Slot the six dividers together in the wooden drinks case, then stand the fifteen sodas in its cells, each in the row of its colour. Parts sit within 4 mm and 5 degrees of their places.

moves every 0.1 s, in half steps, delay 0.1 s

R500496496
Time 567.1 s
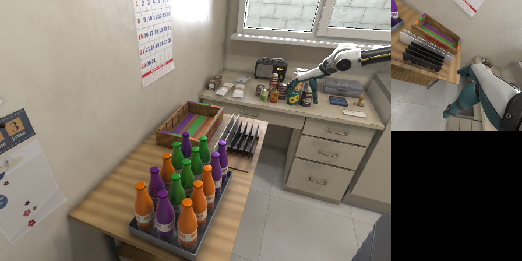C532 R615605482500600500421500561096t515488623i521606624m504606625r487607622l472604602e690535413

hold
Ri501500500r500489501l500498501
Ri502500500m501500500r500458494l502476507
Ri502500500m502500500r502437467l506446496
Rm502500500r503449447l507439468
Rr502477457l505461455
Rl501489465
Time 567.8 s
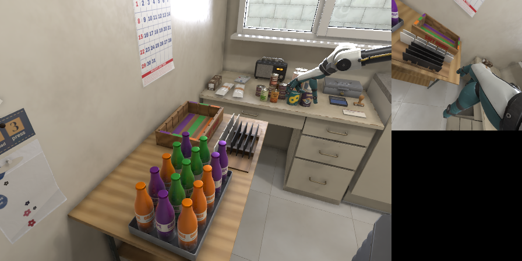C532 R615605482500600500421500561096t515488623i523606624m506606625r490540580l478541587e690535413

Rr500500496l500500486
Rr500500498l501500497
Rr500500498l501500498 B500499501
Rr500500498 B499496504
Rr500500498l500500498 B499491509
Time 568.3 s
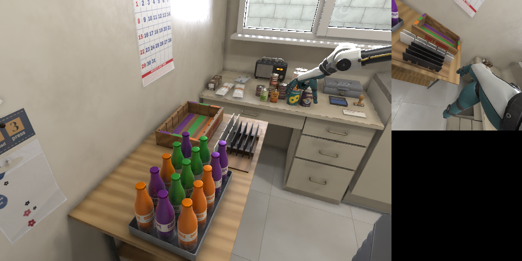C532 R615605482500600500420500561096t515488623i523606624m506606625r490540569l479538562e690535413

Rr500500498 B498486514
Rl500500499 B498482518
Rl500501499 B497479522
Rr500501499 B497474526
B496470530
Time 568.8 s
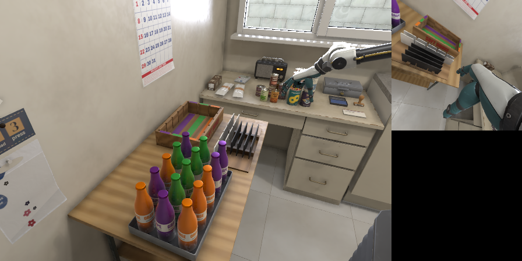C532 R610605487500600500417500556096t515488623i523606624m506606625r490539567l479539560e689535423

B496467534
B496464537
B496460540
B496457543
B496455546
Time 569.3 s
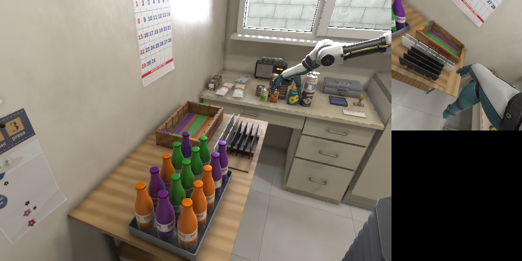C532 R599604494500600500410500544096t515488623i523606624m506606625r490540566l479539560e685535443

B495454547
R500496496 B495451550
B495450550
B495449552
B495448553
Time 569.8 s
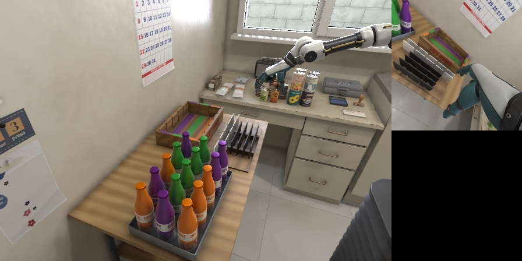C532 R581604503500600500403500525096t515488623i523606624m506606625r490540566l479539560e677535468

B495448552
B495448552
B495448553
B495449552
B495450551
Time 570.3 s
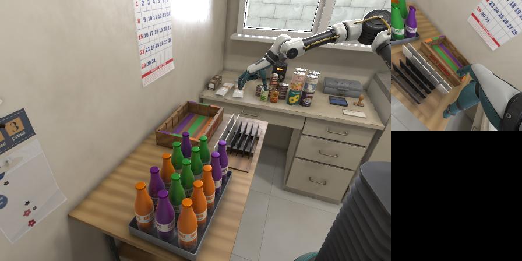C532 R564605508500600500400500508096t515488623i523606624m506606625r490540566l479539560e663535492

B495452548
B495455546
B496458543
B496460541
B496463538
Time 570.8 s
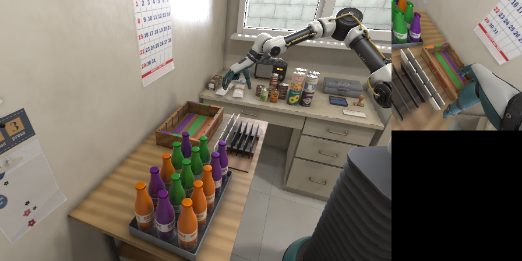C532 R545605510500600500401500490096t515488623i523606624m506606625r490540566l479539560e647534510

B496466535
B497469531
B497473527
B497477523
B497482519
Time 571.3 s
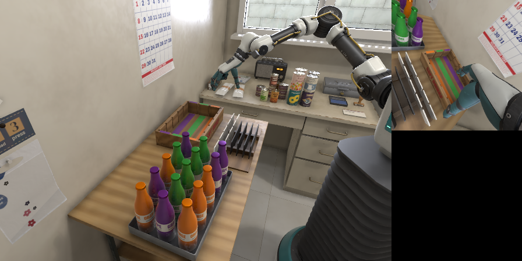C532 R535605510500600500402500480096t515488623i523606624m506606625r490540566l479539560e635535520

B498486514
B499491510
B500495505
hold
hold
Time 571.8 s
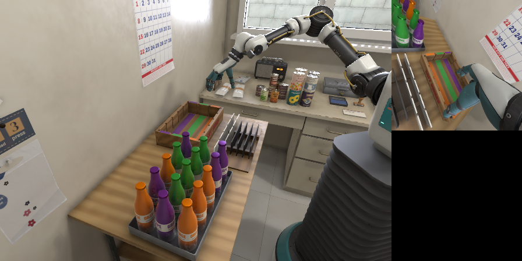C532 R531605509500600500403500476096t515488623i523606624m506606625r490540566l479539560e632534523

hold
hold
hold
hold
hold
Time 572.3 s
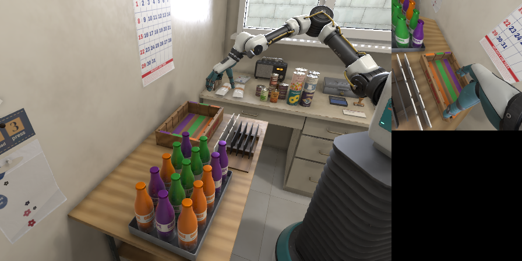C532 R531605509500600500403500476096t515488623i523606624m506606625r490540566l479539560e632535523

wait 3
R505496496501502498500
R507496492502506497500
R511496488503510495500
R513496485506512494500
R514496483506514494500
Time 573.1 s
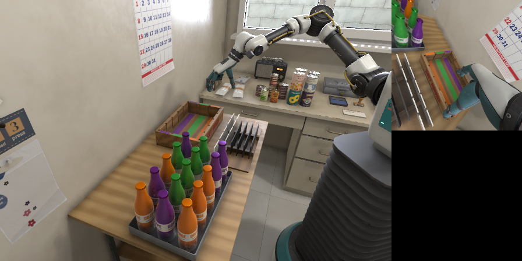C532 R532605508503600501402503481096t515488623i523606624m506606625r490540566l479539560e632533522

R514496480506518494500
R515496478508520493500
R514494476509522496500
R515492474510524499500
R513490473511526501500
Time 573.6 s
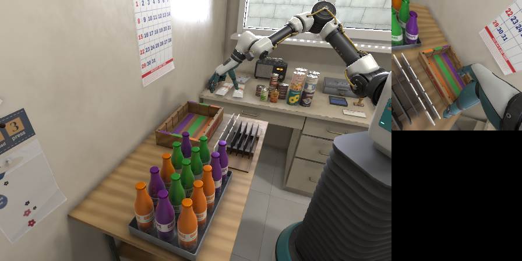C532 R535604503508599507400509497096t515488623i523606624m506606625r490540566l479539560e631529519

R511488472510528506500
R511488469509528508500
R509486468507526511500
R507484467507524516500
R505486466506522517500
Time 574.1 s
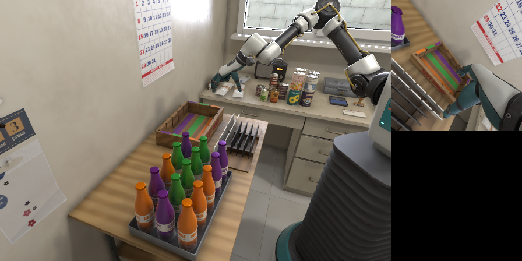C532 R536602497505599513402502520096t515488623i523606624m506606625r490540566l479539560e631524513

R506486469503520518500
R506486469503516518500
R505486471501514519500
R504486472500510516500
R504488477498508515500
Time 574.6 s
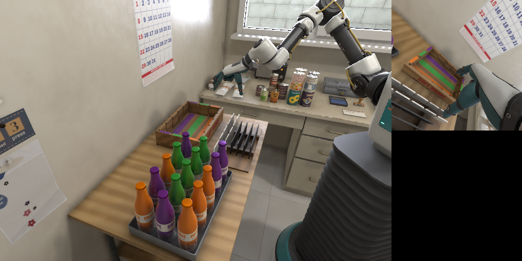C532 R536599490492598517407487533096t515488623i523606624m506606625r490540566l479539560e630521508

R505490480499506511500
R503492486500504509500
hold
hold
hold
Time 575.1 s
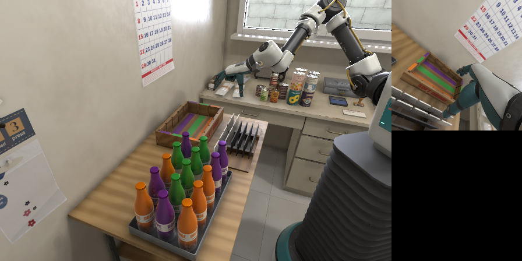C532 R536598486485597517409480537096t515488623i523606624m506606625r490540566l479539560e630520507

hold
hold
R505492496
hold
hold
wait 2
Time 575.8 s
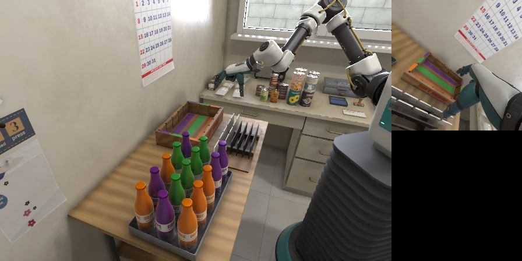C532 R537598486485597517409480537096t515488623i523606624m506606625r490540566l479539560e630519507

R503502499
R503520499
R504540498
R502542497
R502524497
hold
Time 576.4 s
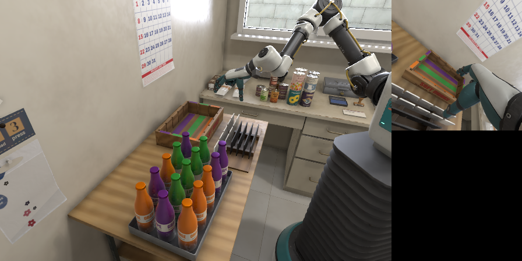C532 R537605486485598517409480537096t515488623i523606624m506606625r490540566l479539560e627523509

R504496498
hold
R503496499
R503500499t500511501i500485501m500488500
R503508499
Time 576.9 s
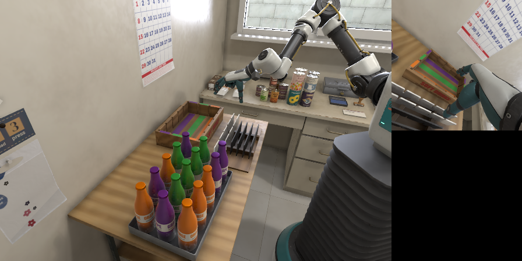C532 R537605486485597517409480537096t515488623i523605624m506606625r490540566l479539560e627523509

R504514498t500514501i501487500m500488500
R502518497t500512500i501489500m500488500
R501518498t500512500i500488500m500488500
R503516499t500512500i500488500m500488500
R503518499t500511500i500488500m500488500
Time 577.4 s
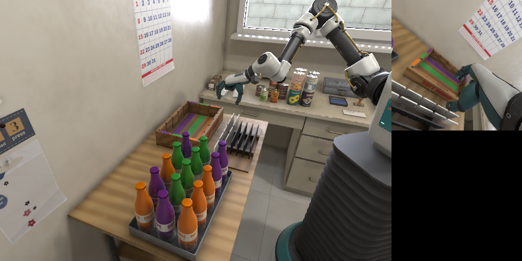C532 R537610486485597517409480537059t515509624i524581626m506585625r490540566l479539560e625526510

R504524498t500510500i500488500m500488500
R504528498t500509500i500488500m500488500
R501530498t500510500i500487500m500488500
R503532499t500510500i500494500m500488500
R503532499t500511500i500495500m500494500
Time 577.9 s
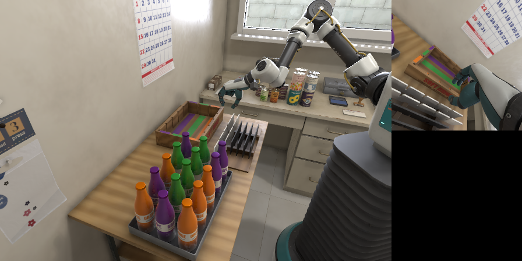C532 R537617486485597517409480537025t515524625i524562626m506566626r490540566l479539560e621530511

R503532499t500504500
R501532498t501507498i499494498m500496498r500500499l500500499
R502532497t500504500i500499500m500497500
R504532498t500508498i499496499m500496499
R503530499t501514495i499494498m500494497r500500497l501500497
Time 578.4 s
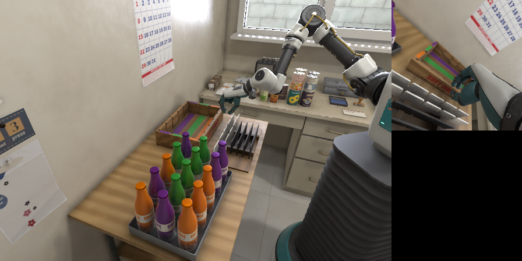C532 R537625486485597517409480537008t516535624i524558625m506559625r490540566l478539559e617534511

R503532499t500499500i500501500m500501500r500500501l501500500
R503532499i501504501r500500501
R503530499l500500502
R503526499
R502522497
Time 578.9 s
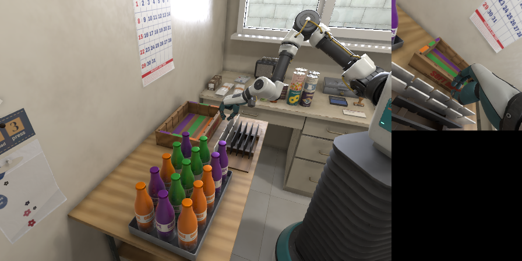C532 R537634486485597517409480537008t515535624i524558625m506559625r490540566l479539559e613538510

R502518497
R501516498
R503516499
R503516499
R503512499
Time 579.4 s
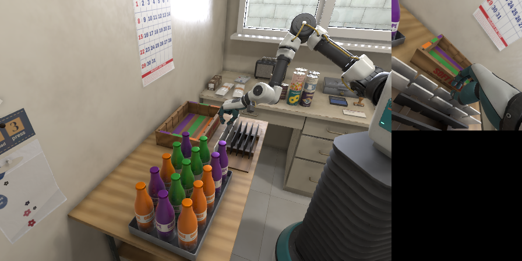C532 R537639486485597517409480537009t515535624i524558625m506559625r490540566l479539560e610541509

hold
hold
hold
R504510498
R504524498
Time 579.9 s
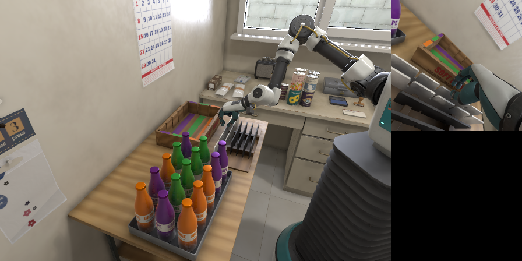C532 R537641486485597517409480537009t515535624i524558625m506559625r490540566l479539560e609542509

R504532498
R502528497t500503500i500495500m500496500
R501518498
R503508499t500503500i500495500m500496500
R503500499t500503500i500495500m500496500
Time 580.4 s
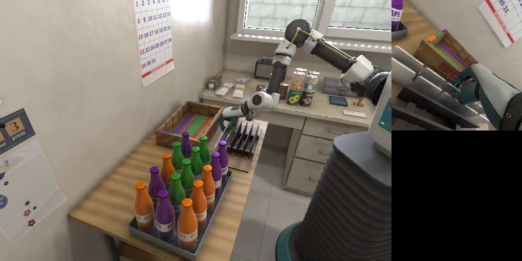C532 R537647486485597517409480537003t515537624i524554626m506555625r490540566l479539560e606545507

Rt500498500i499500500m500496500
Rt500501500i499498499m500500499
Rt500506498i499497498m500499498r500500499l500500499
Rt501511496i499495498m500498498r500500497l501500497
Rt501511496i499494498m500496498
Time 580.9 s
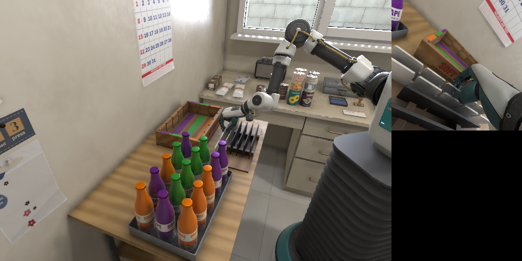C532 R537648486485598517409480537000t515538624i524553625m506554624r490540565l479539558e606545507

Rr500500497l501501497
R503492499r500500497l501500498
R504474498l500500498
R501450498r500500497l500500498
R501416498
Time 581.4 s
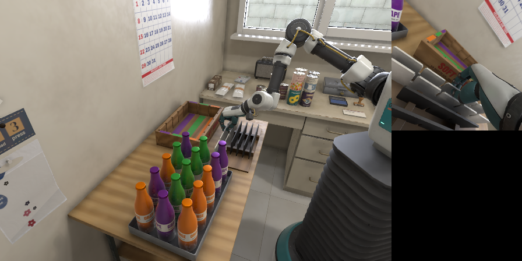C532 R537644486485598517409480537000t515539623i524553625m506554624r490540561l479540555e608543508

R498392499r500501497l500501498
R484386507
R464400519
R432440535t501509497r500501498l500501498
R406476548500500500500
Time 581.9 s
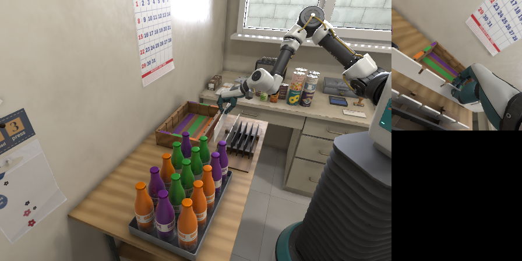C532 R530622490485598517409480537000t515538623i524553625m506554624r490541557l478541552e617533509

R392500556
R391502558r499502499
R397500556
R406500552
R412504549
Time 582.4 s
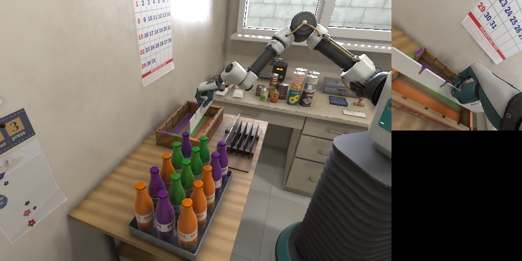C532 R505623504486598516409481537000t515538623i524552625m506554624r490543556l478542551e605539499

R422510543
R439512534
R469508519501500503500
hold
R503496502
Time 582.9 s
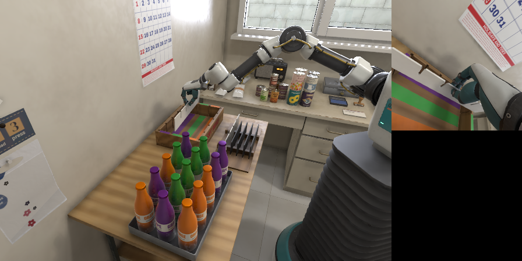C532 R492626511485598516409480537000t515538623i524552625m506554624r490543556l478542551e597548493

hold
hold
hold
hold
R528498488498502499500
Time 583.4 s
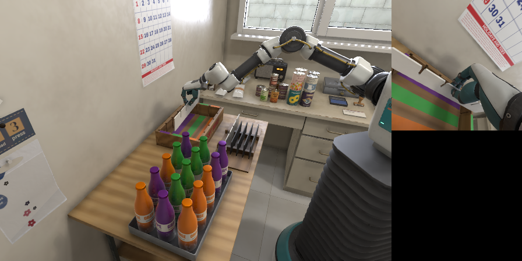C532 R492626511485598516409480537000t515538623i524552625m506554624r490543556l478542551e597548493

R552500477498504496500t502509497m499497499
R570500471496506495500
R566500473498506496500
R545500482498504496500
R521500491499502497500
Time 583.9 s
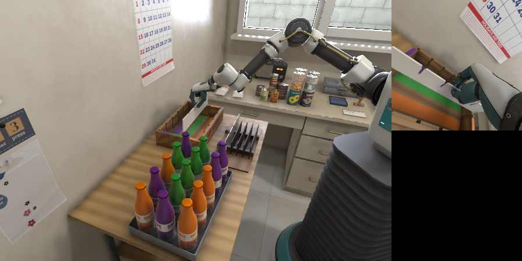C532 R504627506488598515410483541000t516538624i524552625m506554625r490543556l478542551e603541499

hold
hold
hold
R503496499i498494497
R503498499503502499500
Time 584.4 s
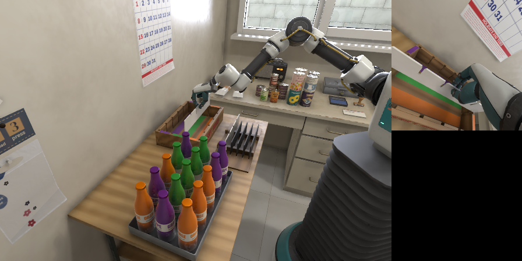C532 R505627505489598515410484541000t516538624i524552625m506554625r490543556l478542551e603541499

R503504499504502500500
R504506498
R504504498
hold
hold
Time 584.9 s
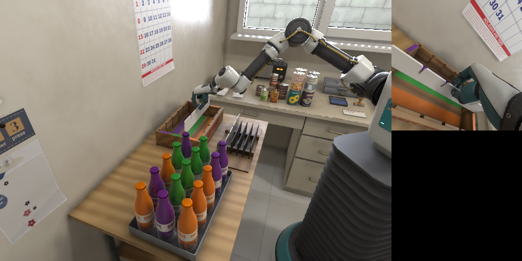C532 R505629506489598517411483541000t515538623i524552625m506554625r490543556l478542551e602542498

hold
R503494499503500499500
hold
R501494498502500497500
R502496497503500495500
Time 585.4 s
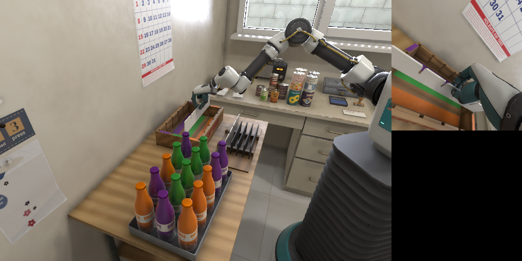C532 R505628506491598518410484541000t516538623i524552625m506554625r490543556l478542551e602542497

hold
R504494498504502498500
R503494499
hold
hold
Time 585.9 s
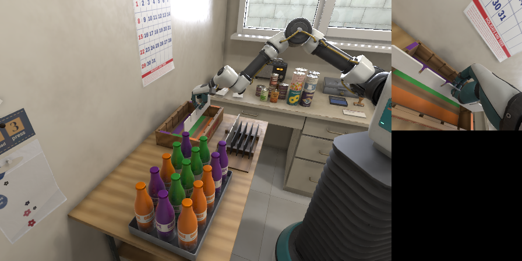C532 R505628506493598520410485542000t515538624i524552625m506554625r490543556l478542551e601542495

hold
hold
hold
R504502498
R504510498
R503520499
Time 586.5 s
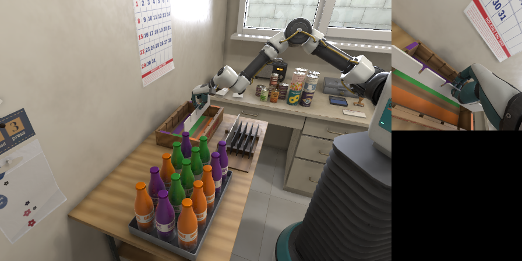C532 R505629505493598520410485542000t516538623i524552625m506554625r490543556l478542551e600542495

R503522499
R503516499
hold
hold
hold
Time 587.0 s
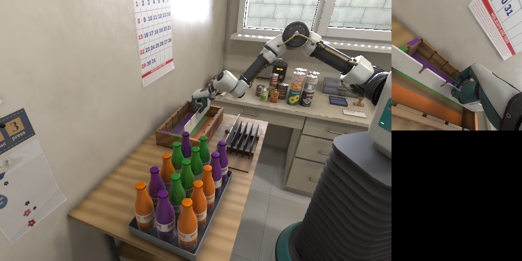C532 R504634506493598520410485542000t515538624i524552625m506554625r490543556l478542551e599544495

hold
R504522498
R504548498497498501500
R504564498
R503558499t501507498i499496499m500497499
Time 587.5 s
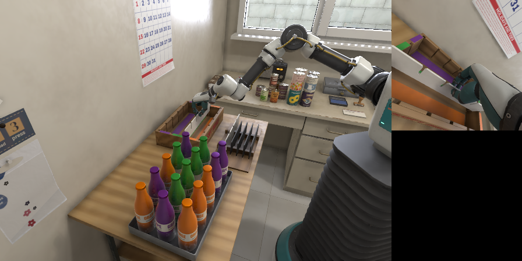C532 R505641506492598518410485541000t515538623i524552625m506554625r490543556l478542551e597549495

R504538498t501502500i500499500m500499500
R502518497t500499500i500501500m500501500
Rt500497500i500503500m500503500
R504498498t500497500i500503500m500504500
hold
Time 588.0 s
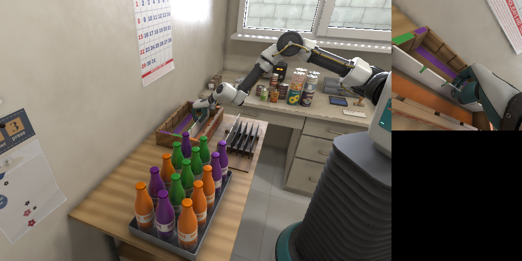C532 R505647505492598518410485541007t515535624i524556625m506558625r490543556l478542551e596552495

Ri500504500m500503500r500499504l500499503
Rt500499500i500504500
R503484499r500498507l501498506
R503462499t500499500i500502500
R509434496t500503500i500498500m500499500r500499505l501499505
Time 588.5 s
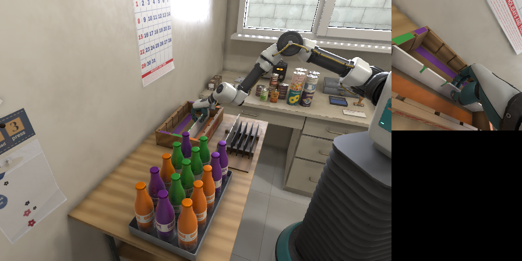C532 R505645505492598518410485541011t515534624i524560625m506560625r490541563l479539557e596551495

R522412490t501507498i499496499m500497499r500500501l500500501
R539402483t500501500i500499500m501499500r500500502l500500502
R557400477t500498501
R565414475
R563430474
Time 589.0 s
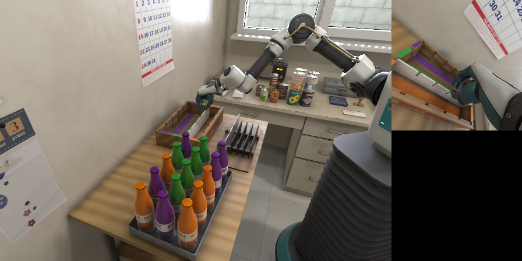C532 R514624502491598518410485541008t515535624i524558625m507559625r490541566l478539559e608536501

R548454481
R525478489
R507492495
hold
hold
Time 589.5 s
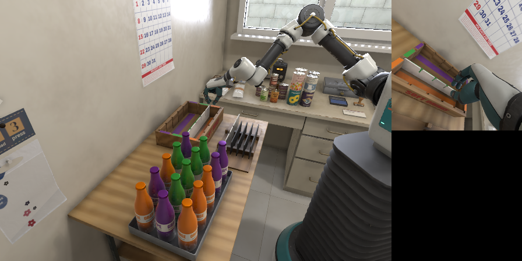C532 R520618499492598518410485541009t515535625i524559625m507559625r490541566l478539560e613532504

hold
R509498496
R521504491503500502500
R538510482506500506500
R552512470506498510500
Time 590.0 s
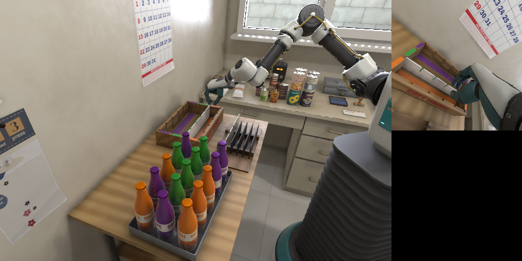C532 R523620498491597520410483541009t515535625i524559625m507559625r490541566l478539560e614532505

R558508459504496514500
R555500453502492517500
R547494453499492518500
R532492463498494512500
R518494480499498506500
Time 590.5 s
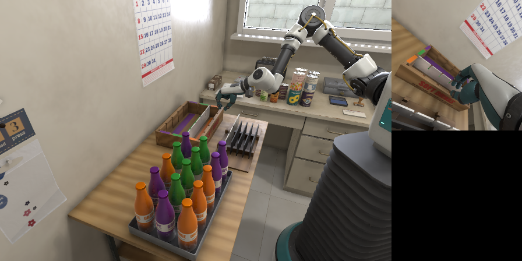C532 R534620488478595521411471536009t515535625i524559625m507559625r490541566l478539560e618534512

R507496492
hold
hold
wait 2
R497494498499498502500
R482488499495496504500
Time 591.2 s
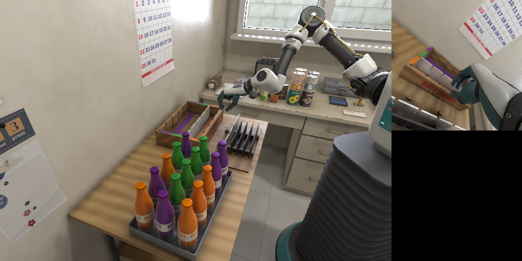C532 R534620487477595520411471536009t515535625i524559625m507559625r490541566l478539560e618534512

R464480503491492508500
R445470508486488513500
R434462515482484515500
R427454523483480518500
R427448532485478519500
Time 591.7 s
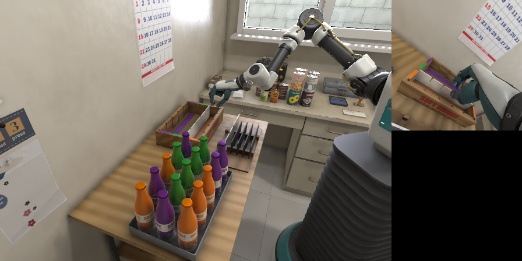C532 R518612490464593505411464529009t515535625i524559625m507559625r490541566l478539560e620538517

R432446542487476518500
R442444554488476516500
R453448563492478514500
R466458568498480512500
R479468566500482509500
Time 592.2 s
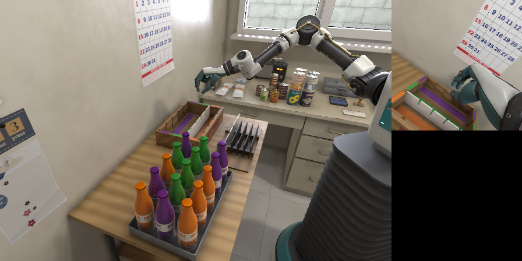C532 R505602502455589492411457516009t515535625i524559625m507559625r490541566l478539560e623545525

R488476562501484505500
R496480551502488504500
R502486538503492502500
R505490524502494501500
hold
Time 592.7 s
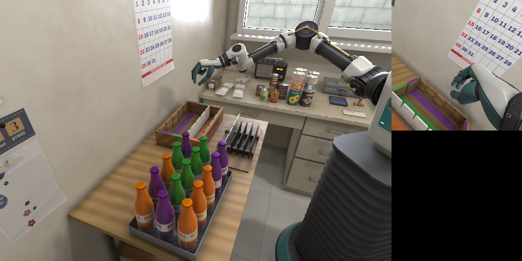C532 R503599514454588489411454507009t515535625i524559625m507559625r490541566l478539560e625550528

hold
hold
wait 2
R505488499
R507476499e502486501
R510452499499500502500e506468501
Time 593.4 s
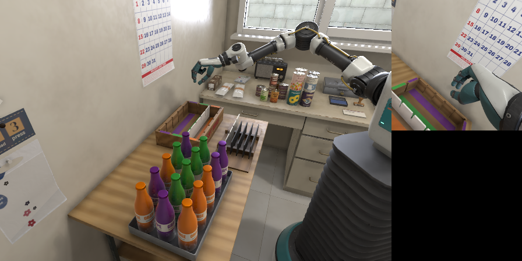C532 R503598514454588489411454506009t515535625i524559625m507559625r490541566l478539560e625550528

R514424499500502504500e513452505
R519406499499500506500e520450509
R519416499e520452509
R515430502501500503500e515456506
R509442500499500502500e509458505
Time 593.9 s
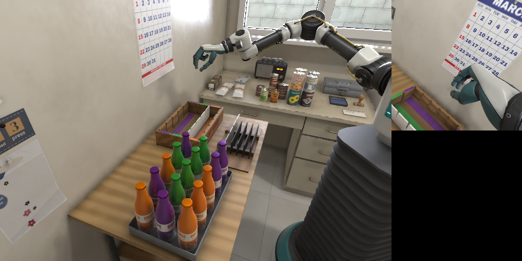C532 R505580515451586488413451507009t515535625i524559625m507559625r490541566l478539560e629537529

R507440499e507458504
R509446500499500502500e507462504
R510442499501500503500e509462505
R510444499e507462504
R508448498501500503500e507464504
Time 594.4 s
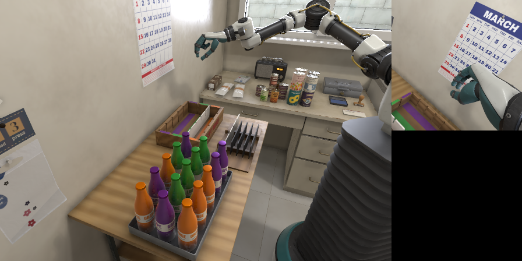C532 R506567515449585488414450507009t515535625i524559625m507559625r490541566l478539560e631527530

R507452499e501466505
R506462501499500502500e500468504
Re498482503
hold
hold
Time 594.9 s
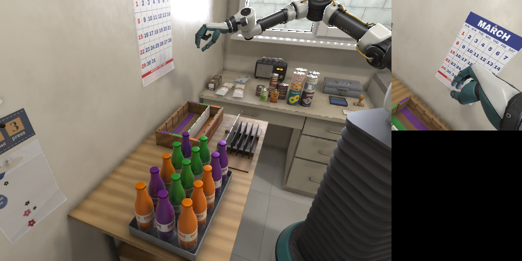C532 R507561515448585488414449507009t515535625i524559625m507559625r490541566l478539560e631520530

hold
hold
hold
hold
R506494501502502501500
R507498508501502503500
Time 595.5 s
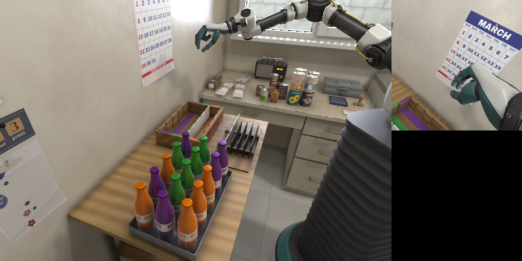C532 R507561515448585488415448507009t515535625i524559625m507559625r490541566l478539560e631520530

R510502515502504504500
R512504523504504505500
R514506529506504506500
R515510534505506507500
R518516538507508508500
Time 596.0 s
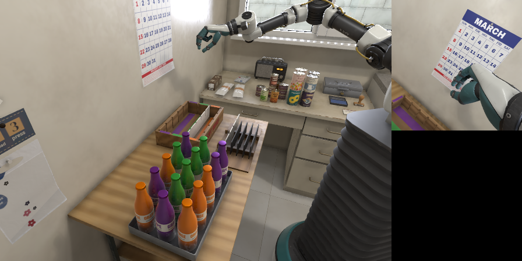C532 R508563522444583492417445508009t515535625i524559625m507559625r490541566l478539560e634525534

R520518541507510508500
R523522545509510508500
R524528546509512508500
R524532546511512509500
R525538544510514510500
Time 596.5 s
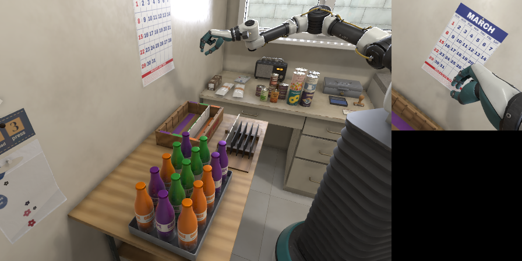C532 R512570534439579504422439511009t515535625i524559625m507559625r490541566l478539560e640538540

R527542541511514509500
R529546537511516509500
R531548531512516507500
R531552527513518505500
R530556520511518504500
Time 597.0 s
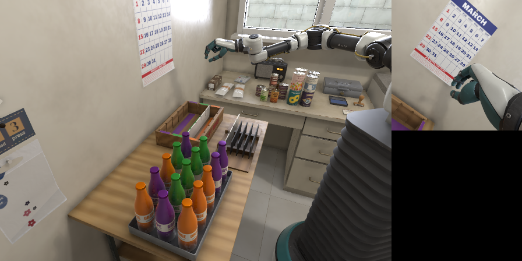C532 R519582543435574519428433515009t515535625i524559625m507559625r490541566l478539560e647560543

R531558511511520501500e520596489
R531560502511520501500e518604480
R530560492510520499500
R530560485509520496500
R526556475507520495500
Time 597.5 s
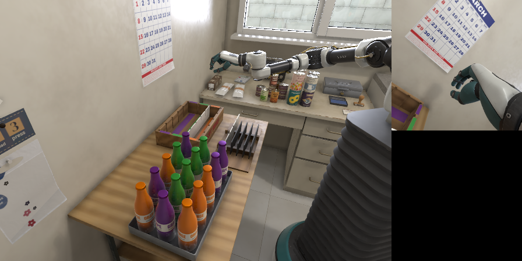C532 R526597544440572536431431521009t515535625i524559625m507559625r490541566l478539560e651584538

R526554466506520494500
R525554457505518491500
R526548450504516489500
R524544445502516488500
R526538439501516487500
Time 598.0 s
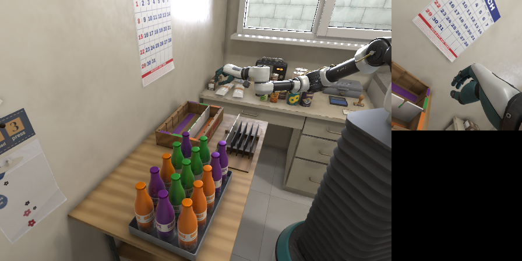C532 R532610535451574546429436529009t515535625i524559625m507559625r490541566l478539560e650607522

R524534433497514485500
R524530429498512483500
R523524428497510482500
R524520426497508482500
R524514426494506483500
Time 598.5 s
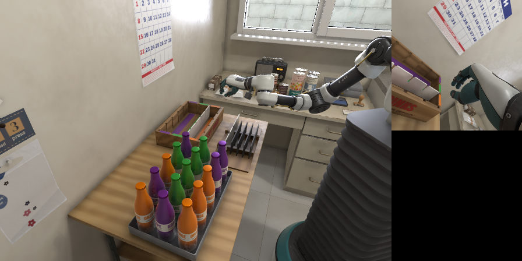C532 R538618519467581549424446537009t515535625i524559625m507559625r490541566l478539560e646622500

R526512425494506483500
R525508427494504483500
R523504431494502483500
R523500435493500484500
R521498438492500486500
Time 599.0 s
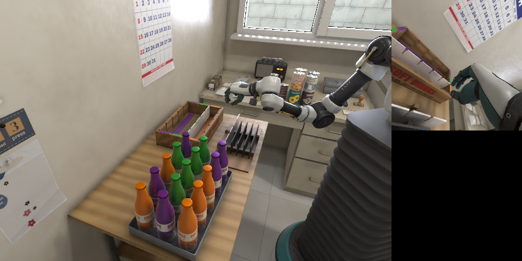C532 R544621501480587545419460542009t515535625i524559625m507559625r490541566l478539560e642627480

R521496443492500486500
R520496449494498487500
R519494455495498488500
R515494462496498491500
R513494468495498493500
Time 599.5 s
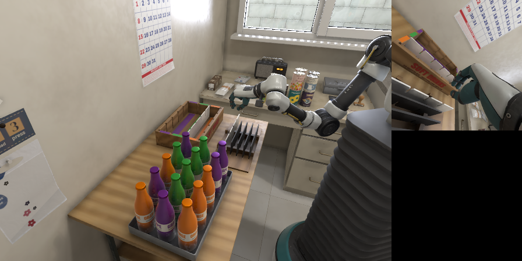C532 R548621490489591540415470543009t515535625i524559625m507559625r490541566l478539560e640628467

R509494475
R507494483498500496500
hold
hold
R504498498
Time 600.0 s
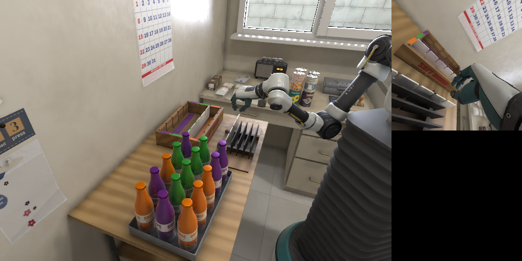C532 R550621486491592538414474543009t515535625i524559625m507559625r490541566l478539560e640628463

hold
hold
B500499501
B503493509
B507483523
B510475535
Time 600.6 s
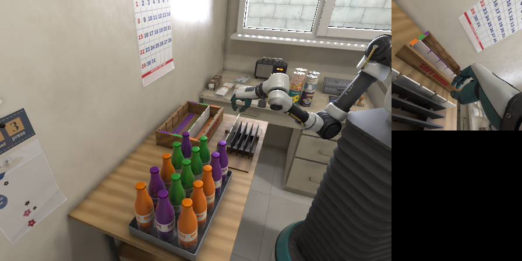C532 R547620484490592538413473541009t515535625i524559625m507559625r490541566l478539560e637628465

B510475534
R494502506 B506485519
hold
hold
hold
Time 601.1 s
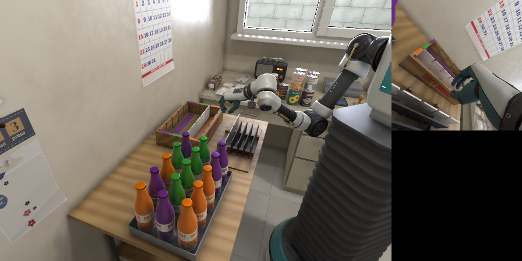C532 R538621482488592537410474535009t515535625i524559625m507559625r490541566l478539560e630628466

hold
hold
hold
hold
hold
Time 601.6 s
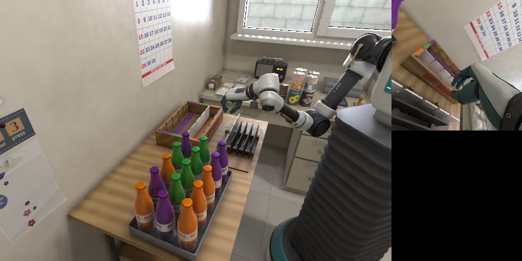C532 R538621482488592537410474535009t515535625i524559625m507559625r490541566l478539560e630628468

hold
hold
R511516501496500500500
R518538505488498500500
R526566510478496502500
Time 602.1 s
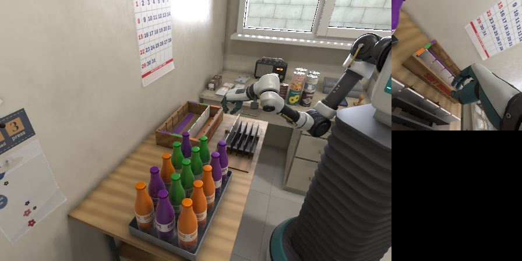C532 R540624482488593534410475536009t515535625i524559625m507559625r490541566l478539560e632629469

R529578510471494502500
R526576508474496501500
R514558503481496501500
R507532499490498501500
hold
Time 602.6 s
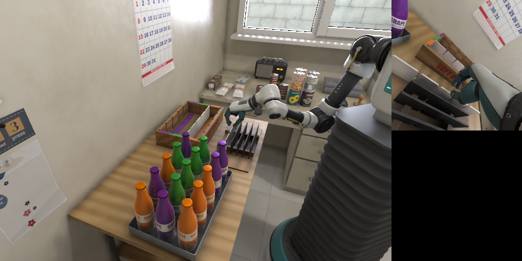C532 R544640483486598517409480537009t515535625i524559625m507559625r490541566l478539560e644632482

hold
hold
hold
R500498500
R498498499
hold
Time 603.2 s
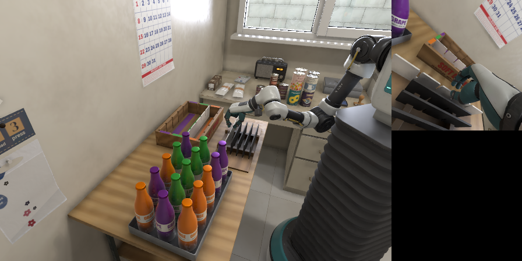C532 R544641483485598517409480537009t515535625i524559625m507559625r490541566l478539560e644632482

R498496499
hold
hold
hold
R503510499
R502524501
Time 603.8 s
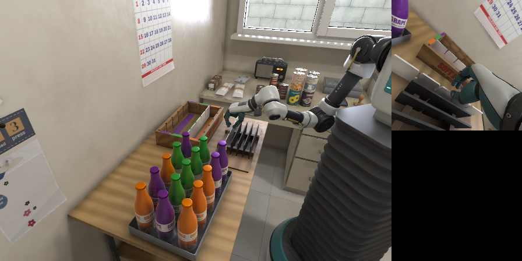C532 R543641483485598517409480537009t515535625i524559625m507559625r490541566l478539560e644632483

R502534501
R501528498t500506500i500496500m500495500
R501520498
R501510498t500506500i500495500m500495500
Rt500500499i500495500m499500500
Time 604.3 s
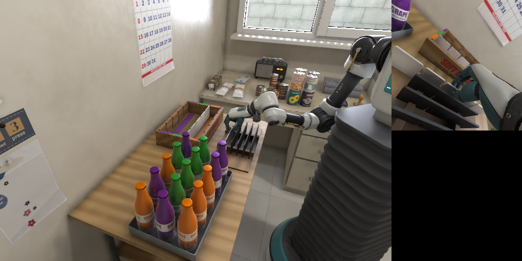C532 R543647484485597517409480537002t515539625i524555626m507555626r490541566l478539560e646632483

Rt500504498i500499499m499498499
Rt501509497i499498498m499496498r500500499l501500499
R501500498t501514496i498497498m500494498r500500497l501500497
Ri498495498m500494497
R501488498i499494498r500500497l501500497
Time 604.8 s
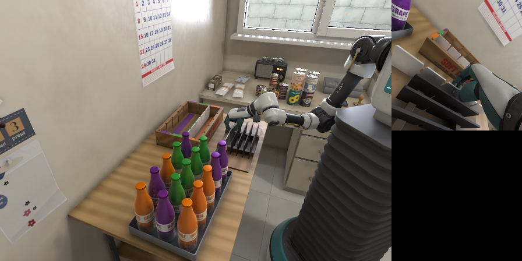C532 R543648484485598517409480537000t515541624i523555625m507556626r490541563l479539557e646632483

R501470498t501510497m499493497r500500497l501501497
R501440498m499493497
R501410498r500500497l500500498
R496392500t502511496r500501497l500500498
R485388505
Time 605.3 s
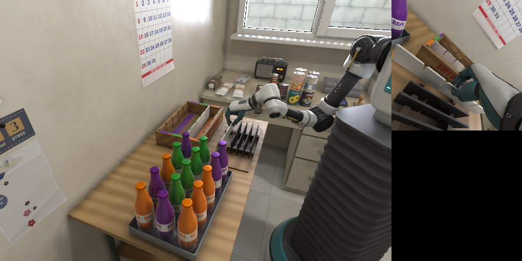C532 R543630484485597517409480537000t515540625i524555625m506555625r490541559l479540553e640631483

R462412518
R433450533t501512496r500501498l500501499
R410484545
R399498553
R397500552r500501499l500501499
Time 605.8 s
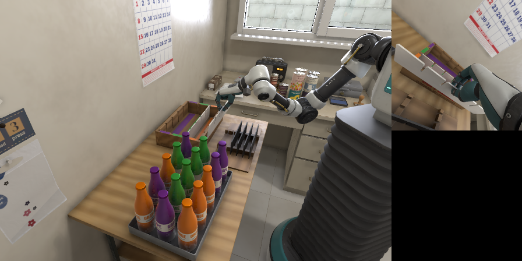C532 R524622494486598517409481537000t515540625i524555625m506555625r490542557l478541552e622622490

R398500550
R399500548
R401500549
R406504548
R412508545
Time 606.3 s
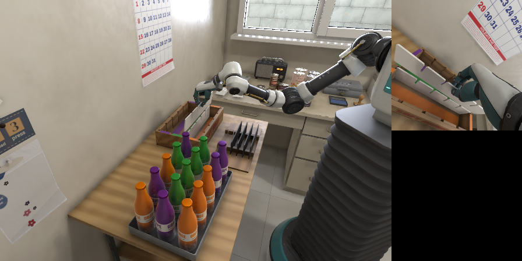C532 R502623505486598516409481537000t515540625i524555625m506555625r490543556l478542551e606610491

R428512537
R443512527
R465510517
hold
hold
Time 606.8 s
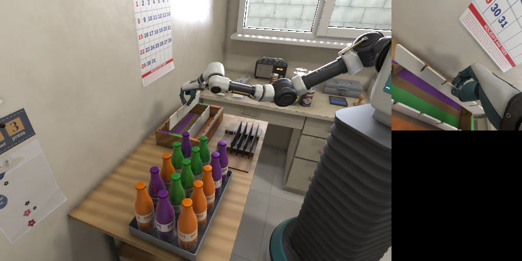C532 R490627511486598516409481537000t515540625i524555625m506555625r490543556l478542551e597601487

hold
hold
hold
hold
hold
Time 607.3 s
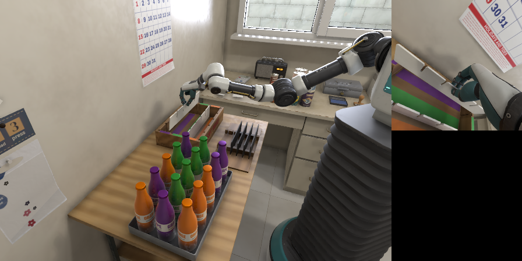C532 R490627511486598517409480537000t515540625i524555625m506555625r490543556l478542551e598601487

hold
R504496498499500497500
R503496499
R503496499498498492500
R502496501497498489500
R502496501497498489500
R502500501497498489500t500511496
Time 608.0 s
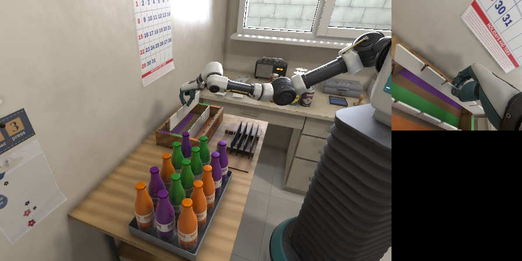C532 R490627511491598515408486536000t515540625i524555625m506555625r490543556l478542551e595598487

R502500501498498492500
R502498501499498493500
hold
hold
hold
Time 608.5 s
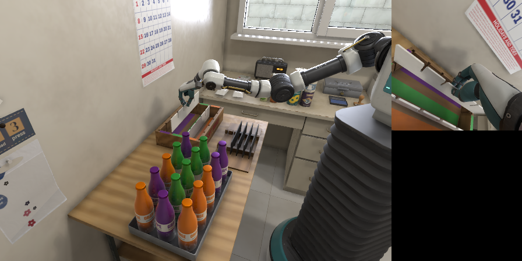C532 R490628512497599514407492535000t515540624i524555625m506555625r490543556l478542551e593595486

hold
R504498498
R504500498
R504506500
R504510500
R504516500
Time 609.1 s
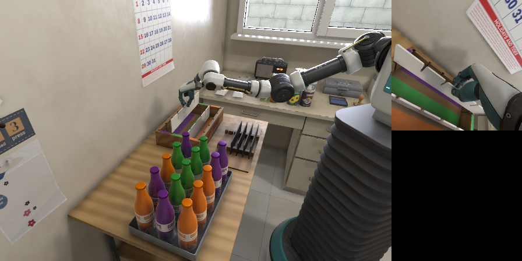C532 R490629512497599514407492535000t515540624i524555625m506555625r490543556l478542551e593596486

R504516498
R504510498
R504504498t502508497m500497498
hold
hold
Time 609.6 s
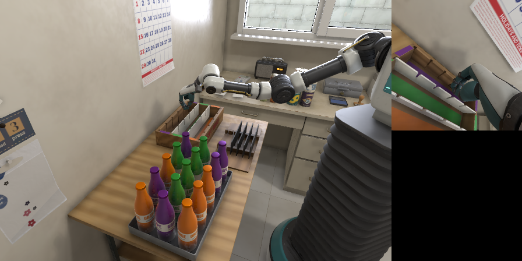C532 R490633512497599514407492535000t515544623i523552624m506552624r490543556l478542551e594597486

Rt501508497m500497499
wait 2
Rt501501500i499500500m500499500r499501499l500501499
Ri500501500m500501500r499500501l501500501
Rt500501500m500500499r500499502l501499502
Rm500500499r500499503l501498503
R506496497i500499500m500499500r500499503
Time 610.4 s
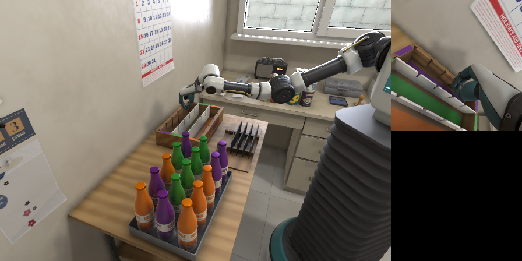C532 R490633512497599514407492535000t515544623i524554625m506553624r490542557l479541552e594597486

R522496490501500498500l500499502
R542500478504500498500
R566502464509502496500t500499500i500501500m500501500r500500502l500500502
R583504455512502495500t500494500i500503500m500503500r500499504l501499502
R597504447517502494500t500492501i500505501m500505501r500499505l501498503
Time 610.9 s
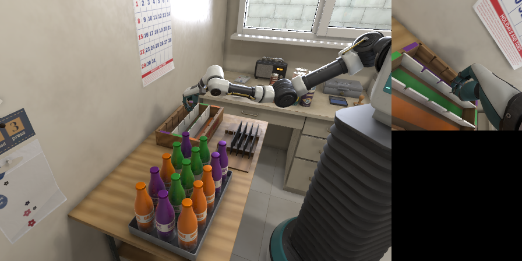C532 R499633507498598517407492535000t515543624i524554625m506554625r490541561l478540555e602607487

R603506444519502490500t500492501r500499504l501499503
R605508440522504490500m500503500r500500502
R604508442522504490500t500498500r500500501
R606510443522504490500r500500501l500501501
R606512443523504488500
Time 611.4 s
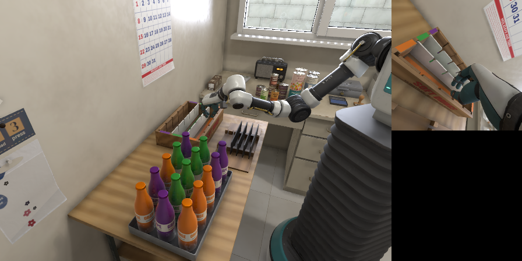C532 R523636494505594533407492536009t515535624i524559626m506559625r490540566l479539559e618622478

R607514441522504490500
R603516444519502490500
R589518452514502492500
R569516463510502494500
R541510477
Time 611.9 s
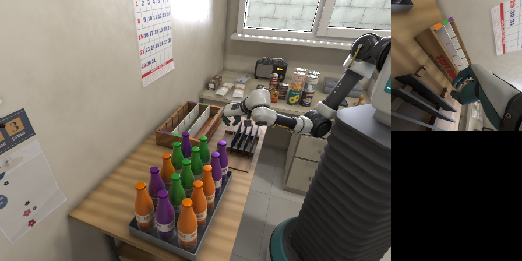C532 R546640482513588547407493537009t515535624i524559626m506559625r490540566l479539559e635630464

hold
R504498498501500498500
hold
hold
R501510498
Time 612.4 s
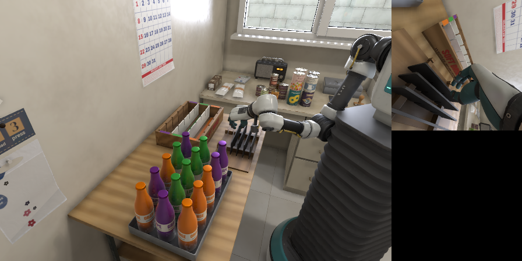C532 R550641481514586548407494537009t515535624i524559626m506559625r490540566l479539559e637630462

R501526498
R501534498
R503530499t500505500i500494500m500495500
R503520499
R503510499t500505500i500493499m500495500
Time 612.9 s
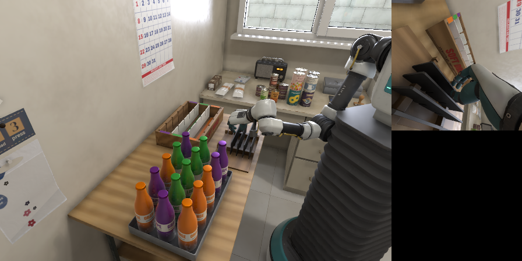C532 R550647481514586548407494537005t515537624i524556626m506557625r490540566l479539559e640631463

Rt500501500m500495500
R501500498t501504499i499497499m500499499
Rt501509497i499496498m500498498r500500498l500500498
Rt502514495i498494498m500497497r500500497
Rt502512496l501500497
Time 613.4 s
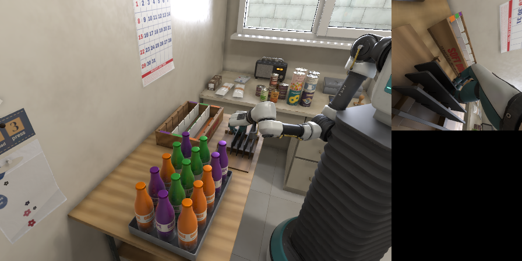C532 R550648481514586548408494538000t514539624i524553626m506554625r490540565l478539558e640631463

R501488498i498493498m499495498r500500497
R501468498r500500497l501501498
R501436498l500500498
R503404499r500500497l500500498
R497388505500496500500
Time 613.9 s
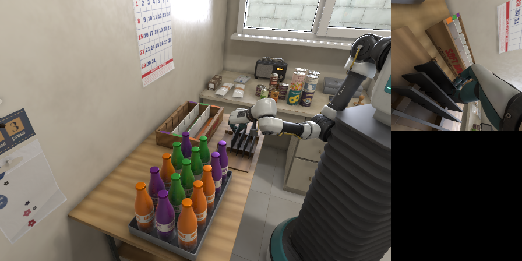C532 R550641481514587548407494537000t515539624i524553626m506554625r490540561l479540555e636630462

R485394519500488500500r500501497l500501498
R469420538500476500500
R457458556500466500500
R449488565500460500500r500501498l500501498
R446498571500460500500
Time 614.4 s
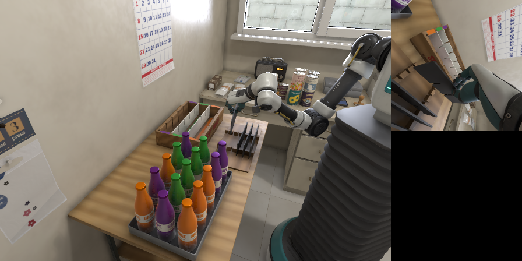C532 R543623489506587550402494521000t515539624i524553626m506554625r490541558l478541553e626626476

R444498570500460500500
R445500568500460500500r499501499
R446500566499458502500
R450500564499458502500
R453498563499458502500
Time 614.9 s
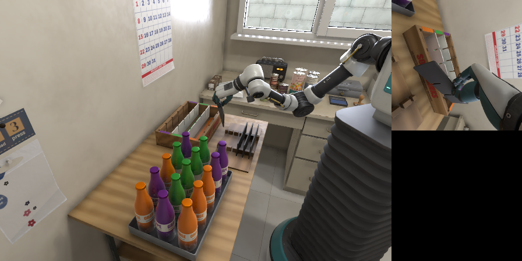C532 R528624506489587549401495487000t515539624i524553626m506554625r490542556l478542551e626616508

R456500558499458502500
R459500552499458502500
R463500548499458502500
R468500544499456502500
R471500539499458502500
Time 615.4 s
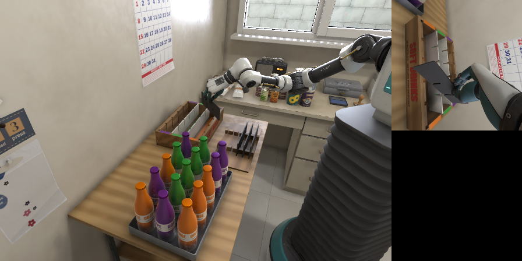C532 R517624519473587542411495454000t515539624i524553626m506554625r490542556l478542551e627600529

R477500533500460500500
R480500528500462500500
R484500523499466502500
R487502518499468502500
R488500516500468500500
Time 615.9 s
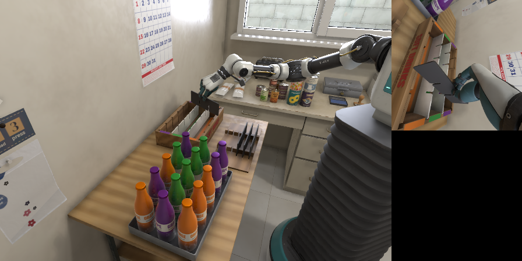C532 R512625527461587531430494429000t515539624i524553626m506554625r490542556l478542551e625591534

R489502515500468500500
R491502516500470500500
R491502516500470500500
R492502514500470500500
R493502512500470500500
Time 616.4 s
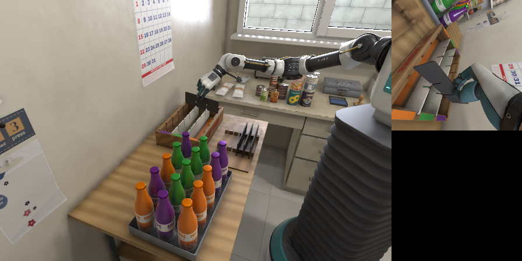C532 R508627531454587520451494413000t515539624i524553626m506554625r490542556l478542551e618589531

R496502507500476500500
hold
hold
hold
hold
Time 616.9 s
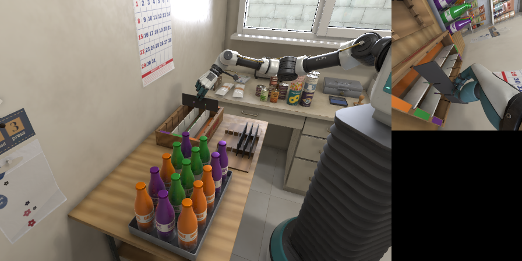C532 R507628532452587514463494407000t515539624i524553626m506554625r490542556l478542551e614588528

hold
hold
hold
R504494500
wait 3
R502496497497500501500
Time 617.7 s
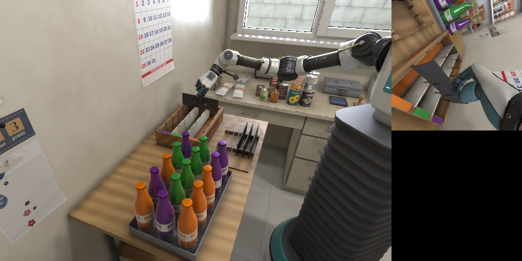C532 R507628532452587514462494408000t515539624i524553626m506554625r490542556l478542551e614588528

R502498497496500500500
R502500497494500499500
R502500497494500499500
hold
hold
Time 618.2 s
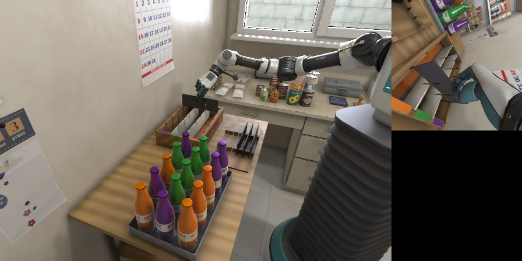C532 R507628532453588510462490408000t515539624i524553626m506554625r490542556l478542551e613588527

hold
R505498499
R505500499
R504506500
R504510500
R504516498
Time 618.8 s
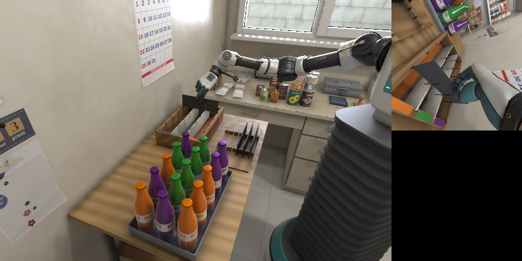C532 R507630532453588510462490408000t515539624i524553626m506554625r490542556l478542551e613588527

R504516498
R504510498
R504502498
hold
hold
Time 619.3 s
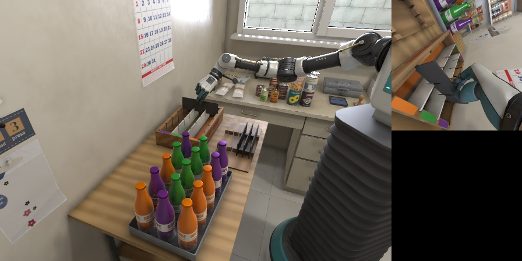C532 R507633532453588510462490408000t515539624i524553626m506554625r490542556l478542551e613589526

hold
R504522498
R504550498
R502566497
R502560497t501508497i499495498m500497499r500501500
R504538498t500503499i500498499m500499499r500501500
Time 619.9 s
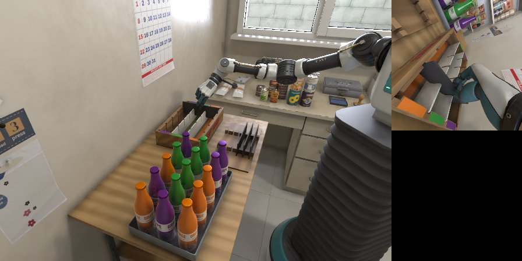C532 R507643532453588510462490408000t514539624i524553626m506554625r490542556l478542551e610592522

R505518499501500498500t500499500i500501500m500501500r500499500
Rt500497500i500503500m500503500r500499500
Rt500495500i500505500m500505500
Rt501494500i500508500m500506500r500499504l500499504
R504496498t501497500i500506500m500503500l500499503
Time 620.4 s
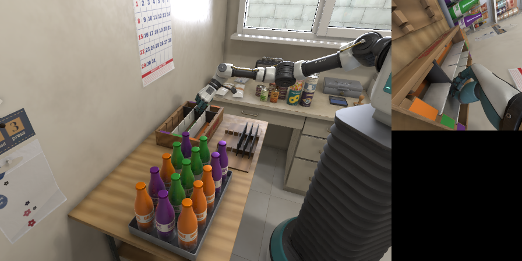C532 R507647532454588510462491408008t514535624i524557626m506558625r490542556l478541551e609592520

Ri500503499r500499507l501498506
R504486498500502500500l500500503
R504468498500506500500i500499500r500500504l500500503
R507456495500512500500t500503499i500499500r500500503l501499503
R513458489500518500500t501508498i499497499m500498499r500500501l501499501
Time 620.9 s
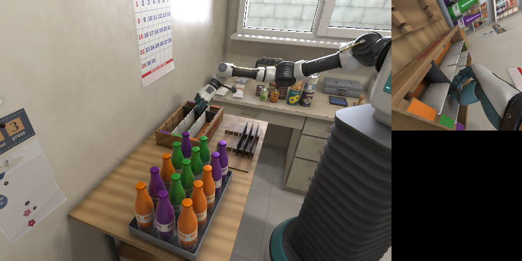C532 R507644532454588511460491409013t515533624i524561625m506560625r490540564l478540557e612593523

R520470481500524500500t500501500i500499500m501500500r500500501l501499502
R520480477500526500500t500503499i500498499m500498499r500500499l501500500
R522488473500526500500t500506498i500497499m500497499r500500497l500500498
R521492475500526500500t500497501i500502501m500501501r500500501l500500501
R522496473500526500500t500499501i500501501m500501501r500500501l500500501
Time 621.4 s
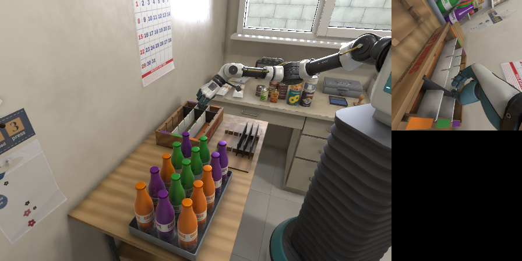C532 R511639528458588520443491418002t516540622i523557624m506558624r490540564l479539558e624595531

R519498474500526500500t500502500i500498500m500499500r500500499l500501499
R522498473500526500500t500498501i501500500m500501500r500500501l500500501
R523498472498528499500i500500501m500500501r500500501l500500501
R527496469498528499500i500501501m500501501
R529496466498532499500
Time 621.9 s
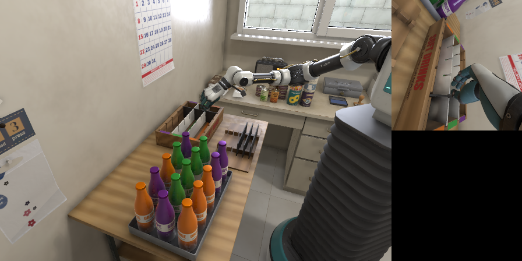C532 R516639522463589529426491433008t515536624i524559626m506559625r490540566l478539560e630599532

R532496461500534500500
R535498458500538500500
R538498453499542497500
R541496452499544497500
R542494450498544499500
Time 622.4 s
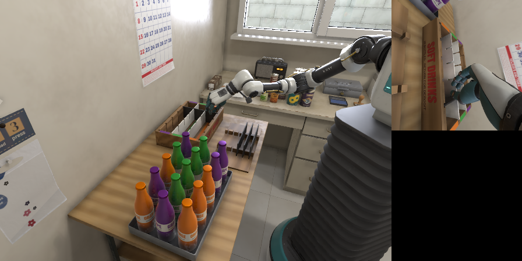C532 R525639512476589538408492462009t515535624i524559626m506559626r490540566l478539560e635611523

R542496450498544499500
R544496447498544499500
R549496443499544497500
R554498437499542497500
R560498431499542497500
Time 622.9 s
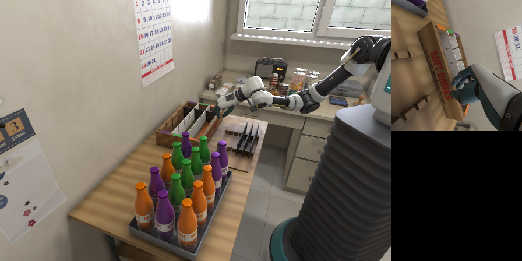C532 R536639501490590542400492494009t515535624i524559626m506559626r490540566l478539560e637626499

R569500424499542497500
R575502416497544498500
R573502420498542499500
R561504433499538497500
R542504455501526498500
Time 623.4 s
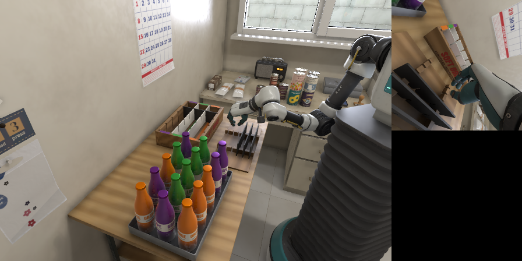C532 R552640482506591541405493529009t515535624i524559626m506559626r490540566l478539560e643632466

R522502478501514498500
hold
hold
hold
hold
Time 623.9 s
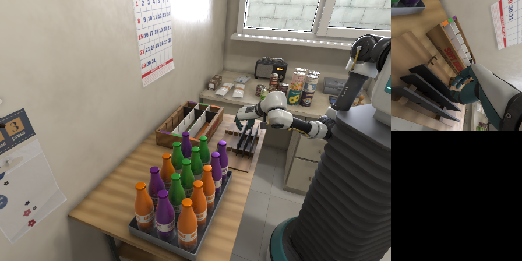C532 R557641478510591540408494538009t515535624i524559626m506559626r490540566l478539560e644632462

hold
R499498497
hold
R499498497
hold
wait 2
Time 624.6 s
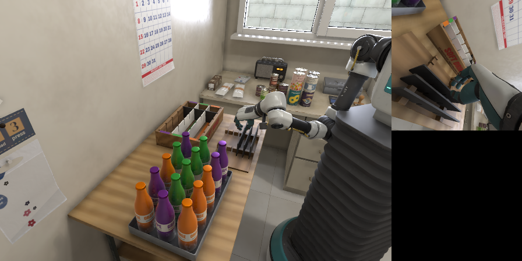C532 R556641478511591540407494537009t515535624i524559626m506559626r490540566l478539560e644632461

R501512498499500502500
R501526498
R503534499
R503528499t500505500i500493500m500494500
R501520498
R501510498t500505500i500493499m500494500
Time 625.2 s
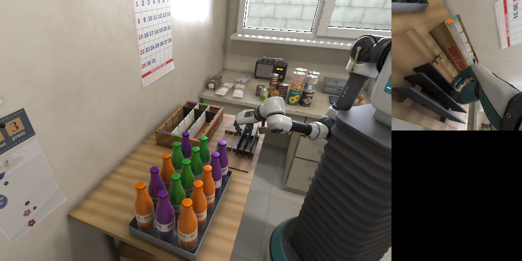C532 R556647478510591540408494537004t515537625i524556626m506556626r490540566l478539560e647633463

Rt500502499m500499499
Rt501507497i499496498m500498498r500500499l501500499
Rt501512496i498495498m500496498r500500497l501500497
Rt502513496i498494498m500495498
Rr500500497l501500497
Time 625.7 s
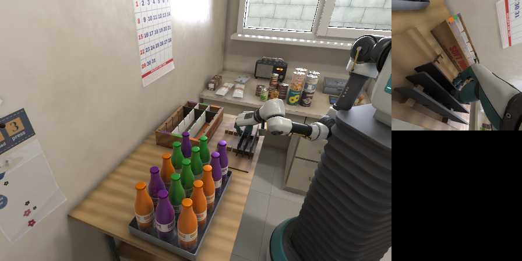C532 R556648478510591540408494538000t515539624i524553626m506554625r490540564l479539558e647633463

R501488498i498493497r500500497l501501497
R501470498
R501438498r500500497l500500498
R501406498r500501497l500500498
R494390503500496500500
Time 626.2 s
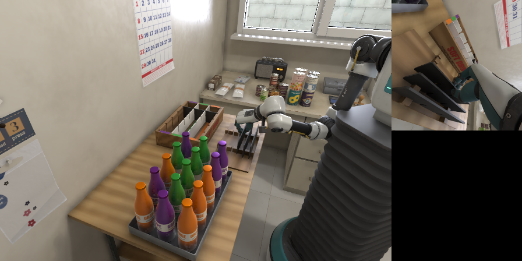C532 R556641478510591540408494537000t515539624i524553626m507554625r490540560l479540554e643632461

R479392513500488500500
R463418525500478500500i499494498r500501498l500501498
R450456536501468498500
R445488540501462498500
R448498539500458500500m499495497r499501499l500501499
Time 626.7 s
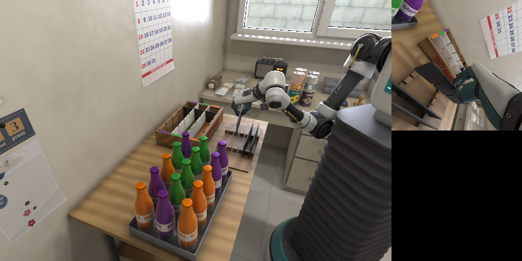C532 R548623483504591541403494522000t515539624i524553626m507554625r490542557l478541551e630628473

R452500535499458502500
R454498532499458502500
R454498532499458502500
R454498532499458502500
R453500533500458500500
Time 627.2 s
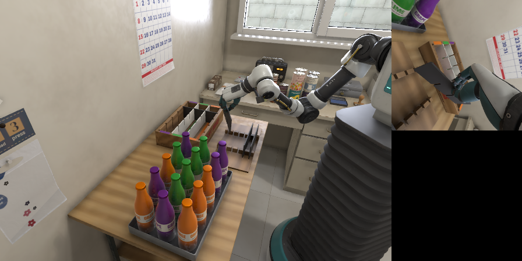C532 R535623492490591540401494487000t515539624i524553626m506554625r490542556l478542551e627622498

R453500533500458500500
R452498535499458502500
R452498535499458502500
R450498536499458502500
R447498537497458501500
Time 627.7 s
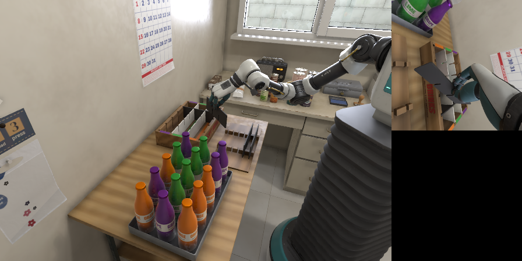C532 R523624501477591534411495454000t515539624i524553626m506554625r490542556l478542551e625609519

R450500536497460501500
R452500535500462500500
R457500531500466500500
R462500527499468502500
R466502524499468502500
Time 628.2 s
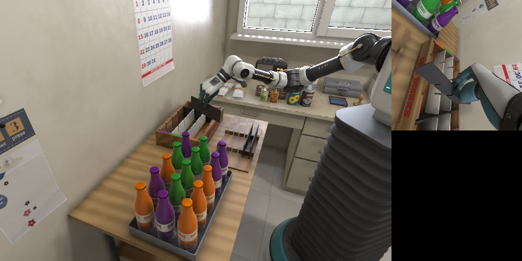C532 R511625509468592525430495429000t515539624i524553626m506554625r490542556l478542551e618600522

R470502524501468503500
R472502521502468501500
R476504518500470500500
R478504515500470500500
R482504515500472500500
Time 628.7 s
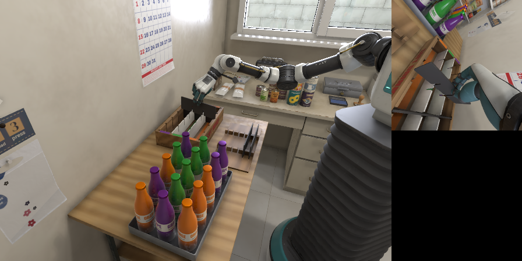C532 R503627515462591515451494413000t515539624i524553626m506554625r490542556l478542551e607594517

R490502510502476501500
hold
hold
hold
hold
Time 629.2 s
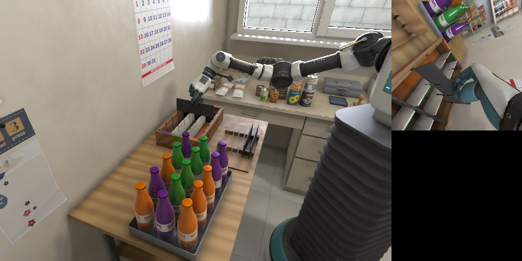C532 R501628516461591510463494407000t515539624i524553626m506554625r490542556l478542551e603591514

R503496499
R504498498
R506500497
R506502497
R505508499
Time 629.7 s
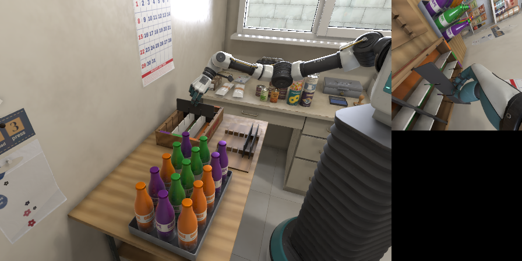C532 R501628516461591511462494407000t515539624i524553626m506554625r490542556l478542551e603591514

R504516500
R505522499
R504520498t503512495m500496498r500501499
R504510498
hold
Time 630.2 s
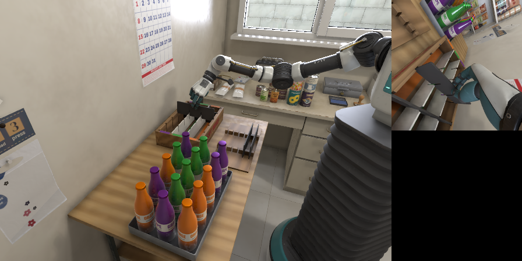C532 R501633516461591510462494408000t515539624i524553626m506554625r490543556l478542551e603592513

hold
hold
hold
R504494500
R504492500
hold
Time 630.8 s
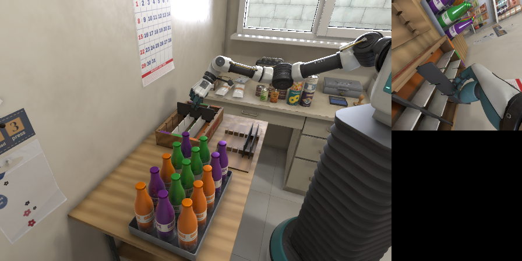C532 R501633516461591511462494408000t516539624i524553626m507554625r490543556l478542550e603592514

hold
hold
R504522498498500499500
R503548499499500497500
R502564497
R502560497499500497500t502509497i499495498m499497498
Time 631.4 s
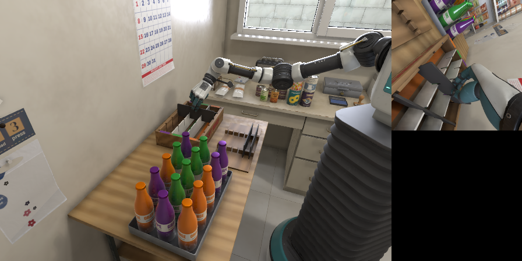C532 R501641517462592510462494408000t516539624i524553626m507554625r490543556l478542550e602593511

R504540498t501503499i500498499m500499499
R504516498t500499500i500501500m500501500
R503500499t500497500i500503500m500503500
Rt500495500i500505500m500505500
R505496499i500504500
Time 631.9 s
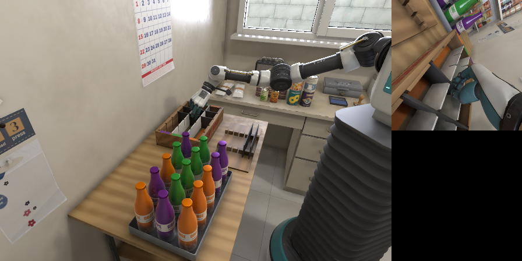C532 R501647517462592509462494408004t515537624i525555626m506556625r490543556l478542550e599592508

Rt500498500i499505500r500498502l500499502
Rr500499504l500499503
Rm500501500r500497505l501498506
Rt500499501r500499506l500500504
Rl500500502
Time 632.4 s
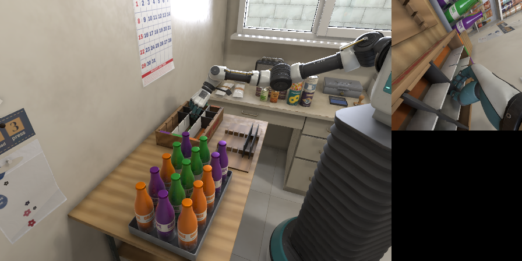C532 R501647517462592509462494408012t515534624i524561626m507560625r490541560l478540555e599592508

Rr500501504l500500502
R506496497i500499500r500500502
Rr500500502
Rl501500501
Rr500500501l501500501
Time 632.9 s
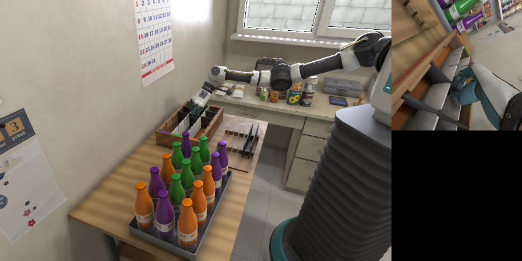C532 R501647516463592509462494408013t515533625i524560626m507561625r490541565l479540558e600592508

hold
R504480498l500499501
R504454498
R504424500502500504500t500502500i500499500m500498501
R507396499504500509500
R508382498505500512500
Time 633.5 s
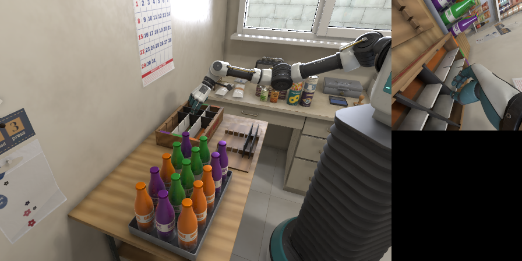C532 R501635517460591511462494408010t515534625i524560626m507559626r490540566l478539559e603593513

R506374497504500514500
R505384496504500514500
R504402498503500511500
R504430498
R503462499
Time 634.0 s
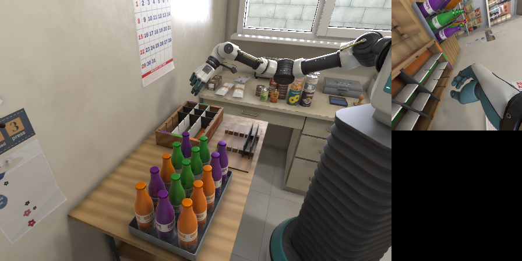C532 R501611516452587514463494407009t515535625i524559626m507559626r490540566l478539559e607588521

hold
hold
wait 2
R502496497
hold
R501496498
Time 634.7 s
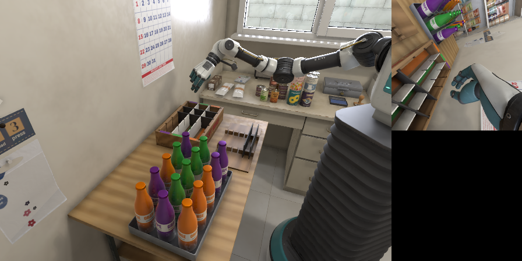C532 R501609516452587513463494407009t515535625i524559626m507559626r490540566l478539559e606588521

hold
hold
hold
B501500500
B505506498
B514515495
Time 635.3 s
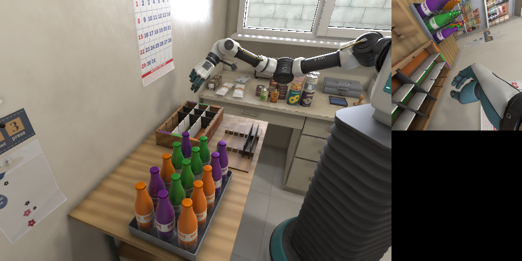C532 R501609516452587513463493407009t515535625i524559626m507559626r490540566l478539559e606588520

B525526491
B534535488
B539542485
B542545484
B542544485
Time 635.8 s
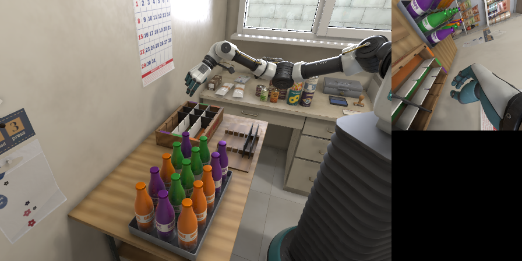C532 R494609500453587516459494409009t515535625i524559626m507559626r490540566l478539559e600588501

B538540486
B530532489
B522523492
B511511496
hold
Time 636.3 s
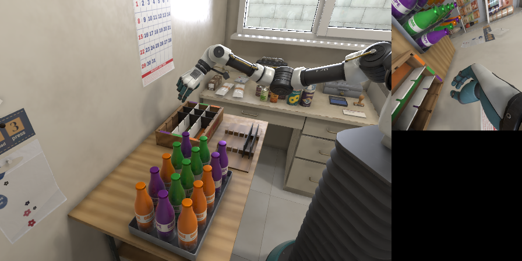C532 R487609488454587518455494411009t515535625i524559626m507559626r490540566l478539559e594588485

hold
hold
hold
hold
hold
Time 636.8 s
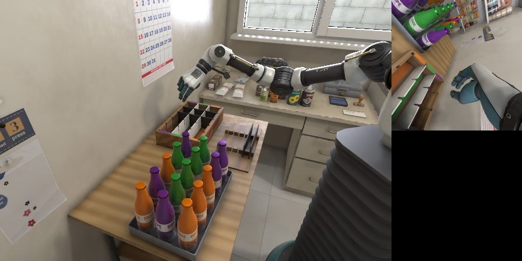C532 R488609489453587517455494411009t515535625i524559626m507559626r490540566l478539559e593588485

hold
hold
hold
hold
R504496498500502500500
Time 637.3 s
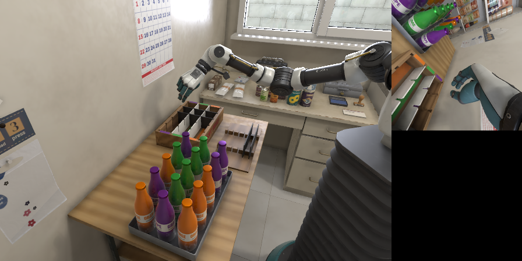C532 R488609489453587517455494411009t515535625i524559626m507559626r490540566l478539559e593588485

R510498494500514500500
R517500494500526500500
R526502492500534500500
R526502492500538500500
R527502490500540500500
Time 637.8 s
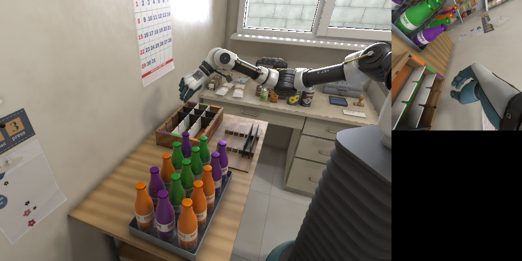C532 R492610489458587526438494422009t515535625i524559626m507559626r490540566l478539559e601591489

R527504490500540500500
R529504489502540501500
R531506490502542501500
R534506489500542500500
R536508489500542500500
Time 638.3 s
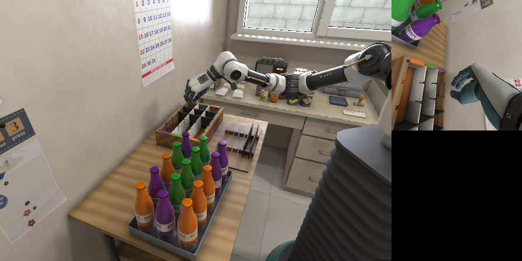C532 R499612487469587540415494447009t515535625i524559626m507559626r490540566l478539559e608597489

R544508488500542500500
R552512486500542500500
R566516485500542500500
R584522481500542500500
R601524480500542500500
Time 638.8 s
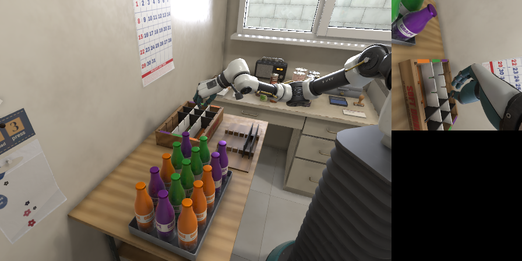C532 R513616484484587547402494480009t515535625i524559626m507559626r490540566l478539559e615604488

R612528477501544498500
R615530476501544498500
R615532476501544498500
R614534478501544498500
R611538478499542497500
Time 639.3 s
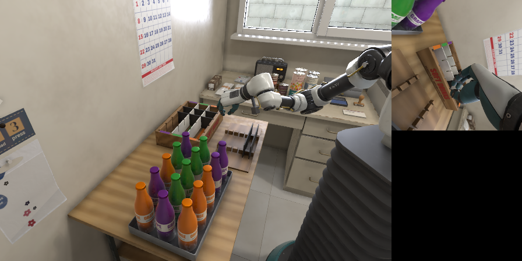C532 R541624479502587550401493516009t515535625i524559626m507559626r490540566l478539559e630614483

R607550478499538497500
R601560480499532497500
R576566484502522497500
R547564490
R520544493501504498500
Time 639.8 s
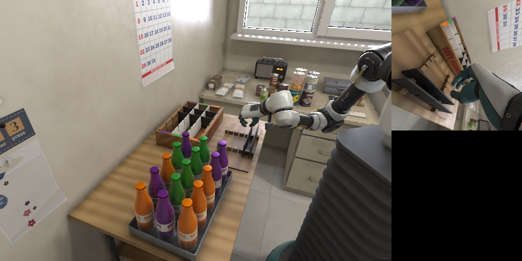C532 R562638475514586548408494538009t515535625i524559626m507559626r490540566l478539559e648626468

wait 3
R499498497
hold
R499498497
R498500496
hold
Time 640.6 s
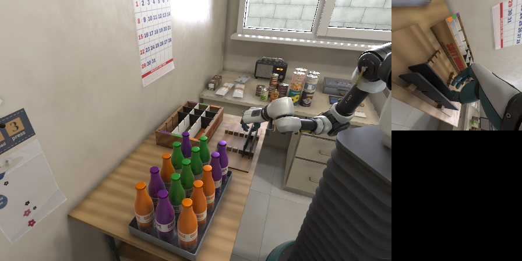C532 R563641475514587548408494538009t515535625i524559626m507559626r490540566l478539559e649626466

R498498496
hold
hold
R499498497
R498506499
R500520500500498500500
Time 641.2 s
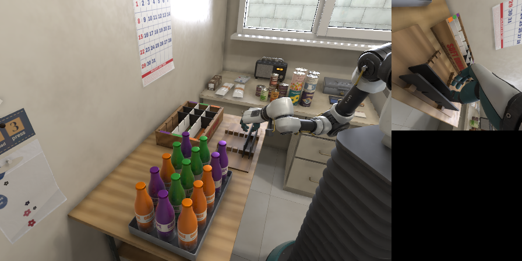C532 R562641475514587548408494538009t515535625i524559626m507559626r490540566l478539559e649627466

R500530500
R501530498
R499524497t500506500i500494500m500494500
R499514497
R498506499t500506499i500493499m500493499
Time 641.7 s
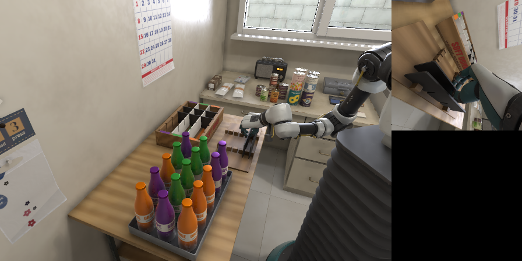C532 R562648475514587548407494537002t515538625i524555626m507555626r490540566l478539559e652627465

Ri500498499m500498499
Rt501508497i499497499m499497498r500500499l501500499
Rt501513495i499496498m499495497r500500497l501501497
Ri499495498m499494497
R499496497r500500497l501500497
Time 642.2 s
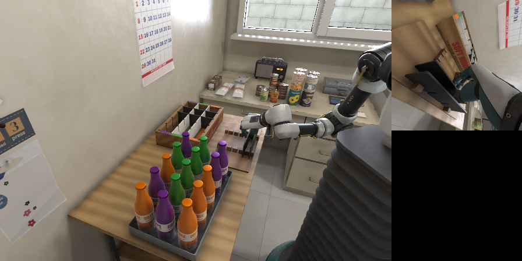C532 R562648475514587548407494537000t515540624i524554625m506554626r490540563l479540557e652627465

R499478497t502511496r500500497l500500498
R499454497m500494497l500500498
R499418497r500500497l500500498
R497396498
R479388504r500501497l500501498
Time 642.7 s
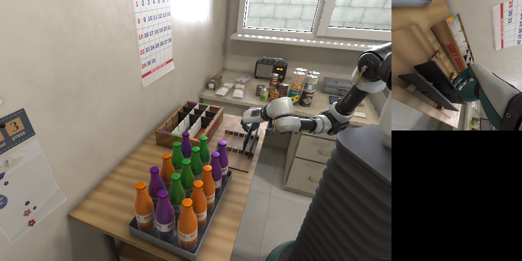C532 R562635475514587548407494537000t516540624i524554625m507554626r490540560l479540554e647625470

R458404513
R426440525500494500500
R401476533500486500500r500501498l500501499
R391498537500474500500
R389502538500464500500
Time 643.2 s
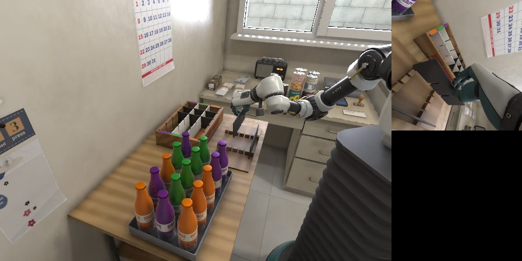C532 R545623482510587549405495529000t516540624i524554625m507554625r490542557l478541551e629614483

R391502537500458500500i498494498r499501499
R394502536499456502500
R395502535501456503500
R403500532501456503500
R417500529501456503500
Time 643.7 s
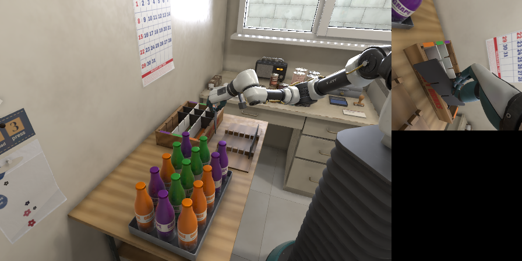C532 R519624492494587550400495495000t516540624i523554626m507554625r489542556l478542551e620604490

R433500524499456502500
R451502518499456502500
R463500513499456502500
R471500511501456503500
R475500511501458503500
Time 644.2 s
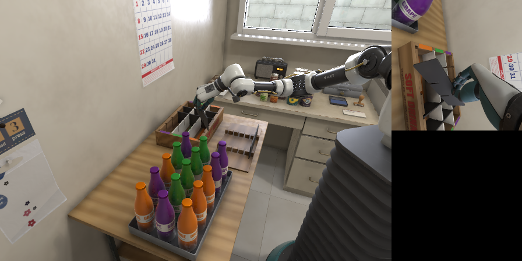C532 R506625497476587544408495460000t516540624i523554626m507554625r489543556l478542551e617596496

R478502510499460502500
R481502510499462502500t500510496r500501500
R483500506500464500500
R485500505500466500500
R486498504500466500500
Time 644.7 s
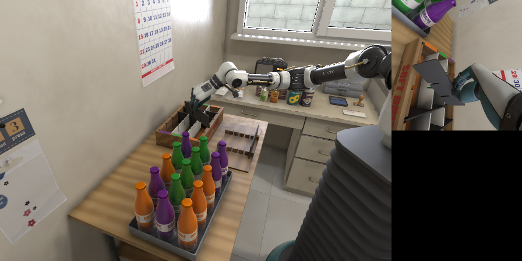C532 R500626499464587534425495434000t515540624i523554626m507554625r490543556l478542551e614590498

R488500505500468500500
R488500505500468500500
R490502506500468500500
R489502507500468500500
R487502506500468500500
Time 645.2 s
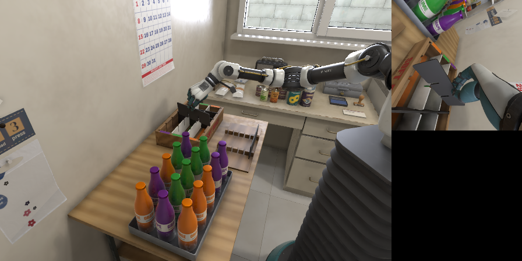C532 R496627501455587522447494415000t515540624i523554626m507554625r490543556l478542551e607589495

R488502505500468500500
R489500503500470500500
R496498500500480500500
hold
hold
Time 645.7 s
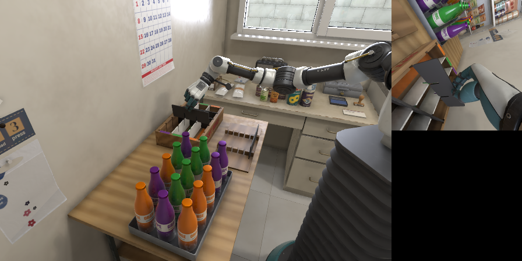C532 R494628501452587513463494407000t515540624i523554626m507553625r490543556l478542551e598588489

hold
hold
hold
R505494499
R507494499
hold
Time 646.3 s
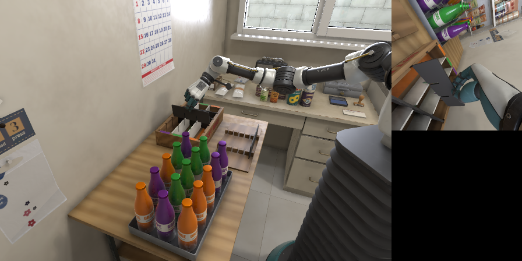C532 R494628501452587514462494408000t515540624i523554626m507553625r490543556l478542551e598588489

hold
hold
R504494498498498503500
R503494499493494508500
R505494503487492511500
R506494501484490512500
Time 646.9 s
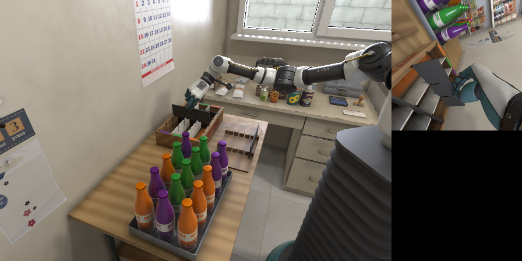C532 R494627501450586510465490407000t515540624i523554626m507553625r490543556l478542551e599587490

R506494501485490510500
R504494500488492509500
R504492498
hold
R505494496500500500500
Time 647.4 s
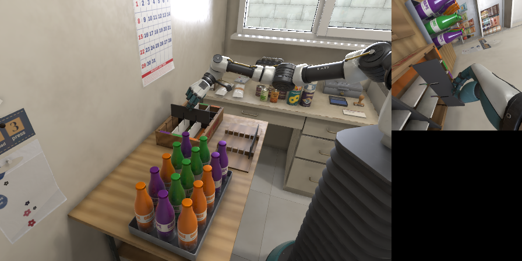C532 R494627502443582499471479407000t515540624i523554626m507553625r490543556l478542551e597585490

hold
R504496498
Rt500509497i499494497
hold
R504496498
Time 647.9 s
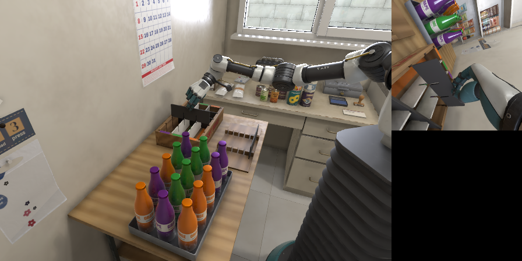C532 R494627502443582499471479407000t515539624i523554625m507553625r490543556l478542551e597585490

R505498496
R505504496
R505508496
R504512498
R504514498
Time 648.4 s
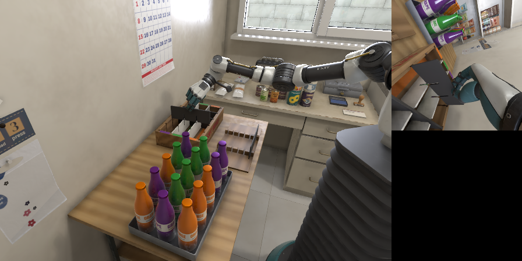C532 R495629501443582499471479407000t515539624i524553625m507553625r490543556l478542551e597586489

R504512498
R505506496
hold
hold
hold
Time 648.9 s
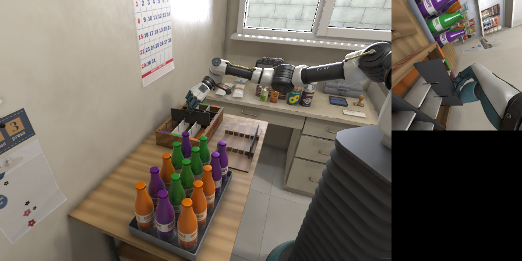C532 R494631501443582499471479407000t515539624i524554625m506553625r490543556l478542551e596586488

R506474497
R506456497
R505458499
R506478497t501508498i499495499m499496498
Rt501506499i499496499m500497499
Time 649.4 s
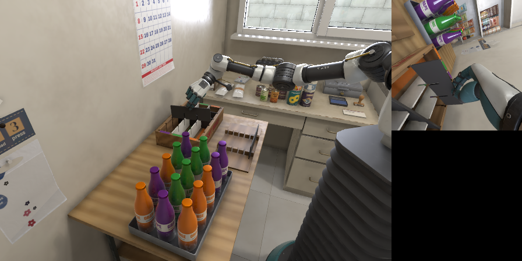C532 R495626501443582499471479407000t515539624i524553625m506553625r490543556l478542551e598585490

hold
Rt500507498
R504496498499500502500t500508498
R504496498498502503500
R505498499499504506500
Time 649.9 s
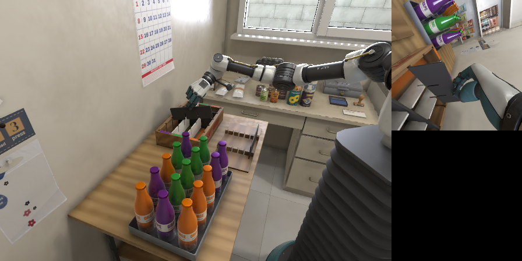C532 R494626501443582498471478407000t515540625i524553625m507553625r490543556l478542551e598585491

R505500499500508509500
R505500499500508509500
R505502499498506508500
R505500499499504506500
hold
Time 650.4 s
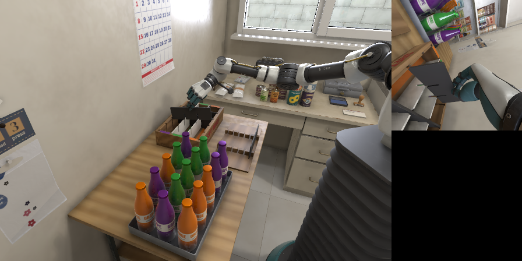C532 R495627502438578501468475409000t515540625i524553625m507553625r490543556l478542551e603586494

hold
hold
R504496498499502502500
R506496497499504506500
R508498498497506510500
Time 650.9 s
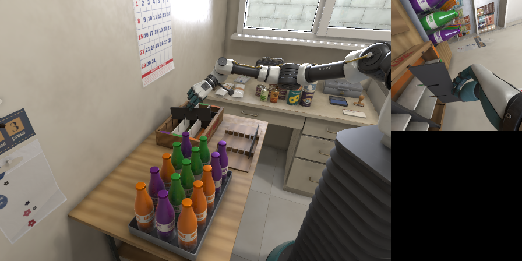C532 R495627502436577501467474409000t515540625i524553625m507553625r490543556l478542551e605586495

R510498499498508512500
R508498498497510514500
R507498495497510514500t501508497i499495498m499497498
R503498495496510511500
R502498497497508510500
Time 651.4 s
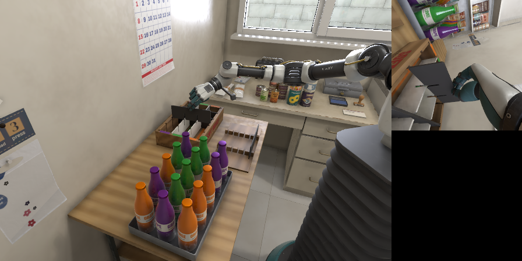C532 R496627502429570504463468413000t515540624i524553625m506553625r490543556l478542551e612585500

R500498496
R502498497500502504500
hold
R502496497
hold
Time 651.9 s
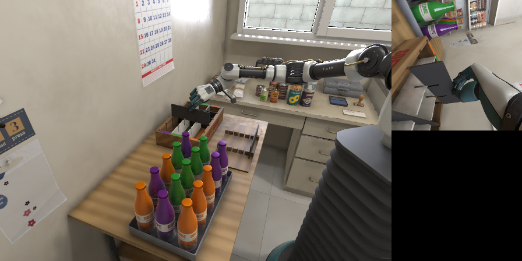C532 R495628501427568505462466414000t515540624i524553625m506553625r490543556l478542551e613584500

hold
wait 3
R503496499498498499500
R503498499498496496500
R501500498
R502504497
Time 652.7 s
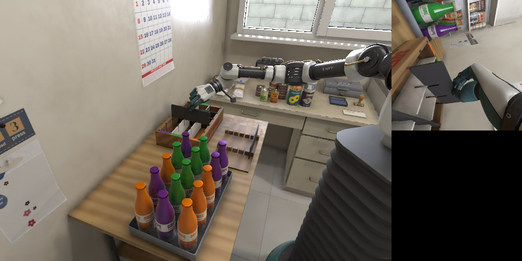C532 R495628501428569503463465414000t515540624i524553625m506553625r490543556l478542551e612585499

R504508498
R504512498
R504514498
R502510497
hold
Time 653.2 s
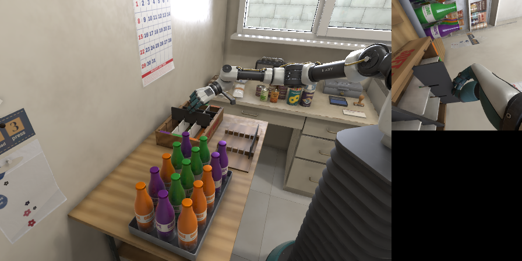C532 R495632501428569503463466414000t515540624i524553625m506553625r490543556l478542551e611587498

Rt502508497m500498499
hold
hold
R503514499504500498500
R501532498505498496500
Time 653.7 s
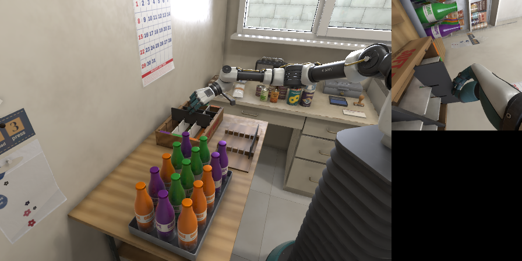C532 R495632502428569504463466413000t515540624i524553625m506553625r490543556l478542551e611588498

R501546498507498492500
R500546496508498491500
R502540497508498491500
R502530497507498492500t501506499i499496499m500499500
R503516499t500502499i500499499
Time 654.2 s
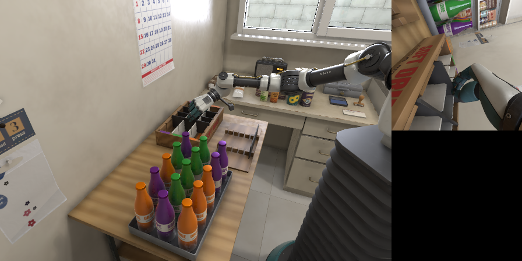C532 R495644502433574506463473411000t515540624i524554625m506553625r490543556l478542551e606593491

R504508498t500499500i500501500m500501500
R504500498501500498500t500497500i500503500m500504500
Rt500495500i500505500m500506500
R504496498t500495500i500505500m500508501r500498503l500499501
Rm500505501r500499503l501498505
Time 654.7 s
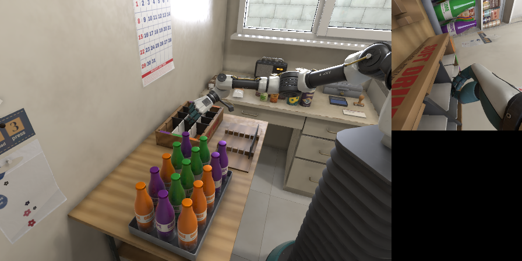C532 R495645502434575506463475411009t515535624i524559625m506558625r490543557l478541552e605593490

Rr500498507l500499504
R504486498500502500500r500500504
R504468498500508500500r500500504l500500502
R504458498502514501500t500503499i499498499m500498499r500499504l501499504
R502458497500522500500t500508498i499496499m500496498r500499501l501499502
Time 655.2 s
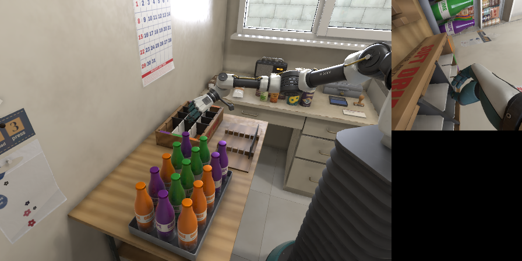C532 R495641502434575510459475412011t515534624i524560625m506561625r490541564l478540557e609592494

R503466495500526500500t500502500i500499500m500499500r500499502l501500502
R501470494500526500500t500504499i500498500m500498500r500500499l501500500
R501474494501524498500t501506498i499497499m500497499r500500497l501500498
R499476493501522498500t500497501i500501500m500500501r500500501l500500501
R501478494500522500500m500502501
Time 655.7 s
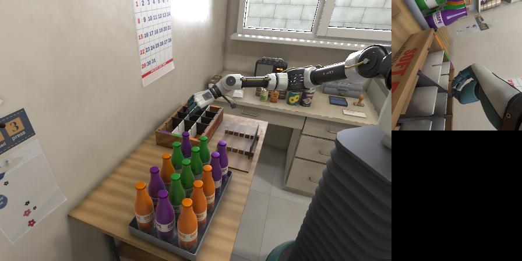C532 R495635502439576523442476422000t516541622i523556624m506557624r490540564l479539558e616592498

R501480494500522500500i501503501r500500502l500500502
R500478496500522500500m500501500r500500501
R500478496500522500500
R501478494500522500500
R503476495501522498500
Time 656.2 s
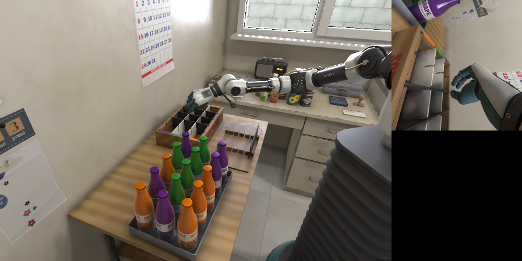C532 R495631501444576533429476434009t515535624i524559625m506559625r490540566l479539559e619595497

R504474493501524498500
R508472493501528498500
R515472490499530497500
R521472487499532497500
R533478482499536497500
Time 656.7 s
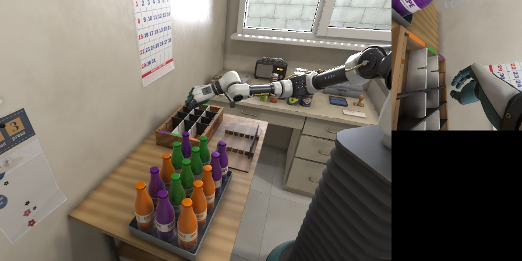C532 R498625500455577545415478452009t515535624i524559625m506559625r490540566l479539559e620598495

R544486479499540497500
R559492474498542496500
R571494469496542495500
R585494463495542493500
R596494460493542492500
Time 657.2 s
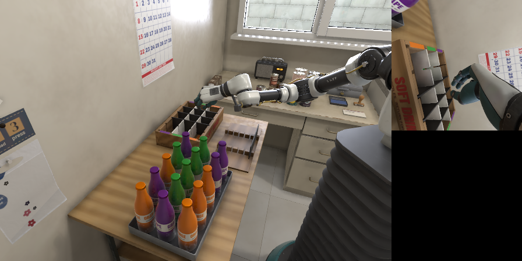C532 R513624494474580555403480484009t515535624i524559625m506559625r490540566l479539559e625602493

R605496456492542491500
R607498457492542491500
R607498457492542491500
R604502458490542490500
R605510456490540490500
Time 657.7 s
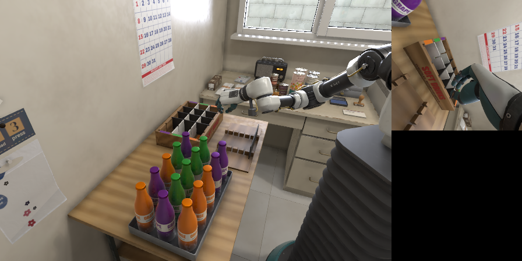C532 R539623485498585553403486519009t515535624i524559625m506559625r490540566l479539559e632611488

R608522456489534491500
R607540457491524492500
R603556460492514493500
R586566466492506493500
R567568471
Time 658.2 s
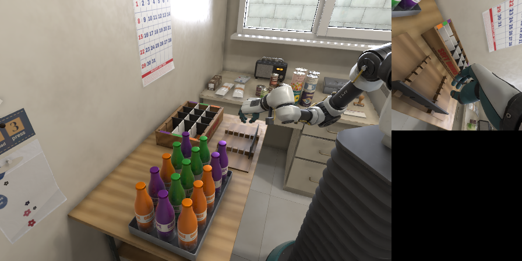C532 R564634475511588546408492538009t515535624i524559625m506559625r490540566l479539559e648623473

R540552482497500498500
R518528489
hold
hold
hold
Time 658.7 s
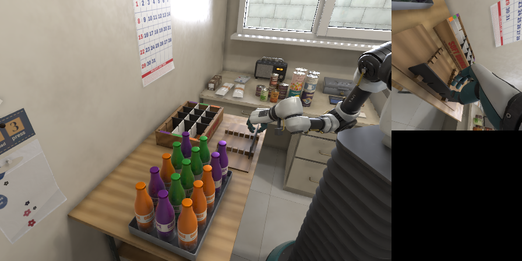C532 R569641473512589544408494538009t515535624i524559625m506559625r490540566l479539559e657625468

R499496497
hold
R499504497
R498520496
R498532496498498499500
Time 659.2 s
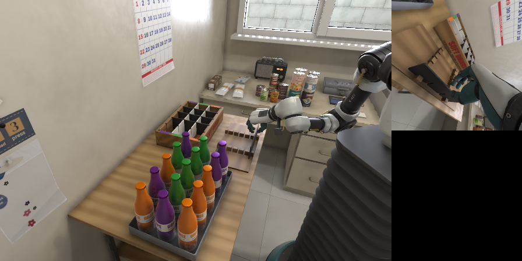C532 R569643473512589544408494538009t515535624i524559625m506559625r490540566l479539559e657625468

R499532495
R499526497t500505500i500495500m500495500
R499516497
Rt500505500i500495500m500495500
R499500497t500502500i500495500m500499500
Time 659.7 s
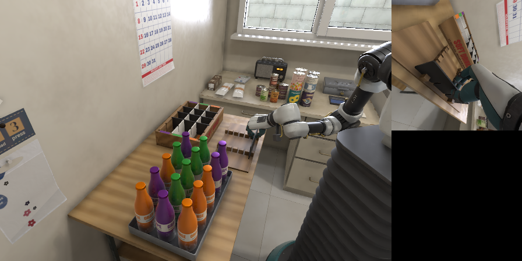C532 R569648473512589544407494537002t515538625i524555626m506555626r490540566l479539559e659625466

Rt501504499i499499500m500498499
Rt501509497i499497498m500496498r500500498l500500498
Rt502513495i498496497m500495497r500500497l501500497
R499496497
R499478497i499494498m499494497r500500497l501501497
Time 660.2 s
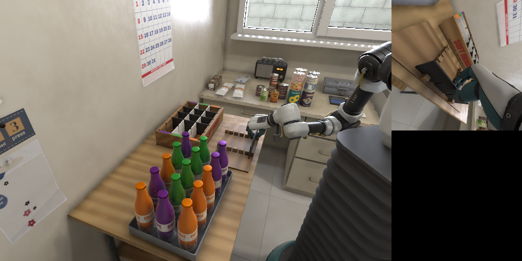C532 R569648473512589544407494537000t515540624i523555625m507555625r490540564l479539557e660625466

R499454497m499493497r500500497
R499422497l500500498
R497398498r500500497l500500498
R482390499
R460404502m500494498r500501497l500501498
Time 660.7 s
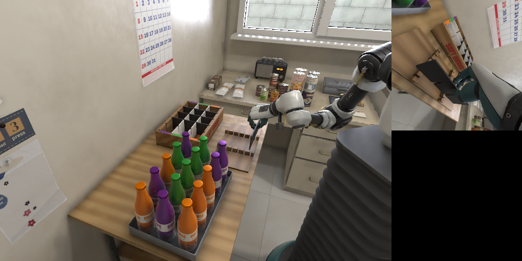C532 R568631473512589543407494537000t515540624i524554625m506554625r490540559l479540554e650622475

R427438507501494498500
R399474512501488498500
R385496513500476500500m499494497r500501498l500501498
R383500512502468501500
R386500514501460503500
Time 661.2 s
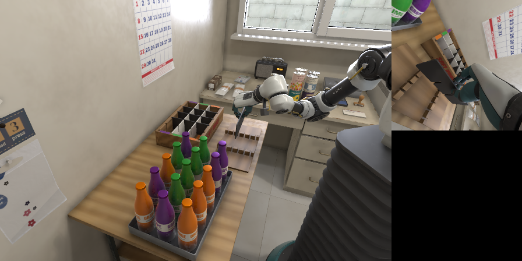C532 R546623477507589545403495524000t515540624i524554625m506554625r490541556l478541551e630616481

R389502513499458502500t501512496r499502499
R398500513499458502500
R406500511499458502500
R419500509501456503500
R429502508501456503500
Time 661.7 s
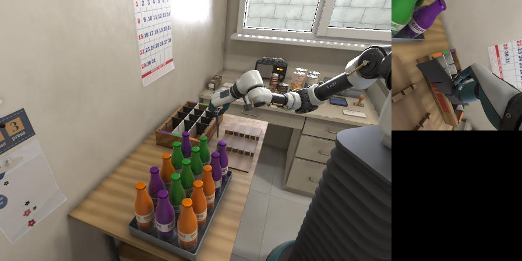C532 R521624480492589545401495490000t515539624i524554625m506554625r490543556l478542551e620609486

R440502508501456503500
R445500508499458502500
R450500506499458502500
R453500506499458502500
R458498506499458502500
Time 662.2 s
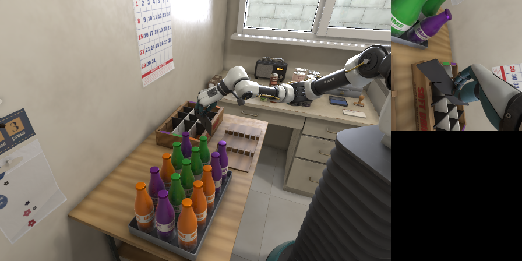C532 R507625483476589539410495457000t515539624i524554625m506554625r490543556l478542551e615602490

R462498506499460502500
R467498506500460500500
R469500505500462500500
R472500505499464502500
R473500503499466502500
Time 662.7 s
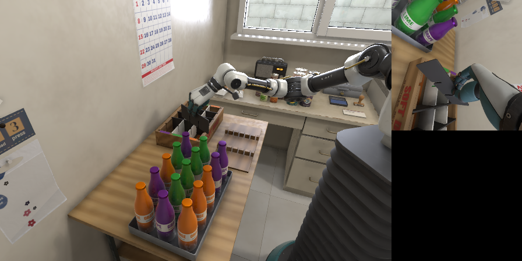C532 R498625484465589529429495430000t515539624i524554625m506554625r490543556l478542551e609598489

R475500504502466501500
R475502504502466501500
R476504505500466500500
R476504505500466500500
R477504503500468500500
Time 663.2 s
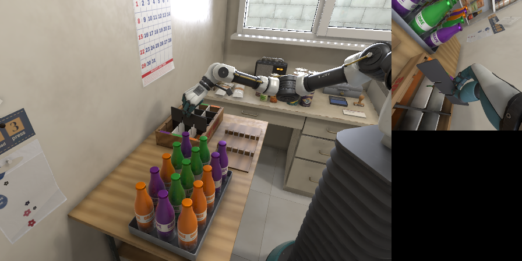C532 R491627485458589518451494413000t515539624i524554625m506554625r490543556l478542551e598595484

R480504503502472501500
R488500500500482500500
hold
hold
hold
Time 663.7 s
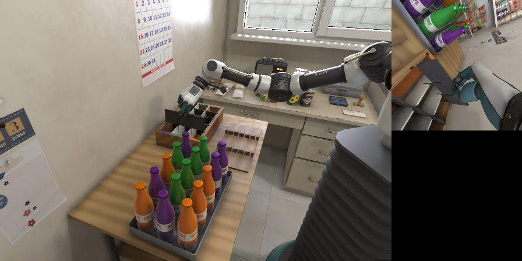C532 R488628486457589512463494407000t515539624i524554625m506554625r490543556l478542551e591592479

hold
R504496498502498501500
hold
R504498498501494503500
R504498500501494503500
R504500500501494503500
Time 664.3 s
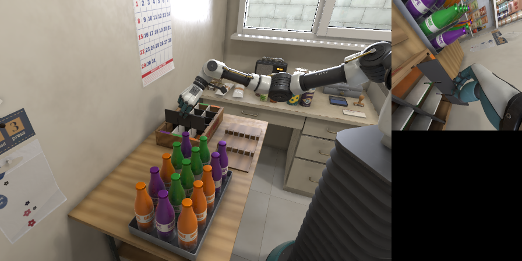C532 R488628486455589511465494406000t515540624i524554625m506554625r490543556l478542551e591592479

R504498500500496500500
hold
R504496498500498500500
hold
Rt500511496
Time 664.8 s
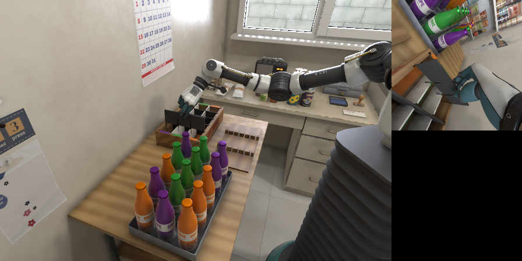C532 R488629486455589510468494405000t515540624i524554625m506554625r490543556l478542551e590591479

hold
hold
R504498498
R504504498
R504510498
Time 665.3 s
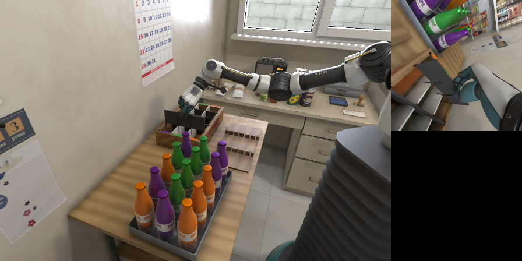C532 R488629486455589510468494405000t515539624i524554625m506554625r490543556l478542551e590592479

R504514498
R503514499
R504512500
hold
R504498498
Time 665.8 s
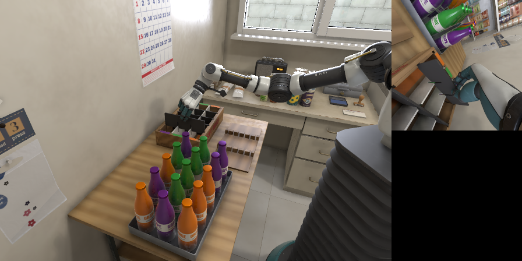C532 R488633486455589510468494405000t515539624i524554625m506554625r490543556l478542551e590592478

hold
hold
R504522498
R504548498
R504566498
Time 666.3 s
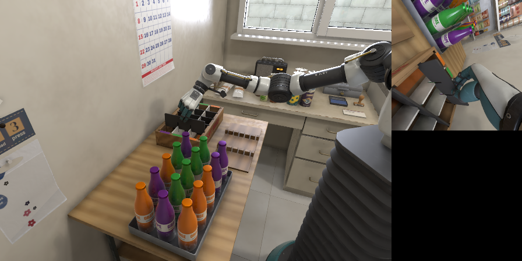C532 R488636486455589510468494405000t515539624i524554625m506554625r490543556l478542551e590593477

R502560497t501508498i499495499m500496498
R504538498t500503499i500498499m500499499
R505516496t500499500i500501500m500501500
R504500498502500501500t500497500i500504500m500503500
Rt500495500i500505500m500505500
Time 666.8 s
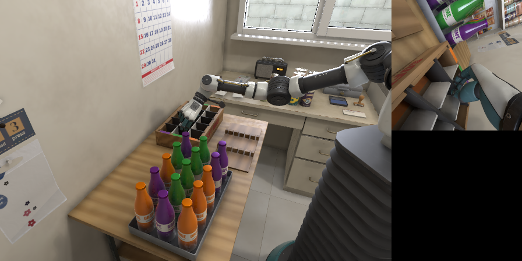C532 R488647486455589510468494405002t515538625i524555625m506555625r490543556l478542551e588594474

Rt500495500i500505500m500506500r500498504l500499504
Rt500497500m500504500r500499504l500499503
Rr500498507l501498506
R505480499r500500504l500500503
R505452499500498500500r500500503l500501503
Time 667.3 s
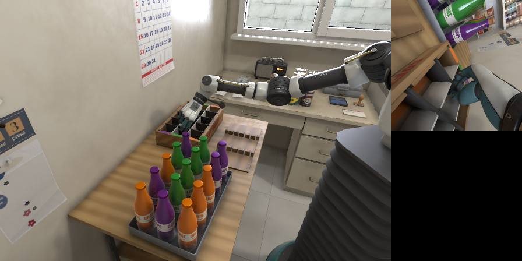C532 R488647486455588510468495405012t515533624i524560625m506561625r490541562l478540556e588594474

R504418500500492500500t500489500i499511500m500511500r500500502l500500502
R504392500500482500500t500486500i499514500m500514500r500500502
R503374499500476500500
R505368496502476501500i500506500r500500502l501500501
R507386476500482500500l501500501
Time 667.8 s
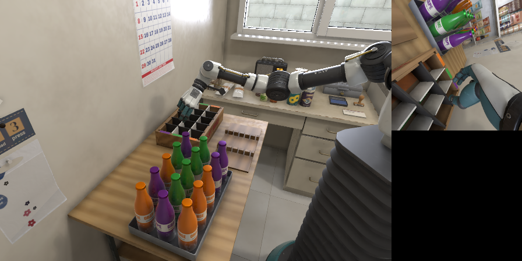C532 R488626486454588505479495402039t515520625i523574625m506574625r490541565l478540558e585586477

R509418443r500499501
R512454406499496502500l500499501
R515480384
R515492373
R513498372
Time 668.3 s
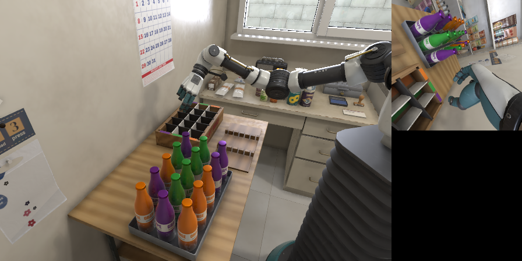C532 R490611468452588503486495401041t515519624i524575625m506574625r490540566l478539560e588592476

R513500372l501500500
R513500372
R513502383499500502500
R512504399
R509504432
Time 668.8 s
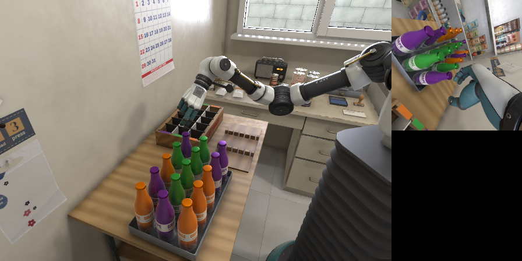C532 R492612439452588502486495401041t515519624i524575625m506575625r490540566l479539560e588604460

R505500466
hold
R503496499
hold
R503500499
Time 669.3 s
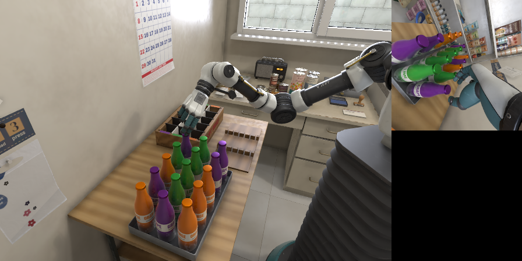C532 R493613432452588502486495401041t515519624i524575625m506575625r490540566l479539560e587605457

R503516499
R502538501t500506500i500494500m500494500
R502550501t500512500i500488500m500488500
R502552501502502501500t500512500i500488500m500488500
R503538499t500502499i500498499m500499499
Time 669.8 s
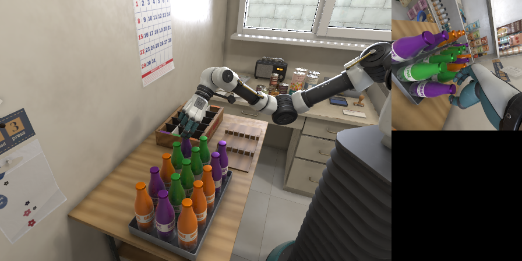C532 R492621433452588502486495401025t515526625i524567626m506567626r490540566l479539560e590608457

R503518499t501505498i500499499m500499498r500500499l500500499
R503506499t502513496i499495498m500497498r500500497l500500497
Rt503517495i499492498m500493497l501500497
Rr500500497
Rt503517495i499490497m499491497r500500497l501501497
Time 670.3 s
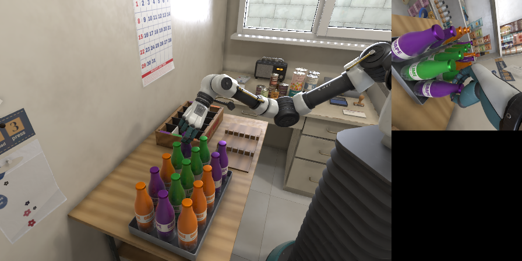C532 R492625433452587503485495401021t514529623i524566625m506565624r490540563l479539557e591609457

hold
R504492498r500500497l500500498
R503480499r500501497l500500498
R503458502500502500500
R501432505500506500500
R503412518500514500500t501518495m500494498r500501498l500501498
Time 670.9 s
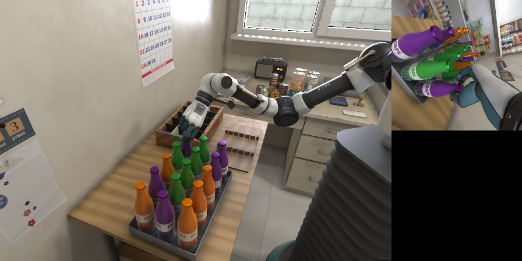C532 R492621433452588504484495401021t516529624i524565625m505564624r490541559l479540553e589607457

R505402532500522500500
R504406553500528500500
R503424571498534499500r500501499l500501499
R504446590498538499500
R503466603499540497500
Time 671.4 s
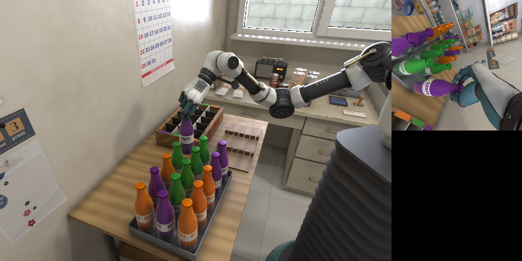C532 R493602445455588513463495407020t516529624i524565625m506564625r490542557l478541551e588600467

R503480608501540498500
R502488609501540498500
R503492612500540500500
R504492610498540499500
R503494608498540499500t500517494r499501499
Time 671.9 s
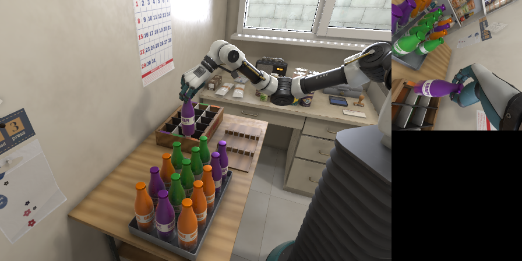C532 R493599473463589526435495424020t516529624i524565625m506564625r490542556l478542551e595594482

R502494602500538500500
R502494598500536500500
R503492596500536500500
R504492594500536500500
R503492596502536501500
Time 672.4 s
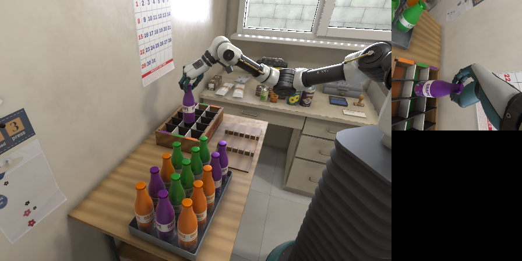C532 R493600498473590535415495448020t515529624i524565625m506564625r489543556l478542551e598589489

R503492596502536501500
R503492596502534501500
R504494599500534500500
R502494602502532501500
R503496600502528501500
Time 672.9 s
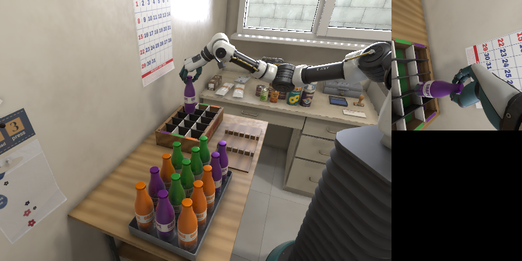C532 R494600523485590541403495475020t515529624i524565625m506564625r489543556l478542551e595584489

R502496593503522499500
R504496578503516499500
R503496559502510501500
R505496540
R504494521
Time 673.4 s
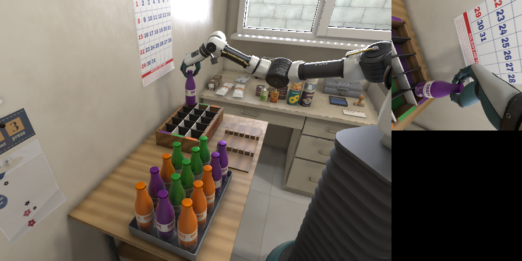C532 R494601543491590543401495490020t515529624i524565625m506564625r489543556l478542551e587577485

R505492507
R504492500
hold
hold
hold
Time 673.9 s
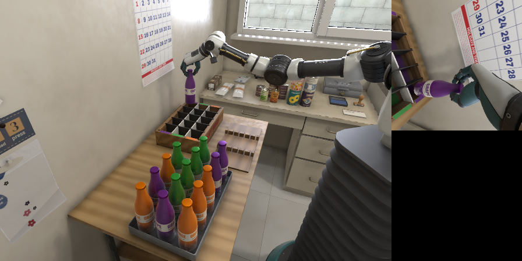C532 R494601545491589544401495489020t515529624i524565625m506565625r489543556l478542551e587576485

hold
hold
R508492493
hold
hold
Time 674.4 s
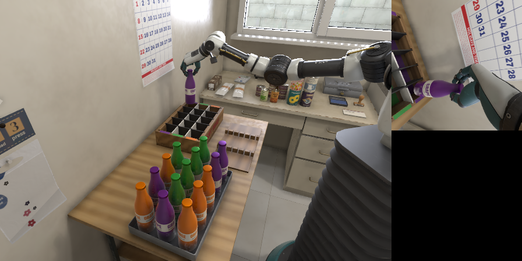C532 R494601545491589544401495489020t515529624i524565625m506565625r489543556l478542551e587576485

hold
R506496497
R505504499
R507508499
R507510499
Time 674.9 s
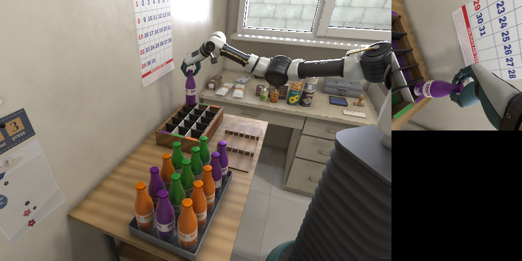C532 R494602546491589544401495490020t515529624i524565625m506565625r489543556l478542551e588577485

R506518497t500517495i498490497m501493497
R506526497
R506522494
hold
hold
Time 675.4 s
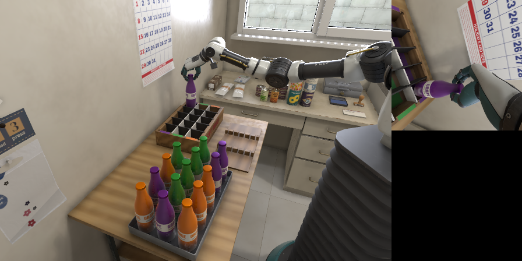C532 R495608546491589544401495489021t515529624i524565625m507565625r489543556l478542551e589579485

R506490497
hold
hold
R505514496
R505536496
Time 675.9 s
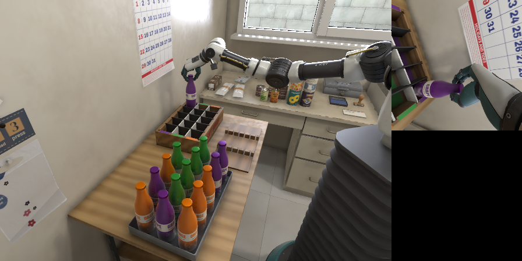C532 R495608546491589544401495489021t515529624i524565625m507565625r489543556l478542551e589579486

R505554496
R506552497
R505540496
R505528496t501513496i498492498m500495498
R505512496t500504499i499497499m500498499
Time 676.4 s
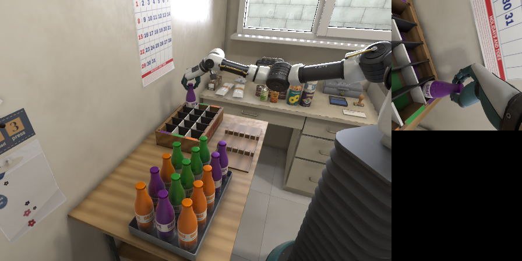C532 R494621546491589544401495489021t515529624i524565625m507565625r489543556l478542551e589583484

R506504494t500499500i500501500m500501500
Rt500497500i500503500m500503500
R506496497t500496500i500505500m500505500
Rt500491500i500509500m500509500r500498504l501499504
Rt500493500i500506500r500499504l500499503
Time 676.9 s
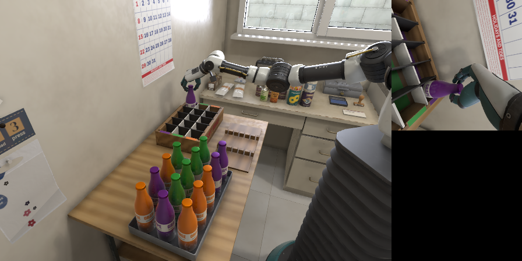C532 R495622546491589544401495489032t515523624i524571625m507571625r489542556l478541551e589583483

Rr500498507l501498506
Rm499501500l500499503
R506490497r500500504
R506468497r500500502l500500502
R506442494i500501500r500500502
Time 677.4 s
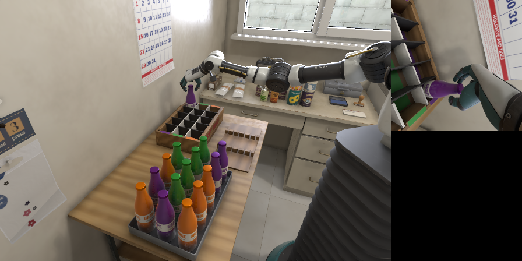C532 R495621546491589544401495489041t515519624i524574625m506575625r490541564l478540557e589583484

R503428474
R503432446500504500500r500500502l501500501
R499456417503512499500l501500501
R496478399503520499500l501500501
R493496383503524499500
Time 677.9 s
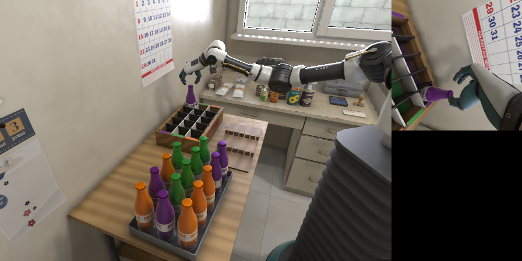C532 R494609532494589546400495496041t515519624i524575625m506575625r490541566l479539559e592588484

R493498379504528500500
R492496376504526500500
R492496376504524500500
R492496373505522499500
R493496374505520499500
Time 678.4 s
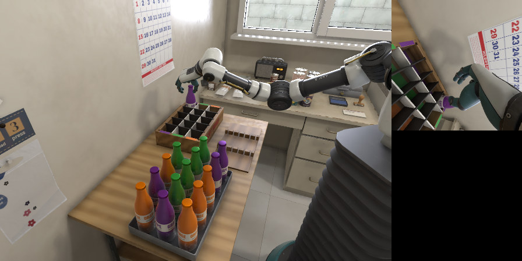C532 R492609503504587549402495517041t515519624i524575625m506575625r490541566l479539559e586599465

R493496374505516499500
R493496374505512499500
R494496377505506499500
R495496375505502499500
R495498375505500499500
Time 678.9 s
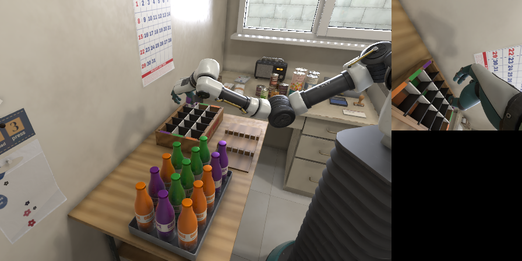C532 R489609473509585552403495525041t515519624i524575625m506575625r490541566l479539559e580602440

R494498377505500499500
R493496374
R493498374504500498500
R493498374504500498500
R494502377505500499500
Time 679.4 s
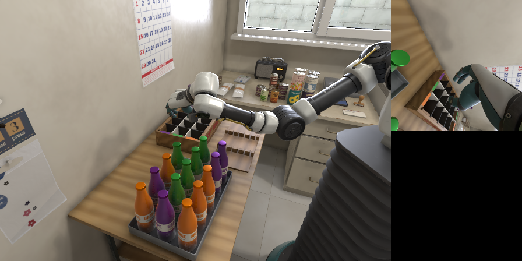C532 R487609440511582556403496525041t515519624i524575625m506575625r490541566l479539559e578599417

R496506378
R495512380503500499500
R497514397
R498514418502500501500
R500508456
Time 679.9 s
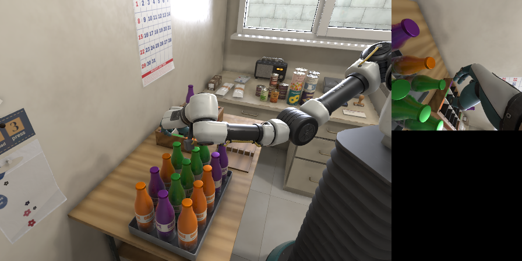C532 R485612417511581557403495525041t515519624i524575625m506575625r490541566l479539559e579592402

R501504482
hold
hold
hold
hold
hold
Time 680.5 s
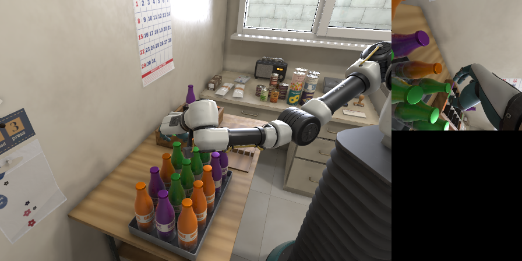C532 R485613415511581557403495525041t515519624i524575625m506575625r490541566l479539559e579591401

R500496500
hold
hold
hold
R503518499
R503538499t500505500i500495500m500495500
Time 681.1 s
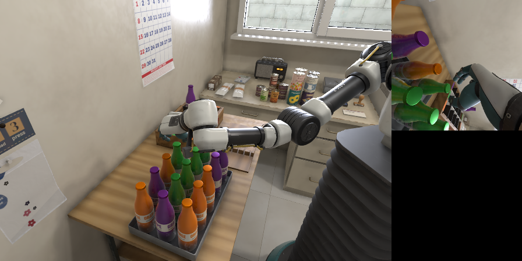C532 R484614415510581557403495525041t515519624i524575625m506575625r490541566l479539559e578591401

R504554500t500511500i500489500m500488500
R503550499t500511500i500489500
R503536499t500510500i500490500m500495500
R501516498t500498500i500498500m500501500
R504506498t502505499i499498499m500497499r500500499
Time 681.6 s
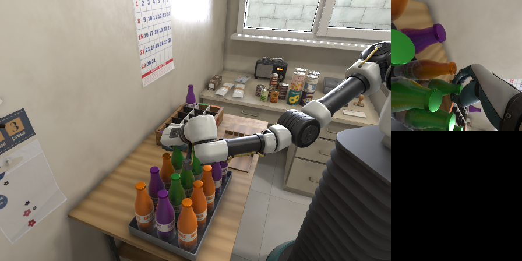C532 R484624415510581557403495525023t513527625i524565626m506566625r490541566l479539559e579593402

Rt503513496i498495498m500493497r500500497l500500498
Rt503520494i498491497m500490496
Rt503518494r500500497l501500497
Rt503519494i499490497m500490496r500500497
R503492499l501501498
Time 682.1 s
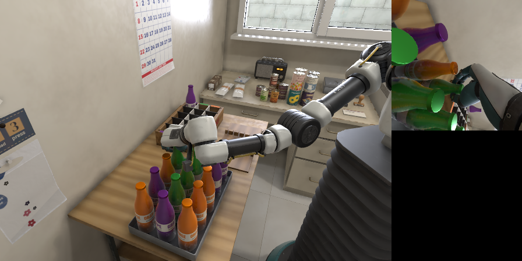C532 R484625415511581557403495525021t514529624i523565625m506565625r490541563l479539556e580593402

R503480499m499490497r500500497l500500498
R503456499
R503424499r500501497l500500498
R504394498
R505376496r500501497l500501498
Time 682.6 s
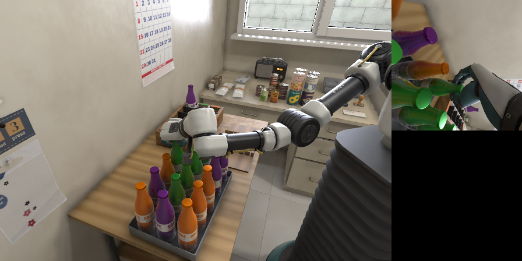C532 R484614416511581557403495525021t516529624i524565625m506564625r490541559l478540553e579591401

R504368498
R504366498
R503368499500502500500t500519494r500501499l500501499
R504366498
R504374505
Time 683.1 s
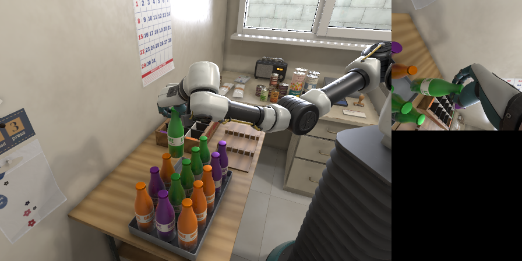C532 R484583415511581557403495526021t516529624i524565625m506564625r490542557l478541551e573577399

R506384513499502502500
R509404533497504501500
R513424554
R520450578500504500500
R522470598500506500500
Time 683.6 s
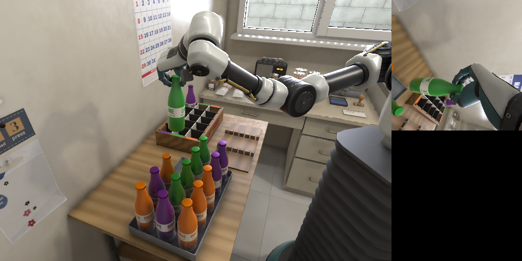C532 R486563425512582555404495528021t515529624i524565625m506564625r490542557l478541551e568567403

R524486611
R527496619499502502500
R528498620
R528500620
R527498619500502500500
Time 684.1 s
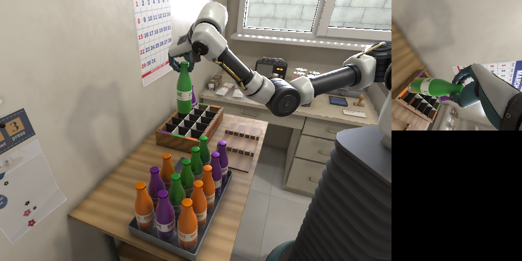C532 R493563457512583555405495530021t515529624i524565625m506564625r490542557l478541551e566576420

R528500620
R527498619
R528500620500500500500
R528498620t499519494m500491496r500501499
R528498620
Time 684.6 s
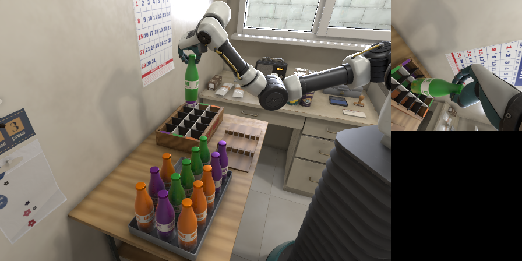C532 R498564483513583554405495530021t515529624i524565625m506564625r490543556l478541551e568581443

R528498617
R526498612
R524500608
R524500603
R524504603
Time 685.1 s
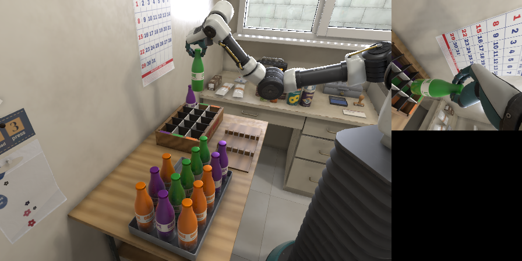C532 R504566511513583554405495530021t514529624i524565625m506564625r490543556l478541551e575581465

R524508599499500502500
R522520591
R521530581
R517550567
R515570555500498500500
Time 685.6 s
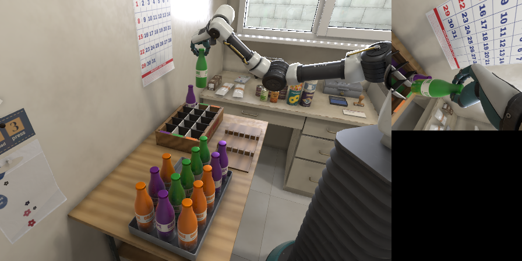C532 R508575534513584553405495530021t514529624i524565625m506564625r490543556l478541551e586580482

R512588539500496500500
R509594524502496501500
R507586511502496501500
R506572501500494500500
R504550498
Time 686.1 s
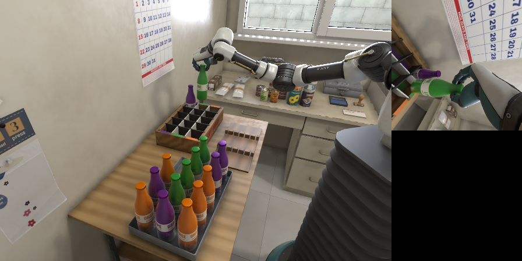C532 R510595539511583554404495527021t514529624i524565625m506564625r490543556l478541551e600586491

R504530498
R504512498
R504500498500498500500
hold
hold
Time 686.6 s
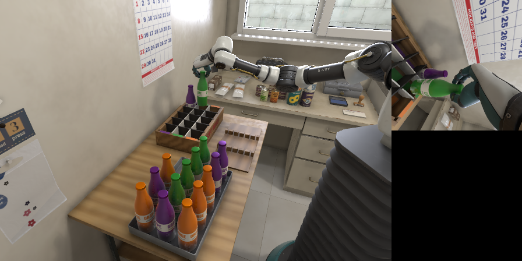C532 R510601539510583554403496525021t514529624i524565625m506564625r490543556l478541551e602588492

hold
R504500498
R502506497
R502510497
R502510497
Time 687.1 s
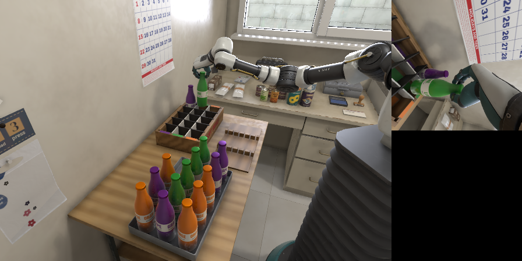C532 R509603539510584554403496525021t514529624i524565625m506564625r490543556l478541551e602588492

R504518498
R505526496
R504520498
hold
R504494498
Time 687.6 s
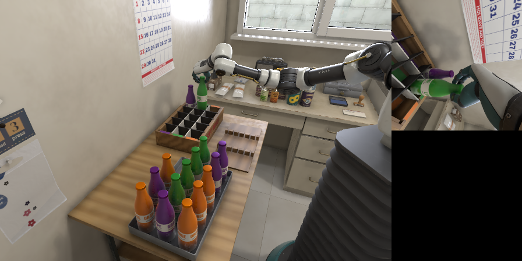C532 R509608539510583554403496525021t514529624i524565625m506564625r490543556l478541551e603590491

hold
hold
hold
hold
Rt501518494i499491498
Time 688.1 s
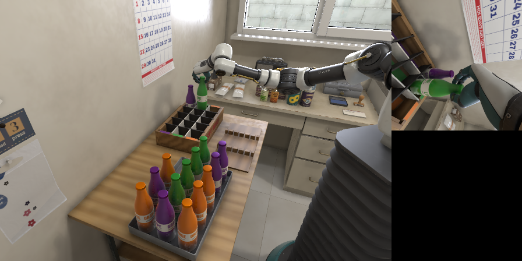C532 R509608539510583554403496525021t514529624i524565625m506564625r490543556l478541551e603590491

hold
R504490498
hold
R504492498
hold
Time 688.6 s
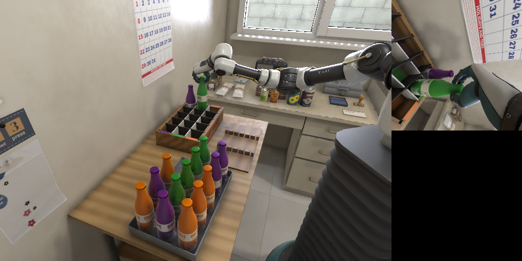C532 R509608539510583554403496525021t514529624i524564625m506564625r490543556l478541551e603590492

R504506498
R504526498
R502546497
R502554497
R501548494
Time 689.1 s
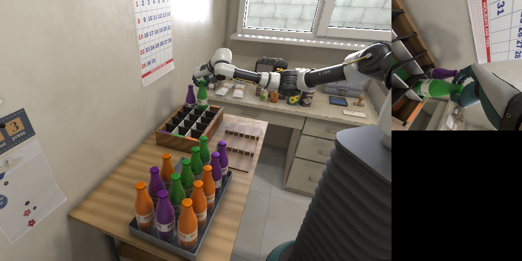C532 R509616539510584554403496525021t514529624i524564625m506564625r490543556l478541551e604593490

R502532497
R502520497t501509498i499495499m500495498
R504508498t499500500i500499500m500499500
R504502498t500498500i500502500m500502500
Rt499496500i500504500m500504500
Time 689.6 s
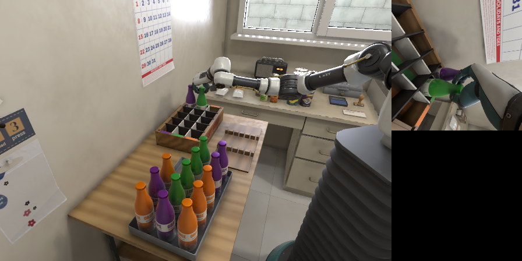C532 R509622539510583554403495525024t515526624i524565626m506565626r490543556l478541551e605596488

Rt500491500i500510500m500511500r500499502l500500501
Rt500492500i500509500r500497503l500499504
Rt500495500i500506500m500506500r500499505l500499503
Rt500499500i500501500r500499503l501498505
Rr500500502l501500503
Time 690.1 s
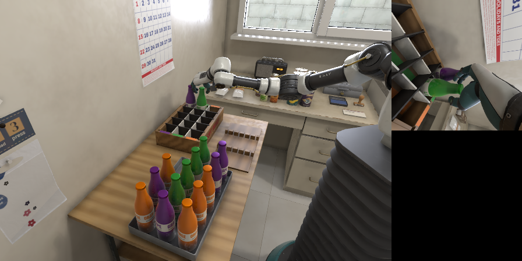C532 R509622539510583554403496525042t514518624i524575626m506575626r490541560l478540555e605596488

R502498497r500499505l500500503
Rl500500502
hold
Rr500500502
Rl501500501
hold
R504492498
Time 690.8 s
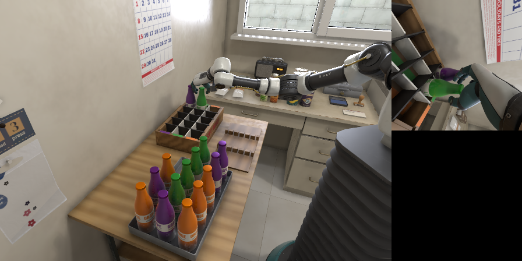C532 R509623539510583554403496525041t514519624i524575626m506575626r490540566l479540559e604596488

R504468498l500499501
R502440492
R501426466500504500500
R500432431500508500500
R501458397499508502500
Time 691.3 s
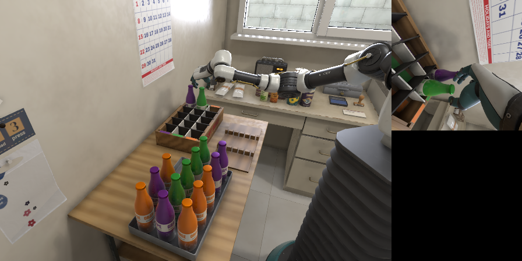C532 R509611533511584554404496527041t514519624i524575626m506575626r490540566l479539560e602594488

R502478379497506501500
R503494373497510501500
R500496371497514501500
R499498373497522501500
R500496371498528499500
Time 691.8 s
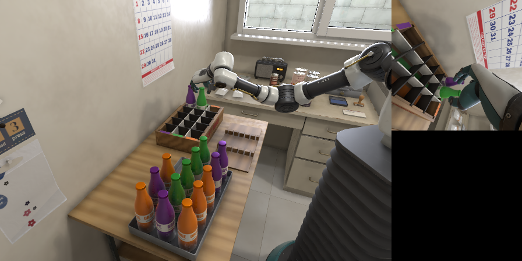C532 R509609500517585550408495539041t514519624i524575626m506575626r490540566l479539560e594605469

R500496371497524501500
R501496369497514501500
R503496373
R503496373497502501500
R503496373
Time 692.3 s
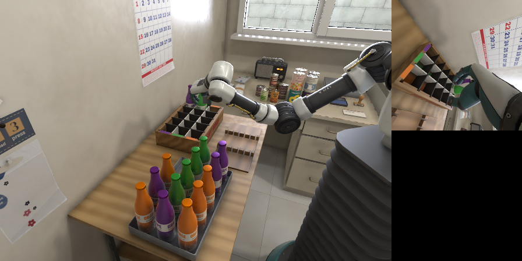C532 R508609472520586547412495547041t514519624i524575626m506575626r490540566l479539560e587610440

R502498372497500501500
R502500372497500501500
R502502375497500501500
R502504375497500501500
R503508377497500501500
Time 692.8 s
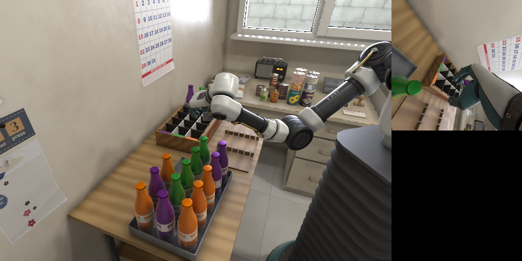C532 R508610442520587545412495548041t514519624i524575626m506575626r490540566l479539560e587609415

R504514392
R503516414499500502500
R503510451
R502502480
hold
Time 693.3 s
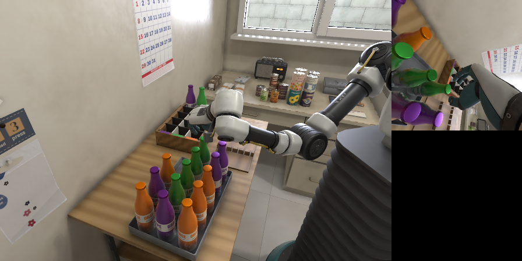C532 R508613424519587545412495548041t514519624i524575626m506575626r490540566l479539560e590607403

hold
hold
R504518500
R503538502t501506500i500493500m500493500
R503554502t501512500i500487500m500487500
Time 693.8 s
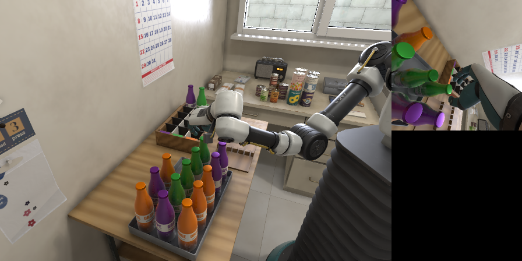C532 R508617425519587545412495548039t515520624i524573626m506574626r490540566l479539560e591608404

R502550501t500512500i500487500m500487500
R503538499t500509500i500493499m500494499
R503520499t500500499i499497499m500499499
Rt503508497i499494498m500497498r500500498l500501499
Rt504516495i498491497m500494497r500500497l501500497
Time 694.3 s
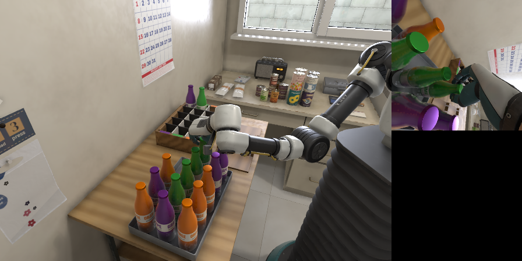C532 R508624425519587545412495548022t514527624i524564626m506563625r490540566l479539560e593611405

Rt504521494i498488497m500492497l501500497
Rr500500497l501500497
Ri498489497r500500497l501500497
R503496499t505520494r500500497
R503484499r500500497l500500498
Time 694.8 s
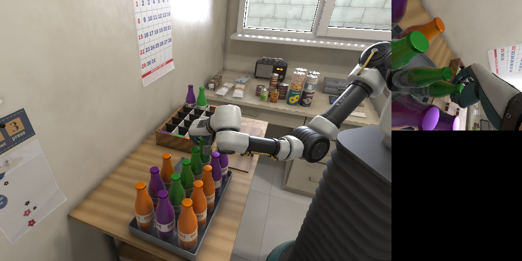C532 R508624425519588545412495548020t514528624i524563626m506562625r491540561l480539555e593611405

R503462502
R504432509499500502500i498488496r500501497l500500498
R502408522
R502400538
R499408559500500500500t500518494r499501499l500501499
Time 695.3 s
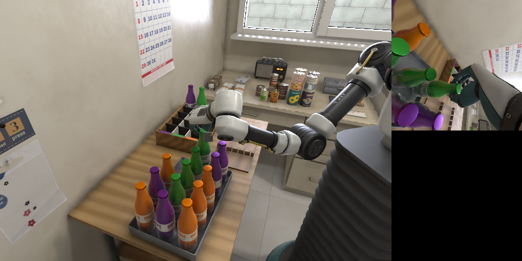C532 R508611429519588544412495548019t517529624i524563626m506562625r491541558l479539553e589607406

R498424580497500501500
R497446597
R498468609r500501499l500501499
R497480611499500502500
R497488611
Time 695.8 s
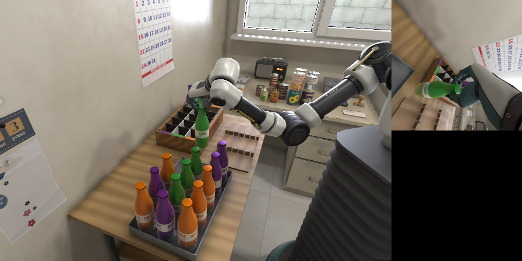C532 R506600455518589542412496548018t516529624i524563626m506562625r490542556l478541551e582605424

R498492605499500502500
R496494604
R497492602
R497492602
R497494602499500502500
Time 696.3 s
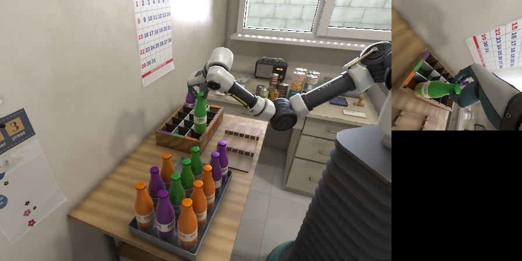C532 R505600478518589541412496548018t516529624i524563626m506562625r490542556l478541551e582603446

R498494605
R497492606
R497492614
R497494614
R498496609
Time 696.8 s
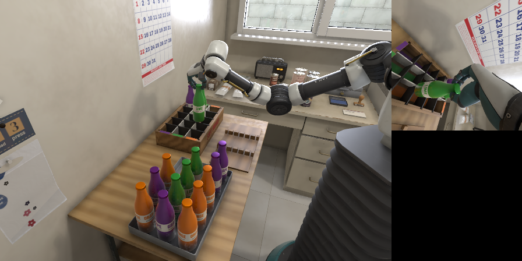C532 R504600505518590540412496548018t516529624i524563626m506562625r490542556l478541551e585597466

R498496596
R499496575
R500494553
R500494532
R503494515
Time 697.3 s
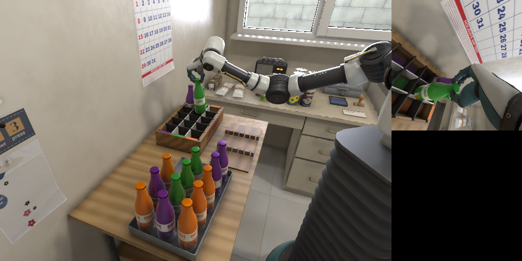C532 R503601523518590540412496548018t516529624i524563626m506562625r490542556l478541551e587591475

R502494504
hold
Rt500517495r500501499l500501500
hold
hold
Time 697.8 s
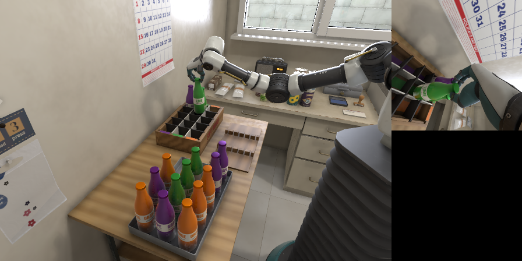C532 R503601524517590541412495548018t516529624i524563626m506562625r490543556l478542551e587591475

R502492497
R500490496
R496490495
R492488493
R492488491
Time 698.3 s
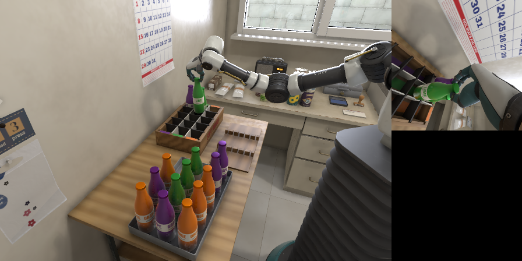C532 R502600523518590541412495548019t515529624i524563626m506562625r490543556l478542551e585590473

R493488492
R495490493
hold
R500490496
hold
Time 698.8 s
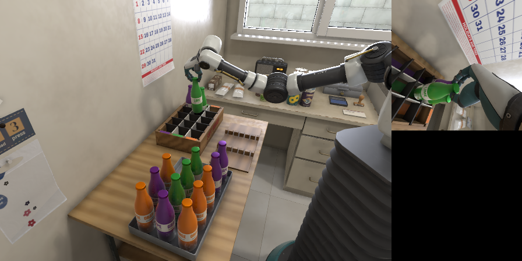C532 R500600522518590541412495548019t515529624i524563626m506562625r490543556l478542551e583590471

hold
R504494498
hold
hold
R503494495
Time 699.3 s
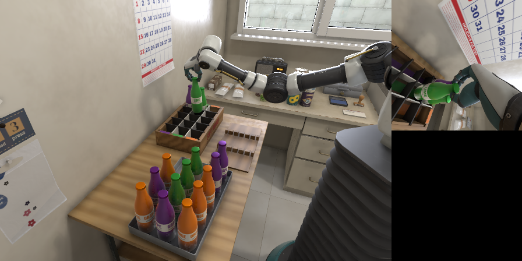C532 R500599522517590541412495548019t515529624i524563626m506562625r490543556l478542551e583589471

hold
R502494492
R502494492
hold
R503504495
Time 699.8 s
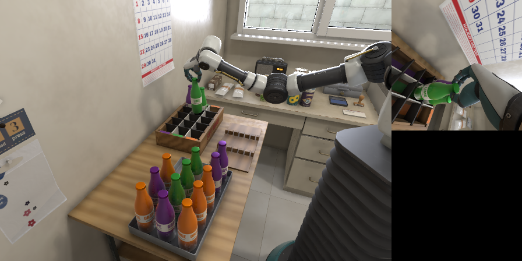C532 R500600521517590541412495548019t515529624i524563626m506562625r490543556l478542551e583590471

R504522498
R504530498
hold
hold
hold
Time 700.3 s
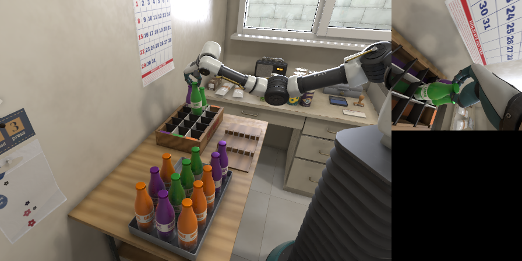C532 R500605521518590541412495548019t515529624i524563626m506562625r490543556l478542551e584592471

hold
hold
hold
hold
hold
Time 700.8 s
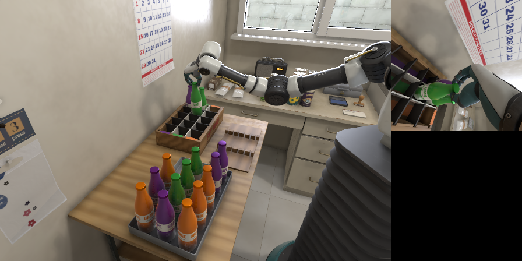C532 R500605521517590541412495548018t515529624i524563626m506562625r490543556l478542551e584592471

hold
R508512502499500502500
R511534504498500503500
R517552510495500504500
R520554514494500506500
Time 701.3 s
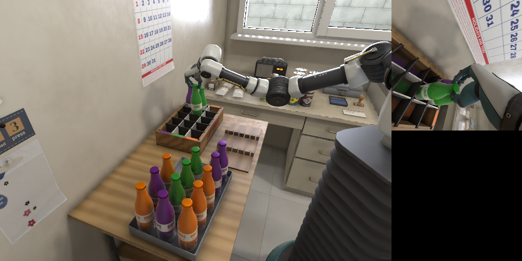C532 R501611522516591539412495548018t515529624i524563626m506562625r490543556l478542551e588595473

R518540513494500506500
R516528509496500507500t500513496i499491497m500495498
R510512503498500503500t500504499i500497499m500498499
R505506499t500499500i500501500m500501500
Rt500497500i499504500m500503500
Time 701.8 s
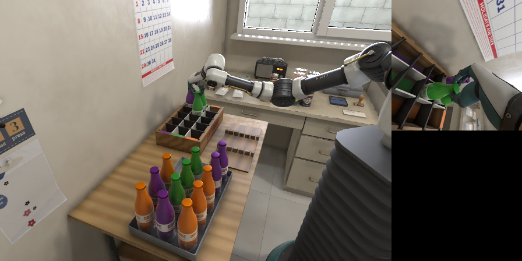C532 R503619525512592537413493548021t515527624i525564626m506564626r490543556l478542551e594598478

Rt500495500i499505500m500505500
R503498499t500489500i499512499m500513499r500498504l501498502
Rt501489500i500509500m500510500r500499504l500499503
Rt501493500m500506500r500498507l501498506
Rt500500501i500501500l500499504
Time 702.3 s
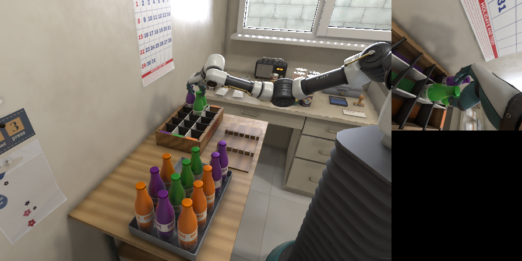C532 R503619525513592537413493548044t515516624i524575625m506575625r490541560l478540554e594598477

R504498498t500509500i500494500m500494500r500499506l501499505
R508510498t500514500i500488500m500488500
R511522497t500513500i500488500m500488500
R511520497t500505500i500498500m500499500
Rt500501499i499501499m500502499r500500499
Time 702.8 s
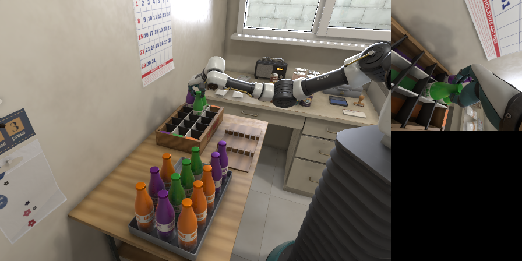C532 R504622524513592537413493548023t515527625i524565626m506565626r490540566l479539559e596599478

Rt502509497i499498499m500499498r500500497l500500498
R503498499t502516495i499493498m499493497
Ri499493498r500500497l501500497
R503494499t502517495i499490497m500491497r500500497
R503490499r500500497l501501498
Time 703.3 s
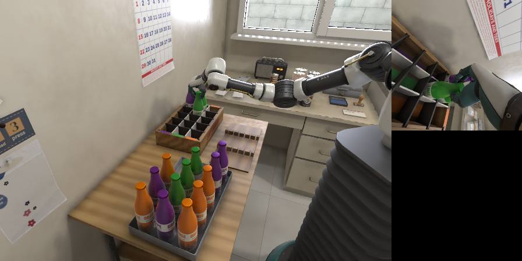C532 R505623524513592537413493548021t515529623i523566625m506565624r490540562l479539556e596599478

R499486497m500492498r500500497l500500498
R496484495r500500497l500500498
R494482494
Rt501517495r500501497l500501498
Rt501518495i499489498m500492497l500501498
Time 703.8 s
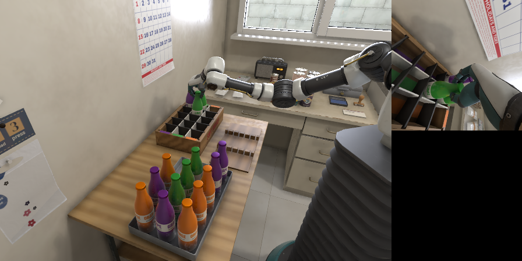C532 R503621524513592537413493548021t516529624i524565625m506564625r491540558l479540553e595599477

hold
R504492498r499501499l500501499
hold
R504494498
R505494499r500502499l500501499
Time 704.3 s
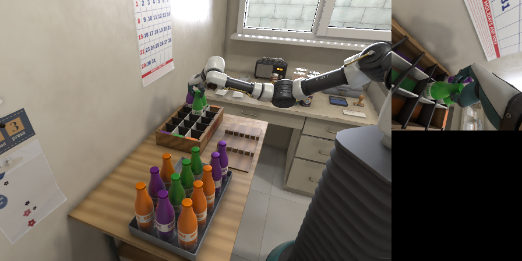C532 R503621524513592537413493548021t515529624i525565626m507564625r490542556l478541552e595599477

R505496499
R505498499t500514496i498492498m499494498r500501500
R505500499t500505499i499497499m500498499r500499500l500499500
R504502498t500499500i500501500m500501500l500499501
Rt500497500i500503500m500503500r500499500
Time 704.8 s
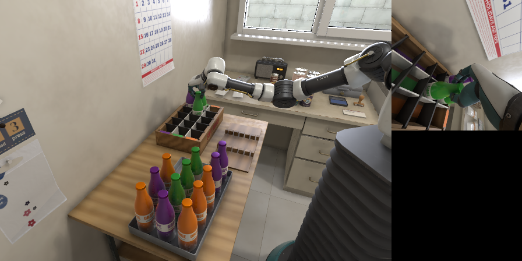C532 R504622524513592537413493548023t515527624i524565626m507565625r490542556l478541551e595599478

Rt500495500i500505500m500505500
Rt500491500i500510500m500510500r500498503l501499504
R503498499t500491500i500508500m500508500r500499506l501499503
Rt500496500r500499505l501498504
Ri499501499m500501500l501498503
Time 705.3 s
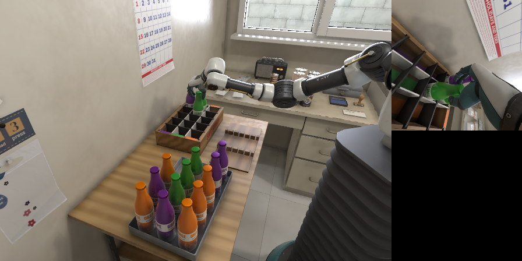C532 R504623524513592537413493548043t515517624i524575626m507575625r490540561l478540555e595599477

Rt500509500i499492499m500494500r500500505l500499505
R505496499t500513500i500487500m500488500
R507498499t500512500m500488500
R507498499t500502500i500501500m500499500
Rt501506498i499501499m500500499r500500499l501501499
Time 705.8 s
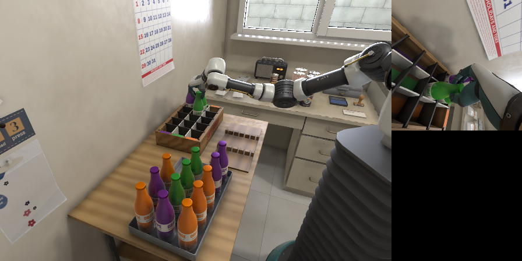C532 R504623524513592537413493548024t515527625i524565626m507566626r490540566l478539560e596599478

Rt502514495i499497498m499497497r500500497l501500497
Rt502517495i499493498m499493497l501500497
Rt501515495i499492498r500500497l501500497
Rt501516495i499490497m500491497r500500497l501501497
hold
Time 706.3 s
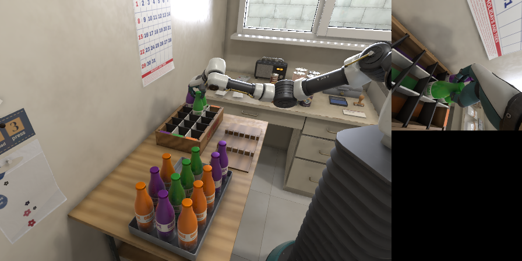C532 R505623524513592537413493548021t515530623i524567625m506566624r490540562l479539556e596599478

R503492499r500500497l500500498
R501488498l500500498
R498484496r500501497l500500498
R494482494
Rl500501498
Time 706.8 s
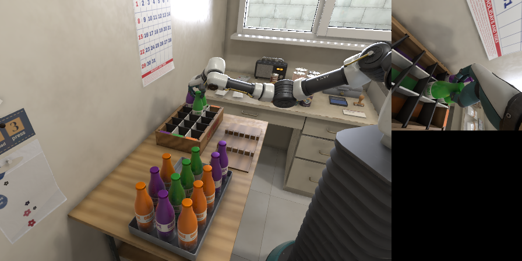C532 R504622524513592536413493548021t516530624i524566625m506566625r491541558l479540553e595599477

R500486496t500516495r499501498
R502486497
hold
Rr500502499l500501500
R504494498t501516495i498490498
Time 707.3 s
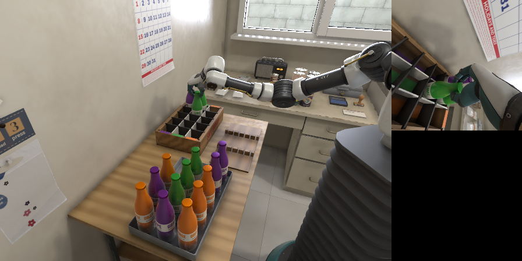C532 R503620524513592537413493548018t514531623i524566625m506564624r490543556l478541551e594598477

hold
hold
Rt504515496i498487497m500496500
R503500499
R504500500t505515496i498486496
R506502501503500499500
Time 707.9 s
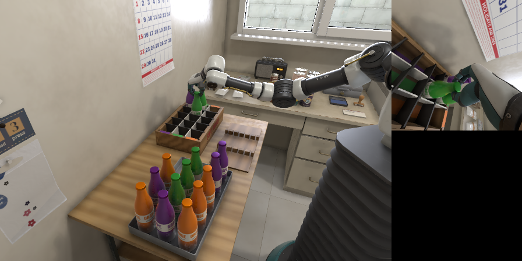C532 R503620524512592537413493548016t513533623i524566626m506560624r490543556l478542551e594598477

R506504501
R504510500t503510497i499492498m500498499
R503512499t500502500i500499500m500499500
R503512499t500498500i500502500m500502500
Rt501496500i500504500m500504500
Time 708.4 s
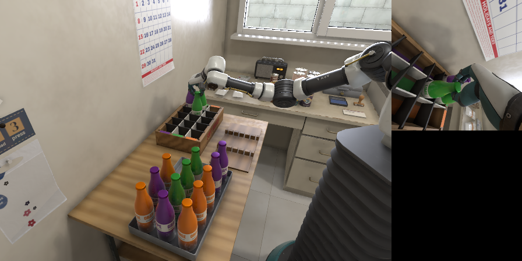C532 R504620525512592538413492548017t512532624i524567626m506561624r490543556l478542551e595599477

Rt501492500i500507500m500510500r500499501l500499501
Rt502487500i500510499m500514500r500499502l500500503
Rt502491501i500505500m500514501r500498506l500499503
Ri500501500m500506501r500499504l501497504
R504496498t501505501i500497500m500498501r500498508l501498506
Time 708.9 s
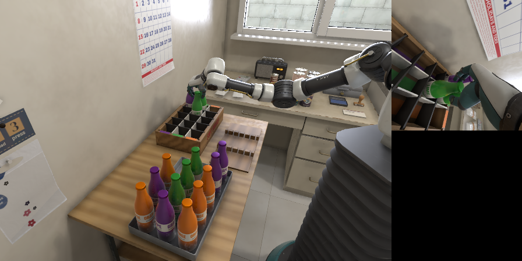C532 R504622525513592538413492548042t514519624i524577625m506577625r490541560l478541554e595599477

R501498498t501514500i500488500m500488500
R497502498i500488500m500488500
R495502497t500505500i500488500m500488500
Rt500499500i500501500m500495500
R502500497t501503499i500497499m500499499
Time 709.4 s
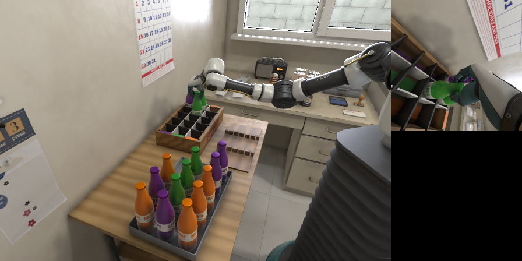C532 R503623525513592538413492548023t514527625i524566626m506564626r490540566l479539559e594599476

Rt502513496i499494498m500498498r500501498l500500499
Rt503520494i499489497m500494497r500500497l501500497
Rt503521493i498488496m500491496r500500497
R502494497r500500497l501501497
R502490497i498488497r500500497l501500498
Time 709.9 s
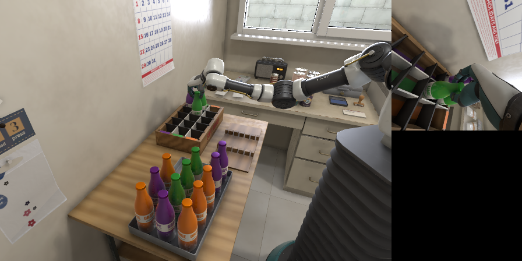C532 R503623525513592538413492548020t514530624i524566625m506564625r490540563l479539557e594599476

R504486493r500500497l500500498
R506484494r500500497l500500498
hold
Rr500501497l500501498
hold
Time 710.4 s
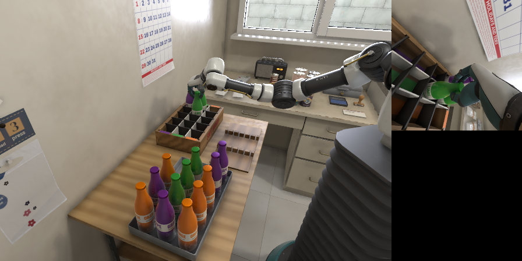C532 R503622524513592538413493548020t515530624i525566626m506564625r490540559l479540554e595599477

R504490498
Rt504518494r499501499l500501499
hold
hold
R502502497i497488496m500493498r500501499l500501499
hold
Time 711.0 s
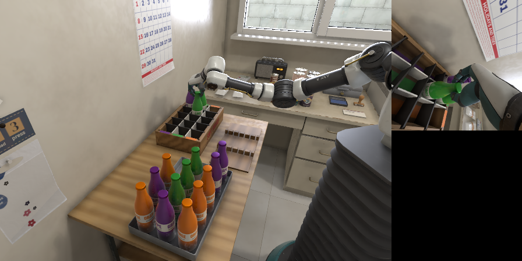C532 R504620524513592538413492548018t514531624i525565626m506563624r490542557l478541552e594599477

R503502495497500501500
R502504497t504515496i498490497m500494498r500501499
R502504497t502506499i500496499m500498499r500501500
Rt500499500i500501500m500501500r500499500
Rt500498500i500503500m500503500r500499501
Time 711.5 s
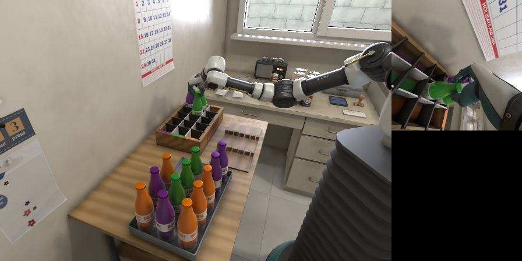C532 R504620524512592537413492548019t514530624i524566626m506563625r490543556l478542551e595599477

Rt500496500i500505500m500505500
Rt501490500i500510500m500510500r500499504l500500502
Rt501490500i500507500m500511500l501498505
R504496498t501493500l501497504
Rm500502500r500499505l501498505
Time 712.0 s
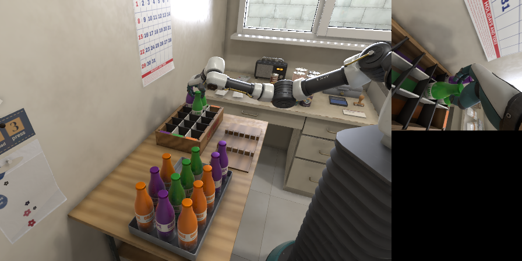C532 R503621523512592537413492548040t514520624i524575626m506575625r490541560l478541554e595599477

Rm500499500l500500503
Rm500498500r500500504l500500503
Ri500499500r500500502
Rr500500502
Rl500499501
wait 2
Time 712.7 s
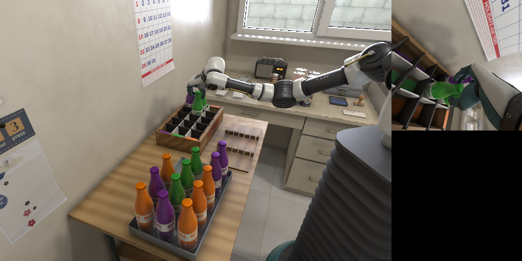C532 R503621523512592537413492548041t515518624i524575626m506575625r490540566l478539559e595599477

R501502503509500492500
R499508506518502485500t500505501i500493500m500495501
Rt500511501i500487500m500489501
R500500500507500495500t500511500i500487499m500488500
R504496500i500493500m500494500
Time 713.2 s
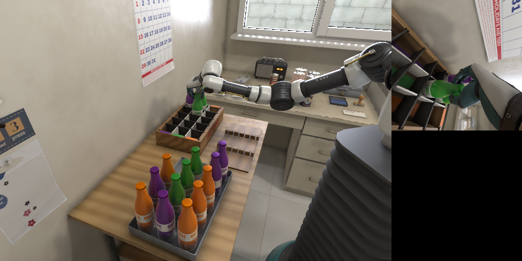C532 R503623525519588544413495548024t515526625i524565626m506566626r490540566l478539560e591599473

Rt500502499i499497499m500499499
Rt501510497i498494498m500497498r500500499l501501499
Rt502517495i498490497m500493497r500500497l501500497
Rt502522493i498488496m500491496l501500497
Rt502520494r500500497l501500497
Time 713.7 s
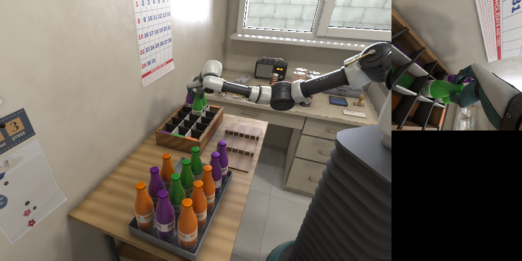C532 R503623525519588544412495548021t515528624i524564626m507564625r490540564l479539557e591599473

Rr500500497l501500497
Rm499492497r500500497
Rr500500497l500500498
hold
Rr500501497l500501498
R503494499
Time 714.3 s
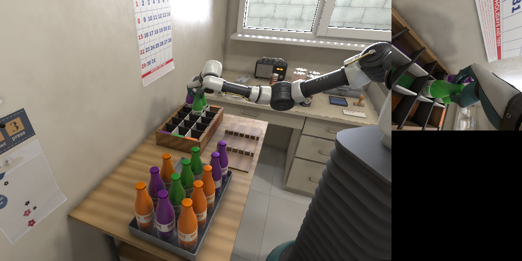C532 R503623525519588544412495548021t515528624i524564626m506564625r491540558l479540553e591599473

R503490499
R502488497r499501499l500501499
R504486493500500500500
R503486490
Rr500501499l500501499
hold
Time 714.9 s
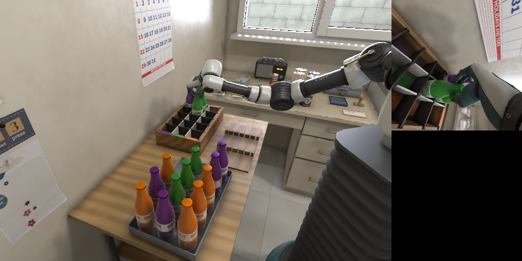C532 R503622524519588544412495548021t515528624i524564626m506564625r490541557l479541552e591599473

hold
Rt501520494r500502499
R502490497
R501490494
R502490492
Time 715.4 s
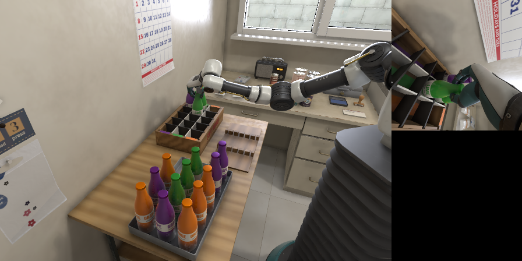C532 R503622524519588544412495548021t515528624i524564626m506564625r490543556l478542551e591599472

R501494494
R502500497t501515496i499491497m500494498
R504502498t500505499i500497499m500498499
R504502498t500499500i500501500m500501500
Rt500497500i499503500m500503500
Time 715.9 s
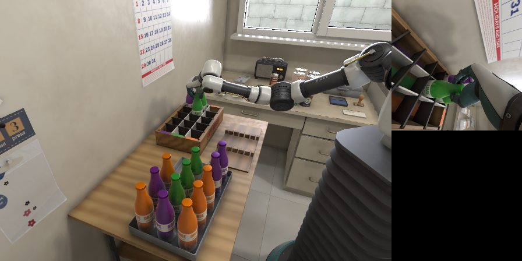C532 R503623523519588544412495548023t515527624i524564626m506564625r490543556l478542551e591600472

Rt500495500i499505500m500505500
Rt500491500i500511500m500510500r500498504l500498504
Rt500494500i500508500m500508500r500499503l500499503
Rr500498507l501498506
Rr500499504
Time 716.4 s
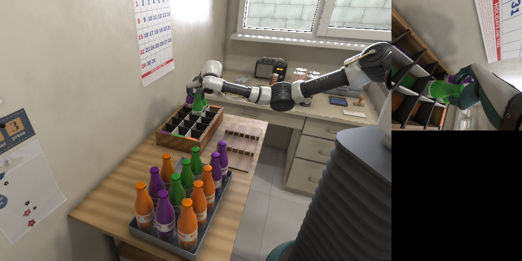C532 R503623523519588544412495548041t515518624i524575626m506574625r490542559l478540554e591599472

Rr500500504l500500503
R504498498r500500502l500500502
Rr500500502l500500502
Rt500501500
Rr500499502
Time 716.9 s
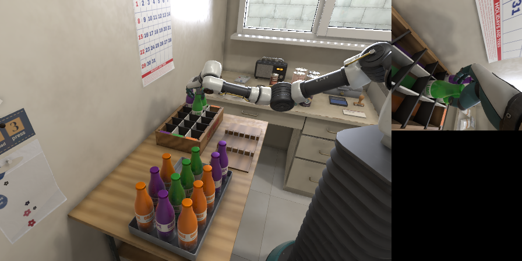C532 R503623523519588544412495548041t515519624i524575626m506575625r490541565l479539559e591600472

hold
hold
R503466499
R502438492
R496422466500498500500
R491434431500494500500
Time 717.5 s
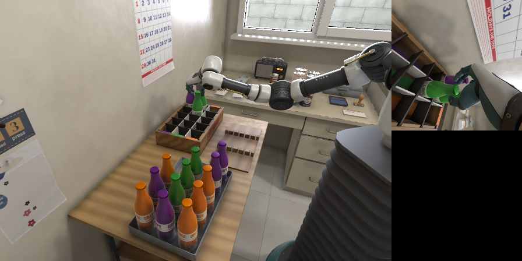C532 R503615521519588544412495548041t515519624i524575626m506575625r490540566l479539559e589598472

R484458399500482500500
R482480382500472500500
R482494375501464498500
R482496375500460500500
R481498372500460500500
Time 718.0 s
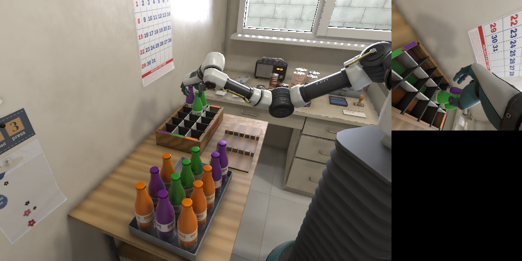C532 R497610494508587548404495526041t515519624i524575626m506575625r490540566l479539559e587603460

R480498374500464500500
R480496374500476500500
R478496373500486500500
R478496373
R478496373
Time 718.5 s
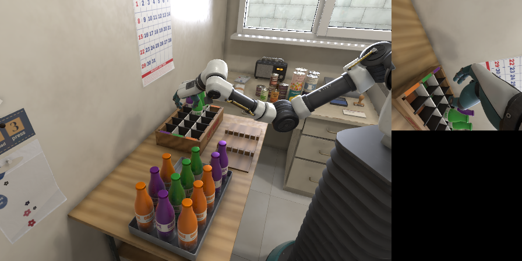C532 R491610464500587549400495508041t515519624i524575626m506575625r490540566l479539559e584607439

R479496375500496500500
R478496377499490502500
R479496375499484502500
R480496374500482500500
R480498374500486500500
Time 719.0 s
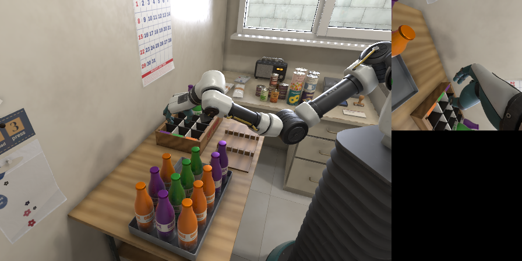C532 R485610434495587548400495499041t515519624i524575626m506575625r490540566l479539559e581603416

R477502374
R477504374
R478508377
R482512393
R487512414
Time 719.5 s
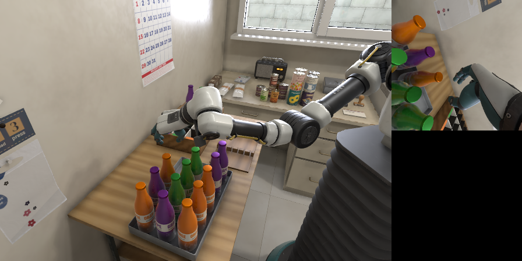C532 R478612405494587548400495496041t515519624i524575626m506575625r490540566l479539559e580592400

R494508453
hold
R503498499
hold
hold
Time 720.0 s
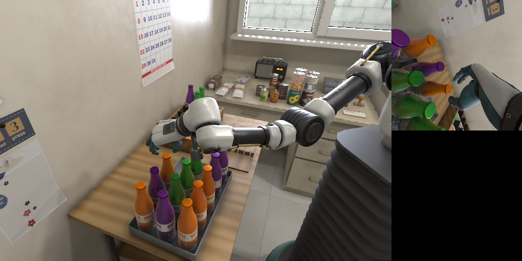C532 R477613399494588548400495496041t515519624i524575626m506575625r490540566l479539559e579589397

R503516499
R503538499t500506500i500493500m500494500
R503554502t500512500i500487500m500488500
R503550502t500512500i500487500m500488500
R503534499t500506500i500493500m500495500
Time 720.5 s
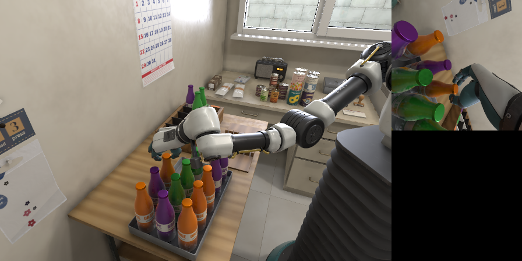C532 R477622399494587548400495496022t514528625i524565626m506565625r490540566l479539559e580592398

R504518498t501500500
R503510499t503508498i499494498m500498499r500500499
Rt504517495i499491497m500494497r500500497l500500497
Rt504522493i498489496m500492496l501500497
Rm500493497r500500497
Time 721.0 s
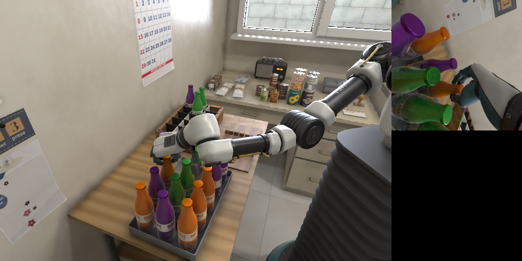C532 R477624399494587548400495496020t513528624i524564626m506563624r490540564l479539557e580592398

Rr500500497l501501498
R503494499t505520494l500500498
R504480500r500500497l500500498
R505458503r500500497l500500498
R507428508
R510404522499500502500i498488496r500501498l500501498
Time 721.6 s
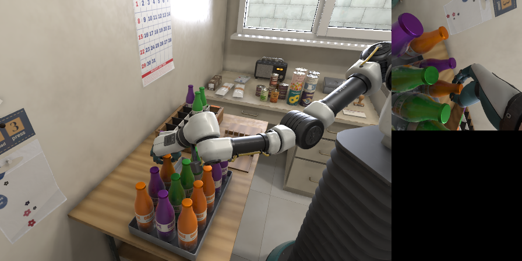C532 R477621400494588548400495496020t516528624i524565626m507562624r491540559l479540554e580592398

R519396539
R527408561500506500500
R531426582500510500500t501520493r499501499l500501499
R535452600498518499500
R538470611498526499500
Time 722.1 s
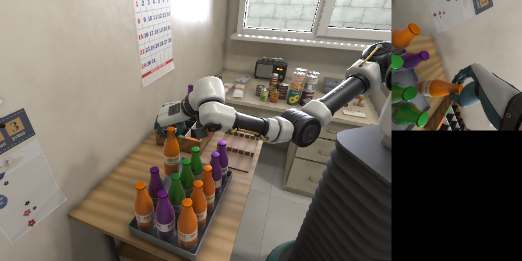C532 R482602414495588547400495500020t516529624i524565626m507562624r490541557l478541552e579594404

R542482616498534499500t501519494i498487496r500501499
R543488619500538500500
R543490619499542502500
R541494618499544502500
R541494618497544501500
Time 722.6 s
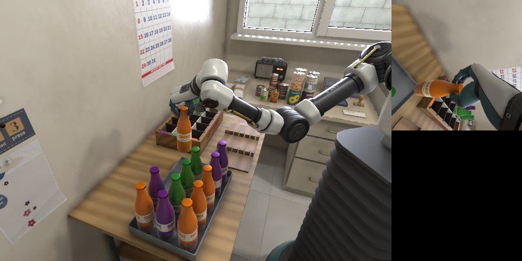C532 R492599442509589545405495530020t515529624i524565626m507562625r490542556l478542551e578599419

R540494620498544499500
R541492618500544500500
R539492610500542500500
R539494605500538500500
R537492604500538500500
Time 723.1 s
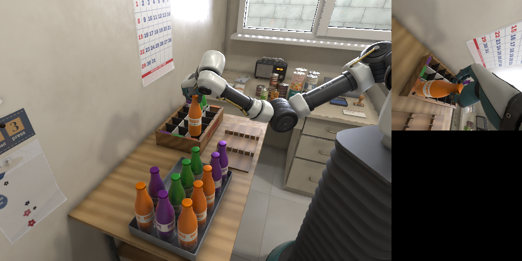C532 R502600470524590537421495561020t515529624i524565626m507563625r490542556l478542551e577599438

R537492604502536501500
R537492604502536501500
R537494604501534498500
R536494606500534500500
R538494607500532500500
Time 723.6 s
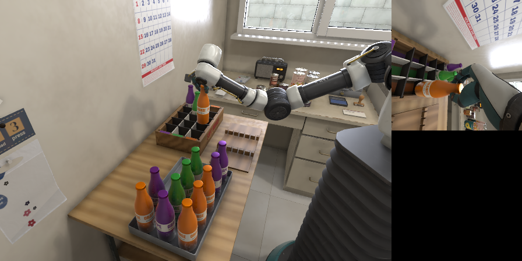C532 R511600496534590529443496582020t515529624i524565626m507563625r490542556l478542551e578595454

R541494613502532501500
R542494616502530501500
R541494611502528501500
R536496594500522500500
R531496575500516500500
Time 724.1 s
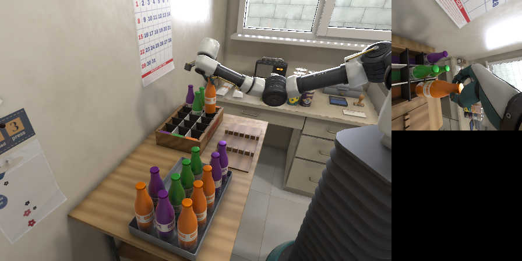C532 R521600523540590519465495594020t515529624i524565626m507563625r490542556l478542551e581588469

R522496554500510500500
R515494534502506501500
R509494517
Rt500519494r500501499
hold
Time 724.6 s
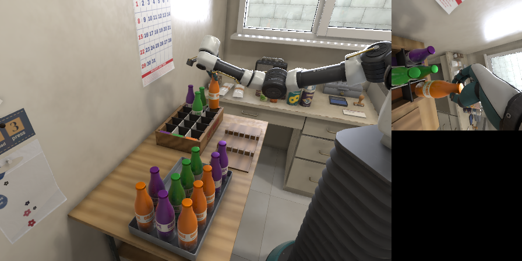C532 R524601533541590517472495596020t515529624i524565626m507563625r490542556l478542551e582585473

hold
hold
hold
R505492496
hold
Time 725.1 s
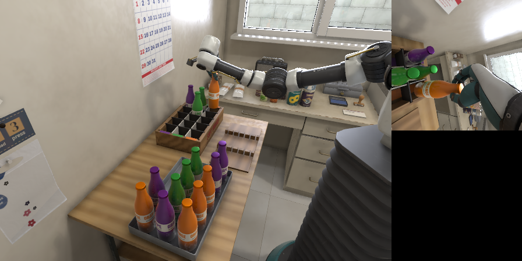C532 R524601533541590517471495596020t514529624i524565626m507563625r490543556l478542551e582586473

hold
R504492498
hold
hold
R504498498
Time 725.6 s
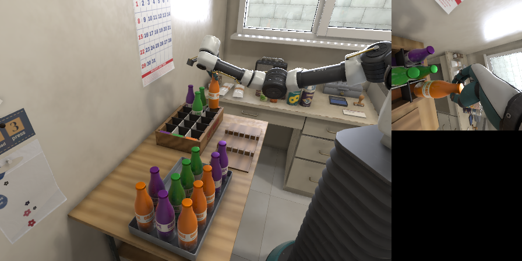C532 R525600533541590517471495596020t514529624i524565626m507563625r490543556l478542551e582586473

R504504498
R504508498
R502510497
R502520497
R504528498
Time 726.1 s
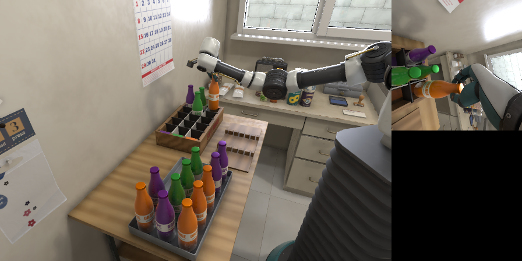C532 R524603533541590517471495596020t514529624i524565626m507563625r490543556l478542551e583587473

R504520498
hold
R504494498
hold
hold
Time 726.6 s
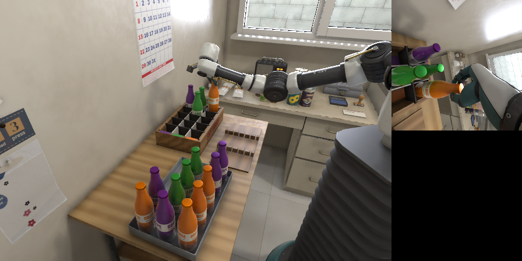C532 R524608533541590517471495596020t514529624i524565626m507563625r490543556l478542551e584589473

R503514499
R503536499t502519494
R504556498
R505554499
R505542499
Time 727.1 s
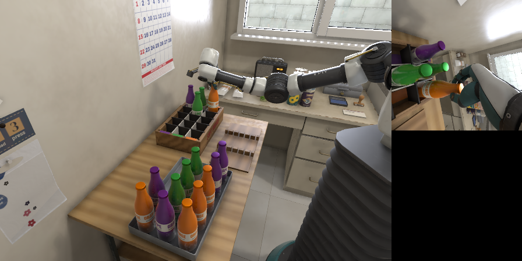C532 R524616533541589517472495596020t514529624i524565626m507563625r490543556l478542551e586592472

R504528498t502514496i499490497m499495498
R504512498t500505499i500497499m500498499
R502504497t500499500i500501500m500501500
Rt500497500i499503500m500503500
Rt500495500i499505500m500505500
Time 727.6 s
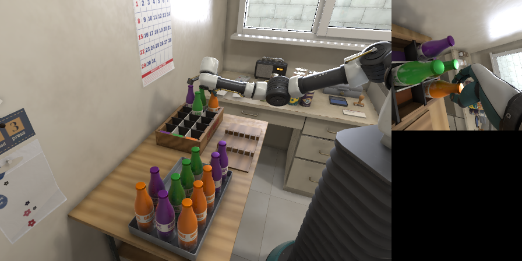C532 R525622533541590517472495596023t515527624i524566626m506564625r490543556l478542551e586593472

R504498498t500490500i499510499m500511500r500498504l500499501
Rt500493500i500508499m500512500r500499504l500498505
Ri500504500m500507500r500498507l500499504
Rm500501500l500499503
R504480498r500500504l500500502
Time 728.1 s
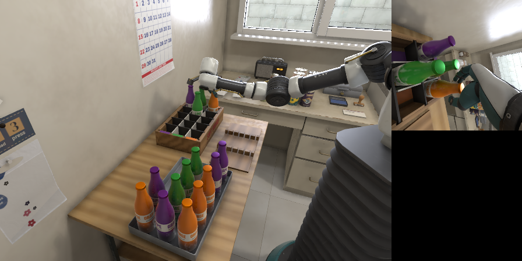C532 R524622533541590517471495596043t514519624i523576625m506577625r490541562l478540555e586593472

R504452498r500500502
R502432488500494500500r500500502l501500502
R505428466500484500500
R506446441500472500500r500500502l500500502
R507468423501464498500l500500502
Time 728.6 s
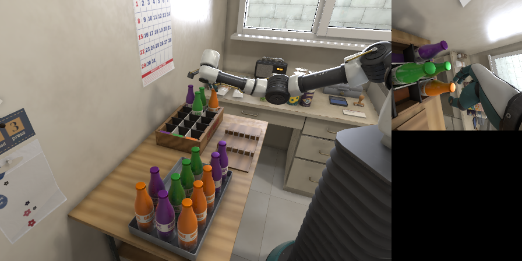C532 R524611529540590520465495594042t514518624i523575626m506575625r490540565l479540558e588594474

R506488416501460498500
R506496413499458497500
R505498418498458499500
R505498422498456499500
R506498430500456500500
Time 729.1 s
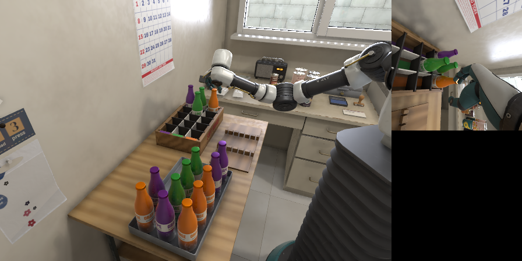C532 R525609511532589533436495577042t514518624i523575626m506575625r490540566l478540560e598604475

R506496432500458500500
R506498432500458500500
R505496434500458500500
R505498431500456500500
R504496429500458500500
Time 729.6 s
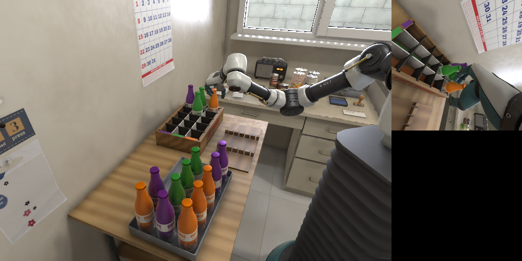C532 R525609495518589542413494549042t514518624i523575626m506575625r490541566l478540560e605609475

R505496422500458500500
R505496418501458498500
R506498413501456498500
R504498408500456500500
R505496406500458500500
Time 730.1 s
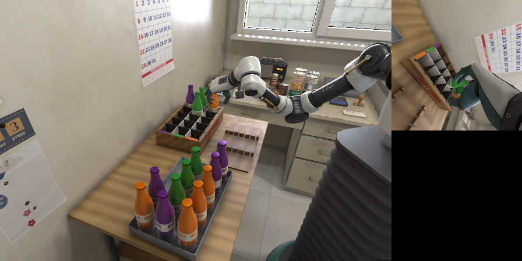C532 R525609476502588547401495515042t514518624i523575626m506575625r490540566l478540560e608616467

R506496409500458500500
R506496413500458500500
R506498413500458500500
R505498406500456500500
R505498399500458500500
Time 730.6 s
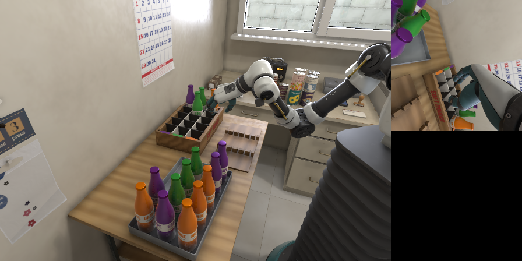C532 R525609455486588545402495479042t514518624i523575626m506575625r490540566l478540560e608624450

R504500392500458500500
R505502386502458501500
R508506394502456501500
R507508407500456500500
R506512425500458500500
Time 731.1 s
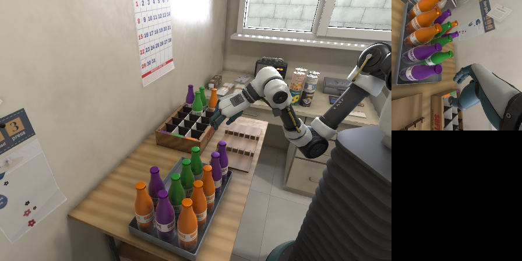C532 R525610429470588538416495446042t514518624i523575626m506575625r490541566l478540560e610626424

R503514437500460500500
R504510456499470502500
R504504477499484502500
R503500490
hold
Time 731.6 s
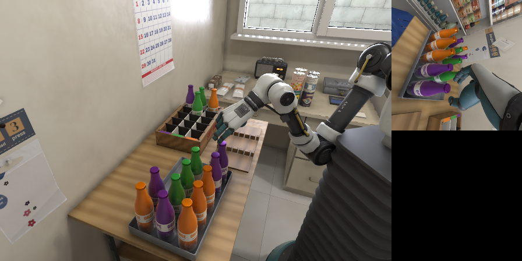C532 R525613418461587530432495427042t514518624i523575626m506575625r490541566l478540560e612627420

hold
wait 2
R502498501
R500498500
hold
hold
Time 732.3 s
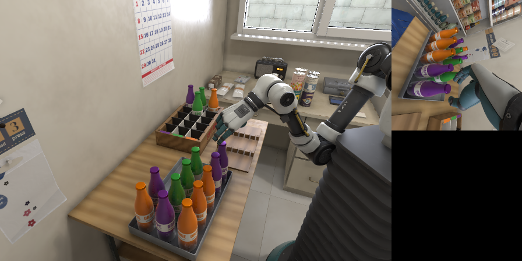C532 R525613418462587530432495427042t514518624i523575626m506575625r490541566l478540560e612627421

hold
R503518499501498498500
R503538499t501506500i500493499m500495500
R503554499t501512500i500487499m500489500
R503550499i500488500m500489500
R503536499t500507500i500497500
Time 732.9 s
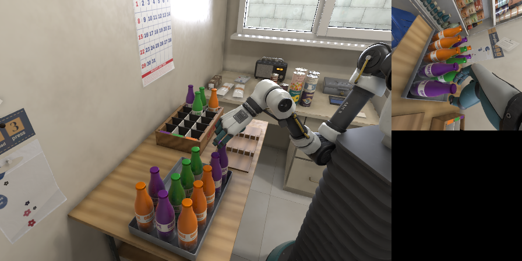C532 R525621418462588530432496427026t515526624i523566625m506568625r490541566l478540560e618629423

R501520498t500502499i500500499m500500499r500500499
Rt501510497i499495498m500498498r500500497l501500498
Rt502517494i499491497m500494497
Rt503516495r500500497l501500497
Rt503517495i499490498m499492498r500500497
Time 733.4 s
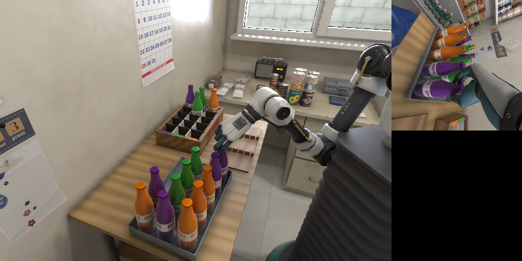C532 R525625418462588530432495427021t514529623i524565625m506565624r490540563l479540557e620630423

Rl500500498
R501492498r500500497l500500498
R501480498500502500500l500500498
R499458502500504500500t503517495r500500497l500501498
R498430508500508500500t502515496m500495498l500501498
R492410518500516500500t502517495m500494497r500501497l500501498
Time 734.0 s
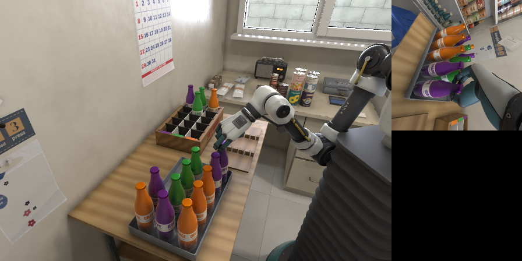C532 R525619419463588530430496428021t516529624i524565625m506564625r491540559l479541553e615629422

R487402532500524500500t501517495i498489497l500501498
R477408552500530500500t501518494i498487496m500492497
R468424572498534499500r499501499l500501499
R462448591498532499500
R458468603498526499500
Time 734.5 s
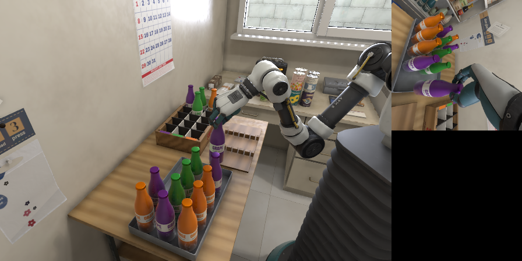C532 R519602431471588537417496445020t516529624i524565625m506564625r490542556l478542551e598620432

R456482606500518500500t500519494r500502499
R454488609499512502500
R454492609497506501500
R454494612
R456494609
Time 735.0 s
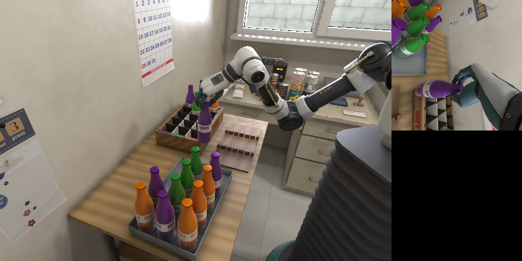C532 R508599458476589538411496455020t516529624i524565625m506564625r490543556l478542551e597609467

R458494603
R459492596499500502500
R459492596
R461492597
R461494597
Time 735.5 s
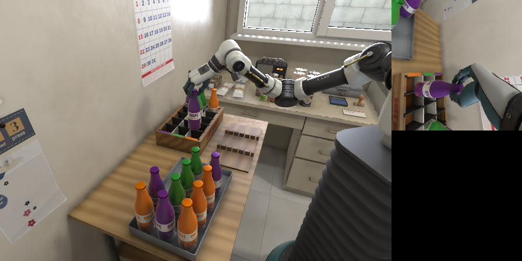C532 R498599483477590538411495456020t515529624i524565625m506564625r490543556l478542551e597596483

R463492594
R465492590
R468492592
R473494595
R483494594
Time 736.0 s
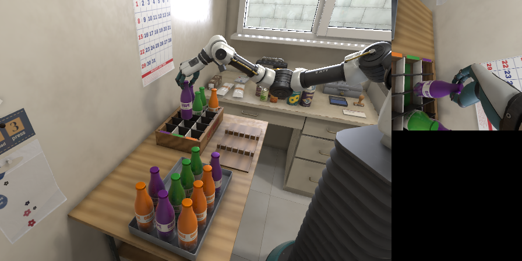C532 R488600507477590537410495456020t515529624i524565625m506564625r490543556l478542551e591587483

R493496593
R505496581
R511496566
R515494546
R512494528
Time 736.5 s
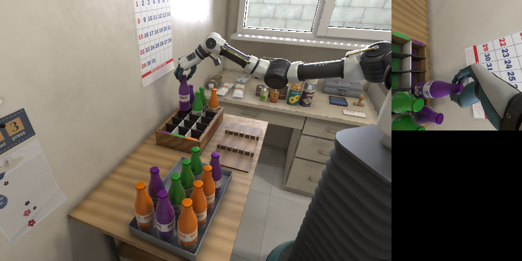C532 R487600527476590537411495456020t515529624i524565625m506564625r490543556l478542551e586577484

R509494512
hold
hold
R506492497
hold
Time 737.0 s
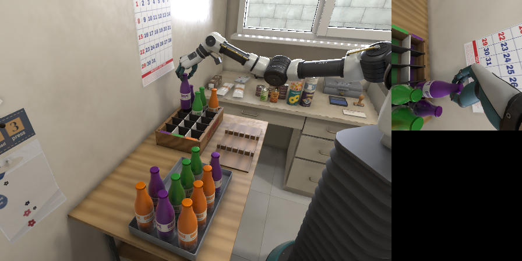C532 R488601530476590538411495455020t515529624i524565625m506564625r490543556l478542551e586576484

hold
hold
R507492495
R508490493
hold
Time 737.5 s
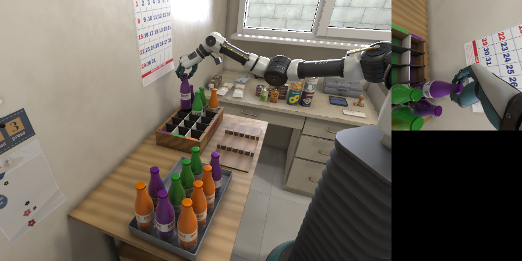C532 R488601530476590538411495456020t515529624i524565625m506564625r490543556l478542551e587577485

hold
hold
R505500499
R504506500
R504510500
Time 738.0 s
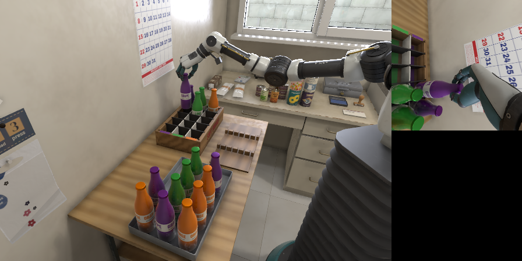C532 R488601530476590538411495456020t515529624i524565625m506564625r490543556l478542551e587577485

R504510498500500500500
R504518498
R506526497t502518495i497487496m501493498
R506520497
hold
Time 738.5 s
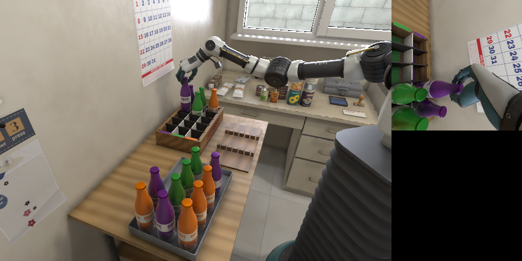C532 R488607530477590537411495455020t515529624i523565625m506564625r490543556l478542551e588579484

hold
hold
R506514497
R506536497
R506554497
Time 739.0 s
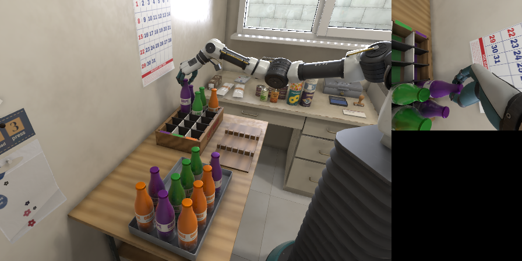C532 R488610531477590538411495456021t516528624i523564625m507564625r490543556l478542551e588580484

R505552499502500501500
R506540497
R506528497t500515496i499490497m499495498
R505512496t500505499i500497499m500498499
R505504496t500499500i500501500m500501500
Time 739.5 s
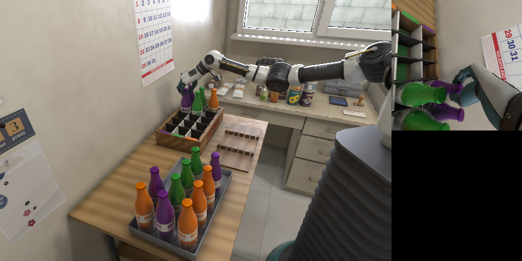C532 R488622531476589538411495456021t516528624i523564625m507564625r490543556l478542551e589583483

R506498497t500497500i499503500m501503500
Rt500495500i499505500m500505500
R505498499t499490500i500510500m500511500r500498504l501498503
Rt499493500i501510500m499509500l500499503
Ri501506500m499505500r500498507l501498505
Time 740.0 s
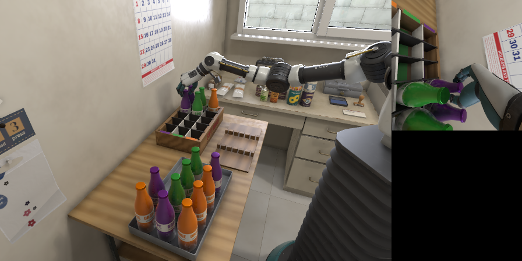C532 R488622531476589538411495456038t515520625i523573626m507572625r490542558l479541553e588583483

Ri501500500r500500504l500499503
R505480496i500498500r500500502
R505452496t500501500r500500502l500500502
R504430481t500501500
R500426452502498501500r500500502
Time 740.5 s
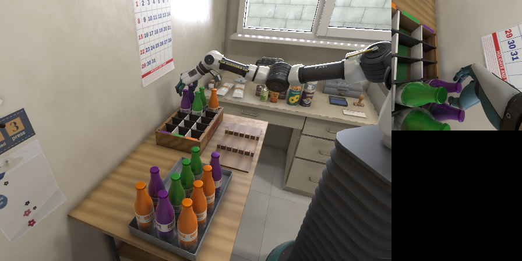C532 R488617531476589538411495456042t515518625i524575626m506575625r490541563l478540557e589582484

R497446416500494500500r500500502l500500502
R493470390500490500500
R491488378500490500500r500499501
R490496372r500499501
R488496371
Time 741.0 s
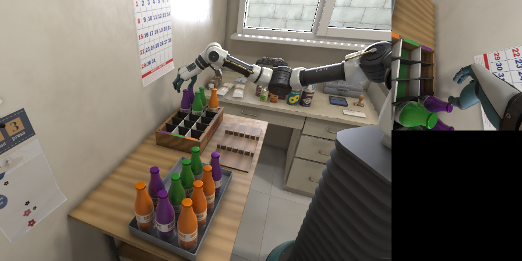C532 R486609509474589538413495451041t515519625i524575626m506575625r490540566l478540559e591590481

R488498371
R489496374
R490496372
R489494374502500501500
R490496372
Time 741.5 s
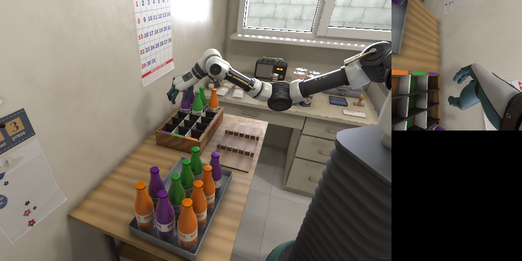C532 R482609478474589537413495450041t515519625i524575626m506575625r490540566l478540559e586600463

R490496372502498501500
R489496374
R489496374502492501500
R491496375502482501500
R492496373500470500500
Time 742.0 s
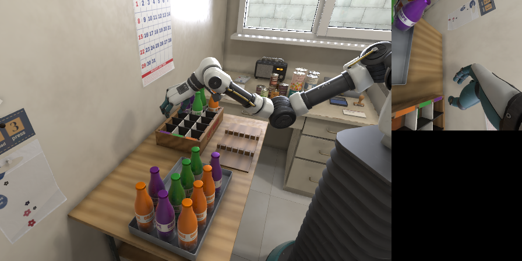C532 R479609448472588538415496448041t515519625i524575626m506575625r490540566l478540559e581604439

R491496375499464502500
R491496375499466502500
R489496374501474503500
R490498372502484501500
R490500372500492500500
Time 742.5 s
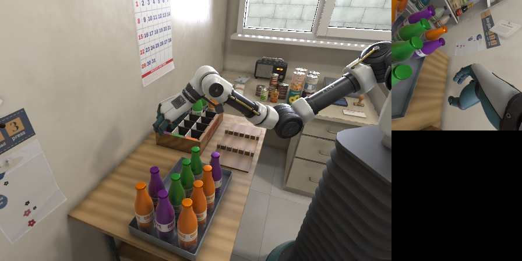C532 R475609415463588530431495428041t515519625i524575626m506575625r490540566l478540559e579600420

R490504372
R489508374
R492512385
R494516405501500503500
R497512436
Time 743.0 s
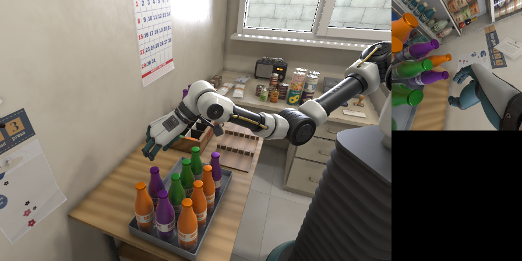C532 R472611388463588529432495427041t515519625i524575626m506575625r490540566l478540559e579593402

R500504468
R500498491l501499500
hold
hold
hold
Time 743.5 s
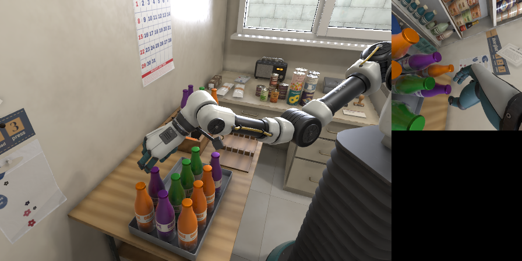C532 R471613383462588529432495427041t515519625i524575626m506575625r490540566l479539560e579592400

hold
R503496499
R502498501
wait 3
R501516498
R500538500t500506500i500493500m500494500
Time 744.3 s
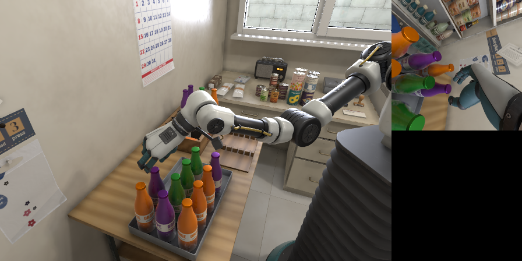C532 R471613383462588529432495427041t515519625i524575626m506575625r490540566l479539560e579592400

R499554502t500512500i500487500m500488500
R500552500t500512500i500487500m500488500
R501536498500500500500t500503499i500498499m500499499
R503518499t501509497i499496498m500498498r500501498l500501499
R503508499t503517494i499493497m500495497r500500497l500500497
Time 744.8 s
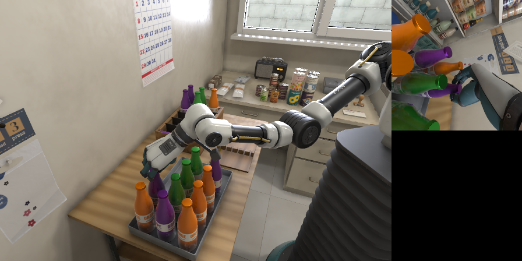C532 R470624383462588529432495427024t514527625i524565625m506565625r490540566l479539560e580594401

Rt503520494i499490497m500492497
Rm500493498r500500497l501500497
Rt504518495i498489497r500500497
Rr500500497l501501498
R503496499r500500497l500500498
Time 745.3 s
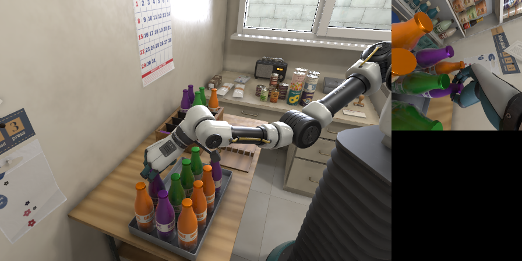C532 R470624383462588529432495427020t513529624i524565625m506563624r491540561l479539555e580594402

R503484499
R503460502r500501497l500500498
R503432506
R504406521
R509396537r499501498l500501499
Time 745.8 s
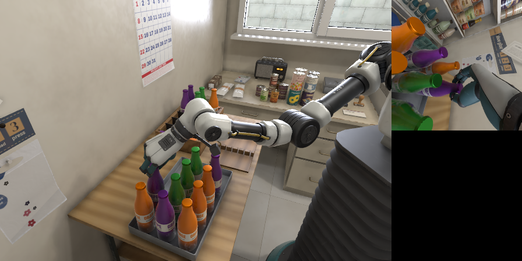C532 R470615385462588529432495427020t516529624i524566625m506563624r491541558l479540553e579593402

R510404559500500500500
R510424579
R510448595499500497500r500502499l500501499
R509468609
R512480613498502499500
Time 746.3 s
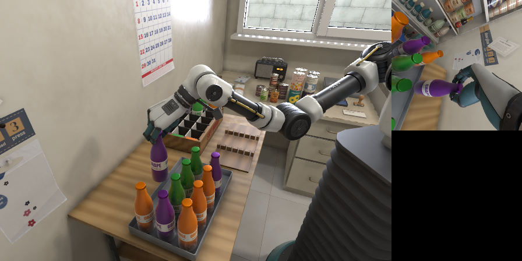C532 R472600405463588529432495427020t516529624i524566625m506563624r490543556l478541551e575592413

R514490616498504499500
R513492618498506499500
R513492618499506497500
R513492618499506497500
R512492620498506499500t500517495
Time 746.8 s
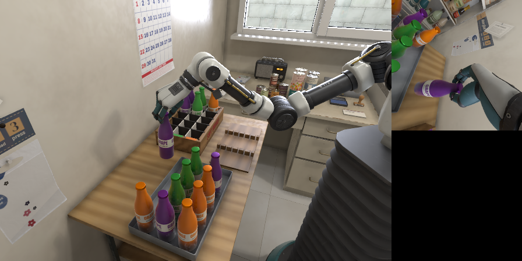C532 R475599434465589529429495430020t516529624i524566625m506563624r490543556l478541551e575596434

R513496615498504499500
R512494608
R514494605
R512492604
R512492604500502500500
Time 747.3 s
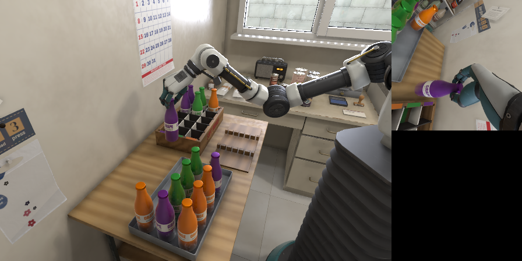C532 R477599461466589529428495431020t515529624i524566625m506563624r490543556l478541551e578594456

R512494604
R512494604500504500500
R512492604500504500500
R513492606500506500500
R514492609502506501500
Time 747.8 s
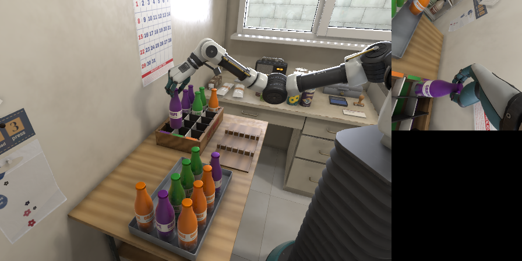C532 R480600486467590530426495433020t515529624i524566625m506563624r490543556l478541551e582588471

R513496611502506501500i499489497m499493497
R511496605
R512496592
R511496570500502500500
R510496547
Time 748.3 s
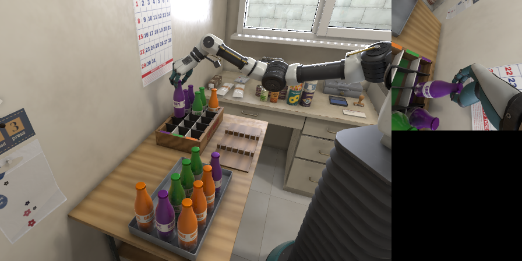C532 R482600511468590531424495435020t515529624i524565625m505563624r490543556l478541551e582578479

R509494528
R506492513
hold
hold
hold
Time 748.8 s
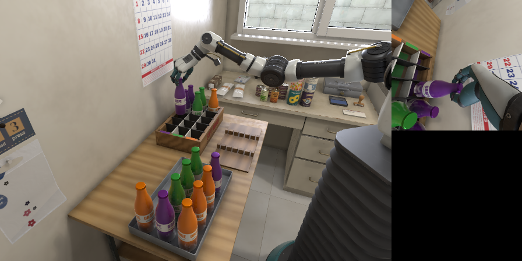C532 R482600515468590531424495435020t515529624i524566625m505563624r490543556l478541551e581575479

R506494497
hold
R506498497
R506502497
R508508498
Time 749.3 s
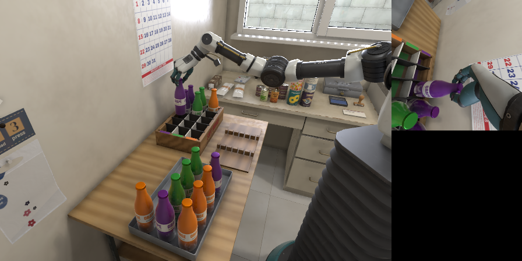C532 R482602515469590531424496436020t515529624i524566625m505563624r490543556l478541551e582576479

R508508498
R506518497
R506526497
R506520497
R506504497
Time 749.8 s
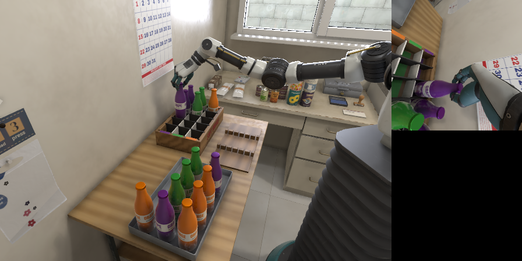C532 R482607515469590531424496436020t515529624i524566625m505563624r490543556l478541551e583578479

hold
hold
hold
R505492496
R505496496
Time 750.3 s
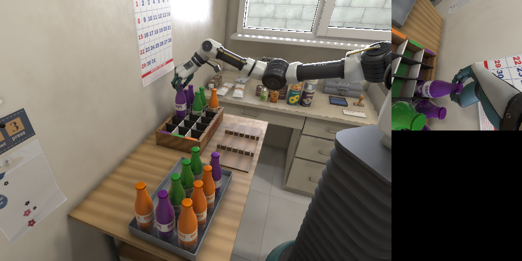C532 R482608515469590531424495436020t515529624i524566625m505563624r490543556l478541551e583578479

R505514496
R505534496
R505552496
R505552496
R506542497
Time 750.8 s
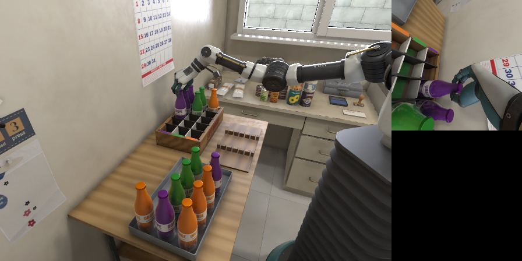C532 R482617515469590531424495435020t515529624i524566625m505563624r490543556l478541551e584581478

R505526499t501513496i498492497m500495497
R505512499t500504499i499497499m500498499
R505504496t500499500i500501500m500501500
Rt500497500i500503500m500503500
Rt500495500i500505500m500505500
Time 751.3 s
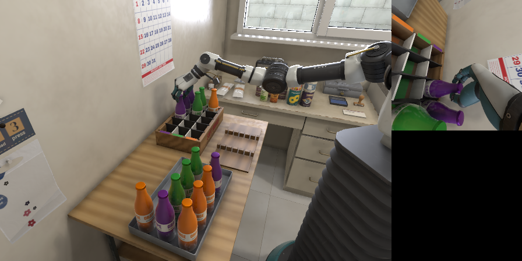C532 R482622515468590531424495436024t515527624i524567625m505565624r490543556l478541551e584582478

Rt500490500i500509500m500511501r500498504l500500503
Rt500493500i500506500m501511501r500499504l500499503
Rm501506501r500498507l501498506
Rr500500504l500499503
Rm500499500r500500504l500500503
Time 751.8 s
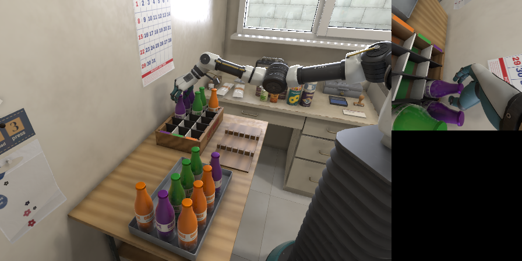C532 R482622515468590531424495436041t515519624i524575625m506576625r490541562l478540556e583582478

R506494497r500500502l500500502
R507494495r500500502
hold
R506496497r500499501l501500501
Rr500499501
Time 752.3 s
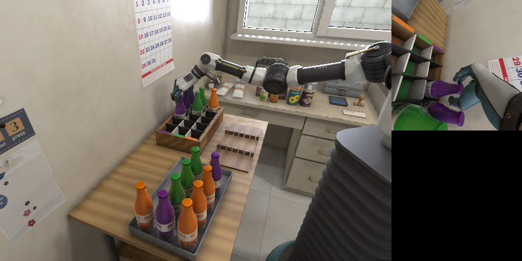C532 R483622515468590531424495436041t515519624i524575625m506575625r490540565l479540559e584583478

Rr500499501
R504480498l500499501
R505452499
R507430488
R512426467
R516444440
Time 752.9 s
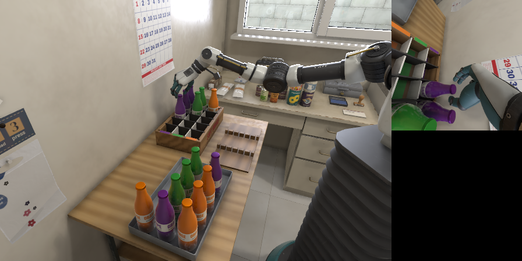C532 R483612513468590531424495436041t515519624i524575625m506575625r490540566l479539560e585582480

R519468414
R523490396
R526498381
R527498375501500503500
R526496374
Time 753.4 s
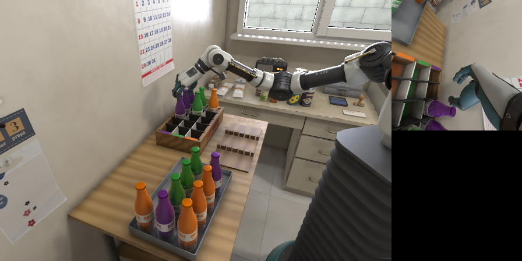C532 R488609488468589532424495436041t515519624i524575625m506575625r490540566l479539560e593594480

R526496374
R526496374
R526498374502496501500
R525496376502490501500
R526496374502484501500
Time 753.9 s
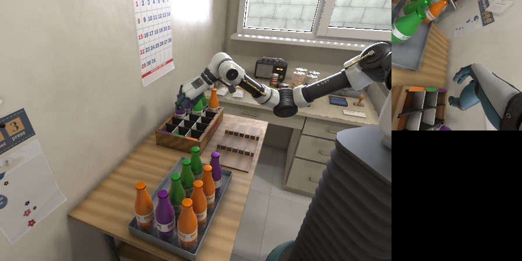C532 R493609455465588531426495433041t515519624i524575625m506575625r490540566l479539560e593607464

R526496377502482501500
R527498375502486501500
R526500377
R526504374
R526508374500498500500
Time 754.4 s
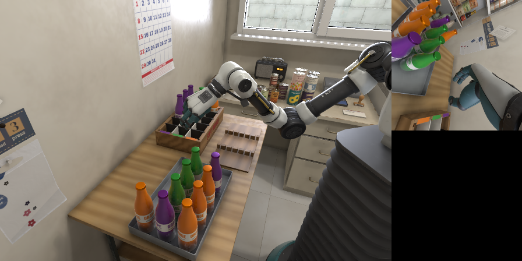C532 R498609428463588529432495427041t515519624i524575625m506575625r490540566l479539560e592616436

R523512387
R521516406502500501500
R516514435
R509508468
hold
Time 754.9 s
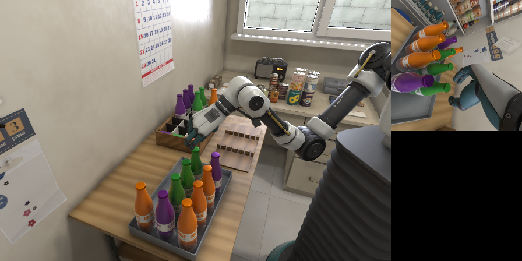C532 R502613408462588530432496427041t515519624i524575625m506575625r490540566l479539560e597617414

hold
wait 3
R502496497
R501496498
hold
hold
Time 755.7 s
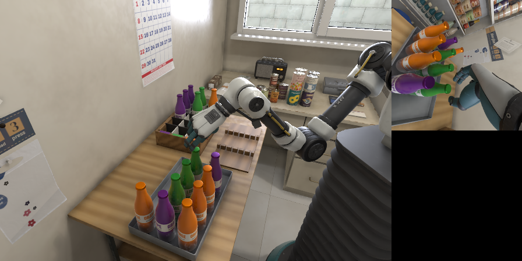C532 R502613409462588530432495427041t515519624i524575625m506575625r490540566l479539560e597617414

R501518498
R500538500499500502500t500505500i500494500m500494500
R500554500t500512500i500488500m500488500
R500552500i500488500m500488500
R501538498t500510500i500495500m500495500
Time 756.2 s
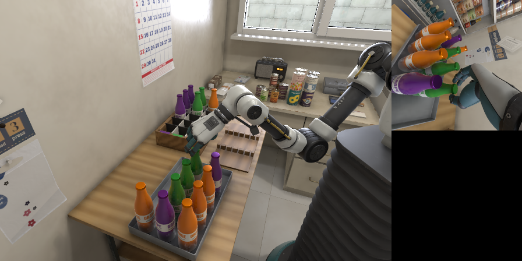C532 R501622409462588529432495427022t514527624i524565626m506565625r490540566l479539560e601620416

R501518498t501499500m500498500
Rt502507498i499496499m500498499r500500499l500500499
Rt504514495i498491497m500494497r500500497l501500497
Rt504521494i498489497m500492497
R504500498t504520494r500500497l501501497
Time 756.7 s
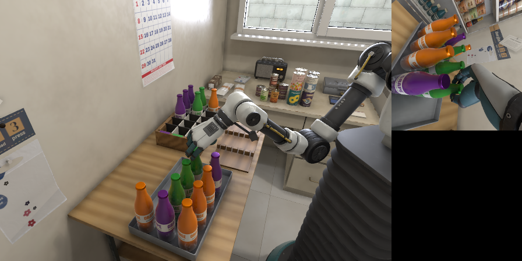C532 R501625409462588529432495427021t514528624i524564625m506562624r490540563l479539557e602621416

Rr500500497l501501497
R504492498i498489497r500500497
R503480499r500500497l500500498
R502458501r500500497l500500498
R500430509500502500500t503517495l500500498
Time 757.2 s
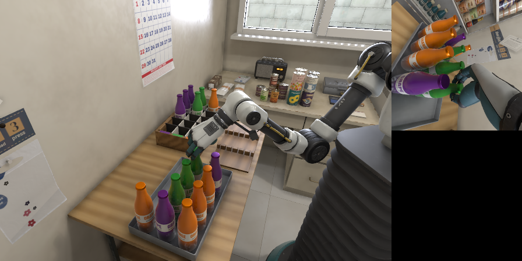C532 R501623409462588529432495427020t516528624i524565626m506562625r491540559l479540554e601620416

R502410522500506500500t502519494i498488496m499493497r500501498l500501498
R502398538500508500500t501519494
R501406558500510500500
R498424580498512499500r499501499l500501499
R497450597498516499500
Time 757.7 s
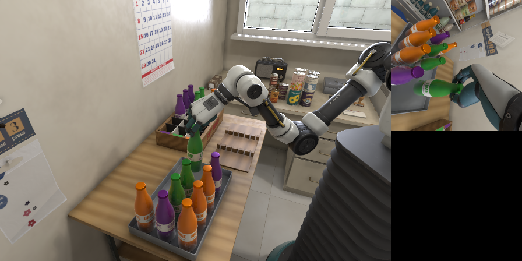C532 R501603420464588531427495432020t516528624i523565626m506562625r490541557l479541552e591614424

R497468611498522499500
R497482611498528499500t501519494r500502499
R498488609498530499500
R498492605498532499500
R496494604500532500500
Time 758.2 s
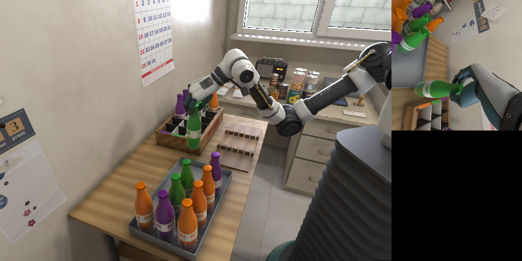C532 R500599447473589536414495449020t515528624i523565626m506562625r490543556l478541551e589610448

R496494604500532500500
R495492605500532500500
R497494606500530500500t500519494
R498494605500528500500
R499494607502524501500
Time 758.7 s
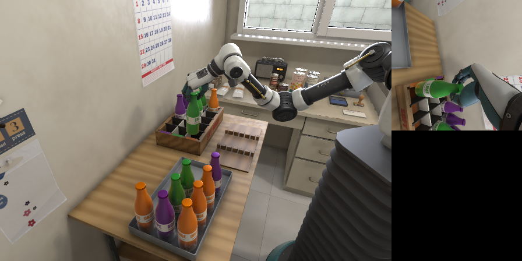C532 R499600473484590541404495473020t515528624i523565626m506562625r490543556l478541551e592605466

R497492611502520501500
R497494614502514501500
R497496611500508500500
R499496598
R499496578499502502500
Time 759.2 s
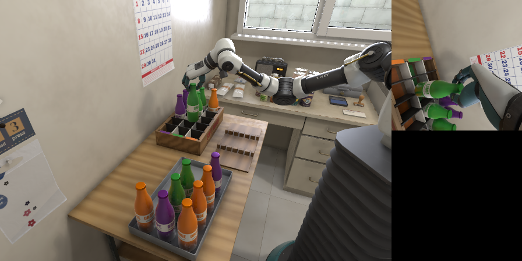C532 R498600500489590543402495483020t514528624i523565626m506562625r490543556l478541551e597595483

R502496554
R503496532
R503494515502500501500
hold
R503492499
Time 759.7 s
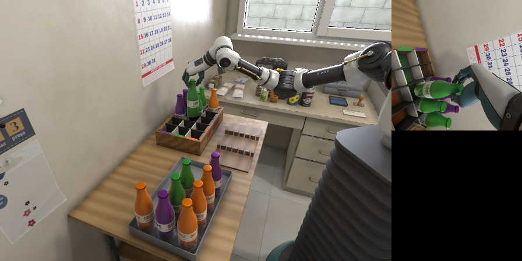C532 R497601509488590543401495484020t514528624i523565626m506562625r490543556l478541551e599591487

hold
hold
hold
R504498498
R505506496
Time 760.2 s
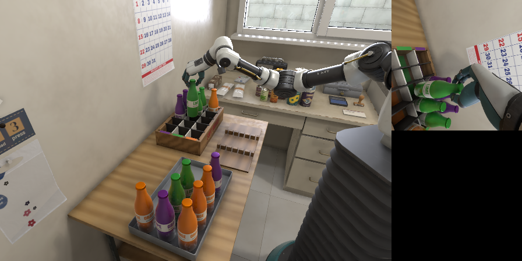C532 R497601509488589543401495484020t514528624i523565626m506562625r490543556l478541551e599592487

R503510495
R503512495
R502520497
R504528498
R504520498
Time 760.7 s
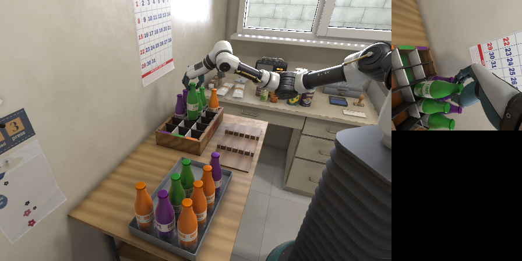C532 R497607508488589543401495484020t514528624i523565626m506562625r490543556l478541551e600594487

hold
hold
R504492498
hold
hold
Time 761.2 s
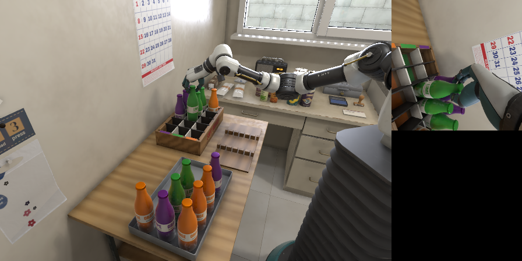C532 R497608508488589543401495484020t514528624i523565626m506562625r490543556l478541551e601594487

hold
hold
R503492499
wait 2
Rt500518494i499488496
hold
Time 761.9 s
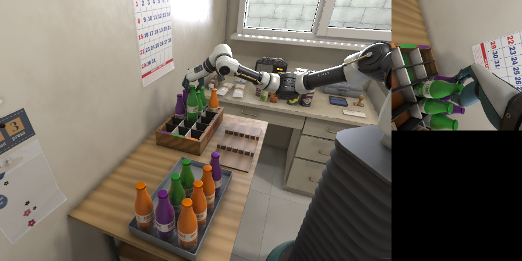C532 R497608509488589543401495484020t514528624i523565626m506562625r490543556l478541551e601594487

R504504498
R505526496
R505546496
R504556498
R505550499
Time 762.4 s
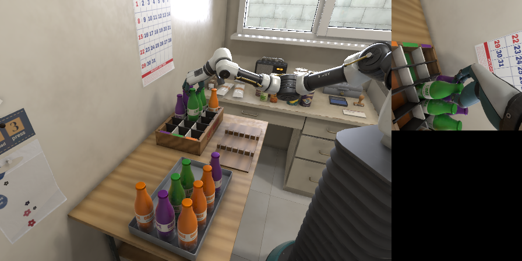C532 R497615509488590543401495484020t513528624i524564625m506562625r490543556l478541551e603597486

R505536499t502518495
R504520498t501509498i499494499m500497499
R502508497t500500499i500500501m500499500
R504502498t500498500i500502500m500502500
Rt500497500i500504500m500504500
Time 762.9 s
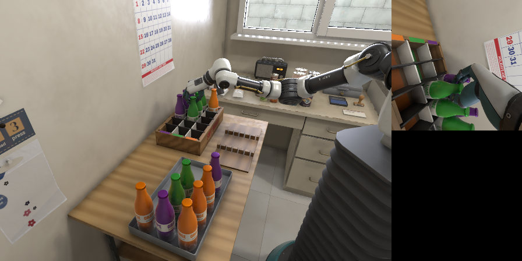C532 R498622509488589543401494484022t513526624i524565626m506563625r490543556l478541551e604599485

R503500499t501492500i500511499m500512500r500499502l500499501
Rt502491500i500509499m500511500r500497503l501497503
Rr500498506l500498505
Rt501499500i499501500r500499504
Rl500500502
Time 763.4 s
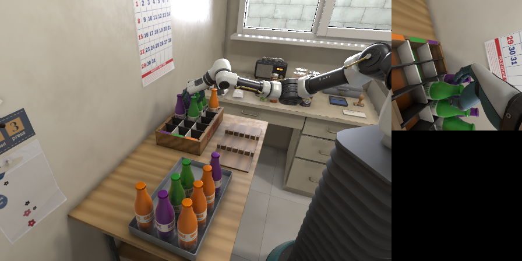C532 R498623509488589543401495484043t514517624i524575625m506575625r490540560l478539555e604600485

R505496499503500499500m501500500r500500502l501500502
R508496498506500501500
R510498499509500500500t500511500i500489500m500488500r500500504l501500503
Ri500488500m500488500
Rt500511500i500488500m500488500l500500502
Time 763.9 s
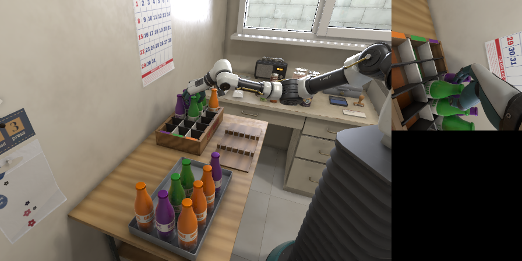C532 R499623509488588547401495484026t515526624i524567626m506566625r490540565l479539559e605600485

Rt500505501i500500499
Rt501503499i499498499m500499499
Rt502511497i499494498m500496497r500500498l500501498
Rt502512496i499492499m499494497r500500497l501500497
Ri499492498l501500497
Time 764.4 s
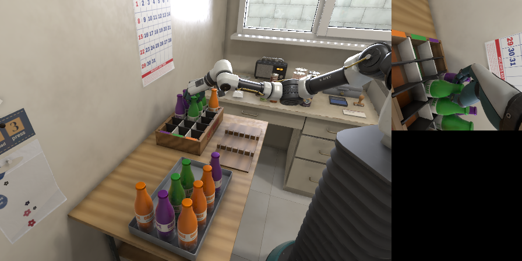C532 R499623509488588547401495484022t515528624i524565625m507564625r490541565l479539558e605600485

Rt501512497i499491498m500492498r500500497l501501497
Rr500500497l501500498
Rt501513497l500500498
Rt502515496i499491498m499492497r500500497l500500498
Rt502518495i499490497m499492496l500500498
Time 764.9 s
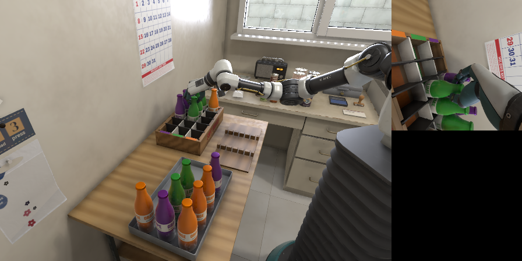C532 R499623509488588547401495484021t515527624i524564626m506563626r490540559l479540554e605600485

Rt502520494m499491496r500501497l500501498
R501494498i498490497l500501498
R501492498
R498490496r499501499l500501499
R496488495
R496486495
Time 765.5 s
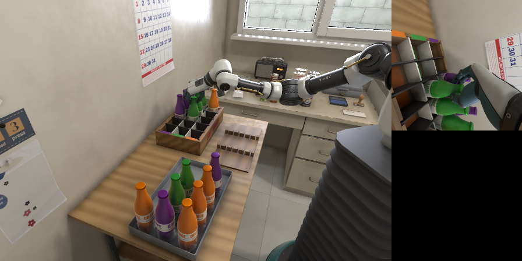C532 R498623509488588547401496484021t515527624i524564626m506563625r490542557l478541551e604600484

Rr500501499
hold
hold
R504492493
R503492490
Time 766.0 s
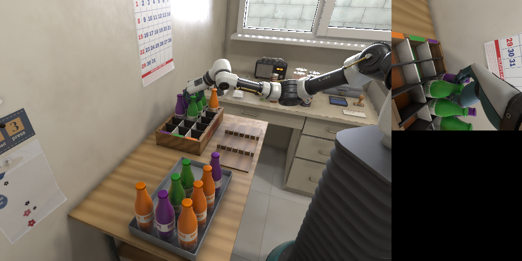C532 R498622508488588547401495484021t515528624i524564626m506563625r490543556l478541551e604600484

R503494490
R503496495t501515496i499492498m500494498
Rt500505499i500497499m500498499
R504496498t500499500i500501500m500501500
Rt500497500i500503500m500503500
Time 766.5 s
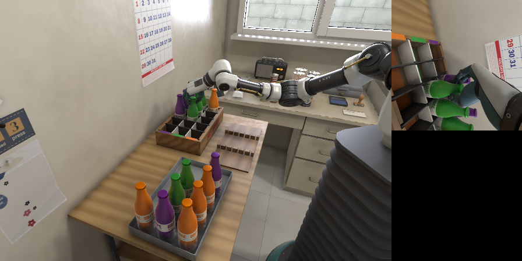C532 R498622508488588547401495484023t515526624i524565626m506564626r490543556l478541551e604601483

Rt500495500i499505500m500505500
Rt500491500i499510500m500512500r500500503l500499502
Rt500494500i500508500m500511499r500499504l500498505
R503500499t500497500m500506500r500498507l500499504
Rr500499504
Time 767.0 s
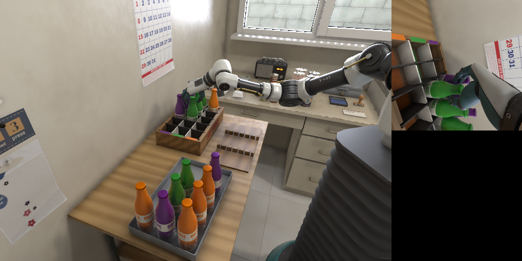C532 R498622507488587547401495484042t515519624i524575626m506576625r490541561l478540555e604601483

R503482499m500499500r500501503l501500502
R503454499i500499500r500500502
R505432482500494500500r500500502l500500502
R513428452500486500500l500500502
R520444420500474500500r500499502
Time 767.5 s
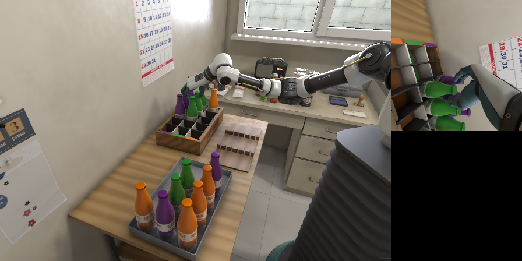C532 R498613504486588546402495480041t515519624i524574626m506575625r490541565l478540558e603598486

R526468398500466500500
R530490383498460499500l500500501
R530498379498458499500
R529498381498458499500
R528498378498456499500l501499500
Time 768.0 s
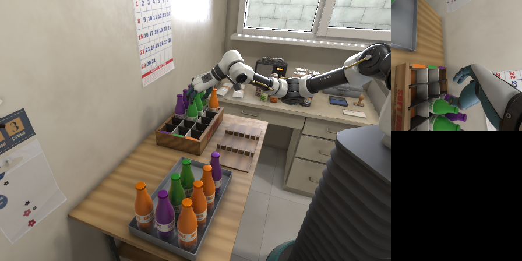C532 R504609477472587540413495450041t515519624i524574626m506575625r490540566l478540559e607601486

R527498380500456500500
R526498381500456500500
R526496386498458499500
R526496386498458499500
R527496384498458499500
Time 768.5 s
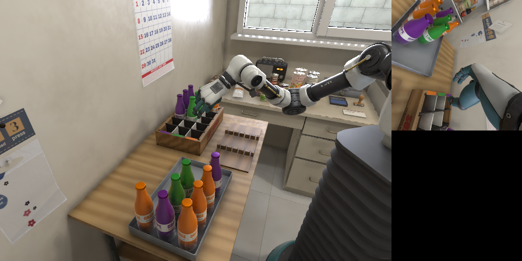C532 R509609449460588527436495423041t515519624i524574626m506575625r490540566l479539559e605610475

R525496383500458500500
R525498383500458500500
R526500381500458500500
R527504384500458500500
R527508384498458499500
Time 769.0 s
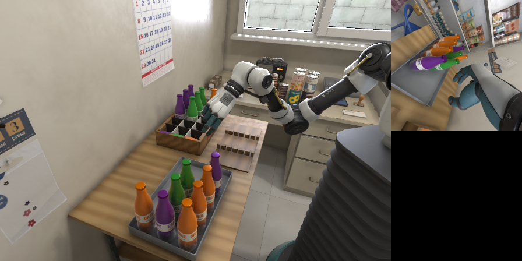C532 R515610420453587512467496406041t515519624i524574626m506575625r490540566l479539559e600619450

R523512396498462499500
R521516411498466499500
R516514440500476500500
R510506471
R504500493500496500500
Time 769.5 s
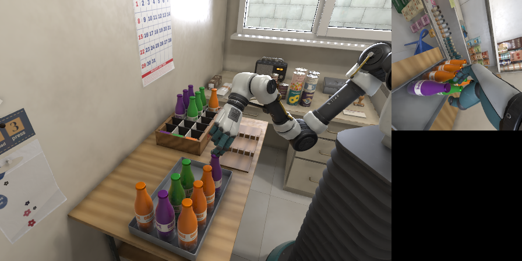C532 R518613402452588500491495401041t515519624i524574626m506575625r490540566l479539559e600621433

hold
hold
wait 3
R502498497
hold
hold
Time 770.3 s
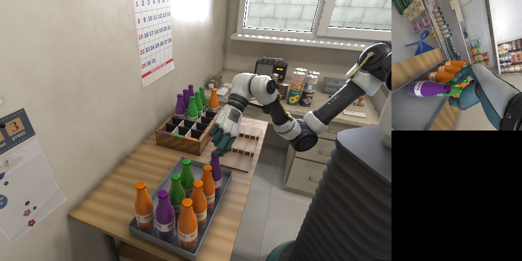C532 R518613402452588500491495401041t515519624i524574626m506575625r490540566l479539559e600621433

hold
R503516499
R501538498t500506500i500493500m501494500
R503554499t500512500i500487500m501488500
R501550498t500512500i500488500m500488500
R503536499t500509500m500495500
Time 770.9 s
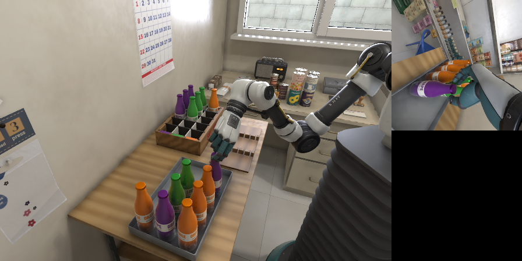C532 R518622402452588500491495401022t515528625i524564626m507565626r490540566l479539559e605624434

R501518498t500500499
R503508499t502508498i499493498m500498499r500500499l500500499
Rt504516495i498490496m499493497r500500497l500500498
Rt505521494i498488496m499491496l501500497
Rr500500497
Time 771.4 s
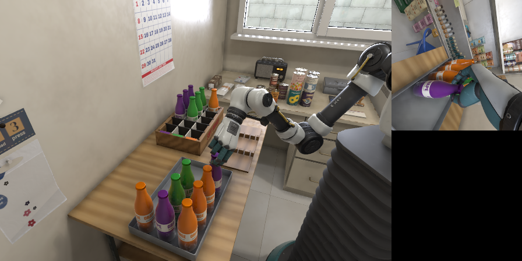C532 R518624402452588500491495401021t513528624i524563626m506564625r490540564l479539558e606625434

Ri498487496r500500497l501501497
R501494498t505520494m500492497r500500497
R501482498r500500497l500500498
R499458502500498500500r500500497l500500498
R497430510
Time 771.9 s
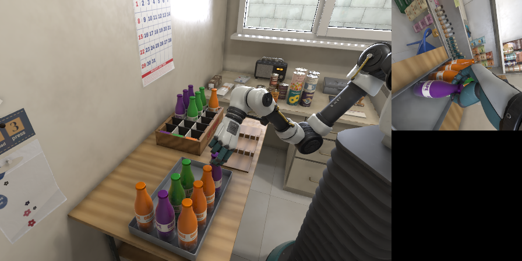C532 R518624402452588500491495401020t515528624i524564626m506563625r491540560l479539554e604624434

R492410523500496500500
R487400539500494500500m500494498r500501498l500501499
R479408557500496500500
R470426577500500500500
R461452593499508497500t501521493r499501499l500501499
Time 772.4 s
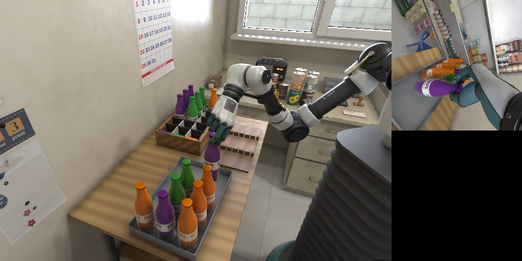C532 R514604411452588498494495400020t516528624i524564626m506563625r491540557l479540552e592613449

R455468603499516497500
R454482609499524497500
R453488611501532498500t502520494m500493497r500502499
R454492609501536498500
R457492600500538500500
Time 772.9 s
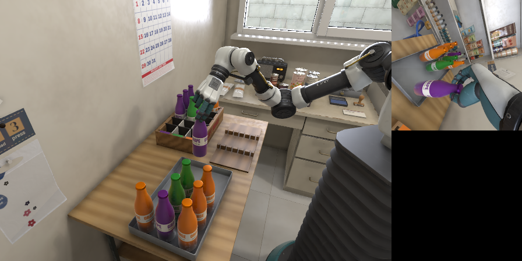C532 R503600437455589506477495403020t515528624i524564626m506563625r490542556l478541551e591602469

R458494598500538500500
R459494596500536500500
R458494598500534500500
R456492597502532501500
R459494596502530501500
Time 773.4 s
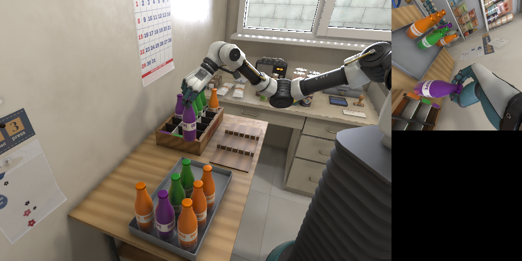C532 R491600464460590519447495415020t515528624i524564626m506563625r490543556l478541551e590595475

R461494593502524501500
R460494595502520501500
R460494595502518501500
R464494588502512501500
R467496578502508501500
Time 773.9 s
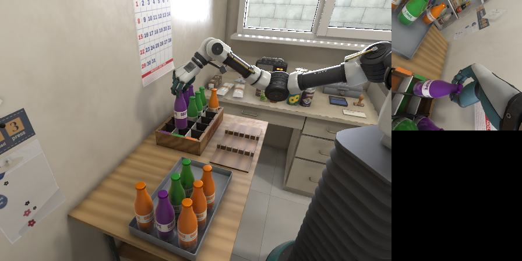C532 R482600486464590526434495425020t515528624i524564626m506563625r490543556l478541551e583586474

R476494562
R481494545
R490494529
R497494514
R501494505
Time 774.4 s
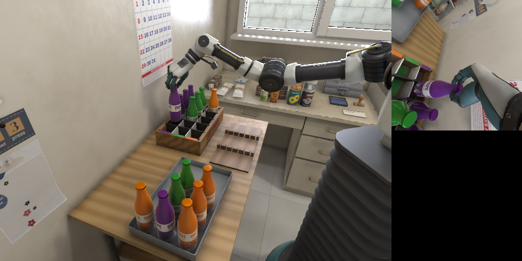C532 R476601499465590527432495426020t515528624i524564626m506563625r490543556l478541551e577576472

R503492499
hold
hold
hold
hold
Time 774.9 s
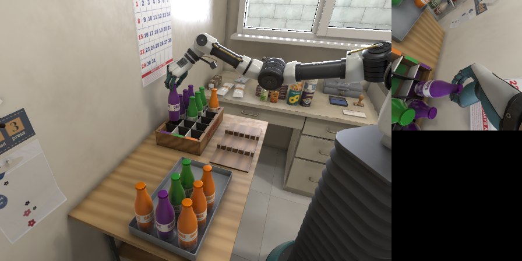C532 R476601500465590527433495426020t515528624i524564626m506563625r490543556l478541551e577575472

hold
R508492498
hold
R508492498
hold
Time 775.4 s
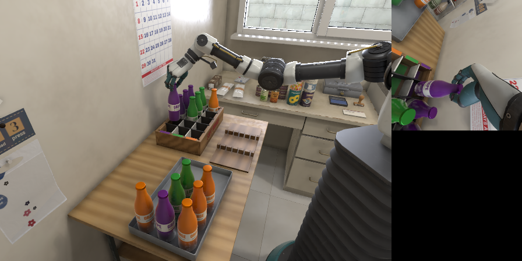C532 R476601500465590527432495426020t515528624i524564626m506563625r490543556l478541551e577576472

hold
hold
R505498496
R504502498
R504506498502500501500
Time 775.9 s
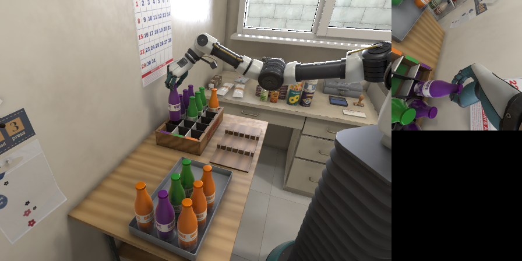C532 R476601500465590527432495426020t515528624i524564626m506563625r490543556l478541551e577576472

R505508499
R505518499
R505526499
R506520497
Ri497485495m500494497
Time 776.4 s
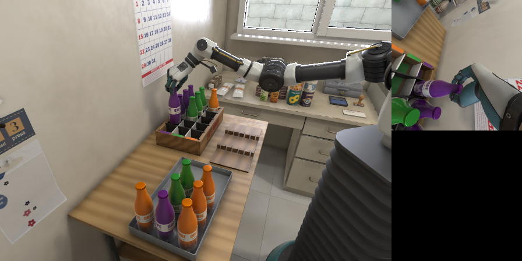C532 R476607500464589528433496426020t515528624i524564626m506563625r490543556l478541551e578579472

hold
hold
hold
R504512498
R505534496
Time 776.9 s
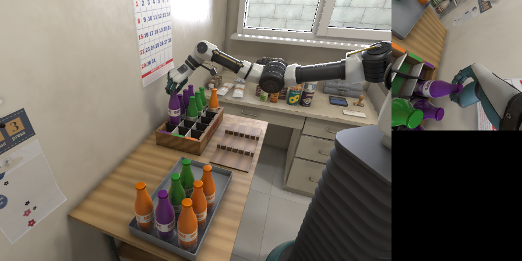C532 R476608500464589528432496426020t515528624i524564626m507563625r490543556l478541551e578579472

R505554496
R506552497
R506542497
R506528497t501515496i498489497m500495499
R506512497t500505499i499496499m500498500
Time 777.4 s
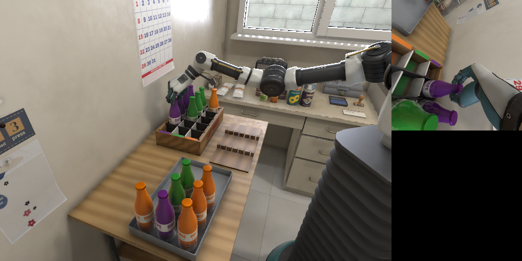C532 R476620500464589527432496426020t515528624i524564626m507563625r490543556l478541551e579583471

R506504497t500499500i500501500m500501500
Rt500497500i500503500m500503500
Rt500495500i500505500m500505500
Rt500490500i500512499m500511500r500500503l500499502
Rt500494500i499509499m500509500r500499504l500498505
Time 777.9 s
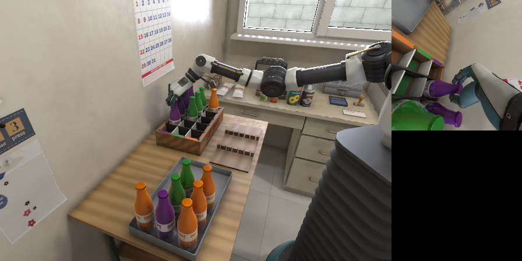C532 R476622500464589528432496426029t515524625i524568626m507567626r490543556l478541551e579583471

Ri499505500r500498507l500499504
Rr500499504
R505492496i500499500r500501503l500500502
R505468496r500500502
R506442494m499500500
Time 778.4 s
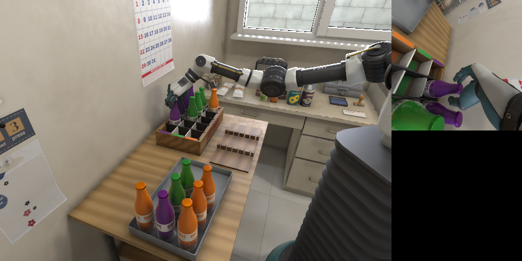C532 R476621500464589528433496426041t515519624i523575626m507575626r490542563l478540556e579583471

R508426477l501500502
R514432451r500500502
R520456417500494500500r500500502
R523480396500488500500r500499501l500500501
R526496381500476500500l500499501
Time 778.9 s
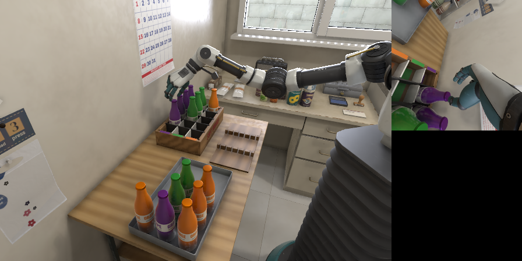C532 R478608489463589527434496425041t515519624i524575625m506575626r490541566l479540559e583589472

R526498377499466502500
R526496377499460502500
R525496379499458502500
R528496378500456500500
R526498377500456500500
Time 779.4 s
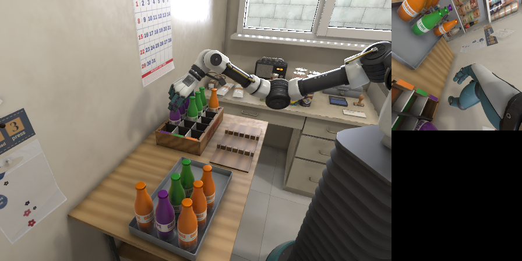C532 R483609460456589516458495409041t515519624i524575625m506575626r490540566l479539560e584597465

R526496377499456502500
R524496378499460502500
R525496379499470502500
R525496379500480500500
R526498377500490500500
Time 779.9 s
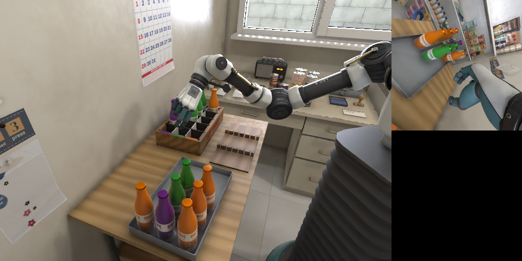C532 R488609430452588501488495401041t515519624i524575625m506575626r490540566l479539560e582602450

R526502374499496502500
R526508374
R524512380
R520514396
R516516419
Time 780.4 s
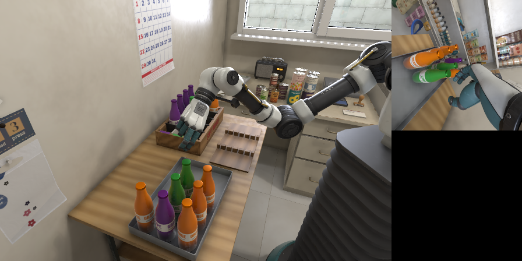C532 R494611400452588500491495401041t515519624i524575625m506575626r490540566l479539560e584608426

R510510455
R505504482
hold
hold
R504496498
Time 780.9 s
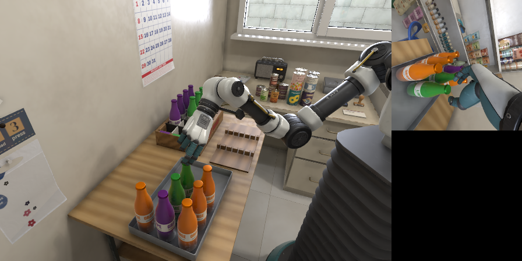C532 R495613392452588500491495401041t515519624i524575625m506575626r490540566l479539560e586609421

R504498498
R501516498
R500536500t500506500i500494500m500494500
R500552500t500512500i500488500m500488500
R502552501t500512500i500488500m500487500
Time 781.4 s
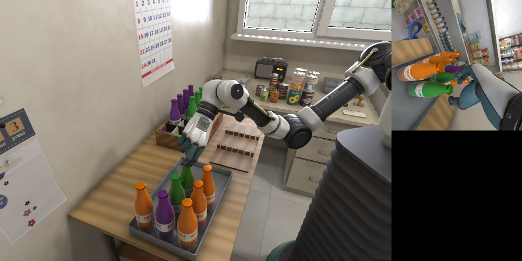C532 R494619392452588500491495401031t515524625i524569626m506570626r490540566l479539560e587611422

R503538499t500502499i500499499m500499499
R503520499t501507498i500497499m500497498r500500499l500500499
Rt502515496i499493498m500495497r500500497l501500497
Rt502519495i499490498m500491497
Rr500500497l501501497
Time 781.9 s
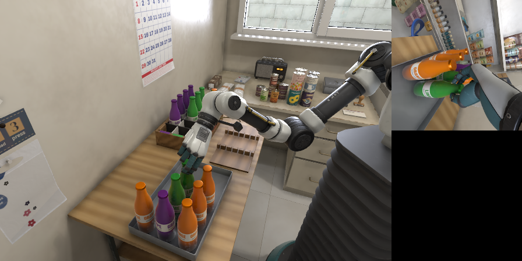C532 R494625393452588500491495401021t515529624i524565625m506565625r490540564l479539558e589612422

Rt503519494i498490497m500491497r500500497l501501497
hold
R501492498r500500497l500500498
R501480498
R501458503r500501497l500500498
R502428508
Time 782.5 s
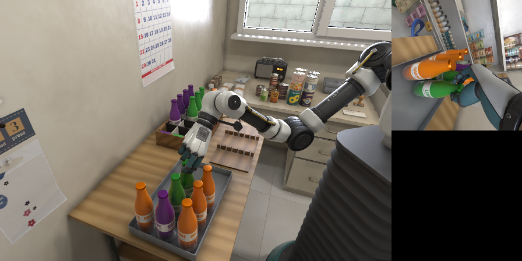C532 R494623393452588500491495400021t516529624i523565625m506564625r491540559l479540553e588612422

R503408523
R505398540t500519494r499501499l500501499
R501408563501500498500
R499424582
R498450600r500501499l500501499
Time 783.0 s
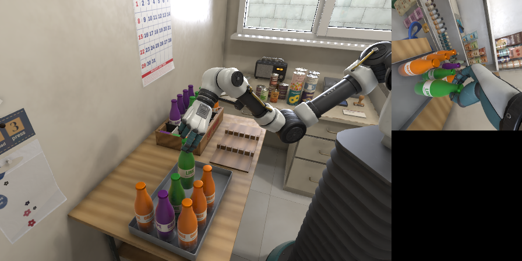C532 R494604402452588500491495400021t516529624i523565625m506564625r490541557l479541552e581604432

R498468612499500497500
R499482615499502497500
R498490612499504497500
R500494606499508497500
R500494606501512498500
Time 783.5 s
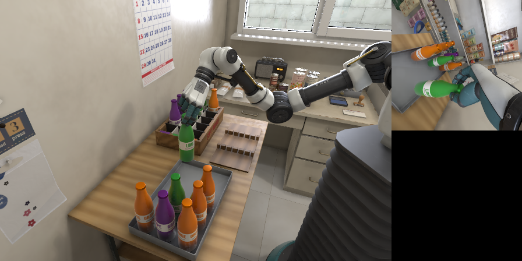C532 R493599429454589500490495401021t516529624i523565625m506564625r490542556l478542551e581599456

R501494604501518498500
R499492603500522500500
R499494603500526500500
R498494605500528500500
R499494607500526500500
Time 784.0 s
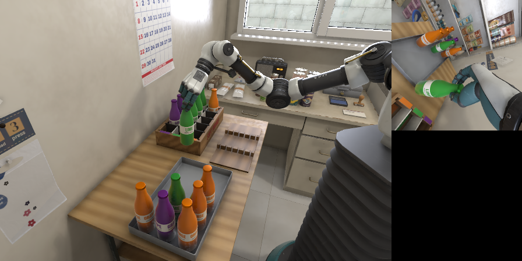C532 R492600458457590509471495404021t516529624i523565625m506564625r490542556l478542551e588593474

R499494615502522501500
R499494615502518501500
R499496610502514501500
R501496595
R501498579
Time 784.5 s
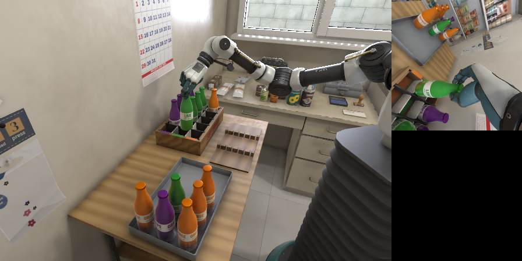C532 R492600483458590515458495409021t516529624i523565625m506564625r490542556l478542551e592585485

R503496555
R503494532500502500500
R503494515
hold
hold
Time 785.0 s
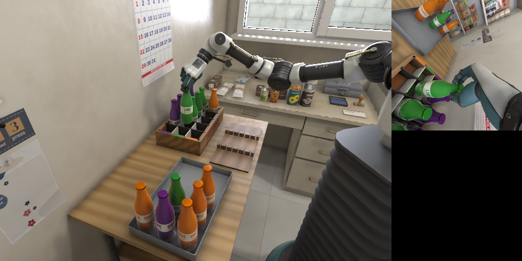C532 R491601494458590515457495410021t516529624i523565625m506564625r490542556l478542551e591582487

hold
hold
Rt500519494i499490497m500493498r500501499
hold
hold
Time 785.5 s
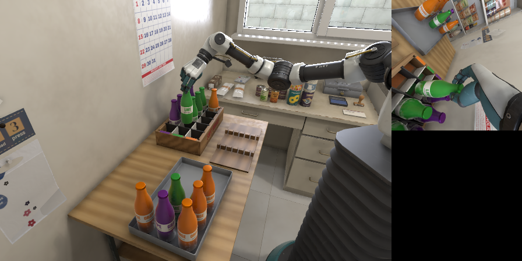C532 R491601493458590515457495410021t516529624i524565625m506564625r490543556l478542551e591582487

R504492498
hold
hold
R504494498
hold
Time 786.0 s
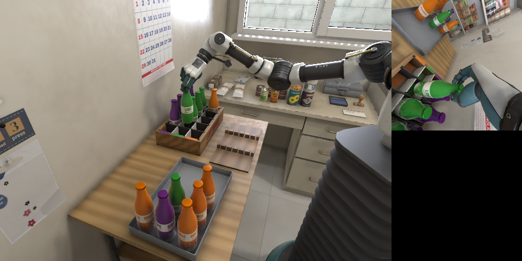C532 R491601493458590515457495410021t515529624i524565625m507565626r490543555l478542551e591582486

R504500498
R504504498
R504510498m499491496
R504510498501500503500
R504520498
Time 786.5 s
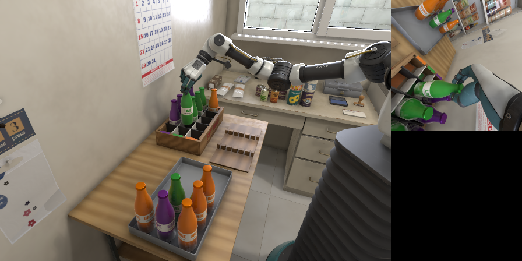C532 R491603494458590515457495410020t515529624i524565625m506565625r490543555l478542551e592583486

R504526498
R505520499
hold
hold
hold
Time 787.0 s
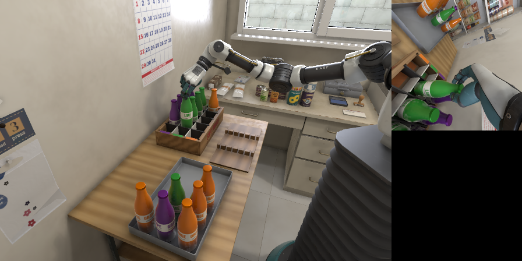C532 R491608494457589515457495410020t515529624i524565625m506564625r490543555l478542551e593585487

hold
R505514496
R504536498
R506556497
R505552499
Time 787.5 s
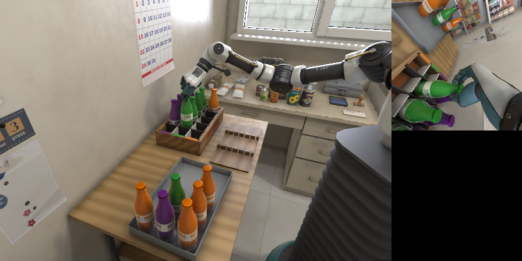C532 R491613493457589515457495410020t515529624i524565625m506564625r490543555l478542551e594587486

R505542499
R504526498t501514496i499492498m500494498
R504512498t500505499i500497499m500498499
R504506498t500499500i500501500m500501500
Rt500497500i500503500m500503500
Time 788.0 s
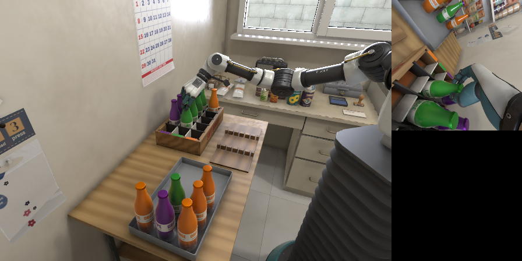C532 R491622493457589515457495410022t515528624i525565625m506565625r490543555l478542551e595590485

Rt500495500i500505500m500505500
Rt500491500i500510500m500510500r500498504l500499504
Ri499507500m500507500r500499503l500499503
Rt500496500r500498507l501498505
Rr500499504l500500503
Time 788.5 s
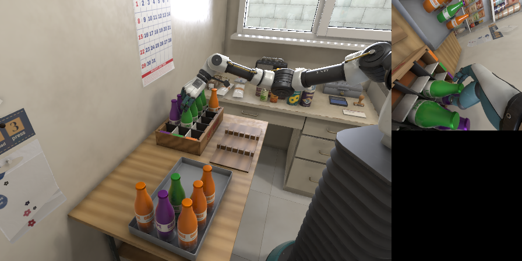C532 R491623494457589515457495410040t515519624i524575625m506574625r490541559l478540554e595590485

R504482498l500500503
R504456498r500500502l500500503
R504434484r500500502l500500502
R504426456r500500502
R502442423r500500502l501500501
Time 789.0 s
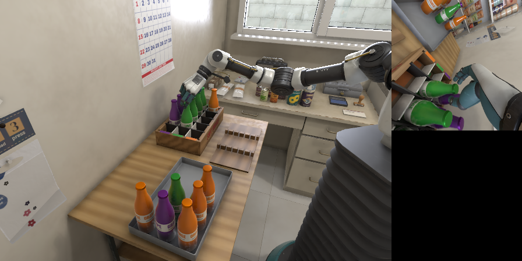C532 R491615492457589516457495410041t515519624i524575625m506575625r490540564l478540558e595588486

R500466399
R500488383
R500498378500498500500l500499501
R500496378501492503500
R500496378501484503500
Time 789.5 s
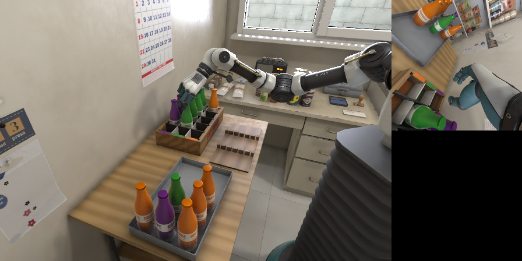C532 R491609467457589515458495410041t515519624i524575625m506575625r490540566l479539560e592597476

R500494383499476502500
R498496382500470500500
R498496382500470500500
R501498381499476502500
R502496379499478502500
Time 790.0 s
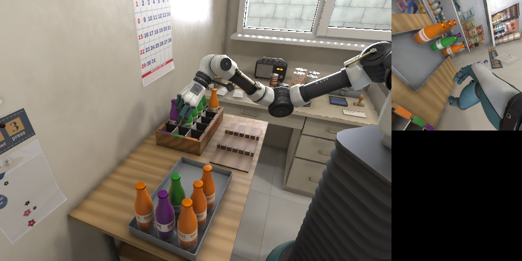C532 R489609438454589506477495403041t515519624i524575625m506575625r490540566l479539560e584602456

R501496381501478503500
R499496380502482501500
R500496378500488500500
R500498378499494502500
R499498380
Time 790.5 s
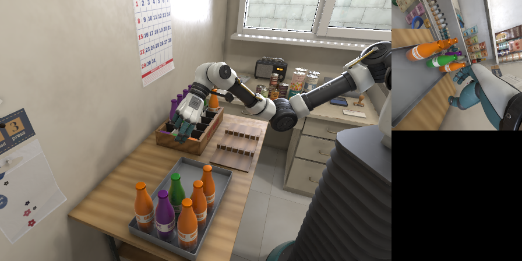C532 R488609409453588500491495401041t515519624i524575625m506575625r490540566l479539560e580603433

R499504380
R501506381
R502514391
R501514409
R501510441
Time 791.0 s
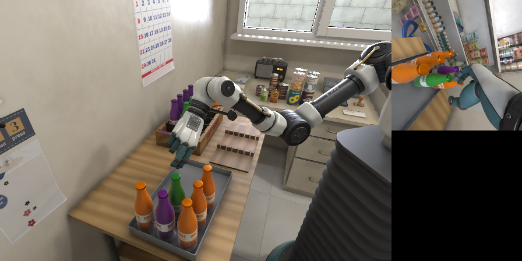C532 R488612380452588499492495400041t515519624i524575625m506575625r490540566l479539560e581601411

R502504471
R502498492
hold
hold
hold
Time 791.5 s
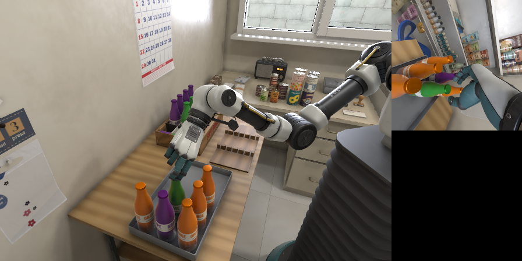C532 R487613376452588499492495400041t515519624i524575625m506575625r490540566l479539560e582601408

R501518498
R500538500t500506500i500494500m500494500
R500554500502500501500t500512500i500488500m500488500
R500550500t500512500i500488500m500488500
R503536499t500501500i500499500m500499500
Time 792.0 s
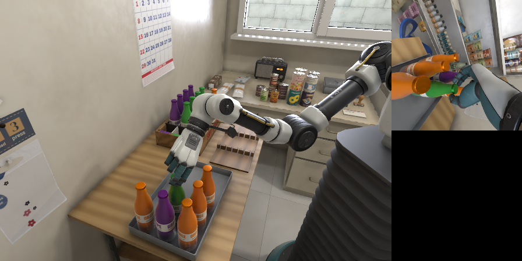C532 R487622376452588500492495400022t515528625i524565626m506565626r490540566l479539560e584603409

R503518499t501506498i500498499m500498498r500500499l500500499
R503510499t502514495i499494497m500496497r500500497l501500497
Rt503519494i499491497m500492496
Rr500500497l501501497
Ri498490498m500492498r500500497l501500497
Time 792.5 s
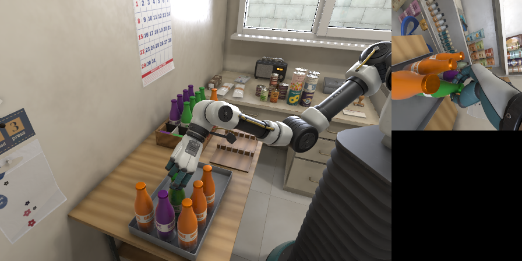C532 R487625376451587500492495400021t514529624i524565625m506564624r490540563l479539557e584604409

hold
R504490498r500500497l500500498
R504478498t503518495l500500498
R503456502r499501497l500500498
R502428508
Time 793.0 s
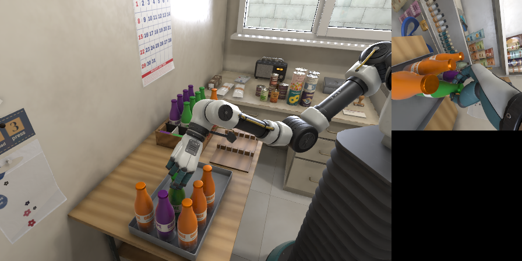C532 R487622376452588500492495400021t516529624i523566626m506564625r490540558l479539553e584603409

R502408524l500501498
R502400540500502500500
R501408563499504497500t500517495r500501499l500501499
R501428583499508497500
R500450601499516497500
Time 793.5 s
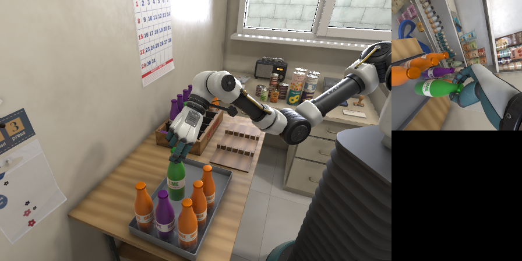C532 R487603388453588501489495401021t516529624i523566626m506564625r490541557l478540551e578598416

R499468610499522497500r500502499l500501499
R500482613499528497500
R500490613501530498500
R501494607501530498500
R501492604500526500500
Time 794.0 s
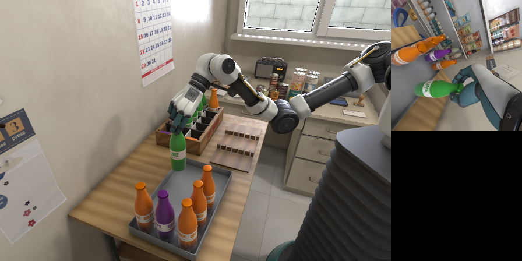C532 R486599416456589511468495405021t516529624i523566626m506564625r490543556l478541551e578600434

R500494606500524500500
R499494607500520500500
R500494606501516498500
R501494607500510500500
R501494611500506500500
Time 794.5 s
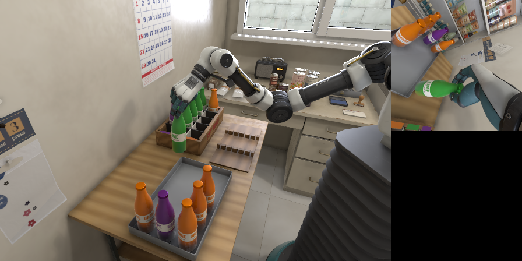C532 R486599442459589517453495412021t516529624i523566626m506564625r490543556l478541551e581599454

R501496616500504500500
R501494616
R500496613
R500496597
R501496579t499517495i499490497
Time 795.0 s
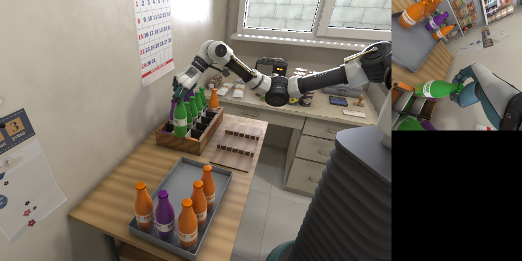C532 R485600470459590518452495412021t516529624i523566626m506564625r490543556l478541551e585591473

R503494555
R504494534
R503494518
hold
hold
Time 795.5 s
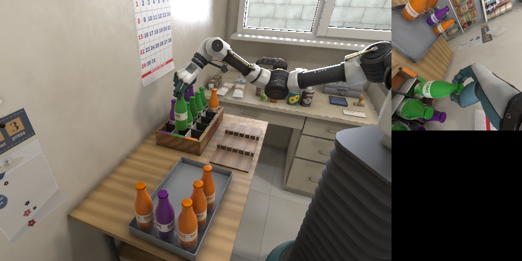C532 R485601478459590518452495412021t514529624i524565625m506564625r490543556l478541551e586588477

hold
R504500498
R505506496t502517495
R505510496
R505512496
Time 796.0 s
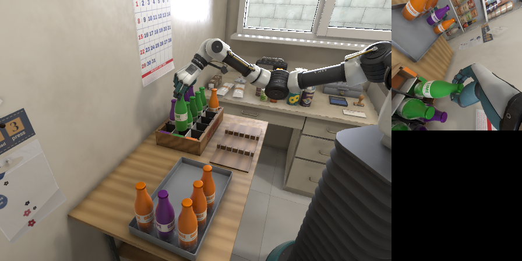C532 R485603478459589518452495412021t515529624i524565625m506564625r490543556l478541551e586589477

R504520498
R504526498
R504520498
hold
hold
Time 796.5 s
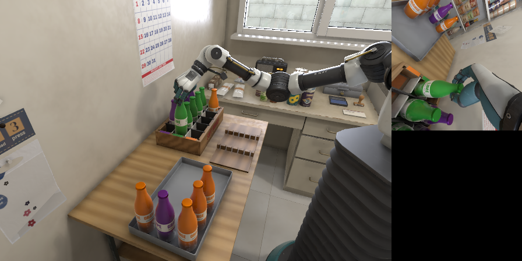C532 R485608478459589518452495412021t515529624i524565625m506564625r490543556l478541551e588591477

hold
R504514498
R504536498
R504554498
R503552499
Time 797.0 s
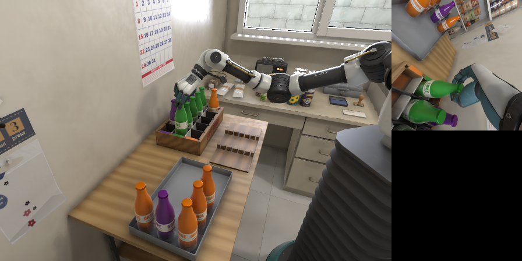C532 R485615478459590518452495412021t515529624i524565625m506564625r490543556l478541551e589593476

R504540500
R505528499t501513496i499493498m499495498
R504512498t500505499i500498499m500498499
R504506498t500499500i500501500m500501500
R504498498t500497500i500503500m500503500
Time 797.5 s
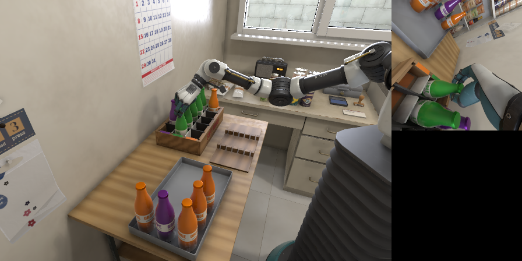C532 R485622478459589518452495412023t515528624i524566625m506565625r490543556l478541551e590595475

Rt500495500i500505500m500505500
Rt500491500i500509500m500511500r500498504l500499503
Ri500507500m500508500r500499503
Rt500496500i500504500r500498507l501498506
Rr500500504l501499503
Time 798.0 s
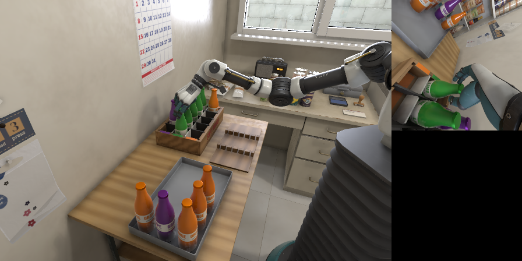C532 R485623478459589518452495412041t515519624i524575625m506575625r490542560l478540554e590595475

R504482498r500500504
R504456498r500500502l500500502
R503434483r500500502
R501426457r500500502
R501440422r500499501l500500502
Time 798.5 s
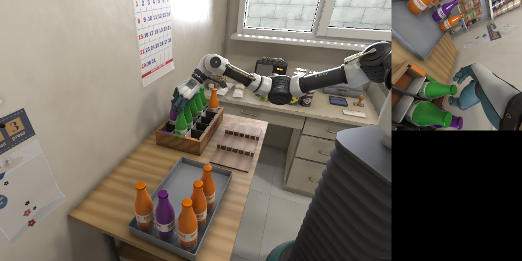C532 R485613475459589518452495412041t515519624i524575625m506575625r490541565l478539558e589594475

R499466396r500499501
R500488383r500499501l501500501
R499496377501500503500
R499496377501498503500
R499496377501494503500
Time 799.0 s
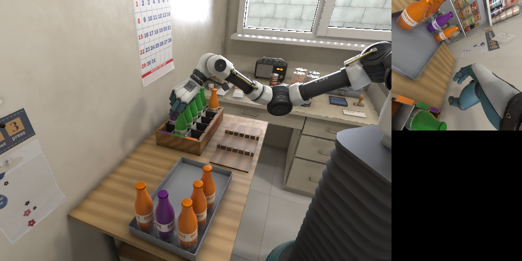C532 R484610448458589518452495412041t515519624i524575625m506575625r490540566l479539559e584601458

R499494380502492501500
R500496378502492501500
R500496378500492500500
R499498377499492502500
R499496380501486503500
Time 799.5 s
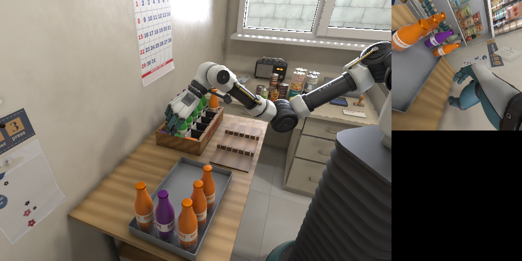C532 R483609419456589515458495409041t515519624i524575625m506575625r490540566l479539559e581604435

R499496380501480503500
R501496381502478501500
R498496382500480500500
R499498380499484502500
R500500378
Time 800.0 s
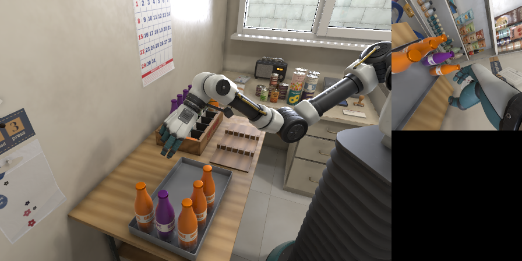C532 R481609390454588509473495404041t515519624i524575625m506575625r490540566l479539559e579599415

R500504378
R499506380501500503500
R500510392
R500512408
R501510438
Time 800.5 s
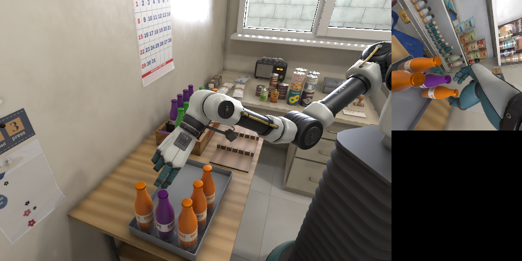C532 R480612363453588509474495404041t515519624i524575625m506575625r490540566l479539559e581592398

R502504469
hold
hold
hold
hold
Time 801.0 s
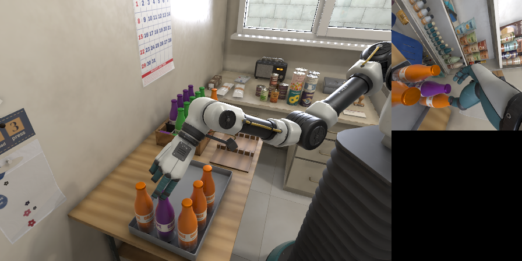C532 R480613359452588508474495404041t515519624i524575625m506575625r490540566l479539559e581591396

hold
R503498499
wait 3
R501518498
R499538497t500506500i500494500m500494500
R501554498t500512500i500488500m500488500
R500550500i500487500m500488500
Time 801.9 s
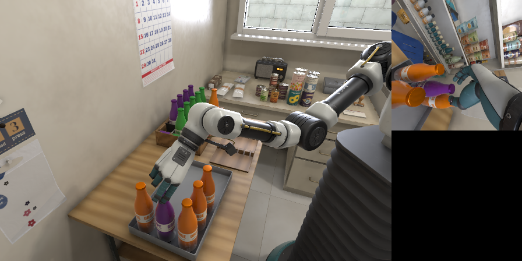C532 R480620359453588508474495404030t515524624i524570626m506569625r490540566l479539559e582593396

R500536500t500502500i499498500m500499500
R503520499t501504499i499498499m500499499r500500499
Rt502513496i498494497m500496497r500500497l500500498
Rt503519494i499490497m500492497
Rr500500497l501500497
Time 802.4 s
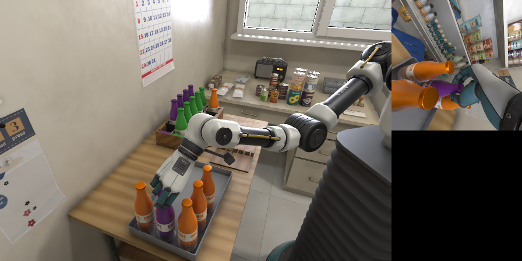C532 R480625360452587508474495404021t514529624i523566625m506564624r490540564l479539558e582594397

Ri499489498m500492498r500500497
Ri498489497r500500497l501501498
R504492498r500500497l500500498
R503480499t503518495m499493497r500500497l500500498
R503456502
R505426507r500501498l500501498
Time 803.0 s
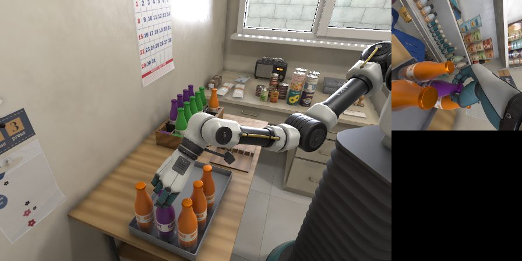C532 R480623360453588508474495404020t516529624i523566625m506563625r491540559l479540554e582594397

R511404520
R518398538500500500500
R516408560t501518494i499489497r499501499l500501499
R514426581499500497500
R508450599499504497500
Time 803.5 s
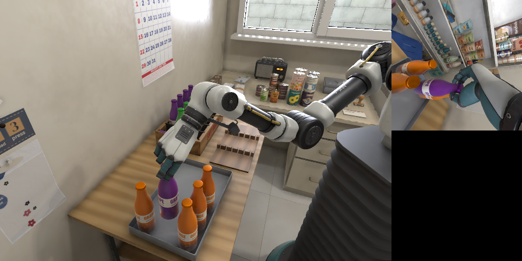C532 R482603371453588508474495404020t516529624i524566625m506563624r490541557l479541552e580593401

R500472613499508497500r500501499l500501499
R492484620499514497500
R485492620499520497500
R477492621499526497500
R476494620501532498500
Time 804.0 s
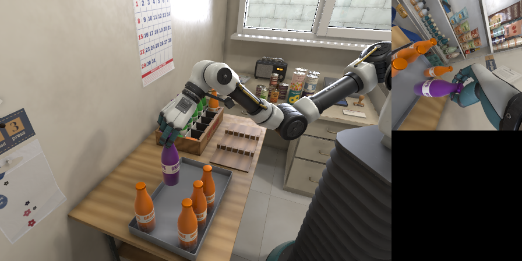C532 R480600400456589513462495408020t516529624i524566625m506563624r490542556l478542551e576596419

R475492617501534498500t500517495r500501499
R479494610500532500500
R479492605500528500500
R479494605500526500500
R478492607500522500500
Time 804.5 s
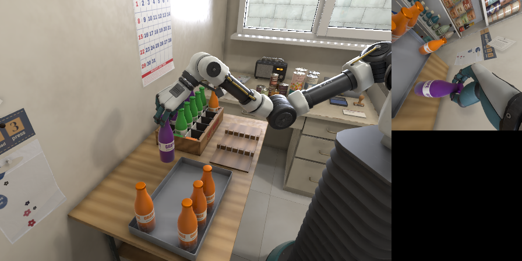C532 R474600428462590523440495420020t515529624i524566625m506563624r490543556l478542551e574594433

R479492605500516500500
R480492604500510500500
R481494606502506501500
R484492608502504501500
R487494615
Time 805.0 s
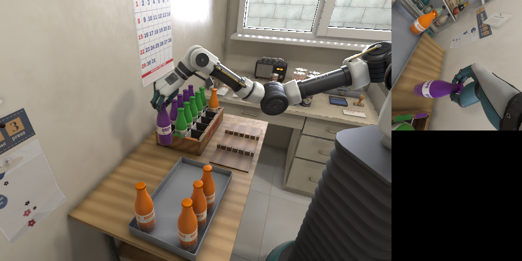C532 R468600454465590527433496426020t515529624i524566625m506563624r490543556l478542551e572587447

R494492616
R503496612
R511496598
R515496578
R516494553
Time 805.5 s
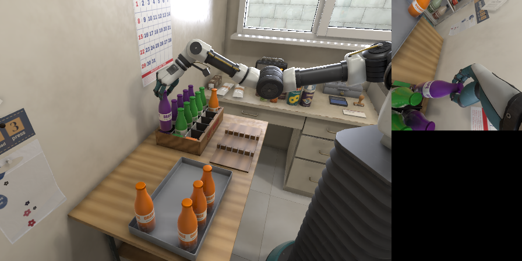C532 R468601480465590527433495426020t514529624i524565625m506563624r490543556l478542551e572578460

R513494533
R510494515
hold
hold
hold
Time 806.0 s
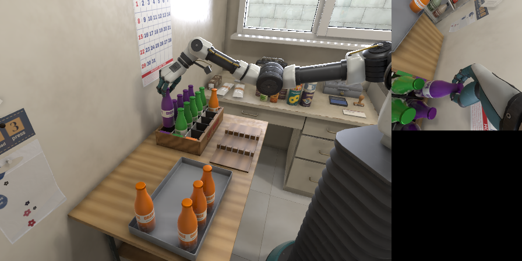C532 R469601485465590527433496426020t514529624i524565625m506563624r490543556l478542551e572577463

hold
R506492497
R507492495
hold
R506492497
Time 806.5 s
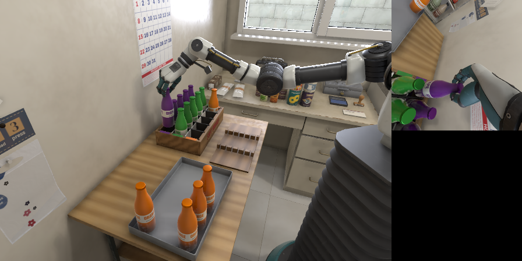C532 R470601484465590527433496426020t514529624i524565625m506563624r490543556l478542551e573577463

hold
hold
R505498496
R505506496
R505510496
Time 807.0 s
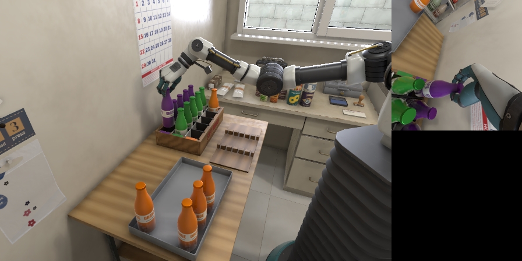C532 R470601484465590527432495426020t514529624i524565625m506563624r490543556l478542551e573578463

R505512496
R504520498
R506526497
R505520499
hold
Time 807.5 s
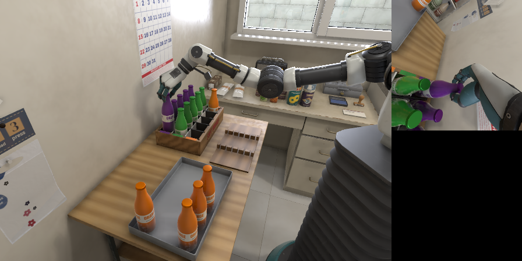C532 R470608484465590527432496426020t514529624i524565625m506563624r490543556l478542551e574581463

hold
hold
hold
R505512496
R505534496
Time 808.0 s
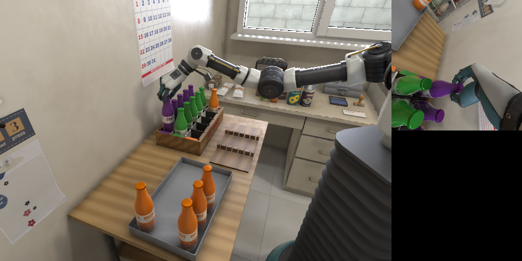C532 R470609484464590527432495426020t514529624i524565625m506563624r490543556l478542551e574581463

R505554496
R504554498
R504542498
R504528498t501514496i499492498m500496499
R505512496t500505499i499497499m500499499
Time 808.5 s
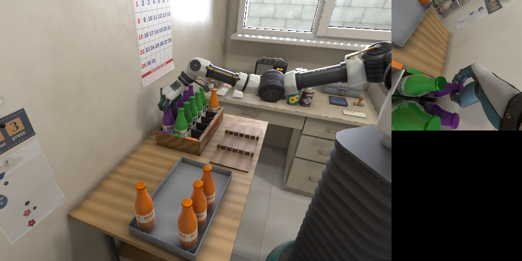C532 R469622484465590527432495426021t514529624i524566626m506563625r490543556l478542551e575584462

R506504497t500499500i500501500m500501500
R506496497t500497500i500503500m500503500
Rt500495500i500505500m500505500
Rt501491500i500509500m500510500r500498504l501498503
Rt501491500i500506500r500499503l500499503
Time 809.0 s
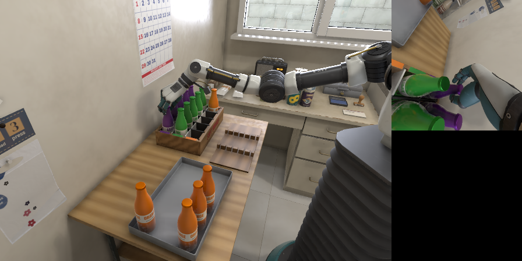C532 R469622484465590527432495426033t514523624i524571626m506569625r490542556l478542551e575584462

Rt501495500r500498507l500499504
Rt500499500r500499504l500499502
R505492499t500501500i499500500l501497504
R505470499m500500501r500500502l501498503
R506444494
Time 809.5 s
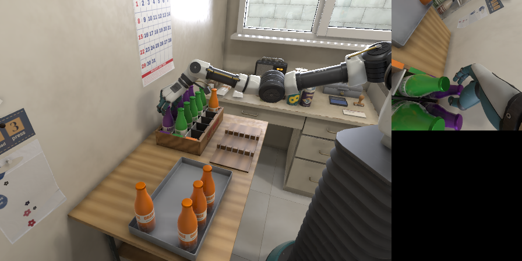C532 R469621484465590527433496426041t515518624i524575626m506575625r490540563l479538557e575584462

R503428470r500500502l500500502
R502430439501500503500r500500502
R500454408502496504500r500500502
R501478390504492505500l500501501
R499494380504490505500
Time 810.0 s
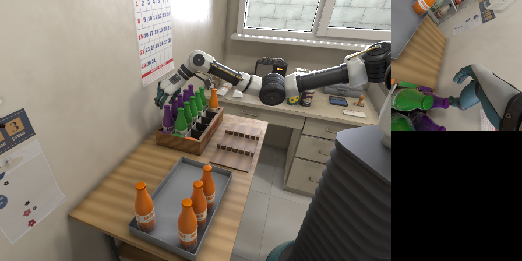C532 R469609469462588527434495425041t515518624i523575626m506575626r490540566l479539559e575588457

R499498377504492505500
R499498377504492505500
R500496378503488506500
R501496381505480507500
R501496381505474507500
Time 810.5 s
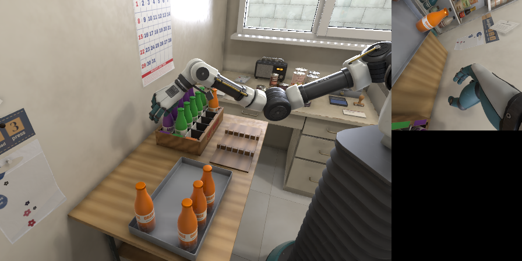C532 R468609440455585527442495418041t515518624i523575626m506575626r490540566l479539560e575595441

R500498383505470507500
R499496380502472508500
R499498380502472508500
R499496380502476508500
R500496383504482509500
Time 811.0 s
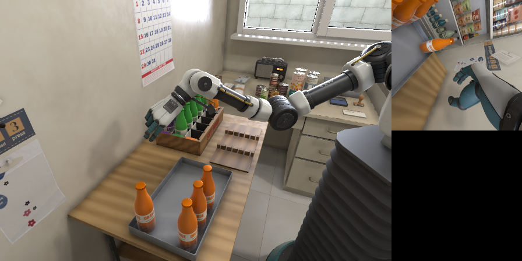C532 R466609411445582518463495407041t515518624i523575626m506575626r490540566l479539560e574594425

R499498380502488508500
R500500378503492506500
R499500377503498506500
R499506380501500507500
R500510383501500507500
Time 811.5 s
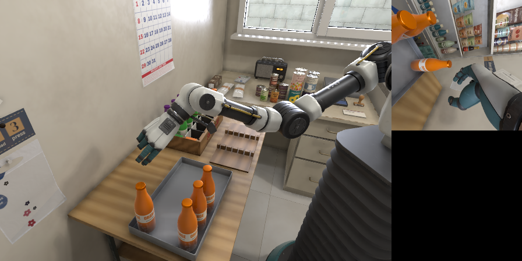C532 R465610382440578516468495405041t515518624i523575626m506575626r490540566l479539560e575590407

R501514402
R500512424501500503500
R502508455501500503500
R502502480
R504498498
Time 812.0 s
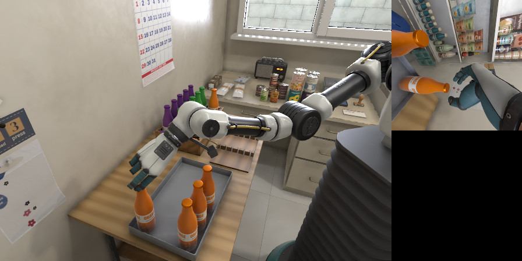C532 R464613366438576517468495405041t515518624i523575626m506575626r490540566l479539560e576585398

hold
hold
R502518501
R502538501t500506500i500494500m500493500
R502556501t500512500i500487500m500487500
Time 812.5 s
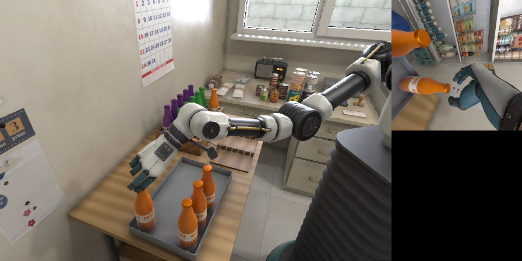C532 R464617367438576517469495405039t515519624i523573626m506573626r490540566l479539560e576585399

R502552501t500512500i500487500m500487500
R502536501t500509500i500494500m500494500
R503518499t501502499i500498499m500498498
Rt503510497i499493497m500496497r500500498l500500498
Rt504517494i499490496m500492496r500500497
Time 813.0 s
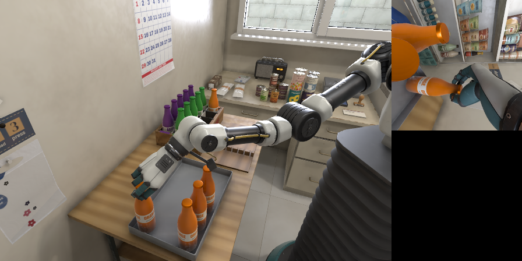C532 R463624367437576517469495405022t514527624i524564625m506563625r490540566l479539559e576586399

Rt504520494i498489497m500492497l501500497
R504504500r500500497
Rr500500497l501501497
R504498500
R504486500t505519494r500500497l500500498
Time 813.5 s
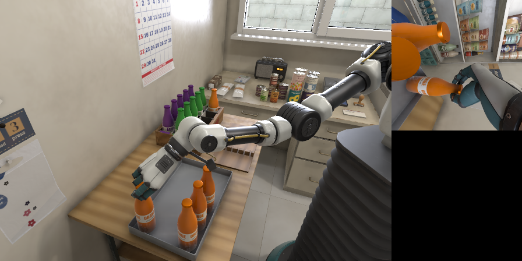C532 R463624367437576517469495405020t514528624i523564625m506563625r491540561l479540555e576586399

R505464503l500500498
R507434508i499488496r500501497l500500498
R510406519
R517398535500502500500t500518494r499501498l500501498
R527408554500504500500
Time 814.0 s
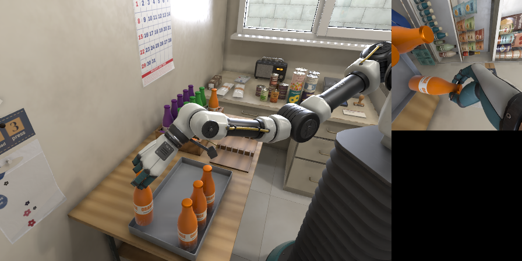C532 R465611371438576517468495405020t517529624i524565626m506562625r490541557l479540552e577588400

R532424573498508499500
R535448589498514499500r500501499l500501499
R538468600499522497500
R539482605501528498500
R542488609501534498500
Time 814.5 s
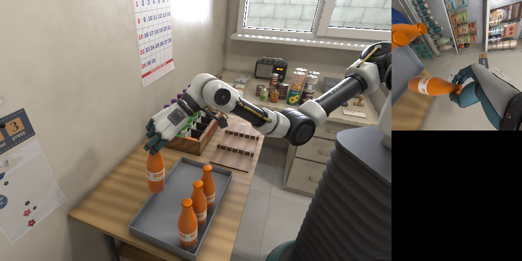C532 R473600392441577524456495410020t517529624i524565626m506562625r490542556l478542551e580598408

R542492609499540497500
R542494612499542497500
R542494609498542499500
R541494611500542500500t500518494r500501500
R539494610500544500500
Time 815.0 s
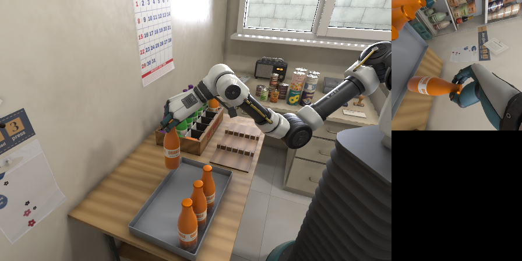C532 R483600420453578541429494430020t516529624i524565626m506562625r490542556l478542551e585607419

R539494610501544498500
R539494605499542497500
R538494602500538500500
R537494597500536500500
R535494596500536500500
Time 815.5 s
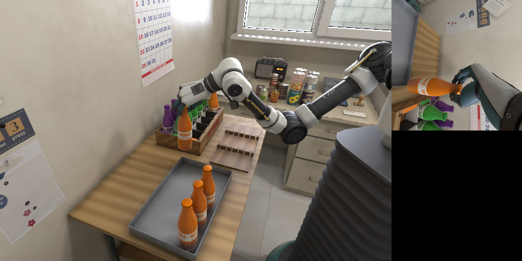C532 R492600446470579553410494457020t516528624i524565626m506562625r490543556l478542551e588612433

R535492596501536498500
R535494596501534498500
R535494596502534501500
R537494597502532501500
R537492597502528501500
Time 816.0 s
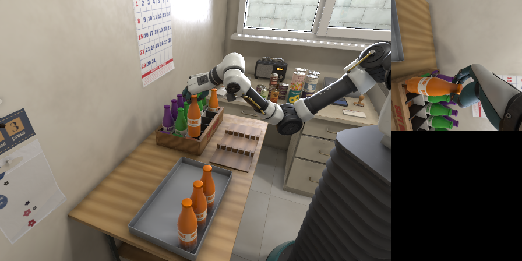C532 R501600470486579560401495484020t516529624i524565625m506562625r490543556l478542551e591612451

R538494602500524500500
R539496605500520500500t500518495m500494498
R538496602500516500500
R535496589501510498500
R528498571501506498500
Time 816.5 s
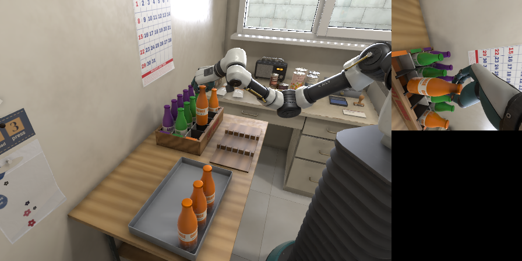C532 R510600495496579561400495500020t515529624i524564625m506563625r490543556l478542551e601605477

R522496547
R515494527
R507492511
hold
hold
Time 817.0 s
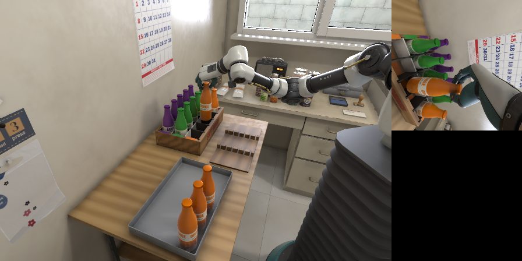C532 R513600502497579561400495501020t515529624i524564625m506563625r490543556l478542551e607599487

hold
hold
R503496499
hold
hold
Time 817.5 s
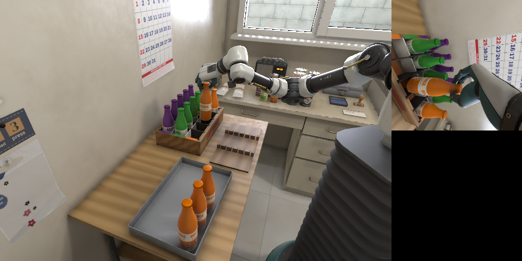C532 R513601502497579561400496501020t515529624i524564625m506563625r490543556l478542551e607599488

R501494498
hold
Rt502518494i497487496
hold
R500496496
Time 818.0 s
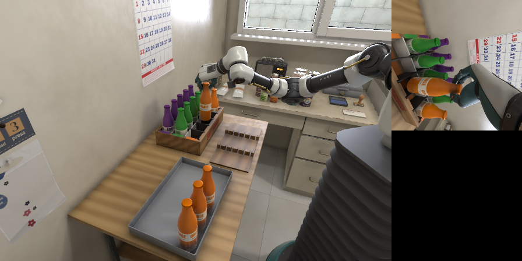C532 R513601502497579561400495501020t515529624i524565626m506563625r490543556l478542551e607599488

R499500497
R498504496
R499506497
R500518496
R502526497
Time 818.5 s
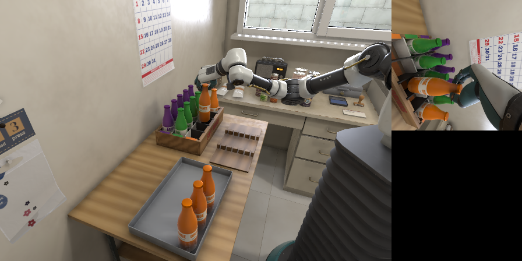C532 R512604502497579561400495501020t516529624i523565626m506563625r490543556l478542551e607601486

R504522498
hold
hold
R502492497
hold
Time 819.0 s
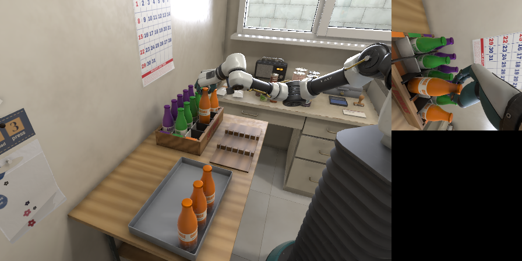C532 R512607502497579561400495501020t516529624i523565626m506563625r490543556l478542551e609602486

hold
hold
R504514498
R504536498
R505554496
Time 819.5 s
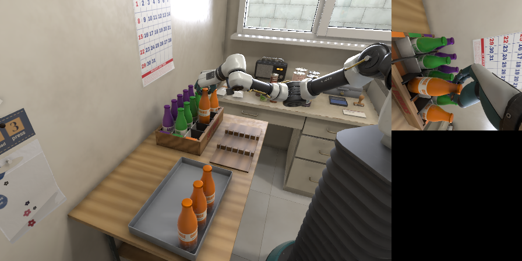C532 R512611502497579561400496501020t516529624i523565626m506563625r490543556l478542551e610604485

R505554496
R505544496
R504530498t500513496i499490497m500495498
R502512497t500505499i500497499m500498499
R502504497t500499500i500501500m500501500
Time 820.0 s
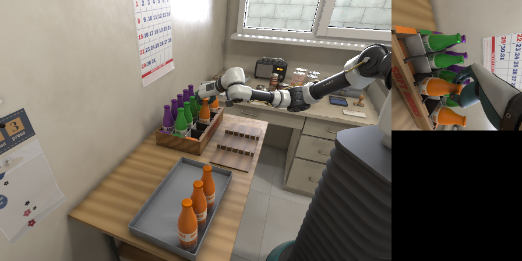C532 R512621502497579561400495501021t516528624i524565626m506563625r490543556l478542551e613608483

Rt500497500i499503500m500503500
Rt500495500i499505500m500505500
R503500499t500490500i500510500m500512500r500500503l500498504
Rt500493500i500507499m500513499r500499504l500499503
Rm500507499r500498507l501498506
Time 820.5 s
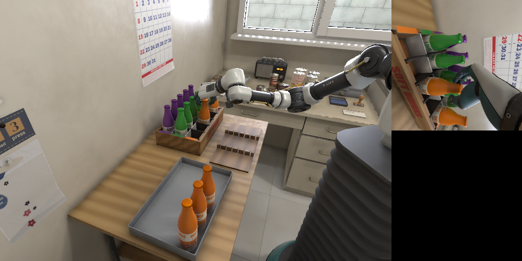C532 R512622502497579561400495501040t515519624i523575626m506575625r490542559l478540554e613608483

Rm500501500l500500503
R502492497m500498500r500500503l500500503
R502468497r500500502l500500502
R501444494m500499500r500500502
R501428470499498502500
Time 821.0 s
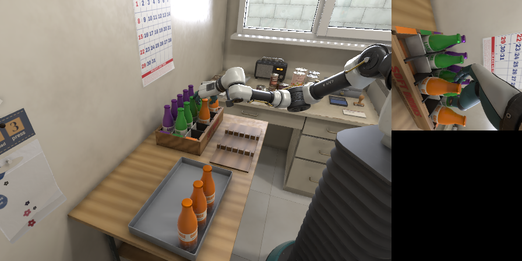C532 R512617502497579561400495501042t515518624i523575625m506575625r490541564l478540558e612606484

R502432439497496501500r500499501l501500501
R502454407496486500500r500499501
R502478388494478499500
R502494379492472498500l500499501
R504496380491470500500
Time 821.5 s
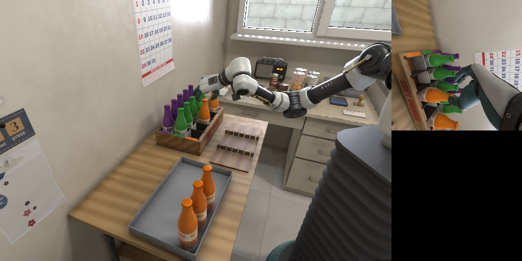C532 R512609481489581557401495488042t515518624i523575625m506575625r490540566l479539559e605612471

R504496380489468499500
R504496380490466497500
R503496382490462497500
R503496382489460496500
R503496382489464496500
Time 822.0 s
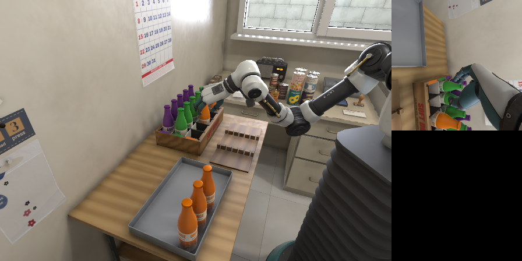C532 R512609452476586545408495460042t515518624i523575625m506575625r490540566l479539560e602620451

R504494380490466494500
R502496379490466494500
R503496382490464494500
R504498385492462493500
R503496386492460493500
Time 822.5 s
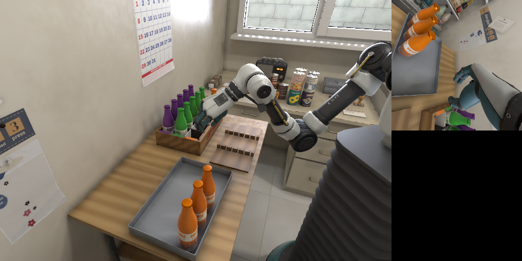C532 R511609423469590530424495435042t515518624i523575625m506575625r490540566l479539560e598620428

R501498385492460493500
R502502384492460493500
R502508384494458494500
R503514389496458495500
R502516407498462496500
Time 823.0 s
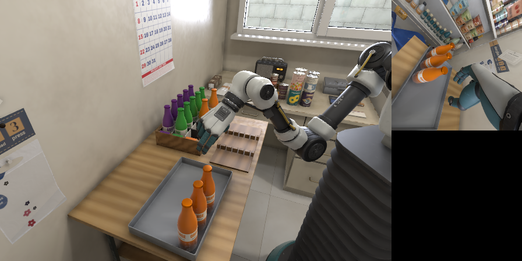C532 R511610395466593514450495414042t515518624i523575625m506575625r490540566l479539560e597616410

R502516428498470496500
R502510460498482499500
R503502483498492499500
hold
hold
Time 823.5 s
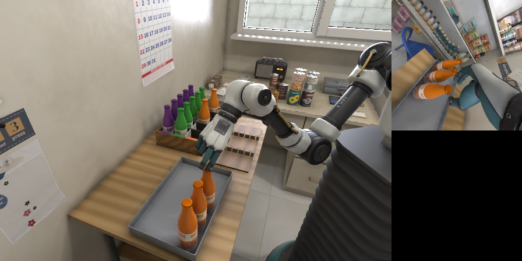C532 R511613385466594508463495407042t515518624i523575625m506575625r490540566l479539560e596614406

hold
R501518498
R501538498t500505500i501495500m500494500
R503554499t500511500i501489500m500488500
R502550501t500511500m500488500
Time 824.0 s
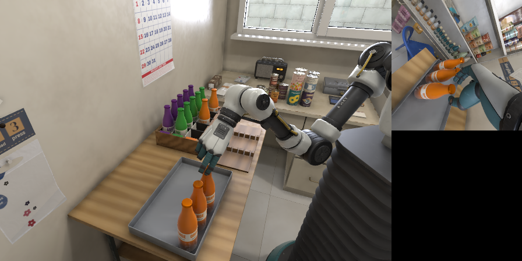C532 R510619385467594508463495407032t515523624i524570625m506569625r490540566l479539560e599616407

R503536499t500510500i500490500m500495500
R501518498t500502500i499497500m500502500
Rt500502499i499499500m500498499l500500499
Rt502510497i499496499m500493498r500501498l500501498
Rt503518494i499492497m499490496r500500497l501500497
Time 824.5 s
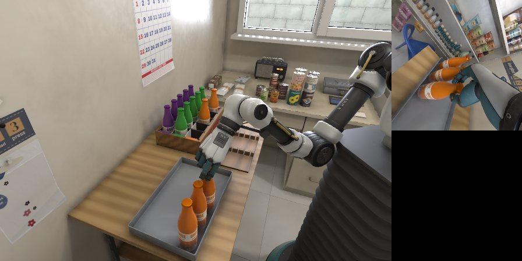C532 R510624385466594508463494407022t515528624i524566625m506564625r490540565l478539559e601618408

Rt503518494l501501497
R503500499t502519494i498490497m499491497r500500497
R503492499t502518495m500491497r500500497l501500498
R503480499l500500498
R501456498502504501500r500500497l500500498
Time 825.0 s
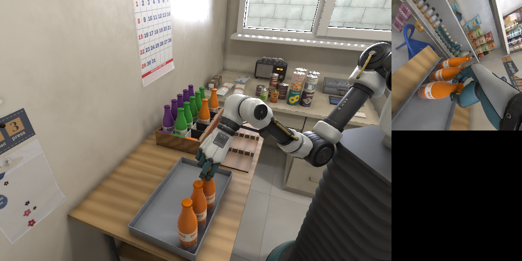C532 R511624385467594508463495407020t516529624i524565625m506563625r491540561l479540555e601618408

R501426498501510503500
R504404500500516500500r500501497l500501498
R506394506500524500500
R506400517500532500500
R508418530500538500500t500518494r499501498l500501498
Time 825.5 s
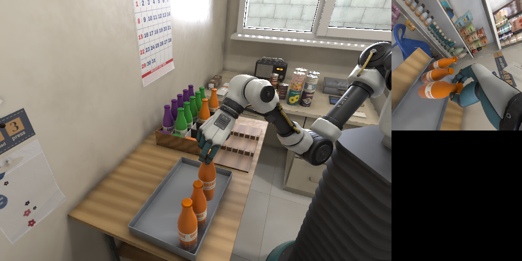C532 R511604387468594513449495414020t516529624i524565625m506563625r491541558l479541552e595611402

R510442547500542500500
R513462565500544500500
R515480582500542500500r500502499
R517490595499542497500
R518496607499544497500
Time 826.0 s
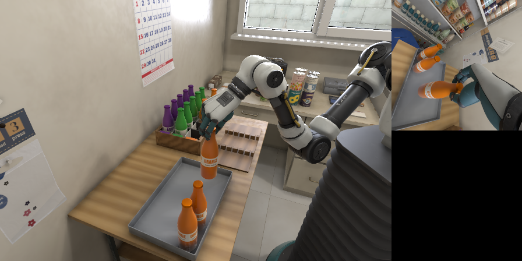C532 R513597404475594523423495437020t516529624i524565625m506563625r490543556l478542551e593611406

R518496614498544499500
R519498617500544500500
R520496618500544500500
R521496620498544499500
R521496620498544499500
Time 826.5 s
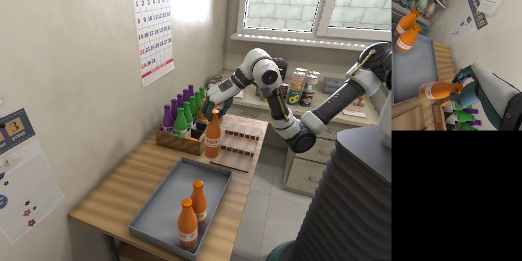C532 R518598433486595528405495469020t516529624i524565625m506563625r490543556l478542551e592616429

R521496620500544500500
R520496618500544500500t499518494
R520496615500544500500
R518496609500544500500
R516496601500542500500
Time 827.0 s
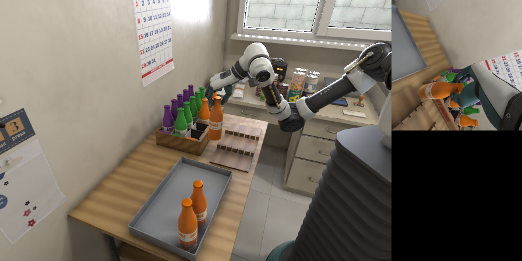C532 R523598462497595531400495505020t515529624i524565625m506563625r490543556l478542551e598613461

R516496594500544500500
R514494584500542500500
R514496572502540501500
R511494569502538501500
R511496566500538500500
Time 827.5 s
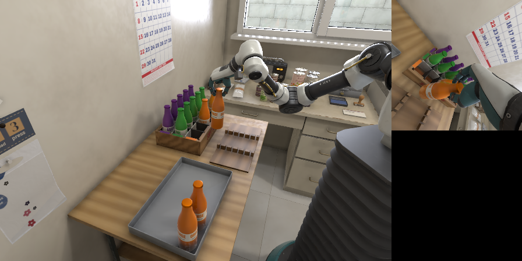C532 R526599482507595530408495539020t515529624i524565625m506563625r490543556l478542551e603605479

R511494569500538500500
R511496569500538500500
R509494569502538501500
R506494570502538501500
R499494571501536498500
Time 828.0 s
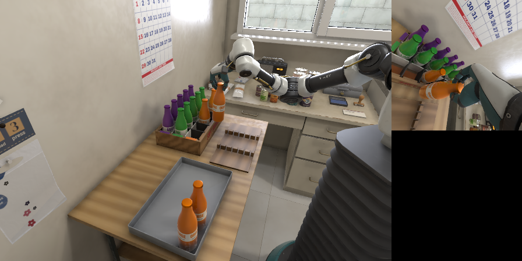C532 R529599500516595526425495566020t515529624i524565625m506563625r490543556l478542551e605597487

R489494572501536498500
R476496567500534500500
R467498557502528501500
R463498541502520501500
R465498529502514501500
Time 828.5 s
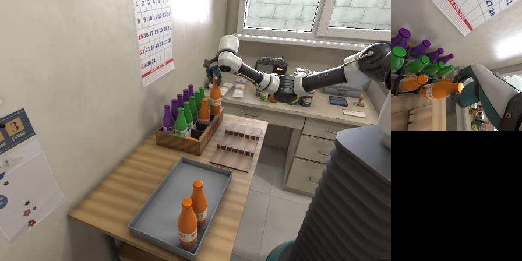C532 R522600516523595520445496584020t515529624i523565625m506563625r490543556l478542551e595595481

R472496516502510501500
R483496506
R491494500502502501500
R498494499
hold
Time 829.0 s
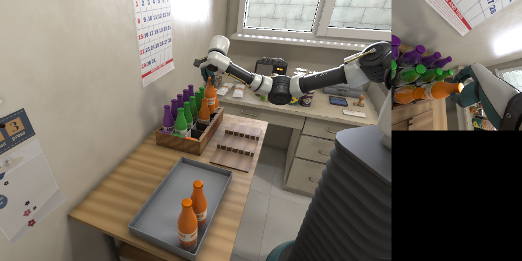C532 R519601518524595520449495586020t515529624i524565625m506563625r490543556l478542551e589594476

hold
hold
R504498498
R505504499
R507508499
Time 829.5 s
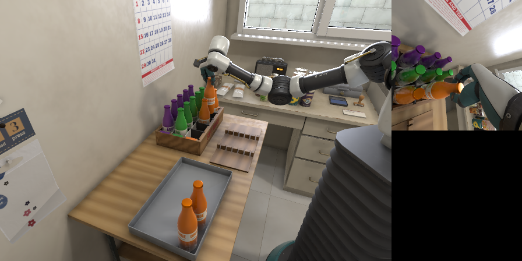C532 R519602518524595520448495586020t515529624i524565625m506563625r490543556l478542551e590594476

R507510499
R505520499
R504526498
R502520497
hold
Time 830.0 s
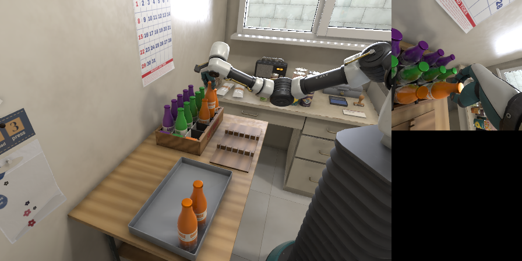C532 R519608518524595520448495586020t515529624i524565625m506563625r490543556l478542551e593597477

hold
hold
hold
hold
R504492498
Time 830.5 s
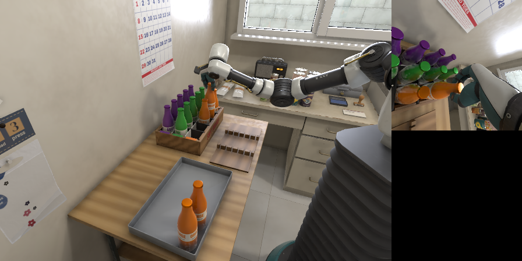C532 R519608518524595520448495586020t515529624i524565625m506563625r490543556l478542551e593597477

hold
hold
R504514498
R504536498
R504556498
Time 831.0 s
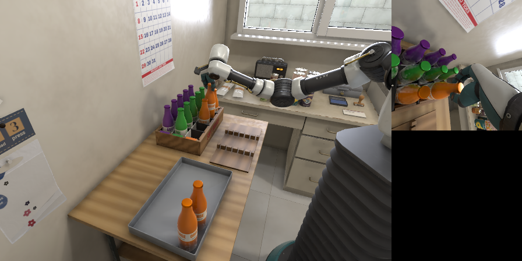C532 R519611518524595520448495586020t515529624i523565625m506563625r490543556l478542551e594598477

R501554498
R499542497
R501528498t500513496i499492498m500493497
R502512497t500504499i500497499m500498499
R504504498t500499500i500501500m500501500
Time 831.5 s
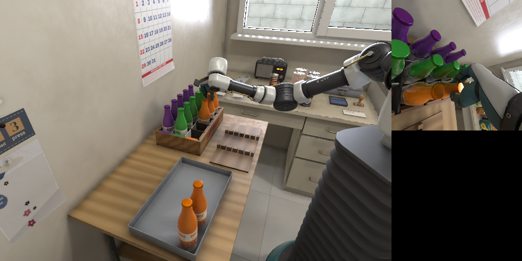C532 R519622518524595520448495586021t515528624i524565625m506563625r490543556l478542551e596602476

R504498498t500497500i500504500m500503500
Rt500496500i500505500m500505500
Rt500491500i500510500m500512500r500498504l500499504
Rt500493500m500509500l500499503
Ri500504500r500498507l501498505
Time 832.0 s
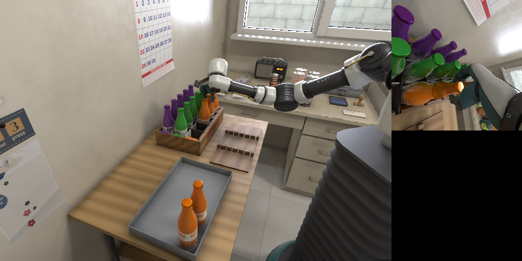C532 R519622518524595520448495586041t515519624i524576625m506574625r490541559l478540554e596602475

Ri500499500r500500504l500500503
R501492498r500500502l500500503
R501468498i500499500r500500502l500500503
R502442492500498500500l500500502
R500426468500486500500r500500502
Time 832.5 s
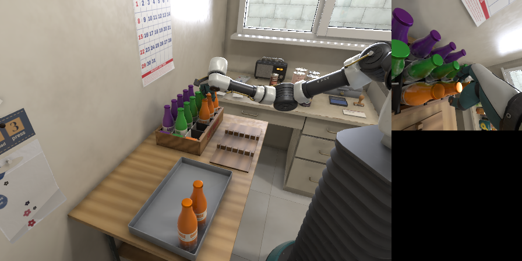C532 R519618518524595520448495585041t515519624i524575625m506575625r490541564l478540558e595600476

R500434436501474498500r500500502l501500501
R496456406501464498500
R493480390502460497500
R493496390502458497500l500499501
R494498398503456499500
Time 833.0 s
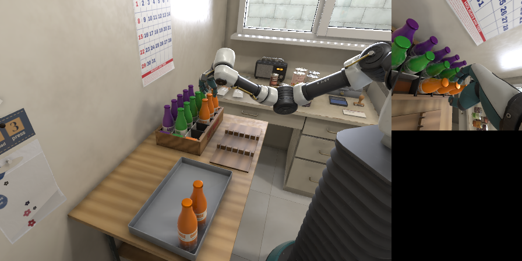C532 R517609497519594527426495567041t515519624i524575625m506575625r490541566l479540559e594605469

R496498406503456499500
R498496411501456498500
R498496411501458498500
R496496410503458499500
R496498410503458499500
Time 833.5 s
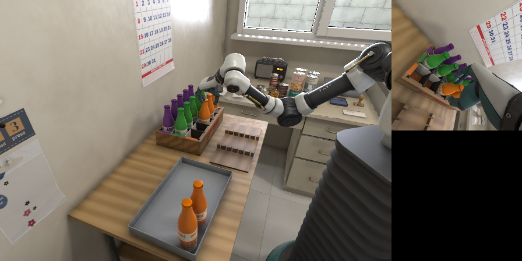C532 R515609476509594534407495537041t515519624i524575625m506575625r490541566l479539560e596613458

R496498415503456499500
R496498422503456499500
R498496430503456499500
R500496436503458499500
R500496436502458501500
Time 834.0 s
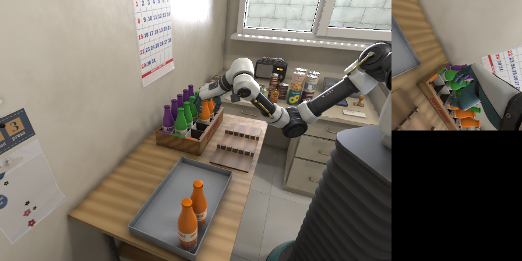C532 R513609458496592538400495501041t515519624i524575625m506575625r490541566l479539560e597617447

R498496435502458501500
R499496433502456501500
R498496427502456501500
R498496423503458502500
R496496410503458502500
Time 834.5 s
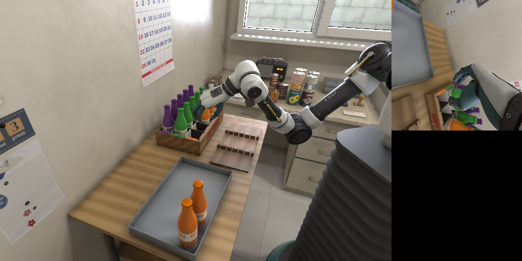C532 R511609441482592536406495466041t515519624i524575625m506575625r490541566l479539560e598619439

R496496399503458502500
R496498394503458502500
R495498396503458502500
R496496401502458504500
R495496407502456504500
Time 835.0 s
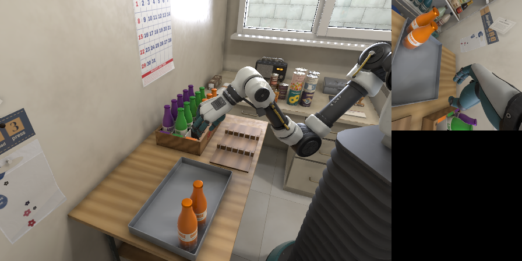C532 R509609417469590530424495436041t515519624i524575625m506575625r490541566l479539560e598619420

R497496413501456503500
R496498417501458503500
R498498423501458503500
R498498430501456503500
R499498437501456503500
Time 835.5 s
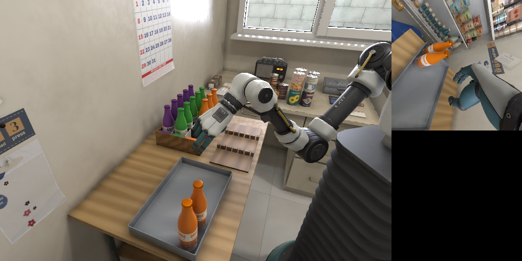C532 R507609397458589518452495413041t515519624i524575625m506575625r490541566l479539560e597616411

R498500439501456503500
R498500439499458502500
R498500439499458502500
R497504432500458500500
R495506428501460503500
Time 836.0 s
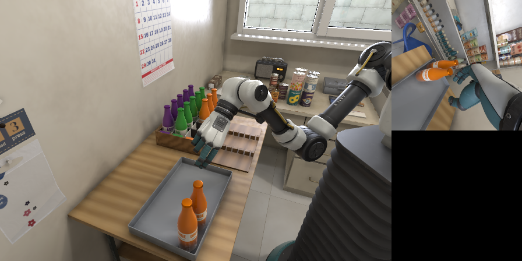C532 R505610382453588502485495401041t515519624i524575625m506575625r490541566l479539560e593612408

R495512424501466503500
R496514431499474502500
R500508456
R502502480
hold
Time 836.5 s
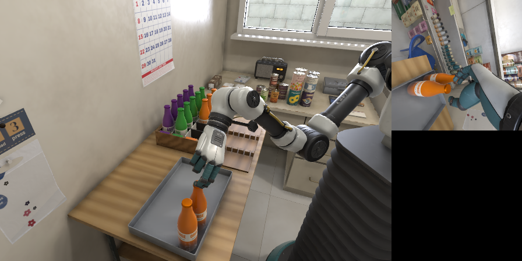C532 R504613369453588494504495400041t515519624i524575625m506575625r490541566l479539560e591608403

hold
hold
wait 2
R500498500
hold
hold
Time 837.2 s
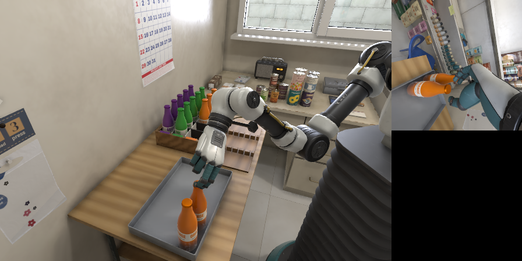C532 R504613369453588494504495400041t515519624i524575625m506575625r490541566l479539560e591608403

hold
R504516498
R503538499t500505500i500494500m500494500
R503554499502498501500t500511500i500488500m500488500
R501552498t500511500i500488500m500488500
R502536497t500510500i500495500m500495500
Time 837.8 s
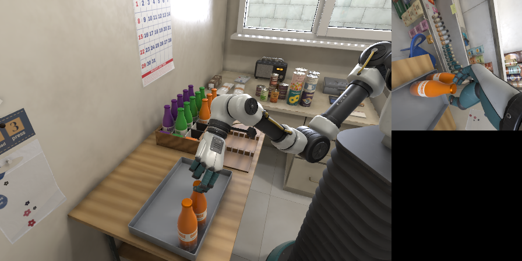C532 R503622369452588494504495400023t515527624i524565626m506565626r490541566l479539560e594611404

R503518499t500498500
R503506499t502505498i499495498m500497498r500500499l500500499
Rt503513496i498491497m500493497r500500497l501500497
Rt503519494i498490497m500491496
Rr500500497l501501497
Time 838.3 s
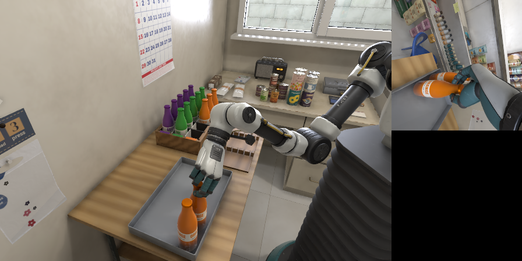C532 R503625369452588494504495400021t514528624i524564625m506563625r490541563l479539558e594612404

Rt503519495i499490497r500500497l501500497
R503492499m499492497
R503480499r500500497l500500498
R502460504500504500500t503515496i498491498m500493498l500500498
R501432507499508502500t502513496i498492498m500494498r499501497l500500498
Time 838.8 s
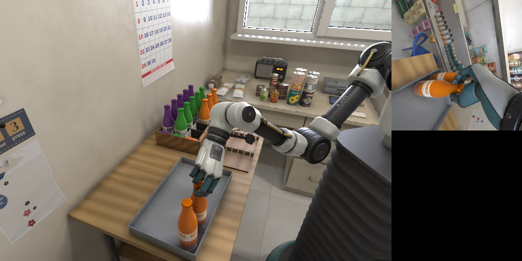C532 R503623369453588494504496400021t515528624i524564625m506563625r491541559l479539554e594611404

R503412518499514502500t501515495i498490497l500501498
R506400533500522500500t501517495i498489497m499493497
R506408554500530500500t501518495m500492497r500501498l500501499
R504424574501536498500t501519494i498487496m500491496l500501499
R503450592499540497500t500519494r500501499
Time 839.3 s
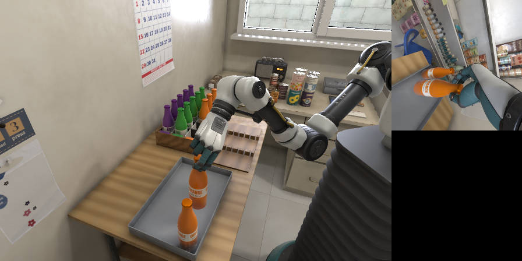C532 R504603380452588503484495401020t516528624i524565626m506563625r490542556l478541552e590608405

R503466603499542497500
R505482609499540497500
R504490610501540498500
R504492610501540498500
R505494613500542500500
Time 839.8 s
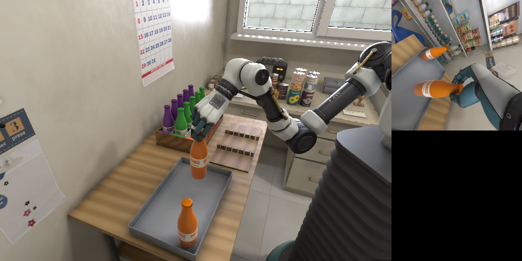C532 R504600407458589518452495412020t516528624i524564626m506563625r490542556l478541551e589612421

R504494610500540500500
R502494605500538500500
R504492599501538498500
R505494597501538498500
R503494596500536500500
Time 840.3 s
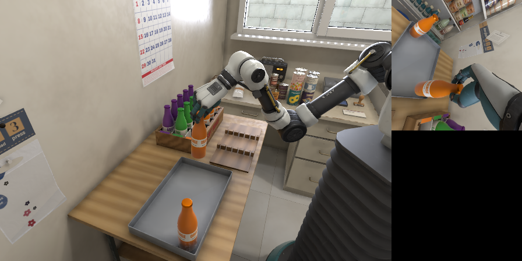C532 R505600433467589530426495433020t516528624i524564626m506563625r490542556l478541551e591613441

R503494596500536500500
R504494599500536500500
R504494599500536500500
R503494603502536501500
R503494608502536501500
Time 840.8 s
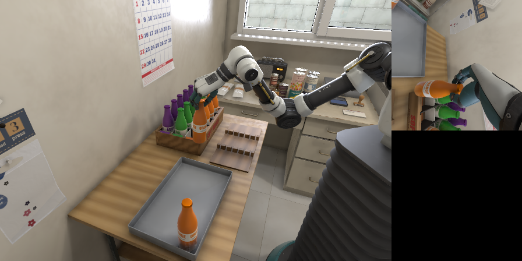C532 R506600458477590538410495457020t516528624i524564626m506563625r490542556l478541551e594610461

R503496608502534501500
R502496605500530500500
R502496593500524500500t499519494m499492497r500501500l500501500
R503496575502518501500
R504496553502512501500
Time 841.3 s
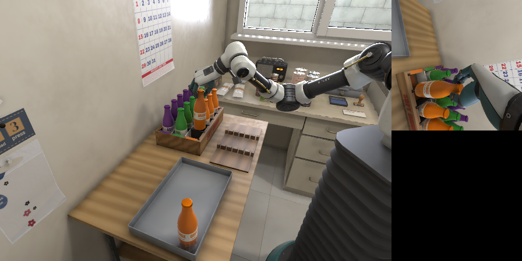C532 R506600482487590543402495479020t514528624i524564626m506563625r490543556l478542551e600602480

R504496530502508501500
R504494514
R502492504
hold
hold
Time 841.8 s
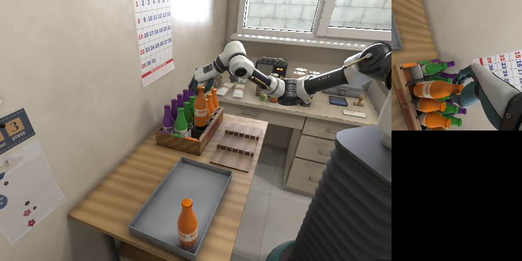C532 R506601487488589543402495483020t514528624i524564626m506563625r490543556l478542551e602599484

hold
hold
hold
hold
hold
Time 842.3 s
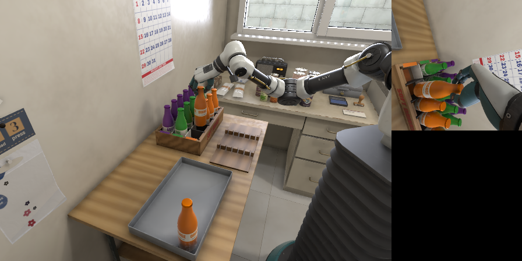C532 R506600487488589544402495483020t514528624i524564626m506563625r490543556l478542551e602599484

R503500495
R502506497
R502510497
R501512498
R502522497
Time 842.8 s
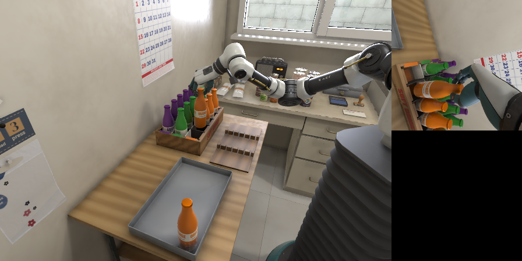C532 R506603487488589544402495483020t514528624i524564626m506563625r490543556l478542551e603601483

R502528497
R502520497
hold
hold
hold
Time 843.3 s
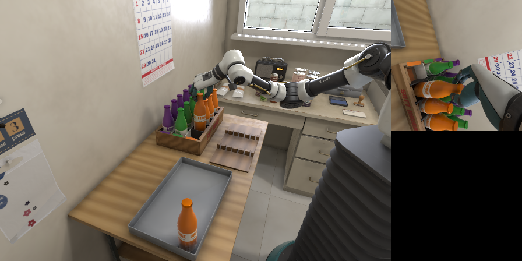C532 R506608487488589544402495483020t514528624i524564626m506563625r490543556l478542551e605603482

hold
R504514498t502519495
R504536498
R504554498
R502552497
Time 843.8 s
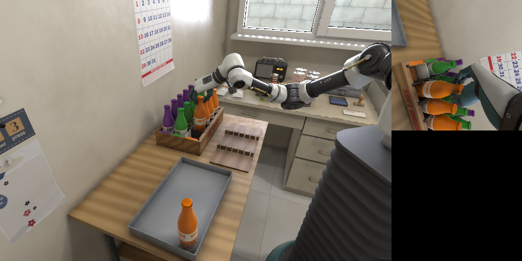C532 R506615487488589544402495483020t514528624i524564626m506563625r490543556l478542551e607605482

R503542495
R503530495t501515496i499491497m500494498
R504514498t500505499i500497499m500498499
R504506498t500499500i500501500m500501500
Rt500497500i500503500m500503500
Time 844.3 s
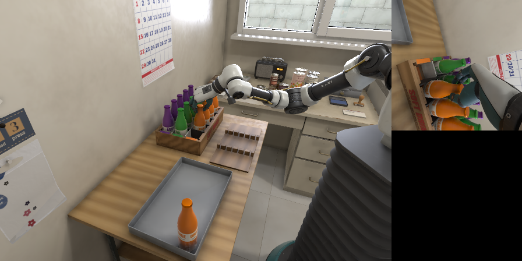C532 R506622486488589544402495483022t514527625i524565626m506564626r490543556l478542551e609608480

Rt500495500i499505500m500505500
Rt501490500i500511500m500512500r500499502l501498503
Rt501493500i499511500r500498506l500499503
Rt501496500i500505500m501506500r500499504l500499504
Rm501500500
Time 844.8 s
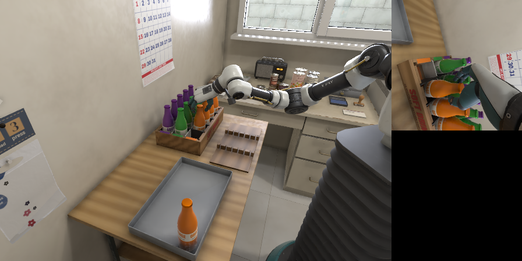C532 R506623486488589544402495483043t515518624i524577626m506576626r490541561l478541555e609608480

R501498498502500501500i500498500r500500502l501498504
R500500496504500500500
R500500496506500501500t500513500i500487500m500488500r500499505l501499503
R500498496t500512500i500487500m500487500
Rt500512499i500488499m500488499
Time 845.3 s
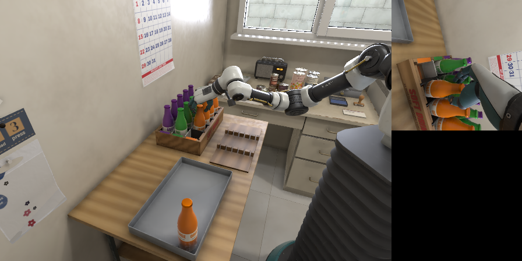C532 R506623486487588546402495483025t515527625i524567626m507566626r490540565l479539559e609610478

Rt500500499i500497499m500497499
Rt501508498i499494498m499497498r500500499
Rt502516495i499491497m499494497r500500497l500500498
Rt502522494i498489497m499492497l501500497
Rm500492497r500500497
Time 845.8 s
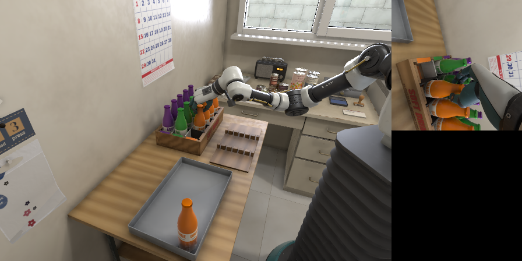C532 R506623486487588546402495483021t515528624i524565626m506564625r490540564l479539557e609610478

Rr500500497l501501497
Ri498488496r500500497
Rr500500497l500500498
Rr500500497l500500498
hold
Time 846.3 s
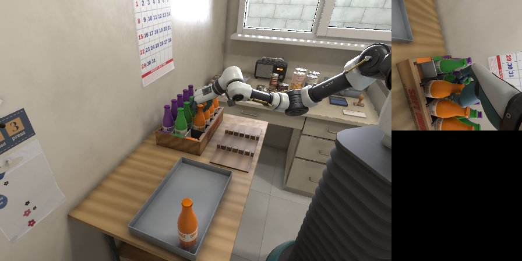C532 R506623486487588546402495483021t514528624i523565626m506564625r490540559l479540553e609610478

hold
Rr500501498l500501498
hold
R501498498
Rr499501499l500501499
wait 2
R501494498t504520494r500502499
R501492498
R502490501
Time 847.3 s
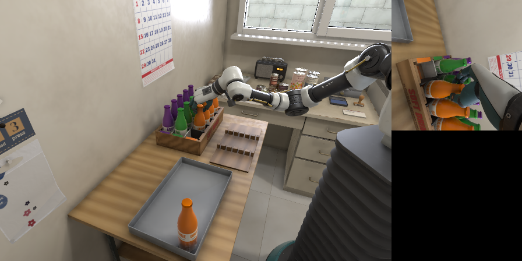C532 R506623486487588546402495483021t515528624i523565626m506564625r490543556l478542551e609609478

R503488502
hold
R504488500
hold
Rt501520494
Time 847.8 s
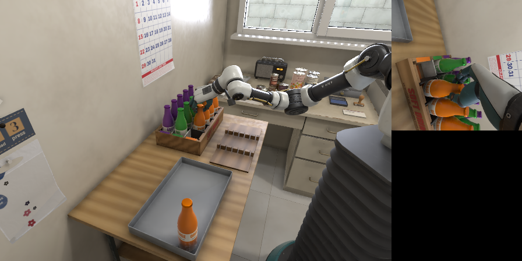C532 R506622487488588546402495483021t516528624i523565626m506563625r490543556l478542551e609609480

hold
hold
R507492499
R509494500
R507496499
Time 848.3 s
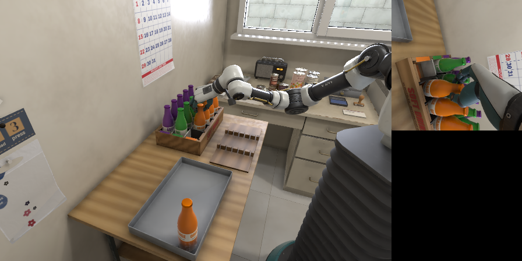C532 R507622487487588546402495483021t516528624i523565626m506563625r490543556l478542551e610608481

R504500498t500510497i499494498m500496498
R502500497t500499500i500499500m500499500
Rt500498500i500502500m500502500
Rt500496500i500504500m500504500
Rt500491500i500510500m500511500r500499502l500499501
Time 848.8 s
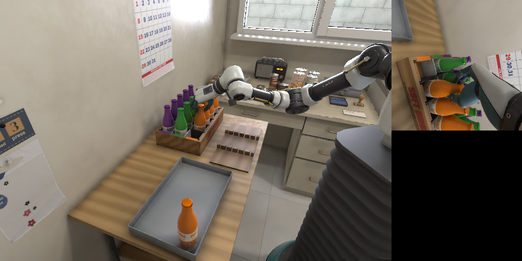C532 R507623487487588546402495483026t516525624i524568626m506566625r490543556l478542551e610608480

R504498498t500493500m500512500r500496504l501498505
Rt499496500i500505500m500510499r500499505l500499504
Rm500503500r500499503l501498504
R501496498i500499500m500499500r500501504l500499504
R497498501m500497500r500500504l501499504
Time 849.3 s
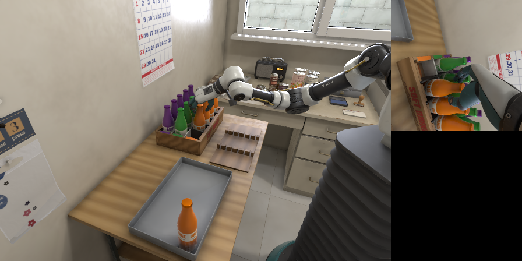C532 R507623487487588546402495483043t515519624i524575626m506577625r490541561l479539556e611609481

R493498501t500507500i500493500m500494500r500499505l500500503
Rt500512500i500487500m500488500
R498498499t500512500i500487500m500488500
Rt500506500i500493500m500492500
Rt500501500i500496499m500499500
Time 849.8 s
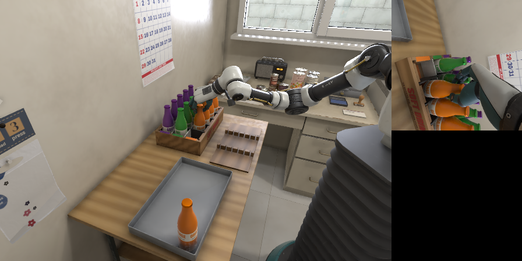C532 R506623487487588546402495483024t515527625i524565627m506565626r490540566l478539559e610609480

Rt501509497i499493497m500497498r500500499
Rt502517495i498490497m500494497r500500497l501501498
Rt502522492i498488496m499491496
Rr500500497l501501497
Rt502520494i498487497r500500497
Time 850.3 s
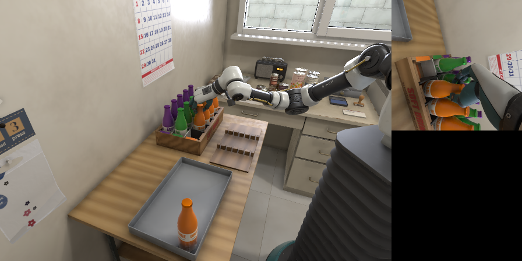C532 R506623488487588546402495483021t515528624i524565626m506565625r490540563l479540557e610609480

Ri498487496r500500497l500500498
Rr500500497l500500498
R501496498
Rt503521493m500492497r500501497l500501498
R501494498
R501492498
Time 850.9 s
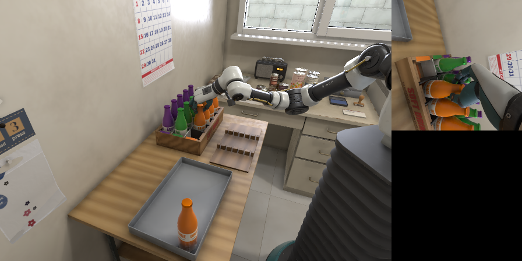C532 R506623488487588546402495483021t515528624i525564626m506564625r490541558l479541553e610609480

R502488497502502501500r499501498l500501498
R503486495
R505486491
Rr500502499
R505492496
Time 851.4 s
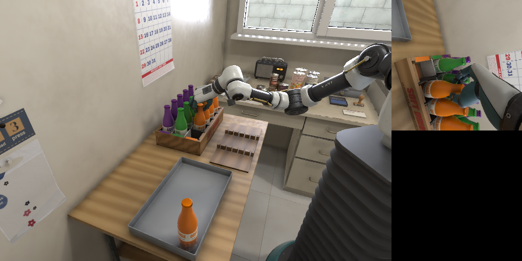C532 R506622487488588547402495483021t515528624i525564626m506564625r490542556l478542551e609609479

hold
R503490499
hold
R503490495
R503494495
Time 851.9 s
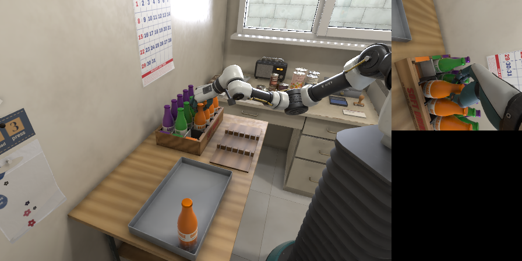C532 R506622487488588547402495483021t515528624i525564626m506564625r490543556l478542551e609609479

R503496495
R504502498t501516496i498491498m500494498
R504504498t500505499i499497499m500498499
R503502499t500499500i500501500m500501500
Rt500497500i500503500m500503500
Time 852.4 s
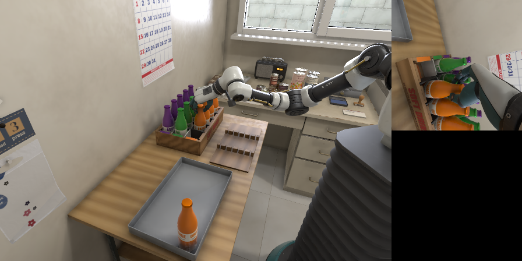C532 R506623487487587547402495483024t515526624i525566626m506565625r490543556l478542551e610609479

Rt500495500i500505500m500505500
R502498497t500490500i500511500m500511500r500498504l501498502
Rt500494500i499508499m500508500r500499504l500499503
Rr500498507l500498506
Rr500500504l500500504
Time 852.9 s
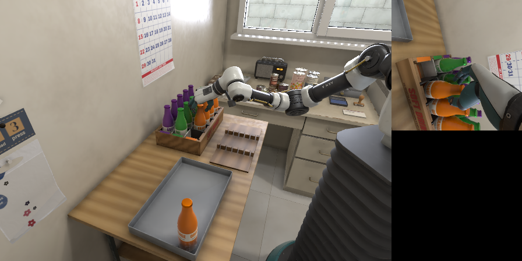C532 R506623487488587547402495483042t515518624i524575625m506575625r490541560l478540555e610610479

R503492499m500499500r500500503l500500502
R503468499r500500502l500500502
R502440492500498500500i500499500r500500502
R499428465500488500500r500500502
R498434430500478500500r500500502l501500501
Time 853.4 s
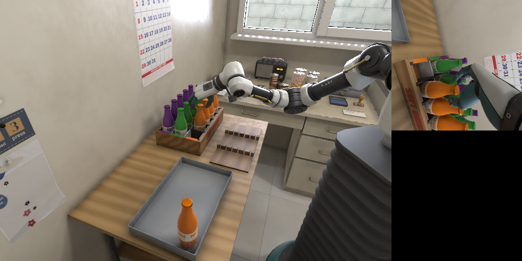C532 R506615485486587547402495481041t515518624i524575625m506574625r490541565l478540558e607607480

R497458400500466500500r500499501
R497480383500460500500r500499501
R497496376500458500500l500499501
R495496375500456500500
R496496378500456500500
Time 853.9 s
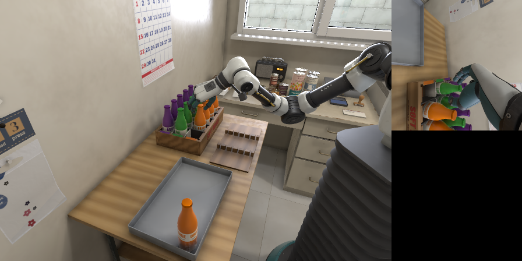C532 R504610458473587540413495451041t515518624i524574625m506574625r490540566l478539560e601614463

R497496376500456500500
R497498376498456499500
R495496375498456499500
R495496380500458500500
R496496378500456500500
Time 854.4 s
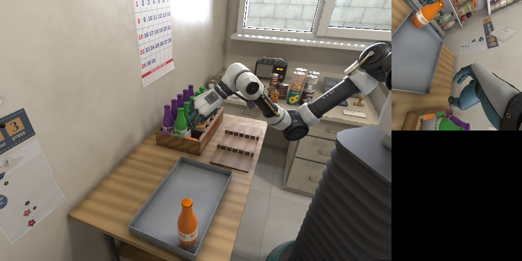C532 R502610428460588527436495423041t515518624i524574625m506574625r490540566l478539560e595617440

R497496383500456500500
R497496383500456500500
R496496382499456502500
R496496382498458499500
R495496380498456499500
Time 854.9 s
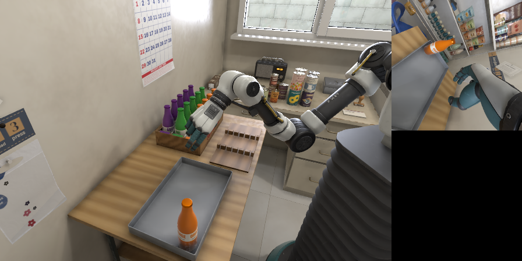C532 R500610399453588512468495405041t515518624i524574625m506574625r490540566l478539560e591613420

R495496380500458500500
R495498380499456502500
R496500378499456502500
R494504377500456500500
R494508381500460500500
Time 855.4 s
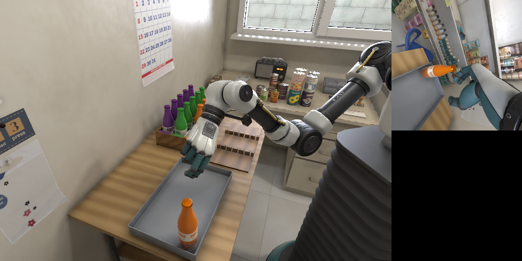C532 R498611370452588494504495400041t515518624i524574625m506574625r490540566l478539560e586604404

R495510396500466500500
R498512418497476501500
R500506452499488502500
hold
hold
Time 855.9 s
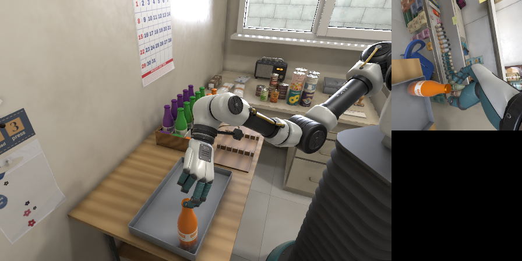C532 R496613352454588486521495402041t515518624i524574625m506574625r490540566l478539560e583596397

hold
hold
hold
R501518498
R501538498498498499500t500506500i500495500m500494500
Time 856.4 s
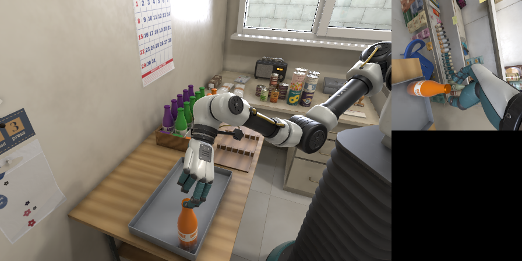C532 R496614353454587486521495402041t515518624i524574625m506574625r490540566l478539560e583596397

R503554499t500512500i500489500m500488500
R502550501500500500500t500512500i500489500m500488500
R503536499t500501500i500499500m500499500
R503520499t501505498i500499499m500498498r500500499l501501499
Rt502512496i499495498m500496497r500500497l501500497
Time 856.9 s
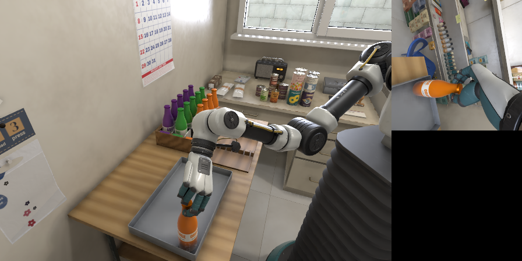C532 R496625352454588485522495403024t514527624i524567625m506566625r490540566l479539560e585599399

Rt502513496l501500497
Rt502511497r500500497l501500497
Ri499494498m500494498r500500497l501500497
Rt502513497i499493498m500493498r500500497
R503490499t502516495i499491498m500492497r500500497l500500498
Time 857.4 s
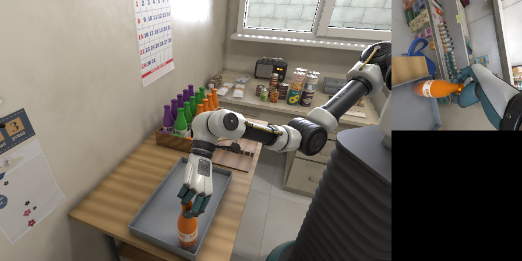C532 R496625353454588485522495403021t515529624i524566625m506565625r490540561l480539555e585599399

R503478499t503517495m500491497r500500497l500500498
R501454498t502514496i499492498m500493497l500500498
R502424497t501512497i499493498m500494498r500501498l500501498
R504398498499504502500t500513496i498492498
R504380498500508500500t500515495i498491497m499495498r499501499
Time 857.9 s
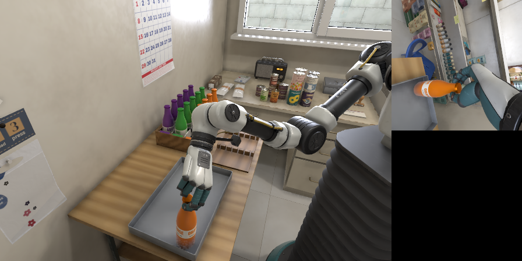C532 R496614353454588486521495402019t516530624i524566625m507563624r491540558l479540552e583596398

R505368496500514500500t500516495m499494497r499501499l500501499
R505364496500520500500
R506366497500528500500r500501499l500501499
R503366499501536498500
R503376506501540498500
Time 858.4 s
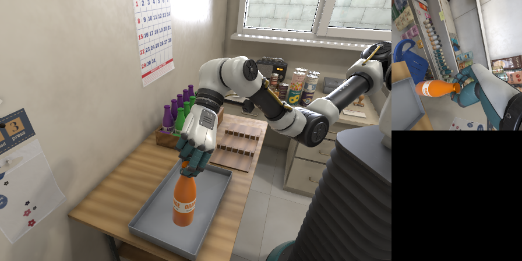C532 R496580353453588496499495400019t515531623i523566625m506564625r490542556l478541551e580584392

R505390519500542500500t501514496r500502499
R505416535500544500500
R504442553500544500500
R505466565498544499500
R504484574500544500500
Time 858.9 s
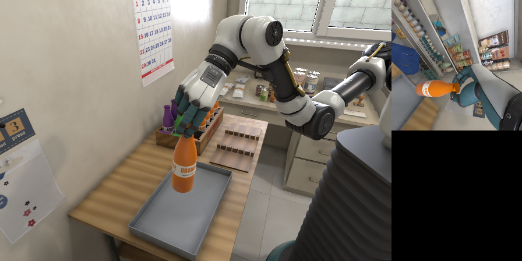C532 R496566363455589511467494406019t515531623i523566625m506563624r490543556l478541551e579578389

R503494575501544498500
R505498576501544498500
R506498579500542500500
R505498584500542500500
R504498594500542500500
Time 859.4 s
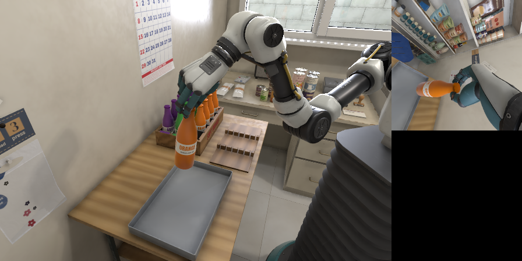C532 R497566383462589525436494424019t515531623i523566625m506563624r490543556l478541551e579583392

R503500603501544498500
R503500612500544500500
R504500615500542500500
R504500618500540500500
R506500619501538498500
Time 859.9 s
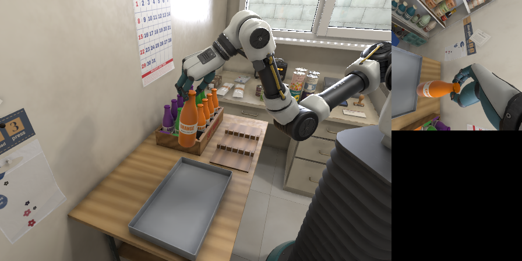C532 R498568414475590537411495454019t515531623i523566625m506563624r490543556l478541551e575588404

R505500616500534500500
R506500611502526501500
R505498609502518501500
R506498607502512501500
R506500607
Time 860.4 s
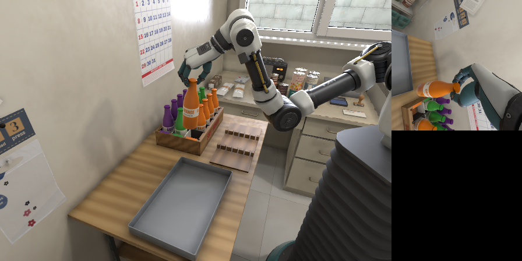C532 R499569439482590541405495470019t515531623i523566625m506563624r490543556l478541551e572591425

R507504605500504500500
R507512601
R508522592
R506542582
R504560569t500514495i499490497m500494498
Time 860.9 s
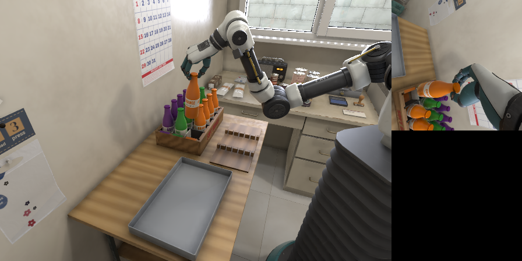C532 R500575463483590541404495471019t515531623i523566625m506563624r490543556l478541551e577595451

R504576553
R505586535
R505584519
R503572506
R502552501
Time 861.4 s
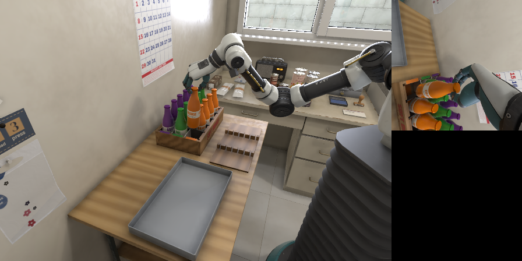C532 R500596472483590541404495471018t514531623i524565625m506564625r490543556l478541551e591604466

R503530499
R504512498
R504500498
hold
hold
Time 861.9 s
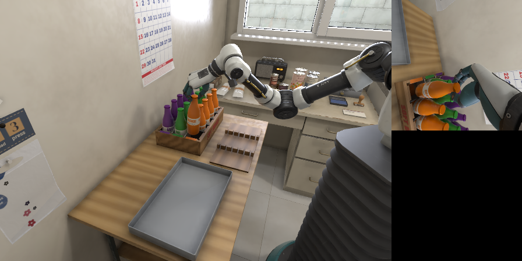C532 R500601472483590541404495471018t514531623i524565625m506564625r490543556l478541551e593606467

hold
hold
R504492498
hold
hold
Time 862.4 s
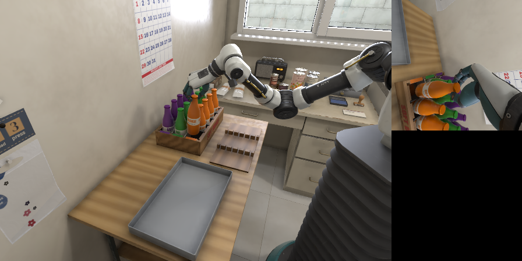C532 R500601472483590541404495471018t514531623i524565625m506564625r490543556l478541551e593606467

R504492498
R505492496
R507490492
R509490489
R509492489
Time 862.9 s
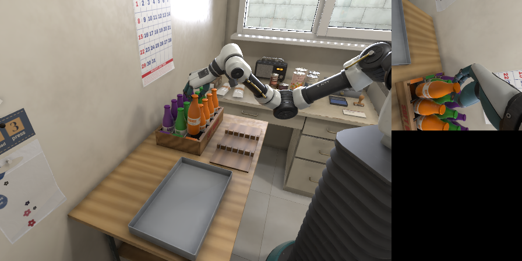C532 R501600471483590541404495471018t514531623i524565625m506564625r490543556l478541551e593606466

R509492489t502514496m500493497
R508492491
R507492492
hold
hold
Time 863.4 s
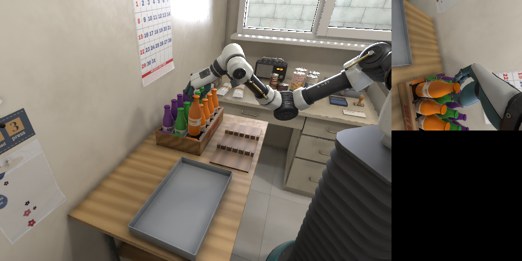C532 R502600469483590541404495471019t515531623i524565625m506563625r490543556l478541551e593607465

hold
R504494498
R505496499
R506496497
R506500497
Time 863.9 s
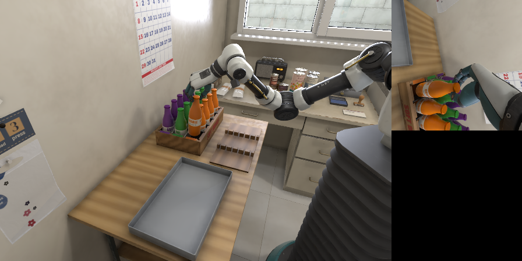C532 R502600469483590541404495471019t515531623i524565625m506563625r490543556l478541551e594607466

R506514497
R504526498
R503522499
hold
hold
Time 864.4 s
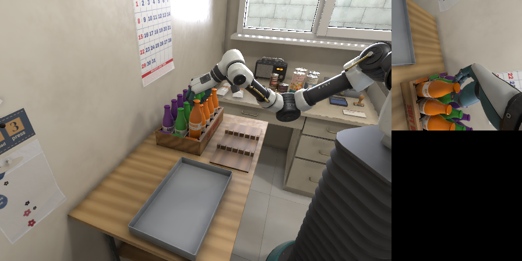C532 R502606470483590541404495471019t515531623i524565625m506563625r490543556l478541551e596609466

hold
R503514499500500500500
R498536503498500499500
R497554510497500498500
R494552510495500497500
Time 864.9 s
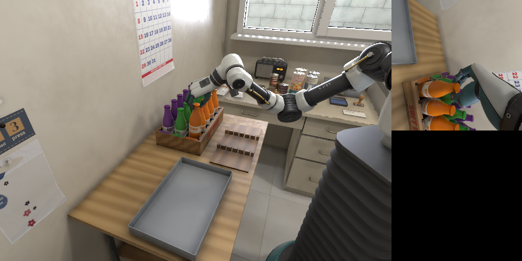C532 R502612470484590540404495471019t515531623i524565625m506563625r490543556l478541551e599610467

R496540511495500497500
R496528507t501511497i499493498m500495498
R498512503t500504499i500498499m500498499
R501504498500500500500t500499500i500501500m500501500
R504500498t500497500i500503500m500503500
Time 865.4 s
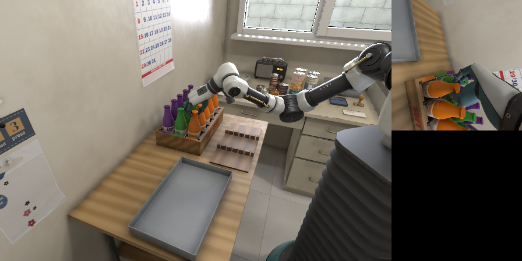C532 R500619472485591538404496472020t515530623i524566624m507564625r490543556l478541551e601611468

R504500498t500495500i500505500m500505500
Rt501490501i500510501m500511500r500498504l500500503
Rt500492501i500506501m500511500r500499503l500499503
Rm500507500r500498507l501498506
Rt500498500m500501500r500499504l500499504
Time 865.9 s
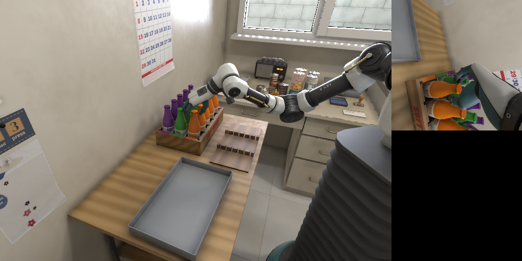C532 R500620472485592537404496472041t515520624i524575625m507577625r490542560l478540554e601611468

R501502498505500503500r500500504l500500503
R500516500513500505500t500499500r500500502l500500502
R500520500517500507500t500512500i500488500m500489500r500499503l501499503
R501512498t500512500m500488500
Rt500512500i500488500m500488500
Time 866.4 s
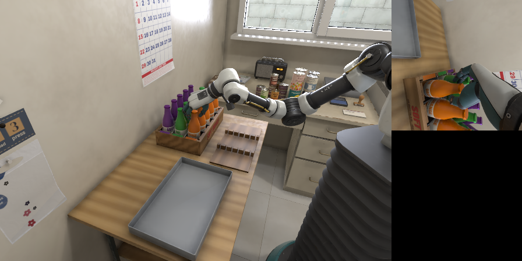C532 R500623473482588545404495471024t515527625i524566626m507566625r490540566l479539560e603614465

R503496499t500499500i499499500m500495500
Rt501504499i499496499m500499499
Rt502513496i498493497m499496497r500500498l500501498
Rt502521493i499489496m499493496r500500497l501500497
Rt502521493m499492496l501500497
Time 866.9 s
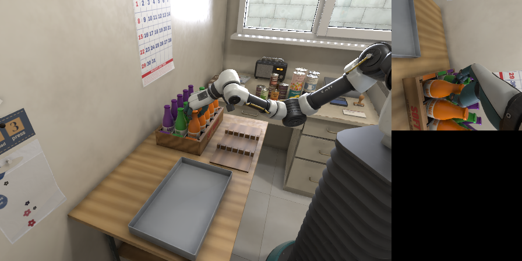C532 R500623473482588545404495471021t515529624i524565626m506565625r490540563l479539558e603614465

Ri498488497m500492497r500500497l501500497
Rt502519494r500500497
Rl500500498
Ri498487496r500500497l500500498
hold
Rr500501497l500501498
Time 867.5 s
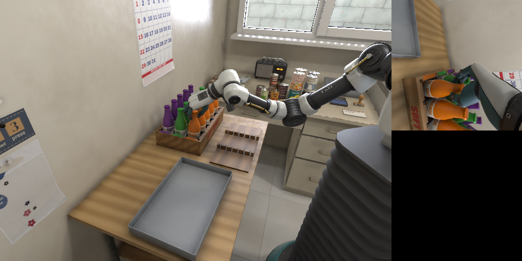C532 R500623473482588545404495471021t515529624i524565626m506565625r491540559l479539554e603614465

hold
R501494498
R501492498t501519494r499501499l500501499
R502490497
R505486491
Rr500501499l500501499
hold
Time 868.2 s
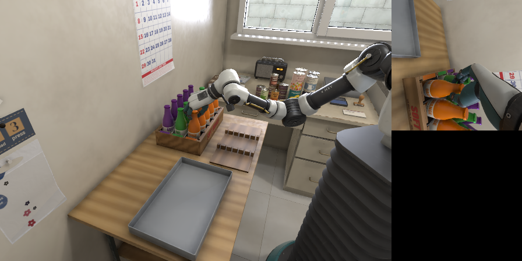C532 R500622472482588545404495471021t515529624i524565626m506565625r490541557l478541552e602614465

R505490496
hold
hold
R503492495
R503492490
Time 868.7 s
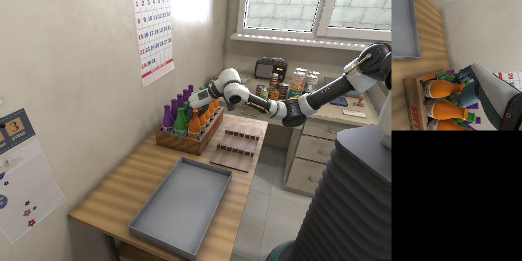C532 R500622472482588545404495471021t515529624i524565626m506565625r490542556l478542551e602614464

R503494490
R503500495t501514496i499491497m500494498r500501500
R504502498t500505499i500497499m500498499
R503502499t500499500i500501500m500501500r500499500
R504498498t500497500i499503500m500503500r500499500
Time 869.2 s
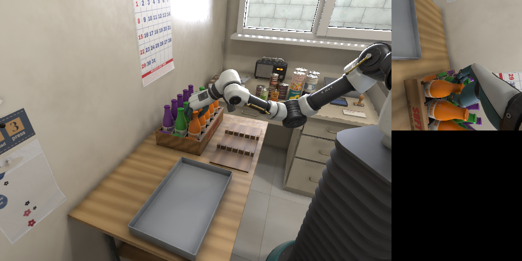C532 R500623471482588545404495471023t515527624i525566626m507566625r490542556l478542551e603615464

Rt500496500i499505500m500505500
Rt500491500i500510500m500510500r500499504l500498504
Rt500493500i500507500m500507500l500499503
Rr500499507l501498506
Rl500500503
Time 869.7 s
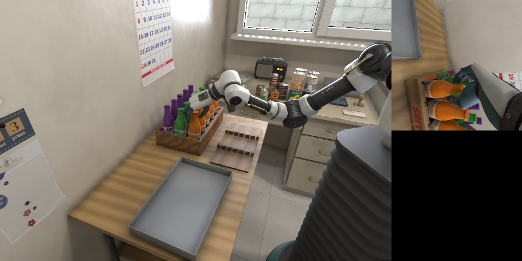C532 R500623471482588545404495471041t515519624i524575626m507575625r490541560l478540554e603615463

Rr500500504l500500503
R503498499l500500502
Rr500500502
hold
Rl501500501
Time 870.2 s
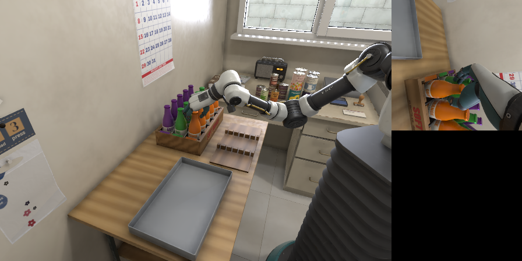C532 R501623471482588545404495471042t515518624i524575626m507575625r490540566l479540559e603615464

hold
Rl500499501
R503480499
R503454499
R506422497t500489500i500511500m500512500
R516396493t500480500i500520500m500521500
R540398482
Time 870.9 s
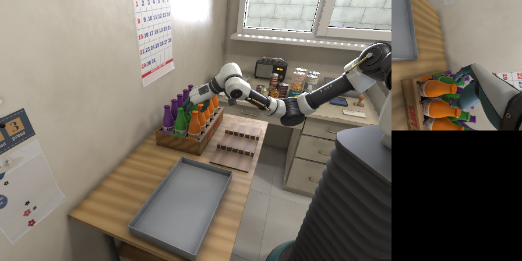C532 R502608470482588545404495471070t514505625i524590626m507590625r490540566l478539560e599611465

R572420470
R600446458
R614460454
R608470456
R590476464
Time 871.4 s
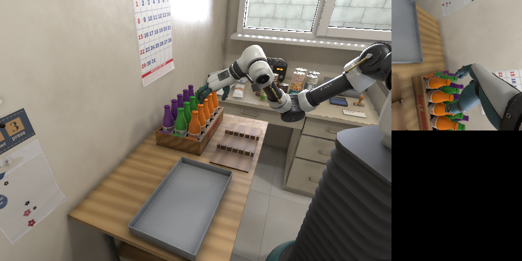C532 R523597462481587545404495471082t515498624i524595626m507596625r490540566l478539560e604612470

R561484473
R530492485
R509498492
hold
hold
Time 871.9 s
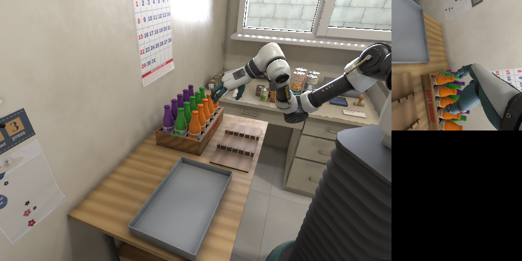C532 R531596459482588545404495471082t515498624i524595626m507596625r490540566l478539560e606613470

hold
hold
R500496496
R499496495
hold
hold
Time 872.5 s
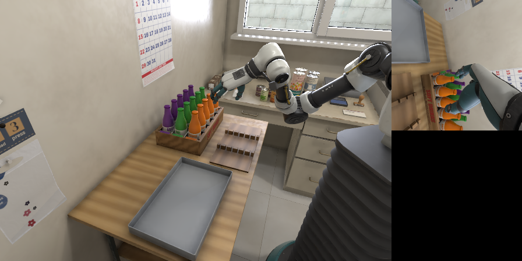C532 R530596459482588545404495471082t515498624i524595626m507596625r490540566l478539560e605614469

hold
hold
hold
hold
hold
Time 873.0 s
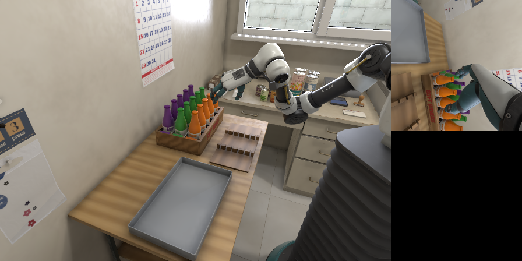C532 R530596459482588545404495471082t515498624i524595626m507596625r490540566l478539560e605614469

hold
hold
hold
hold
hold
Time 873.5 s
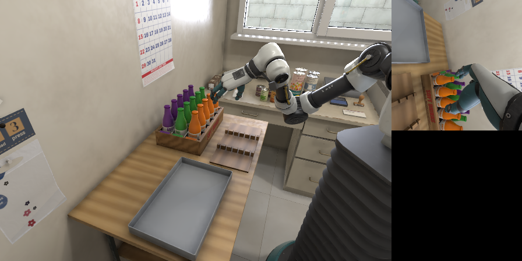C532 R530596458482588545404495471082t515498624i524595626m507596625r490540566l478539560e605614469

done
